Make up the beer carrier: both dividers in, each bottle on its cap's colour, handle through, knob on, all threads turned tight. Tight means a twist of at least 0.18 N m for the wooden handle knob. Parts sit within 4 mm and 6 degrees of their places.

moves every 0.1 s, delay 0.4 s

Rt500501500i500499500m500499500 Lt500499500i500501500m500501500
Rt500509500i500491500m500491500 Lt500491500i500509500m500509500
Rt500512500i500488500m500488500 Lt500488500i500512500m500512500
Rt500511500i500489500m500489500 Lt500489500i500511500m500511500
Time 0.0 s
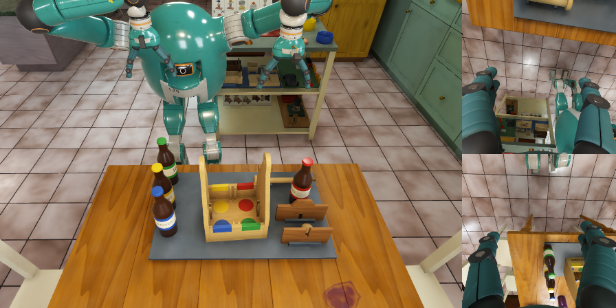C544 R433610462501600500600499509126t500425646i512574647m488574647e359566462 L538610445499600499400499491126t500575645i512426647m488426647e571570510

Rt500508499i500490499m500490499 Lt500492500i500511500m500511500
Rt500506500i500489500m500489500 Lt500493500i500511500m500511500
Rt500506500i500489500m500489500 Lt500494500i500511500m500511500
Rt500506500i500488500m500488500 Lt500494500i500511500m500511500
Rt500507500i500489500m500489500 Lt500494500i500511500m500511500
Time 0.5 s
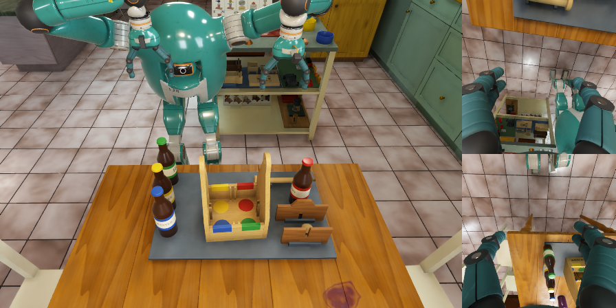C544 R433610462501600500600499509108t500437646i512562647m488562647e359566462 L538610445499600499400499491109t500564646i512438647m488438647e571570510

Rt500508500i500489500m500489500 Lt500493500i500511500m500511500
Rt500509500i500488500m500488500 Lt500492500i500511500m500511500
Rt500509500i500488500m500488500 Lt500491500i500512500m500512500
Rt500509500i500488500m500488500 Lt500491500i500505500m500505500
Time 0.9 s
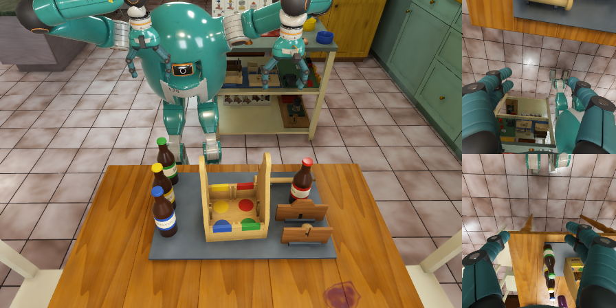C544 R433610462501600500600499509087t500444646i512549647m488549647e359566462 L538610445499600499400499491088t500556646i512451647m488451647e571570510

Rt500508500i500488500m500488500 Lt500491500i500505500m500505500 B501502500
Rt500511500i500487500m500487500 Lt500490500i500504500m500504500 B503505500
Rt500512500i500494500m500494500 Lt500498499i500503499m500503499 B506508499
Rt500512500i500494500m500494500 Lt500487497i500512497m500512497 B509512498
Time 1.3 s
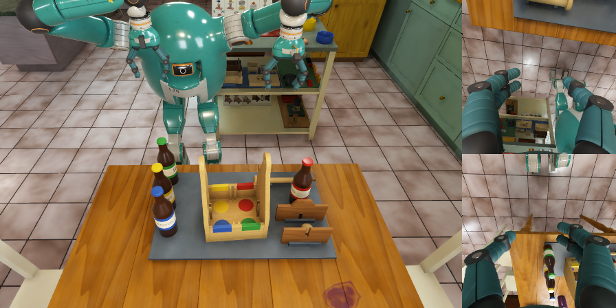C544 R433610462501600500600499509064t500454646i512535647m488535647e359566462 L538610445499600499400499491066t500547646i512464647m488464647e571570510

Rt500513500 Lt500495500i500501500m500501500 B512515498
Rt500504499i500496499m500496499 Lt500487498i500509499m500509499 B514518498
Rt500513495i500489496m500489496 Lt500501501i500496501m500496501 B516522498
Rt500503499i500498499m500498499 B517525498
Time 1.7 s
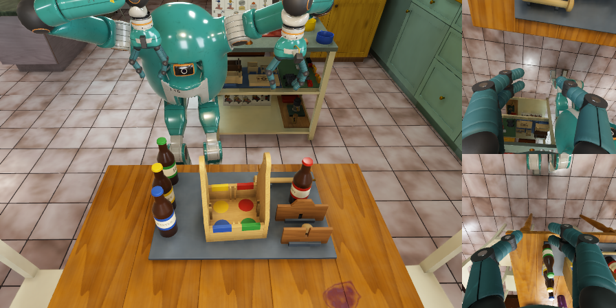C544 R435610461501600500600499509038t500466646i512522647m488522647e361566461 L540610444500600499400499491050t500537646i512469647m488469647e573570509

Rt500513497i500492498m500492498 B519527497
Rt500498502i500505502m500505502 B522529497
Rt500498502 B524532497
Li500499500m500499500 B525534497
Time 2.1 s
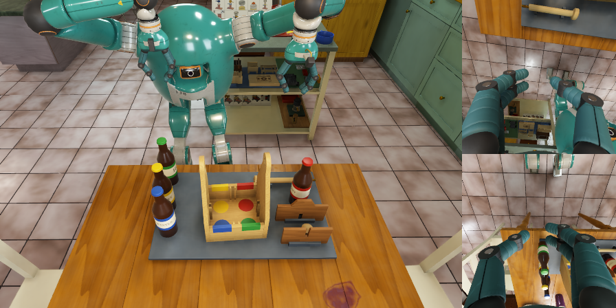C544 R443610456501600500600499509021t500478645i512516646m488516646e369566456 L548610438500600499400500492034t500527644i512476646m488476646e581570503

Rt500498501 B526535496
B527537496
B527538496
B528538496
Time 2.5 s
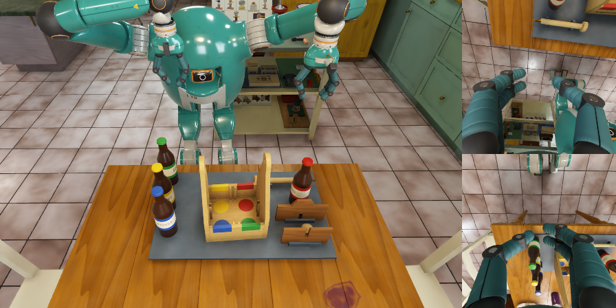C544 R455610448501600500600499508016t500482645i512516646m488516646e381566448 L560610429500600499400500492043t500531645i512471646m488471646e594570493

B528539496
B528539496
B528538496
B528538496
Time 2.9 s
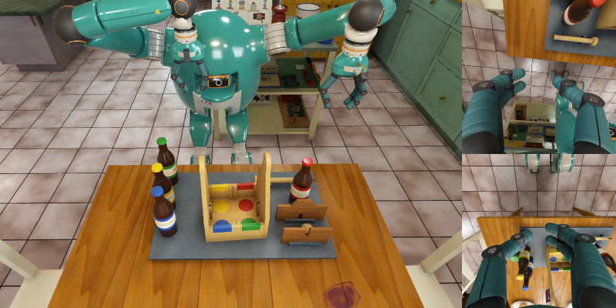C544 R471610438501600500600499507020t500481645i512518647m488518647e397566439 L576610417499600499400499494044t500531645i512470646m488470646e610570482

B527537496
B526535496
B525534496
B524532497
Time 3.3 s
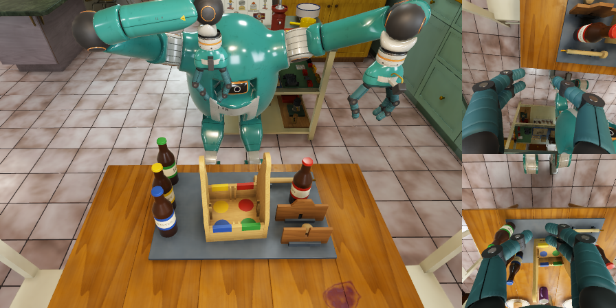C544 R488610427501600500600499505020t500481645i512518647m488518647e414566429 L592610405499600499400499495044t500531645i512470646m488470646e627570469

B522530497
B520527497
B518524497
B516522498
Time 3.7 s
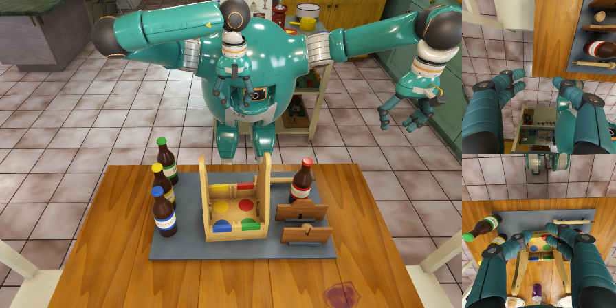C544 R501610417501600500600499504020t500481645i512518647m488518647e429566419 L605610394499600499400499496044t500531645i512470646m488470646e643570456

B513519498
B511516498
B509512499
B506508499
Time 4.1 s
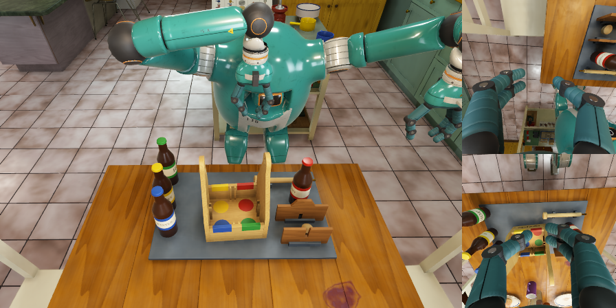C544 R515610408501600500600499503020t500481645i512518647m488518647e440566411 L618610384499600499400499497044t500531645i512470646m488470646e655570447

B504505500
hold
hold
hold
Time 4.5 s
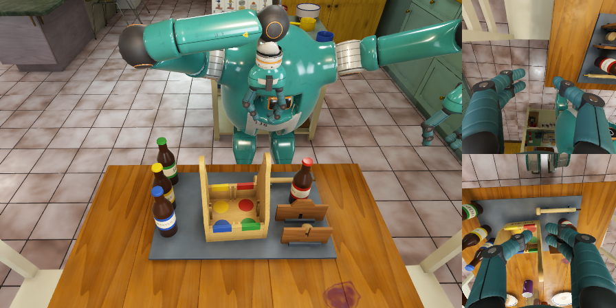C544 R522610403501600500600499503020t500481645i512518647m488518647e447566407 L625610378499600499400499497044t500531645i512470646m488470646e662570441

hold
hold
R505502498500498500500
R511505495500494500500
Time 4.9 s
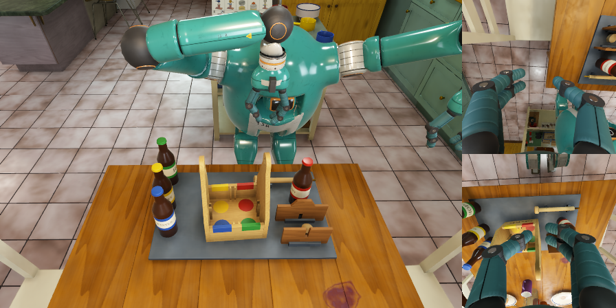C544 R523610402501600500600499503020t500481645i512518647m488518647e449566406 L626610377499600499400499497044t500531645i512470646m488470646e663570440

R520508491500490500500
R528511488500486500500
R533513485501483500500
R536514484500482500500e535509485
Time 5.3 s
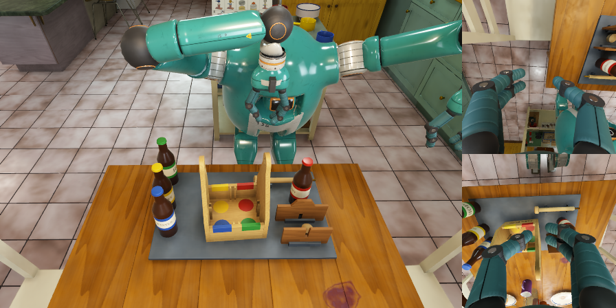C544 R523610402501600500600499504020t500481645i512518647m488518647e449566406 L626610377499600499400499497044t500531645i512470646m488470646e663570440

R537515483500482500500e536509487
R538515484500481500500e538510489
R538515484500481499500e538511491
R537515483500481499500
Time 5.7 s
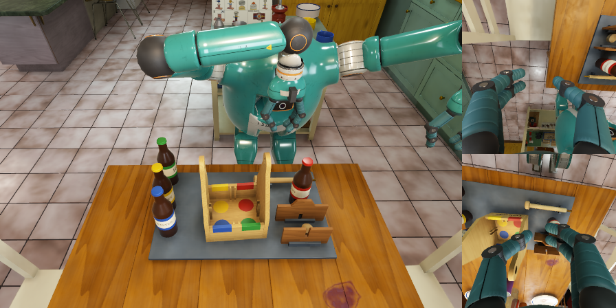C544 R534615397501600501597499524020t500481645i512518647m488518647e460570399 L626610377499600499400499497044t500531645i512470646m488470646e663570440

R533515483500481499500
R527515483500481499500
R519514481500481499500
R511515480500481499500
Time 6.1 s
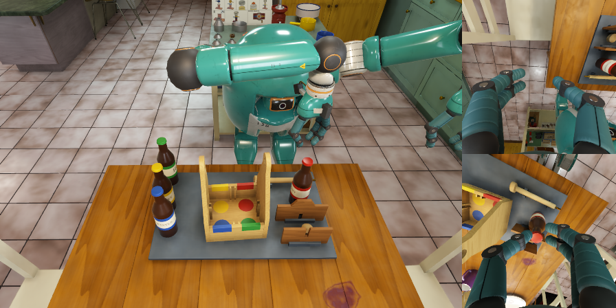C544 R551622390500600501587499550020t500481645i512518647m488518647e477574395 L626610377500600499400500497044t500531645i512470646m488470646e663571440

R501515478500482500500
R492515475500482500500
R485516472500481499500e490511496
R480517470500481499500e486511496
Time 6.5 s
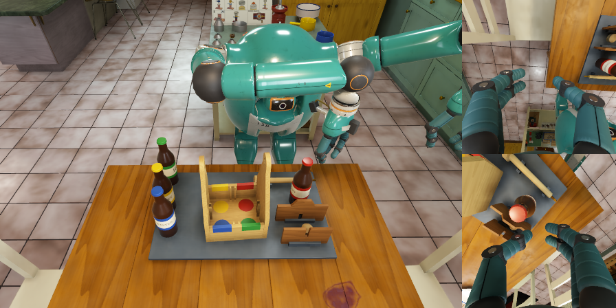C544 R563628382500600502569498572020t500481645i512518647m488518647e489580392 L626610377499600499400499497044t500531645i512470646m488470646e663570440

R477516469500481499500e486511496
R477516469500481499500
R477517469500481499500
R478517470500481500500
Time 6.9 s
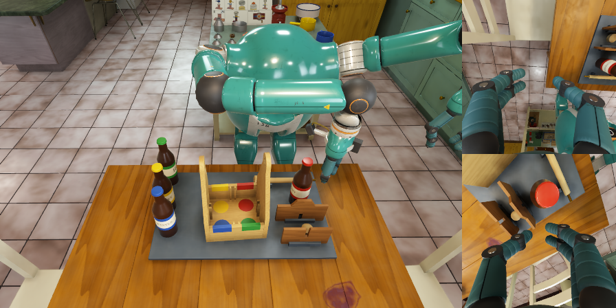C544 R561635371500600503546497589020t500481645i512518647m488518647e489586391 L626610377499600499400499497044t500531645i512470646m488470646e663571440

R481517474500483500500
R485516479500486499500
R490513487499491499500
R494509493499495500500
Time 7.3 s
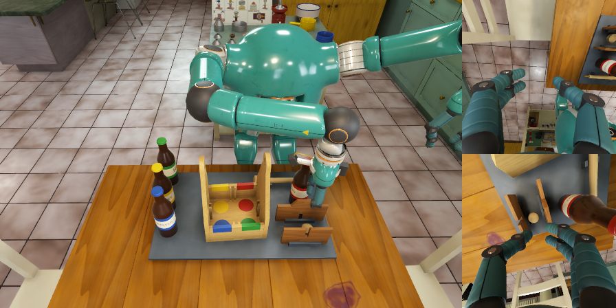C544 R551642358501600503520497598020t500481645i512518647m488518647e484592389 L626610377499600499400499497044t500531645i512470646m488470646e663571440

hold
hold
hold
hold
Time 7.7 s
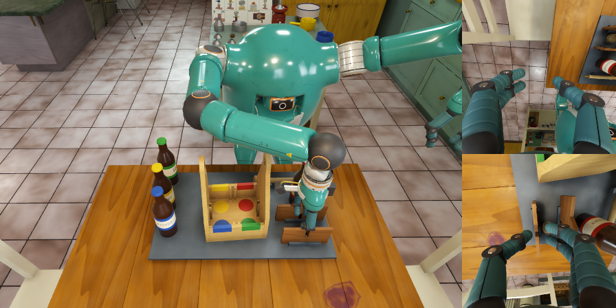C544 R544649348501600504499496600020t500481645i512518647m488518647e481597388 L626610377499600499400499497044t500531645i512470646m488470646e663571440

R500500500
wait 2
R500502500
R500505500
R499510500
R499514499
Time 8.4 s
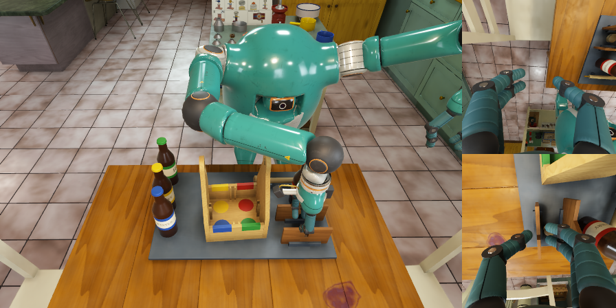C544 R543650348500600503498497600020t500481645i512518647m488518647e481597388 L626610377499600499400499497044t500531645i512470646m488470646e663571440

R499516499
R500516500t500504500i500496500m500496500e499504500
R500512500t500505500i500495500m500495500
R500508500t500505500i500495500m500495500
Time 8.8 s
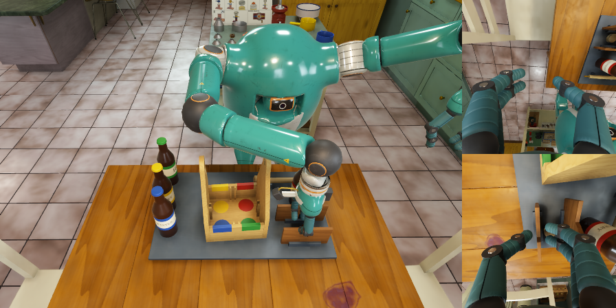C544 R543653348500600503498497600020t500481645i512518647m488518647e481598388 L626610377499600499400499497044t500531645i512470646m488470646e663570440

Rt500505500i500495500m500495500
Rt500505500i500495500m500495500
Rt500505500i500495500m500495500
Rt500501500i500494500m500495500
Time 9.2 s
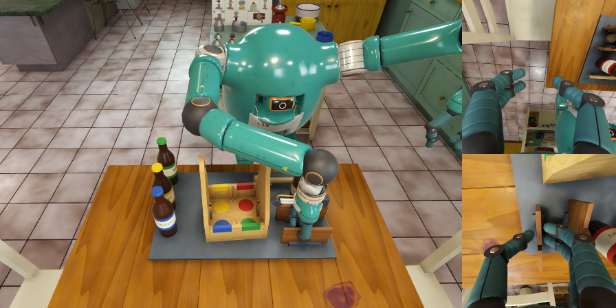C544 R543659347500600503498497600013t500484645i512515647m488515647e481600388 L626610377499600499400499497044t500531645i512470646m488470646e663570440

Rt500507497i500495498m500495498
Rt500519490i500486493m500486493
Rt500531481i500478487m500478487
Rt500532479i500476486m500476486
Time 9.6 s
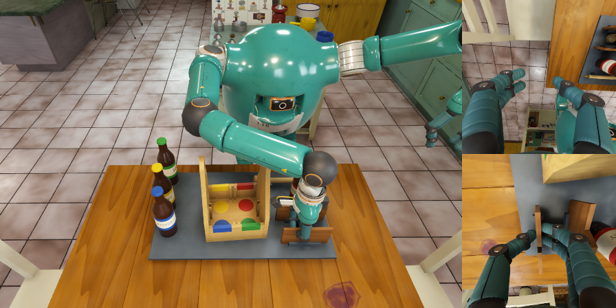C544 R543660348500600503498497600005t500488646i512510647m488510647e481601388 L626610377499600499400499497044t500531645i512470646m488470646e663570440

Rt500532479i500475486m500475486
hold
hold
R500496500
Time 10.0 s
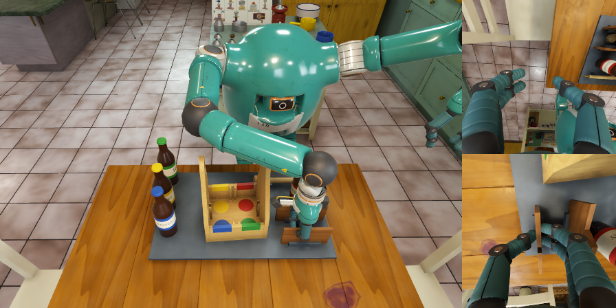C544 R543660348500600503498497600001t500490645i512508646m488508646e481601388 L626610377499600499400499497044t500531645i512470646m488470646e663570440

R500490500
R500480500500503500500
R499471499500506500500
R498465499500510500500
R495463499500514500500
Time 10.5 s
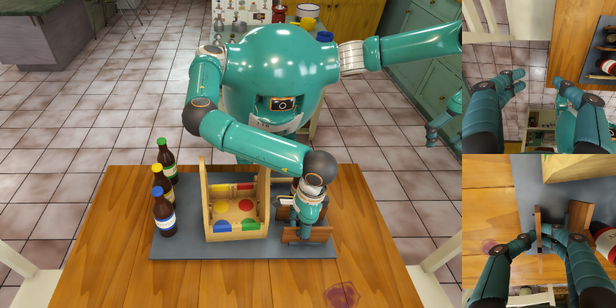C544 R543659348500600503498497600001t500490645i512508646m488508646e481601388 L626610377499600499400499497044t500531645i512470646m488470646e663570440

R490464497500516500500
R486466496500518500500
R483469496500519501500e491482505
R481471496499519501500e490480505
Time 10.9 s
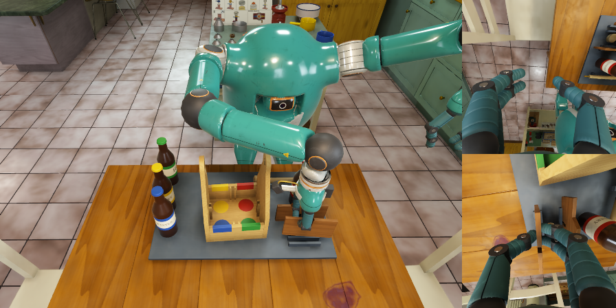C544 R542646347501600503509497600001t500490645i512508646m488508646e481596389 L626610377499600499400499497044t500531645i512470646m488470646e663570440

R480473496500518500500
R479473498500518500500
R477476502500519500500
R474480506500518500500
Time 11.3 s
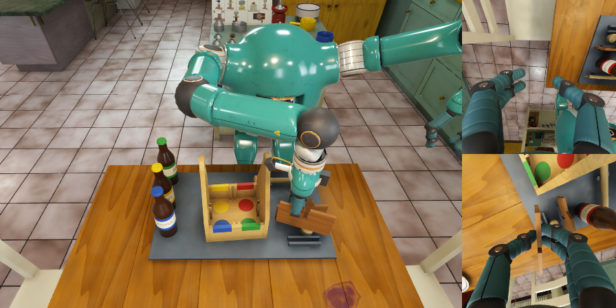C544 R536631346501600502536497593001t500490645i512508646m488508646e478588390 L626610377499600499400499497044t500531645i512470646m488470646e663570440

R471483511500518500500
R469486515500519500500
R469490518500519500500
R471495520501518500500e465494514
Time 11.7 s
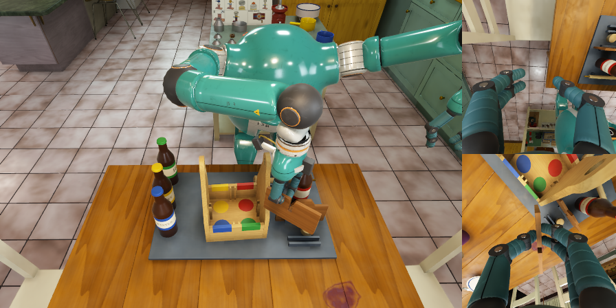C544 R526621346502600502560497580001t500490645i512508646m488508646e472582392 L626610377499600499400499497044t500531645i512470646m488470646e663571440

R475504524501518500500
R479513528500519500500
R483523532501519500500
R487529534501518500500
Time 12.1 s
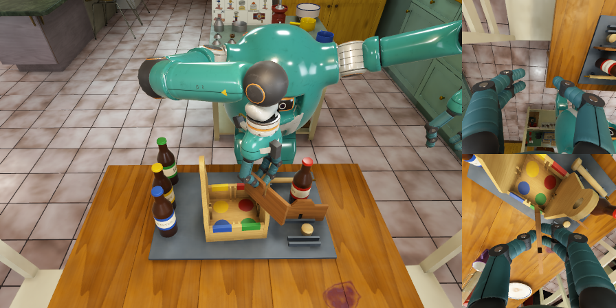C544 R513615352502600501580498560001t500490645i512508646m488508646e458579396 L626610377499600499400499497044t500531645i512470646m488470646e663571440

R490533530501518500500
R492533523501517500500
R495531515501514499500e486507508
R498527508500511499500
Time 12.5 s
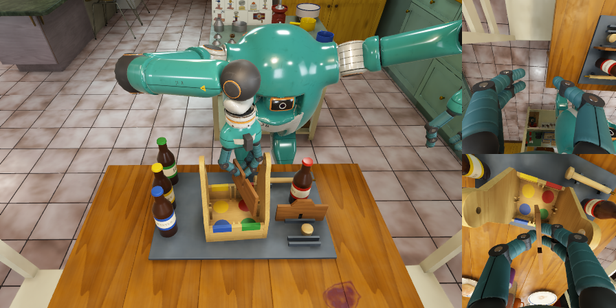C544 R504622365503600500593497536001t500490645i512508646m488508646e442580403 L626610377499600499400499497044t500531645i512470646m488470646e663570440

R499519503
R500511501500502500500
R500505499
hold
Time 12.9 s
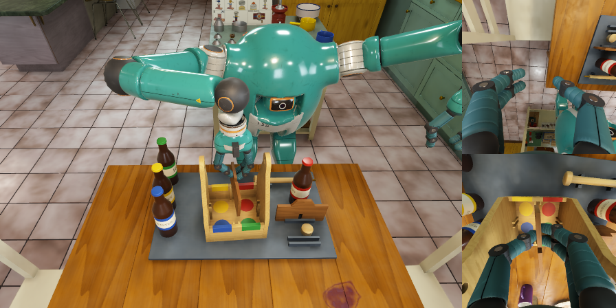C544 R501636374503600500599497513001t500490645i512508646m488508646e433584407 L626610377499600499400499497044t500531645i512470646m488470646e663571440

R500500500
hold
hold
hold
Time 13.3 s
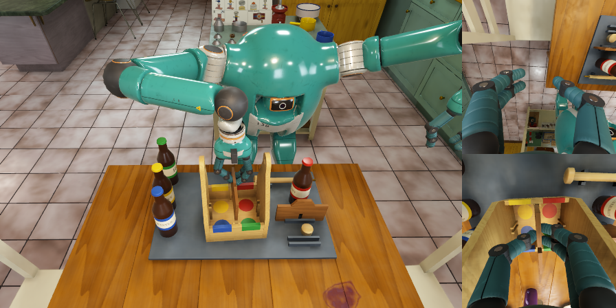C544 R501640374503600500600497509001t500490645i512508646m488508646e432586407 L626610377499600499400499497044t500531645i512470646m488470646e663571440

R500500500500500499500
R500502500499501499500
R500504500498501499500
R500505500498500498500
R500505499
R499505500499500499500
R500505500
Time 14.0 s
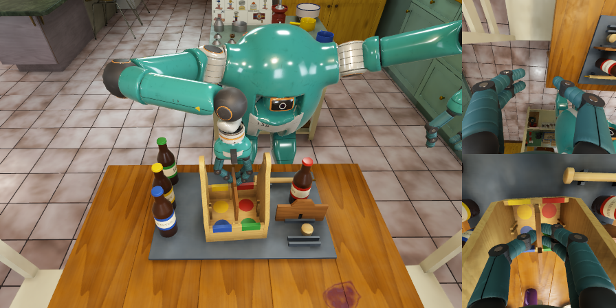C544 R501641374504600499600496509001t500490645i512508646m488508646e432586408 L626610377499600499400499497044t500531645i512470646m488470646e663571440

R500504500
hold
R500501500
hold
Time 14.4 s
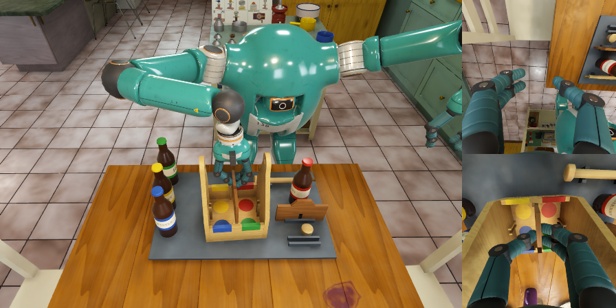C544 R501643374506600497599494509001t500490645i512508646m488508646e430587409 L626610377499600499400499497044t500531645i512470646m488470646e663571440

hold
R500503500
R500507500
R500512500t500531480
R500516500
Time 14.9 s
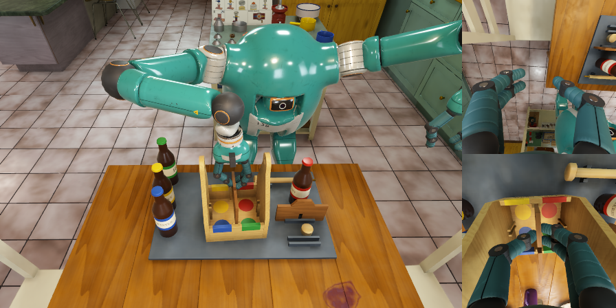C544 R501644374506600497599494509001t500490645i512508646m488508646e430588409 L626610377499600499400499497044t500531645i512470646m488470646e663571440

R500520500
R500521500
R500518500
R500513500
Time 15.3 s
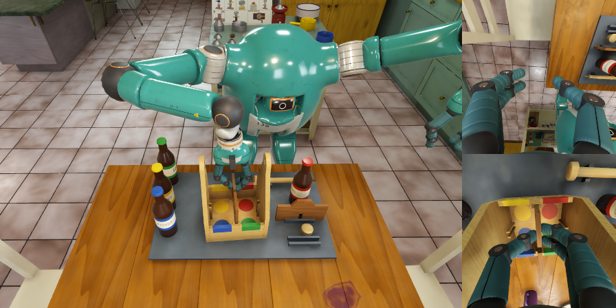C544 R501647374506600497599494509001t500490645i512508646m488508646e430589408 L626610377499600499400499497044t500531645i512470646m488470646e663571440

R500508500
R501504500
hold
hold
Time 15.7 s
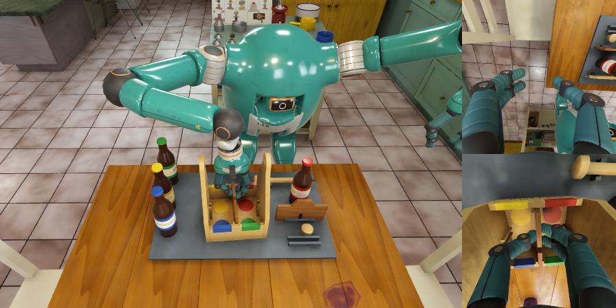C544 R501656374506600497599494509001t500490645i512508646m488508646e430593407 L626610377499600499400499497044t500531645i512470646m488470646e663571440

R500500500
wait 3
R500501500t500527484i500478488m500478488
R500502500500501500500t500512495i500490496m500490496
Rt500499500i500501500m500501500
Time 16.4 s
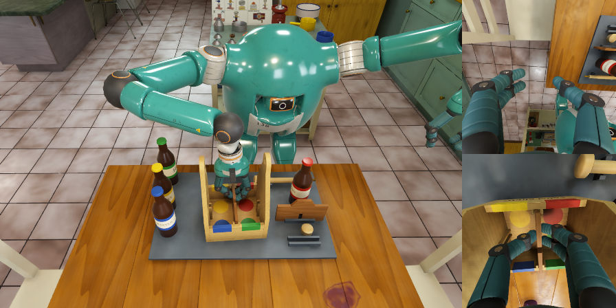C544 R501657374506600497599494509001t500490645i512508646m488508646e430594407 L626610377499600499400499497044t500531645i512470646m488470646e663571440

R500501500500500500500t500498500i500502500m500502500
R500498500t500497500i500503500m500503500
R500492500t500497500i500503500m500503500
R500483500500502500500t500493500i500507500m500507500
R500475500501505500500
R500469500502510499500t500496500i500505500
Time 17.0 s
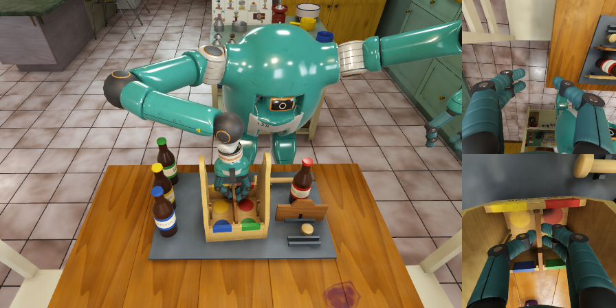C544 R501657374506600497599494508005t500488645i512510647m488510647e430594407 L626610377499600499400499497044t500531645i512470646m488470646e663571440

R500466500503513499500
R500465499503516499500m500501500
R500464499504517498500e504482503
R500464500504518498500e503482504
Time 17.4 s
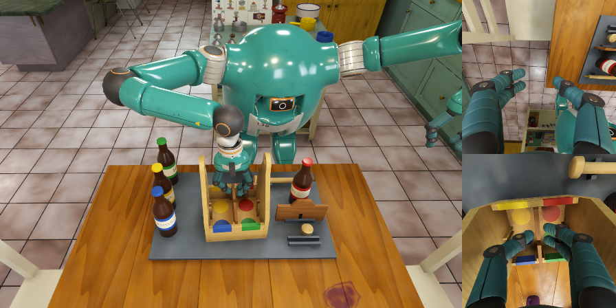C544 R501651374506600497600494505017t500482645i512516646m488516647e430591408 L626610377499600499400499497044t500531645i512470646m488470646e663571440

R500464500504518499500
R502465499504518499500
R504466498504518499500
R510468497504517500500
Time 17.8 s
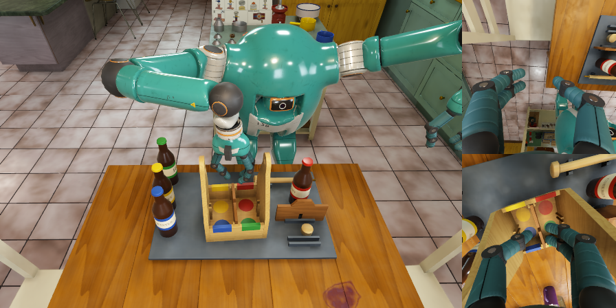C544 R501637374508600500599492485020t500481645i512518647m488518647e431585409 L626610377499600499400499497044t500531645i512470646m488470646e663571440

R516470496504517500500
R522473494504518500500
R526475493504518499500
R530481492504517499500e529486490
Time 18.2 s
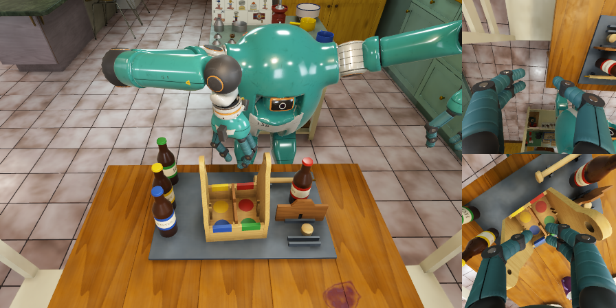C544 R502620373511599504589492455020t500481645i512518647m488518647e433579409 L626610377499600499400499497044t500531645i512470646m488470646e663571440

R533488492505517500500e530489490
R535499493505518500500e530493489
R536510493504518500500
R534522494504517500500
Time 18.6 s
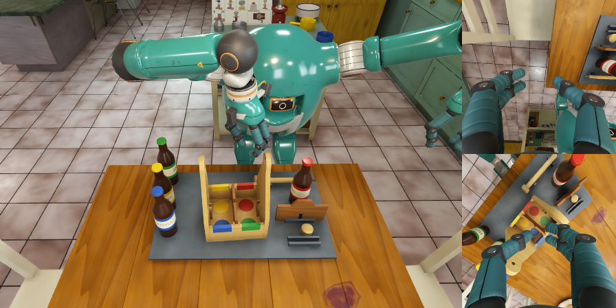C544 R509609372513599507576494436020t500481645i512518647m488518647e443573405 L626610377499600499400499497044t500531645i512470646m488470646e663571440

R531532495505517501500
R528539496505518501500
R526543497505518500500
R525545497505517500500e515516490
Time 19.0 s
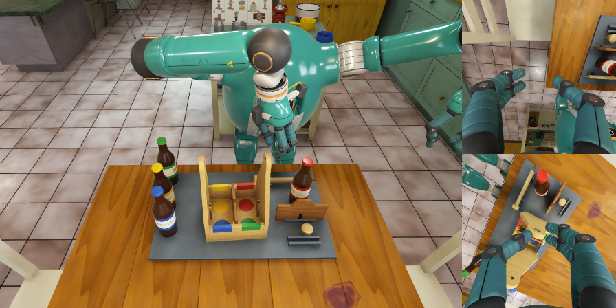C544 R526606368516598511554501416020t500481645i512518647m488518647e456570401 L626610377499600499400499497044t500531645i512470646m488470646e663570440

R524545497505516500500e515516491
R520540498504514500500
R515534498502511500500
R509524499501507500500
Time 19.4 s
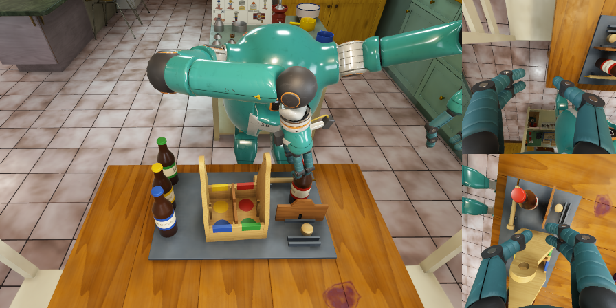C544 R539622367518597514530508405020t500481645i512518647m488518647e464577395 L626610377499600499400499497044t500531645i512470646m488470646e663570440

R505514500500503500500
R502506500
hold
R500500500500501499500
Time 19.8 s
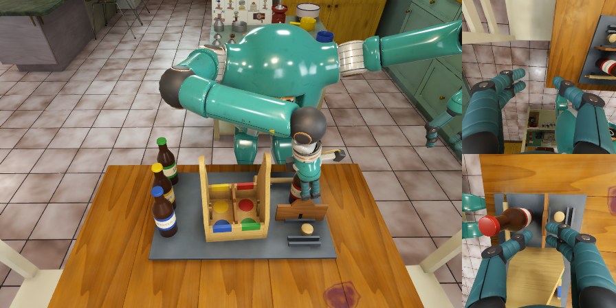C544 R548640366520597516509515401020t500481645i512518647m488518647e470584392 L626610377499600499400499497044t500531645i512470646m488470646e663570440

hold
R500500500500500500500
hold
hold
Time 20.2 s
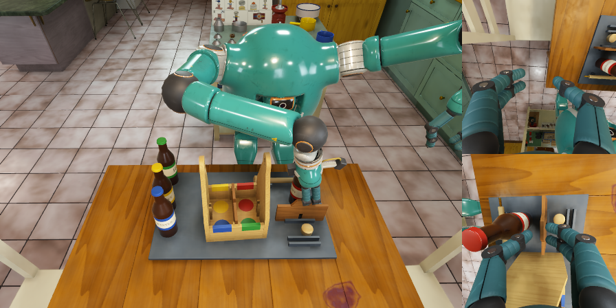C544 R549644366520597516506515401020t500481645i512518647m488518647e471586391 L626610377499600499400499497044t500531645i512470646m488470646e663570440

R500502500
R500505500
R500511500
R500514500
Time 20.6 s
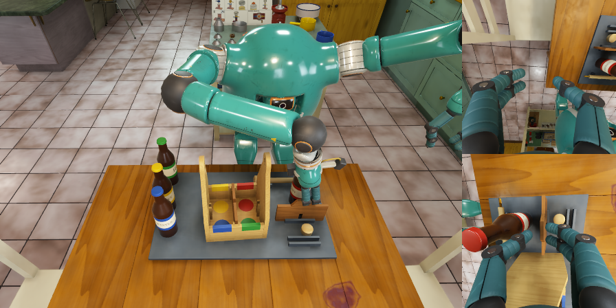C544 R549644366521597516506515401020t500481645i512518647m488518647e470586391 L626610377499600499400499497044t500531645i512470646m488470646e663570440

R499516500
R500515500t500504500i500496500m500496500
R500512500i500495500m500495500e502502499
R500508500t500504500i500495500m500495500
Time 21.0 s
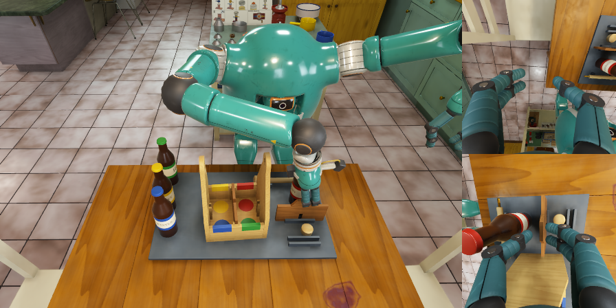C544 R549646366521597516506515401020t500481645i512518647m488518647e470587391 L626610377499600499400499497044t500531645i512470646m488470646e663570440

Rt500504500i500495500m500495500
Rt500504500i500495500m500495500
Rt500504500i500495500m500495500
Rt500504500i500495500m500495500
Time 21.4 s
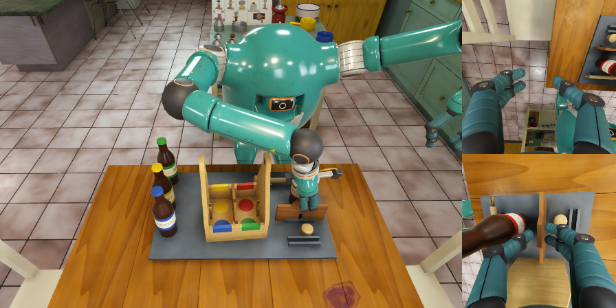C544 R549653365521597516506515401015t500483645i512516647m488516647e470589390 L626610377499600499400499497044t500531645i512470646m488470646e663570440

Rt500505498i500496498m500495498
Rt500518491i500486493m500486493
Rt500529482i500478487m500478487
Rt500531480i500476487m500475486
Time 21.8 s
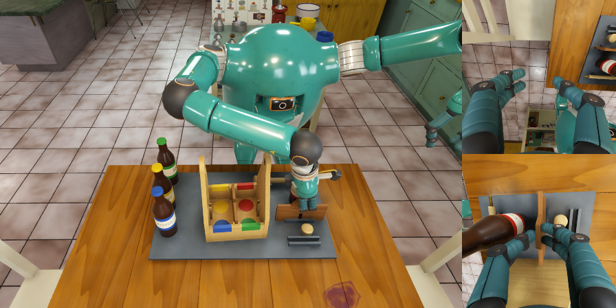C544 R549653365521597516506515401006t500487645i512511647m488511647e470589390 L626610377499600499400499497044t500531645i512470646m488470646e663570440

Rt500531480i500476487
hold
hold
R500496500
R500489500
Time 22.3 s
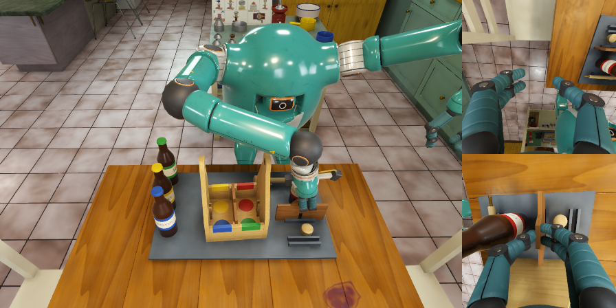C544 R549653365521597515506514401002t500490645i512508646m488508646e470589390 L626610377499600499400499497044t500531645i512470646m488470646e663570440

R499479498500501500500
R499470495500502500500
R497462489500502500500
R495458482500502500500
R494455476e513482504
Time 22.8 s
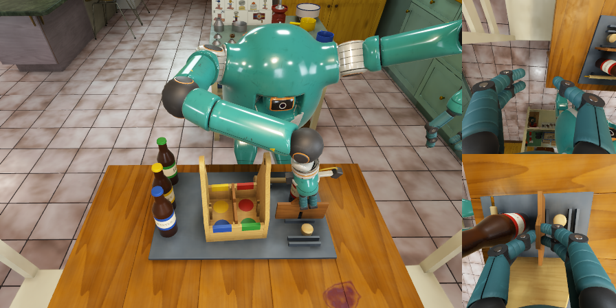C544 R549651365521597515506514401001t500490645i512508646m488508646e470589390 L626610377499600499400499497044t500531645i512470646m488470646e663570440

R492456472e518483504
R488457474500502501500
R483461480500504501500t500529482i500475486m500474486
R474467490500508500500
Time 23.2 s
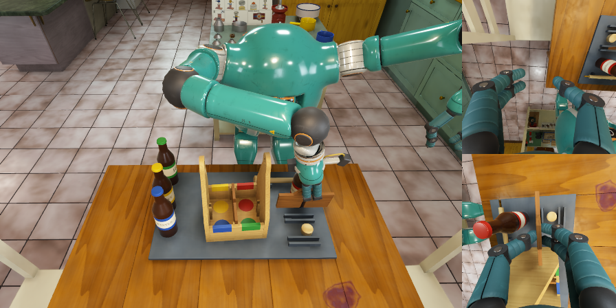C544 R548634359522597515503514401001t500491644i512509646m488509646e472583392 L626610377499600499400499497044t500531645i512470646m488470646e663570440

R464473499500512500500
R455478506500516501500e456485514
R452482511500518501500e449486519
R452485516500518500500e448489521
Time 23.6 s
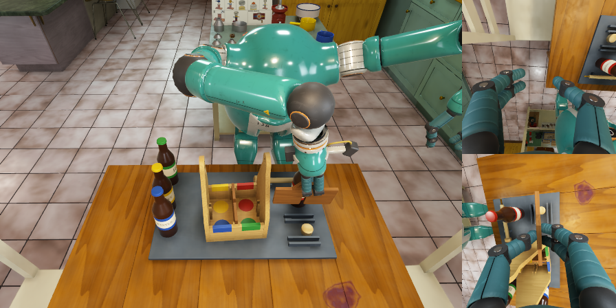C544 R541616350522597514498515401001t500491644i512509646m488509646e478576394 L626610377499600499400499497044t500531645i512470646m488470646e663570440

R454490519500518500500
R459499523501518500500
R465509526501516500500
R473522525501513500500
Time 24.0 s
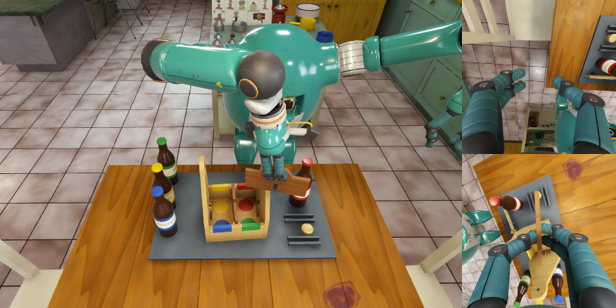C544 R522606353524597508474514404001t500491644i512509646m488509646e461570399 L626610377499600499400499497044t500531645i512470646m488470646e663571440

R482533520501510500500
R491540512e480511511
R497540505500502500500
R499531502
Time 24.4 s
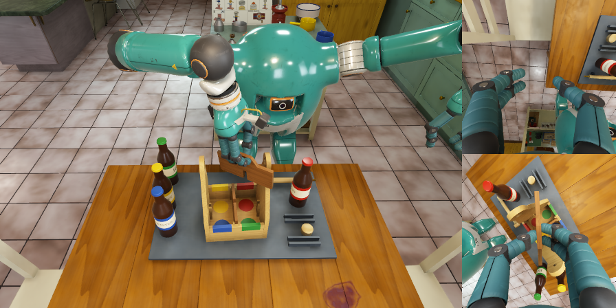C544 R505607362526597502451514414001t500491644i512509646m488509646e439569410 L626610377499600499400499497044t500531645i512470646m488470646e663570440

R500521501
R500510500
hold
hold
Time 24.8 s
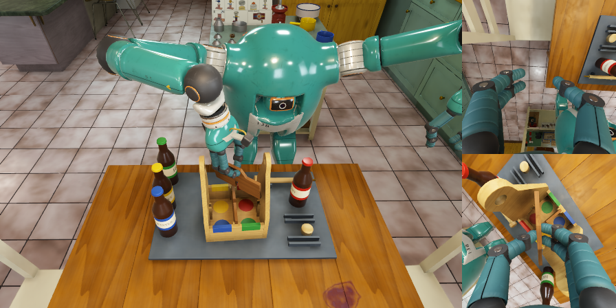C544 R501624367526597500445515418001t500491644i512509646m488509646e429574415 L626610377499600499400499497044t500531645i512470646m488470646e663570440

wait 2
R500500500500498500500t500528483m500474485
R501500500500495500500
R501501500499490501500
R501501500499486501500
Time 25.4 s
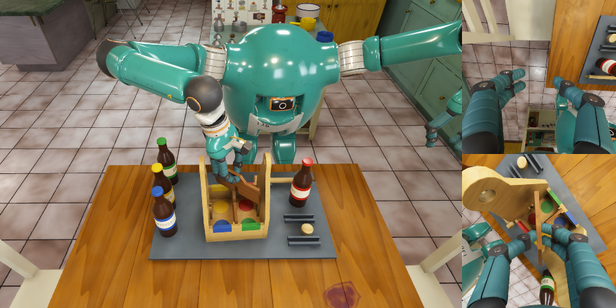C544 R501628367526597500445515418001t500491644i512509646m488509646e428576415 L626610377499600499400499497044t500531645i512470646m488470646e663570440

R501501500499484501500
R501502500499483501500
R500502499499482501500
R501503499499481500500e506500495
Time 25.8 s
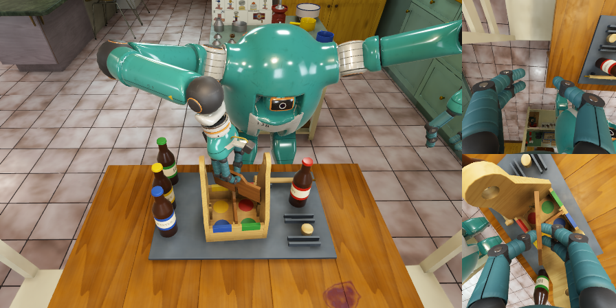C544 R502628367525597502454513412001t500491644i512509646m488509646e429577414 L626610377499600499400499497044t500531645i512470646m488470646e663570440

R501503500500481500500
R500503500500482500500
R501503500500484500500
R500503500500486500500
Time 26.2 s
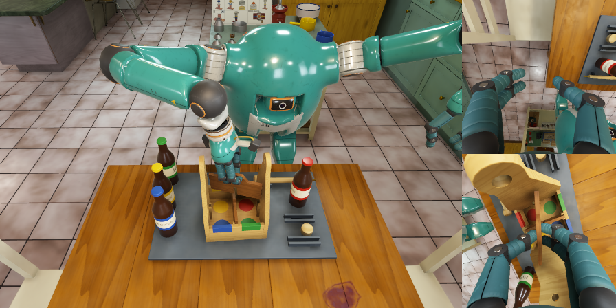C544 R502629367523597507478512403001t500491644i512509646m488509646e431578411 L626610377499600499400499497044t500531645i512470646m488470646e663570440

R500502500500489500500
R500501500500493500500
R500501500500496500500
hold
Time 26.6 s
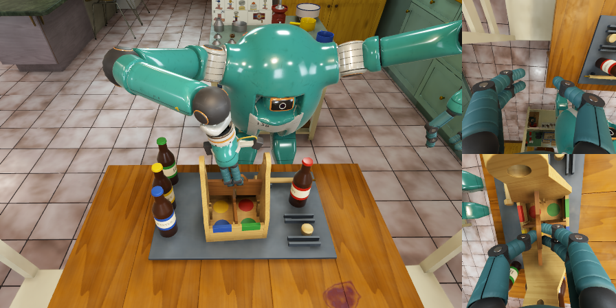C544 R502631367520597512504512401001t500491644i512509646m488509646e433579409 L626610377499600499400499497044t500531645i512470646m488470646e663571440

hold
hold
R500500501498501500500m500473484
R500500501495502499500
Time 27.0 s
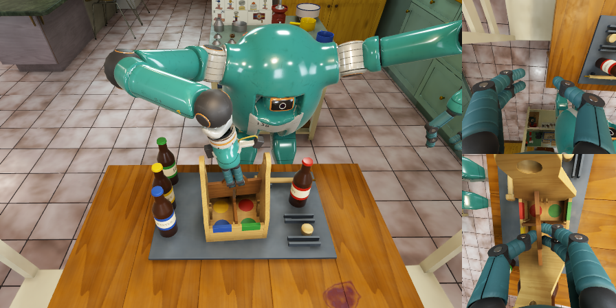C544 R502631367519597514514511402001t500491644i512509646m488509646e434580408 L626610377499600499400499497044t500531645i512470646m488470646e663571440

R500500501492503499500
R499501502491503499500
R499501502492503499500
R499500501494502499500
R500500500496501499500
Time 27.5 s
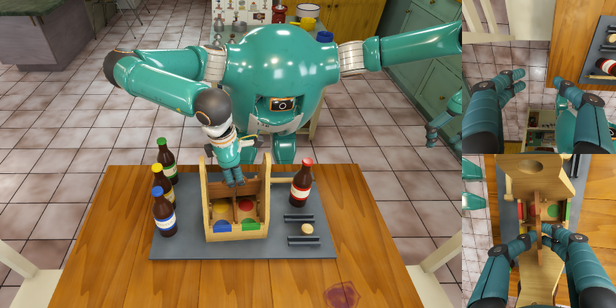C544 R502631367519598510513508401001t500491644i512509646m488509646e433580409 L626610377499600499400499497044t500531645i512470646m488470646e663571440

R500500500
hold
hold
hold
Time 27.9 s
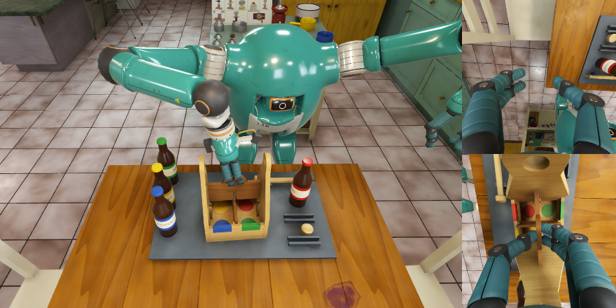C544 R502632367521598498509496400001t500491644i512509646m488509646e429579413 L626610377499600499400499497044t500531645i512470646m488470646e663571440

R500501500
R500503501500500501500
R500505501t500527484i500474486
R500505500
R500505500
R500505500
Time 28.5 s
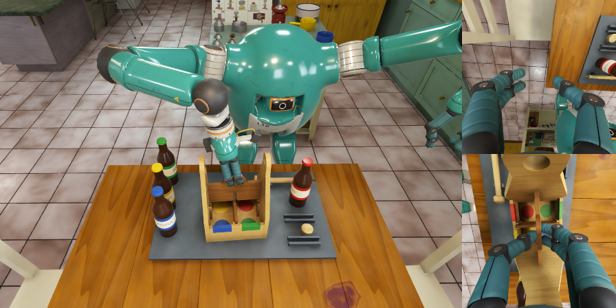C544 R502632367522598496508495400001t500491644i512509646m488509646e428580413 L626610377499600499400499497044t500531645i512470646m488470646e663571440

R500505500
R500505500
R500505500
R500505500
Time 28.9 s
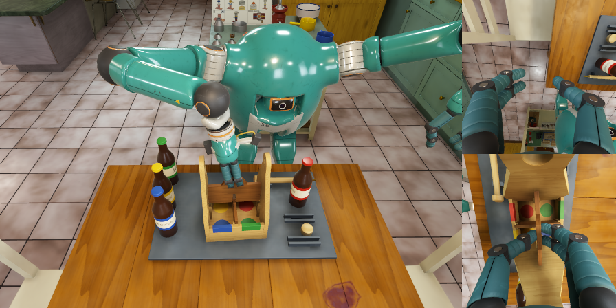C544 R502634368521598496508495400001t500491644i512509646m488509646e428580413 L626610377499600499400499497044t500531645i512470646m488470646e663571440

R500504500
R500504500
hold
hold
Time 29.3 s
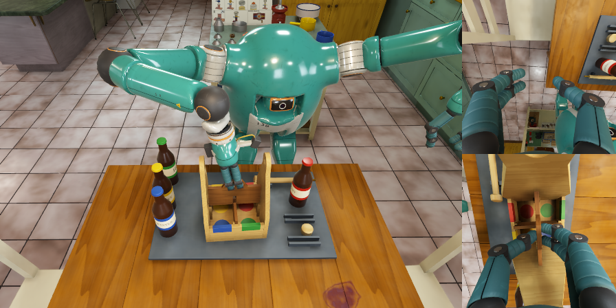C544 R502636367521598496508495400001t500491644i512509646m488509646e428581413 L626610377499600499400499497044t500531645i512470646m488470646e663571440

hold
R500502500e501498500
R500506500e501498500
R500512500
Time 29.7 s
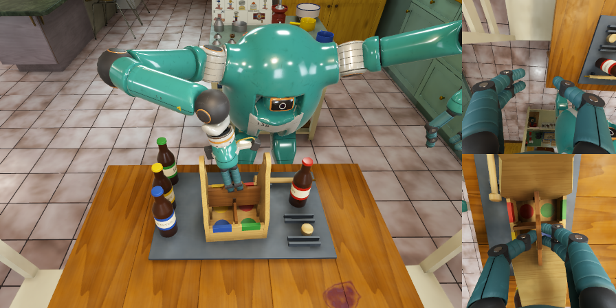C544 R502638367521598496508495400001t500491644i512509646m488509646e428582412 L626610377499600499400499497044t500531645i512470646m488470646e663571440

R500517500
R500520500
R500521500
R500518500
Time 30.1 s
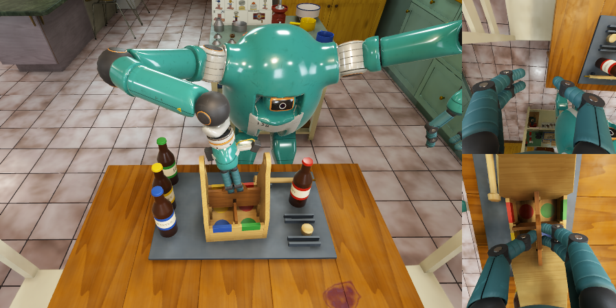C544 R502640367521598496508495400001t500491644i512509646m488509646e428581413 L626610377499600499400499497044t500531645i512470646m488470646e663570440

R500513500
R500508500
R500504500
hold
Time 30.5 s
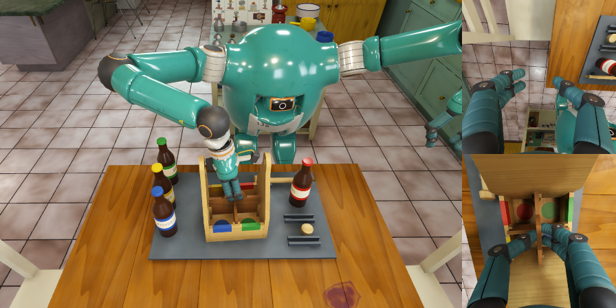C544 R502648367521598496508495400001t500491644i512509646m488509646e428584412 L626610377499600499400499497044t500531645i512470646m488470646e663570440

hold
Rt500514494i500486494m500485493
Rt500501500i500499500m500499500
Rt500499500i500501500m500501500
R500501500t500498500i500503500m500503500
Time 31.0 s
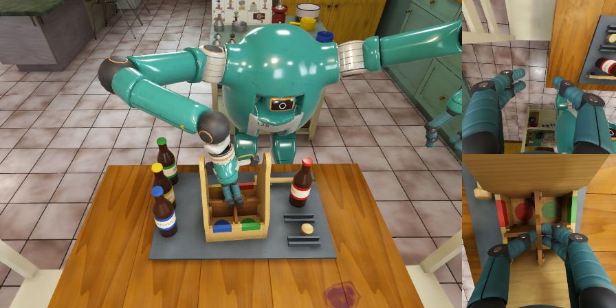C544 R502651367521598496508494400003t500490644i512509647m488509647e428586411 L626610377499600499400499497044t500531645i512470646m488470646e663570440

R500497500t500497499i500503499m500503499
R500491500t500493500i500507499m500508499
R499481499500500501500t500492501i500507500m500507500
R498472497500500502500t500495501
R495465490500500503500t500489501i500511501m500510501e507485500
R492463483500500504500m500509500e511482498
R488463475500500506500i500507500e514486494
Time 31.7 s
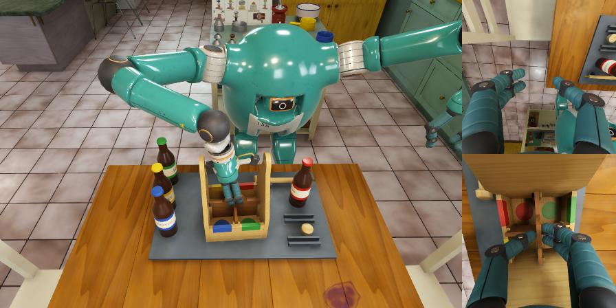C544 R502650367521598496508495400011t500486644i512513646m488513646e428585411 L626610377499600499400499497044t500531645i512470646m488470646e663571440

R484465469499501506500e516490491
R480469467499501506500e516492491
R475472468499500506500e515491493
R470478475499500506500
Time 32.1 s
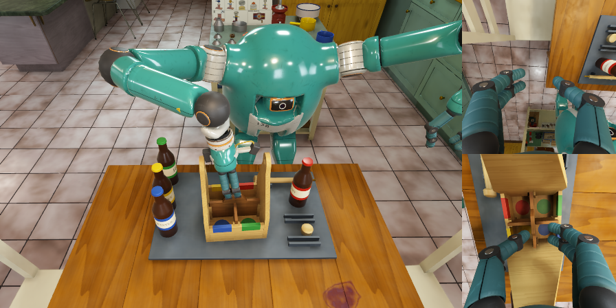C544 R499636363517599496508495400032t500474645i512524647m488524647e430580411 L626610377499600499400499497044t500531645i512470646m488470646e663571440

R464486484499500505500
R459496497500500503500
R456503509500501502500
R455507518500500502500
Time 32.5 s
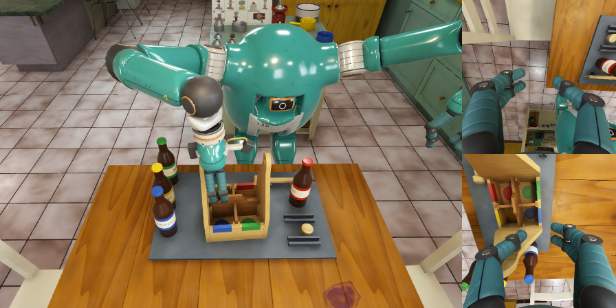C544 R491622350508600496508495400038t500472646i512527647m488527646e437576408 L626610377499600499400499497044t500531645i512470646m488470646e663571440

R456508521e469504529
R463510519499500501500e474503527
R471511515499500501500
R481510510500499501500
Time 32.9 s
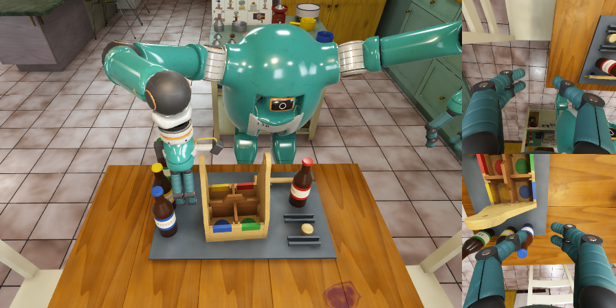C544 R473619348503600496508495400038t500472646i512527647m488527646e432576412 L626610377499600499400499497044t500531645i512470646m488470646e663571440

R490507505
R497504502
hold
hold
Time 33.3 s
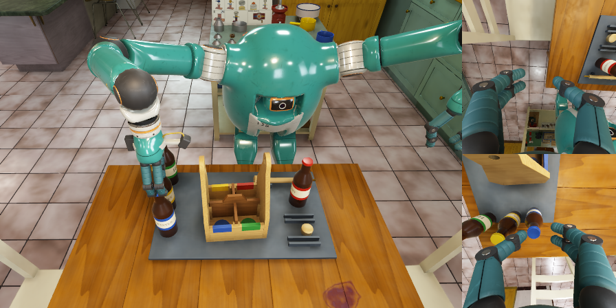C544 R457623355501600494508494401038t500472646i512527647m488527646e420578423 L626610377499600499400499497044t500531645i512470646m488470646e663571440

R500500500
hold
hold
R500502500
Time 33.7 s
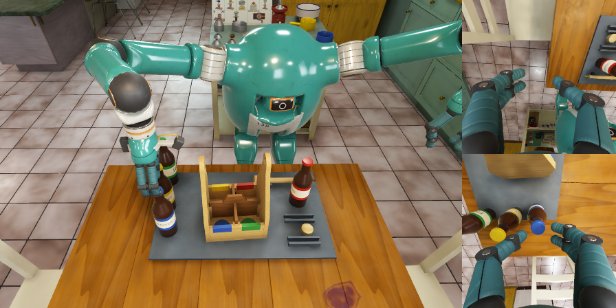C544 R454625357501600494509494401038t500472646i512527647m488527646e418579425 L626610377499600499400499497044t500531645i512470646m488470646e663571440

R500506500
R500512501
R500516501
R500518500
R500518500t500504500i500496500m500496500
R500515500t500505500i500495500m500495500
R500509500t500505500i500495500
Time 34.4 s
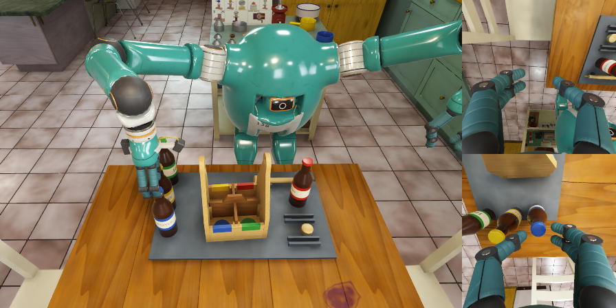C544 R454627357501600494509494401038t500472646i512527647m488527646e418580425 L626610377499600499400499497044t500531645i512470646m488470646e663571440

R500505500t500505500i500495500m500495500
Rt500505500i500495500m500495500
Rt500505500i500495500m500495500
Rt500505500i500495500m500495500
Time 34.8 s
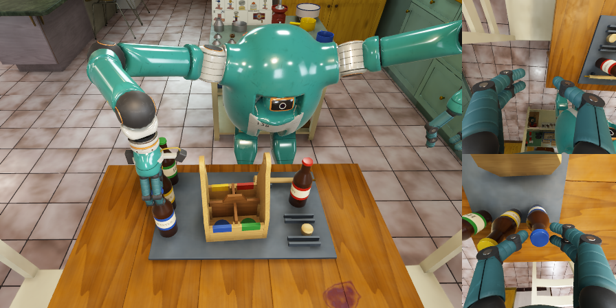C544 R454635357501600494509494401032t500475645i512524647m488524646e417582425 L626610377499600499400499497044t500531645i512470646m488470646e663571440

Rt500499500i500495500m500495500
Rt500499500i500495500m500499500
Ri500495500m500501500
Rt500502499i500499499m500499499
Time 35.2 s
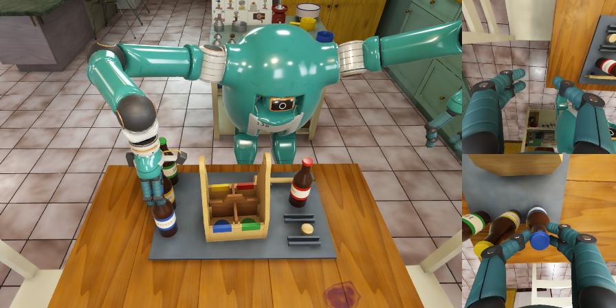C544 R454636357501600494509494401021t500480646i512518647m488518646e417582425 L626610377499600499400499497044t500531645i512470646m488470646e663571440

Rt500515494i500491496m500489496
Rt500525489i500483492m500481493
R500499500t500525488i500481492m500480492
R501494499
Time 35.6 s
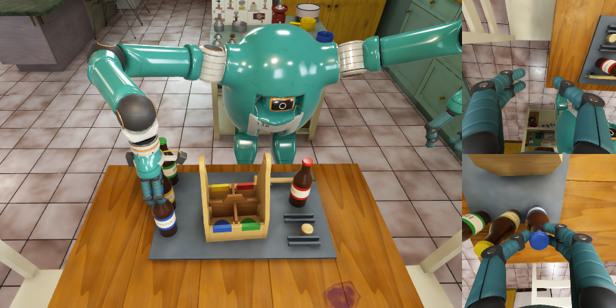C544 R454636357501600494509494401020t500479646i512514647m488517647e417582425 L626610377499600499400499497044t500531645i512470646m488470646e663571440

R503487497
R509475494t500527486i500480490m500478490
R515465490t500530484i500478489m500476489e514487488
R521456486t500532482i500476487m500474487e522482482
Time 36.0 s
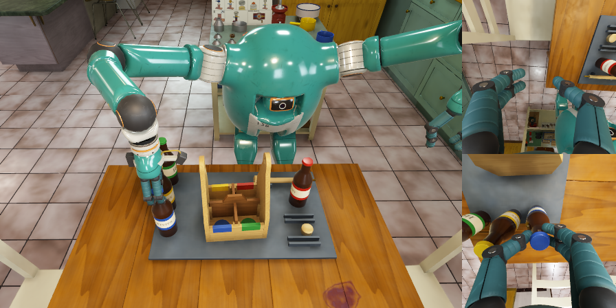C544 R454636357501600495509494401015t500482645i512512646m488515646e417582425 L626610377499600499400499497044t500531645i512470646m488470646e663571440

R525452483
R527451482
R527452482
R529454485
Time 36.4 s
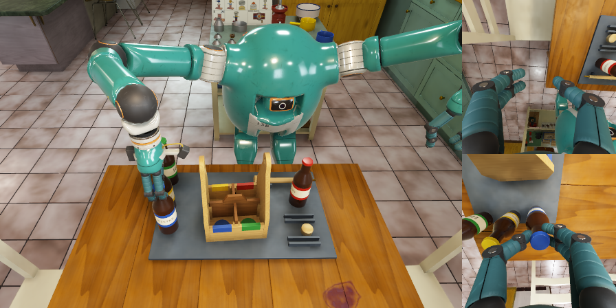C544 R457628354501600495509494401014t500482645i512512646m488515646e420580422 L626610377499600499400499497044t500531645i512470646m488470646e663570440

R532458489
R537463498e534480491
R540470507e528482495
R537481516e515488500
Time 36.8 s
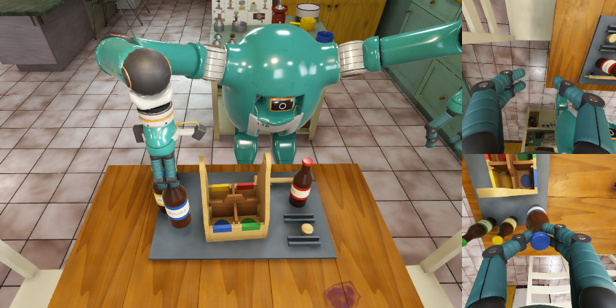C544 R469607347501600495509495401014t500482645i512512646m488515646e433572412 L626610377500600499400500497044t500531645i512470646m488470646e663570440

R530494521e503494503
R518511523e488501507
R507526523500501500500
R500535519
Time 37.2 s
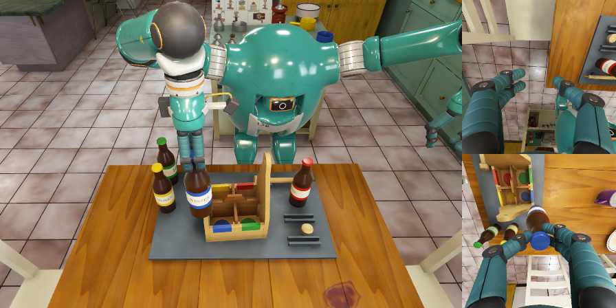C544 R484592346501600495509495401014t500483645i512512646m488515646e448564407 L626610377499600499400499497044t500531645i512470646m488470646e663570440

R498536513
R498528506500499499500
R499517502
R500507501
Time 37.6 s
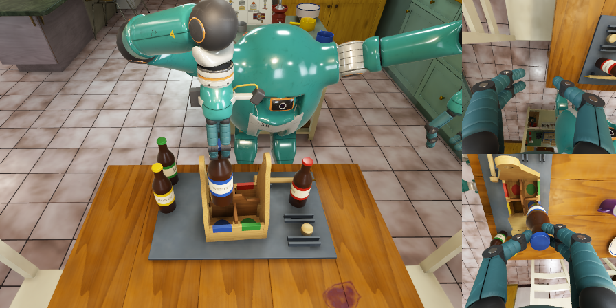C544 R493596355501600494509494401014t500483645i512512646m488515646e445565409 L626610377499600499400499497044t500531645i512470646m488470646e663571440

hold
hold
hold
hold
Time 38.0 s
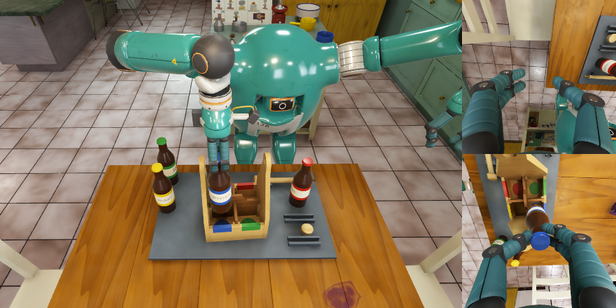C544 R493609358501600494509494401014t500483645i512512646m488515646e438570410 L626610377499600499400499497044t500531645i512470646m488470646e663571440

R501500500500500501500
R501505501499500501500
R501516501e496503501
R500525501499500500500e494506501
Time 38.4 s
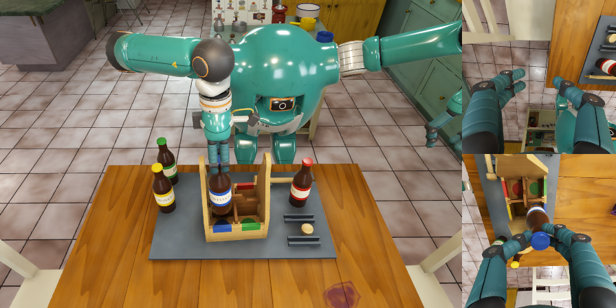C544 R493610358501600494509494401014t500483645i512512646m488515646e438570410 L626610377499600499400499497044t500531645i512470646m488470646e663571440

R500533501e493511499
R500537501e494513498
R501531500e495512498
R501523501e497509498
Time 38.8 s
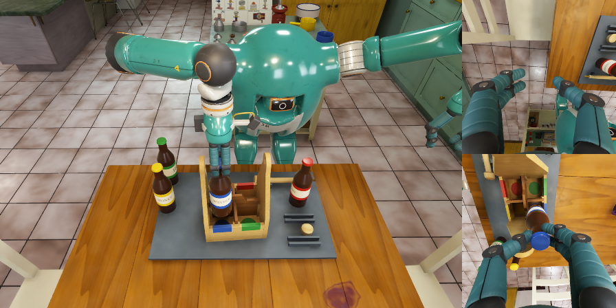C544 R493612358501600493509493401014t500483645i512512646m488515646e437571410 L626610377499600499400499497044t500531645i512470646m488470646e663570440

R500512501t500531483i500476488m500473486e499503499
R500505501
R500500500
hold
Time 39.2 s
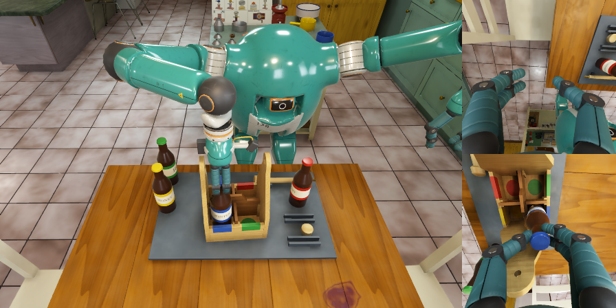C544 R493629358500600493509493401014t500483645i512512646m488515646e434576409 L626610377499600500400499497044t500531645i512470646m488470646e663571440

hold
R500500500
R500504500t500524488i500482491m500479490
R499504500t500508497i500493498m500493498
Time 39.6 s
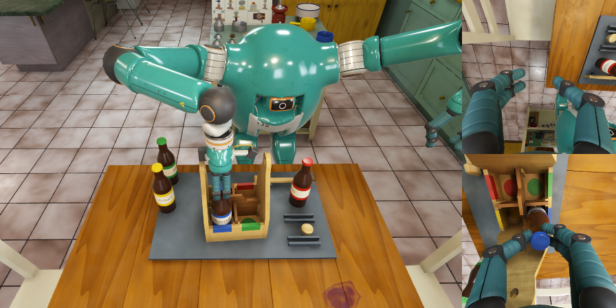C544 R493634358500600493509493401014t500482645i512512646m488515646e434578409 L626610377499600499400499497044t500531645i512470646m488470646e663570440

R499504500500500501500t500499500i500501500m500501500
Rt500498500i500502500m500502500
Rt500497500i500503500m500503500
R499501501t500496500i500504500m500504500
R499499500t500491500i500512500m500509500
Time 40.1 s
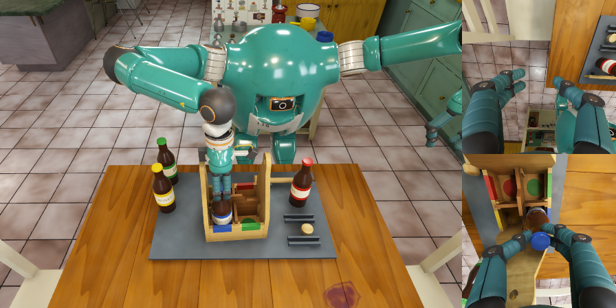C544 R493634358501600492509492401015t500482645i512513646m488516646e434578409 L626610377499600499400499497044t500531645i512470646m488470646e663570440

R499499500t500494500i500514500
Rt500497500i500512500m500505500
Ri500504500
Ri500499500
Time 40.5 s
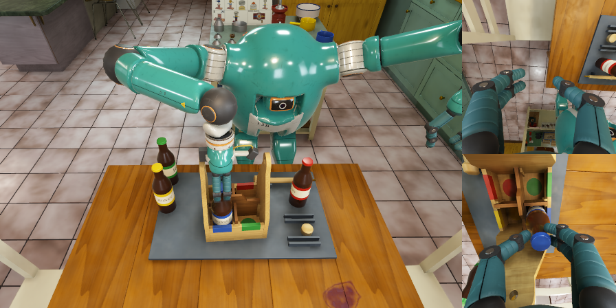C544 R493634358500600492509492401023t500478645i512517646m488520646e434578409 L626610377499600499400499497044t500531645i512470646m488470646e663570440

Ri500497500
hold
Rt500503500i500497500m500496500
R501499499501499499500t500504500i500496500m500495500
R502499497502498499500
Rt500504500i500496500m500495500
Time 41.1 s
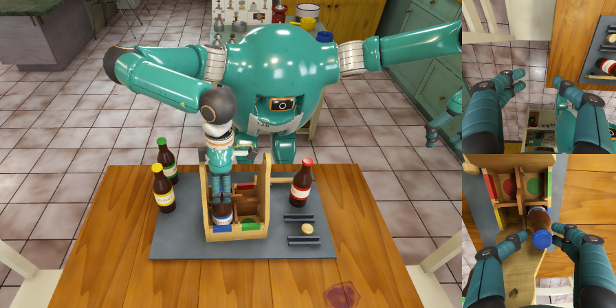C544 R493634358500600492509492401037t500473645i512528646m488526646e434578409 L626610377499600499400499497044t500531645i512470646m488470646e663570440

Ri500496500m500495500
Rt500504500
Rt500504500i500496500m500495500
Ri500496500m500495500
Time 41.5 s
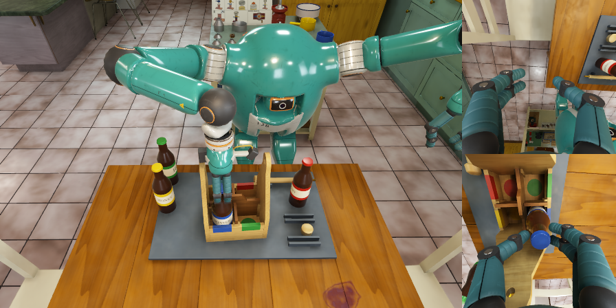C544 R493633358501600494511494401028t500477645i512523646m488521646e435578409 L626610377499600499400499497044t500531645i512470646m488470646e663570440

Rt500499501m500501500
Ri500496500m500501499
Ri500496500
Rt500499500
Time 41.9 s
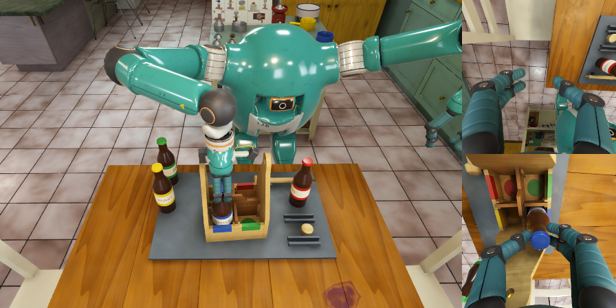C544 R493634358501600494511494401020t500480645i512519646m488517647e435578408 L626610377499600499400499497044t500531645i512470646m488470646e663570440

Rt500506498i500497499m500496499
Rt500514495i500492497m500490497
Rt500517493i500489495m500488496
Rt500519492i500486494m500486495
Rt500521490i500484493m500484494
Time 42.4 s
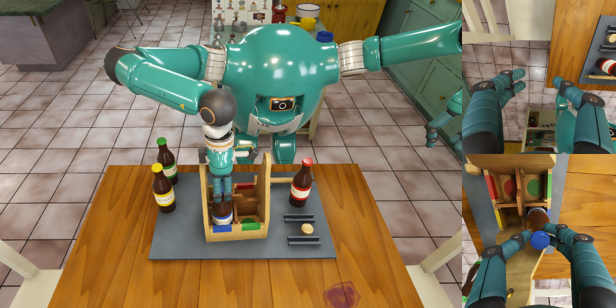C544 R494633357501600494511494401020t500479646i512515646m488518646e435578408 L626610377499600499400499497044t500531645i512470646m488470646e663570440

Rt500522489i500483493m500483493
Rt500523489
hold
Rt500522490
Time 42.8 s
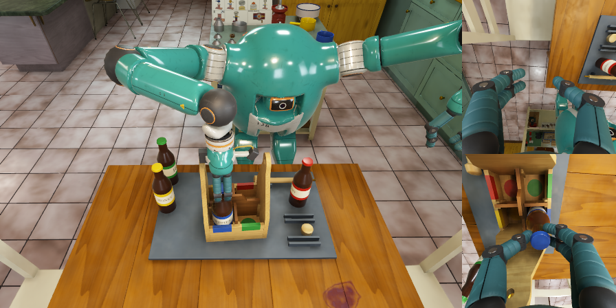C544 R494634358501600494511494401016t500482645i512514646m488516646e435578408 L626610377499600499400499497044t500531645i512470646m488470646e663570440

hold
hold
R499497500
R498495501
R498496502t500524489i500482492m500481492
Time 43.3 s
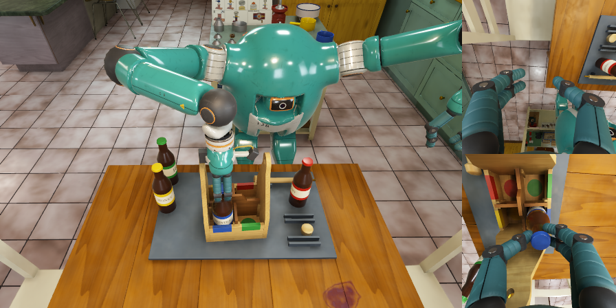C544 R494634358501600494511494401015t500483645i512514646m488516646e435578408 L626610377499600499400499497044t500531645i512470646m488470646e663570440

R499498502t500527486i500479490m500479490
Rt500529484i500477489m500476489
Rt500531483i500475488m500475488
Ri500476488
R500498501
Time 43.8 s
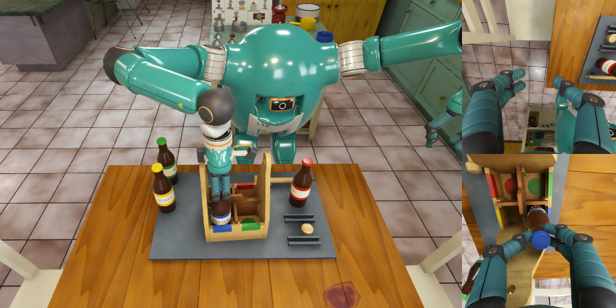C544 R493633358501600494511494401015t500483645i512514646m488516646e434578409 L626610377499600499400499497044t500531645i512470646m488470646e663570440

hold
hold
R500501501t500528484i500478489m500477489
R500504501t500520491i500485494m500484494
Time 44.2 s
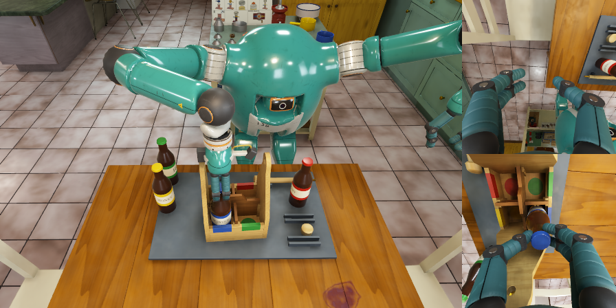C544 R493633358501600494511494401014t500483645i512514646m488515646e434578409 L626610377499600499400499497044t500531645i512470646m488470646e663570440

Rt500507497i500495498m500494498
Rt500499500i500501500m500501500
Rt500498500i500502500m500502500
Rt500498500i500503500m500503500
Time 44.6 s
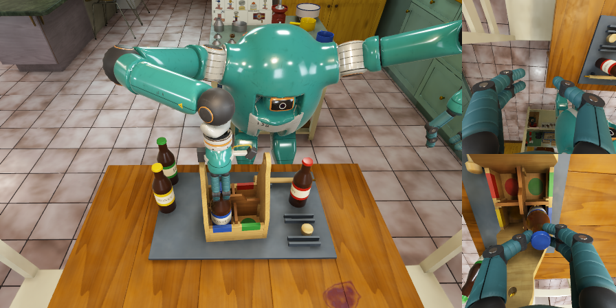C544 R493634358501600494511494401014t500483645i512514646m488515646e434578409 L626610377499600499400499497044t500531645i512470646m488470646e663570440

R500501500t500497500i500504500m500504500
R500499500t500493500i500510500m500509500
R500498500t500492501i500508501m500507501
Rt500495501i500506501
Rt500499500
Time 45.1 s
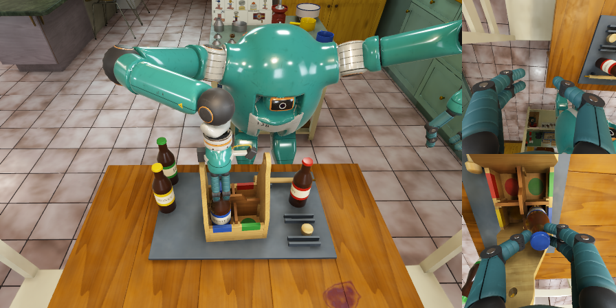C544 R493634358501600494511494401021t500480645i512516646m488518646e434578409 L626610377499600499400499497044t500531645i512470646m488470646e663570440

R500500500
Rt500501500
hold
Rt500504500i500496500m500496500
R499501501500499500500t500505500i500495500m500495500
R497501501t500505500i500495500m500495500
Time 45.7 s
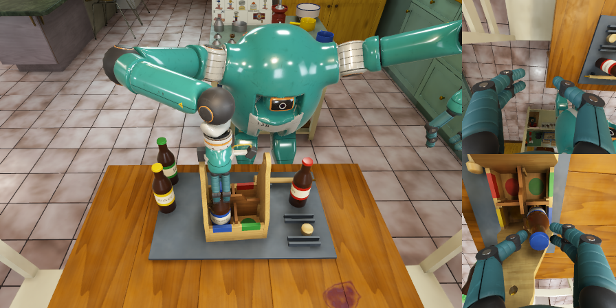C544 R493633358501600494511494401035t500473645i512525647m488525647e434578409 L626610377499600499400499497044t500531645i512470646m488470646e663570440

R497501500500499500500t500505500i500495500m500495500
Rt500505500i500495500m500495500
R500500500t500505500i500495500m500495500
Rt500499500i500495500m500495500
Rt500499500i500499500m500495500
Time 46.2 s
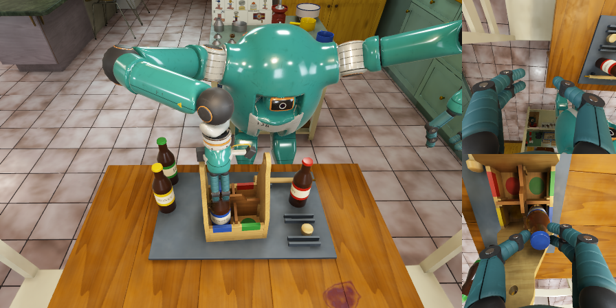C544 R492634359501600494512494401025t500478645i512520647m488521647e433578409 L626610377499600499400499497044t500531645i512470646m488470646e663570440

Rt500508497i500495498m500495498
Rt500522491i500486494m500487494
Rt500532484i500477490m500479490
Rt500525488i500482492m500482492
Ri500481492m500481492
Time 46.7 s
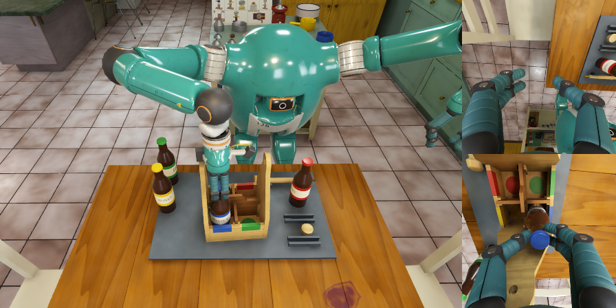C544 R492634359501600494512494401020t500479646i512516647m488516647e433578410 L626610377499600499400499497044t500531645i512470646m488470646e663570440

Rt500525487i500480491m500480491
R501497499
R501495499t500526487i500479491
R502496499t500528486i500478490m500478490
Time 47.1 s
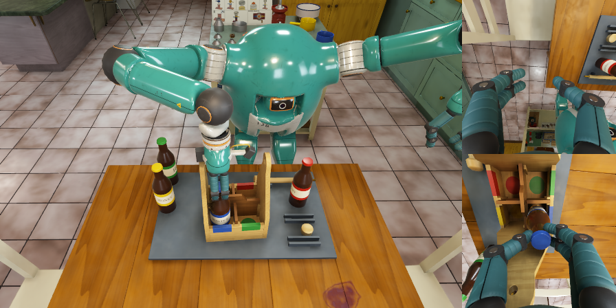C544 R492634359501600494513494401015t500483645i512515646m488515646e433578410 L626610377499600499400499497044t500531645i512470646m488470646e663570440

R502498499t500530483i500475488m500476488
Rt500532481i500474487m500474487
hold
Rt500531482
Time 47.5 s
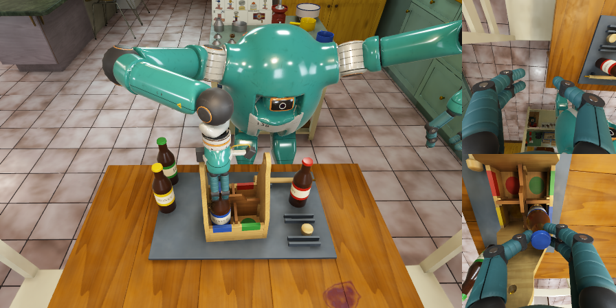C544 R492633358501600494512494401015t500483645i512515646m488515646e433578409 L626610377499600499400499497044t500531645i512470646m488470646e663570440

R501498501
hold
hold
R500501500
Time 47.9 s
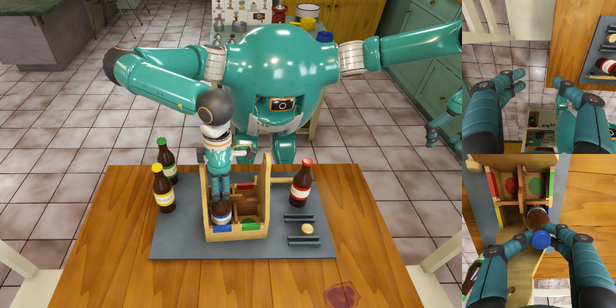C544 R492634358501600494512494401014t500484645i512515646m488515646e434578409 L626610377499600499400499497044t500531645i512470646m488470646e663570440

R500503501t500524488i500480491m500480491
Rt500509497i500493498m500493498
R499503500t500499500i500501500m500501500
Rt500498500i500502500m500502500
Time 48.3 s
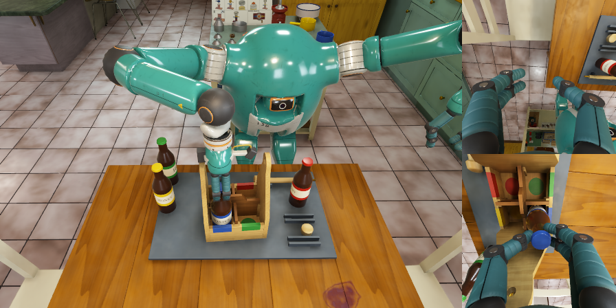C544 R493634358501600494513494401014t500484645i512515646m488515646e434578409 L626610377499600499400499497044t500531645i512470646m488470646e663570440

R500503500t500497500i500503500m500503500
R500501500t500497500i500504500m500504500
R500498500t500492500i500509500m500510500
Rt500491500m500508500
Rt500494500i500505500m500505500
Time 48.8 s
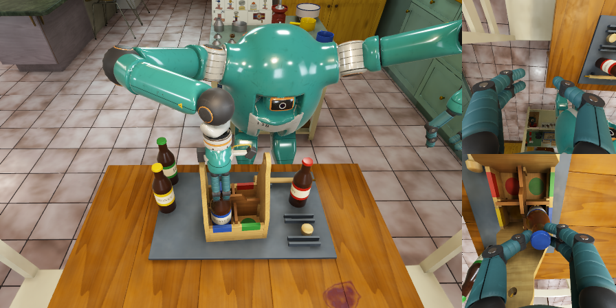C544 R493634359501600494513494401018t500481645i512517647m488516647e434579409 L626610377499600499400499497044t500531645i512470646m488470646e663570440

Rt500499500
hold
hold
R499501501500499500500t500504500i500495500m500495500
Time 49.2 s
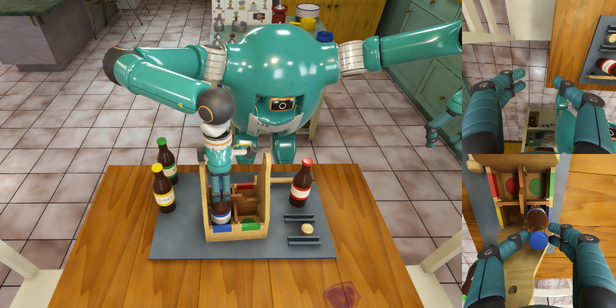C544 R493633359501600494513494401033t500474645i512524646m488524647e434578409 L626610377499600499400499497044t500531645i512470646m488470646e663570440

R498501502t500504500
R498501501500499500500t500504500i500495500m500495500
Rt500504500i500495500m500495500
R500500500t500504500i500495500m500495500
Rt500504500i500495500m500495500
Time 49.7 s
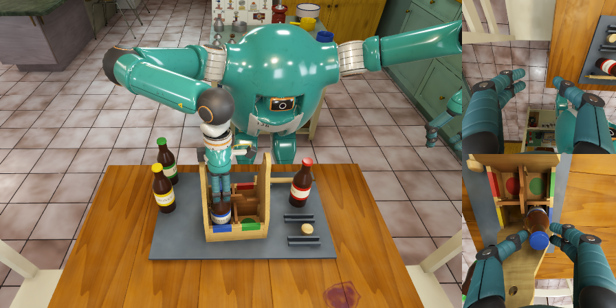C544 R492634359501600494513494401032t500474645i512523647m488524647e433578409 L626610377499600499400499497044t500531645i512470646m488470646e663570440

Rt500504500i500495500m500495500
Rt500504500i500499500m500495500
Rt500505498i500495498m500495498
Rt500518492i500485494m500486494
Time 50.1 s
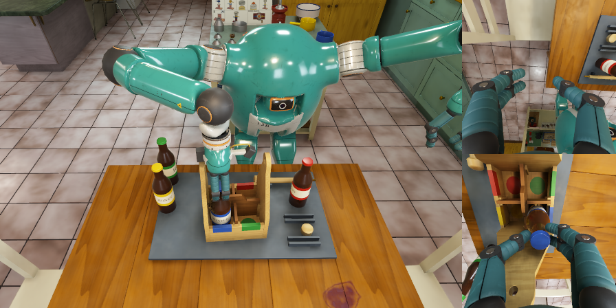C544 R492634359501600494514494401021t500479645i512518647m488518647e433579409 L626610377499600499400499497044t500531645i512470646m488470646e663570440

Rt500529484i500476488m500477488
Rt500531482i500474487m500475487
R500499500m500475488
R501496500
R501494499m500475488
R502495498
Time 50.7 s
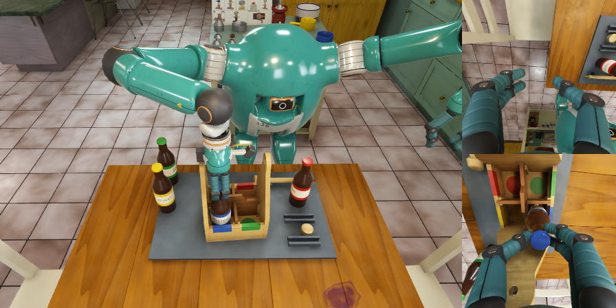C544 R492634359501600494514494401014t500483644i512515646m488514646e433579409 L626610377499600499400499497044t500531645i512470646m488470646e663570440

R502498498
hold
hold
hold
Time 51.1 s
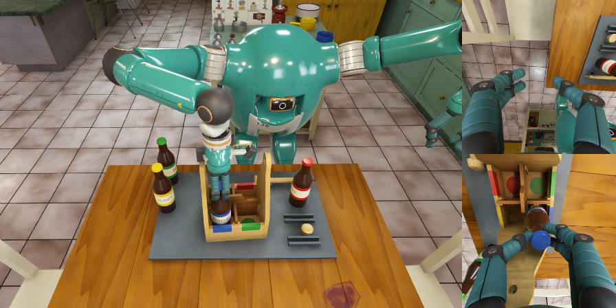C544 R492633359501600494514494401014t500483644i512515646m488514646e433579409 L626610377499600499400499497044t500531645i512470646m488470646e663570440

R500501500
R500504500t500523489i500480492m500480492
Rt500508497i500493498m500493498
Rt500499500i500501500m500501500
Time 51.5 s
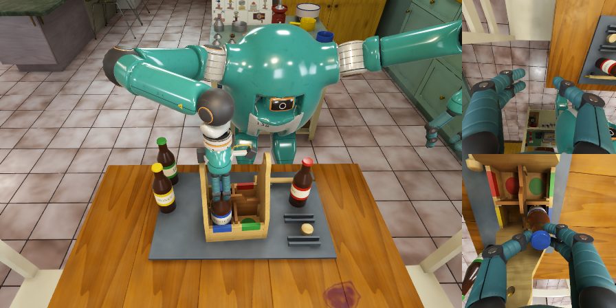C544 R493634358501600494514494401014t500483644i512515646m488514646e434579409 L626610377499600499400499497044t500531645i512470646m488470646e663570440

Rt500498500i500502500m500502500
Rt500498500i500503500m500503500
R499500500t500497500i500504500m500504500
R499498500t500492500i500509500m500510500e501496501
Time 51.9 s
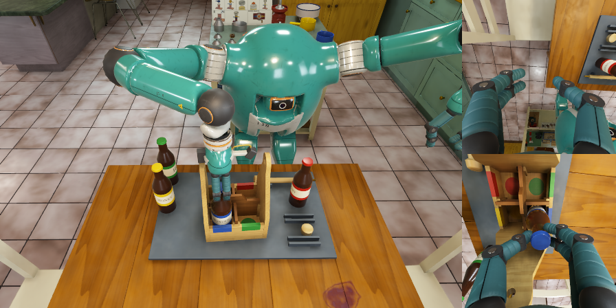C544 R493634358501600494514494401016t500482644i512515646m488515646e434579409 L626610377499600499400499497044t500531645i512470646m488470646e663570440

R500498500t500491501m500508500
hold
Rt500499500
Rt500502500
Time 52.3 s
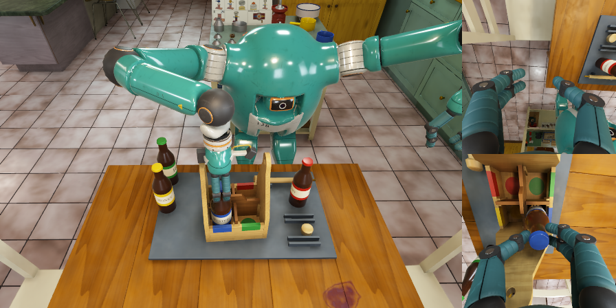C544 R492634358501600494514494401022t500479645i512518646m488518646e434579409 L626610377499600499400499497044t500531645i512470646m488470646e663570440

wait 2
R500495500
R500490500
R500480501
R499472502t500499500i500501500m500502500
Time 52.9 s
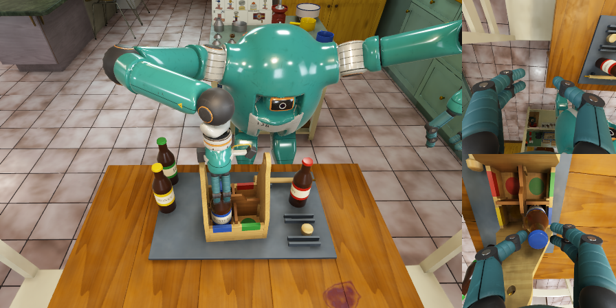C544 R493633358501600494514494401036t500473645i512526646m488525646e434578409 L626610377499600499400499497044t500531645i512470646m488470646e663570440

R498464504500501500500
R495460508
R487462514500501500500e494485514
R478468519
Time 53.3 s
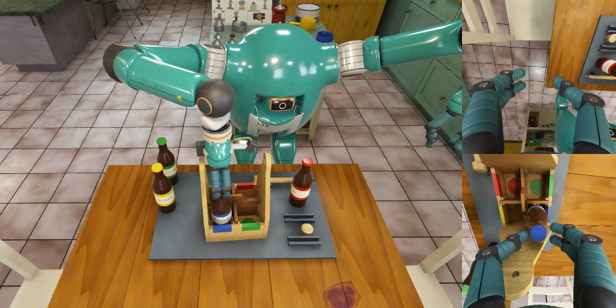C544 R492627359501600494514494401035t500473645i512526646m488525646e434577410 L626610377499600499400499497044t500531645i512470646m488470646e663570440

R468479521500501501500
R460491520
R455504517501502500500
R454514515501502500500
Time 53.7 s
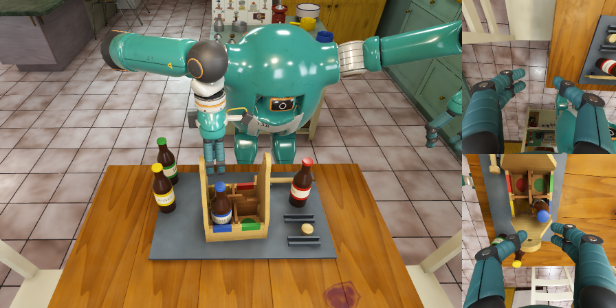C544 R488611363501600494513494401038t500472645i512527646m488527646e433571413 L626610377499600499400499497044t500531645i512470646m488470646e663571440

R455522513
R458527511500501500500
R464528509
R472526508
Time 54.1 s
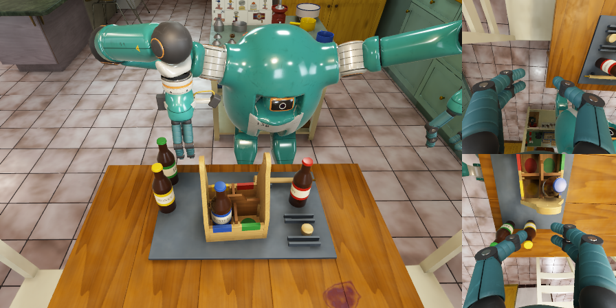C544 R473608371501600494511494401038t500472645i512527646m488527646e422572425 L626610377499600499400499497044t500531645i512470646m488470646e663571440

R482520505
R491512502
R497506501
hold
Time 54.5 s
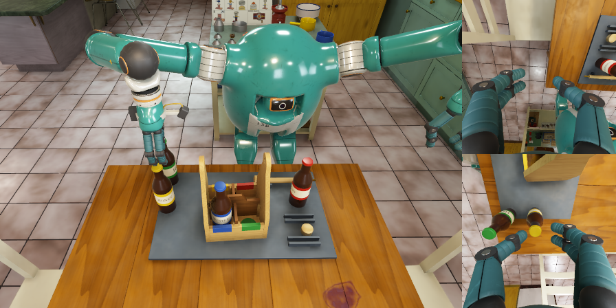C544 R453620376501600494509494401038t500472645i512527646m488527646e411579437 L626610377499600499400499497044t500531645i512470646m488470646e663571440

hold
hold
hold
R500502499
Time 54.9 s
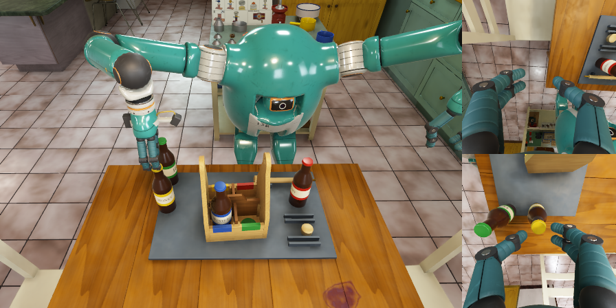C544 R450625377500600494509494401038t500472645i512527646m488527646e409582442 L626610377499600499400499497044t500531645i512470646m488470646e663571440

R500506499
R500512500
R500516500
R500518500
R500518500t500503500i500497500m500496500
R500514500t500504500i500496500m500495500
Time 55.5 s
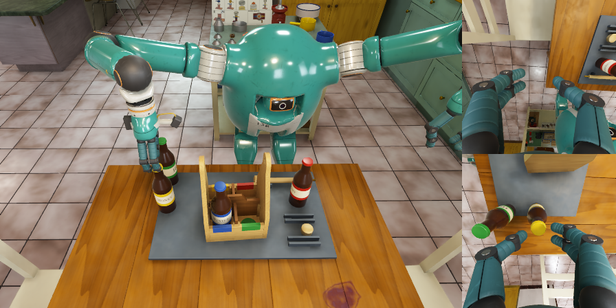C544 R450627377500600494509494401038t500472645i512527646m488527646e409582442 L626610377499600499400499497044t500531645i512470646m488470646e663571440

R500509500t500504500i500496500
R500505500t500504500i500496500m500495500
Rt500504500i500496500m500495500
Rt500504500i500496500m500495500
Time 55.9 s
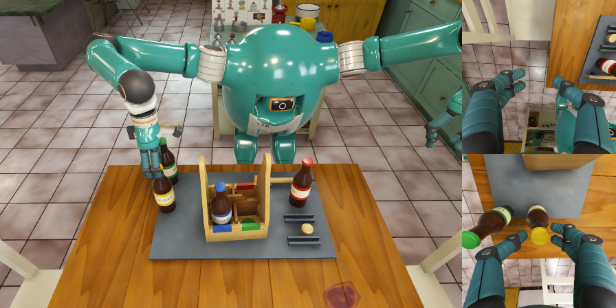C544 R450634377500600494509494401035t500474645i512525646m488526646e408583442 L626610377499600499400499497044t500531645i512470646m488470646e663571440

Rt500504500i500496500m500495500
Rt500504500i500496500m500495500
Rt500499500i500496500m500495500
Ri500496500m500498500
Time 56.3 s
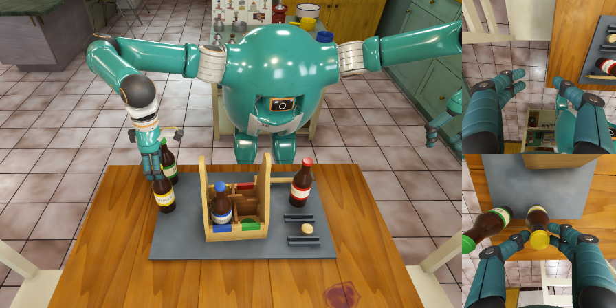C544 R450636377500600494509494401024t500479645i512521646m488520646e408584442 L626610377499600499400499497044t500531645i512470646m488470646e663571440

Ri500496500m500501500
Ri500496500
Rt500501500i500499500m500499500
Rt500512496i500492497m500490497
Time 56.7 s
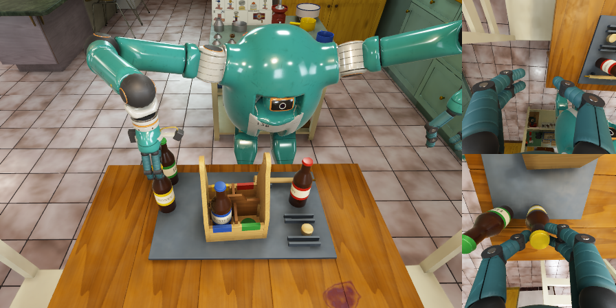C544 R450636377500600494509494401020t500479646i512516646m488515647e408584442 L626610377499600499400499497044t500531645i512470646m488470646e663571440

Rt500517494i500489495m500486495
Rt500518493i500487495m500486495
Rt500520491i500485493m500485493
Rt500523489i500483492m500482492
hold
Rt500524489i500482492m500481492
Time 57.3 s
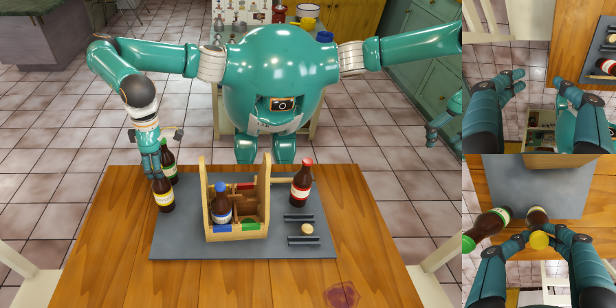C544 R449636377500600494509494401016t500480645i512514646m488514646e408584442 L626610377499600499400499497044t500531645i512470646m488470646e663571440

Ri500481491m500480491
Rt500525488
R501499500i500480491m500479491
R502496501t500526487m500478490
R504491503t500527486i500479490
R511484509t500530484i500477488m500476488
R519478515t500531483i500475488m500475487e502492501
R528474522
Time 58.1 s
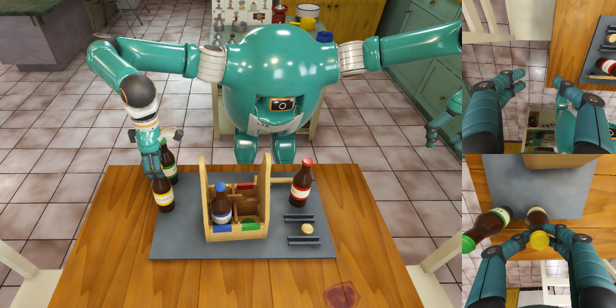C544 R450636377500600494509494401015t500481645i512513646m488513646e408584442 L626610377499600499400499497044t500531645i512470646m488470646e663571440

R535473527
R538476528
R539477526501501500500
R542477520
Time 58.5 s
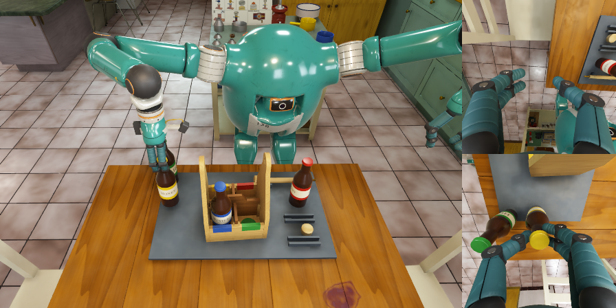C544 R454631380500600494509494401014t500482645i512513646m488513646e408582443 L626610377499600499400499497044t500531645i512470646m488470646e663571440

R544478512e520481475
R543479500e526478472
R540481490
R529484479
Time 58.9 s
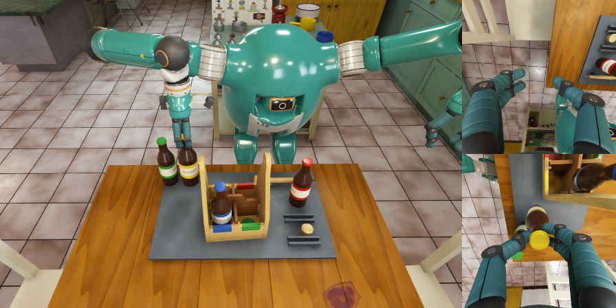C544 R470621392500600494509494401014t500482644i512513646m488513646e411578439 L626610377499600499400499497044t500531645i512470646m488470646e663570440

R516488469
R503492465
R495496467
R494500476499499500500
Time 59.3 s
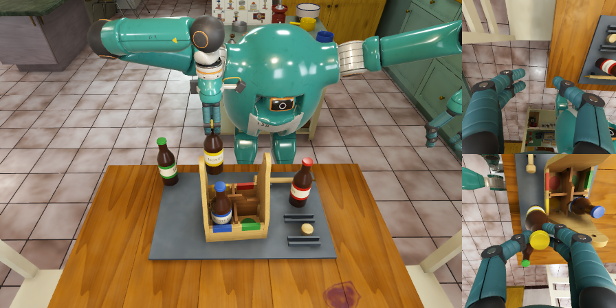C544 R489612393500600495509495401014t500482644i512513646m488513646e422569427 L626610377499600499400499497044t500531645i512470646m488470646e663570440

R496501486
R498500494
hold
hold
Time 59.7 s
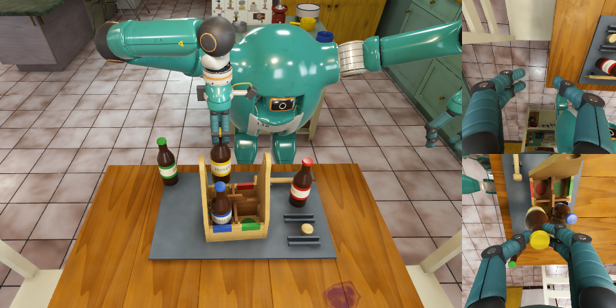C544 R492609379500600495509495400014t500482644i512513646m488513646e429569419 L626610377500600499400499497044t500531645i512470646m488470646e663570440

hold
hold
R501501500499500499500
R501506500
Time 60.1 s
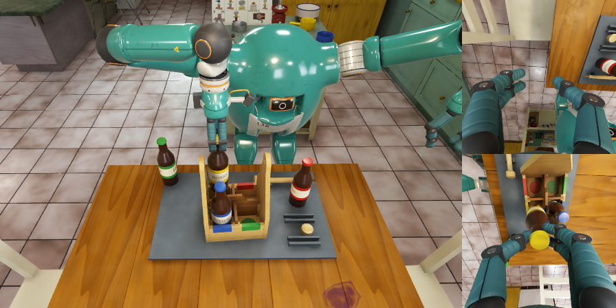C544 R491610375500600494510494401014t500482644i512513646m488513646e429570418 L626610377499600499400499497044t500531645i512470646m488470646e663570440

R501516500e497503501
R501525500e495506501
R501533500500500499500e494510500
R500537500e494512499
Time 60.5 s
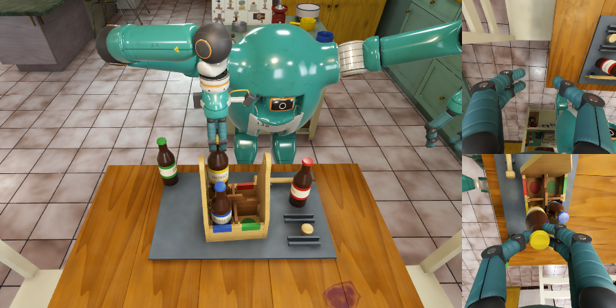C544 R491610375500600494510494401014t500482644i512513646m488513646e429570418 L626610377499600499400499497044t500531645i512470646m488470646e663570440

R500532501
R500523501
R500512500
R500505500
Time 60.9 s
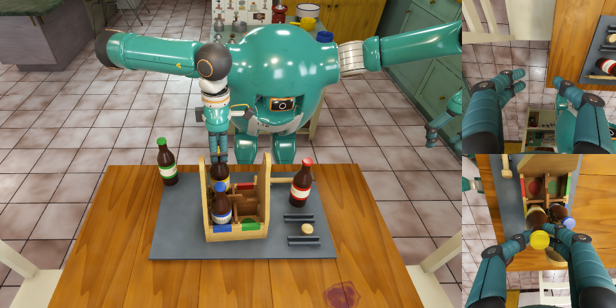C544 R491621375502600493509493401014t500482644i512513646m488513646e427573418 L626610377499600499400499497044t500531645i512470646m488470646e663571440

R500501501
hold
hold
hold
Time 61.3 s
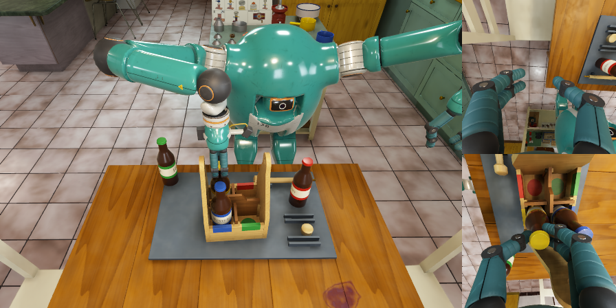C544 R491633375502600493509493401014t500482644i512513646m488513646e426577417 L626610377499600499400499497044t500531645i512470646m488470646e663571440

R500501500t500530484i500475487m500474487
R500505500t500524489i500480491m500480491
Rt500508497i500493497m500493497
Rt500499500i500501500m500501500
Rt500498500i500502500m500502500
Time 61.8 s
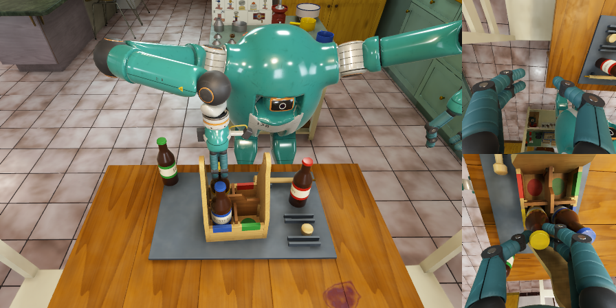C544 R491634375502600493509493401014t500482644i512513646m488513646e426577417 L626610377499600499400499497044t500531645i512470646m488470646e663571440

Rt500498500i500504500m500504500
R500502499t500497500i500504500m500504500
R500499500t500492500i500512500m500512500
R500498500t500491501i500509501m500509501
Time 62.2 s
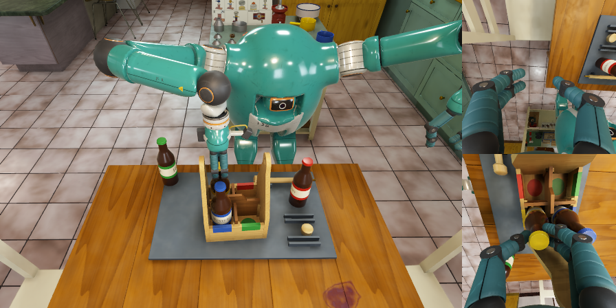C544 R491634375502600493509493401017t500479645i512514646m488514646e425577417 L626610377499600499400499497044t500531645i512470646m488470646e663571440

Rt500492501
Rt500500501m500502500
Rt500504500i500501500
hold
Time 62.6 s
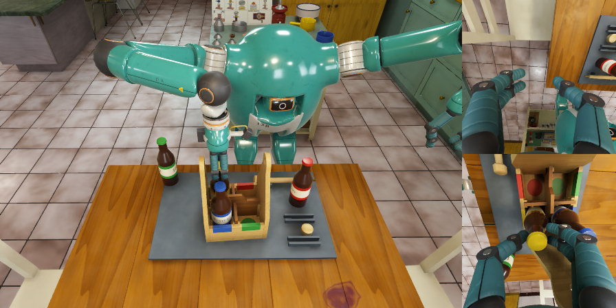C544 R491634375502600493509493401027t500475645i512519646m488519646e426577417 L626610377499600499400499497044t500531645i512470646m488470646e663571440

hold
R500496501
R500491502
R500483505
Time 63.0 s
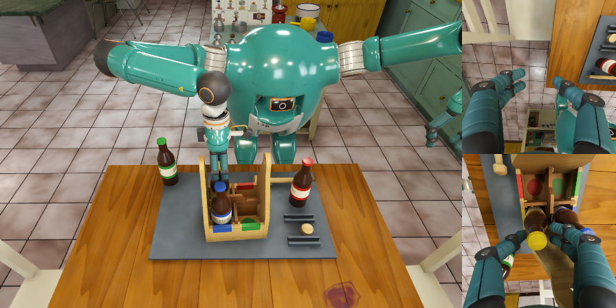C544 R491634375502600493509493401036t500472646i512525647m488525646e426577417 L626610377499600499400499497044t500531645i512470646m488470646e663571440

R500477509t500499500i500501500m500502500
R499473516
R496472522i500501500
R488476526e489491520
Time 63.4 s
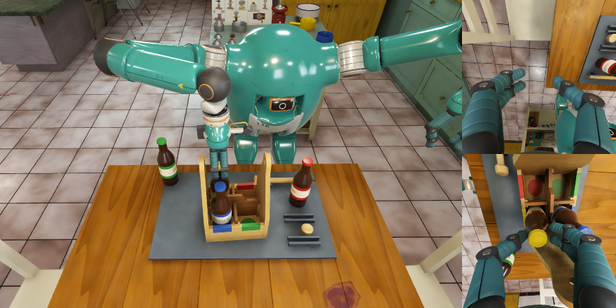C544 R491631376502600493509493401035t500473645i512526647m488525646e426577417 L626610377499600499400499497044t500531645i512470646m488470646e663571440

R479483527
R468492525
R459499522501501501500
R455504521
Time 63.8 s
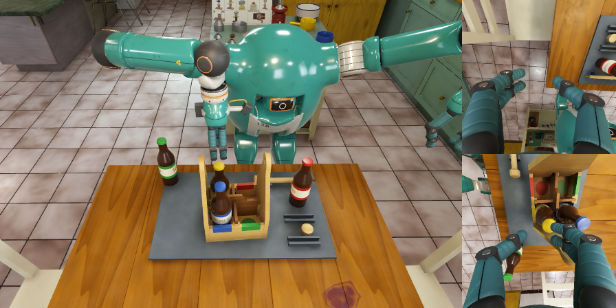C544 R490619383502600493509493401037t500472645i512526647m488527646e424573421 L626610377499600499400499497044t500531645i512470646m488470646e663571440

R454505520
R453507518
R455510516501500501500
R462513512
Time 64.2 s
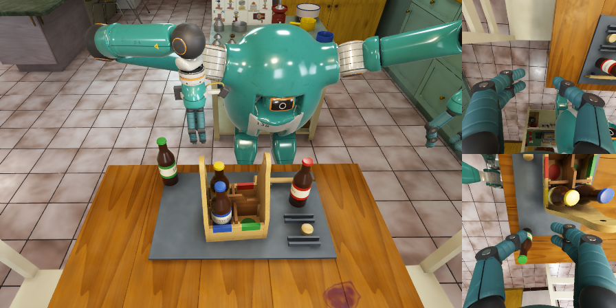C544 R475617394501600493509493401037t500472645i512527647m488527646e414575435 L626610377499600499400499497044t500531645i512470646m488470646e663571440

R470514509
R481512505500499501500
R490509502
hold
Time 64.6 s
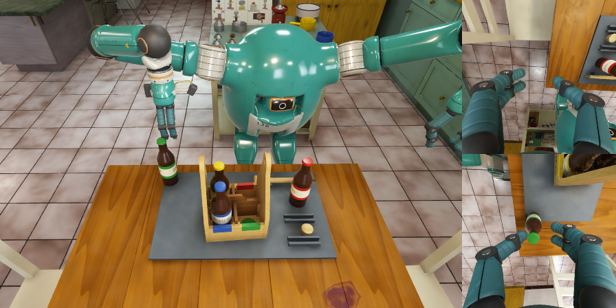C544 R457620401501600494508494401037t500472645i512527647m488527646e405583454 L626610377499600499400499497044t500531645i512470646m488470646e663571440

R499501500
hold
hold
hold
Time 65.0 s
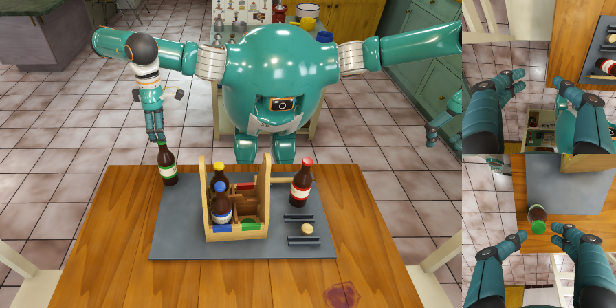C544 R448625403500600494509494401037t500472645i512527647m488527646e403586463 L626610377499600499400499497044t500531645i512470646m488470646e663571440

R500503500
R500507500
R500512500
R501516500
R500518500
R500517500t500504500i500495500m500496500e498506503
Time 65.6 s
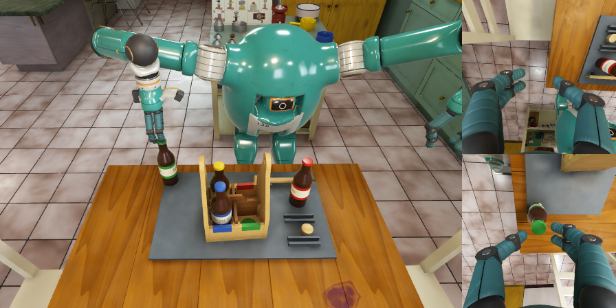C544 R447626403500600494509494401037t500472645i512527647m488527646e402586464 L626610377499600499400499497044t500531645i512470646m488470646e663571440

R500514500500499499500t500505500m500495500e499505502
R500509499t500505500i500494500
R500504500500500500500t500505500i500494500m500495500
Rt500505500i500494500m500495500
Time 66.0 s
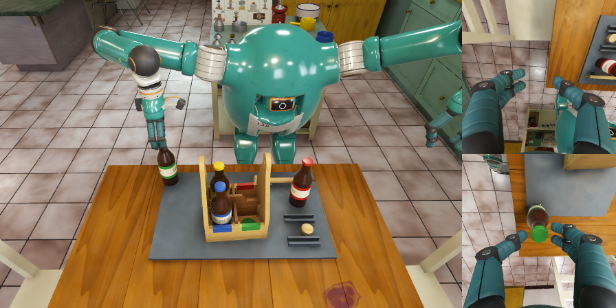C544 R447633403500600494509494401037t500472645i512526647m488527646e402587465 L626610377499600499400499497044t500531645i512470646m488470646e663571440

R500500500t500505500i500494500m500495500
Rt500505500i500494500m500495500
Rt500499500i500497500m500495500
Ri500499499m500495500
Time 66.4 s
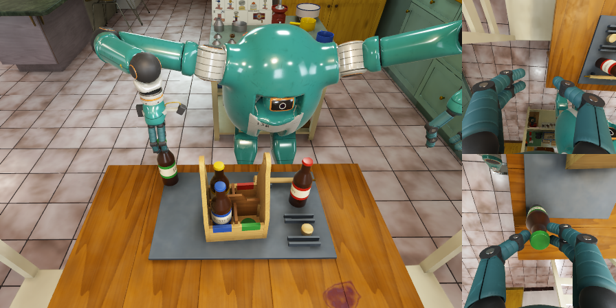C544 R448636403500600494510494401025t500479645i512519647m488521646e402588466 L626610377499600499400499497044t500531645i512470646m488470646e663571440

Rt500500499i500500499m500495500
Rt500508498i500494498m500496499
Rt500520492i500485495m500488495
Rt500527488i500480492m500483492
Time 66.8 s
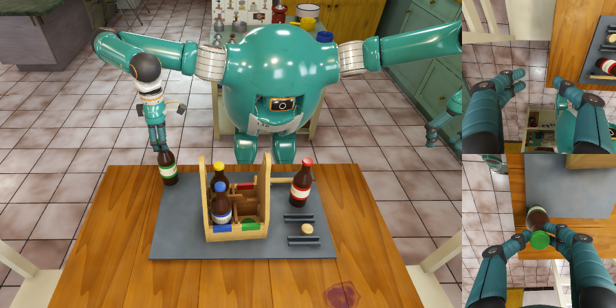C544 R448636403500600494510494401019t500479646i512516647m488516647e402588466 L626610377499600499400499497044t500531645i512470646m488470646e663571440

R500499500t500525488m500483492
R500495500i500480491m500482491
R501489499t500525488i500479491
R505479497t500528486i500477490m500479490
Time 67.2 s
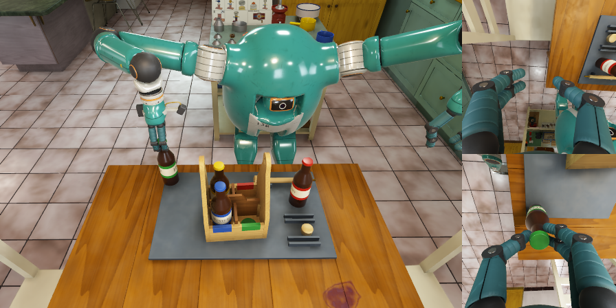C544 R448636403500600494510494401016t500481645i512514647m488514647e402588466 L626610377499600499400499497044t500531645i512470646m488470646e663571440

R511470495t500531483i500475488m500477489
R517461492t500533481i500473486m500475487
R523457489
R527458486
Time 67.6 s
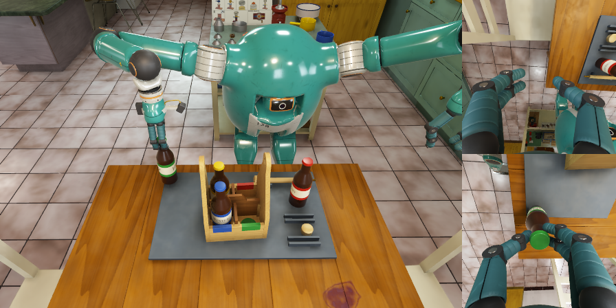C544 R448634403500600494510494401015t500482645i512514647m488513646e402588465 L626610377499600499400499497044t500531645i512470646m488470646e663571440

R530459485t500532482
R530459485e519477464
R530459486
R530459486
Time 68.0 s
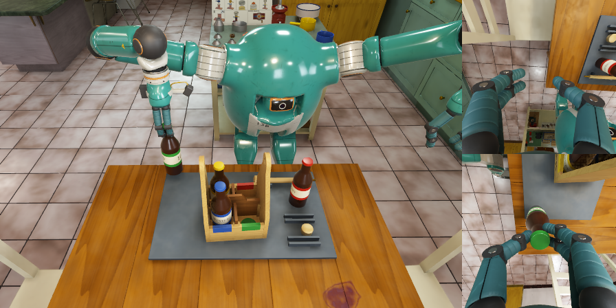C544 R456617399501600494510494401014t500482645i512514647m488513646e404583455 L626610377500600499400499497044t500531645i512470646m488470646e663571440

R531461485
R532464482
R533469480e533478474
R535476476499501500500e535480475
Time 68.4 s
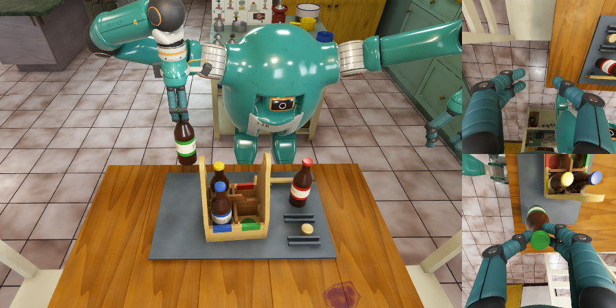C544 R469600393501600494510494401014t500482645i512514647m488513646e413574439 L626610377500600499400499497044t500531645i512470646m488470646e663570440

R536483472e537484475
R536493470e536489475
R534502470e533495477
R530514473500500500500e526501480
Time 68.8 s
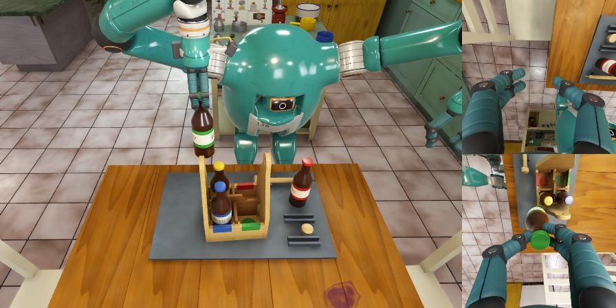C544 R484586385501600495510495401014t500482645i512514647m488513646e426564426 L626610377500600499400500497044t500531645i512470646m488470646e663570440

R527525475e520507482
R524533478e515510484
R521537480e511513485
R516536484e508513487
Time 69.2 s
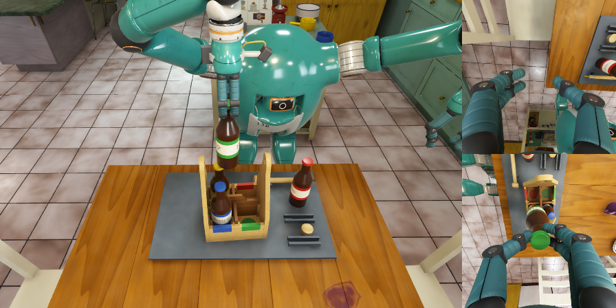C544 R497584374501600494509494401014t500482645i512514647m488513646e442559415 L626610377499600499400499497044t500531645i512470646m488470646e663570440

R512531488e504512491
R507522494e502509494
R504513498e499505498
R501505500499499500500
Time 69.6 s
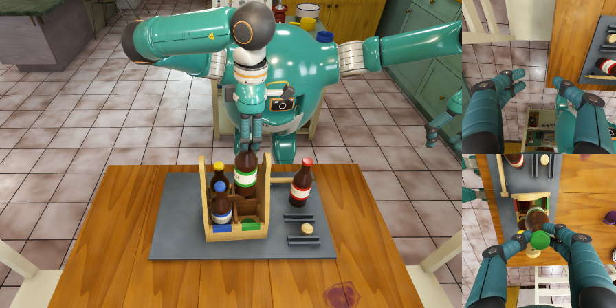C544 R509600363501600495509495401014t500482645i512514647m488513646e449564407 L626610377499600499400499497044t500531645i512470646m488470646e663570440

hold
hold
hold
hold
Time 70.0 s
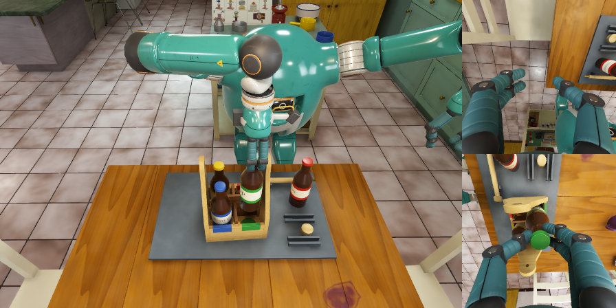C544 R512610360501600495509495401014t500482645i512514647m488513646e451568404 L626610377499600499400499497044t500531645i512470646m488470646e663571440

hold
R500501501
R500506501499500499500
R500517501
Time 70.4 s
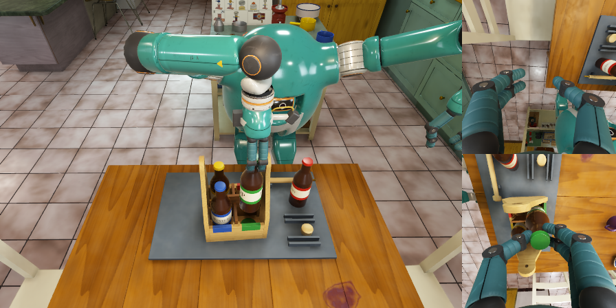C544 R512610360501600494510494401014t500482645i512514647m488513646e451568404 L626610377499600499400499497044t500531645i512470646m488470646e663571440

R500526501499500499500
R500534500499500500500
R500537500
R500532501e495512497
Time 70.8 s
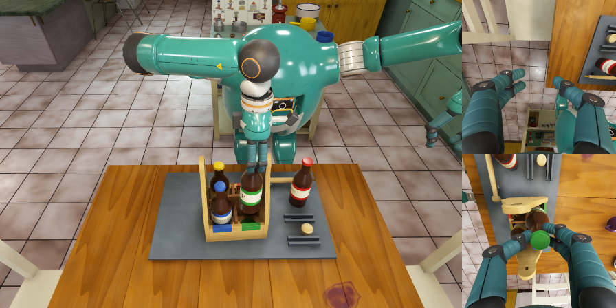C544 R512612360502600493510493401014t500482645i512514647m488513646e450569404 L626610377499600499400499497044t500531645i512470646m488470646e663571440

R499523501e496507499
R500512500e498503500
R500505500e499501500
hold
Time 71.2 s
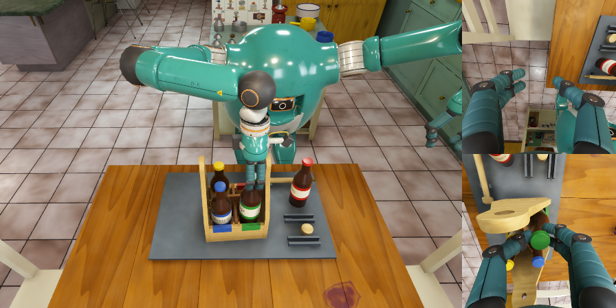C544 R512628360501600492510492401014t500482645i512514647m488513646e447575402 L626610377499600499400499497044t500531645i512470646m488470646e663571440

R500499501
R500499501
hold
hold
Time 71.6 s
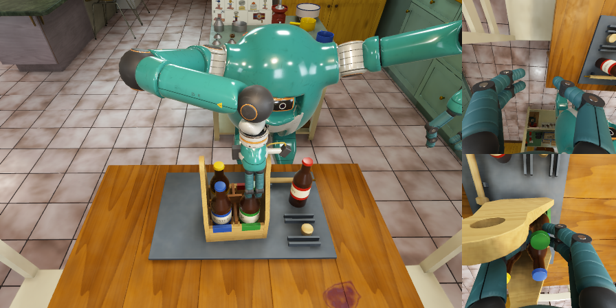C544 R512634360501600492510492401014t500482645i512514647m488513646e446577402 L626610377499600499400499497044t500531645i512470646m488470646e663571440

R501501500
R501505501t500525488i500479490m500480490
R500505501t500509497i500493497m500493497
Rt500499500i500501500m500501500
Rt500498500i500502500m500502500
Rt500497500i500502500m500502500
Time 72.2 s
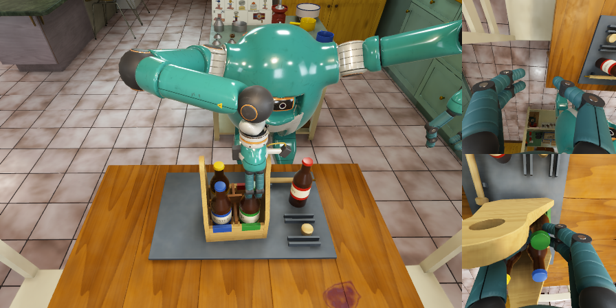C544 R512634360502600492510492401014t500482645i512514647m488514646e446577402 L626610377499600499400499497044t500531645i512470646m488470646e663570440

R500503501t500496500i500503500m500503500
R500500501t500491500i500511500m500510500
R500499501t500494500m500511500
Rt500497500m500510500
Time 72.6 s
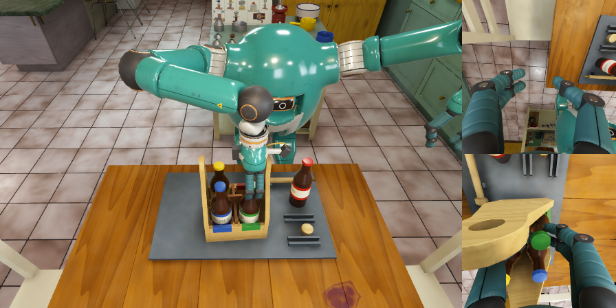C544 R512634360502600491510491401019t500480645i512516647m488516646e446577402 L626610377499600499400499497044t500531645i512470646m488470646e663570440

Ri500502500m500504501
Rm500499501
Ri500499500m500497500
hold
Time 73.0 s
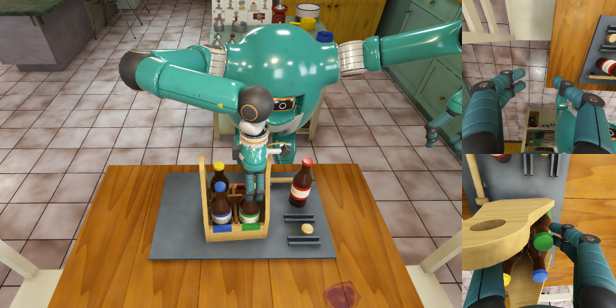C544 R512634360502600492510492401036t500473645i512525647m488526646e446577402 L626610377499600499400499497044t500531645i512470646m488470646e663570440

Rt500503501i500496500m500495500
R499500498501499500500t500504500i500495500m500495500
R498500496502498500500t500504500i500495500m500495500
R499500496t500505500i500495500m500495500
Rt500505500i500495500m500495500
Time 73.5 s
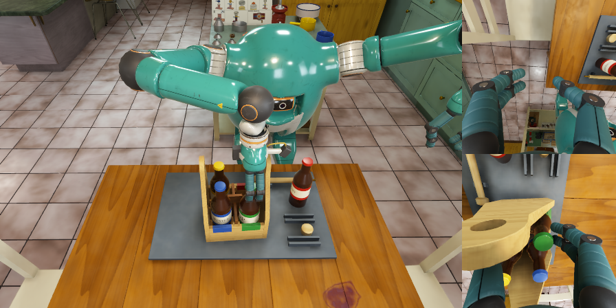C544 R512634360501600492510492401036t500473645i512526647m488526647e446577402 L626610377499600499400499497044t500531645i512470646m488470646e663570440

Rt500505500i500495500m500495500
Rt500499500i500495500m500495500
Rt500499500i500495500m500495500
Ri500495500m500494500
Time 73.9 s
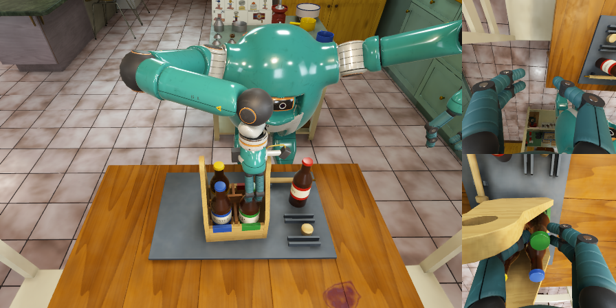C544 R512634359502600494512494401024t500478645i512520647m488520647e446578401 L626610377499600499400499497044t500531645i512470646m488470646e663570440

Rt500502499i500499499m500499499
Rt500515495i500491496m500490496
Rt500527487i500482491m500481491
Rt500533482i500475487m500474487
hold
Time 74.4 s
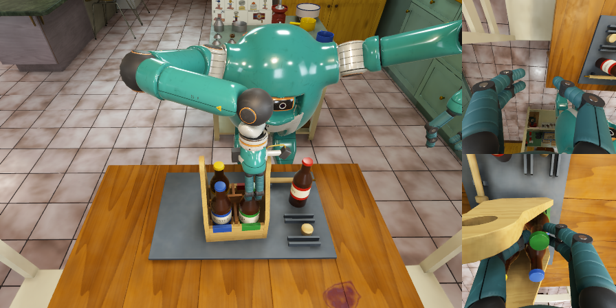C544 R512634359502600494512494401019t500478646i512514647m488515647e446578401 L626610377499600499400499497044t500531645i512470646m488470646e663570440

R500496501i500475488m500474487
R500494502
R501495502
R501499503
hold
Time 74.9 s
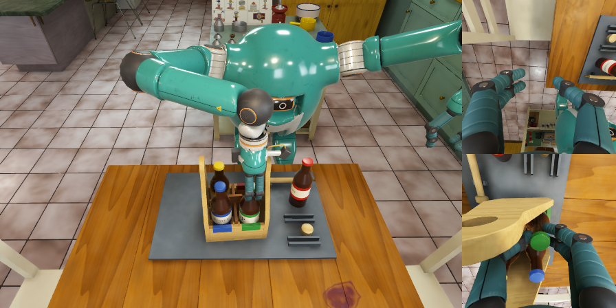C544 R512634359502600494512494401014t500482644i512513646m488514646e446578401 L626610377499600499400499497044t500531645i512470646m488470646e663570440

hold
hold
R500498500499500501500
R501498500498500501500
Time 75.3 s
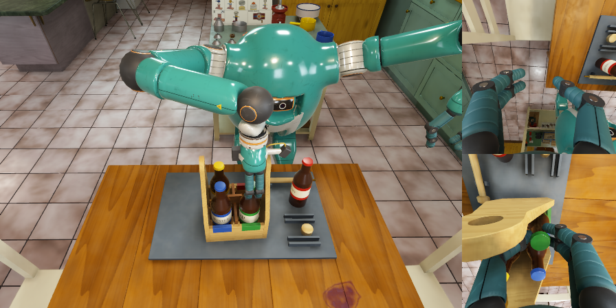C544 R512634360502600494512494401014t500482644i512513646m488514646e446578401 L626610377499600499400499497044t500531645i512470646m488470646e663570440

R501499500
R500499500499500500500
hold
hold
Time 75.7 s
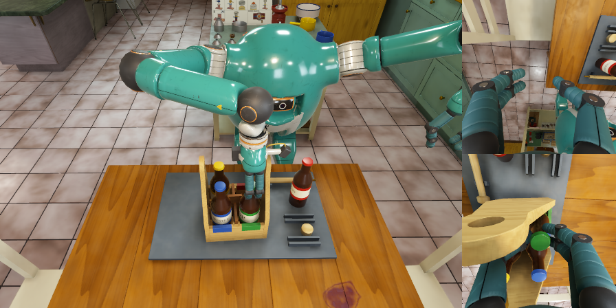C544 R512634360501600493512493401014t500482644i512513646m488514646e446578401 L626610377499600499400499497044t500531645i512470646m488470646e663570440

hold
hold
hold
R500501501
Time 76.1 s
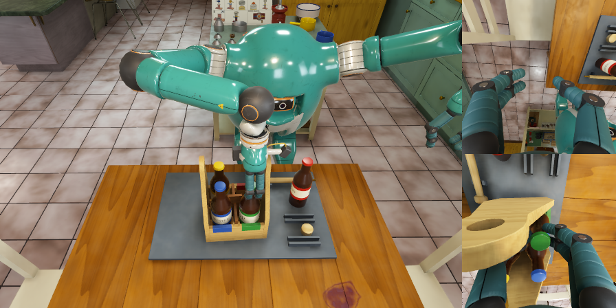C544 R512634360501600492512492401014t500482644i512513646m488514646e446577402 L626610377499600499400499497044t500531645i512470646m488470646e663570440

R501503501t500524489i500480492m500480491
R501504501t500508497i500493497m500493497
Rt500499500i500501500m500501500
Rt500498500i500502500m500502500
Rt500497500i500503500m500503500
R500501501t500496500i500503500m500503500
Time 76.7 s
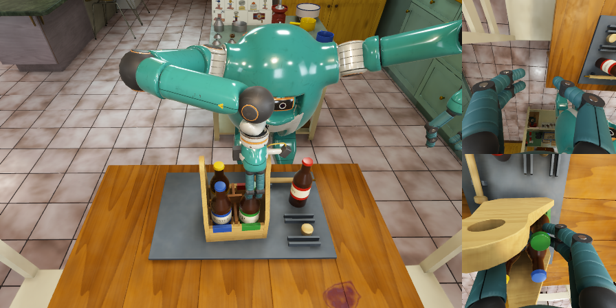C544 R512634360501600491512491401015t500482644i512514646m488514646e446578402 L626610377499600499400499497044t500531645i512470646m488470646e663570440

R500499501t500491501i500511500m500510500
R500498500t500494501i500512500m500511500
R500499500t500497501i500507500m500510500
Ri500502500m500503500
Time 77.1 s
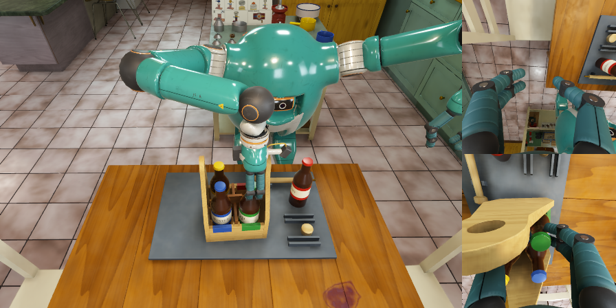C544 R512635360501600491512491401021t500479644i512517646m488517646e446578401 L626610377499600499400499497044t500531645i512470646m488470646e663570440

Ri500499500m500499500
Rm500497500
hold
Rt500504500i500497500m500496500
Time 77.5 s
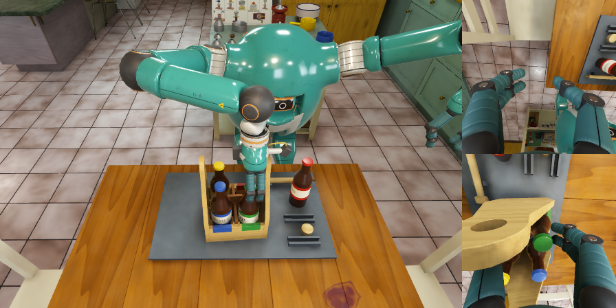C544 R512634360501600492512492401038t500473645i512527646m488528647e446577401 L626610377499600499400499497044t500531645i512470646m488470646e663570440

R498500498502499500500t500505500i500496500m500495500
R496499496503498500500t500505500i500496500m500495500
Rt500505500i500496500m500495500
R499500499t500505500i500496500m500495500
Rt500505500i500496500m500495500
Rt500501500i500496500m500495500
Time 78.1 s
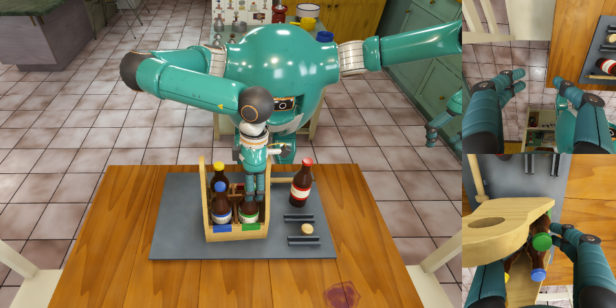C544 R511634359501600493513493401029t500477646i512523646m488523646e446578401 L626610377499600499400499497044t500531645i512470646m488470646e663570440

Ri500496500m500495500
Ri500496500m500500499
Ri500496500m500501500
Rt500503499i500500499m500499500
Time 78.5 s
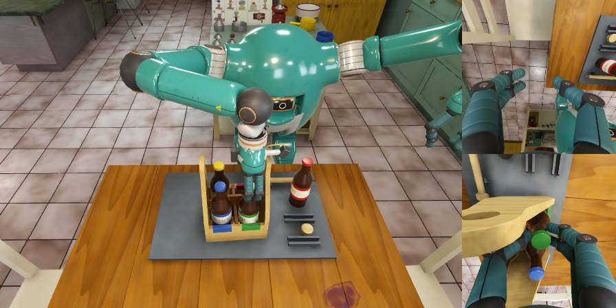C544 R511634359501600494514494401020t500481646i512519646m488518647e446578401 L626610377499600499400499497044t500531645i512470646m488470646e663570440

Rt500515494i500491497m500489497
Rt500525488i500484493m500481492
Ri500483493
R501497501t500524489i500482493m500482492
R501495501t500524489i500482492m500481492
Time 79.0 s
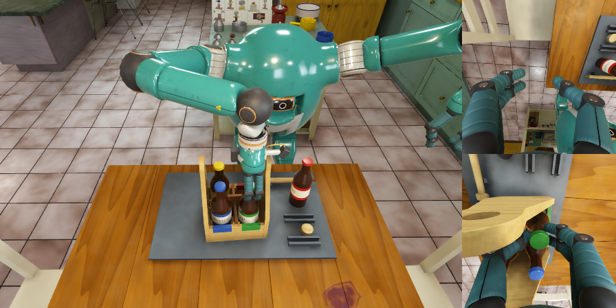C544 R511634359501600494513494401020t500479646i512516647m488516646e446578401 L626610377499600499400499497044t500531645i512470646m488470646e663570440

R502496502t500526487i500480491m500480491
R502498502t500528485i500477490m500477490
R502499502t500531483i500475488m500475488
hold
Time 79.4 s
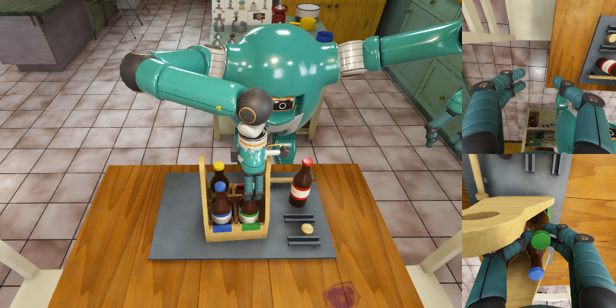C544 R511634359501600494513494401015t500483645i512515646m488514646e446578401 L626610377499600499400499497044t500531645i512470646m488470646e663570440

Rt500531482
hold
hold
R500498500499500500500
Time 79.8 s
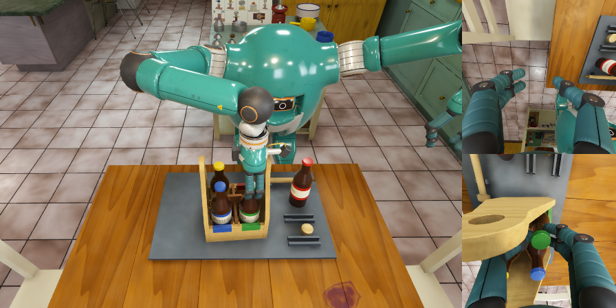C544 R511634360501600494513494401014t500483645i512515646m488514646e446578401 L626610377499600499400499497044t500531645i512470646m488470646e663570440

R500498500498500500500
hold
hold
R500499500
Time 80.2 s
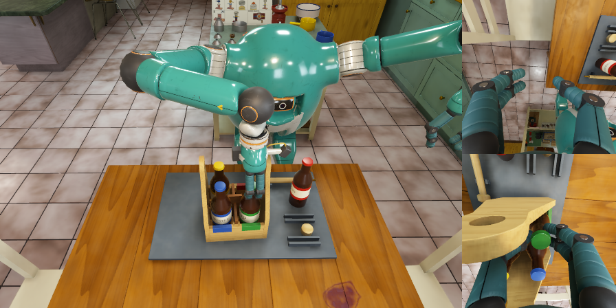C544 R512634360501600494513494401014t500483645i512515646m488514646e446578401 L626610377499600499400499497044t500531645i512470646m488470646e663570440

hold
hold
hold
hold
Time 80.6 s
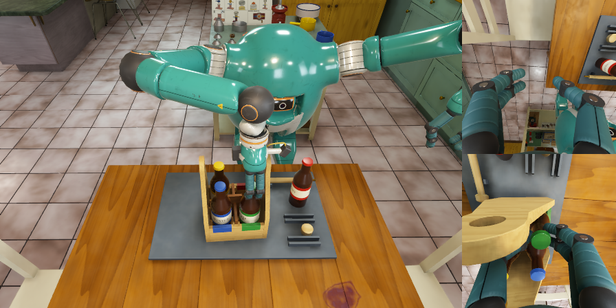C544 R512634360501600493513493401014t500483645i512515646m488514646e446578401 L626610377499600499400499497044t500531645i512470646m488470646e663570440

R500501501
R500503502t500524488i500480491m500480491
Rt500508497i500493498m500493498
R499503500t500499500i500501500m500501500
Rt500498500i500502500m500502500
R500503500t500498500i500504500m500503500
R500501500t500497500i500504500m500504500
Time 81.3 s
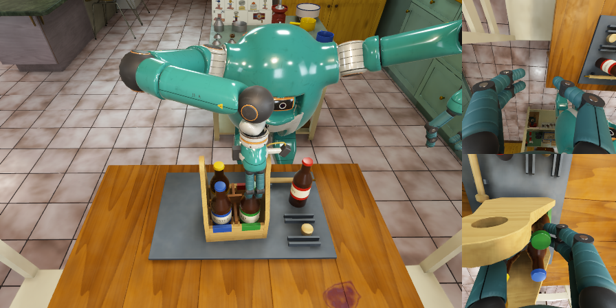C544 R512634360501600492513492401014t500483645i512515646m488514646e446578401 L626610377499600499400499497044t500531645i512470646m488470646e663570440

R500498500t500492500i500509500m500511500e501497501
Rt500491500m500509500e500496502
Rt500495500
Rt500500501
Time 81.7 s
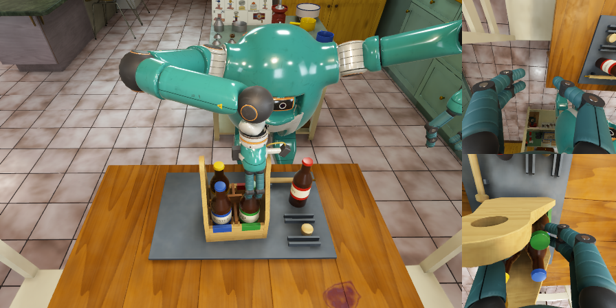C544 R511634360501600492513492401020t500480645i512517646m488516646e446578401 L626610377499600499400499497044t500531645i512470646m488470646e663570440

hold
hold
Ri500500501
R500499500
R500496500
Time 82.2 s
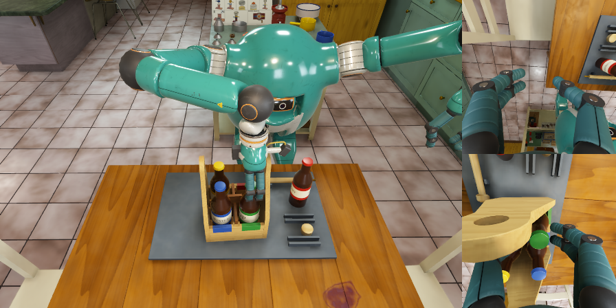C544 R511634360501600492513492401037t500472645i512526646m488526646e446577402 L626610377499600499400499497044t500531645i512470646m488470646e663571440

R500490500
R500481500
R501472500500501500500t500499499i500501499m500501500
R502463501
R504458503501501500500t500499500i500501500e509481505
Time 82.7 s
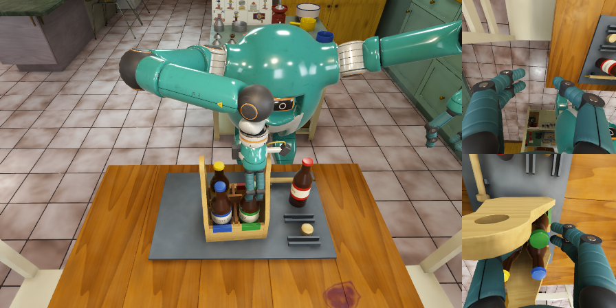C544 R511633360501600493513493401036t500473646i512526647m488526646e446577402 L626610377499600499400499497044t500531645i512470646m488470646e663571440

R511461510501501500500
R520468516501502500500
R530481522
R537494526
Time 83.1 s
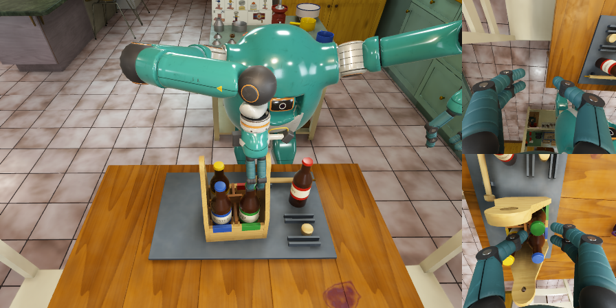C544 R512621360501600493513492401037t500473645i512526646m488526646e447573403 L626610377499600499400499497044t500531645i512470646m488470646e663571440

R540506528500501501500
R542514527501501500500e527495494
R542521523501501500500e529498493
R541525519e530502492
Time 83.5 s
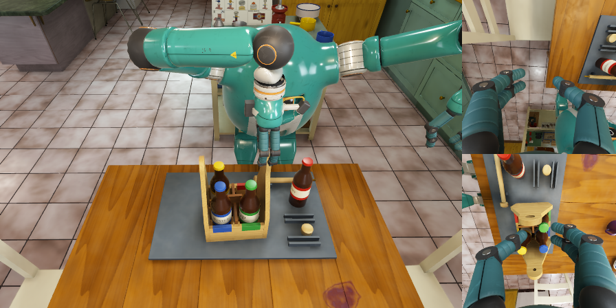C544 R520608367501600494510494401038t500472646i512527647m488527646e454565404 L626610377499600499400499497044t500531645i512470646m488470646e663571440

R535527513e525507492
R527526509500500499500e520508493
R517520506
R509513503500499499500
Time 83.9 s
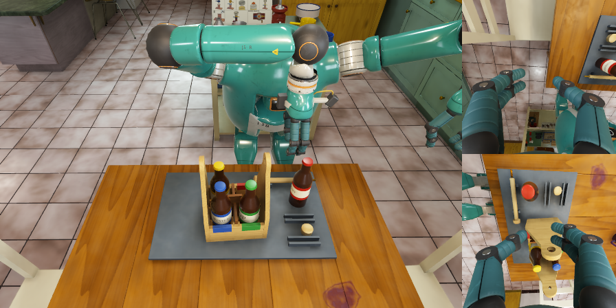C544 R538613378500600495509495401038t500472646i512527647m488527646e466563401 L626610377499600499400499497044t500531645i512470646m488470646e663570440

R503506501
hold
hold
hold
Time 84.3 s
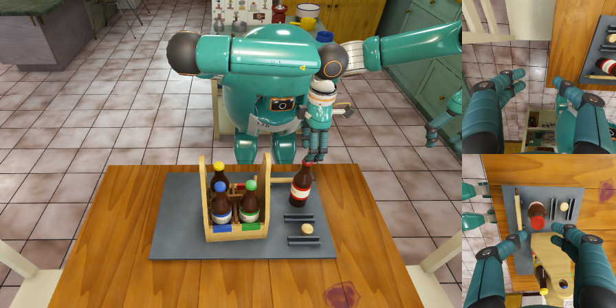C544 R550623383500600495509495401038t500472646i512527647m488527646e476566398 L626610377499600499400499497044t500531645i512470646m488470646e663570440

hold
R500503500
R500506499
R500511499
R500516500
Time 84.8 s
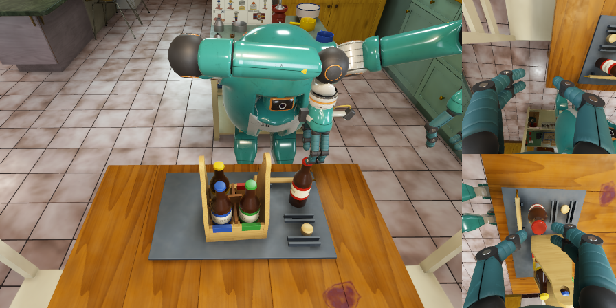C544 R551625383501600495510495401038t500472646i512527647m488527646e476567398 L626610377499600499400499497044t500531645i512470646m488470646e663570440

R499519500
R500518500t500505500i500496500m500496500
R500515500i500495500m500495500
R500510500t500506500i500495500
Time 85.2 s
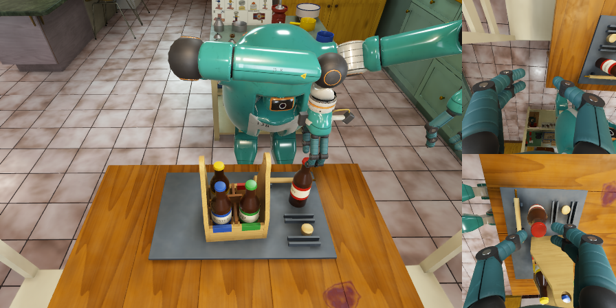C544 R551628383501600495510495401038t500472646i512527647m488527646e476568397 L626610377499600499400499497044t500531645i512470646m488470646e663570440

R500504500t500506500i500495500m500495500
R500501500t500506500i500495500m500495500
Rt500506500i500495500m500495500
Rt500500499i500495500m500495500
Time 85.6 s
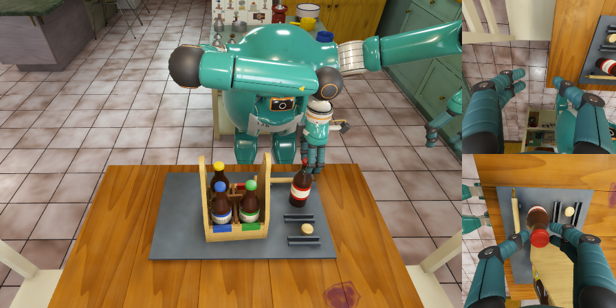C544 R551636383501600495510495401030t500476646i512524647m488523646e476572395 L626610377499600499400499497044t500531645i512470646m488470646e663570440

Ri500495500m500495500
Rt500507498i500496499m500496499
Rt500523491i500487494m500489495
Rt500533483i500479490m500481491
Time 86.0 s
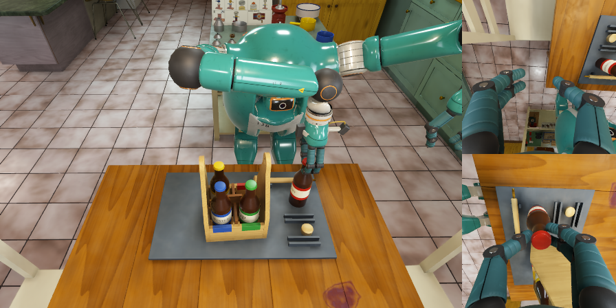C544 R551636383501600495510495401019t500482646i512518647m488518647e476572395 L626610377499600499400499497044t500531645i512470646m488470646e663570440

Rt500534480i500475487m500476488
Rt500532481i500474487m500475488
R500499500
R499495500t500531482
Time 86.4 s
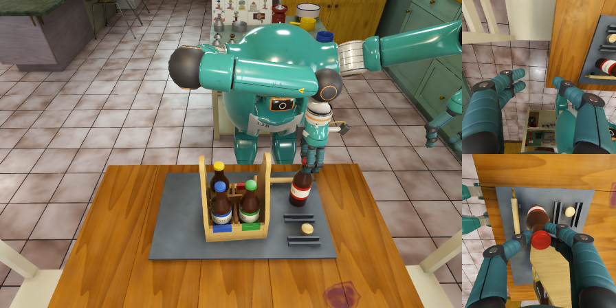C544 R551636383501600495510495401015t500483645i512516646m488516646e476572395 L626610377499600499400499497044t500531645i512470646m488470646e663570440

R498490501
R494479502e492487507
R489470504
R482460506
R477456508
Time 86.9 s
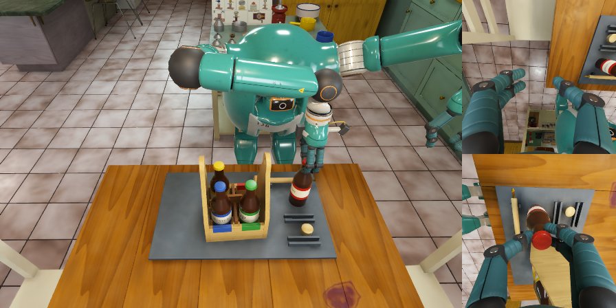C544 R551636383501600495510495401014t500485645i512516646m488516646e476572395 L626610377499600499400499497044t500531645i512470646m488470646e663570440

R474456508
R473457508
R473456508e478483517
R473456508e480483518
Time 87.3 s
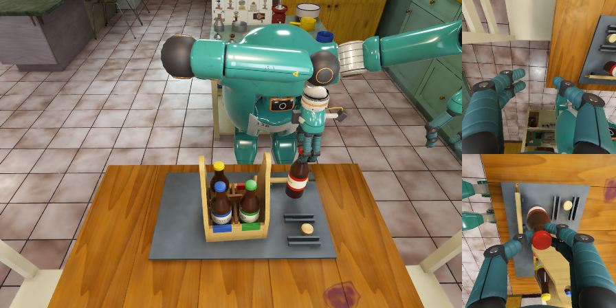C544 R547627384501600495510495401014t500485645i512516646m488516646e471567399 L626610377499600499400499497044t500531645i512470646m488470646e663571440

R473458507e481487517
R471462505e482491515
R468470500e480496513
R466481494e478501511
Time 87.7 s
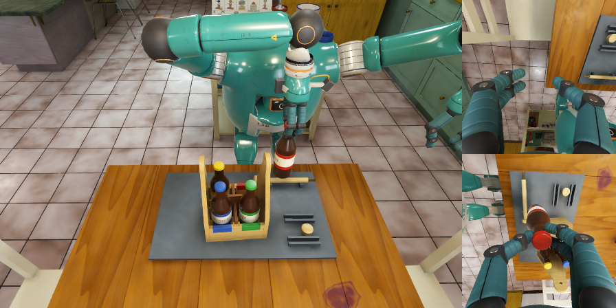C544 R534606388501600495510494401014t500485645i512516646m488516646e461560405 L626610377499600499400499497044t500531645i512470646m488470646e663570440

R467497487e478507507
R472510482500501501500e481511502
R483524480e487514497
R493533481e493515493
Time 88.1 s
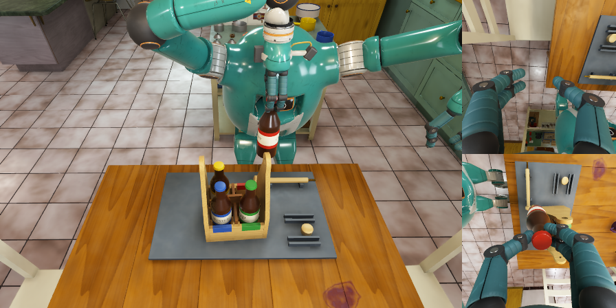C544 R521590390502600495510494401014t500485645i512516646m488516646e452556412 L626610377499600499400499497044t500531645i512470646m488470646e663571440

R501535484e496515492
R504532488e498512493
R503524494
R501514498500499499500
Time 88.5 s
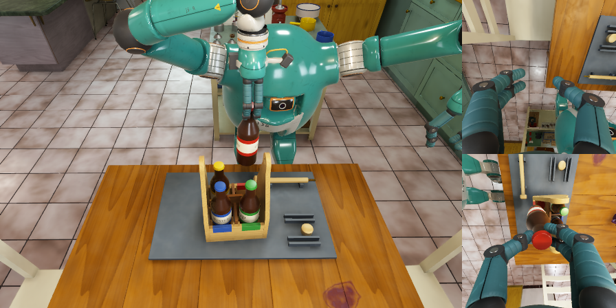C544 R510592384501600495509495401014t500485645i512516646m488516646e444560413 L626610377499600499400499497044t500531645i512470646m488470646e663570440

R500506500
hold
hold
hold
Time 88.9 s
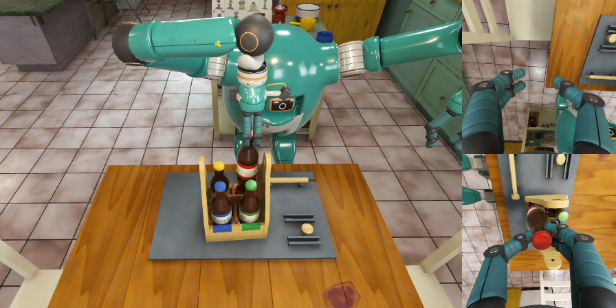C544 R510608377500600495509495401014t500485645i512516646m488516646e443566410 L626610377499600499400499497044t500531645i512470646m488470646e663571440

hold
R500501501499500500500
R501506501498500500500
R501517502498500500500
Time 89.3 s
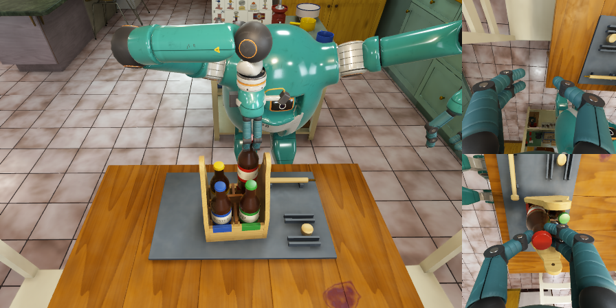C544 R510610377501600495510495401014t500485645i512516646m488516646e442567409 L626610377499600499400499497044t500531645i512470646m488470646e663571440

R500526502498500500500
R500534501
R500537501e496512496
R500532501e496510497
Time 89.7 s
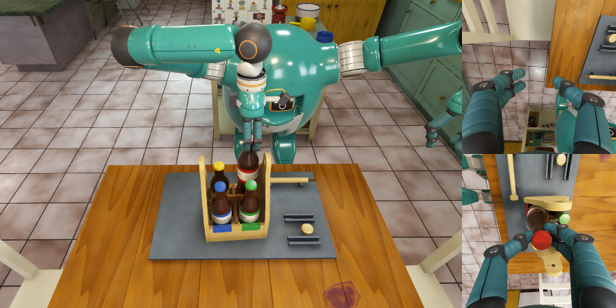C544 R510612377501600493510493401014t500485645i512516646m488516646e441567409 L626610377499600499400499497044t500531645i512470646m488470646e663571440

R500523501e498508497
R500513500e499505498
R500506500e501502499
hold
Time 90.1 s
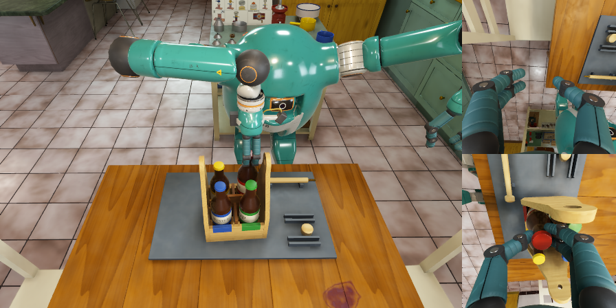C544 R510624377501600492510491401014t500485645i512516646m488516646e439573408 L626610377499600499400499497044t500531645i512470646m488470646e663571440

hold
Rt500530483i500473487m500474487
hold
hold
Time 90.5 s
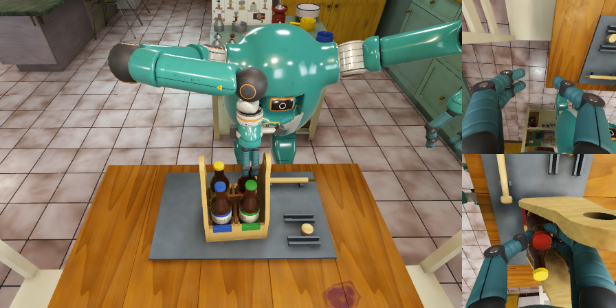C544 R510633377501600491510491401014t500485645i512516646m488516646e439575407 L626610377499600499400499497044t500531645i512470646m488470646e663571440

R500501500
R500505500t500524489i500480491m500480491
Rt500508497i500493498m500493498
R500504500t500499500i500501500m500501500
Rt500498500i500502500m500502500
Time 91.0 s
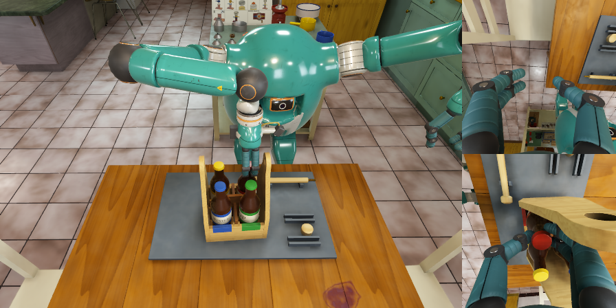C544 R510634377501600492510491401014t500485645i512516646m488516646e439575407 L626610377499600499400499497044t500531645i512470646m488470646e663571440

Rt500497500i500503500m500503500
R500501500t500496500i500504500m500504500
R500499500t500491500i500508500m500508500
R500498500
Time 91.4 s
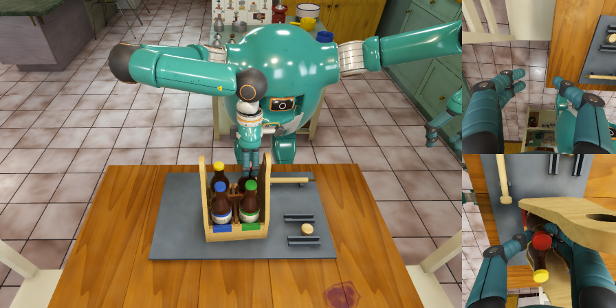C544 R510634377502600491510491401018t500483645i512517647m488517646e439575407 L626610377499600499400499497044t500531645i512470646m488470646e663571440

Rm500504500
hold
hold
hold
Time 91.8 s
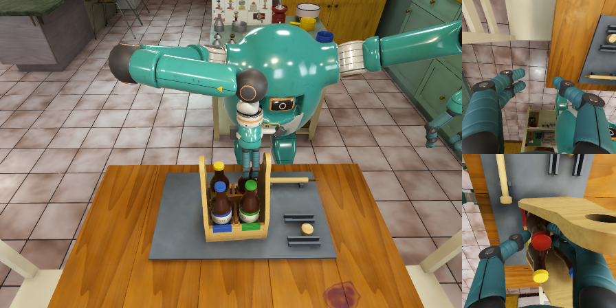C544 R510634377501600491510491401026t500478645i512522646m488522646e439576407 L626610377499600499400499497044t500531645i512470646m488470646e663571440

R500495500
R499490500
R496484500
R490481499t500498500i500502500m500503500
R479480499501500500500
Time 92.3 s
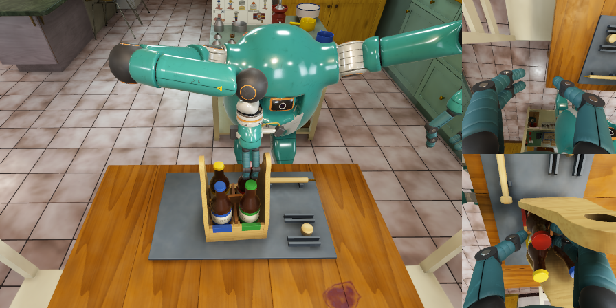C544 R510634377501600491510491401036t500473645i512526646m488525646e439575407 L626610377499600499400499497044t500531645i512470646m488470646e663571440

R470482498502500500500
R466488498
R467494498501500501500e480501518
R476499498501499501500
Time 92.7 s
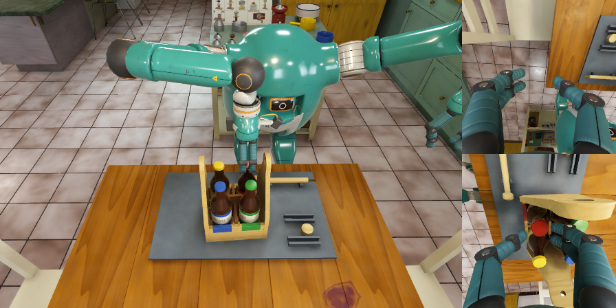C544 R507627377501600492510491401038t500472645i512527646m488527646e437574409 L626610377499600499400499497044t500531645i512470646m488470646e663571440

R487501499501499500500
R495502500
hold
hold
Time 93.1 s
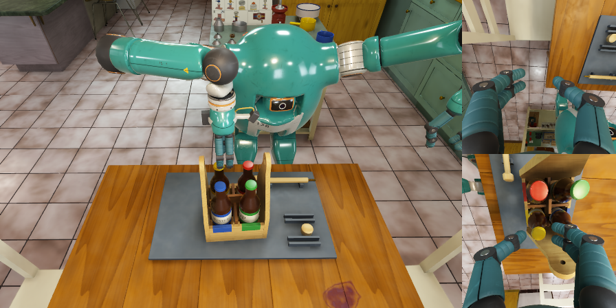C544 R493622376501600493510493401040t500471645i512528646m488528646e429574416 L626610377499600499400499497044t500531645i512470646m488470646e663571440

R500500500
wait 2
R500503500
R500506500
R500511499
R500516499
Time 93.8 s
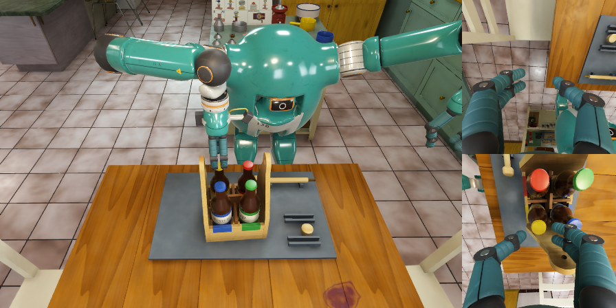C544 R491623376501600494511494401040t500471645i512528646m488528646e426575418 L626610377499600499400499497044t500531645i512470646m488470646e663571440

R501519500
R500518501t500503500i500496500m500497500
R500514500i500495500m500496500
R500509500t500504500m500496500
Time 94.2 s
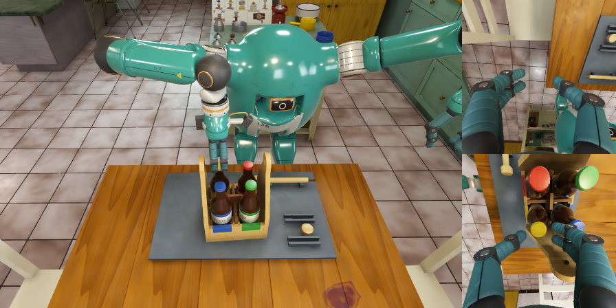C544 R491626376501600494511494401040t500471645i512528646m488528646e426576418 L626610377499600499400499497044t500531645i512470646m488470646e663571440

R500505500t500504500i500495500m500496500
Ri500495500m500496500
R500500500t500503500i500495500m500496500
Rt500503500i500495500m500496500
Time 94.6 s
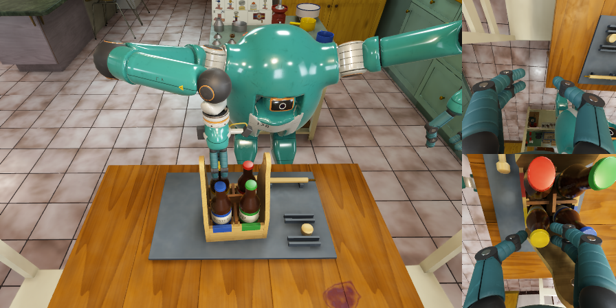C544 R491633376501600494511494401035t500473645i512525646m488526646e425578417 L626610377499600499400499497044t500531645i512470646m488470646e663571440

Rt500503500i500495500m500496500
Rt500503500i500495500m500496500
Rt500503501i500495500m500496501
Rt500501501i500501500m500496501
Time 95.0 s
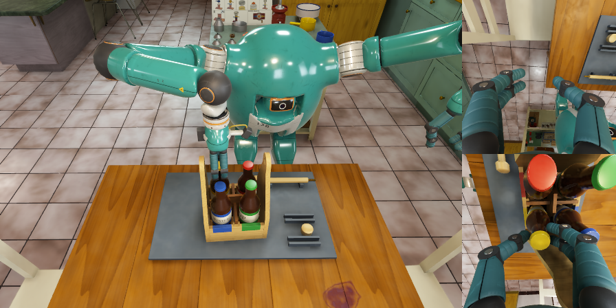C544 R491634376501600494511494401026t500477645i512519646m488521646e425579417 L626610377499600499400499497044t500531645i512470646m488470646e663571440

Rt500498500i500501499m500495500
Rm500497500
Rt500507498i500494498m500495498
Rt500512497i500491498m500493497
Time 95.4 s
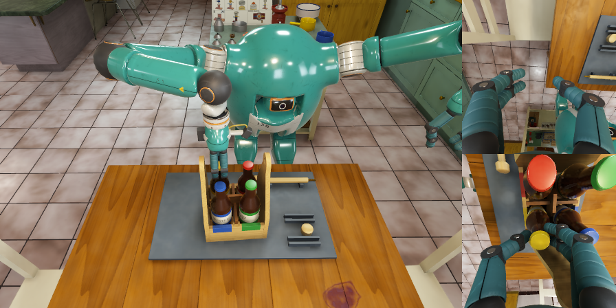C544 R491634376501600494511494401020t500480645i512516647m488517646e425579417 L626610377499600499400499497044t500531645i512470646m488470646e663571440

Rt500509498i500493499m500494498
Rt500509497i500492498m500492497
Rt500510497i500490497m500491497
Rt500511496m500490496
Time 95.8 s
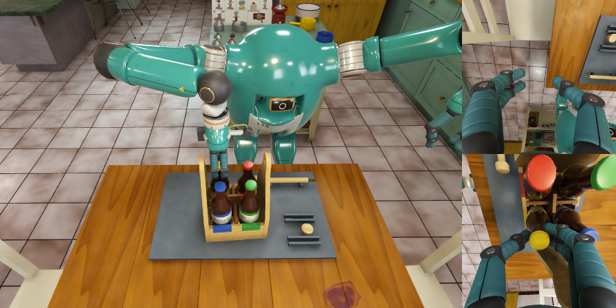C544 R491634376501600494511494401018t500480645i512515646m488515647e425579417 L626610377499600499400499497044t500531645i512470646m488470646e663571440

hold
Ri500490496
Rt500512495
Ri500489496m500490496
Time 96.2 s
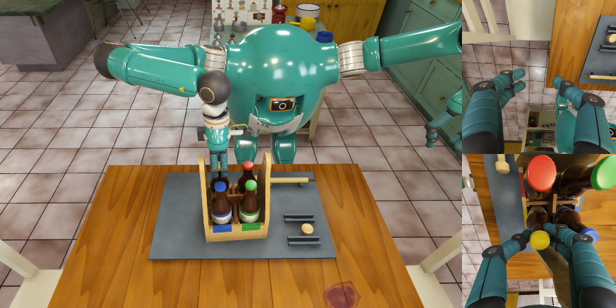C544 R491634376501600494511494401016t500481645i512515646m488515647e425579417 L626610377499600499400499497044t500531645i512470646m488470646e663571440

R500499500t500513495
R500497500
R501497498
R501497497t500515494i500488495m500488495
Rt500516494i500487495
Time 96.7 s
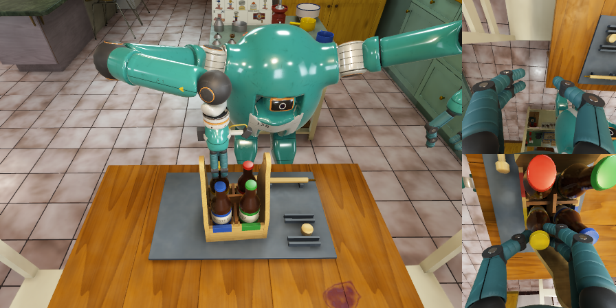C544 R491634376501600494511494401016t500482645i512514646m488515647e425579417 L626610377499600499400499497044t500531645i512470646m488470646e663571440

R500497499
hold
hold
hold
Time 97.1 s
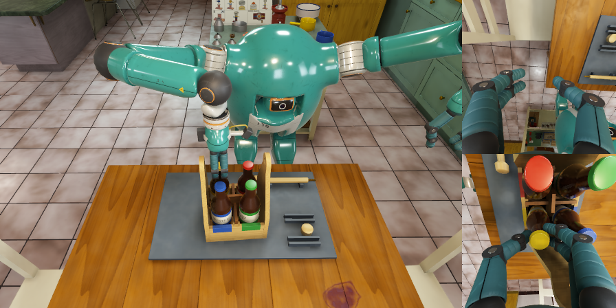C544 R491633375501600494511494401016t500481645i512514646m488514646e426579416 L626610377499600499400499497044t500531645i512470646m488470646e663571440

hold
R500499501
R500500501499500499500
R500501501
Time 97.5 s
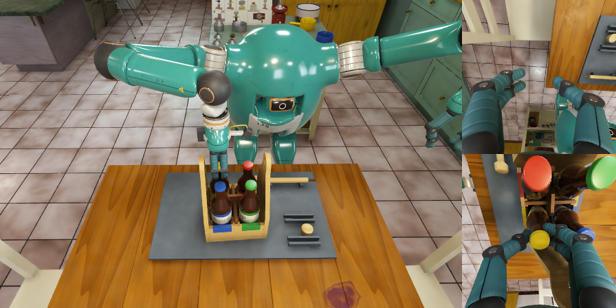C544 R491633375501600494511494401016t500482645i512514646m488515646e426579416 L626610377499600499400499497044t500531645i512470646m488470646e663571440

R500502501500500499500
hold
hold
hold
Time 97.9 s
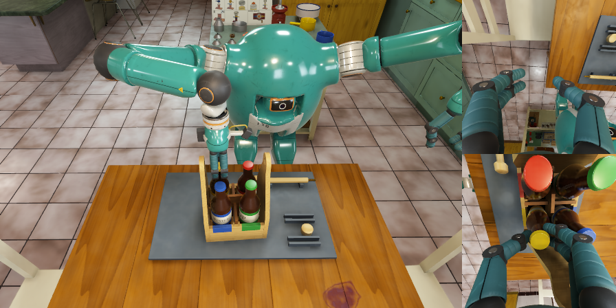C544 R491634375502600493511493401016t500482645i512514646m488515646e425579417 L626610377499600499400499497044t500531645i512470646m488470646e663571440

hold
hold
R501500501
R501499502
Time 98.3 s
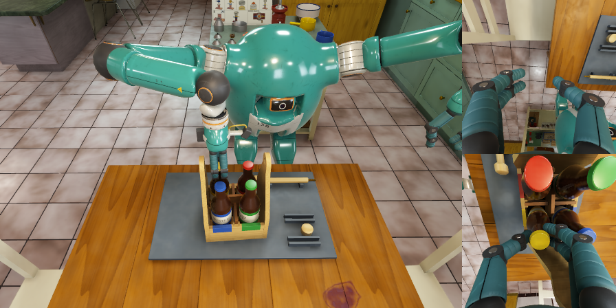C544 R491634375503600493511493401015t500482645i512514646m488515646e425579417 L626610377499600499400499497044t500531645i512470646m488470646e663571440

R501498502
R501499501
R501501501i500486494m500489496
R501502500
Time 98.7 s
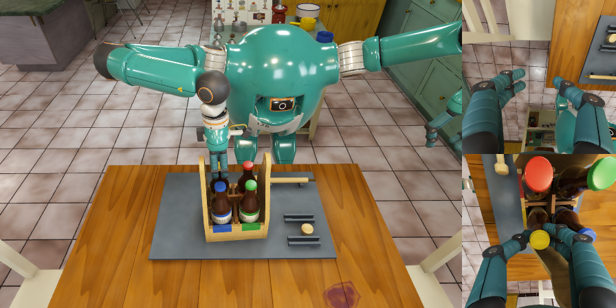C544 R491634375503600494511493401015t500482645i512514646m488514646e425579417 L626610377499600499400499497044t500531645i512470646m488470646e663571440

R499503499
R498502499
R498502499
hold
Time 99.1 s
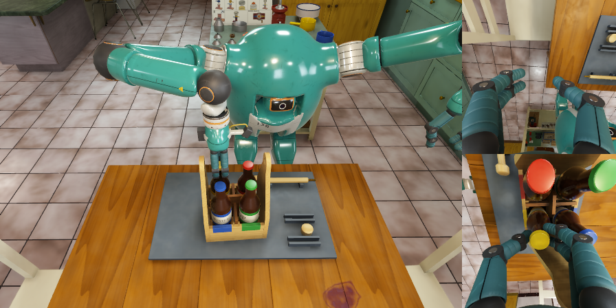C544 R492634376503600494511493401015t500482645i512514646m488514646e425579417 L626610377499600499400499497044t500531645i512470646m488470646e663571440

hold
hold
R500499501
R500497501
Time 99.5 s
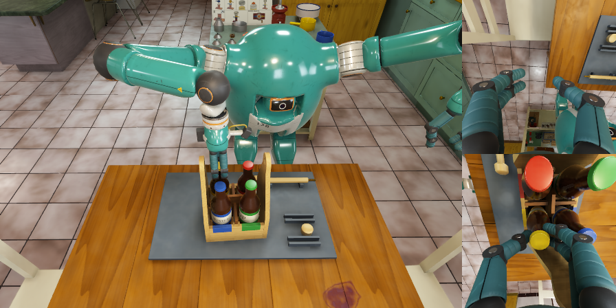C544 R491634375503600493511493401015t500482645i512514646m488515646e425579417 L626610377499600499400499497044t500531645i512470646m488470646e663571440

R500497500
Re500495502
hold
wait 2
R500498501
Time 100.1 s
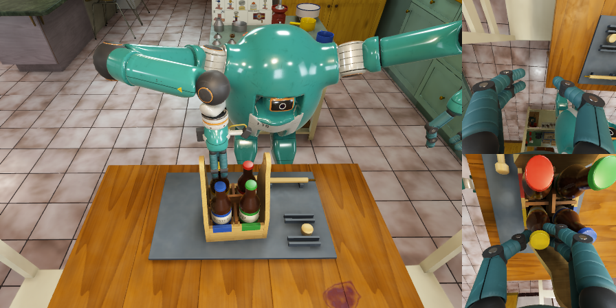C544 R491634375502600494511494401016t500482645i512514646m488515647e425579417 L626610377499600499400499497044t500531645i512470646m488470646e663571440

R500499501
R500500501
R500501500
R500501500
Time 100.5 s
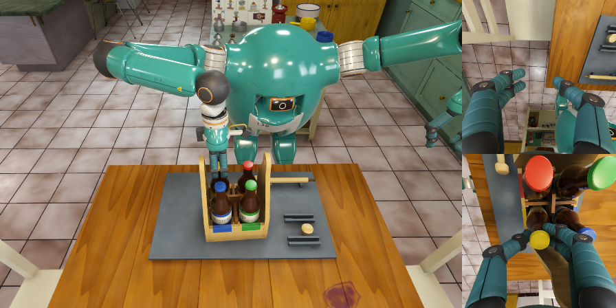C544 R491633375503600494511494401016t500482645i512514646m488515647e425578417 L626610377499600499400499497044t500531645i512470646m488470646e663570440

hold
hold
hold
Rt500512495i500489496m500492498
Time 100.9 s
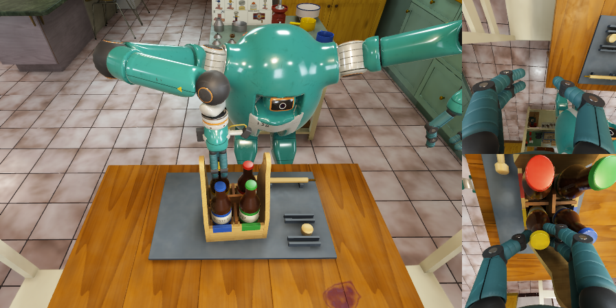C544 R491634376503600494511493401015t500482645i512514646m488515647e425578417 L626610377499600499400499497044t500531645i512470646m488470646e663570440

Rt500504499i500496499m500497500
Rt500499500i500501500m500501500
Rt500498500i500502500m500502500
R500500501t500497500i500503500m500503500
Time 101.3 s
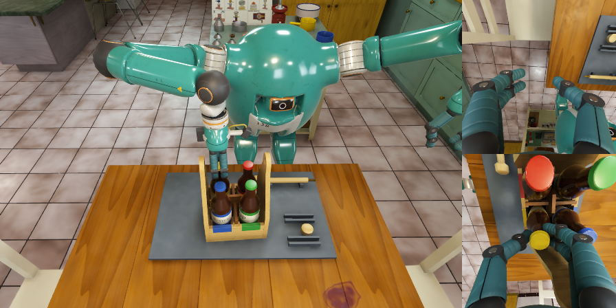C544 R491634376503600494511493401016t500482645i512514646m488515647e425578417 L626610377499600499400499497044t500531645i512470646m488470646e663570440

R500499501t500496500i500504500m500504500
R500498500t500493500i500509500m500510499
Rt500495500i500509500m500510499
Ri500508499m500508499
R500500500i500503500m500502500
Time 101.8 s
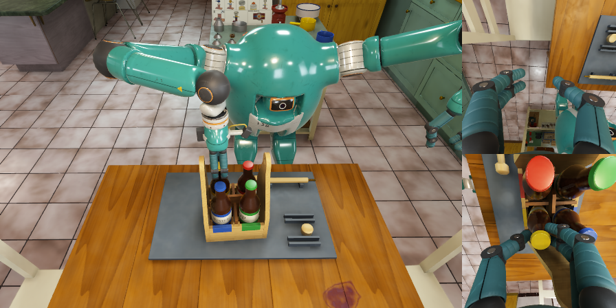C544 R491634376503600494511493401022t500479646i512518647m488518647e425578417 L626610377499600499400499497044t500531645i512470646m488470646e663570440

Ri500499500m500499500
Rm500498500
Rt500505500i500496500m500497500
R501501497500499501500i500495500m500496500
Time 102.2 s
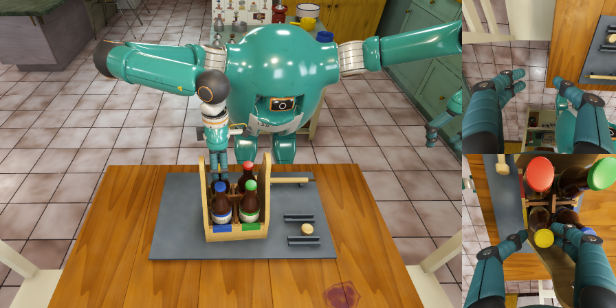C544 R491633376503600494511494401037t500473646i512527646m488528646e425578417 L626610377499600499400499497044t500531645i512470646m488470646e663570440

R502502495500499502500t500505500i500495500m500496500
Rt500505500i500495500m500496500
Rt500505500i500495500m500496500
Rt500505500i500495500m500496500
Rt500500499i500495500m500496500
R500500499t500499500i500495500m500496500
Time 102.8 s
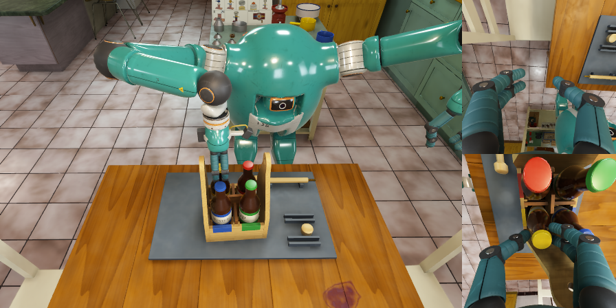C544 R491633375502600494512494401029t500477646i512523647m488524646e426578416 L626610377499600499400499497044t500531645i512470646m488470646e663570440

Ri500501500m500496501
Ri500501500m500496500
Ri500502500m500495500
Rm500494500
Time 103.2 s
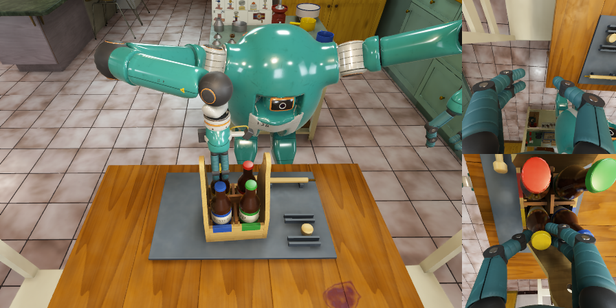C544 R492634375501600494512494401020t500481646i512518647m488519646e426578416 L626610377499600499400499497044t500531645i512470646m488470646e663570440

Rt500505498i500497499m500498499
Rt500511496i500492497m500494497
Rt500517493i500488496m500490495
Rt500517493i500489496m500487495
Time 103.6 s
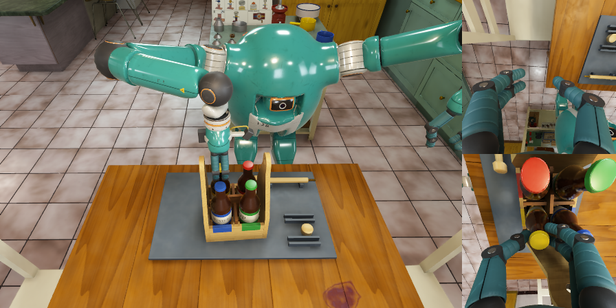C544 R492634374501600494512494401020t500479646i512517647m488515647e426578416 L626610377499600499400499497044t500531645i512470646m488470646e663570440

hold
Rt500511496i500493498m500491497
hold
hold
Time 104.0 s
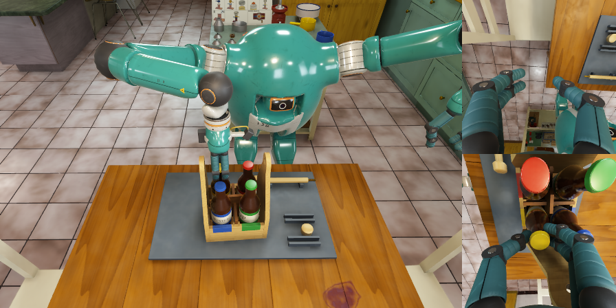C544 R492634374501600494512494401016t500481645i512515646m488514647e426578416 L626610377499600499400499497044t500531645i512470646m488470646e663570440

R500498500
R499496501
R499495502t500512496i500492497m500490496
R500495503500499500500t500513495i500491496m500489495
R500496502t500515494i500489496m500488495
Rt500516494m500487495
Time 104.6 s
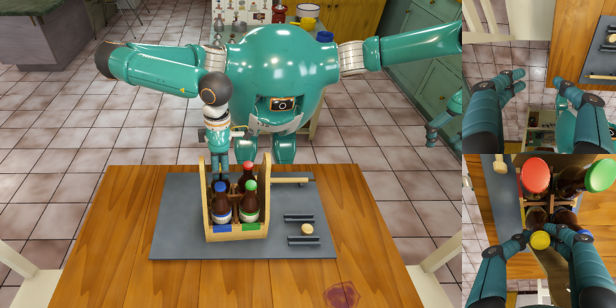C544 R492634374501600494512494401016t500481645i512515646m488515647e426578416 L626610377499600499400499497044t500531645i512470646m488470646e663570440

hold
hold
hold
R500499500499500500500
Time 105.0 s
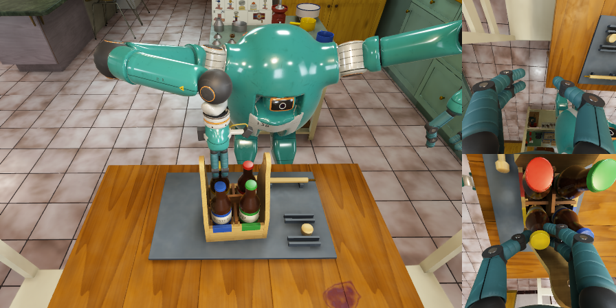C544 R491633375501600494513494401016t500481645i512515646m488514647e426578416 L626610377499600499400499497044t500531645i512470646m488470646e663570440

hold
R500499501
R500499501
R500501500
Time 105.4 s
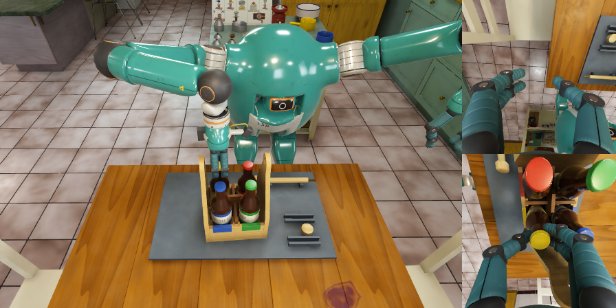C544 R491633375501600494513494401016t500482645i512515646m488514647e426578416 L626610377499600499400499497044t500531645i512470646m488470646e663570440

R500503500
R500505500
R499506501t500513495i500491496m500489495
R499506500500500500500t500511496i500492497m500490496
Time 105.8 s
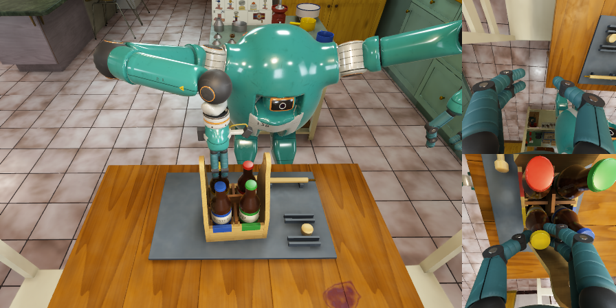C544 R491633375501600493513493401016t500482645i512515646m488515647e426578417 L626610377499600499400499497044t500531645i512470646m488470646e663570440

Rt500513495i500491497m500489496
Rt500514494i500489496m500487495
Rt500515494
hold
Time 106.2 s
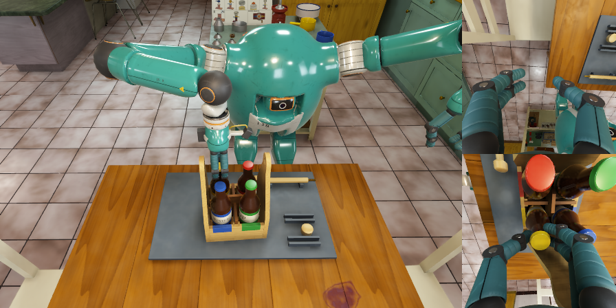C544 R491634375501600492513492401016t500482645i512515646m488515646e425578417 L626610377499600499400499497044t500531645i512470646m488470646e663570440

hold
hold
R499505501
hold
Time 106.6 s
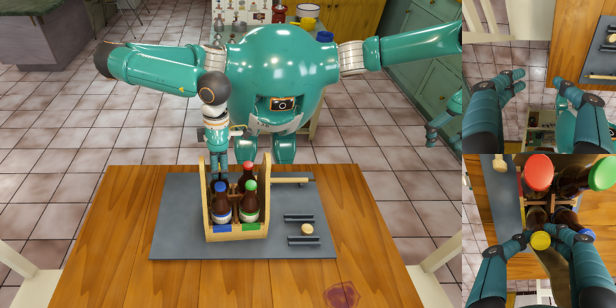C544 R491634375501600492513492401015t500482645i512515646m488515646e425578417 L626610377499600499400499497044t500531645i512470646m488470646e663570440

Rt500511496i500491497m500490496
Rt500504499i500497499m500496499
R500506501501500500500t500499500i500501500m500501500
Rt500498500i500502500m500502500
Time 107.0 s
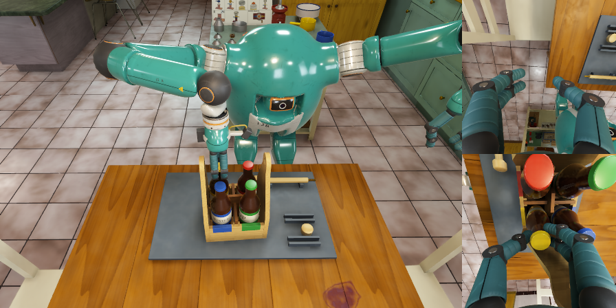C544 R491634375501600492513492401015t500482645i512515646m488515646e425578417 L626610377499600499400499497044t500531645i512470646m488470646e663570440

R499505501t500497500i500503500m500503500
R500502501t500496500i500504500m500504500
R500499501t500492500i500508500m500510500
R500498501t500495500m500510500
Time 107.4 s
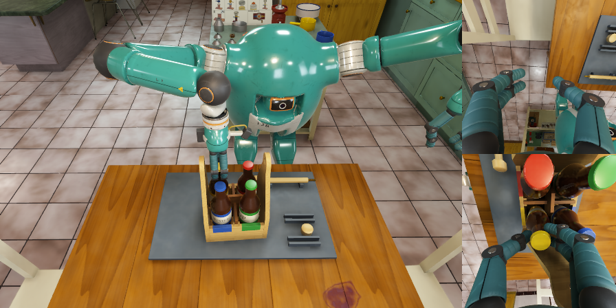C544 R491634375501600492513492401018t500481645i512516646m488516646e425578417 L626610377499600499400499497044t500531645i512470646m488470646e663570440

Rm500509500
Rm500503500
R500500500m500499500
hold
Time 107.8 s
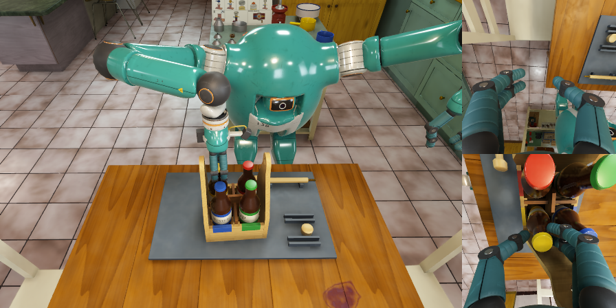C544 R491634375501600493513493401030t500475645i512522646m488523646e425579417 L626610377499600499400499497044t500531645i512470646m488470646e663571440

hold
R498500497501499500500t500504501i500496501m500496501
R496500495501498500500
Rt500505500m500495500
R499500499t500506500i500495500m500494500
Rt500506500i500494500m500494500
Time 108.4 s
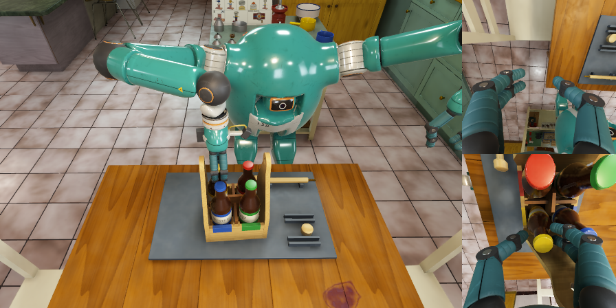C544 R491634375501600493513493401035t500474645i512525646m488527646e425578417 L626610377499600499400499497044t500531645i512470646m488470646e663570440

Rt500501500i500494500m500495500
Ri500494500m500494500
Ri500494500m500494500
Ri500494500m500494500
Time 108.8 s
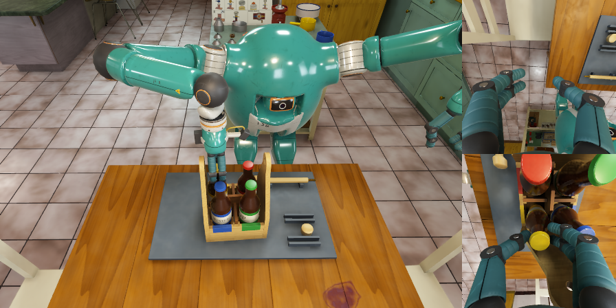C544 R490634374501600494514494401025t500479646i512521647m488522647e425579417 L626610377499600499400499497044t500531645i512470646m488470646e663570440

Ri500500499m500494499
Rt500506498i500497498m500497498
Rt500513496i500492497m500493497
Rt500515495i500490497m500492497
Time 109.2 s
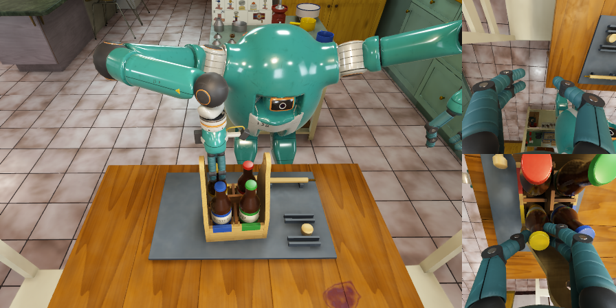C544 R490634374501600494514494401019t500479646i512515647m488515647e425579417 L626610377499600499400499497044t500531645i512470646m488470646e663570440

Rm500491497
Rt500512495i500490496
Rm500491496
Rt500512495
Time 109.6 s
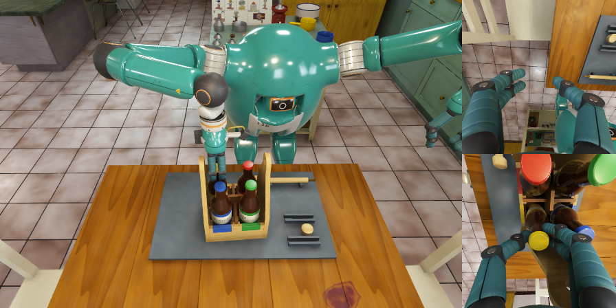C544 R490634374501600494514494401017t500479646i512514647m488514647e425579417 L626610377499600499400499497044t500531645i512470646m488470646e663570440

hold
Rt500513495
Rt500514495i500490496m500491496
Rm500490496
Ri500489496
R500498500t500515495
R500497501m500489496
R502496501t500516494i500488496
R503495502t500517493i500487495m500488495
R504495502
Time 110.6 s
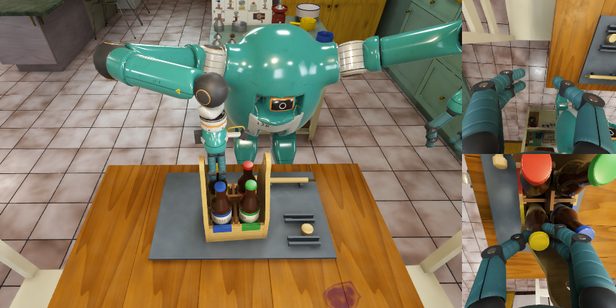C544 R490634374501600494514494401016t500480645i512513647m488513646e425579417 L626610377499600499400499497044t500531645i512470646m488470646e663570440

R504497502
R503498502
R501496501
hold
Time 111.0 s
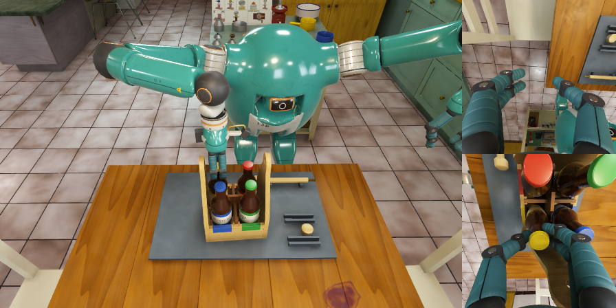C544 R490633375501600494514494401016t500480646i512513647m488514647e425579417 L626610377499600499400499497044t500531645i512470646m488470646e663570440

hold
hold
R500499500
R500500500499500500500
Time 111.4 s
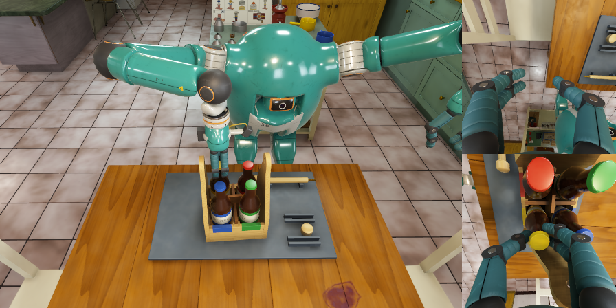C544 R491633375501600494514494401016t500480646i512513647m488514647e426578416 L626610377499600499400499497044t500531645i512470646m488470646e663570440

hold
hold
R501499500
R501500500
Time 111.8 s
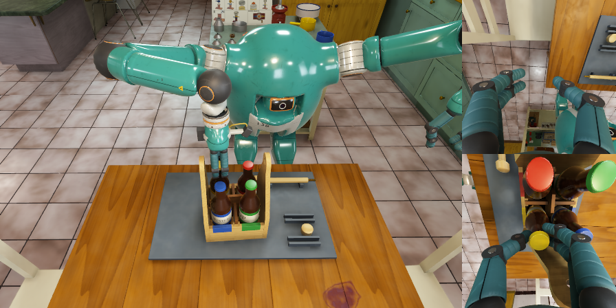C544 R491633375501600494514493401016t500480646i512513647m488514647e426578417 L626610377499600499400499497044t500531645i512470646m488470646e663570440

R500501500
R500501500
hold
hold
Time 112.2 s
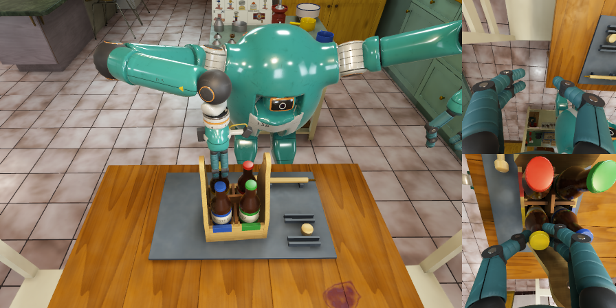C544 R491633375501600493514493401016t500480646i512513647m488514647e425578417 L626610377499600499400499497044t500531645i512470646m488470646e663570440

hold
R500500500
R500502500t500512496i500490496m500490497
Rt500504499i500496499m500497499
R500502500t500499500i500501500m500501500
Rt500499500i500502500m500502500
hold
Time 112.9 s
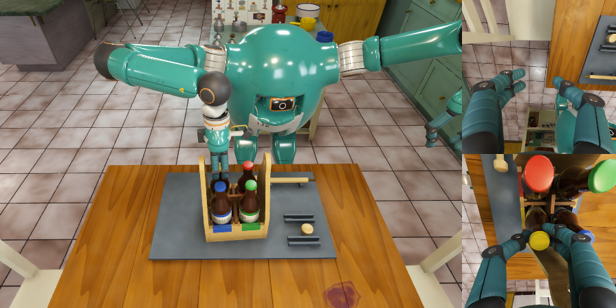C544 R491634375501600493514493401016t500481646i512513647m488514647e426579416 L626610377499600499400499497044t500531645i512470646m488470646e663570440

hold
hold
hold
hold
hold
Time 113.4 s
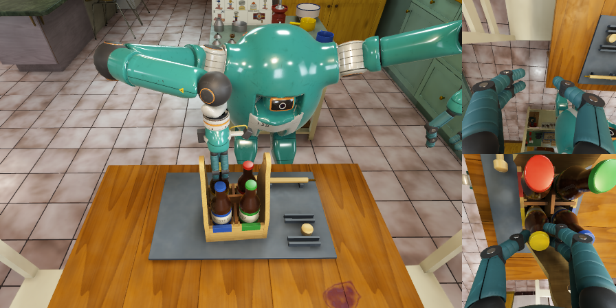C544 R491634375501600493514493401020t500478646i512515647m488515647e425579416 L626610377499600499400499497044t500531645i512470646m488470646e663570440

hold
R500501500
Rt500500499
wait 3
Rt500501500
Rt500499501i500494500
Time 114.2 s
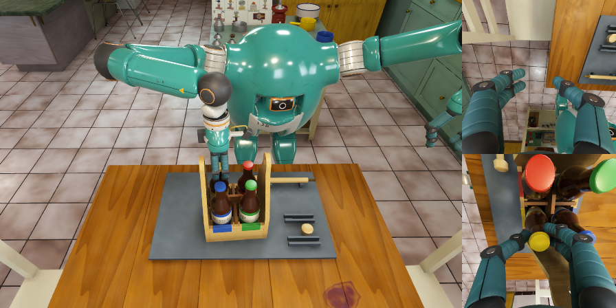C544 R491634375501600493514493401020t500478645i512515647m488516647e425579416 L626610377499600499400499497044t500531645i512470646m488470646e663570440

hold
Ri500494500
Rt500503499i500498499m500498499
Rt500507498i500496498m500495499
Rt500511496i500494496m500493497
Ri500493497m500493498
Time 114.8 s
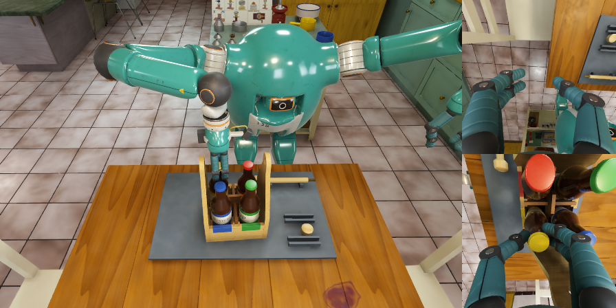C544 R491635375501600493514493401020t500477646i512513647m488516647e425579416 L626610377499600499400499497044t500531645i512470646m488470646e663570440

Rt500510497i500492497
Rt500507498i500494498m500496499
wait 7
R500498500
R500497500
R500496500
R500495500t500508498m500494498
Rt500509497i500493497m500493497
Rt500510497i500492497
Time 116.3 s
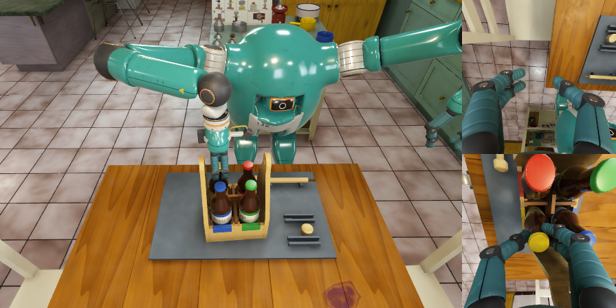C544 R491634375501600493514493401017t500479645i512512647m488514646e425579416 L626610377499600499400499497044t500531645i512470646m488470646e663570440

R500497500
hold
hold
hold
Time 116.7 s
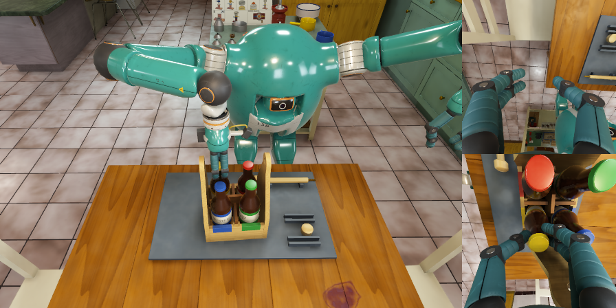C544 R491634375501600493514493401017t500479645i512512647m488514647e425579416 L626610377499600499400499497044t500531645i512470646m488470646e663570440

R501500500500500499500
R502501500
R501501500500500499500
hold
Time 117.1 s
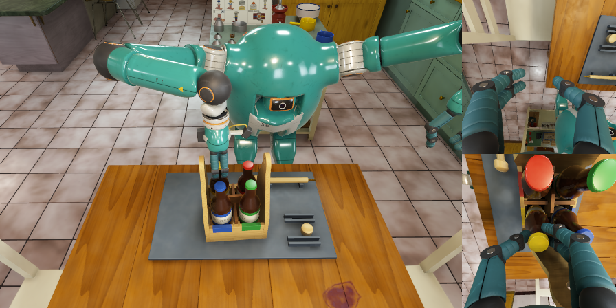C544 R491633375501600493514493401017t500479645i512512647m488514646e425579417 L626610377499600499400499497044t500531645i512470646m488470646e663570440

R500499500
R500501500
R500502500
R500504501
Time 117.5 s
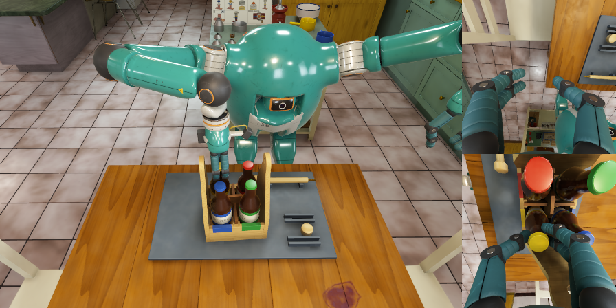C544 R492634375503600493514493401017t500479645i512512647m488514646e425579417 L626610377499600499400499497044t500531645i512470646m488470646e663570440

Rt500507498i500494498m500495499
hold
Rt500508497i500493497m500493498
Rt500509497i500492497
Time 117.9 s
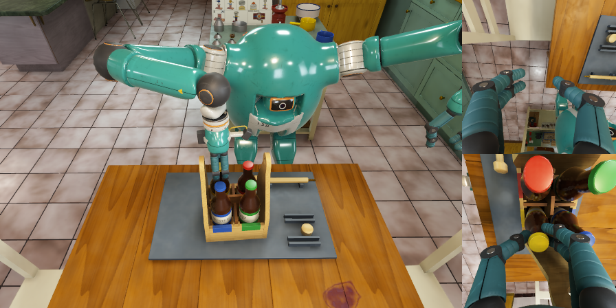C544 R492635375503600493514492401017t500479645i512512647m488514646e425579417 L626610377499600499400499497044t500531645i512470646m488470646e663570440

Rm500492497
hold
R500504500
R499503499
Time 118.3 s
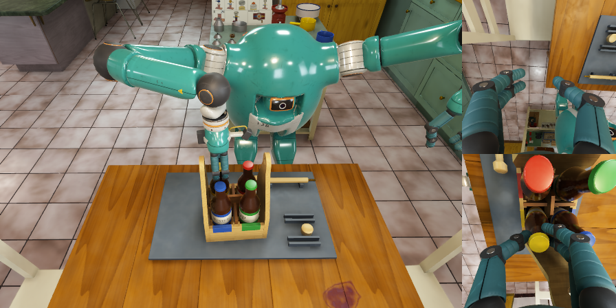C544 R492635375503600492514492401017t500479645i512512647m488514646e425579417 L626610377499600499400499497044t500531645i512470646m488470646e663570440

R498503499
R498503500
hold
hold
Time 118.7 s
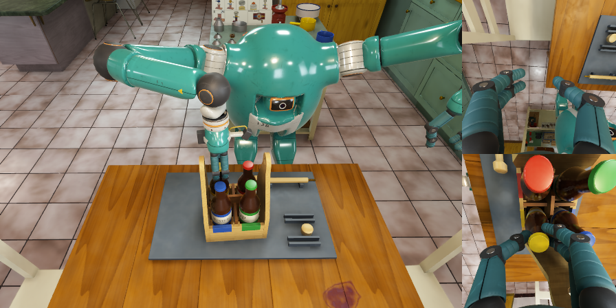C544 R492635374503600492514492401016t500479645i512512647m488514646e425579417 L626610377499600499400499497044t500531645i512470646m488470646e663570440

R500503500
hold
hold
R501500501
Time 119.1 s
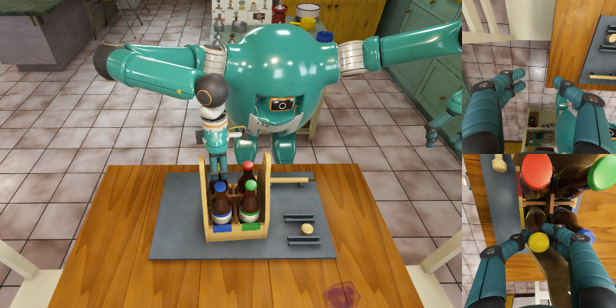C544 R491635374503600493514492401016t500479645i512512647m488514646e425580417 L626610377499600499400499497044t500531645i512470646m488470646e663570440

R501498501
R502497502t500508497i500493497m500494498
R503497503t500507498i500494498m500495499
Rt500508497m500494498
R501497500t500510497i500493497m500493497
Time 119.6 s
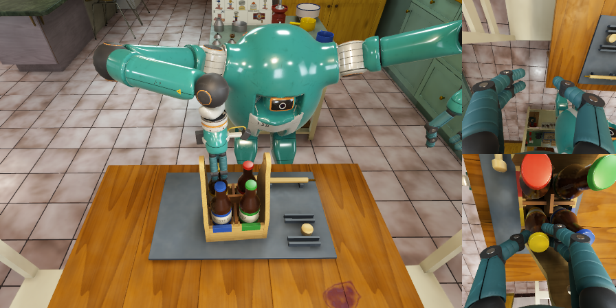C544 R491635374503600493514492401017t500479645i512512647m488514646e425579417 L626610377499600499400499497044t500531645i512470646m488470646e663570440

Ri500492497m500492497
hold
hold
R500498501499500501500
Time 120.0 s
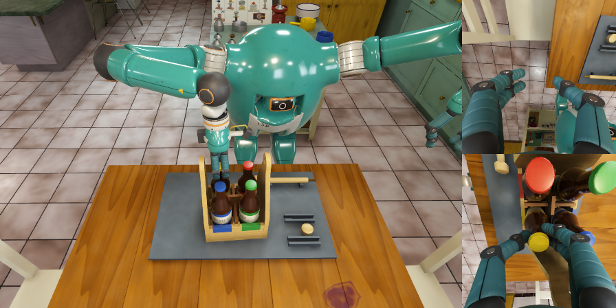C544 R492634375503600493514493401017t500479645i512512647m488514647e425579417 L626610377499600499400499497044t500531645i512470646m488470646e663570440

R500497501
R500497500499500501500e503495500
R500497500499500501500
hold
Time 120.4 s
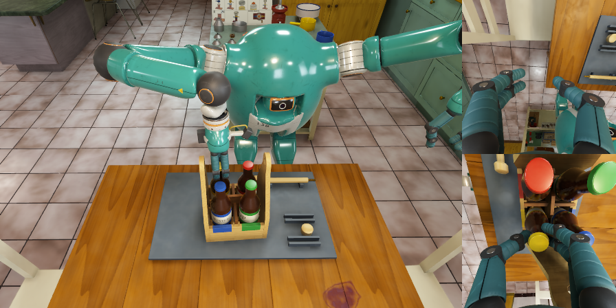C544 R492634375503600493514493401017t500479646i512512647m488514646e425579417 L626610377499600499400499497044t500531645i512470646m488470646e663570440

hold
hold
hold
hold
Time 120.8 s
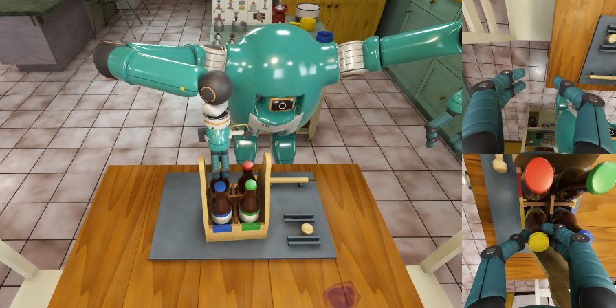C544 R492634375501600491514491401017t500479646i512512647m488514646e426578417 L626610377499600499400499497044t500531645i512470646m488470646e663570440

R500499500
R500499500501500501500
hold
R500499501
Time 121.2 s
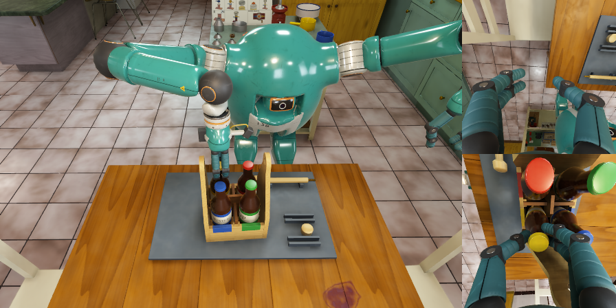C544 R492634375501600491514491401017t500479646i512512647m488514646e426578417 L626610377499600499400499497044t500531645i512470646m488470646e663570440

hold
hold
R500498500
hold
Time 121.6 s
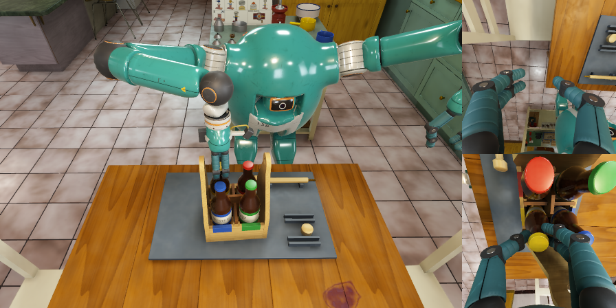C544 R492634375500600492514492401017t500479646i512512647m488514646e426578416 L626610377499600499400499497044t500531645i512470646m488470646e663570440

hold
R500500500
hold
hold
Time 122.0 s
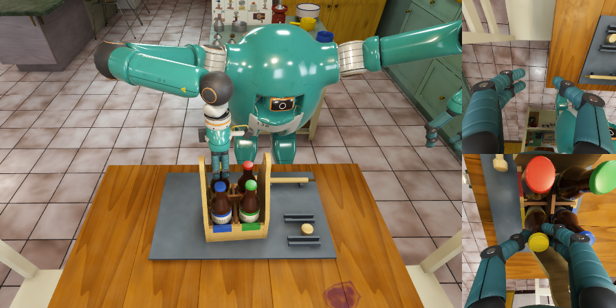C544 R492634375500600492514492401017t500479646i512512647m488514646e426578416 L626610377499600499400499497044t500531645i512470646m488470646e663570440

hold
R500500500
hold
hold
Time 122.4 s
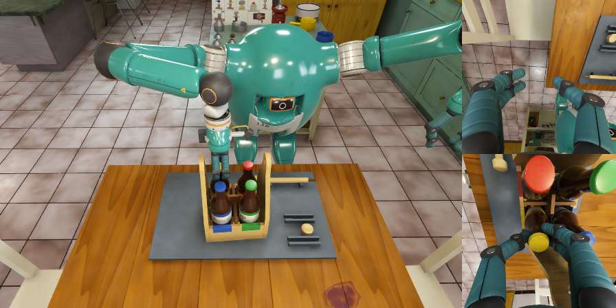C544 R492634375500600492514492401017t500479646i512512647m488514646e426578416 L626610377499600499400499497044t500531645i512470646m488470646e663570440

hold
R500498501t500507497i500495498m500494498
R500497501t500502499i500498499m500498499
Rt500499500i500501500m500501500
Rt500498500i500502500m500503500
Rt500497500i500504500m500504500
Rt500496500i500505500m500505500
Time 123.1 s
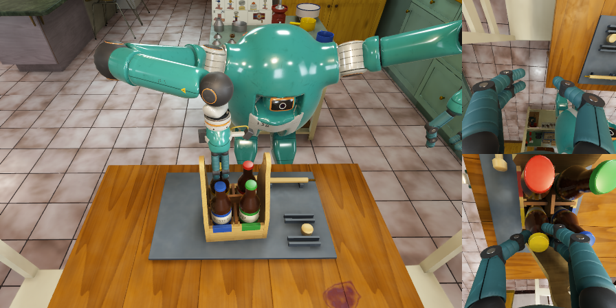C544 R492634375500600492514492401017t500479646i512512647m488514646e426578416 L626610377499600499400499497044t500531645i512470646m488470646e663570440

Rt500494500i500514499m500510500
Rt500498500i500513499m500509500
Ri500508499m500505500
Ri500501500
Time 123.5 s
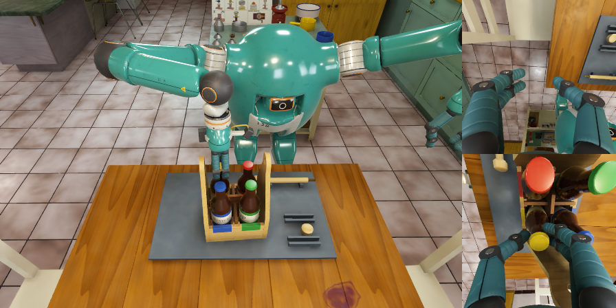C544 R492634375500600492514492401023t500476646i512515647m488517647e426578416 L626610377499600499400499497044t500531645i512470646m488470646e663570440

hold
hold
R500496500
R500491500
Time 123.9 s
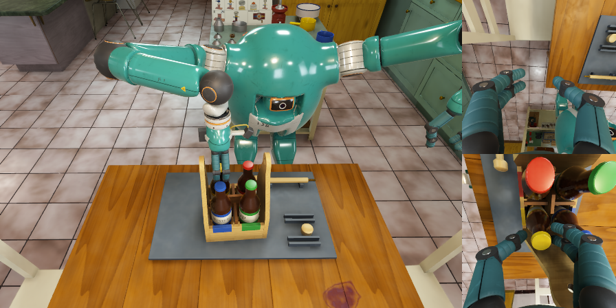C544 R492634375500600492514492401037t500472646i512527647m488526647e426578416 L626610377499600499400499497044t500531645i512470646m488470646e663570440

R502484498
R505479495t500497500i500503500m500503500
R512477488
R520478481
R527479473
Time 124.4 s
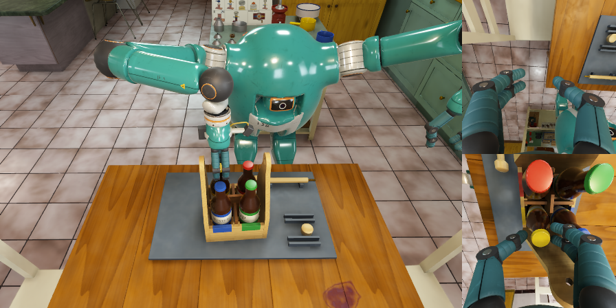C544 R492631375500600492514492401036t500473646i512526647m488526647e426577416 L626610377499600499400499497044t500531645i512470646m488470646e663570440

R531481468e538490477
R534484466e542491478
R535487467e544494479
R536495470499499500500e544499480
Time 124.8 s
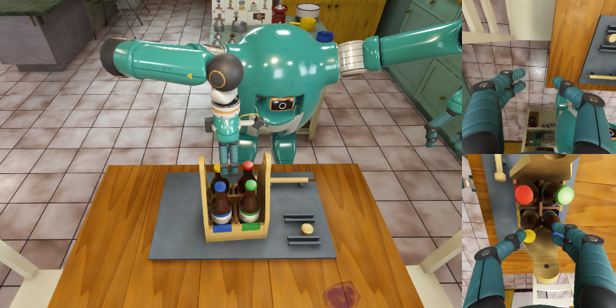C544 R498621369500600493514493401042t500470646i512529647m488529647e432574412 L626610377499600499400499497044t500531645i512470646m488470646e663570440

R537504473499498500500e542502483
R537516480500497500500
R536524489500496500500
R534532498500496500500
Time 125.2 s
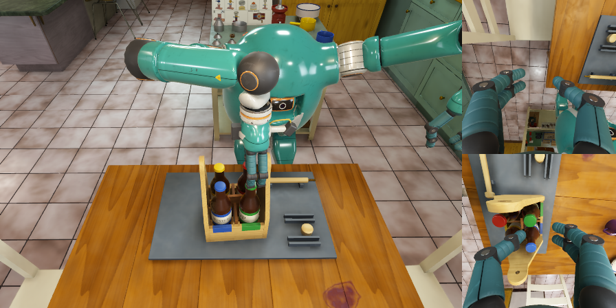C544 R511615356500600493514493401042t500470646i512529647m488529647e450571402 L626610377500600499400500497044t500531645i512470646m488470646e663571440

R532536505500495499500
R531539509501494499500
R530540511501494500500e517517493
R530540512501495500500e518514495
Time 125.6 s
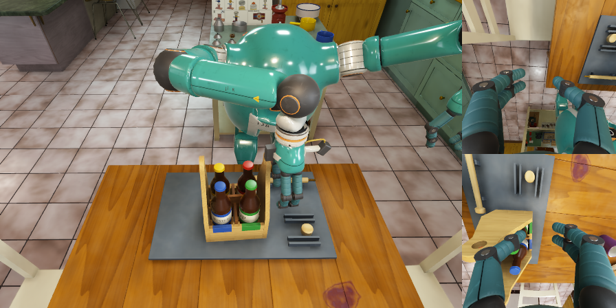C544 R529623348500600494520494402042t500470646i512529647m488529647e467574396 L626610377499600499400499497044t500531645i512470646m488470646e663570440

R528538512501495499500
R524536510500495499500
R518530507500496500500
R511522505500497500500
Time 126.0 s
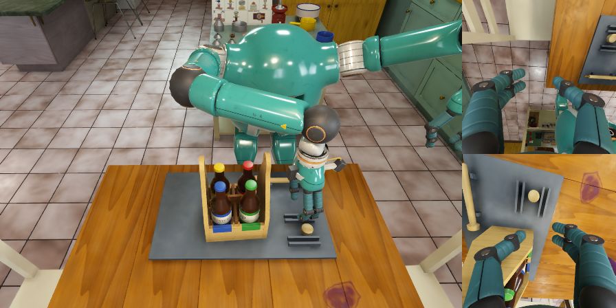C544 R543640352501600495528495404042t500470646i512529647m488529647e476582392 L626610377499600499400499497044t500531645i512470646m488470646e663570440

R506513502
R502506501500499499500
hold
hold
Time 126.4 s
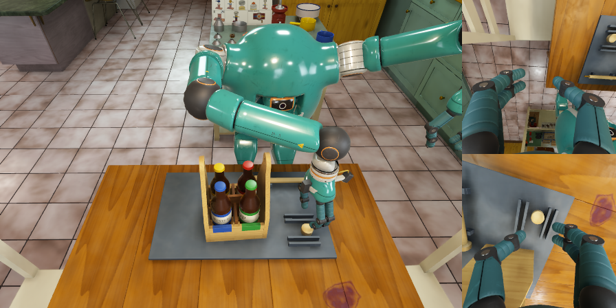C544 R552654356501600496534496406042t500470646i512529647m488529647e483589390 L626610377499600499400499497044t500531645i512470646m488470646e663570440

hold
hold
R500500500e502492502 Le500500500
Re506481504
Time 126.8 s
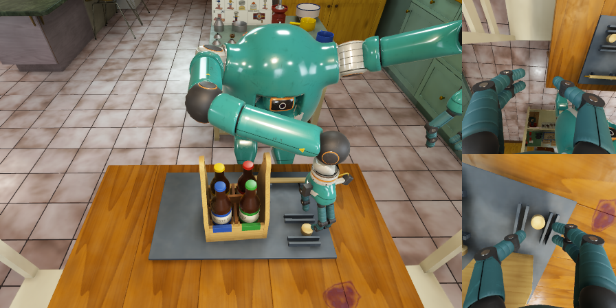C544 R553657356502600496535495406042t500470646i512529647m488529647e484591389 L626610377499600499400499497044t500531645i512470646m488470646e663570440

Re509475506
R499500500e509475507
Re510476508
Re513476509
Re516477510
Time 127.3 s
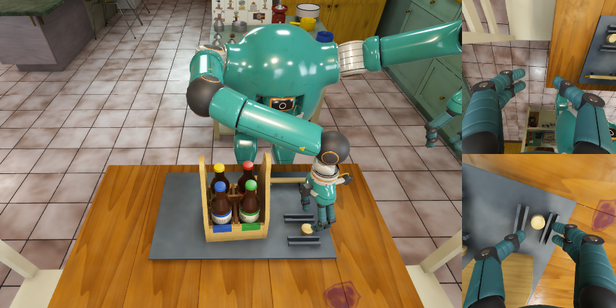C544 R553657356502600496535495407042t500470646i512529647m488529647e485587390 L626610377499600499400499497044t500531645i512470646m488470646e663570440

Re515480510
R499500500e516482510
Re516483511
R500500500500501500500e517485511
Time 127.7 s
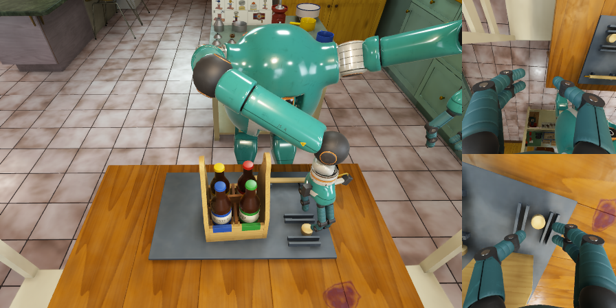C544 R553657356502600496535495407042t500470646i512529647m488529647e489577394 L626610377499600499400499497044t500531645i512470646m488470646e663570440

R500500500e511491507
hold
hold
R500504500
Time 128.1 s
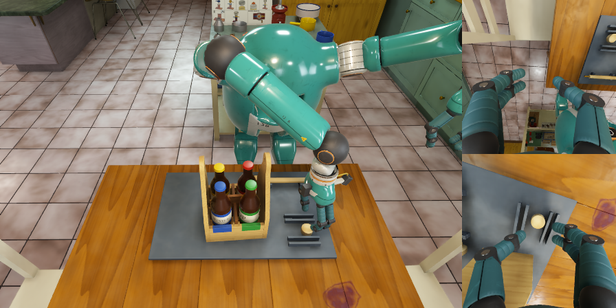C544 R553657356502600496536495407042t500470646i512529647m488529647e496568399 L626610377499600499400499497044t500531645i512470646m488470646e663571440

R500507500e498507496
R500512500e496511493
R500516500e495515491
R500519500500499500500e495518490
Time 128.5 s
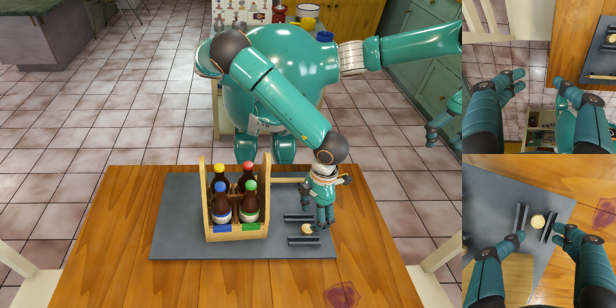C544 R553657356502600496535495406042t500470646i512529647m488529647e499566400 L626610377499600499400499497044t500531645i512470646m488470646e663570440

R500523500e496519491
R500520500e497517492
R500517500t500505500i500495500m500495500e498514494
R500513500m500494500
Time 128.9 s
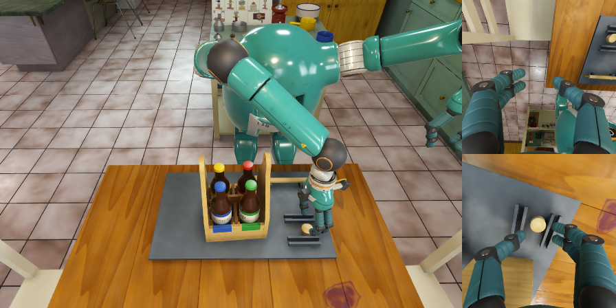C544 R553663356502600496535495406042t500470646i512529647m488529647e497570398 L626610377499600499400499497044t500531645i512470646m488470646e663570440

R500513500i500495500m500494500
R500513499499500500500t500505500i500495500m500494500
Ri500495500m500494500
Ri500495500m500494500
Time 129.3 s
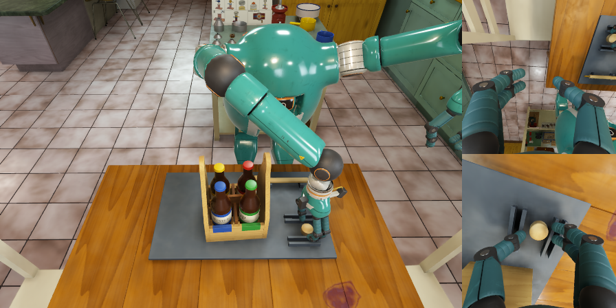C544 R553669356502600496536496407041t500470645i512528647m488528647e496577395 L626610377499600499400499497044t500531645i512470646m488470646e663570440

Ri500495500m500494500
Ri500495500m500494500
Ri500495500m500494500
Rt500499501i500495500m500494500
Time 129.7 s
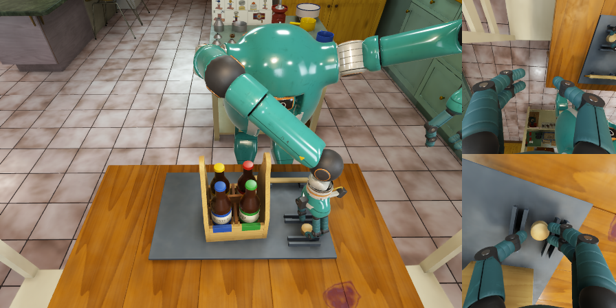C544 R553669356501600497536497407032t500472645i512521647m488520647e496578394 L626610378499600499400499497044t500531645i512470646m488470646e663570440

Ri500494500m500494500
Ri500494500m500493500
Rt500499501i500494500m500499500
Ri500494499m500500499
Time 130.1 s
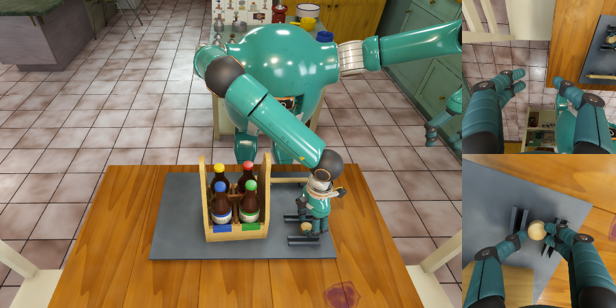C544 R553669356501600497536497407026t500472645i512515647m488514647e496578394 L626610378499600499400499497044t500531645i512470646m488470646e663571440

Rt500505500i500496498m500494498
Rm500494498
hold
Rt500505500
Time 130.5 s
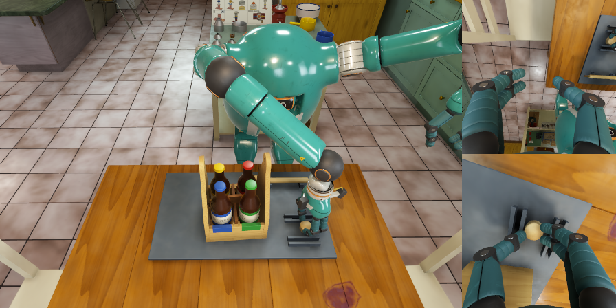C544 R553669356502600497536497407022t500470645i512510647m488509647e496578394 L626610378499600499400499497044t500531645i512470646m488470646e663571440

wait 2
R500507499 L494504500499502500500
R500501499 L486507502499505499500e501504497
R500487499 L475512506498510497500
R500471499 L465516510496514497500
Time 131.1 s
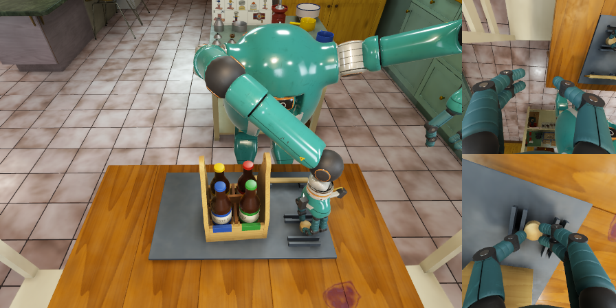C544 R553670356502600497536497407019t500471644i512508646m488506646e496578394 L626610378499600499400499497044t500531645i512470646m488470646e663571440

R500458499499501500500t500504499i500497499m500496499 L458518513495516496500
R500454497499501499500t500504499i500496499m500496499e496477510 L455520513495517496500
R499466493498501498500t500503501i500498501m500501501e496482508 L463518510497515497500e488493487
R499486495498501499500i500499502m500502502e497493503 L482509505
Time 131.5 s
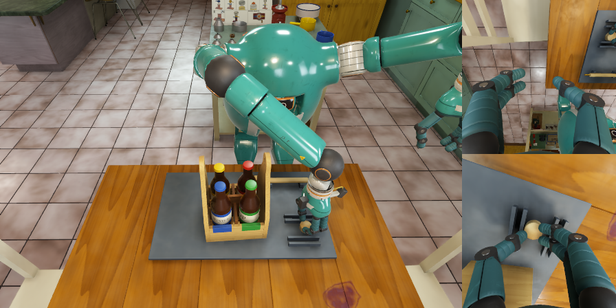C544 R553668356502600496536496407015t500474645i512507646m488505646e495577395 L620613379501600497400502505044t500531645i512470646m488470646e663571439

R500498498t500502502
Rt500504501
Rt500505500 L500500500500500500500
R500500500t500506500
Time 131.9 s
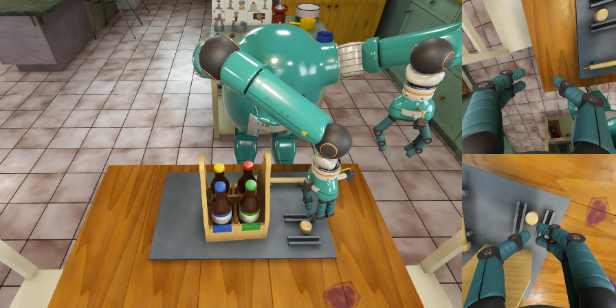C544 R553650354503600494534493406008t500478644i512504645m488501645e493568398 L603621384506599490405509529044t500531645i512470646m488470646e659570434

Rt500506500i500505500m500506500
R500501500500498500500t500496500i500516500m500516500
R500502501500496500500t500485500i500524500m500524500
R500504501500492500500
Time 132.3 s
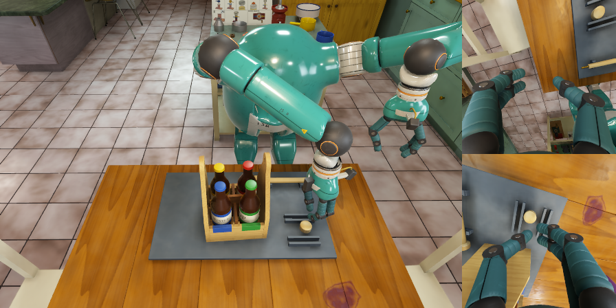C544 R553650354503600493534493406005t500482646i512504647m488504647e492568398 L602621384506599489405509530044t500531645i512470646m488470646e659569434

R500505502500487501500
R500507503501484501500
R500508503501482501500
R500508502501481500500e498506497
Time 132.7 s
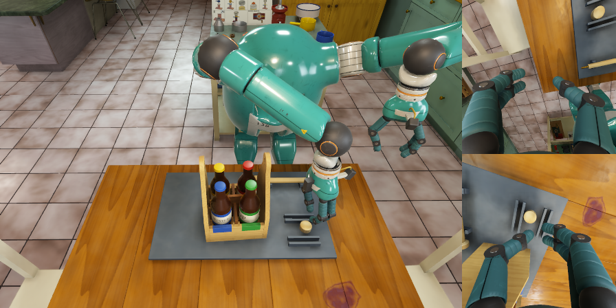C544 R553650354503600493536493407020t500480646i512517647m488517647e492568398 L601621384506599489405509530044t500531645i512470646m488470646e659569434

R500508502500481500500
R499508503500481501500
R499508503501481501500
R500508503501481500500
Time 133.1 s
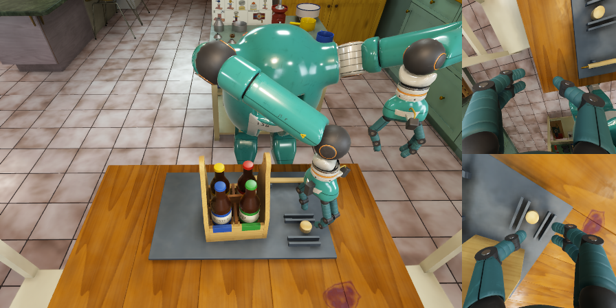C544 R553653355503600495556494418041t500470646i512528647m488528647e491571396 L601621384506599489405509530044t500531645i512470646m488470646e659569434

R500508502500481500500
R500508503500481500500e499504498
R500508503501481500500
R500507503501482500500
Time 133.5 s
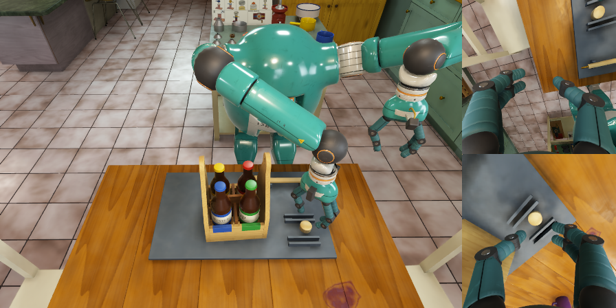C544 R553656356504600497578495437041t500470646i512529647m488529647e490574395 L601621384506599489405509530044t500531645i512470646m488470646e659569434

R500507502500484500500
R500505502500487500500
R500504501500491500500
R500502500500496500500
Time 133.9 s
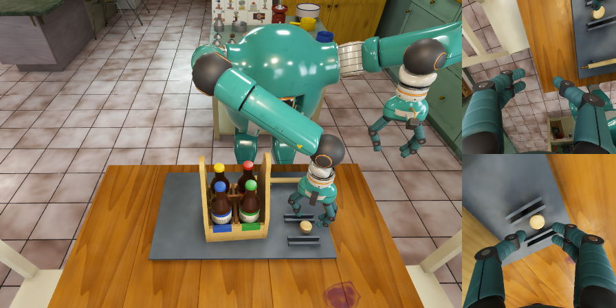C544 R553660357504600498593495462041t500470646i512529647m488529647e489576394 L601621384506599489405509530044t500531645i512470646m488470646e659569434

hold
hold
R500500500500500500500
hold
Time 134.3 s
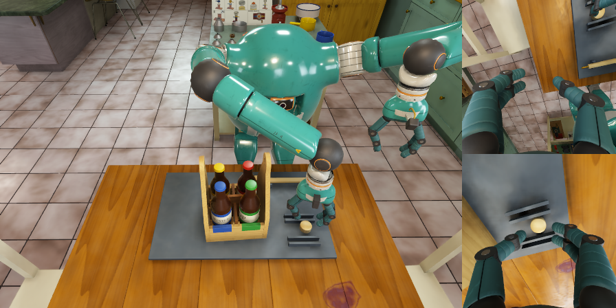C544 R553662358504600499598496481041t500470646i512529647m488529647e488579393 L601621384506599489405509530044t500531645i512470646m488470646e659569434

hold
Re503497501
Re509488505
Re513481509
Re515481510
Re516483510
Re517485510
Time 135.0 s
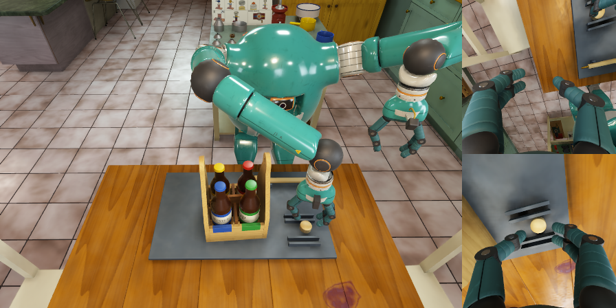C544 R553662358504600499598496482041t500470646i512529647m488529647e488579393 L601621384506599489405509530044t500531645i512470646m488470646e659569434

Re517486511
R499500500e515489509
hold
hold
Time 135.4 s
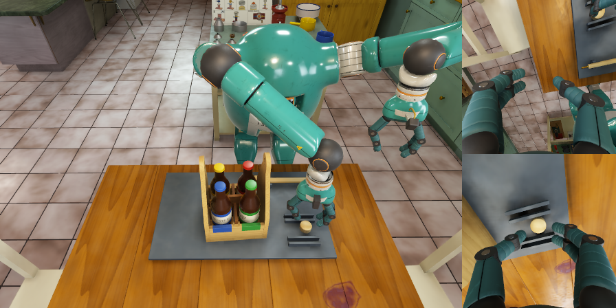C544 R553662358504600499598496482041t500470646i512529647m488529647e494571397 L601621384506599489405509530044t500531645i512470646m488470646e659569434

hold
R500502500
R500505500e497505497
R500511500e495511493
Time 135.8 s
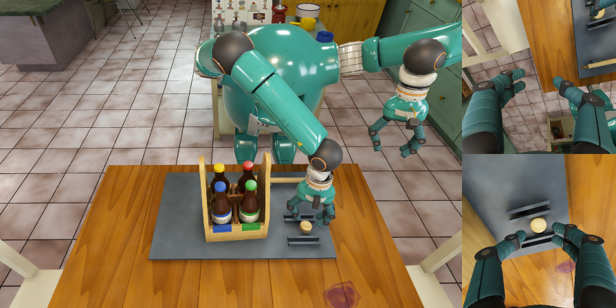C544 R553662358504600499598496483041t500470646i512529647m488529647e500566400 L601621384506599489405509530044t500531645i512470646m488470646e659569434

R499516500500499500500e494514491
R500517500e494514492
R500517500t500505500i500495500m500495500e494514493
R500513500t500506500e495514493
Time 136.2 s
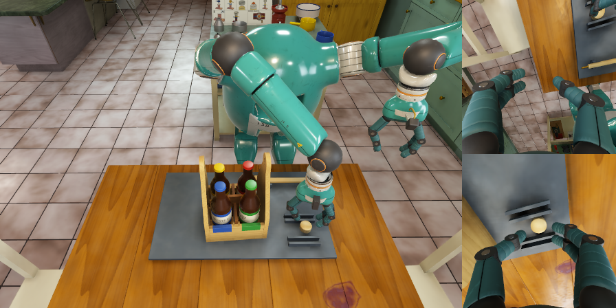C544 R553663358504600499598495483041t500470646i512529647m488529647e499568400 L601621384506599489405509530044t500531645i512470646m488470646e659569434

R501508500t500506500i500494500m500494500e496509496
R500504500t500506500i500494500m500494500
Rt500506500i500494500m500494500
Rt500501500i500499500m500494500
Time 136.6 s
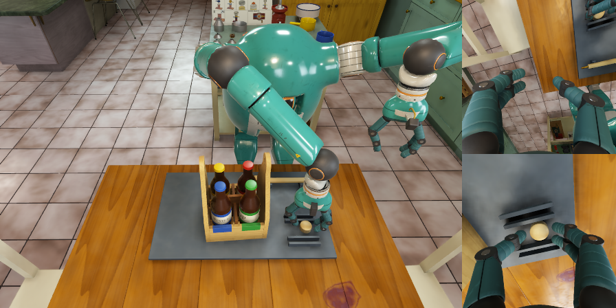C544 R552670358504600499599496484039t500471646i512528647m488528647e497574396 L601621384506599489405509530044t500531645i512470646m488470646e659569434

Rt500508497i500494498m500495498
Rt500521491i500484494m500486494
Rt500527487i500480492m500482492
Rt500525488
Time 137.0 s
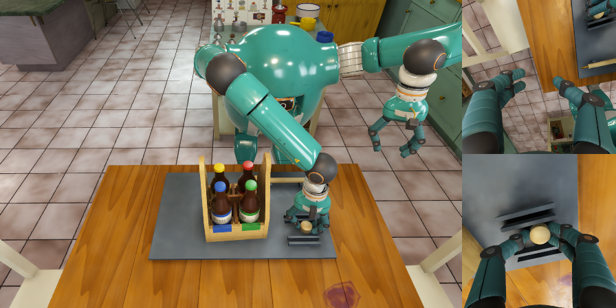C544 R553672358504600499599495483027t500478646i512522647m488521647e496576395 L601621384506599489405509530044t500531645i512470646m488470646e659569434

Rt500524489i500480492
hold
hold
R500496500 L494502502500502499500
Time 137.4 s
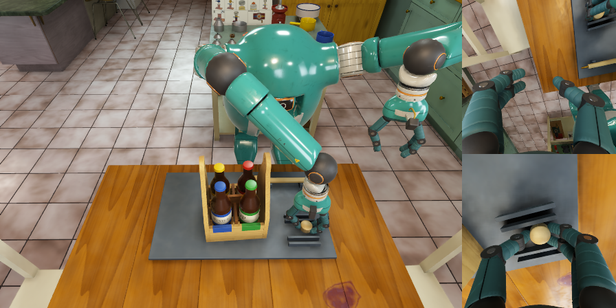C544 R552672358504600499599495483023t500480645i512521647m488519646e496576395 L601621384506599489405509530044t500531645i512470646m488470646e659569434

R499490499e493499499 L487506504499505498500
R494482495e486498498 L477511507498509497500
R487475490e483493500 L468515509497512496500
R480470484e483489502 L460518511497515495500
R474467478501501500500 L456519512497517495500
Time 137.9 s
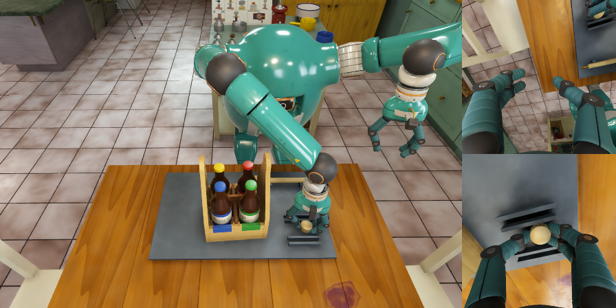C544 R552672358504600499599496483023t500480645i512521647m488519646e496576395 L601621384506599489405509530044t500531645i512470646m488470646e658569433

R469466474 L455520512496517494500
R468467473 L455521513496517494500e456491471
R469471471498501500500 L455520513497517493500e450491472
R472476469496502499500 L456520513498517493500e445494474
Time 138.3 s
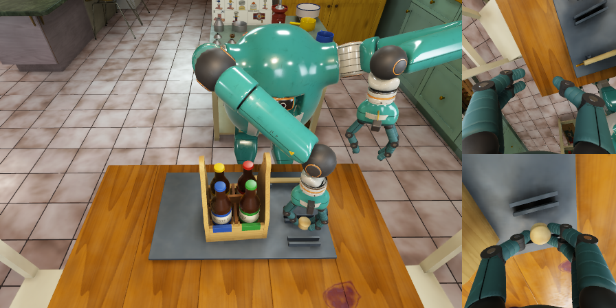C544 R547662354504600499599496483023t500480645i512521647m488519646e489573395 L588628388510598484413517546044t500531645i512470646m488470646e651566425

R475485466492502498500 L456520512498517493500e442498477
R479494464488503496500 L455520512498517492500e438500481
R482499462484503495500 L455520513498516492500
R483500460482503495500e486501501 L455520513498516492500
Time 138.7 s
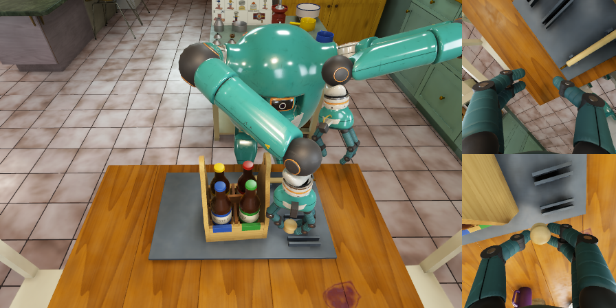C544 R534648342505600499598495482023t500480645i512521647m488519646e481571396 L568637393515596476430528566044t500531645i512470646m488470646e631562413

R484498460482503494500t500526487i500477490m500480492e486501501 L455521512498516492500
R484496461482502494500t500529485i500474489m500477491e486502501 L456521512498516491500
R482494463482502494500t500532483i500472488m500475489 L456520512498516491500
R482492465482501494500 L457520512499515491500
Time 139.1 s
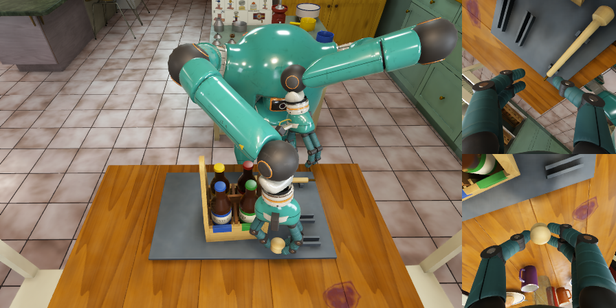C544 R524643326510598482597487479023t500480645i512521647m488519646e475572396 L548645399520593468452537579044t500531645i512470646m488470646e604562404

R482489467481500494500t500530485i500474489m500477491 L463519510499513492500
R481488469481500494500i500473488m500477490 L471518506499511494500
R481486472482499494500t500532483i500472487m500476489 L482514502499508496500
R482484474482498494500t500527487i500476490m500480492 L492509500499505498500
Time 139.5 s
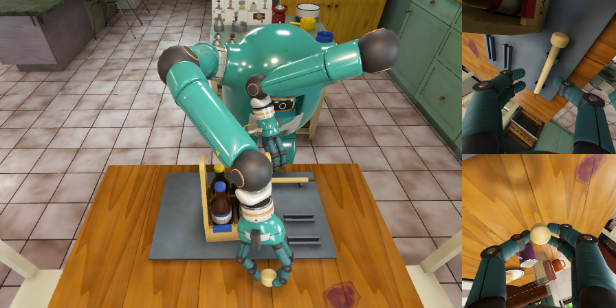C544 R517642308517589457594473481022t500480645i512521646m488519646e469573396 L529655404524589461478545587044t500531645i512470646m488470646e577568403

R482483477481497494500t500523490i500479492m500483494 L498504500
R483484482483497495500
R489490490490498497500 L500500500
R496496496496499499500
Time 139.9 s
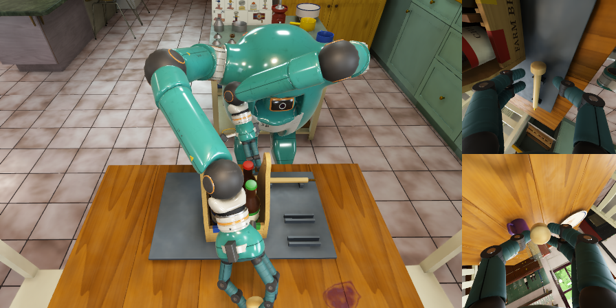C544 R509636294525572435591460491022t500480645i512521646m488519646e461575397 L516662407527585455497547588044t500531645i512470646m488470646e560575407

hold
hold
R492492495493498498500
R485484491485495496500
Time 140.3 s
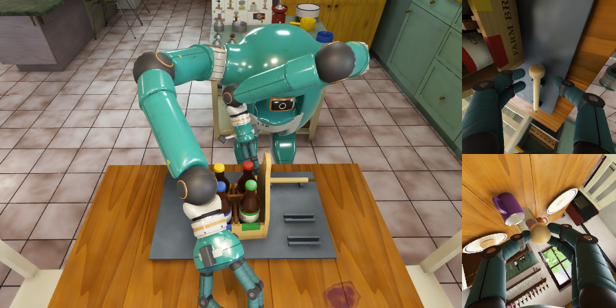C544 R503629286532554422588454504023t500480645i512521646m488519646e455577398 L516663407526585454499547588044t500531645i512470646m488470646e559575407

R482481493483494495500t500525489i500478491m500481493
R484480496483493495500t500523490i500479492m500483494e474516505
R485480501483491496500e476513507
R483483505484490497500t500525489i500478491m500482493
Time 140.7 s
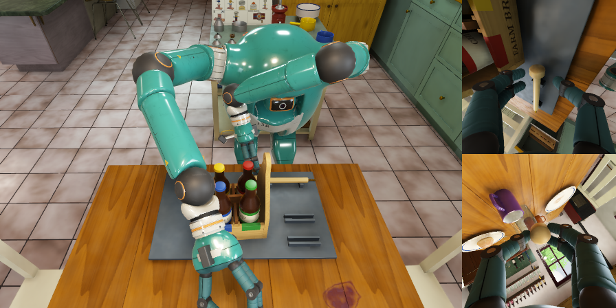C544 R502627285534549420588453508023t500480645i512521646m488519646e453578398 L516663407526585454499547588044t500531645i512470646m488470646e559575407

R486483511485489497500t500524489
R486485515485488497500t500523490i500479492m500483493
R487487519486487497500
R488490523487486498500t500525489i500478491m500482493
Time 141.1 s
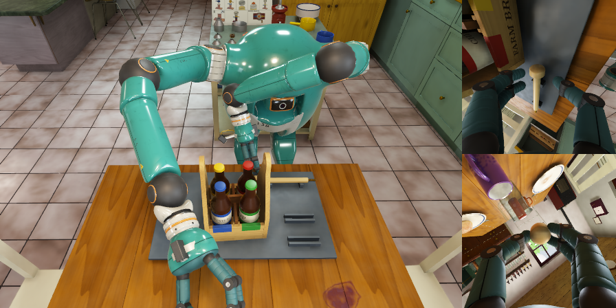C544 R494619283545525414583452529023t500480645i512521646m488519646e444582401 L516663407526585454499547588044t500531645i512470646m488470646e559575407

R488492528488485499500t500523490i500479492m500483494e481509511
R488495533490484499500t500525489i500478491m500482493e482507512
R488497537491483500500t500528487i500475490m500479492
R489500539492483501500t500531484i500473488m500477490
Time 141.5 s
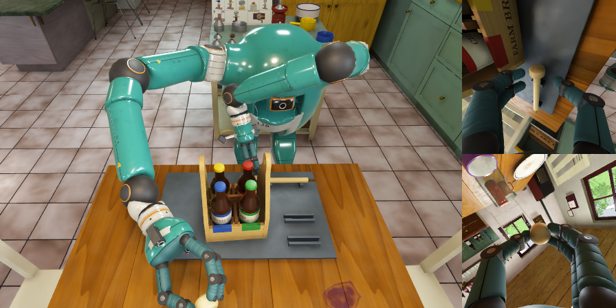C544 R488611289560505420573458553023t500480645i512521646m488519646e436584405 L516663407526585454499547588044t500531645i512470646m488470646e559575407

R488503542493482501500t500532483i500472487m500475489
R487505545494481501500
R485507547495482502500
R484509548497482503500
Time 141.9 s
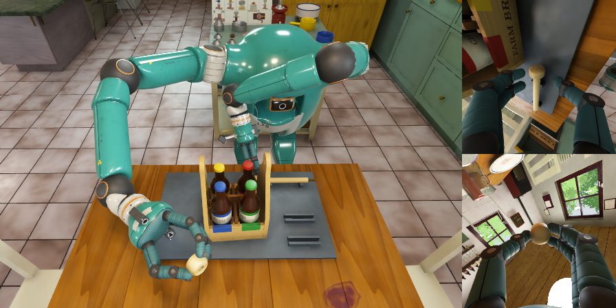C544 R483609304577493437558468575022t500480645i512521646m488519646e429586410 L516663407526585455499547588044t500531645i512470646m488470646e559575407

R484510548498481503500
R483510548499481503500e487508514
R481511548501482503500e487507515
R480511547502483503500e491501513
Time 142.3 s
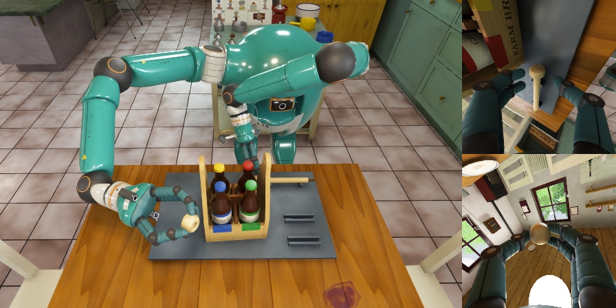C544 R478611324591490460537476590022t500480645i512521646m488518646e422588416 L516663407526585454499547588044t500531645i512470646m488470646e559575407

R482510544502485503500
R484509538502486503500
R487507528501490503500
R492504517501493502500
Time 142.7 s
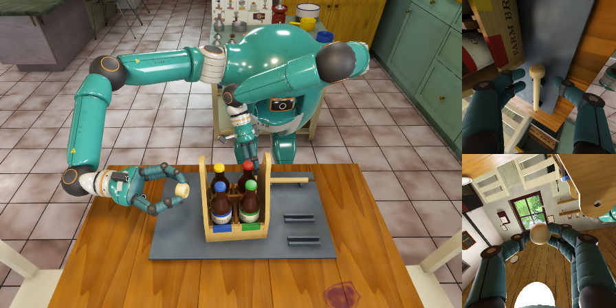C544 R471615343598494483516479596022t500480645i512521646m488518646e416590423 L516663406526585454499547588044t500531645i512470646m488470646e559575407

R496501508t500530485i500473488m500478490e498503502
Rt500524489i500478491m500482493e498505500
R500500500t500523491i500479492m500483494
hold
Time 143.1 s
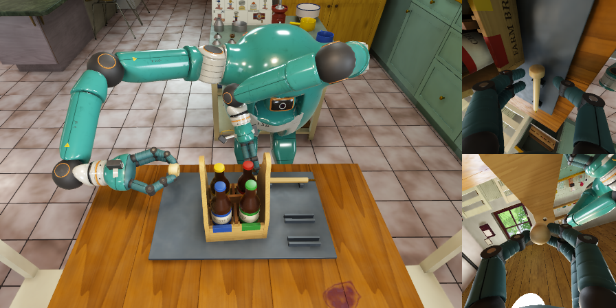C544 R463620362600500505495475597022t500480645i512521646m488518646e413590428 L516663407526585454499547588044t500531645i512470646m488470646e559575407

Rt500523490
L500501499
hold
L502503497
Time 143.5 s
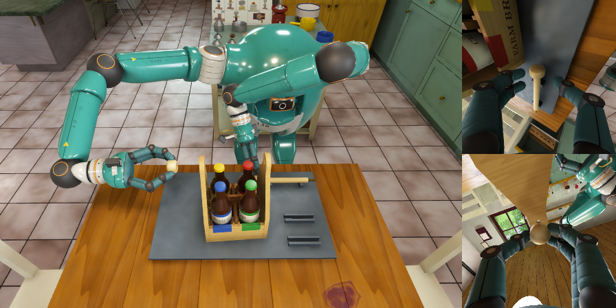C544 R462620365600500508492475596022t500480645i512521646m488518646e412591429 L516663407526585454499547588044t500531645i512470646m488470646e559575407

L503506495
L504509494
L504511493
L504512492e501504498
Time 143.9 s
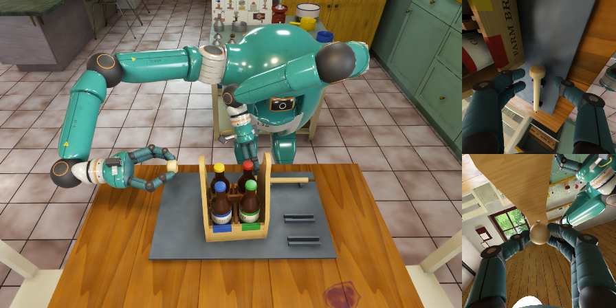C544 R462621365600500508492475596023t500480645i512521646m488518646e412591429 L516663406526585454499547588044t500531645i512470646m488470646e559575407

L504511493t500496500i500504500m500504500
L503509495t500495500
R500500500 L502506496t500495500i500504500m500504500
Lt500496500i500504500m500504500
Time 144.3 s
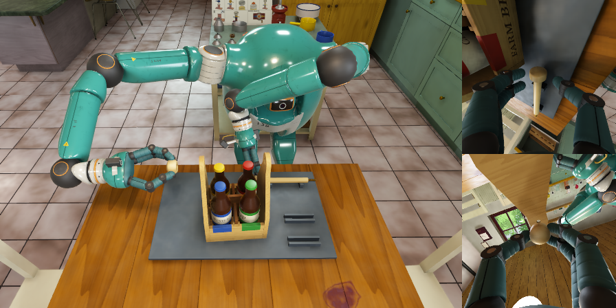C544 R462621365600500508492475596023t500480645i512521646m488518646e412591429 L517667404526585454499547588044t500531645i512470646m488470646e560577405

L501503499t500496500i500504500m500504500
Lt500496500i500504500m500504500
Lt500497500i500504500m500504500
Lt500502501i500499500m500501500
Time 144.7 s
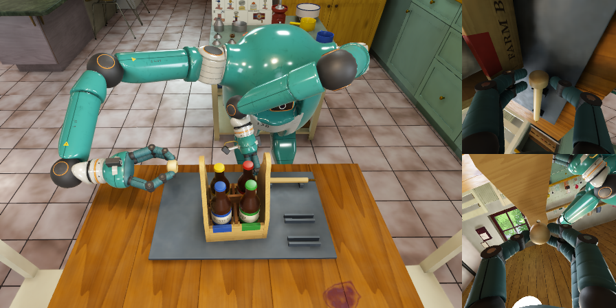C544 R462620365600500508492475596023t500480645i512521646m488518646e412592429 L518670401526585454499547588035t500525645i512474646m488474646e561579405

Lt500489496i500509497m500509497
Lt500477490i500519493m500518493
Lt500468483i500526490m500525490
Li500525490
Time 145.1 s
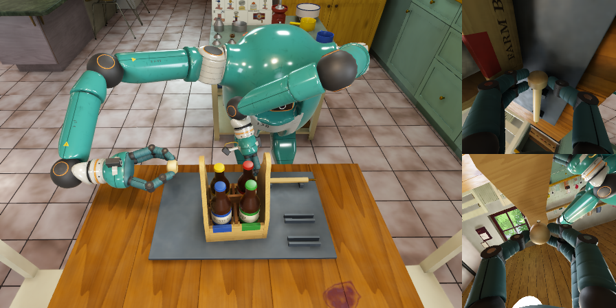C544 R462621365600500508492475596023t500480645i512521646m488518646e412592429 L518671401526585454499547588027t500521645i512477647m488477647e561579404

Li500526490m500524491
R500500500497500500500 L500499500
R500500500482500499500 L500495500m500524490
R500500500465500497500 L500490500500499500500
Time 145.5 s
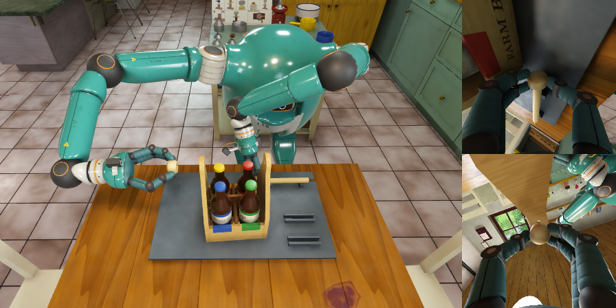C544 R462621365600500508492475596023t500480645i512521646m488518646e412592429 L519671401526585454499547588022t500519644i512479646m488480645e561579404

R500500500457500496500e500501499 L502485500500497502500
R500500500456500496500t500527487i500476490m500481492 L505481501499495504500
R501499500456500497500t500530485i500474489m500478491 L510479502499491507500
R500500500456500497500t500533483i500472487m500476490 L514479502499488509500
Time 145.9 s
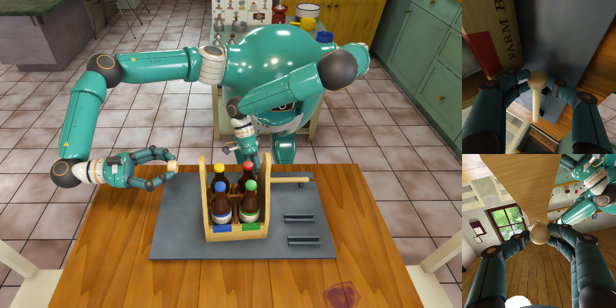C544 R462621365600501508492493599023t500480645i512521646m488518646e412592429 L519670401526585454499547588022t500519644i512479646m488480646e561579404

R500500500456500496500t500532483 L515480502499486510500
R500500500456500496500 L516481503499485510500
R500500500456501496500e499501501 L517482503499485510500
R500500500456501496500 L517482503499485510500
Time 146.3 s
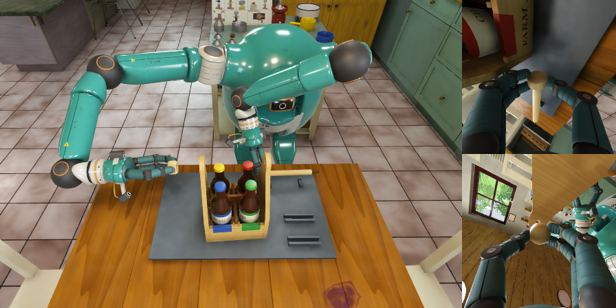C544 R462621365600500508493556583022t500480645i512521646m488518646e411593429 L522662402523587456486548587022t500519644i512479646m488480646e566573404

R500500500456500496500 L516484501499485510500
R500500500455500497500 L515485499499484510500
R500500500455500497500 L513488497500484510500
R500500500456500496500e500501501 L512490495500484510500e524493502
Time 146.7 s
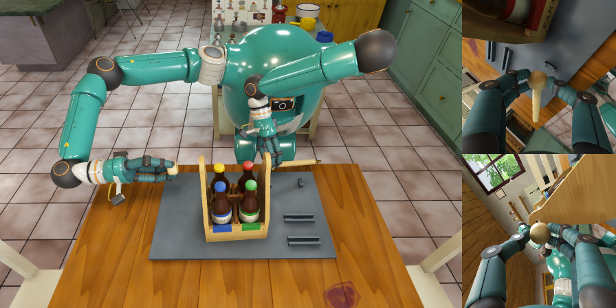C544 R462621365600500508498595531022t500480645i512521646m488518646e411595430 L529653403519589459460545580022t500519644i512479646m488480646e578567403

R500500500456500496500 L511492494500484509500
R500499500459500497500 L510492494501484509500
R500500500474500498500 L510492493501484509500
L511492493501484509500
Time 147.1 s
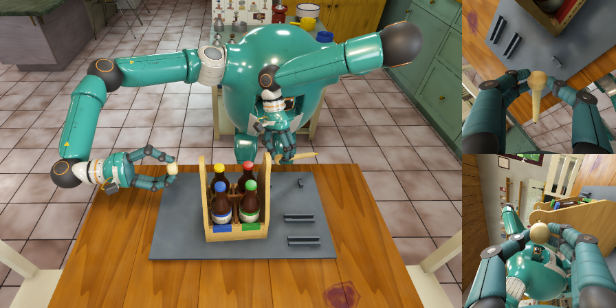C544 R462621365600500508503594465022t500480645i512521646m488518646e410596431 L535647402514592462436537567022t500519644i512479646m488480646e590563403

Rt500530485i500473488m500478491 L511492493501484509500
Rt500524489i500477490m500482493 L510493493501484509500
Rt500523490i500478491m500483493 L510493493501484509500
Rm500483494 L511492494502484508500e522497506
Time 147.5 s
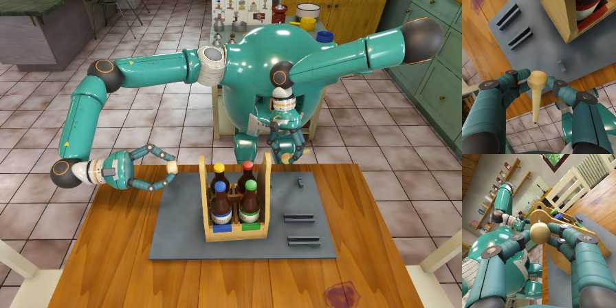C544 R462621365600500508506567426022t500480645i512521646m488518646e410597431 L539644400510594466417526549022t500519644i512479646m488480646e600561404

L511492494502484508500
L510492493502483509500
L510493493502483508500
L510492493502484508500
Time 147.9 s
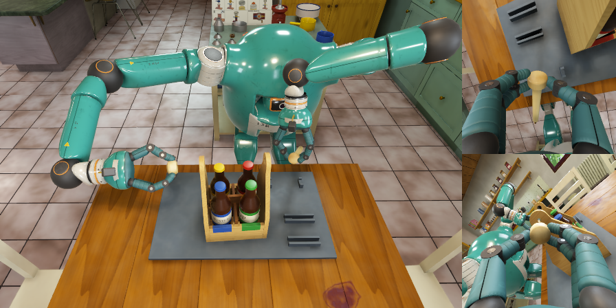C544 R462621365600500508506567426022t500480645i512521646m488519646e410597431 L544641397504595469405513527022t500519644i512479646m488480646e611562405

L510492493503484508500
L510493493503485507500
L506496496502490504500
hold
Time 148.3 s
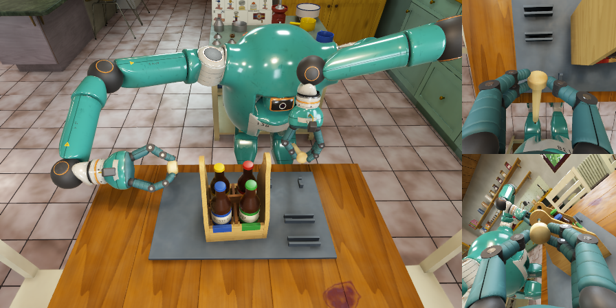C544 R462621365600500508506567426022t500480645i512521646m488519646e410597431 L548638394500596473400502506022t500519644i512479646m488480646e620562408

hold
hold
L505496497501493503500
L509493494503486506500
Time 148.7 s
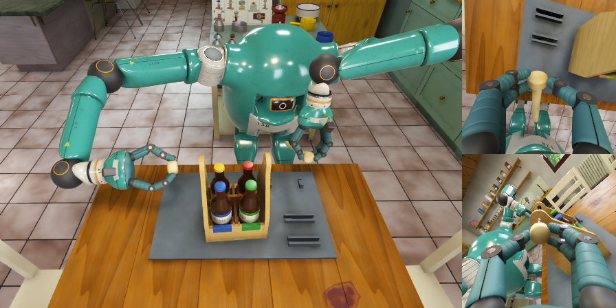C544 R462621365600500508506567426022t500480645i512521646m488519646e410597431 L551635392496597476402492485022t500519644i512479646m488480646e627563410

L511492493504483507500e517500509
L511492493504483507500e516500509
L510492493504483507500e515502508
L510493493505483507500e514502508
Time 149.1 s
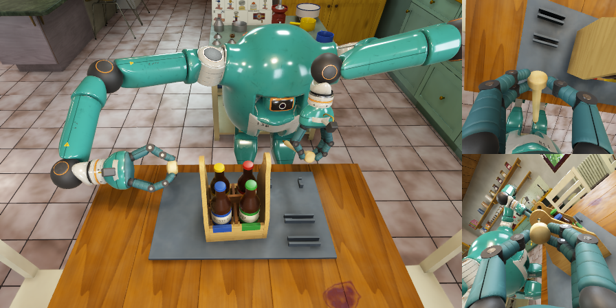C544 R462621365600500508506567426022t500480645i512521646m488519646e410597431 L553634391495597477403489478022t500519644i512479646m488480646e628563410

L510493493505483506500
L510492493504484506500
L511492493505484506500
L511492492505483506500
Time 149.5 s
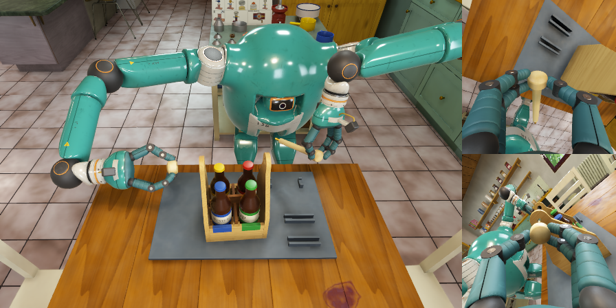C544 R462621365600500508506567426022t500480645i512521646m488519646e410597431 L557630388489598481414481453022t500519644i512479646m488480646e635563414

L510493492505483506500
L510494492506483506500
L511494492506483505500
L511494492506483505500
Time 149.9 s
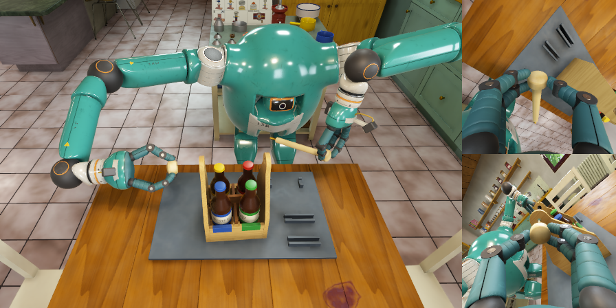C544 R462621365600500508506567426022t500480645i512521646m488519646e410597431 L561627385485598485428478434022t500519644i512479646m488480646e641565417

L510494492506483505500
L510494492507484505500
L511494492507484504500e505500505
L511494492507483504500e504499505
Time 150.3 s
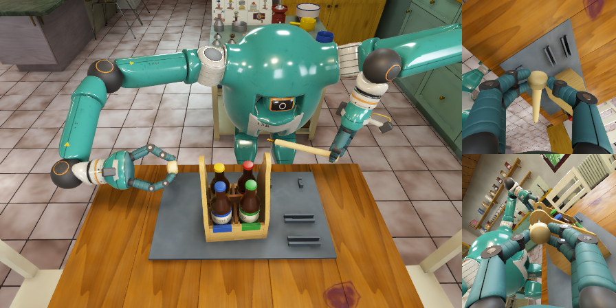C544 R462621365600500508506567426022t500480645i512521646m488519646e410597431 L566624382480597488449480416022t500519644i512479646m488480646e645566420

L510493492507483504500e504500504
L510494492507484504500e504501503
L507495492506486504500
L504496494505489503500
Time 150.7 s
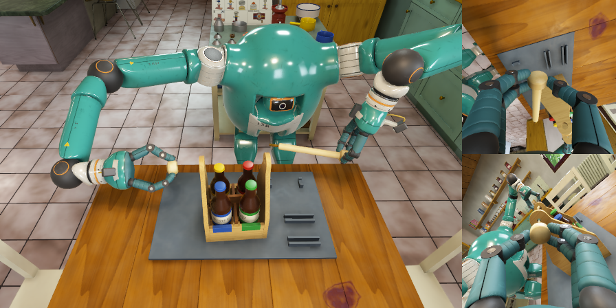C544 R462621365600500508506567426022t500480645i512521646m488519646e410597431 L571621378475597493476487404022t500519644i512479646m488480646e648567422

L500497496504493502500
L498498498502496502500
hold
hold
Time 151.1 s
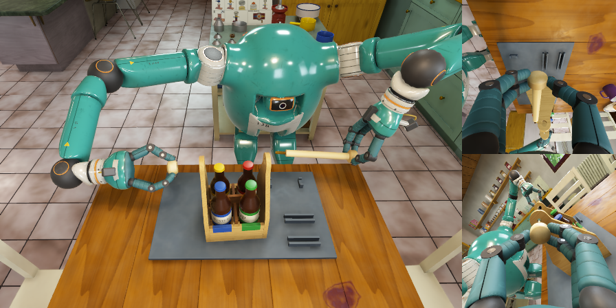C544 R462621365600500508506567426022t500480645i512521646m488519646e410597431 L574619375470595496499496400022t500519644i512479646m488480646e650567424

hold
hold
hold
L499500499
L498500499500499501500
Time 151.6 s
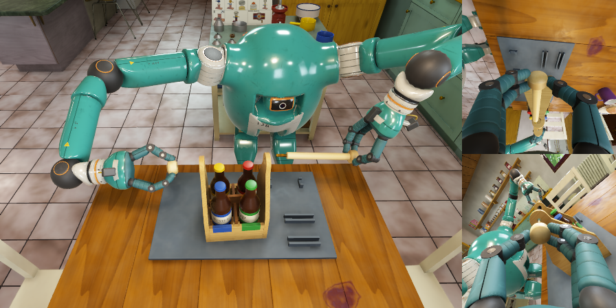C544 R462621365600500508506567426022t500480645i512521646m488519646e410597431 L574618374468595497504499400022t500519644i512479646m488480646e650568423

L494499498500498502500
L490499498500498502500
L486500498
L484500499500500501500
L486500499
L486498499
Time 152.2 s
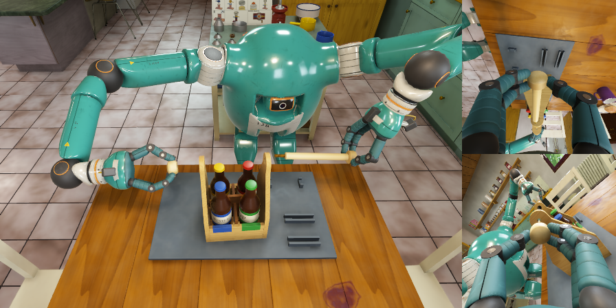C544 R462621365600500508506567426022t500480645i512521646m488519646e410597431 L572618373467594497506499400022t500519644i512479646m488480646e650568423

hold
L493499500
hold
hold
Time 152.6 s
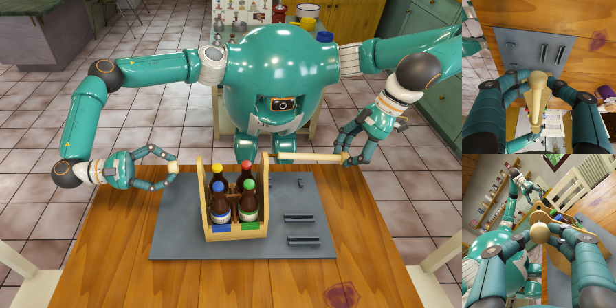C544 R463620365600500509506567426022t500480645i512521646m488519646e410597431 L567618373466594497507499400022t500519644i512478646m488480646e647567420

hold
L497499501
L499500501
L500501500
L500501500
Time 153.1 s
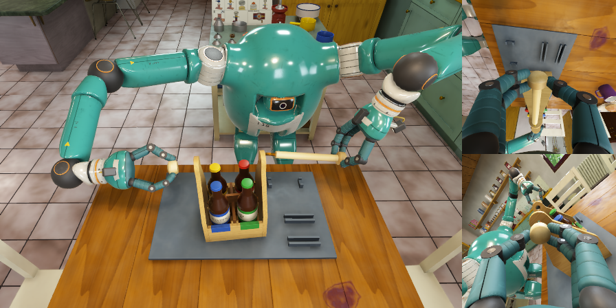C544 R462620365600500509506567426022t500480645i512521646m488519646e410597431 L566618373466594497507499400022t500519644i512478646m488480645e645567419

L499501501
L499501501i500527489
L499500501
L499500500
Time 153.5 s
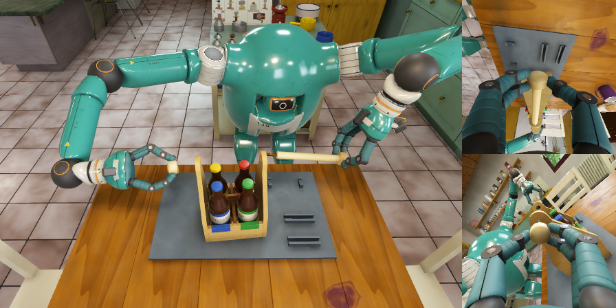C544 R462620365600500508506567426022t500480645i512521646m488519646e410597431 L567619373466594497507499400022t500519644i512478646m488480645e646567420

L498500500
L498500500
L499500501
L500500501
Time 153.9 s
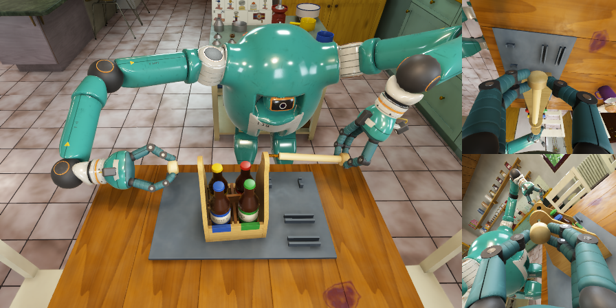C544 R462620365600500508506567426022t500480645i512521646m488519646e410597431 L568619373466594497507499400022t500519644i512478646m488480645e647568421

L501501500
L502501500
L504501501
L505500501
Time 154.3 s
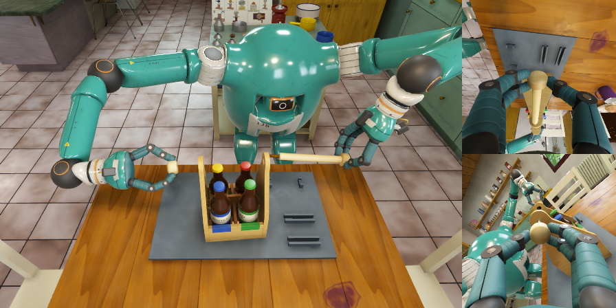C544 R462621365600500508506567426022t500480645i512521646m488519646e410597431 L569620373466594497507499400022t500519644i512479646m488480645e648568421

L505500501
L505500500
hold
L501500500
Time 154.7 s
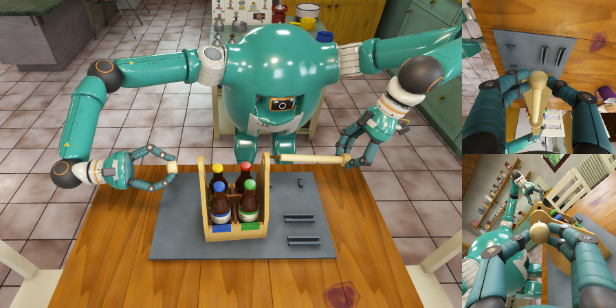C544 R462621365600500508506567426022t500480645i512521646m488519646e410597431 L570620373466594497507499400022t500519644i512479646m488480645e649568421

hold
hold
L500499501500499498500
L499497501500498497500
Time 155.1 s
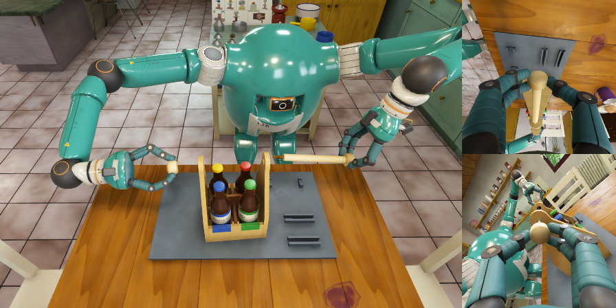C544 R462621365600500508506567426022t500480645i512521646m488519646e410597431 L571620373466594497507499400022t500519644i512479646m488480645e650569422

L499496501500498495500e492491499
L499495501500499494500
L499496502501499495500
L499497501501498496500
R500500500
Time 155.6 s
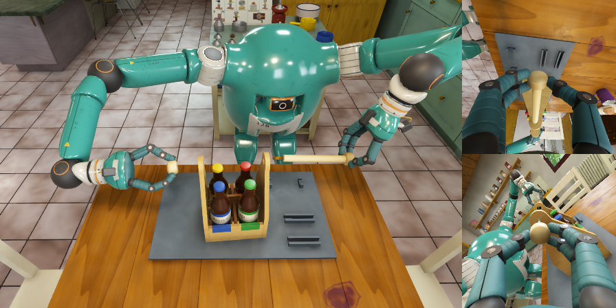C544 R462621365600500508506567426022t500480645i512521646m488519646e410597431 L571619374469595496508499400022t500519644i512479646m488480645e649568422

hold
hold
hold
hold
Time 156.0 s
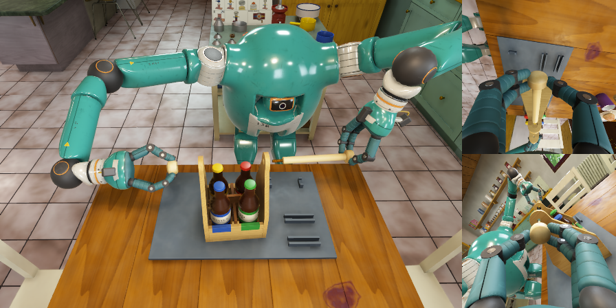C544 R462621365600500508506567426022t500480645i512521646m488519646e410597431 L571618374475597497510499401022t500519644i512479646m488480645e646565421

L499500500
L498500500
L495499500
L492499499
L488500499
L487500499
L489500499
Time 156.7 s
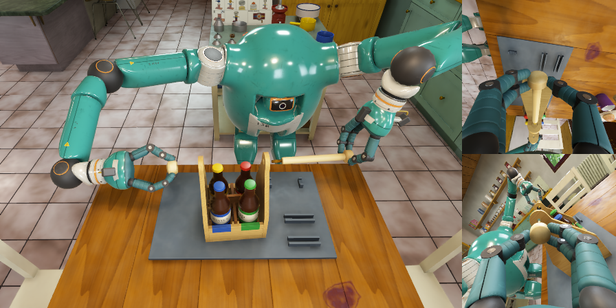C544 R462621365600500508506567426022t500480645i512521646m488519646e410597431 L571618374476597496510499401022t500519644i512479646m488480645e645565421

L492500499
L496500500
hold
hold
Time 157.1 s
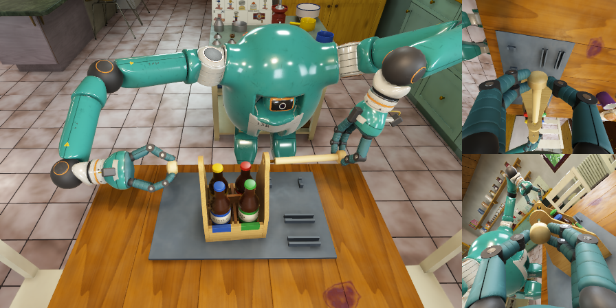C544 R462621365600500508506567426022t500480645i512521646m488519646e410597431 L566618374476597496510499401022t500519644i512479646m488480645e642564419

hold
hold
Rt500522491m500483493
L499499499
L498499499500501500500
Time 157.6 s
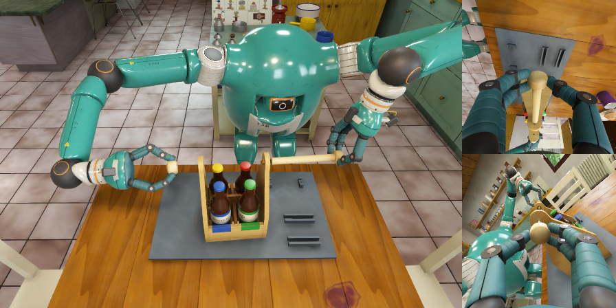C544 R462621365600500508506567426022t500480645i512521646m488519646e410597431 L564618374476597496510499401022t500519644i512479646m488480645e640563418

L497500500
L496500500
L496500500
L496500499
L496500499
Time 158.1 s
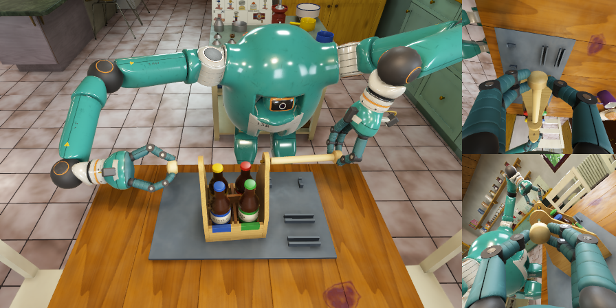C544 R462621365600500508506567426023t500480645i512520646m488518646e410597431 L563618373476597497510499400022t500519644i512479646m488480645e640563417

L497500500
hold
hold
hold
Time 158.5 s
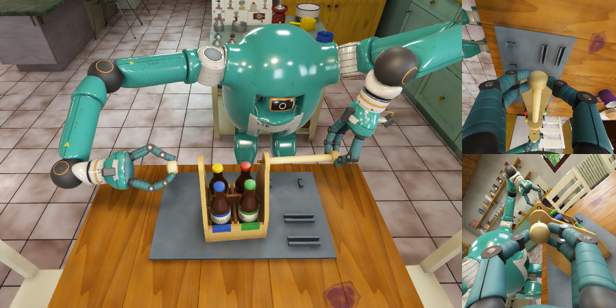C544 R462621365600500508506567426023t500480645i512520646m488518646e410597431 L562618373476597497509499400022t500519644i512479646m488480645e639563417

L496500500
L491500499
L483500498
L476500498e480494492
L471500498
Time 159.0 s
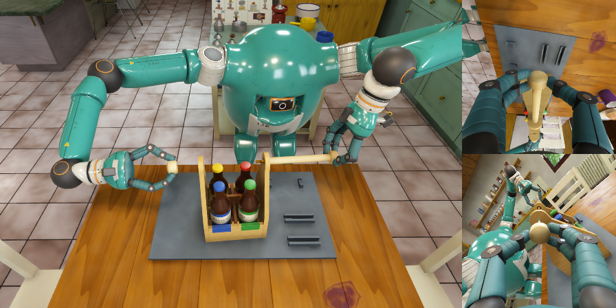C544 R462621365600500508506567426023t500480645i512520646m488518646e410597431 L561618373476597497510499400022t500519644i512479646m488480645e638563416

L469500497
L468500497
L468500497
L470500498
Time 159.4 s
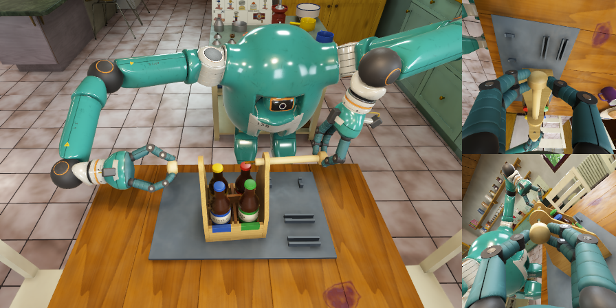C544 R462621365600500509506567426023t500480645i512520646m488518646e410597431 L553618373476597497509499400022t500519644i512479646m488480645e632562413

L474500498
L481500498
L488500499
L494500500
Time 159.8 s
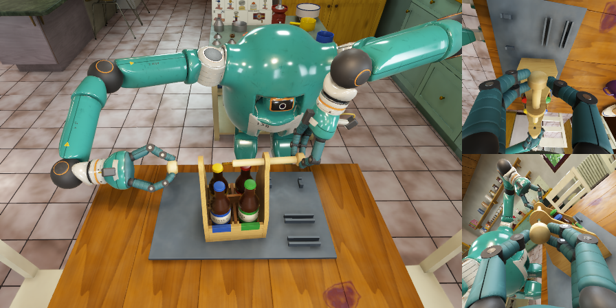C544 R462621365600500509506567426023t500480645i512520646m488518646e410597431 L539618371476597497509499400022t500519644i512479646m488480645e621561409

hold
hold
hold
hold
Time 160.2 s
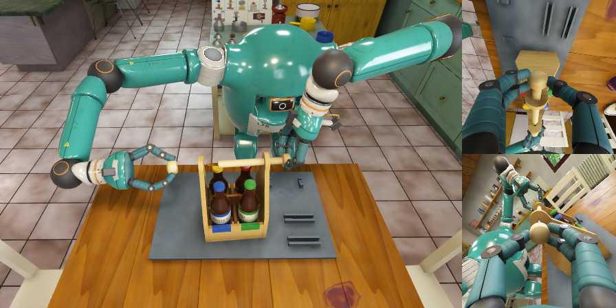C544 R462621365600500509506567426023t500480645i512520646m488518646e410597431 L531618371476597497510499400022t500519644i512479646m488480645e613561406

hold
L499500500
L497499500
L496499500500500499500
L495500499
L494500499
L495500500
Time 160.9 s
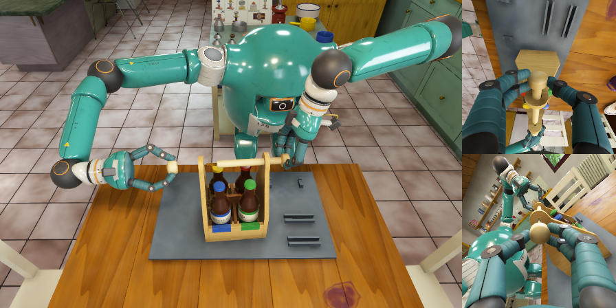C544 R462621365600500508506567426023t500480645i512520646m488518646e410597431 L531618371476597497510499400022t500519644i512479646m488480645e612561406

L495500500
L494500499t500471485i500527488m500523491
L495500499
L497500500
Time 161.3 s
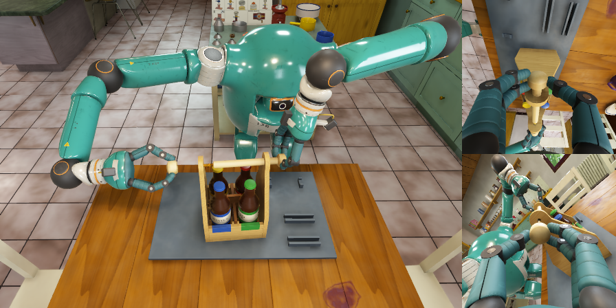C544 R462621365600500508506567426023t500480645i512520646m488518646e410597431 L529618371477597497510499400022t500519644i512479646m488480645e610561406

hold
hold
hold
Lt500484494i500514495m500512496
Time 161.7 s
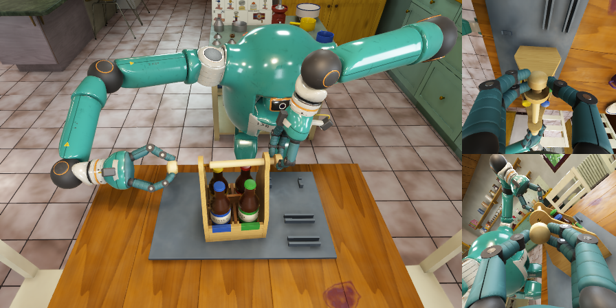C544 R462621365600500508506567426023t500480645i512520646m488518646e410597431 L527618370477597497510499400022t500519644i512479646m488480646e608561405

Lt500499500i500501500m500501500
Lt500501500i500499500m500499500
Lt500502500i500498500m500497500
Lt500502499i500497500m500497500
Lm500497500
Lt500502500i500498500
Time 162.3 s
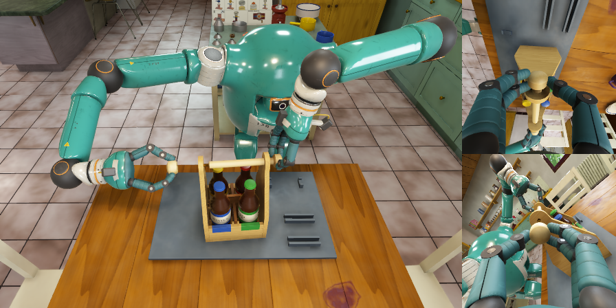C544 R462621365600500508506567426023t500480645i512520646m488518646e410597431 L526618370476597497510499400024t500520645i512478646m488480646e608561405

Rt500523490m500484494 Lt500502500i500499500
Lt500503501m500499500
Lt500503501m500498500
Lt500503501
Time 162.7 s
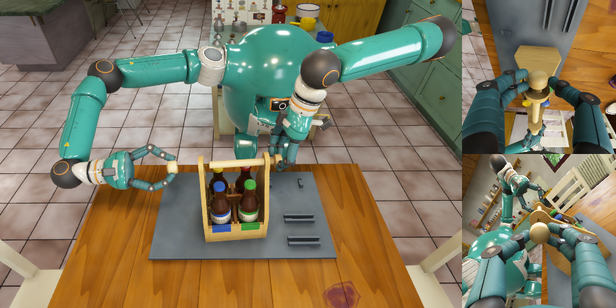C544 R462621365600500508506567426023t500480645i512520646m488518646e410597431 L526618370476597497510499400030t500523644i512475646m488476646e608561405

hold
L500496500
L500489500
L498482500e496491505
L494479500
L484483499
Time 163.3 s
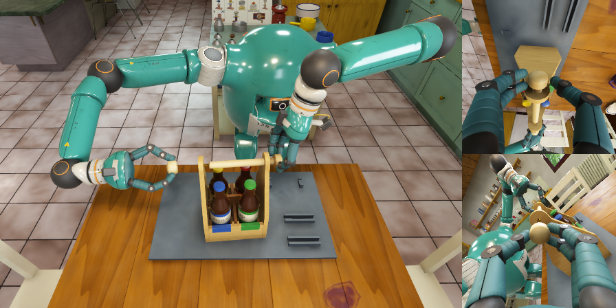C544 R462621365600500508506567426023t500480645i512520646m488518646e410597431 L526618370477597497510499400036t500527645i512474646m488474646e608561405

L471493497
L462501497
L460506498499501500500
L466511498t500495500i500504500m500504500
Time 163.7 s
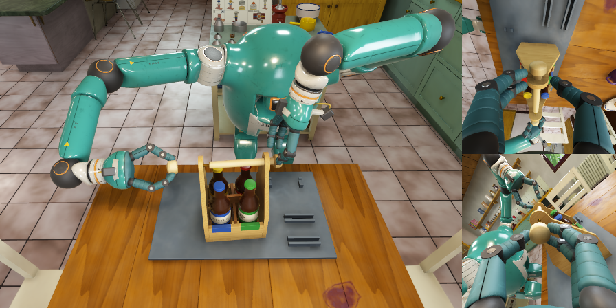C544 R462620365600500509506567426023t500480645i512520646m488518646e410597431 L525610370476597497510499400036t500527645i512474646m488474646e606558407

L474516499
L483518499i500504500
L491515499t500495500i500504500m500504500
L496510499i500504500
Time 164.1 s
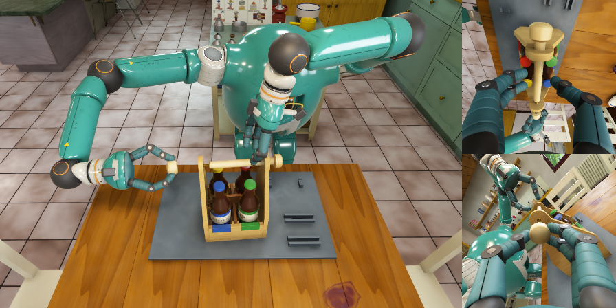C544 R462621365600500509506567426023t500480645i512520646m488518646e410597431 L509611369477597497508499400036t500527645i512474646m488474646e591559405

Lt500496500i500504500m500504500
Lt500496500i500504500m500504500
Lt500496500i500504500
Lt500496500i500504500m500504500
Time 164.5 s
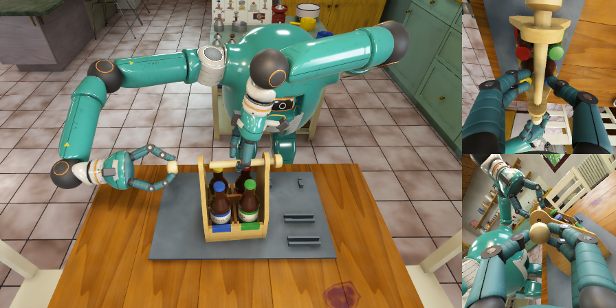C544 R462621365600500509506567426023t500480645i512520646m488518646e410597431 L502617369477597497509499400025t500521645i512479646m488479646e583563404

Lt500495500i500504500
Lt500501500i500499500m500504500
Lt500494498i500504499m500503499
Lt500481491i500514494m500512495
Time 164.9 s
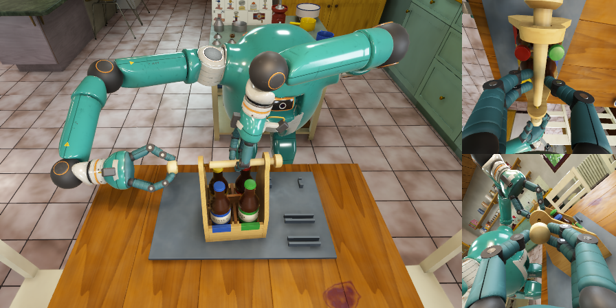C544 R462621365600500508506567426023t500480645i512520646m488518646e410597431 L502618369476597497509499400016t500516645i512484646m488483646e583564404

Lt500470483i500523489m500521490
Lt500468480i500526487m500524488
hold
hold
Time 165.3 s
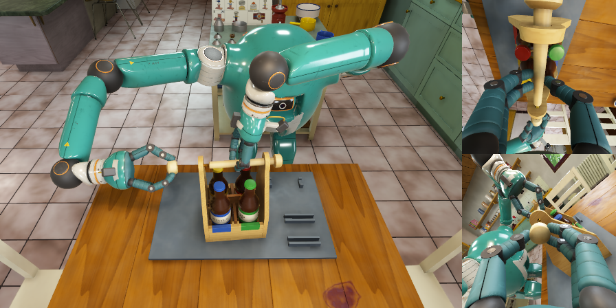C544 R462621365600500508506567426023t500480645i512520646m488518646e410597431 L502618369476597497509499400013t500515646i512484647m488485646e583564404

L499500501t500470482m500524489
L498500501
L496500500
L495500500
L495500500
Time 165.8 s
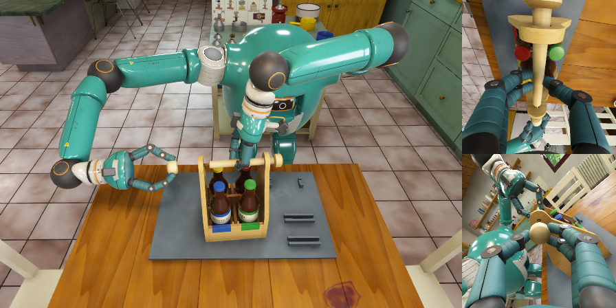C544 R462621365600500508506567426023t500480645i512520646m488518646e410597431 L502618369476597497509499400010t500513644i512485646m488485646e583564404

L496500500
hold
L499500501
hold
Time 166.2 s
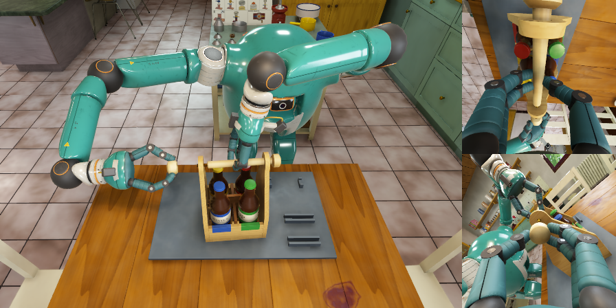C544 R462621365600500508506567426023t500480645i512520646m488518646e410597431 L501618369476597497509499400010t500513644i512485646m488485646e582564404

hold
R505500501 L498500500
R510500502 L497500500
R515499502
R518499502
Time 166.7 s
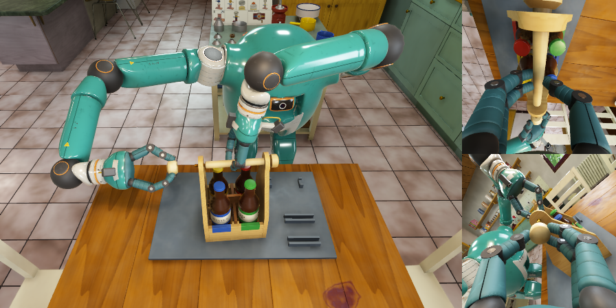C544 R462621365600500508506567426023t500480645i512520646m488518646e410597431 L500618369476597497509499400010t500513644i512485646m488485646e581564404

R516500502
R510500502
R504500501
hold
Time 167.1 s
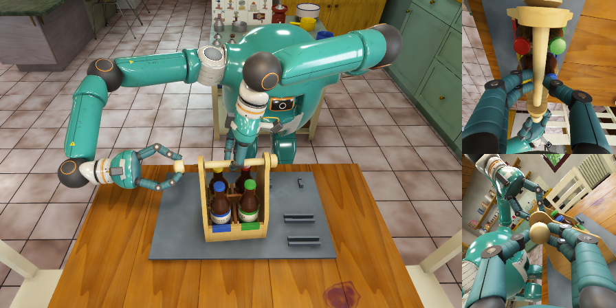C544 R467620365600500509506567426023t500480645i512520646m488518646e410597431 L499618369476597497509499400010t500513644i512485646m488485646e580565404

hold
hold
hold
R501500500t500519493i500482493m500489497
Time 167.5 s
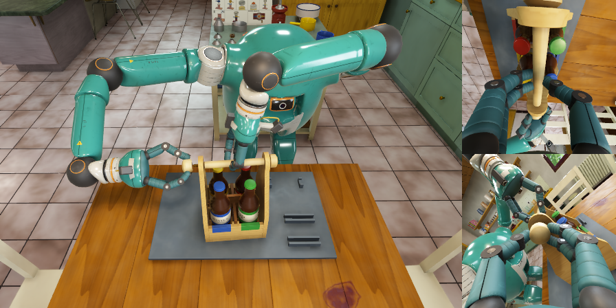C544 R471620366600500509506567426023t500480645i512520646m488518646e409596432 L499618369476597497509499400010t500513644i512485646m488485646e580565404

R502500500t500515495i500485495m500492498
R504500500t500512496i500487495m500493498
R505500500t500510497i500488496m500494499
R505500501t500509497i500490496m500495499
R505499501t500508498i500491497m500496499
R505499500
R504500500t500507498i500492498m500497499
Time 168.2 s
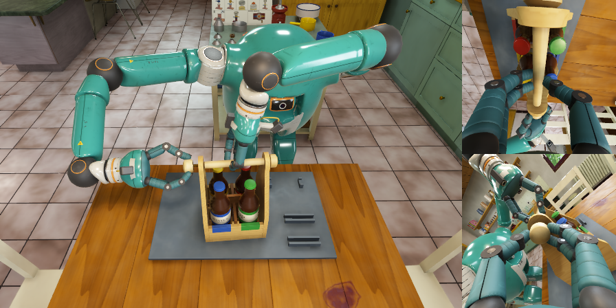C544 R472621366600500508506567426024t500479646i512521646m488519646e409596432 L499618369476597497509499400010t500513644i512485646m488485646e580565404

R500500500
Rt500508497 Lm500525488
hold
hold
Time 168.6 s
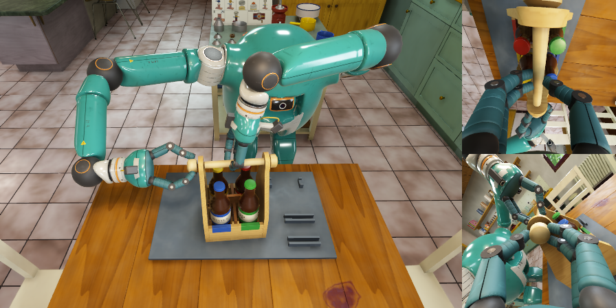C544 R474620366600500508506567426024t500478646i512521646m488519647e409596432 L499618369476597497509499400010t500513644i512485646m488485646e580565404

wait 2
R500500500523500502500 L500502500
R500499500546500504500 L500503500
R500499500554500504500t500507498i500493498 L500505500
R500499500555500504500e502494499 L500506500
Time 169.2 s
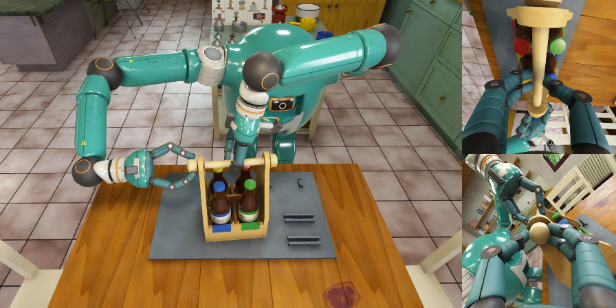C544 R474620366600500508506567426025t500478646i512521646m488519647e409596432 L499618369476597497509499400010t500513644i512485646m488485646e580565404

R500500500556500505500m500497499 L500506500
R500500499556500505500
R500500499555500504500
R500500499555500504500e502496498
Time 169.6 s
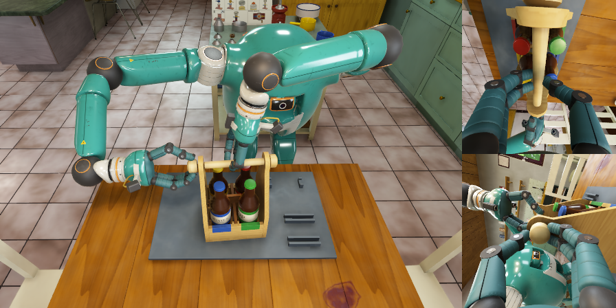C544 R474620366600500508502598481025t500478646i512521646m488520647e409596432 L499618369476597496509498400010t500513644i512485646m488485645e580565404

R500500499556499504500
R500500499556499505500
R500501499555500505500e503494497
R500501500555500505500
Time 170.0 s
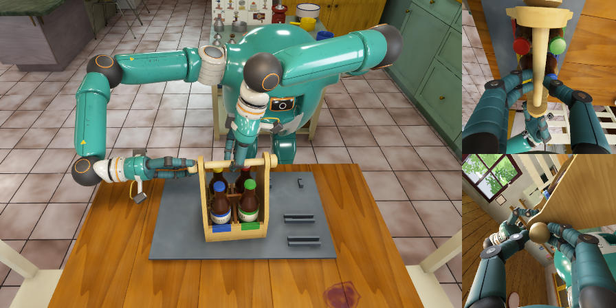C544 R474620365600500508495580559025t500478646i512521646m488519646e410594431 L499618369476597496509498400010t500513644i512485646m488486645e580565404

R500501500556500504500
R500501500556500504500
R500501500555500505500t500509497e503494497
R500501500555499505500t500510497i500493498m500497499
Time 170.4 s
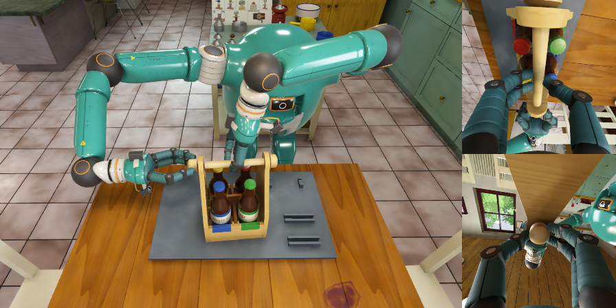C544 R474620365600500509491510599025t500478646i512521646m488519646e411592430 L499618369476597496509498400010t500513644i512485646m488486645e580565404

R500501500556499504500m500496499
R500501500556500504500
R500501501555500505500i500492498
R500501501555500505500
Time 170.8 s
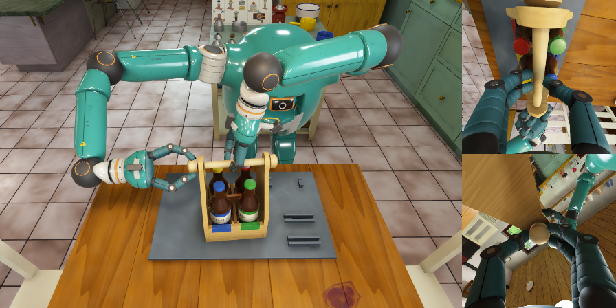C544 R474620365600500509494434575025t500478646i512521646m488519646e412590429 L499618369476597496509499400010t500513644i512485646m488486645e580565404

R500501501556499504500
R500501501555499504500
R500500501555500505500e498501503
R500500501556500505500
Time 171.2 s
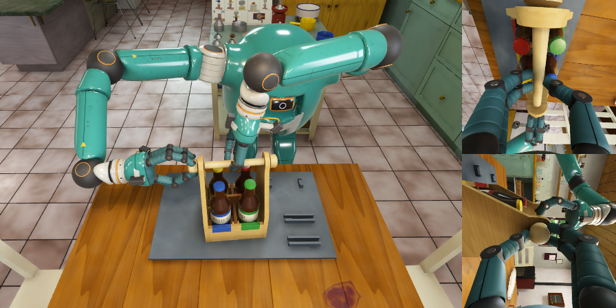C544 R474621365600500509499401512025t500478646i512521646m488519646e413589428 L499618369476597496509499400010t500513644i512485646m488486645e580565404

R500500501556500504500
R500500501555500504500
R500500501555499504500
R500499500552499504500
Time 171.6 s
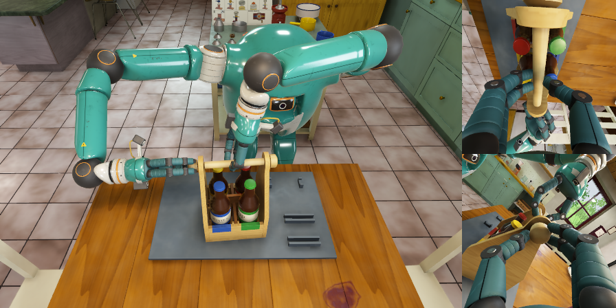C544 R474621365600500508506424435025t500479646i512521646m488520647e413588428 L499618369476597496509499400010t500513644i512485646m488486645e580565404

R500500500533500503500
R500500500
R500500500502500500500t500506498i500493498m500497499
hold
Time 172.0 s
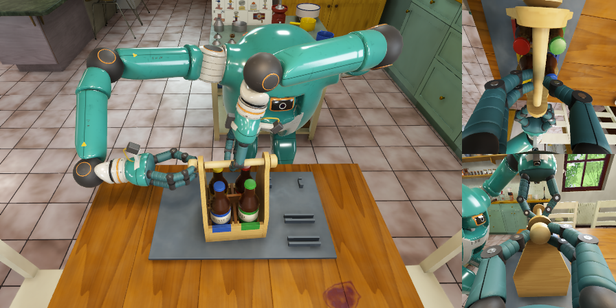C544 R474621366600499508508507401024t500479646i512521646m488520647e413588428 L499618369476597496509499400010t500513644i512485646m488486645e580565404

Rt500505499i500495499m500498500
Rt500502500i500498500m500499500
Rt500499500i500501500m500501500
Rt500498500i500502500m500502500
R500500499496499500500t500497500i500503500m500503500
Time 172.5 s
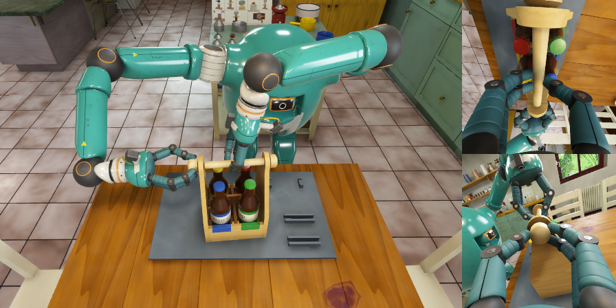C544 R474621366600500508508527404026t500478646i512522647m488520647e414587428 L499618369476597496509498400010t500513644i512485646m488486645e580565404

R500500499478499498500t500496500i500504500m500504500
R500501500459500496500t500495500i500505500m500506500e499502501
R499501500450501496500i500502500
R499500499448501496500i500501500m500503500
R499501499448500495500
R500501499448500495500
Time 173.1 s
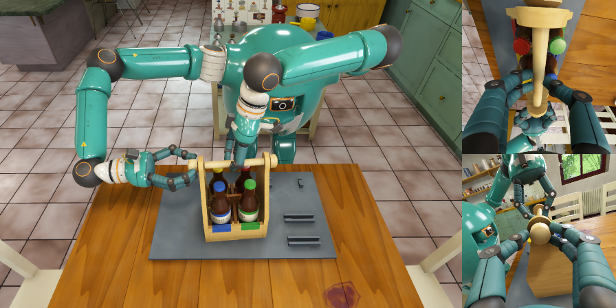C544 R474621366600500509509513401032t500475646i512525647m488523647e414588428 L499618369476597496509498400010t500513644i512485646m488486645e580565404

R500501499447500495500e499503501
R500501499447501496500
R500500499448501496500
R500500499448500496500
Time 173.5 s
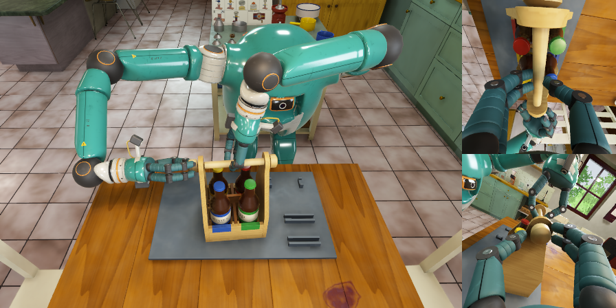C544 R474621366600500509507441420039t500472646i512528647m488528647e412590429 L499618369476597496509498400010t500513644i512485646m488486645e580565404

R500500499448500495500e500502500
R500500499448500495500
R500500499447500496500
R499500499447500496500
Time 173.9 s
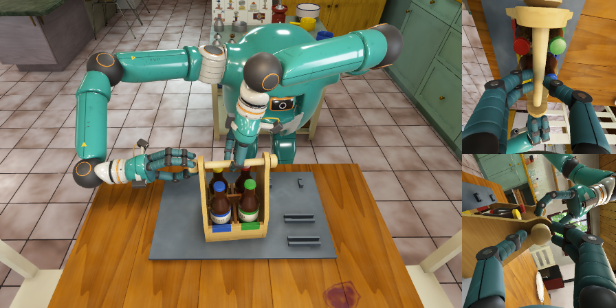C544 R474621366600500509501401485039t500471646i512528647m488528647e412592429 L499618369476597496509498400010t500513644i512485646m488486645e580565404

R499500499448500495500 Lt500471483m500525488
R500500500448500495500e499502501
R500499500448501495500
R500499500448501495500
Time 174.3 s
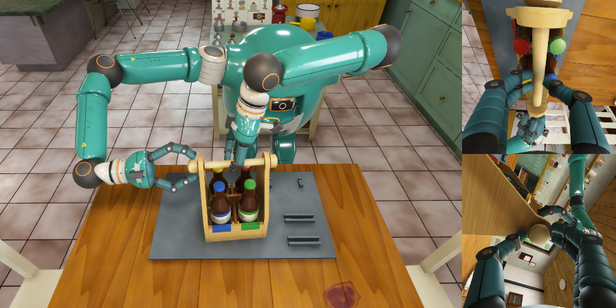C544 R474621365600500509495420560039t500471646i512528647m488528647e411593429 L499618369476597496509498400010t500513644i512485646m488486645e580565404

R500500499448500495500
R500500499448500496500e499503501
R500500500448500496500
R499499500448500495500
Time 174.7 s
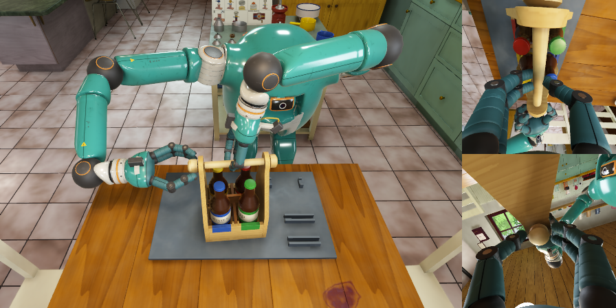C544 R474620365600500509491486599039t500471646i512528647m488528647e410595430 L499618369476597496509498400010t500513644i512486646m488486645e580565404

R499500500448500495500e499502502
R500500500447501495500
R500500500447501495500
R500500500448500495500
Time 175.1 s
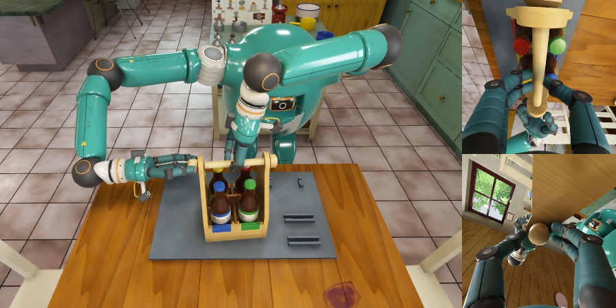C544 R474620365600500509492552585039t500471646i512528647m488528647e410596431 L499618369476597496509498400010t500513644i512486646m488486645e580565404

R500500500448500496500e499502501
R500501500448500496500t500506500i500495500m500495500
R500501501448500495500t500507500m500494500
R500501500451500495500t500507499i500494500m500494500
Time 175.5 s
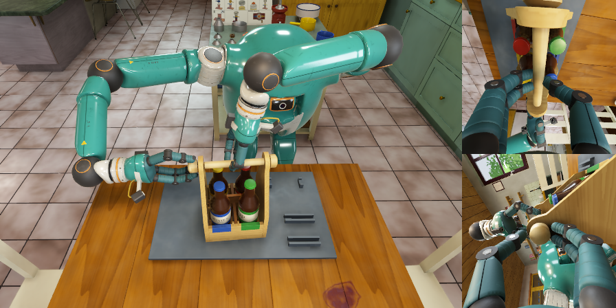C544 R474620365600500508498597523039t500471646i512528647m488528647e409598432 L499618369476597496509498400010t500513644i512486646m488486645e580565404

R500500500469500497500t500507499i500494500m500494500e501499499
Rt500507500i500499500m500494500
Rt500502499i500498499m500498499
R500500500500500500500t500504498i500495498m500496498
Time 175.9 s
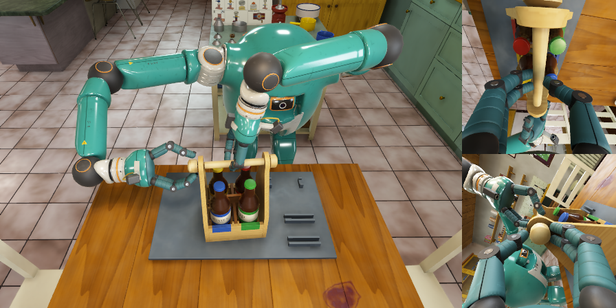C544 R474620366600500509504585448034t500474646i512525647m488526647e408600432 L499618369476597496509498400010t500513644i512486646m488486645e580565404

Rt500507496i500492497m500493497
Rt500509497i500491498m500492498
Ri500492498
hold
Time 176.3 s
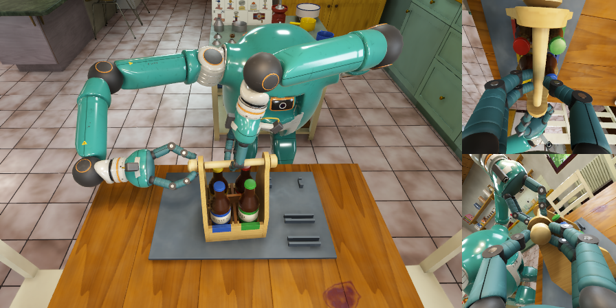C544 R474620366600500509507561421026t500479647i512523647m488522648e409599432 L499618369476597496509498400010t500513644i512486646m488486645e580565404

hold
R500500499523500502500
R500500499546500504500
R500500499555500505500
R500500499556500505500
R500500499556500505500
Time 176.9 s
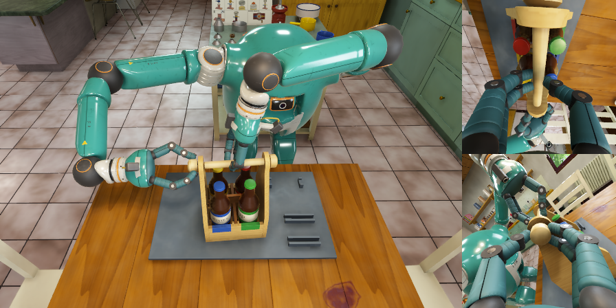C544 R474620366600500509507560421024t500480645i512522647m488521647e409599432 L499618369476597496509498400010t500513644i512486646m488486645e580565404

R500500498555500505500e503494496
R500500498556500504500
R500501499556500504500
R499501499556500505500
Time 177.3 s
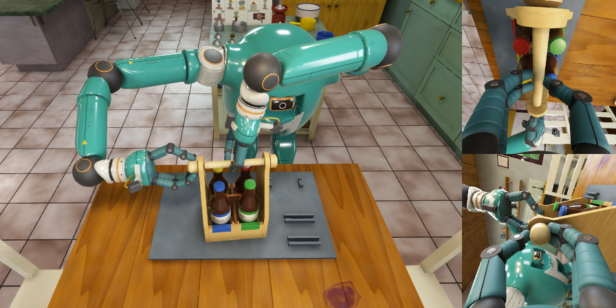C544 R474620366600500509501599483024t500480646i512522647m488521647e409598432 L499618369476597496509498400010t500513644i512486646m488486645e580565404

R499501499555499505500
R500501499555499505500e503495497
R500501499556500505500
R500501499556500505500
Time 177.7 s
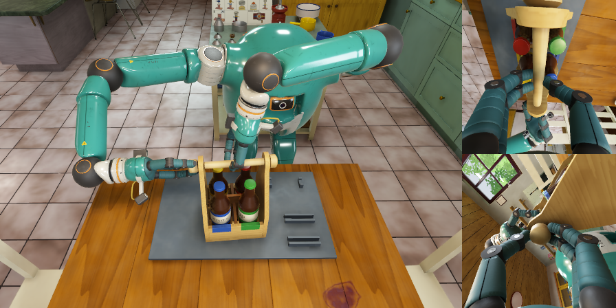C544 R474620365600500508495579561024t500479646i512521647m488521647e410597431 L499618369476597496509498400010t500513644i512486646m488486645e580564404

R499502500556500505500
R499502500555500505500e503493497
R500502500555500505500
R500501500556499505500
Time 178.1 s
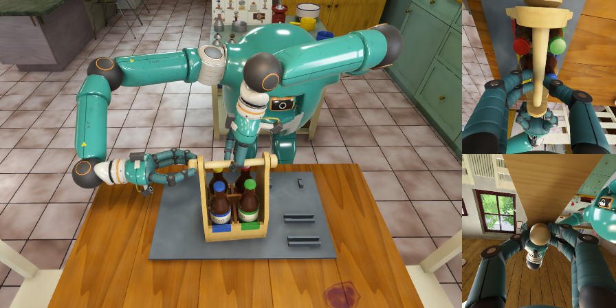C544 R475620365600500509491508599024t500479646i512521647m488521647e410595430 L499618369476597496509498400010t500513644i512486646m488486645e580565404

R499501501556499505500
R499501501556500505500
R499501501556500505500e502494499
R499501501556500504500
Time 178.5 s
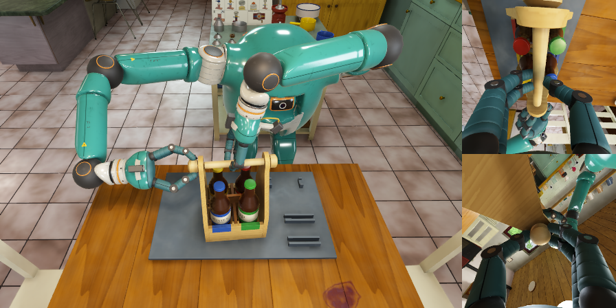C544 R475621365600500509494432573024t500479646i512521647m488521647e411593429 L499618369476597496509498400010t500513644i512486646m488486645e580565404

R500501501555500505500
R499500501555499505500
R499500501556499505500e503494498
R500500501556500505500
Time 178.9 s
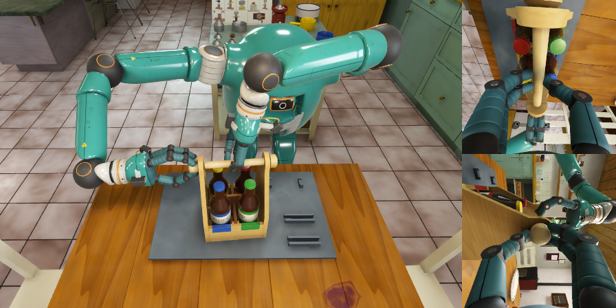C544 R475621365600500509500400498024t500479646i512521647m488521647e412591429 L499618369476597496509499400010t500513644i512486646m488486645e580565404

R500500501555500505500
R499500500555500504500e503494498
R499499500552500504500
R499500500533500503500
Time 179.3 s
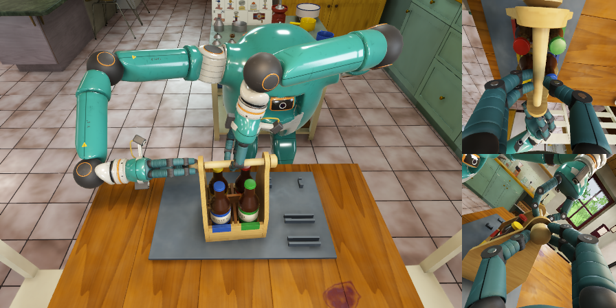C544 R475621366600500509507434425024t500480646i512521647m488521647e413589428 L499618369476597496509499400010t500513644i512486646m488486645e580565404

R499500500512500501500
hold
hold
Rt500507498i500495499m500494498
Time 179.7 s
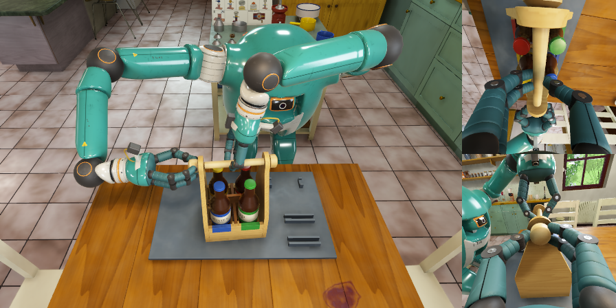C544 R475621366600500509509500400024t500480646i512521647m488521647e414587428 L499618369476597496509498400010t500513644i512486646m488486645e580565404

Rt500502499i500498499m500498499
Rt500499500i500501500m500501500
R499500500497500500500t500498500i500502500m500502500
R499501500479500498500t500497500i500503500m500503500
R500501499459500496500t500496500i500504500m500504500
R500500499450500495500t500494500i500505500m500505500
R500501499448500496500i500502500m500503500e499503500
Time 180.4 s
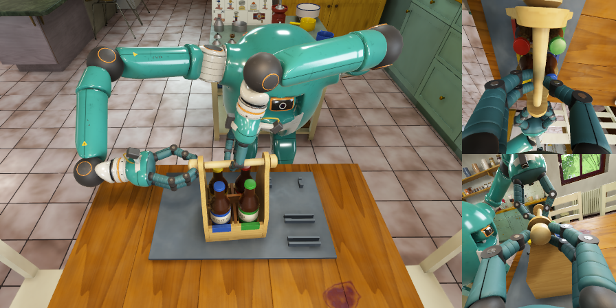C544 R475620366600500509508520402026t500479646i512523647m488522647e414587428 L499618369476597496509498400010t500513644i512486646m488486645e580565404

R500501499447501496500
R500501499448500495500
R499501499448500495500
R500500499448500496500e499502501
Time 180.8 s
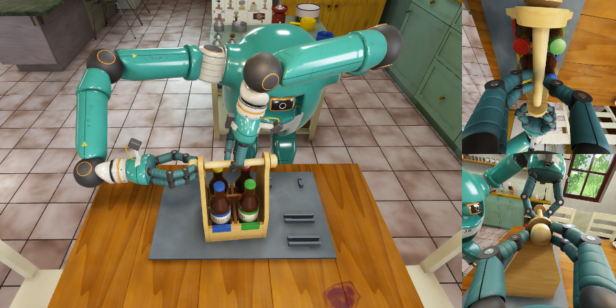C544 R475621366600499509509479403033t500475646i512526647m488525647e413589428 L499618369476597496509498400010t500513644i512486646m488486645e580565404

R500500499448501496500
R500500499448500495500
R499501499448500495500
R500500499448500496500
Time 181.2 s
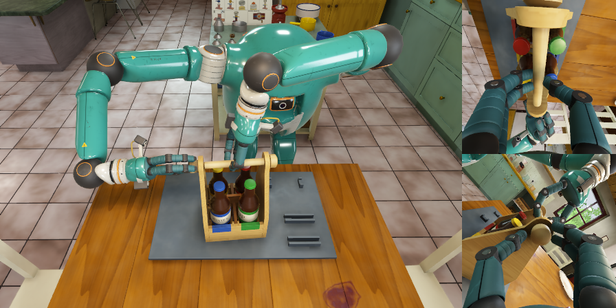C544 R474621366600499509504411454039t500471646i512528647m488527647e412591429 L499618369476597496509498400010t500513644i512486646m488486645e580565404

R500500499448501496500e499501501
R499499499448501495500
R499499499447500495500
R499500500447500496500 Lt500471484m500526487
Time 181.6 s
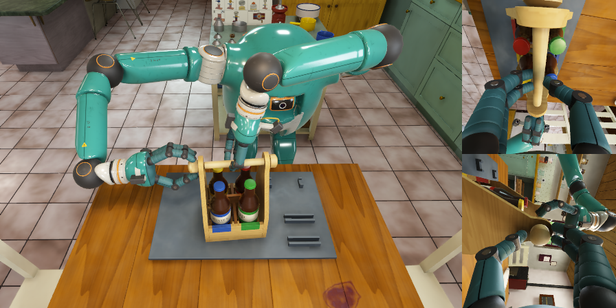C544 R474621365600500509497405530039t500471646i512528647m488527647e411593429 L499618369476597496509498400010t500513644i512486646m488486645e580565404

R500500500448500496500
R500500499448500495500e499503502
R500500499448500495500
R500500500448500495500
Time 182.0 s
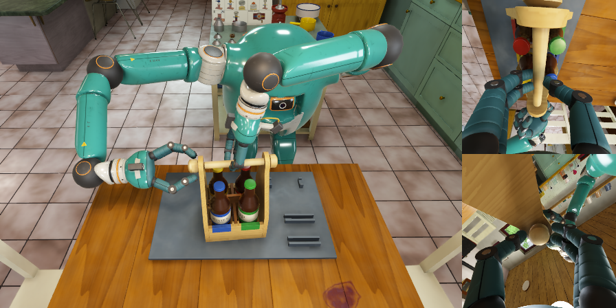C544 R474621365600500509493445583039t500471646i512528647m488527647e411594430 L499618369476597496509498400010t500513644i512486646m488486645e580565404

R500500500448500495500e499501503
R500500500448501495500
R500499500448500495500
R499500500448500496500
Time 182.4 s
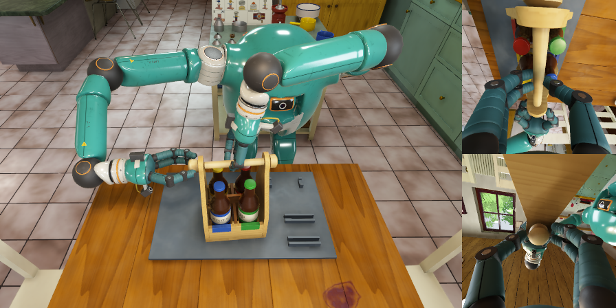C544 R474620365600500509491530595039t500471646i512528647m488527647e410596430 L499618369476597496509498400010t500513645i512486646m488486645e580565404

R499500500448500495500e499503501
R500501500448500495500
R500501500448500495500
R500501501448501495500t500505500i500495500m500495500e499501502
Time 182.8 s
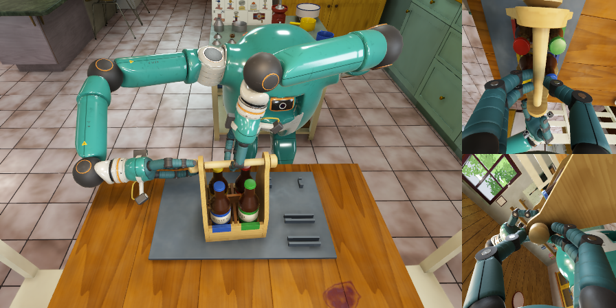C544 R474620365600500509495584554039t500471646i512528647m488527647e409597431 L499618369476597496509498400010t500513645i512486646m488486645e580565404

R500500500448501495500t500506500i500494500m500494500
R500500500451500496500t500506500i500494500m500494500
R499501500469500498500t500506500i500494500m500494500
R500500500489500499500t500506500i500499500m500494500
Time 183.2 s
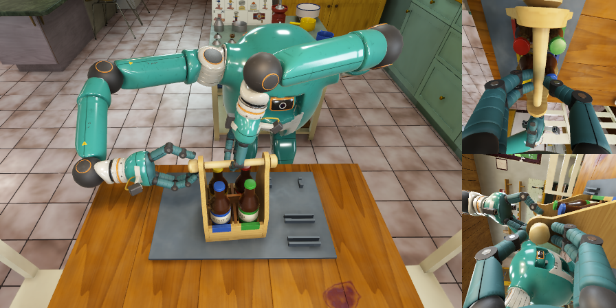C544 R474620366600500509502598480039t500471646i512528647m488527647e409599432 L499618369476597496509498400010t500513645i512486646m488486645e580565404

Rt500502499i500497499m500498499
Rt500504498i500494498m500496498
Rt500507497i500491497m500493497
Rt500506498i500493498m500494498
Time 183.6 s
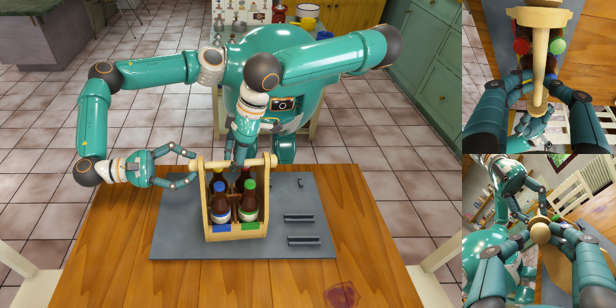C544 R474620366600500509507558419027t500478646i512523647m488521647e408600433 L499618369476597496509498400010t500513645i512486646m488486645e580565404

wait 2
R500500500522500502500t500506498
R500499499543500504500
R500499499552500504500
R500500499553500504500t500507498e502495498
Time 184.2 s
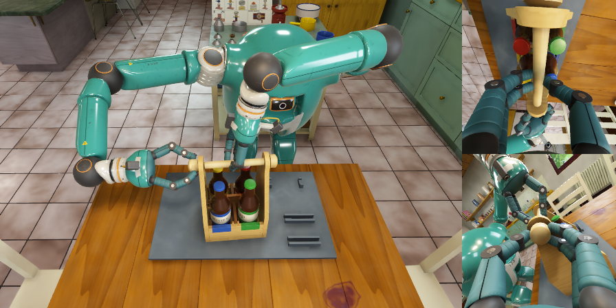C544 R474620366600500509507557418025t500479645i512522647m488520647e408600432 L499618369476597496509498400010t500513645i512486646m488486645e580565404

R499500499553500504500i500493498m500494498
R499500499552500505500
R500500499552499505500
R500500499553499504500e503494497
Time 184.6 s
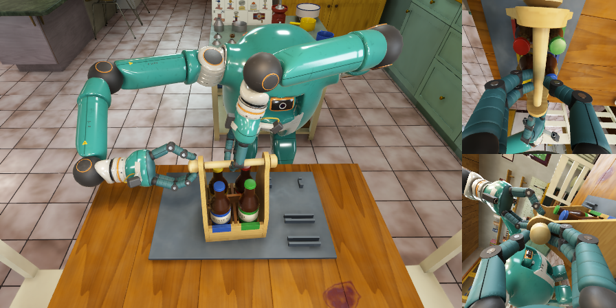C544 R474620366600500508504590456025t500479645i512522647m488520647e409599432 L499618369476597496509498400010t500513645i512486646m488486645e580565404

R499501499553500504500t500508497
R500500499553500505500
R500501499553500505500
R499501499553500505500t500509497i500493498m500494498
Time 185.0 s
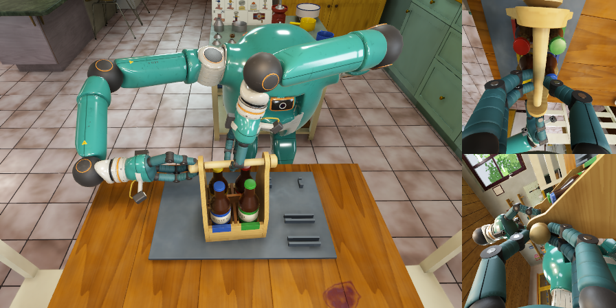C544 R475620365600500509496591541024t500479645i512521647m488520646e409598432 L499618369476597496509498400010t500513645i512486646m488486645e580565404

R499501500553500504500e502495498
R499501500553500504500
R499501500552499504500
R499501500552499505500
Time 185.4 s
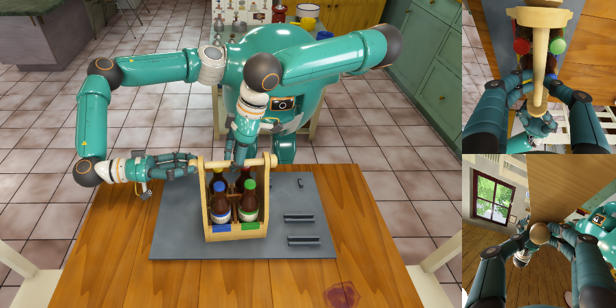C544 R475620365600500508492534594024t500479645i512521647m488520646e410596431 L499618369476597496509498400010t500513645i512486646m488486645e580565404

R499501500553500505500
R499501500553500504500e502495499
R499501500553500504500
R499501500553499505500
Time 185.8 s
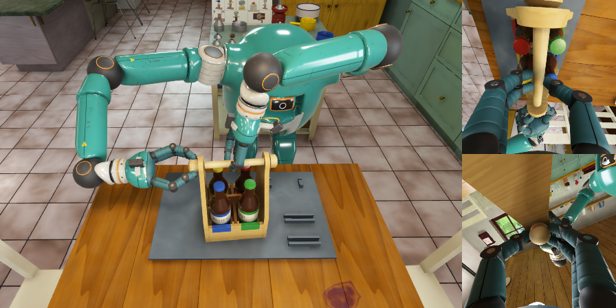C544 R475620365600500509492467594024t500479645i512521647m488520646e411594430 L499618369476597496509499400010t500513645i512486646m488486645e580565404

R499501501552499505500e503493498
R499501501552500504500
R499500501553500504500
R499500501553500504500
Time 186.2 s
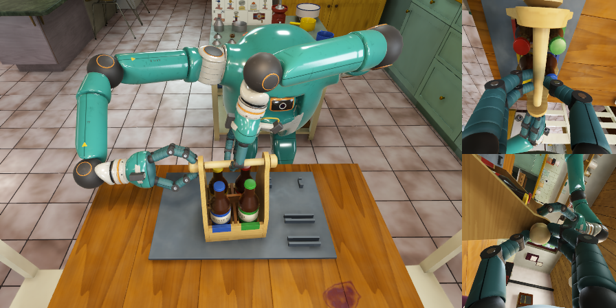C544 R475621365600500509496409542024t500479645i512521647m488520646e411593429 L499618369476597496509498400010t500513645i512486646m488486645e580565404

R499500501553500505500
R499500501553499505500e503494497
R499500501553499504500
R499500500552500504500
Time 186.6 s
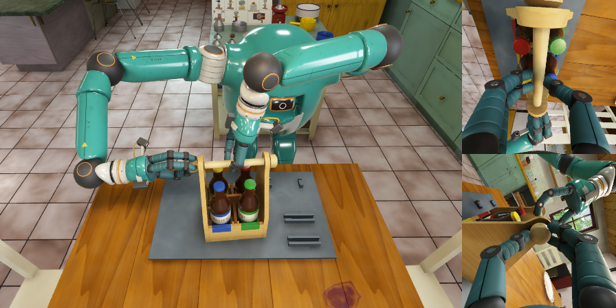C544 R475621365600500509504410456024t500479645i512521647m488520646e412591429 L499618369476597496509498400010t500513645i512486646m488486645e580565404

R499499500552500504500
R499499500549500504500e503493499
R499500500531500503500
R499500500512500501500
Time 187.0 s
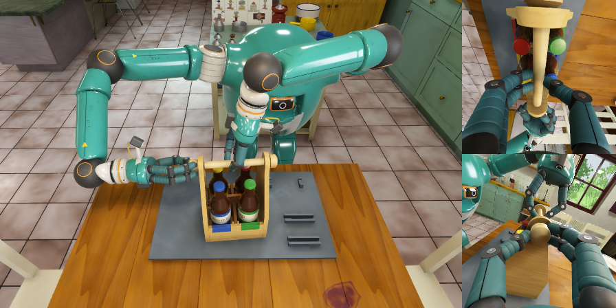C544 R475621366600500509509468406024t500479645i512521647m488520646e413589428 L499618369476597496509499400010t500513645i512486646m488486645e580565404

hold
hold
Rt500507498i500495499m500495499
Rt500502500i500498500m500498500
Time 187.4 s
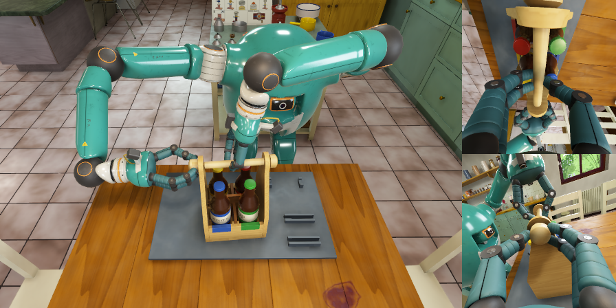C544 R475621366600500509508522403024t500479645i512521647m488520646e414587427 L499618369476597496509498400010t500513645i512486646m488486645e580565404

Rt500499500i500501500m500501500
R499500499497500500500t500498500i500502500m500502500
R500500500478500498500t500497500i500503500m500503500
R500501500458500497500t500496500i500504500m500504500
R499501500449500496500t500495500m500506500
R500501499448500495500
R500501499448500495500m500502500e499504500
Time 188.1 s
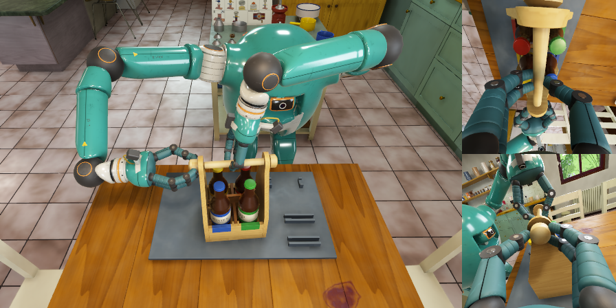C544 R475621366600500509508523403028t500478646i512523647m488522647e414587428 L499618369476597496509498400010t500513645i512486646m488486645e580565404

R500501499447501496500
R500500499447501496500
R500501499448500496500e499503500
R500501499448500495500
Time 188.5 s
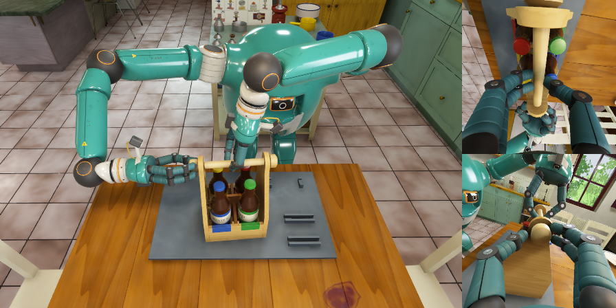C544 R475621366600500509508455411037t500473646i512527647m488527647e413589429 L499618369476597496509498400010t500513645i512486646m488486645e580565404

R500500499447500495500
R499500499447500496500
R499500499447500496500
R500500499448500495500e499503501
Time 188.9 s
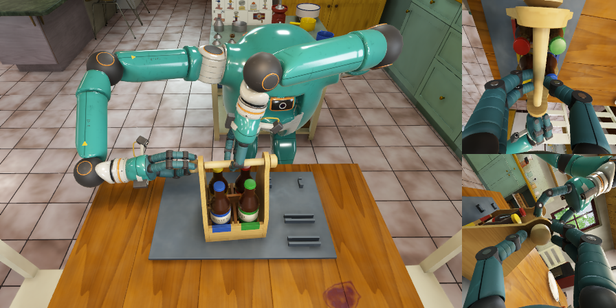C544 R475621366600500509503405469038t500472646i512527647m488527647e412591429 L499618369476597496509498400010t500513645i512486646m488486645e580565404

R500500499448501495500
R500500499447501495500
R500500499447500496500e499503501
R500500499447500496500
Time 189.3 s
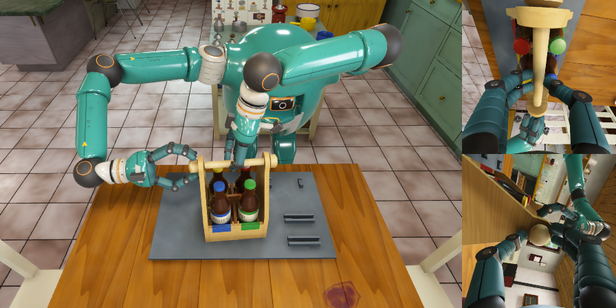C544 R475621366600500509497407537038t500472646i512527647m488527647e411593430 L499618369476597496509498400010t500513645i512486646m488486645e580565404

R500499500448500495500
R499500500448500495500e499502502
R500500500448500496500
R500499500447500495500
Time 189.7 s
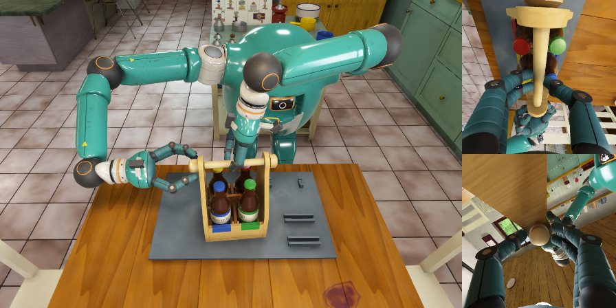C544 R475621365600500509492471595038t500472646i512527647m488527647e410594430 L499618369476597496509498400010t500513645i512486646m488486645e580565404

R500500500447500495500
R500500500447501495500e499501501
R500500500448501495500
R500500500448500495500
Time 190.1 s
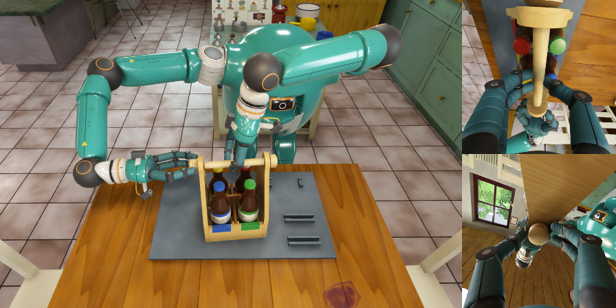C544 R475620365600500509492547588038t500472646i512527647m488527647e410596431 L499618369476597496509498400010t500513645i512486646m488486645e580565404

R500501500447500496500
R499501500447500496500 Lt500470483m500525488
R499501500447500495500t500505500i500494500m500495500e500502500
R500501500447500495500
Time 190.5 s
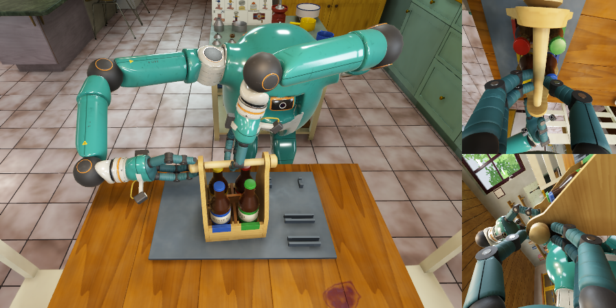C544 R475620366600500508498596528038t500472646i512527647m488527647e409597432 L499618369476597496509498400010t500513645i512486646m488486645e580564404

R500500500451500496500t500506500i500494500m500495500
R500500500470500497500t500506500m500494500
R500500500489500499500t500506500i500499499m500495500
Rt500500499m500498500
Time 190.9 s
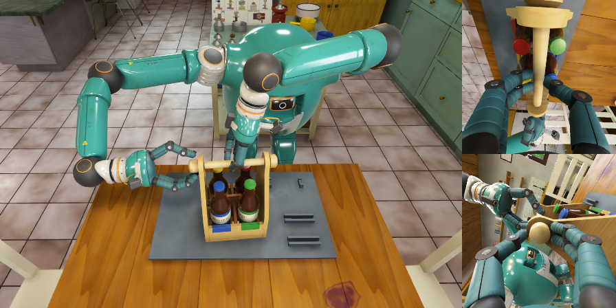C544 R475620366600500509504587452036t500473646i512526647m488527647e409599432 L499618369476597496509498400010t500513645i512486646m488486645e580565404

Rt500504498i500494498m500497499
Rt500507497i500491498m500495498
Rt500507498i500492498
hold
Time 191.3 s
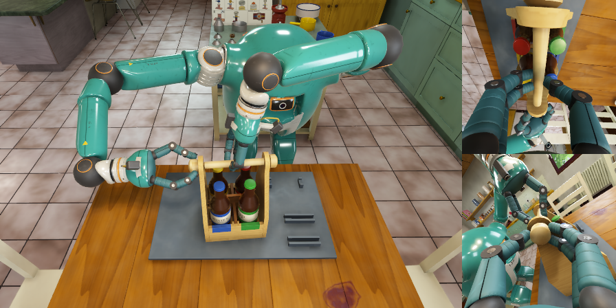C544 R475620366600500509507556417026t500479646i512523648m488521647e408600432 L499618369476597496509498400010t500513645i512486646m488486645e580565404

hold
R500500500522500501500m500495498
R500500499544500503500t500507498
R500500499552500505500e502494498
R500500499552500505500i500493498
R500500499552500505500
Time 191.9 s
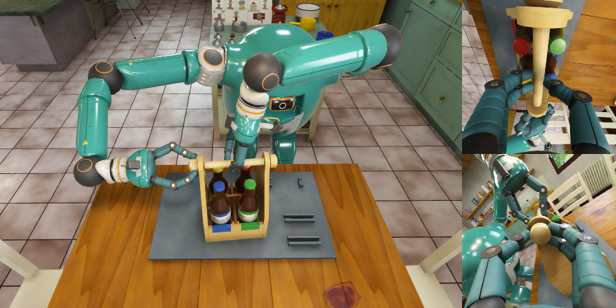C544 R475620366600500509507559419025t500479645i512522647m488521647e408600432 L499618369476597496509498400010t500513645i512486646m488486645e580565404

R500500499552500504500t500508498
R500500499552500504500m500495499
R500500499553500505500e502494499
R500501499553499505500
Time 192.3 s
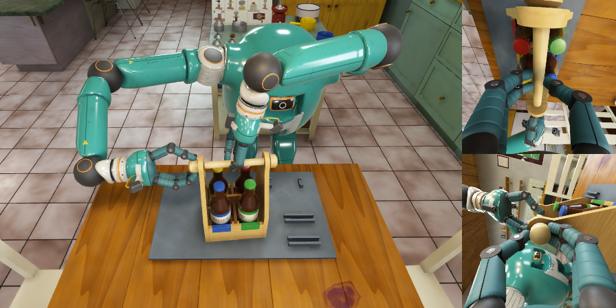C544 R475620366600500509502598483024t500479645i512521647m488520646e409598432 L499618369476597496509498400010t500513645i512486646m488486645e580564404

R500501499552500504500
R500501499552500504500
R500501500553500505500e502494498
R500501500553499505500
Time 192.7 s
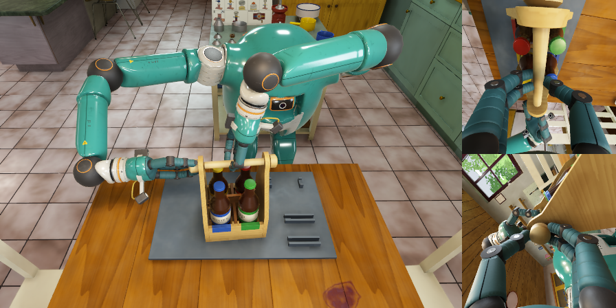C544 R475620365600500508495582557024t500479646i512521647m488520646e409597431 L499618369476597496509498400010t500513645i512486646m488486645e580565404

R500501500552499504500t500509497m500494499
R500502500552500504500i500493498m500494498
R500501500551500505500
R500501500539500504500i500495499e502495498
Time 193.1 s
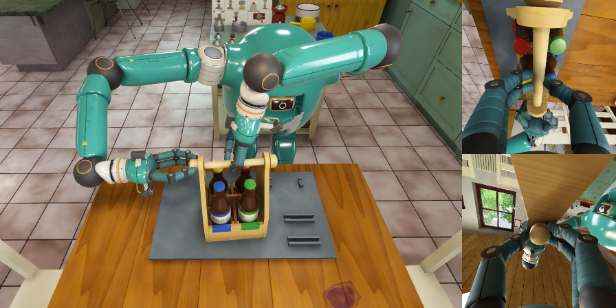C544 R475620365600500508492527596024t500479646i512521647m488520646e410595431 L499618369476597496509499400010t500513645i512486646m488486645e580565404

R500500500487500499500 L500500500500500500500
hold
hold
hold
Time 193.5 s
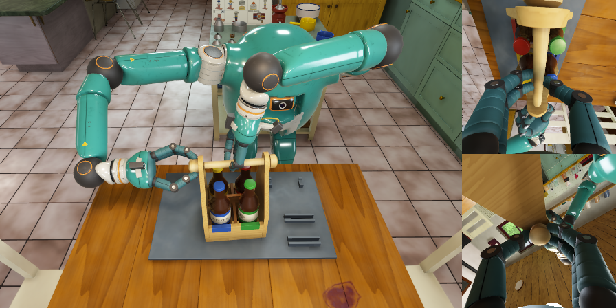C544 R475621365600500508493453588024t500479646i512520646m488520646e411594430 L499618369476597496509499400010t500513645i512486646m488486645e580565404

hold
L500502500
L500504500
L500506500
L500507500
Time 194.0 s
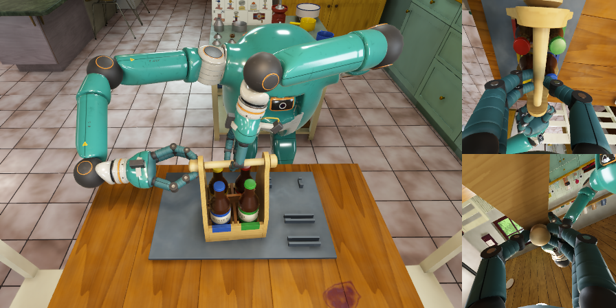C544 R475621365600501508492463592024t500479646i512520647m488520646e411594430 L499618369476597497509499400010t500513645i512486646m488486645e581564404

hold
L500507500
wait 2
R500500500507500500500t500516494i500490497m500489497
R500500500514500501500t500524489i500484494m500483494
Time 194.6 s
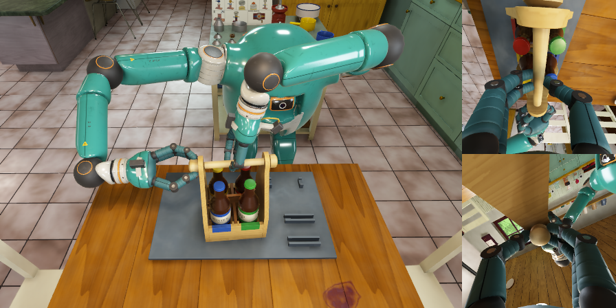C544 R475621365600501508492463592024t500479646i512520647m488520646e411594430 L499618369475597496509498400010t500513645i512486646m488486645e581564404

R500500500517500501500t500525489
R499500500518500501500m500482494
R499499500518500501500
R500499499517500502500i500486495m500481493
R500499499513500501500
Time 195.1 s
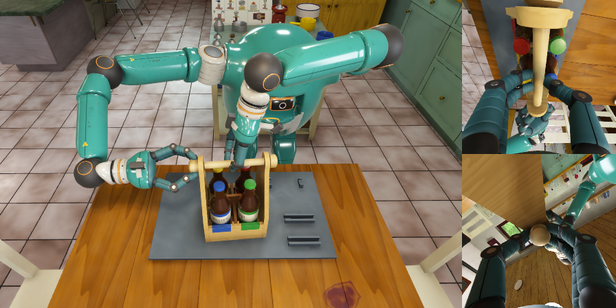C544 R475621365600500508493451587023t500479645i512519646m488520646e411594430 L499618369475597496509498400010t500513645i512486645m488486645e581565404

R499499499509501501500
R499499499507501500500
R500499499507500500500
R500499498507500501500
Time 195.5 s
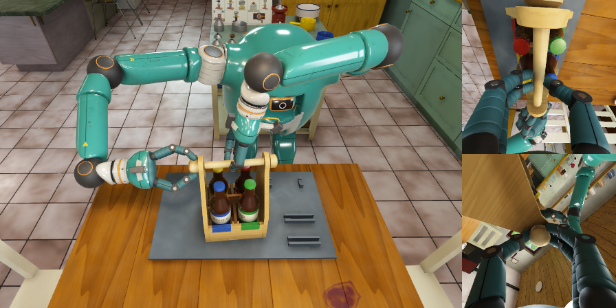C544 R475621365600500509494431572023t500480645i512518646m488521646e411594430 L499618369475597496509498400010t500513645i512486645m488486645e581565404

R499499498507500501500
R499499499507500500500
R500499498507501500500
R500499498507501501500
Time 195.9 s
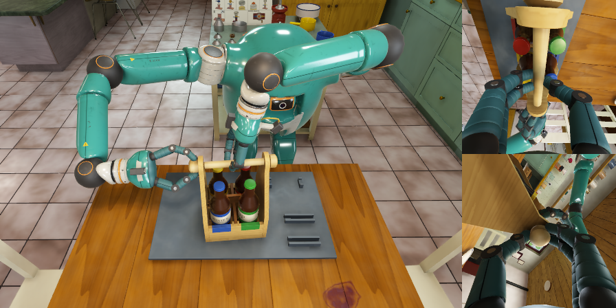C544 R475621365600500508494425566022t500480645i512517646m488521646e411594430 L499618369475597496509498400010t500513645i512486645m488486645e581565404

R499499498507500501500
R499499498507500500500i500488496m500480492
R500499498507501500500
R500499498508501501500
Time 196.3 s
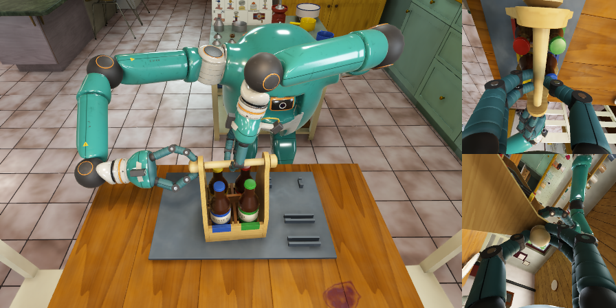C544 R475621366600500508495419559022t500480645i512517646m488521646e411594430 L499618369475597496509498400010t500513645i512486645m488486645e581565404

R499499498508500501500 Lt500470482i500524489m500524489
R499499498507500501500
R500499497507501500500
R500499497507501500500
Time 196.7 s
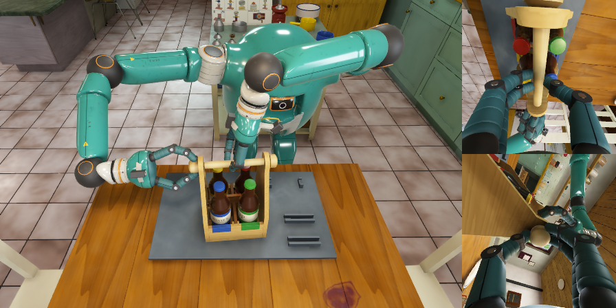C544 R475621366600500508495415553022t500480645i512517646m488521646e411594430 L499618369475597496509498400010t500513645i512486645m488486645e581565404

R499499497508500501500
R500499497508500501500
R500499498507501500500
R499499498507501500500
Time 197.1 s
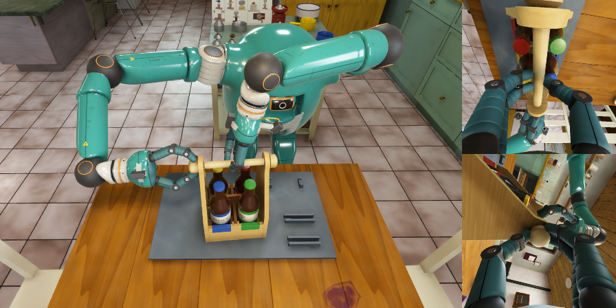C544 R475621366600500508496411545022t500480645i512517646m488521646e411593430 L499618369475597496509498400010t500513645i512486645m488486645e581565404

R500499498508501501500
R500499498508500501500
R500499498507500500500
R500499497505500500500
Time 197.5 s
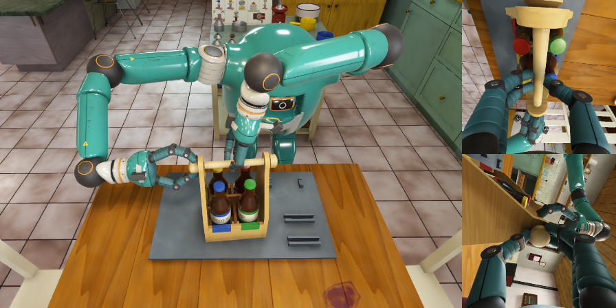C544 R475621366600500508497407537022t500480645i512517646m488521646e411593430 L499618369475597496509498400010t500513645i512486645m488486645e581565404

hold
hold
R500500499500500500500t500525489i500489497
hold
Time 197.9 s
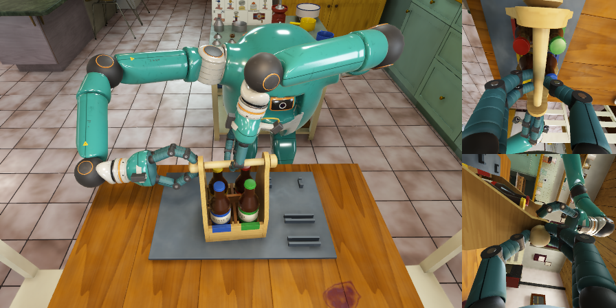C544 R475621366600500509498404529022t500479645i512517646m488521646e411593430 L499618369475597496509498400010t500513645i512486645m488486645e581565404

hold
hold
R500500499500500500500
hold
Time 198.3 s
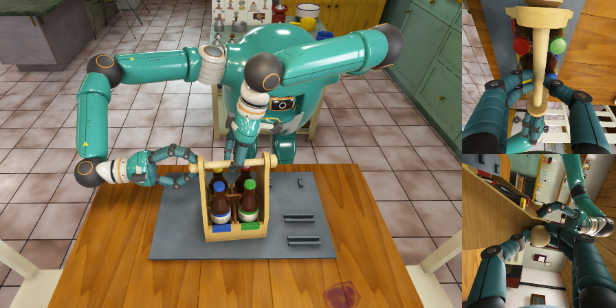C544 R475621366600500509498405530022t500480645i512517646m488521646e411593430 L499618369475597496509498400010t500513645i512486645m488486645e581565404

hold
hold
Rt500523489i500489496m500481493 Lt500471483i500523490m500523489
R500500499504501500500t500512495i500495498m500491497 L500504500t500485493i500511496m500511496
R499499498505501500500t500499500i500500501m500500501 L500501500t500501500i500500501m500500501
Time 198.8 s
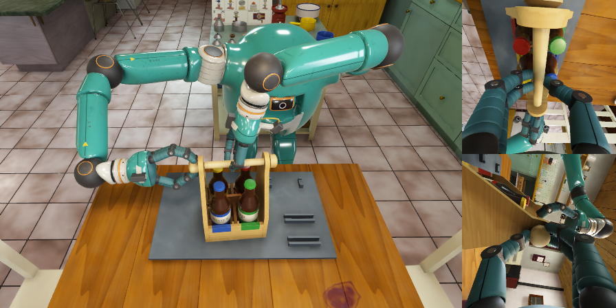C544 R475621366600500509497405532022t500480645i512517647m488521646e411593430 L499618369475597496509498400010t500513645i512486645m488486645e581565404

R499499498504501501500t500498500i500502500m500501500 Lt500501500i500499500m500499500
Rt500498500i500503500m500503500 Lt500502500i500497500m500497500
Rt500498500i500504500m500504500 Lt500503500i500496500m500496500
Rt500492500i500511500m500509500 L500500500t500510500i500491500m500490501
R496501499t500491500i500513499m500507500 L501495500t500511500m500490501
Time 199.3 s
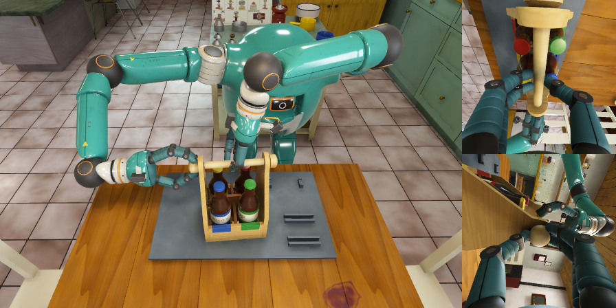C544 R475621366600500509497404529025t500477646i512518647m488522647e411593430 L499618369476597496509499400013t500516645i512485646m488485646e581565404

R491500499t500494500i500509500 L502489500t500507500i500494500m500494501
R484500499i500503500 L504484500t500503500
R478501499m500501500 L505481501m500499500
R472501498 L505483501
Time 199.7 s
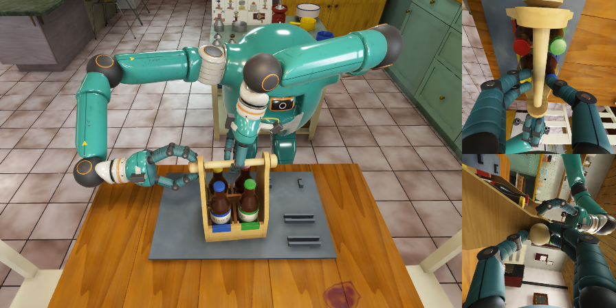C544 R475621365600500508498404527037t500472646i512526647m488527647e411593430 L499618369476597497509499400026t500522645i512479646m488479646e581565404

R469500497 L503488500i500499500
R470500497 L501494500
R474500497
R482500498 L500500500
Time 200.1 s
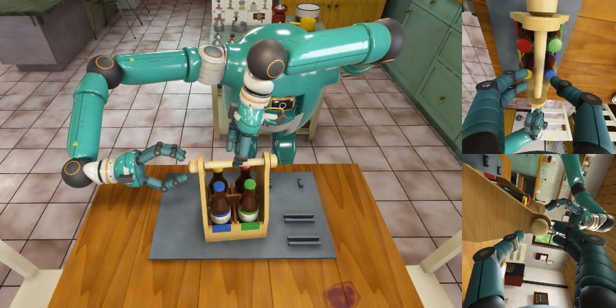C544 R467621365600501508498404527046t500468646i512531647m488530647e411594430 L501611369476597496509498400035t500527645i512475646m488474646e581562405

R489500499
R495500500
hold
R500500500
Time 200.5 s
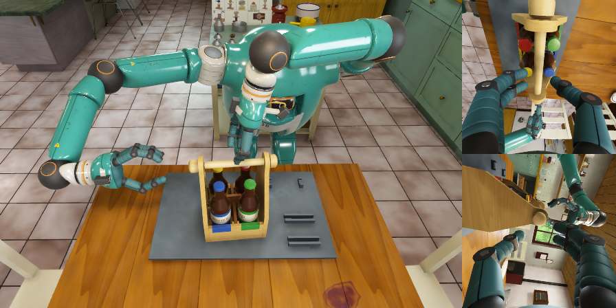C544 R455621363600501508499404527046t500468646i512531647m488531647e411596428 L501609369476597496509498400036t500527645i512474646m488474646e582561406

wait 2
L500500501499502500500
L500500501499505499500i500501500
L500500502498510498500
L500500502496513498500
L501500503495516498500
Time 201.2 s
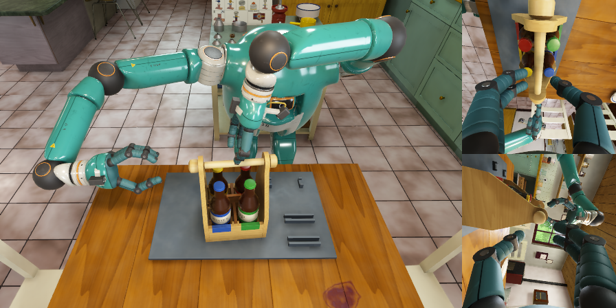C544 R453621363600501508498404527046t500468646i512531647m488531647e411597428 L502609369476597496509499400036t500527645i512474646m488474646e582561406

L501500503495517498500
L501500503495518498500
L500499503495518497500
L500500504496518497500
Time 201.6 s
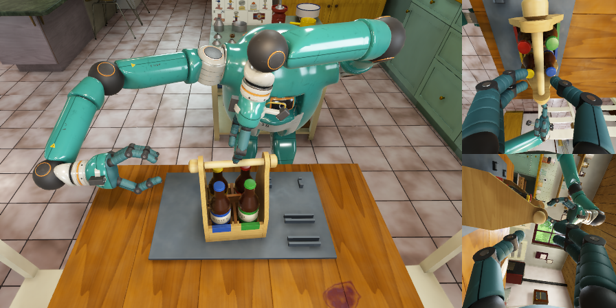C544 R453621363600501508498404527046t500468646i512531647m488531647e411597428 L502609370477597496495495400035t500527645i512475646m488474646e581561406

L500500504496518497500
L500500503496518497500
L500500503496518497500
L500500503496518497500
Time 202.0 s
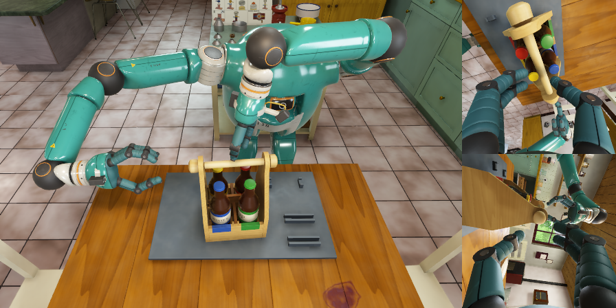C544 R453621363600501508498404527046t500468646i512531647m488531647e411597428 L502609371479598494469488406035t500527645i512475646m488474646e582561405

L500500504496518497500
L501500504496518497500
L501500503496518497500
L500500503496518497500
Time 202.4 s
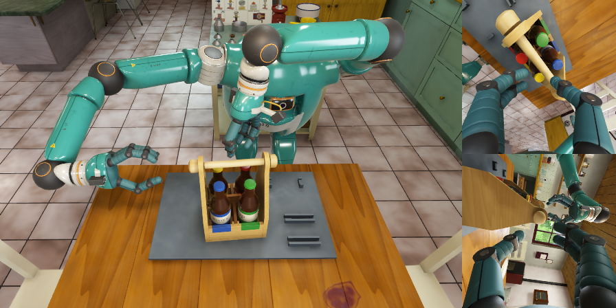C544 R453621363600501508498404527046t500468646i512531647m488531647e411597428 L502609372482598493444484419035t500527645i512475646m488474646e581562405

L500500503496518497500
L500500503497518497500
L501500503497518496500e498498502
L501500503497518496500
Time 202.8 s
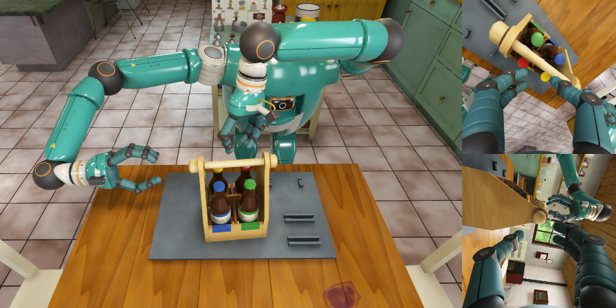C544 R453621363600501508498404527046t500468646i512531647m488531647e411597428 L502609374484598492423483438035t500527645i512475646m488474646e581562405

L500499504497518496500
L500500504497518497500
L500500503497518497500
L501500503497518496500
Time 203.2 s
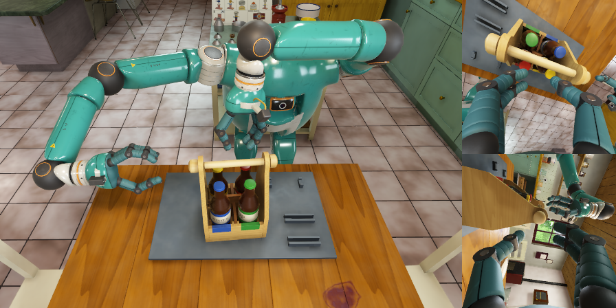C544 R453621363600501508498404527046t500468646i512531647m488531647e411597428 L503609375487599490409484463035t500527645i512475646m488474646e580562405

L500500504497518496500
L500500503498518496500
L500500503498518496500
L500500503498518496500
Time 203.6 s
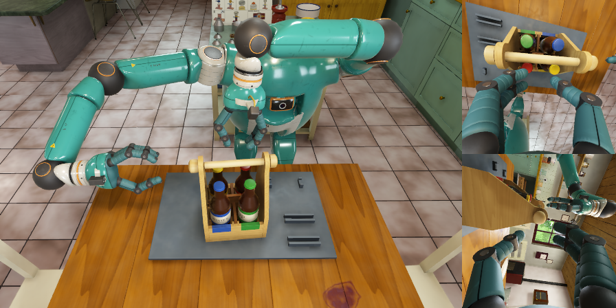C544 R453621363600501508498404527046t500468646i512531647m488531647e411597428 L503609377489599489401488490035t500527645i512475646m488474646e580562405

L500500504498518496500
L500500504498518496500
L501500504498518496500
L501501504498518495500
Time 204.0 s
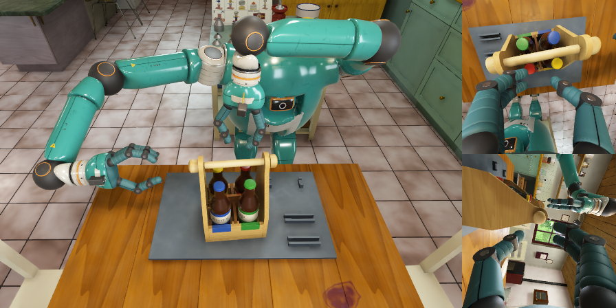C544 R453621363600501508498404527046t500468646i512531647m488531647e411597428 L503609378492599487402494517035t500527645i512475646m488474646e579563405

L500501503498518495500
L499501502498518496500
L500501502499517496500
L501501501499511497500
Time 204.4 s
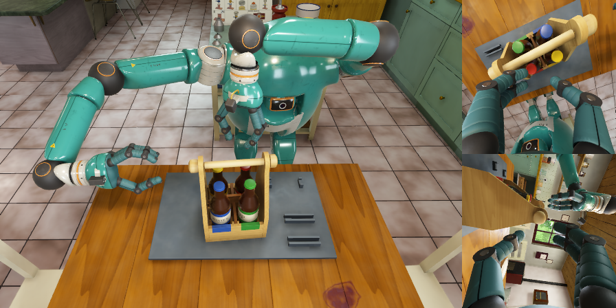C544 R453621363600501508498404527046t500468646i512531647m488531647e411597428 L503609380494599486410501544035t500527645i512475646m488474646e578563405

hold
hold
L500500501500507498500
L500501501500515496500
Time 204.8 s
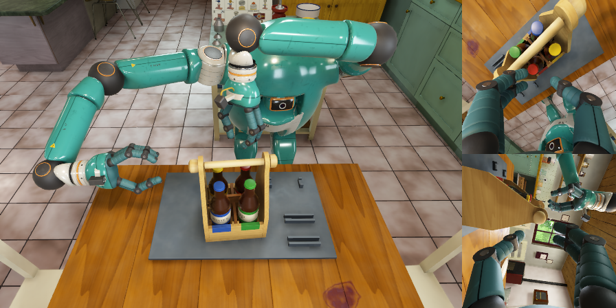C544 R453621363600501508498404527046t500468646i512531647m488531647e411597428 L503609381497599485425508566035t500527645i512475646m488474646e577564405

L499502501499518496500e498499501
L500502501499518496500
L500501502499518495500
L500502502499519495500
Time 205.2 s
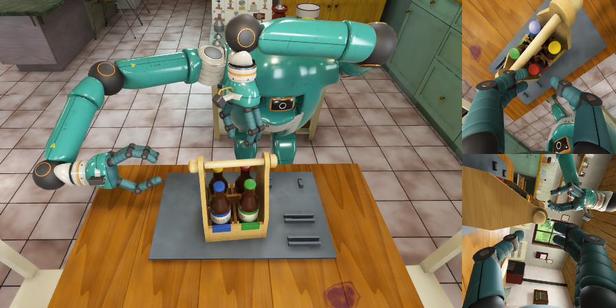C544 R453621363600501508498404527046t500468646i512531647m488531647e411597428 L503609381498599484431510571035t500527645i512475646m488474646e577564405

L500502501499518495500
L501501501500518495500
L500501501500518495500
L500502501500518495500
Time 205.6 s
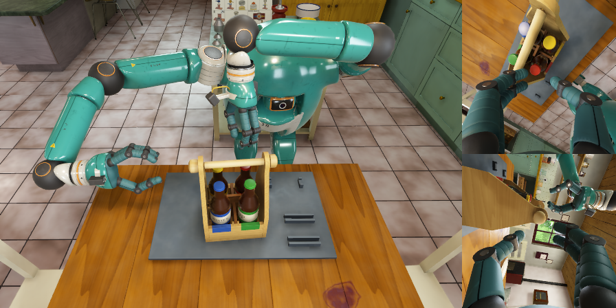C544 R453621363600501508498404527046t500468646i512531647m488531647e411597428 L503610382500599483454515587035t500527645i512475646m488474646e576564405

L500502501500518495500
L500502501500518494500
L500502501500518494500
L500502502500518495500
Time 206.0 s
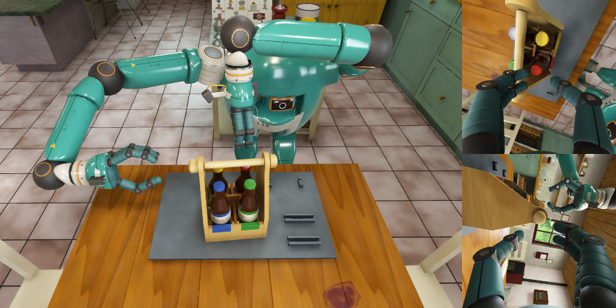C544 R453621363600501508498404527046t500468646i512531647m488531647e411597428 L504611382502598482481518596035t500527645i512475646m488474646e575565405

L500501501500518495500
L500501501500518495500
L500501501500518494500
L500502501501518494500
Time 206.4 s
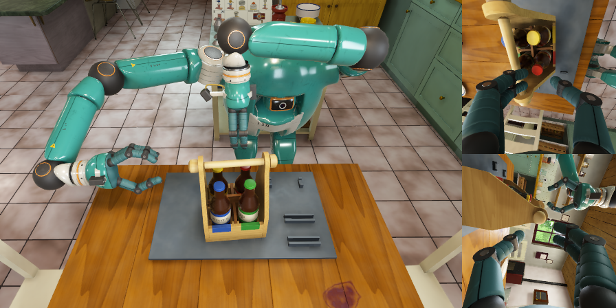C544 R453621363600501508498404527046t500468646i512531647m488531647e411597428 L504611382505598480509519598035t500527645i512475646m488474646e574566405

L500502501501517494500
L500504500501517494500
L501506500501518494500
L501507499501518495500
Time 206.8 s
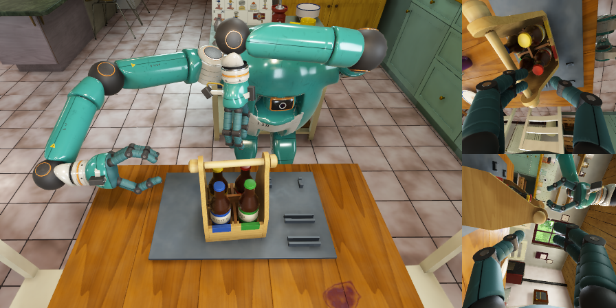C544 R453621363600501508498404527046t500468646i512531647m488531647e411597428 L504612383507597479537517591035t500527645i512475646m488474646e573567405

L501509498501518495500
L501510497501517494500
L502511497501517494500
L502511497502517494500
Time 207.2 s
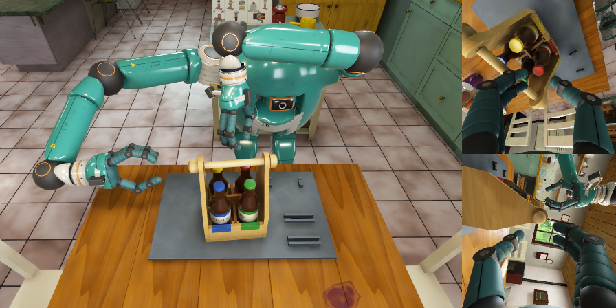C544 R453621363600501508498404527046t500468646i512531647m488531647e411597428 L504613383510597478558512580035t500527645i512475646m488474646e572568404

L502512497502516495500
L501512497501513496500
L501510498501508497500e501502499
L501508499501504498500
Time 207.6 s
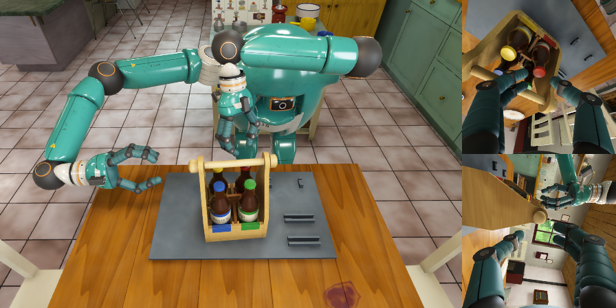C544 R453621363600501508498404527046t500468646i512531647m488531647e411597428 L505618382512596476580504559035t500527645i512475646m488474646e571571403

L501504499
L501502499500501500500
L500500500
hold
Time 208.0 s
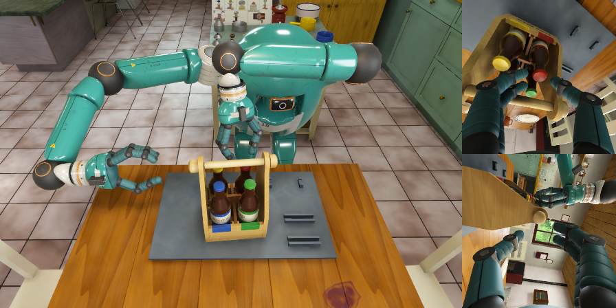C544 R453621363600501508498404527046t500468646i512531647m488531647e411597428 L505622381513596476590498544035t500527645i512475646m488474646e572573402

hold
hold
L501505498
L502512497
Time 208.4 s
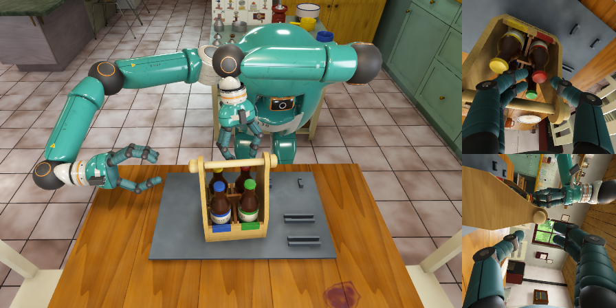C544 R453621363600501508498404527046t500468646i512531647m488531647e411597428 L505624381514596476591497541035t500527645i512475646m488474646e572573402

L503517495
L504518495t500496500i500503500m500504500
L504517496t500495500i500504500
L503514496i500504500m500504500
L501508497t500495500i500504500m500504500
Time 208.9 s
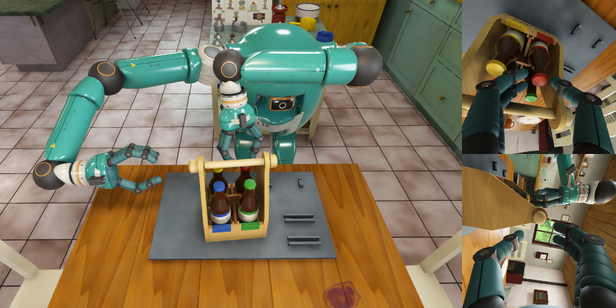C544 R453621363600501508498404527046t500468646i512531647m488531647e411597428 L506627380514596476591497541035t500527645i512475646m488474646e572575401

Lt500495500i500504500m500504500
Li500504500m500504500
L500500501t500501500i500504500m500504500
Li500504500m500504500
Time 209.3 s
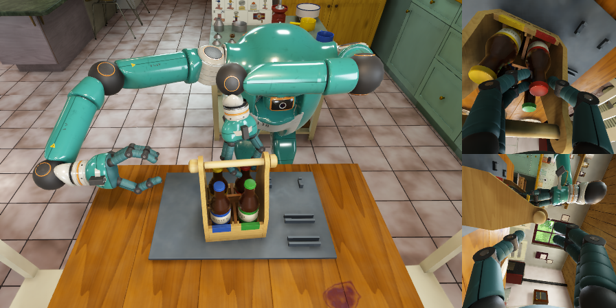C544 R453621363600501508498404527046t500468646i512531647m488531647e411597428 L507634378514596476591497541027t500522645i512479646m488478646e574578399

Lt500501500i500504500m500504500
Li500504500m500505500
Li500499500m500500501
Lt500494498i500503499m500502499
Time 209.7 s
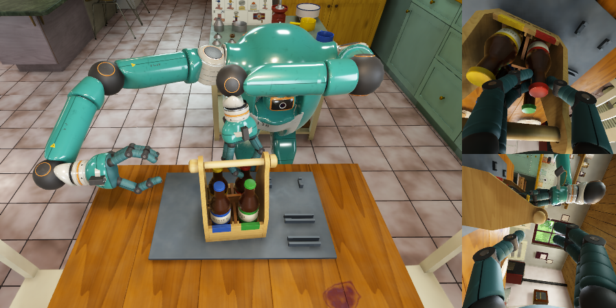C544 R453621363600501508498404527046t500468646i512531647m488531647e411597428 L507634378514596476591497541021t500520646i512482646m488482646e574579399

Lt500490496i500506497m500506497
L500500500t500491497
L500497500i500506498
L501495501
L502495502t500491497i500506498m500507498
L503495503t500490497i500508498
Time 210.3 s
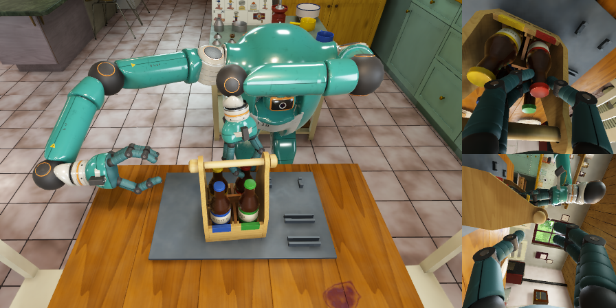C544 R453621363600501508498404527046t500468646i512531647m488531647e411597428 L507634378514596476591497541019t500520645i512485646m488484647e574579399

Lt500489496i500509497m500509497
hold
L500497500t500489496m500510496
hold
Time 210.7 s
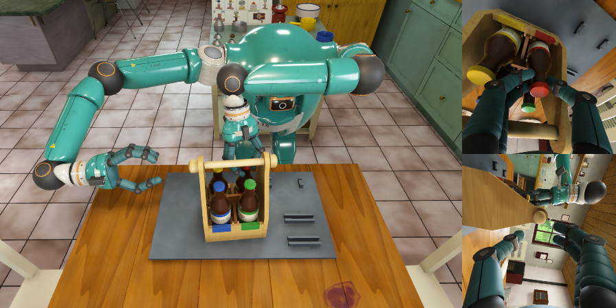C544 R453621363600501508498404527046t500468646i512531647m488531647e411597428 L508633378514596476591497541018t500520645i512485646m488485646e574578399

hold
hold
L500499501
L499501501
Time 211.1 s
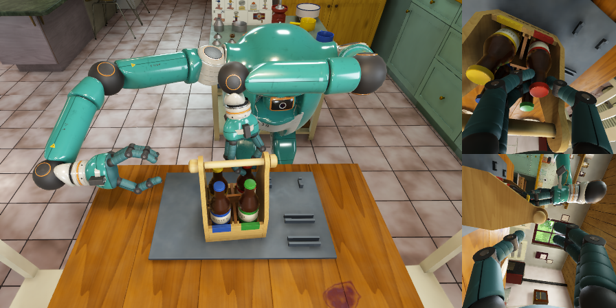C544 R453621363600501508498404527046t500468646i512531647m488531647e411597428 L508633379514596476591497541017t500519645i512485646m488485647e575578399

L499502500500500501500
hold
L500499500
hold
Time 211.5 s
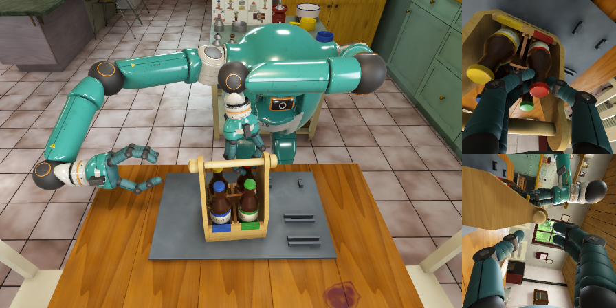C544 R453621363600501508498404527046t500468646i512531647m488531647e411597428 L508633379514596476591497541017t500519645i512485646m488485647e575578399

hold
hold
hold
L500499501
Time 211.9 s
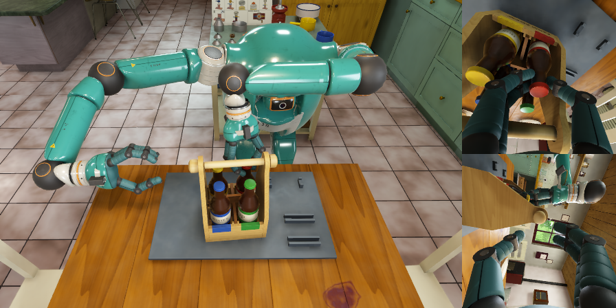C544 R453621363600501508498404527046t500468646i512531647m488531647e411597428 L508634379513596476591498541017t500519645i512485646m488485647e575578399

hold
L500499501501500501500
hold
R500500500
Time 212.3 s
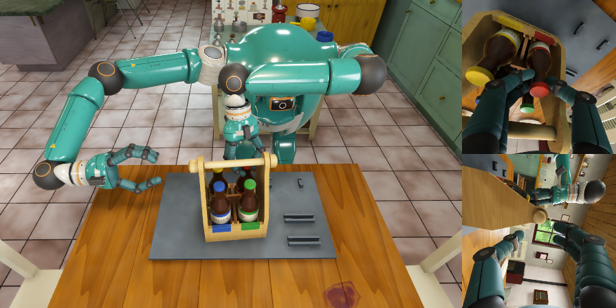C544 R453621363600501508498404527046t500468646i512531647m488531647e411597428 L508634379513596476591498541017t500519645i512485646m488485646e575578399

hold
hold
hold
hold
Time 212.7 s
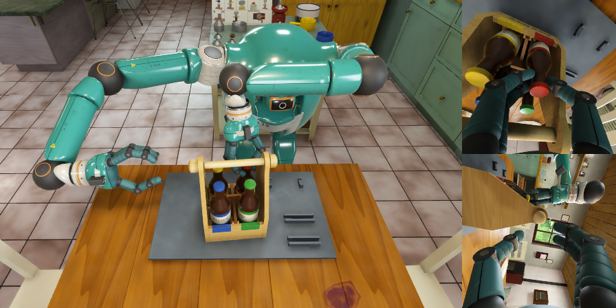C544 R453621363600501508498404527046t500468646i512531647m488531647e411597428 L508634379512596477591498541017t500519645i512485646m488485646e576579398

L500500500t500494498i500505498m500505498
Lt500501500i500501500m500501500
Lt500502500i500498500m500498500
Lt500502500i500497500m500497500
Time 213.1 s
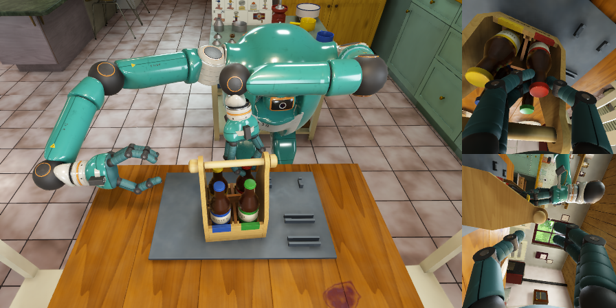C544 R453621363600501508498404527046t500468646i512531647m488531647e412597428 L508634379512596477591498541017t500519645i512485646m488485646e576579398

Lt500503500i500496500m500496500
Lt500506500i500491500m500492500
Lt500505500
Lt500502500
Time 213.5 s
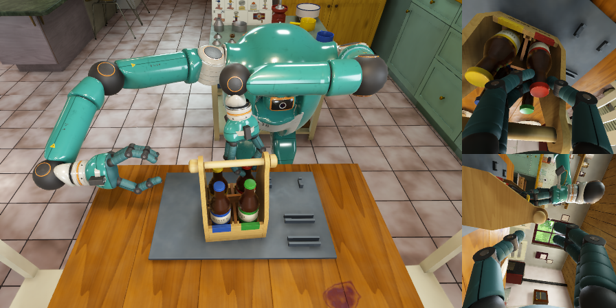C544 R453621363600501508498404527046t500468646i512531647m488531647e412597428 L508634379512596476591499541020t500521645i512485647m488484647e576579398

hold
hold
R500498500497500500500t500505500i500495500m500496500 L500496501
R500496500494500501500t500504499i500497499m500497499 L500490503
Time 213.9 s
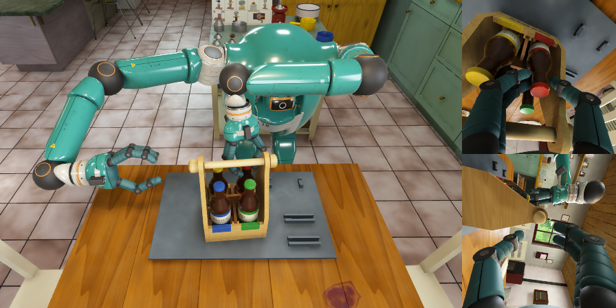C544 R453621363600501508498404527046t500468646i512531647m488531647e412597428 L508634379512596477591499541030t500526646i512479647m488478647e576579398

R500493500490501502500t500512497i500491498m500491498 L501482506
R500491500487501503500t500503500i500498500m500498500 L503478509
R500489500484501504500t500510498i500492499m500493499 L513479512501500501500
R500489500482501504500t500497501i500501501m500501501 L524483515502500501500
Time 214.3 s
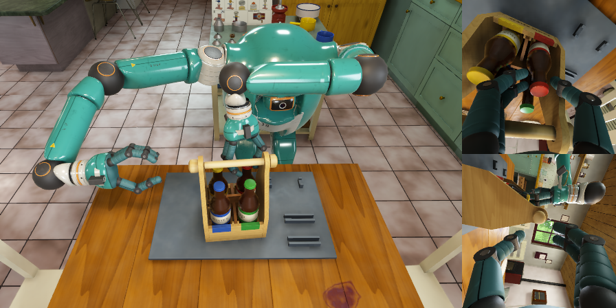C544 R453620363600501508498405530042t500470646i512529647m488529647e411597428 L508633379512596477591498541034t500527646i512475647m488475647e576578399

R501488500481501504500 L537488519503499501500
R503488501482501504500 L545493522504499502500e547493497
R504489502482501504500 L550495523505500502500
R505490504482500504500 L551496523505500501500
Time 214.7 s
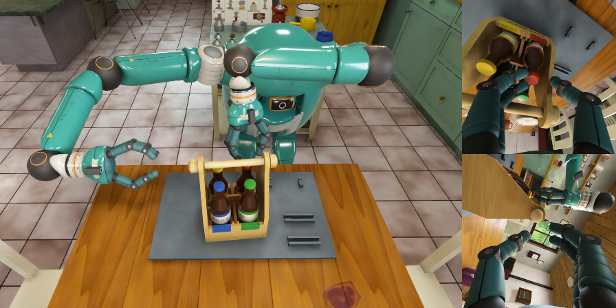C544 R452616363600507506503413549027t500479644i512523646m488523646e410594430 L512624384511597477591499541034t500527646i512475647m488475647e578574400

R506490504481499505500 L551496523504500501500
R507491505482499505500 L551497523504499502500e553501509
R508491505482499505500 L551496523505499502500e553500514
R508491505482499505500 L551496523505500501500e553501518
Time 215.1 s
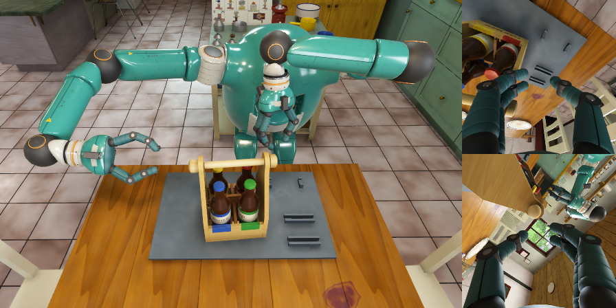C544 R454612364599514502509430571034t500474645i512525647m488525646e409592435 L531621393508598482591500541034t500526646i512475647m488475647e598571398

R508490505482498505500 L551496522505500501500
R508491505482498506500 L551496522505500501500
R508491505482498506500 L551497523504500501500
R508491505483497506500 L551498523504500501500e552506540
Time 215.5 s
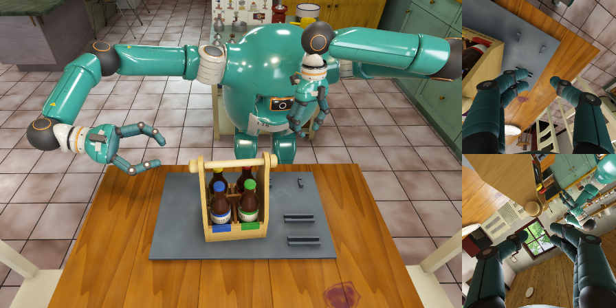C544 R457608365598522498512454588034t500474645i512525647m488525646e407589440 L553619403505599487591500542034t500526646i512475647m488475647e621571402

R508491505483496506500 L551498523504500501500e550506548
R508491505482496506500 L550498523504500501500e547508554
R508491505482496506500 L547499521503500501500
R508491505483496507500 L541499518503499501500
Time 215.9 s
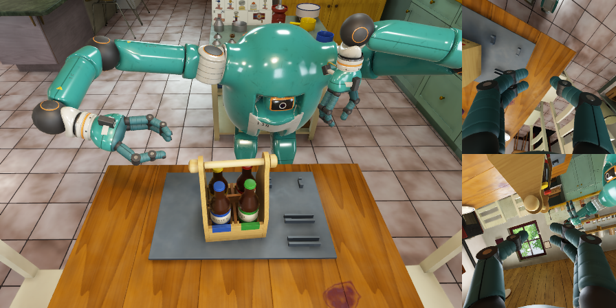C544 R460604367596529494512480597034t500474645i512525647m488525646e406587446 L576618413503600493591500541034t500526646i512475647m488475647e644574414

R508491505483496507500 L531499514
R507491504483496507500 L520499509502500500500
R507491504484495507500 L509500504
R508491505484494507500
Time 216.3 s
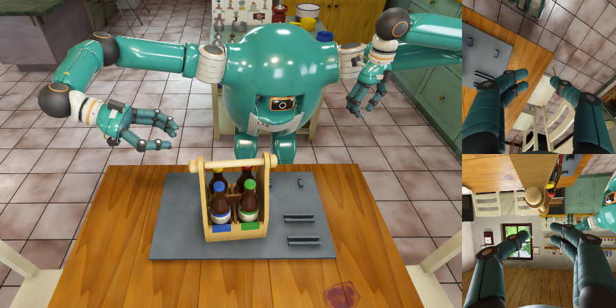C544 R463600369593535491508504600034t500474645i512525647m488525646e405585449 L594617422501600497591500541034t500526646i512475647m488475647e665577438

R508491505484494507500
R508491505484494507500
R508491505484494507500
R508491505484493508500
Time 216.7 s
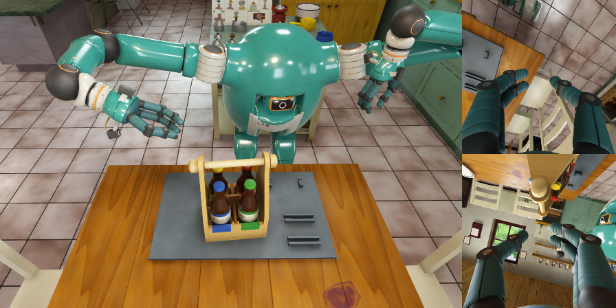C544 R467596372589543487498532595034t500474645i512525647m488525646e405584452 L604617426500600499591500542034t500526646i512475647m488475647e671580452

R508491505484493508500
R508491504484493508500
R508491504485492508500
R508491505485492508500
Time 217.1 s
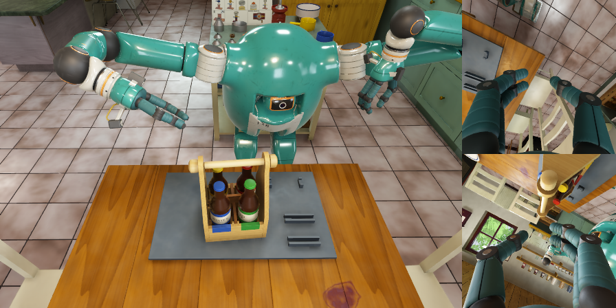C544 R470592374586549484485553583034t500474645i512525647m488525646e404584453 L604617426500600499591500542034t500526646i512475647m488475647e671580451

R508493506485492508500
R509495506485492509500
R510497506486492509500
R510499507486491509500
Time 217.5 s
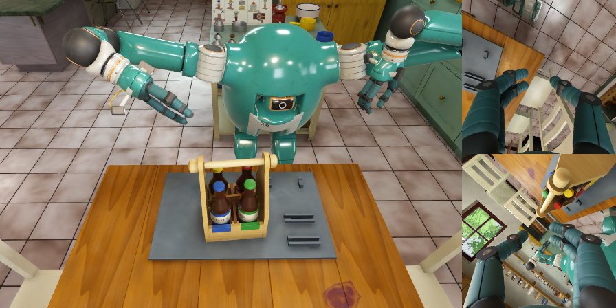C544 R474588376581556481468568566034t500474645i512525647m488525646e405583453 L604617426501600499591500542034t500526646i512475647m488475647e671580451

R511502508486491509500
R511503509487491509500
R511503509487490509500
R511503509487490509500
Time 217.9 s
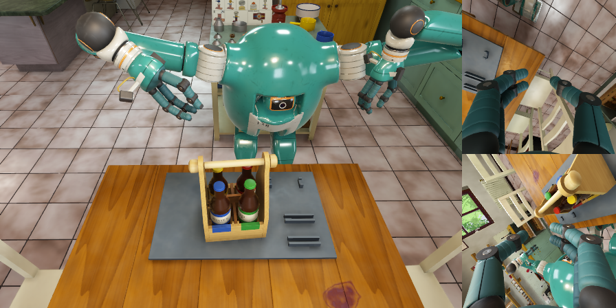C544 R478587378576562478452575545034t500474645i512525647m488525646e405582453 L604617426501600499591500542034t500526646i512475647m488475647e671580451

R510504508487490509500
R509505507488490510500
R508505505488489510500
R506505503488489510500
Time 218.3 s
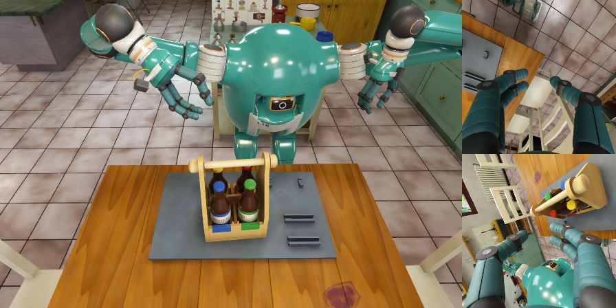C544 R482588382570567475437574521034t500474645i512525647m488525646e405582453 L604617426501600499591500542034t500526646i512475647m488475647e671580451

R504506502489489510500
R503506502490489510500
R502503501494493506500
hold
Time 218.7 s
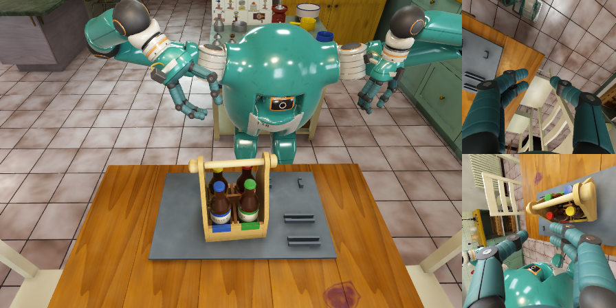C544 R486590385564572472425566497034t500474645i512525647m488525646e405581453 L604617426501600499591500542034t500526646i512475647m488475647e671580451

hold
R501503501495495504500
R502506501490491509500
R503507501489489511500
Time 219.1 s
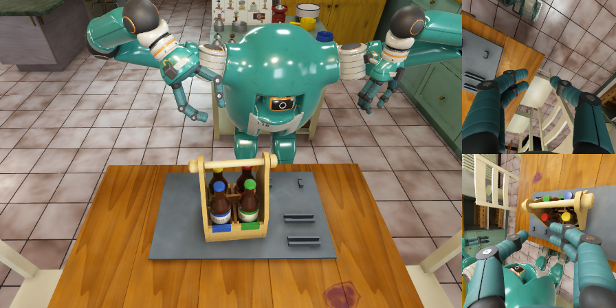C544 R487592385559575471419555480034t500474645i512525647m488525646e406581451 L604617426500600499591500542034t500526646i512475647m488475647e671580451

R503506501490488510500
R503506501491487510500
R503507501491488511500
R503507501491488511500
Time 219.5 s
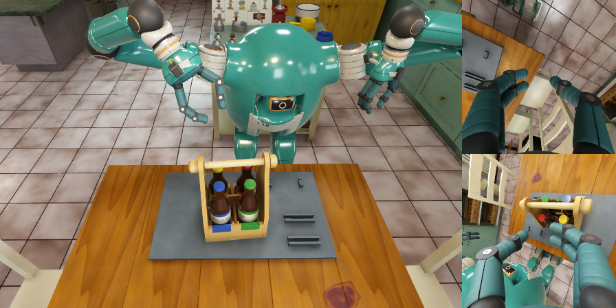C544 R488594385555577469417546468034t500474645i512525647m488525646e406581450 L604617426501600499591500542034t500526646i512475647m488475647e671580451

R503506502491487511500
R503506502491487511500
R503506501491487511500
R503507501492487511500
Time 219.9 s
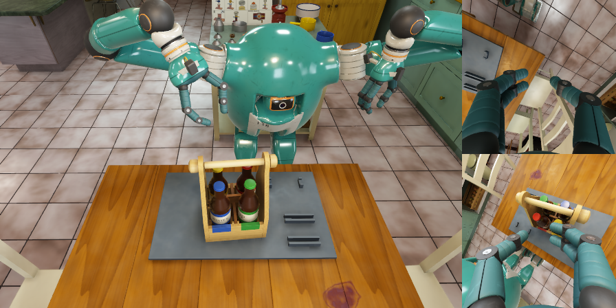C544 R489596386548581467419527447034t500474645i512525647m488525646e407580448 L604617426501600499591500542034t500526646i512475647m488475647e671580451

R503507501493487512500
R503506501493487512500
R503506501493487511500
R503506501494487511500
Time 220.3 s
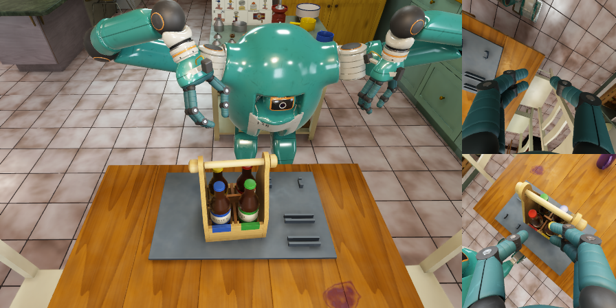C544 R490599386542584465427508432034t500474645i512525647m488525646e408580445 L604617426501600499591500542034t500526646i512475647m488475647e671580451

R503507501494487512500
R503506501494486512500
R503506501495486512500e505496492
R503507502495486512500
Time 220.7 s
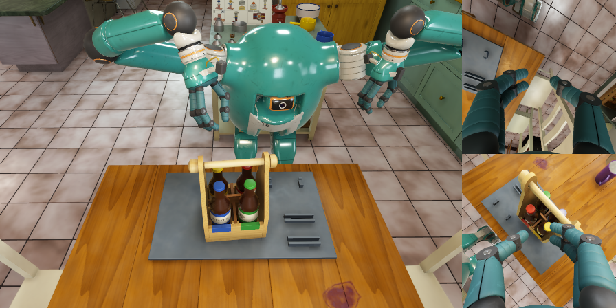C544 R491602387533587463445486418034t500474645i512525647m488525646e410579441 L604617426501600499591500542034t500526646i512475647m488475647e671580451

R503507502495486512500
R503506501496487512500
R503506501496487512500
R503506501496486512500
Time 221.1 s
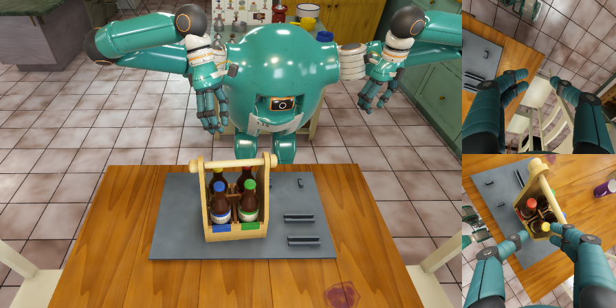C544 R492605387525589461467470411034t500474645i512525647m488525646e412578437 L604617426501600499591500542034t500526646i512475647m488475647e671580451

R503507501497486512500
R503507501498486512500
R502507501498486513500
R503507501498486513500
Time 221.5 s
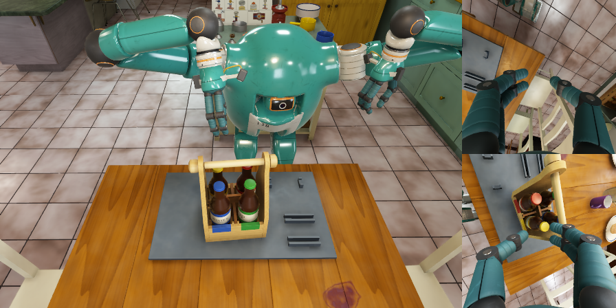C544 R493608388517590459492460409034t500474645i512525647m488525646e415577432 L604617426501600499591500542034t500526646i512475647m488475647e671580451

R503506501498486512500
R503506501499486512500
R503507501499486512500
R503507501499486513500e510496489
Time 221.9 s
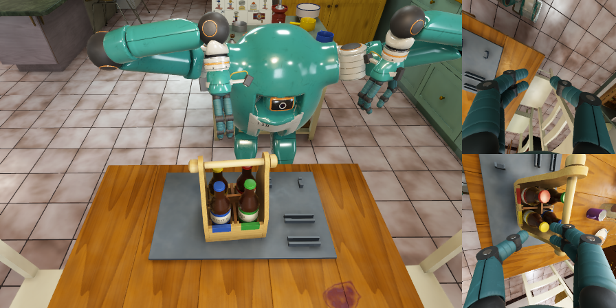C544 R494611388508591459519458411034t500474645i512525647m488525646e418577427 L604617426501600499591500542034t500526646i512475647m488475647e671580451

R503506501500486513500e511494490
R503506501501486512500e511498489
R503507501501486512500e512500488
R503507501501486513500
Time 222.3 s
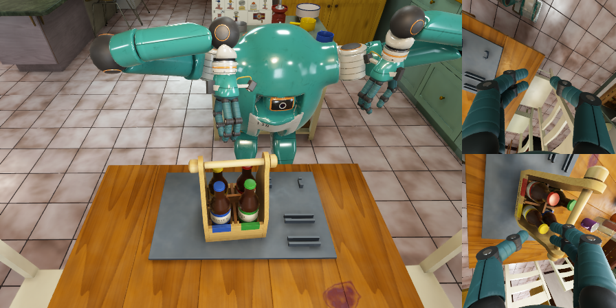C544 R496614389500591457545462419034t500474645i512525647m488525646e422577422 L604617426501600499591500542034t500526646i512475647m488475647e671580451

R502507500501486513500
R501510497501486512500
R498513493502486512500
R495516488502487511500
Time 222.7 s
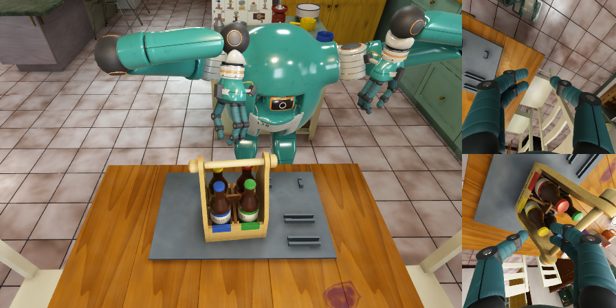C544 R497617389492590457567473431034t500474645i512525647m488525646e427575417 L604617426501600499591500542034t500526646i512475647m488475647e671579451

R494517486502490510500
R495514488501493507500
R496509492500495504500
R498504496
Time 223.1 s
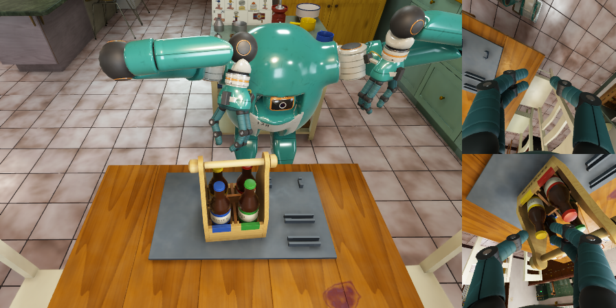C544 R497622387484589457584489447034t500474645i512525647m488525646e431577412 L604617426501600499591500542034t500526646i512475647m488475647e671579451

hold
hold
hold
hold
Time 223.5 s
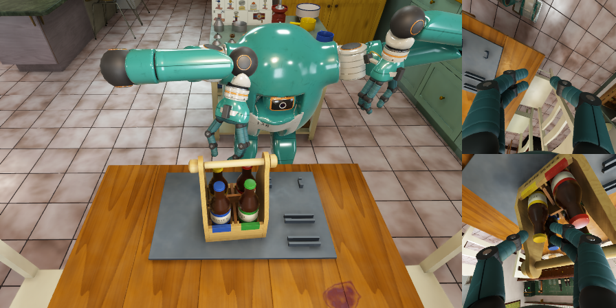C544 R494627382480588456589498455034t500474645i512525647m488525646e431580410 L604617426500600499591500542034t500526646i512475647m488475647e671579451

R498504496
R496509491
R494513488
R493514487t500503500i500496500m500496500
R494513488t500504500i500495500m500495500
R495511491t500504500i500495500e497504502
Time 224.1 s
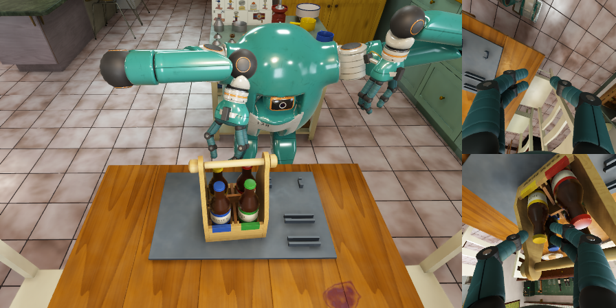C544 R494628381480588456589498455034t500474645i512525647m488525646e431581410 L604617426500600499591500542034t500526646i512475647m488475647e671579451

R497506495t500504500i500495500m500495500e499500502
Rt500504500i500495500m500495500
Rt500504500i500495500m500495500
Rt500499500i500495500m500495500
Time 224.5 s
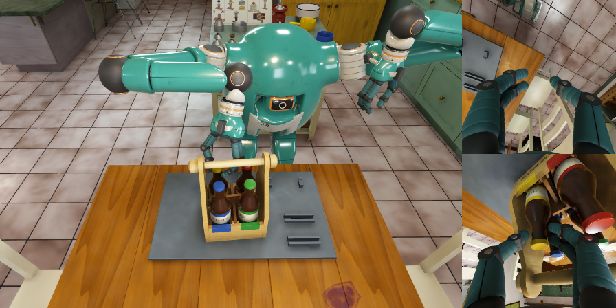C544 R491634376480588456589498455028t500477645i512522647m488522646e428585411 L604617426500600499591500542034t500526646i512475647m488475647e671579451

Ri500499500m500495500
Rt500502499i500498499m500499499
Rt500508498i500495498m500497499
Rt500513496i500492497m500494497
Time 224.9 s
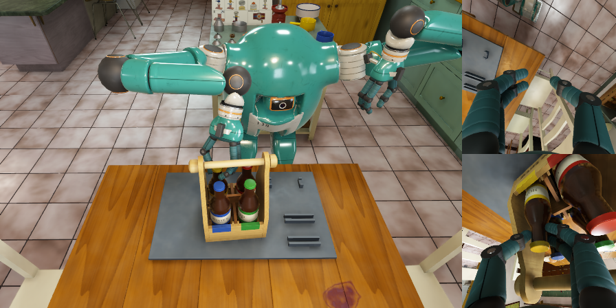C544 R491635375480588456589498455020t500479646i512517647m488516647e428585411 L604617426500600499591500542034t500526646i512475647m488475647e671580451

R500500500t500513496i500490497m500492497
Ri500490496m500491497
hold
R500498500
R500496501m500492497
R501495502
R501495503
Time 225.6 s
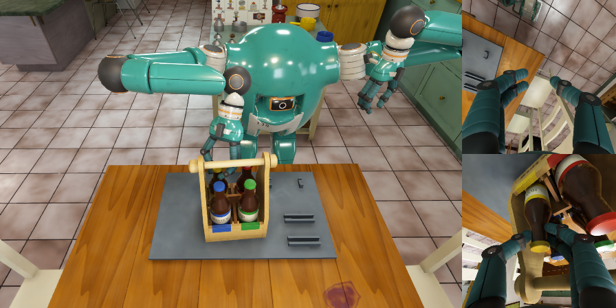C544 R491635375480588456589497455017t500481645i512516647m488515646e428585411 L604617426501600499591500542034t500526646i512475647m488475647e671580451

R501496502
hold
hold
hold
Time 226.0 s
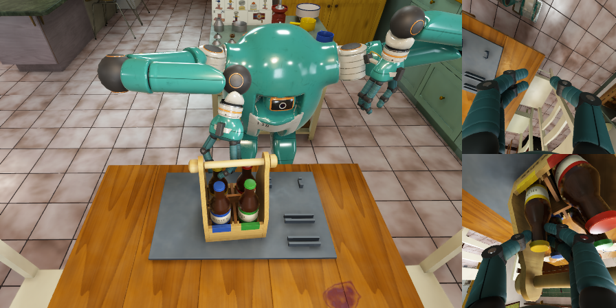C544 R491634375480588456589498455018t500481645i512516647m488515646e428584411 L604617426501600499591500542034t500526646i512475647m488475647e671580451

hold
R500499501
R500501501
R500502500
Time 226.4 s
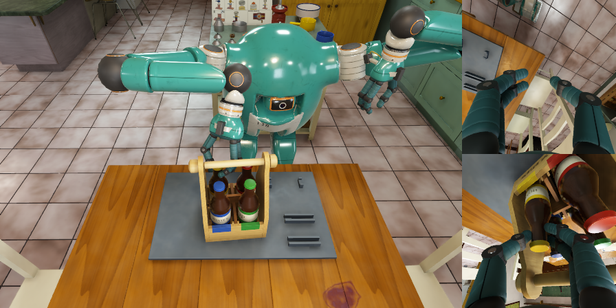C544 R491634376480588456589497455018t500481645i512516647m488515646e428584411 L604617426501600499591500542034t500526646i512475647m488475647e671580451

R501501500
hold
R500499501
hold
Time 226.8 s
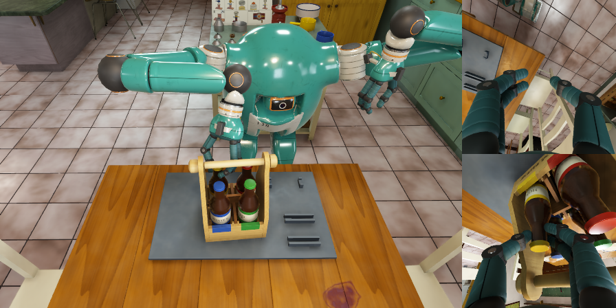C544 R491634376480588456589497455018t500481645i512516647m488515646e428584411 L604617426501600499591500542034t500526646i512475647m488475647e671580451

hold
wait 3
R500499501501500500500
R500500501501500499500
hold
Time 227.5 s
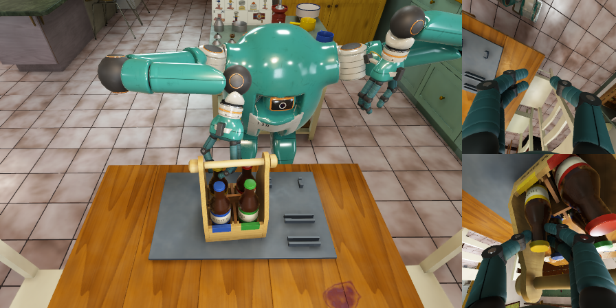C544 R491635376480588456589497455017t500481645i512516647m488515646e428585411 L604617426501600499591500542034t500526646i512475647m488475647e671580451

hold
hold
hold
hold
R501499501
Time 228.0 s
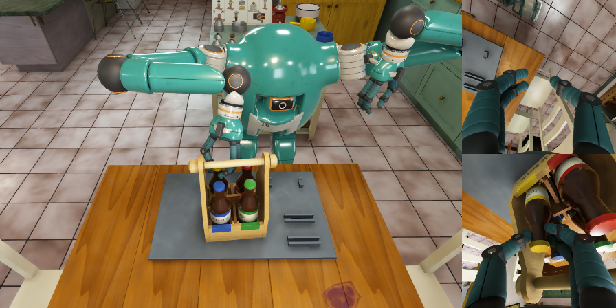C544 R491635376481588456589497455017t500481645i512516646m488515646e428585412 L604617426500600499591500542034t500526646i512475647m488475647e671580451

R501499501501500500500
hold
R500500500501500500500
hold
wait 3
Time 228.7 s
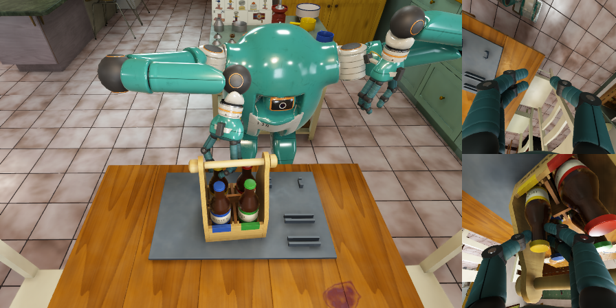C544 R491635376481588457589498455017t500481645i512516646m488515646e428585411 L604617426500600499591500542034t500526646i512475647m488475647e671580451

hold
R500498500499500500500
R500497499498500501500
hold
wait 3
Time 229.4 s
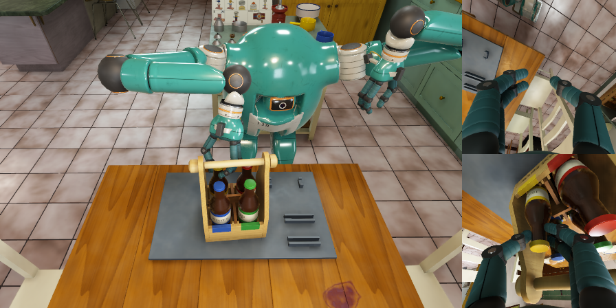C544 R491635376481588457589498455017t500481645i512516647m488515646e428585411 L604617426500600499591500542034t500526646i512475647m488475647e671580451

hold
R500500500
hold
hold
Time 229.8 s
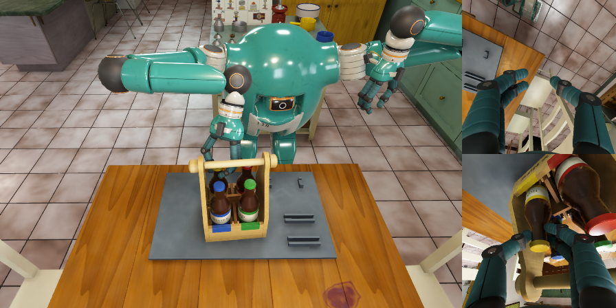C544 R491634376480588456589498455017t500481645i512516647m488515646e428585411 L604617426501600499591500542034t500526646i512475647m488475647e671580451

hold
R500500500
hold
hold
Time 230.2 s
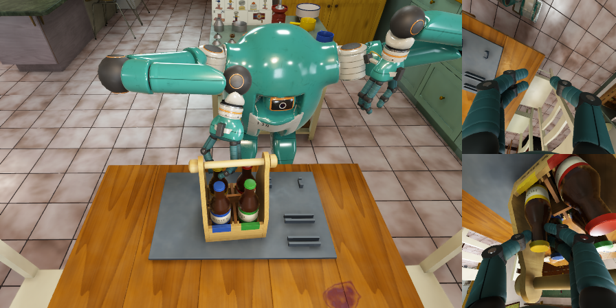C544 R491635375480588456589498455017t500481645i512516646m488515646e428585411 L604617426501600499591500542034t500526646i512475647m488475647e671580451

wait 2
R500498501t500506498i500496499m500496499
R500497502t500499500i500499500m500499500
Rt500498500i500501500m500501500
Rt500498500i500503500m500503500
Rt500497500i500504500m500504500
Rt500495500i500507500m500508500
R500500500t500496500m500508499
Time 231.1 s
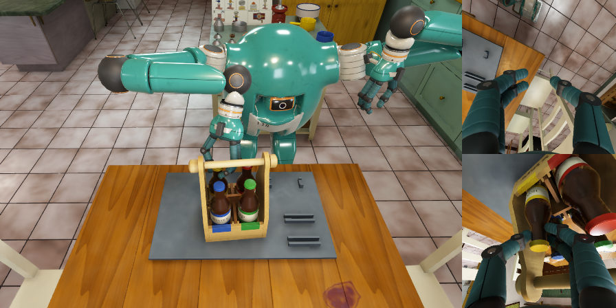C544 R491634376480588456589498455020t500479646i512517647m488516647e428585411 L604617426501600499591500542034t500526646i512475647m488475647e671580451

Rm500507499
Rm500502500
hold
hold
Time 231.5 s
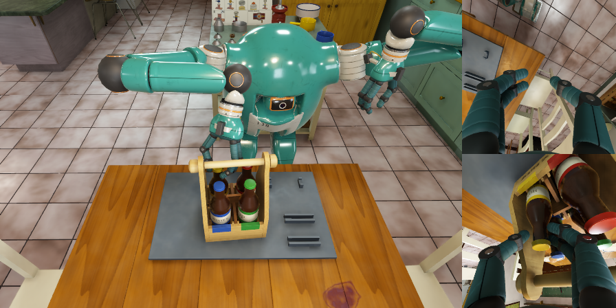C544 R491634376480588456589498455030t500475646i512522647m488522647e428584411 L604617426500600499591500542034t500526646i512475647m488475647e671580451

R500501499t500505500i500494500m500495500
R500502497m500495500
Rt500505500i500494500m500495500
Rt500505500i500494500m500495500
Rt500505500i500494500m500495500
Rt500503500i500499500m500495500
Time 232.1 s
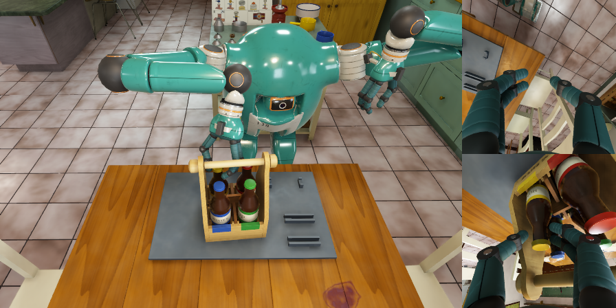C544 R491634376480588456589498455032t500475646i512524647m488525647e428584411 L604617426500600499591500542034t500526646i512475647m488475647e671580451

Rt500500499i500499499m500495500
Rt500502499i500497499m500499500
Rt500507498i500493498m500497499
R500501500t500511496i500490497m500494497
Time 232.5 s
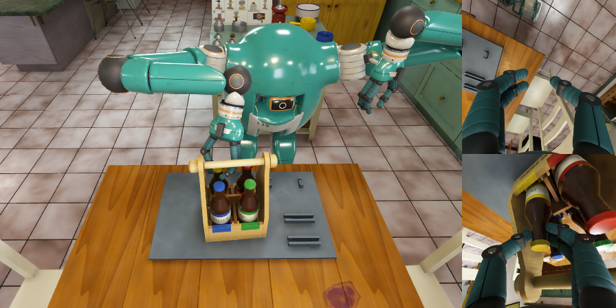C544 R491634375480588456589498455021t500480646i512518648m488518647e428585411 L604617426500600499591500542034t500526646i512475647m488475647e671580451

Rt500513496i500489497m500492497
Ri500489496
R500500500
R500498500
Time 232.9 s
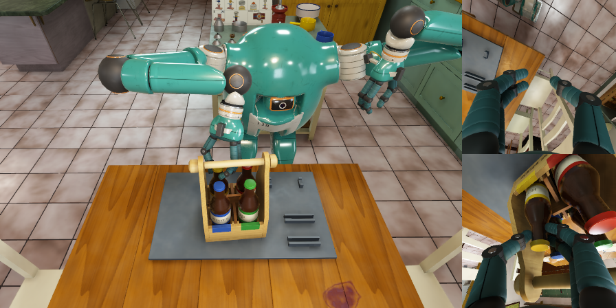C544 R491635375480588456589498455018t500481646i512517647m488516647e428585411 L604617426500600499591500542034t500526646i512475647m488475647e671580451

R500496500
R500496502
R500496504
R500497504
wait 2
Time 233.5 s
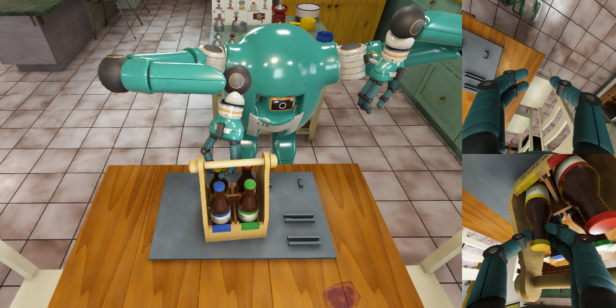C544 R491634375480588457589498455018t500482646i512517647m488516647e428585411 L604617426501600499591500542034t500526646i512475647m488475647e671580451

R500496500
hold
hold
hold
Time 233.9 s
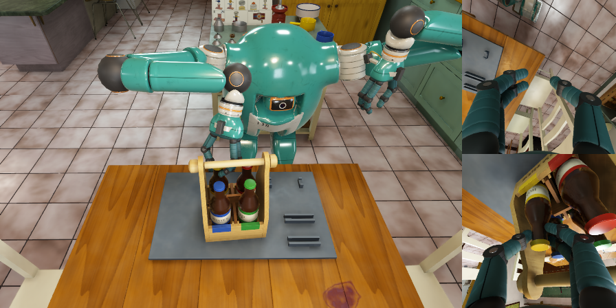C544 R491634376480588456589498455018t500482646i512517647m488516647e428584411 L604617426500600499591500542034t500526646i512475647m488475647e671580451

hold
R500499500501500500500
R500498499
R500498499501500499500
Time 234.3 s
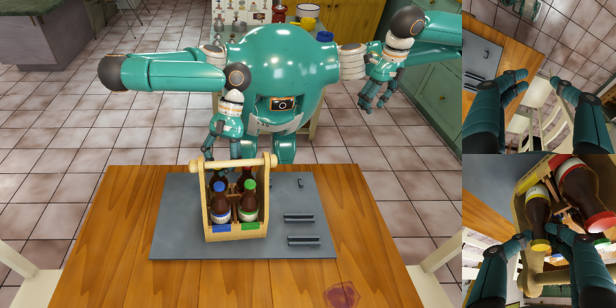C544 R491633376480588456589498455017t500482646i512517647m488516647e428584412 L604617426501600499591500542034t500526646i512475647m488475647e671580451

R500498500501500499500
hold
hold
hold
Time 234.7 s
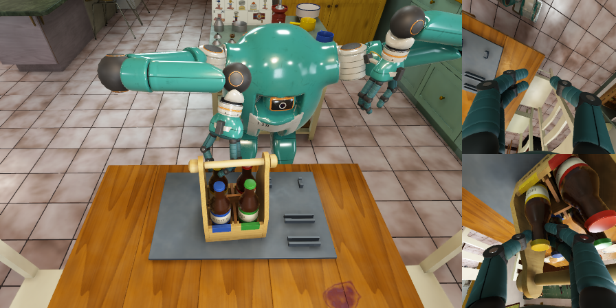C544 R491633376480588457589498455017t500482646i512517647m488516647e428584412 L604617426501600499591500542034t500526646i512475647m488475647e671580451

hold
R501499501500500501500
hold
R500500501
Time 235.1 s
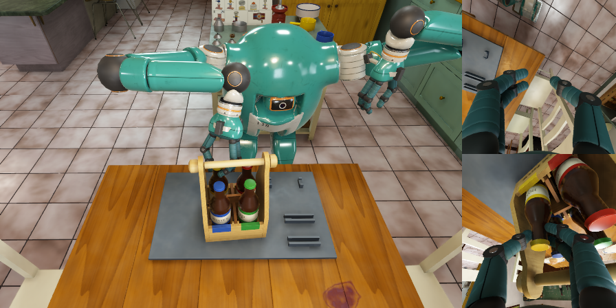C544 R490633376481589458589498455017t500482646i512517647m488516647e427584412 L604617426501600499591500542034t500526646i512475647m488475647e671580451

R500500501501500500500
hold
hold
hold
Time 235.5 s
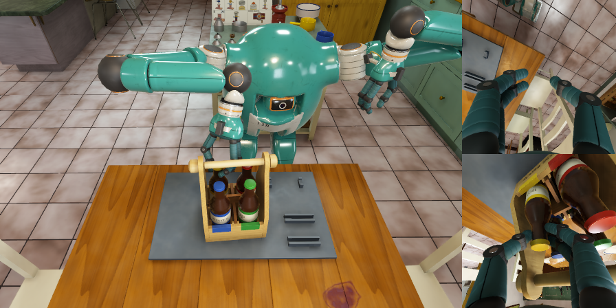C544 R491634376480589458589499455017t500482646i512517647m488516647e428584411 L604617426501600499591500542034t500526646i512475647m488475647e671580451

hold
hold
R500500500t500506498i500495499m500496499
Rt500501500i500499500m500499500
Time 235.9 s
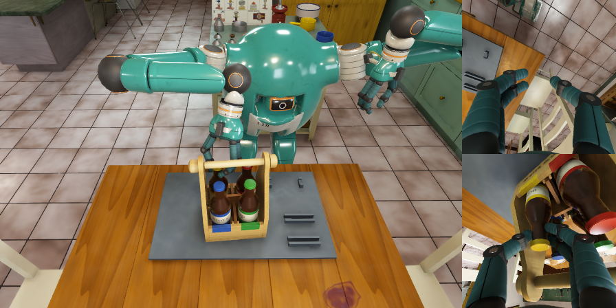C544 R491634376480589459589499455017t500482646i512517647m488516647e428585411 L604617426501600499591500542034t500526646i512475647m488475647e671580451

R500499501t500498500i500501500m500501500
Rt500497500i500503500m500503500
Rt500497499i500504499m500504499
Rt500494499i500507499m500508499
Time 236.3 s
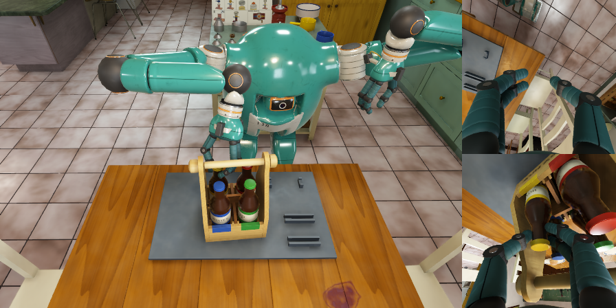C544 R491634376480589459589499455018t500481646i512517647m488516647e428585411 L604617426501600499591500542034t500526646i512475647m488475647e671580451

Rm500507500
Rt500497500
hold
hold
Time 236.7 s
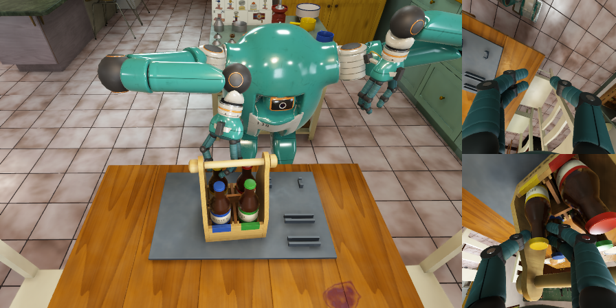C544 R491634376480589459589499455025t500478646i512521647m488519646e428585411 L604617426500600499591500542034t500526646i512475647m488475647e671580451

R500502501498500500500t500504500i500496500m500496500
R500503502497500500500t500505500i500495500m500495500
Rt500505500i500495500m500495500
Rt500505500i500495500m500495500
Rt500505500i500495500m500495500
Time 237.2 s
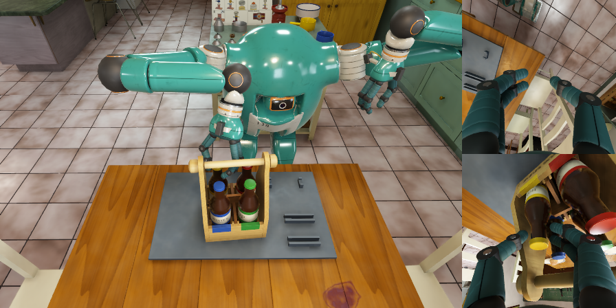C544 R491634376480589459589499455035t500474646i512525647m488525647e428585411 L604617426500600499591500542034t500526646i512475647m488475647e671580451

Rt500501500i500495500m500495500
Rt500499500i500495500m500495500
Rt500502500i500499500m500499500
Rt500507498i500498499m500498499
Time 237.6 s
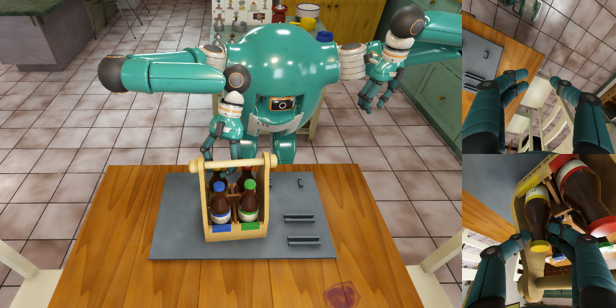C544 R491635377480588457589498455025t500478646i512521647m488520647e428585412 L604617426500600499591500542034t500526646i512475647m488475647e671580451

Rt500512496i500495498m500495498
Rt500513495i500492497m500492497
Ri500491497
Rm500491497
R500498500
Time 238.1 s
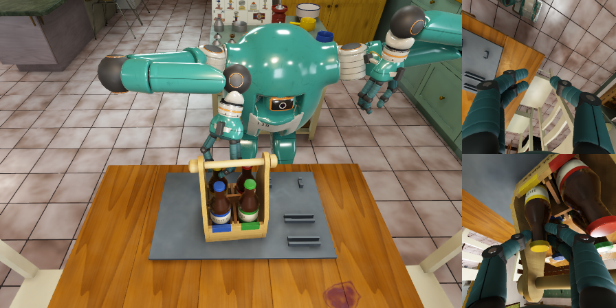C544 R491635377480588457589498455019t500480646i512517647m488516647e428585411 L604617426500600499591500542034t500526646i512475647m488475647e671580451

R500496499
R501496497
R502496496
R502497498
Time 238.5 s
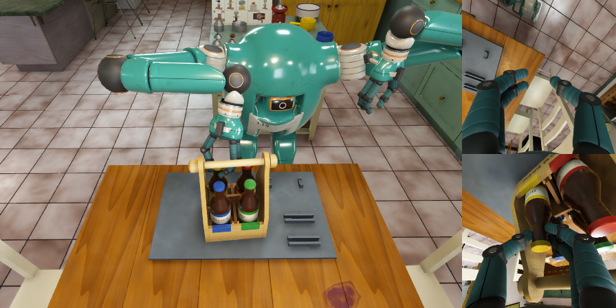C544 R490635377480588457589498455018t500482645i512517647m488516647e428585412 L604617426500600499591500542034t500526646i512475647m488475647e671580451

hold
R501496501
hold
hold
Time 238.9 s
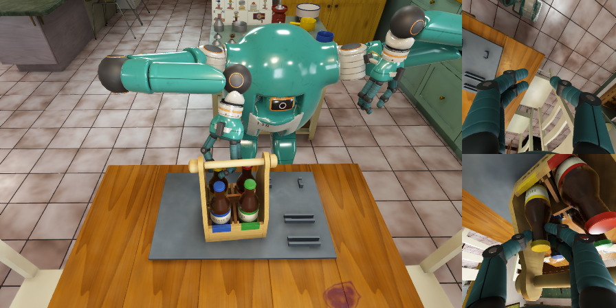C544 R491634376480588457589498455018t500482645i512517647m488516647e428585411 L604617426501600499591500542034t500526646i512475647m488475647e671580451

hold
hold
R500499501
R500499501500500499500
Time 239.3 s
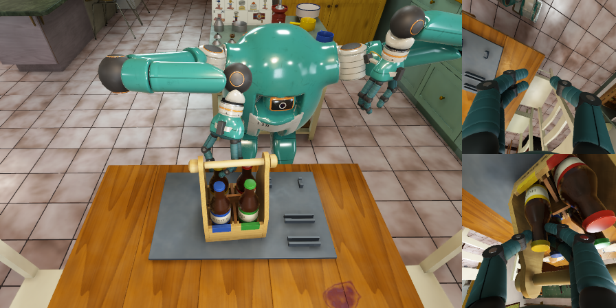C544 R491633376480588457589498455018t500482645i512517647m488516647e428585411 L604617426501600499591500542034t500526646i512475647m488475647e671580451

R499499500501500499500
hold
hold
hold
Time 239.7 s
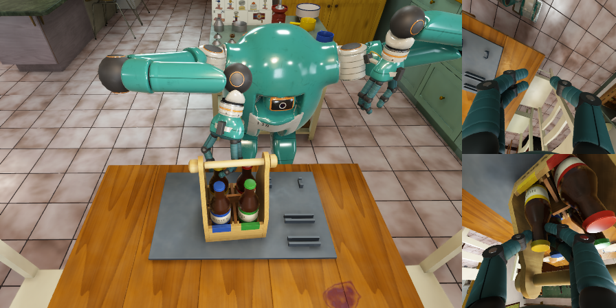C544 R491634376480588457589498455018t500482645i512517647m488516647e428585411 L604617426501600499591500542034t500526646i512475647m488475647e671580451

hold
hold
R501499501
hold
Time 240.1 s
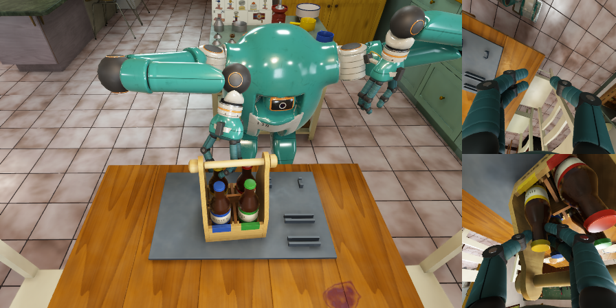C544 R491634376481589458589497455018t500482645i512517647m488516647e428585412 L604617426501600499591500542034t500526646i512475647m488475647e671580451

hold
R500499501
hold
hold
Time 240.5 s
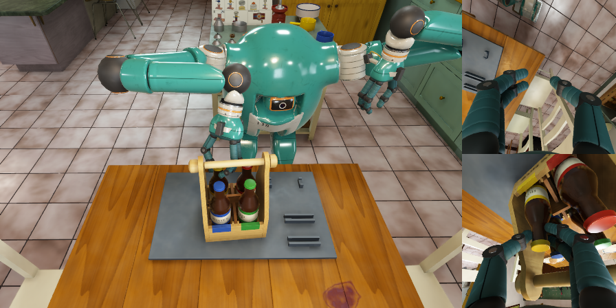C544 R491634376481589458589497455018t500482645i512517647m488516647e428585411 L604617426501600499591500542034t500526646i512475647m488475647e671580451

hold
hold
hold
hold
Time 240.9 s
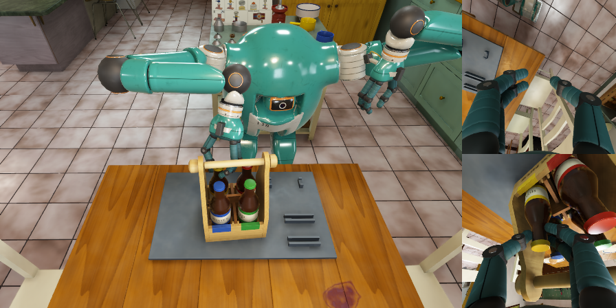C544 R491634376481589458589498455018t500482645i512517647m488516647e428585411 L604617426501600499591500542034t500526646i512475647m488475647e671580451

R500499500500500499500
hold
hold
hold
hold
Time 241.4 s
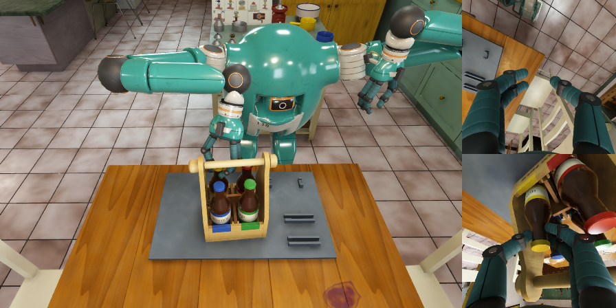C544 R491634376481589458589498455018t500482645i512517647m488516647e428585411 L604617426501600499591500542034t500526646i512475647m488475647e671580451

hold
hold
hold
R500498501
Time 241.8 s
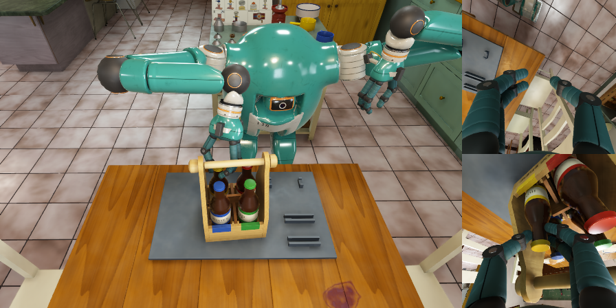C544 R491634376482589458589497455018t500482645i512517647m488516647e427585412 L604617426501600499591500542034t500526646i512475647m488475647e671580451

hold
hold
R500498501
hold
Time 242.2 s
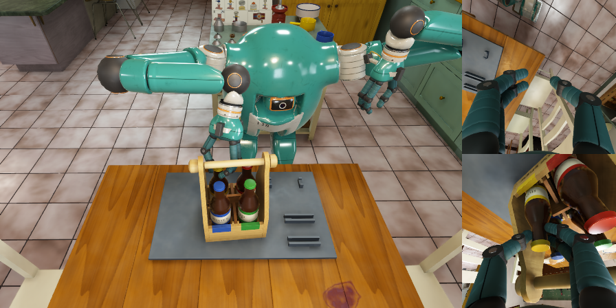C544 R491634376482589458589497455018t500482645i512517647m488516647e427585412 L604617426501600499591500542034t500526646i512475647m488475647e671580451

hold
hold
R500500500t500505498i500495498m500495498
Rt500501500i500499500m500499500
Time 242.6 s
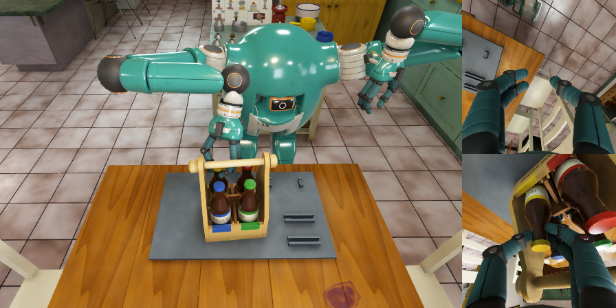C544 R491634376482589458589497455018t500482645i512517647m488516647e427585412 L604617426501600499591500542034t500526646i512475647m488475647e671580451

R500499501501500500500t500499500i500502500m500502500
Rt500498500i500503500m500503500
Rt500497500i500504500m500504500
Rt500494500i500507500m500508500
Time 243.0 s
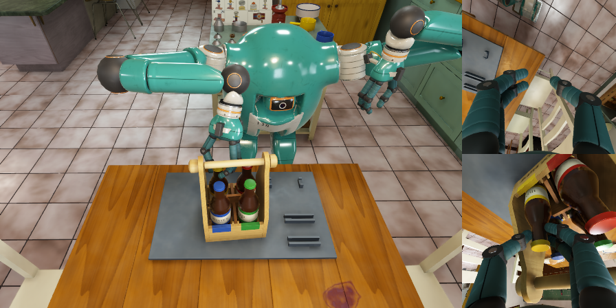C544 R491635376482589458589497455018t500481645i512517647m488516647e427585412 L604617426501600499591500542034t500526646i512475647m488475647e671580451

Rt500494499m500506500
Rt500497500
hold
Rt500501500
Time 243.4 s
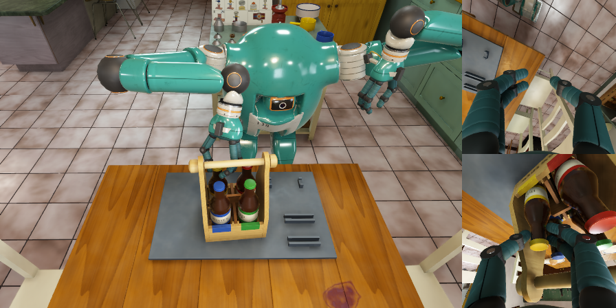C544 R491634376482589458589497455026t500477646i512520647m488520647e427585412 L604617426500600499591500542034t500526646i512475647m488475647e671580451

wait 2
R502498502
R503494505
R506489509
R508484513
R511479518
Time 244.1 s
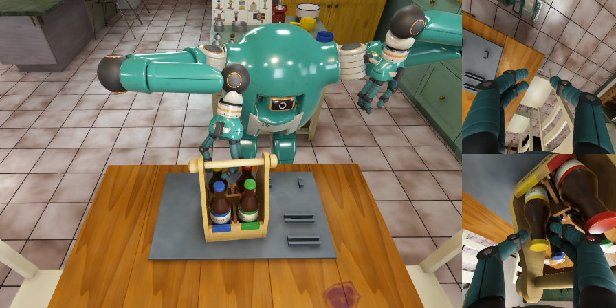C544 R491634376482589458589497455034t500474646i512525647m488525647e427585412 L604617426500600499591500542034t500526646i512475647m488475647e671580451

R513475521e513482497
R513474522e514478499
R512476521e513474503
R509482516500500500500e510478504
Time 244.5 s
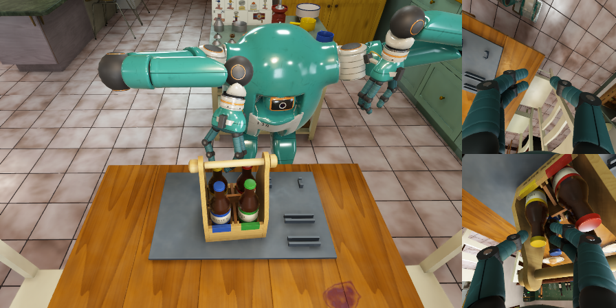C544 R493630380482589458589497455034t500474646i512525647m488525647e429583411 L604617426501600499591500542034t500526646i512475647m488475647e671580451

R506488510
R503494504
hold
R500500500
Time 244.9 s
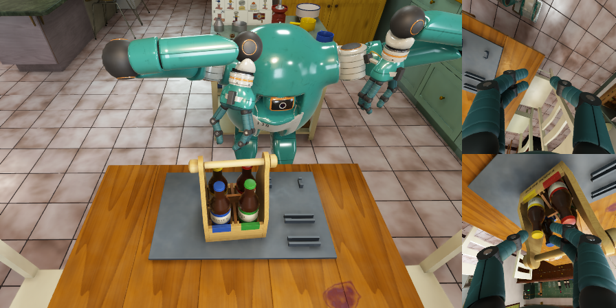C544 R499619389482589458589497455034t500474646i512525647m488525647e434573411 L604617426501600499591500542034t500526646i512475647m488475647e671580451

hold
hold
hold
hold
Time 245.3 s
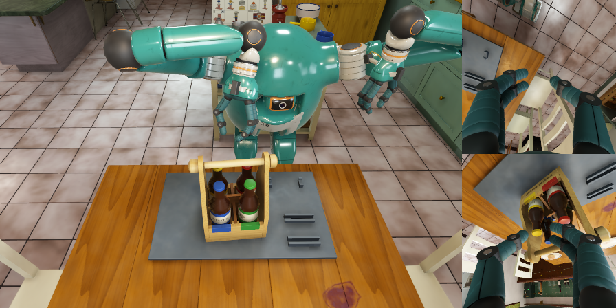C544 R500616392482589458589497455034t500474646i512525647m488525647e436570411 L604617426501600499591500542034t500526646i512475647m488475647e671579451

hold
hold
hold
hold
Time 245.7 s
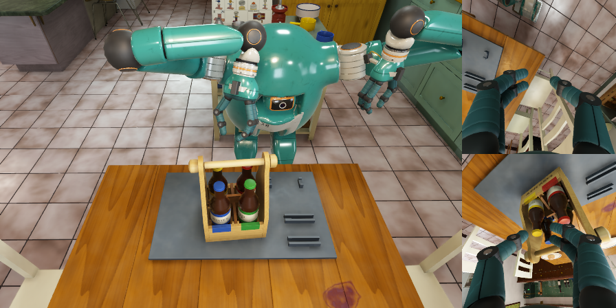C544 R500616392482589458589497455034t500474646i512525647m488525647e436570411 L604617426500600499591500542034t500526646i512475647m488475647e671579451

hold
hold
hold
hold
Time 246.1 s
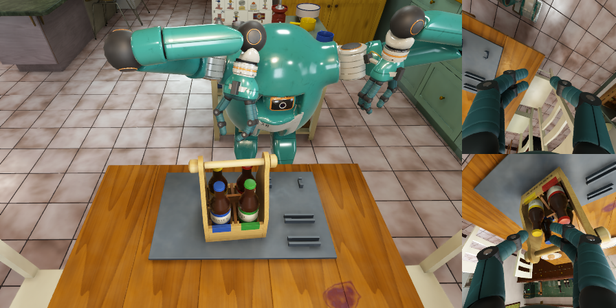C544 R500616392482589458589497455034t500474646i512525647m488525647e436570411 L604617426500600499591500542034t500526646i512475647m488475647e671579451

done
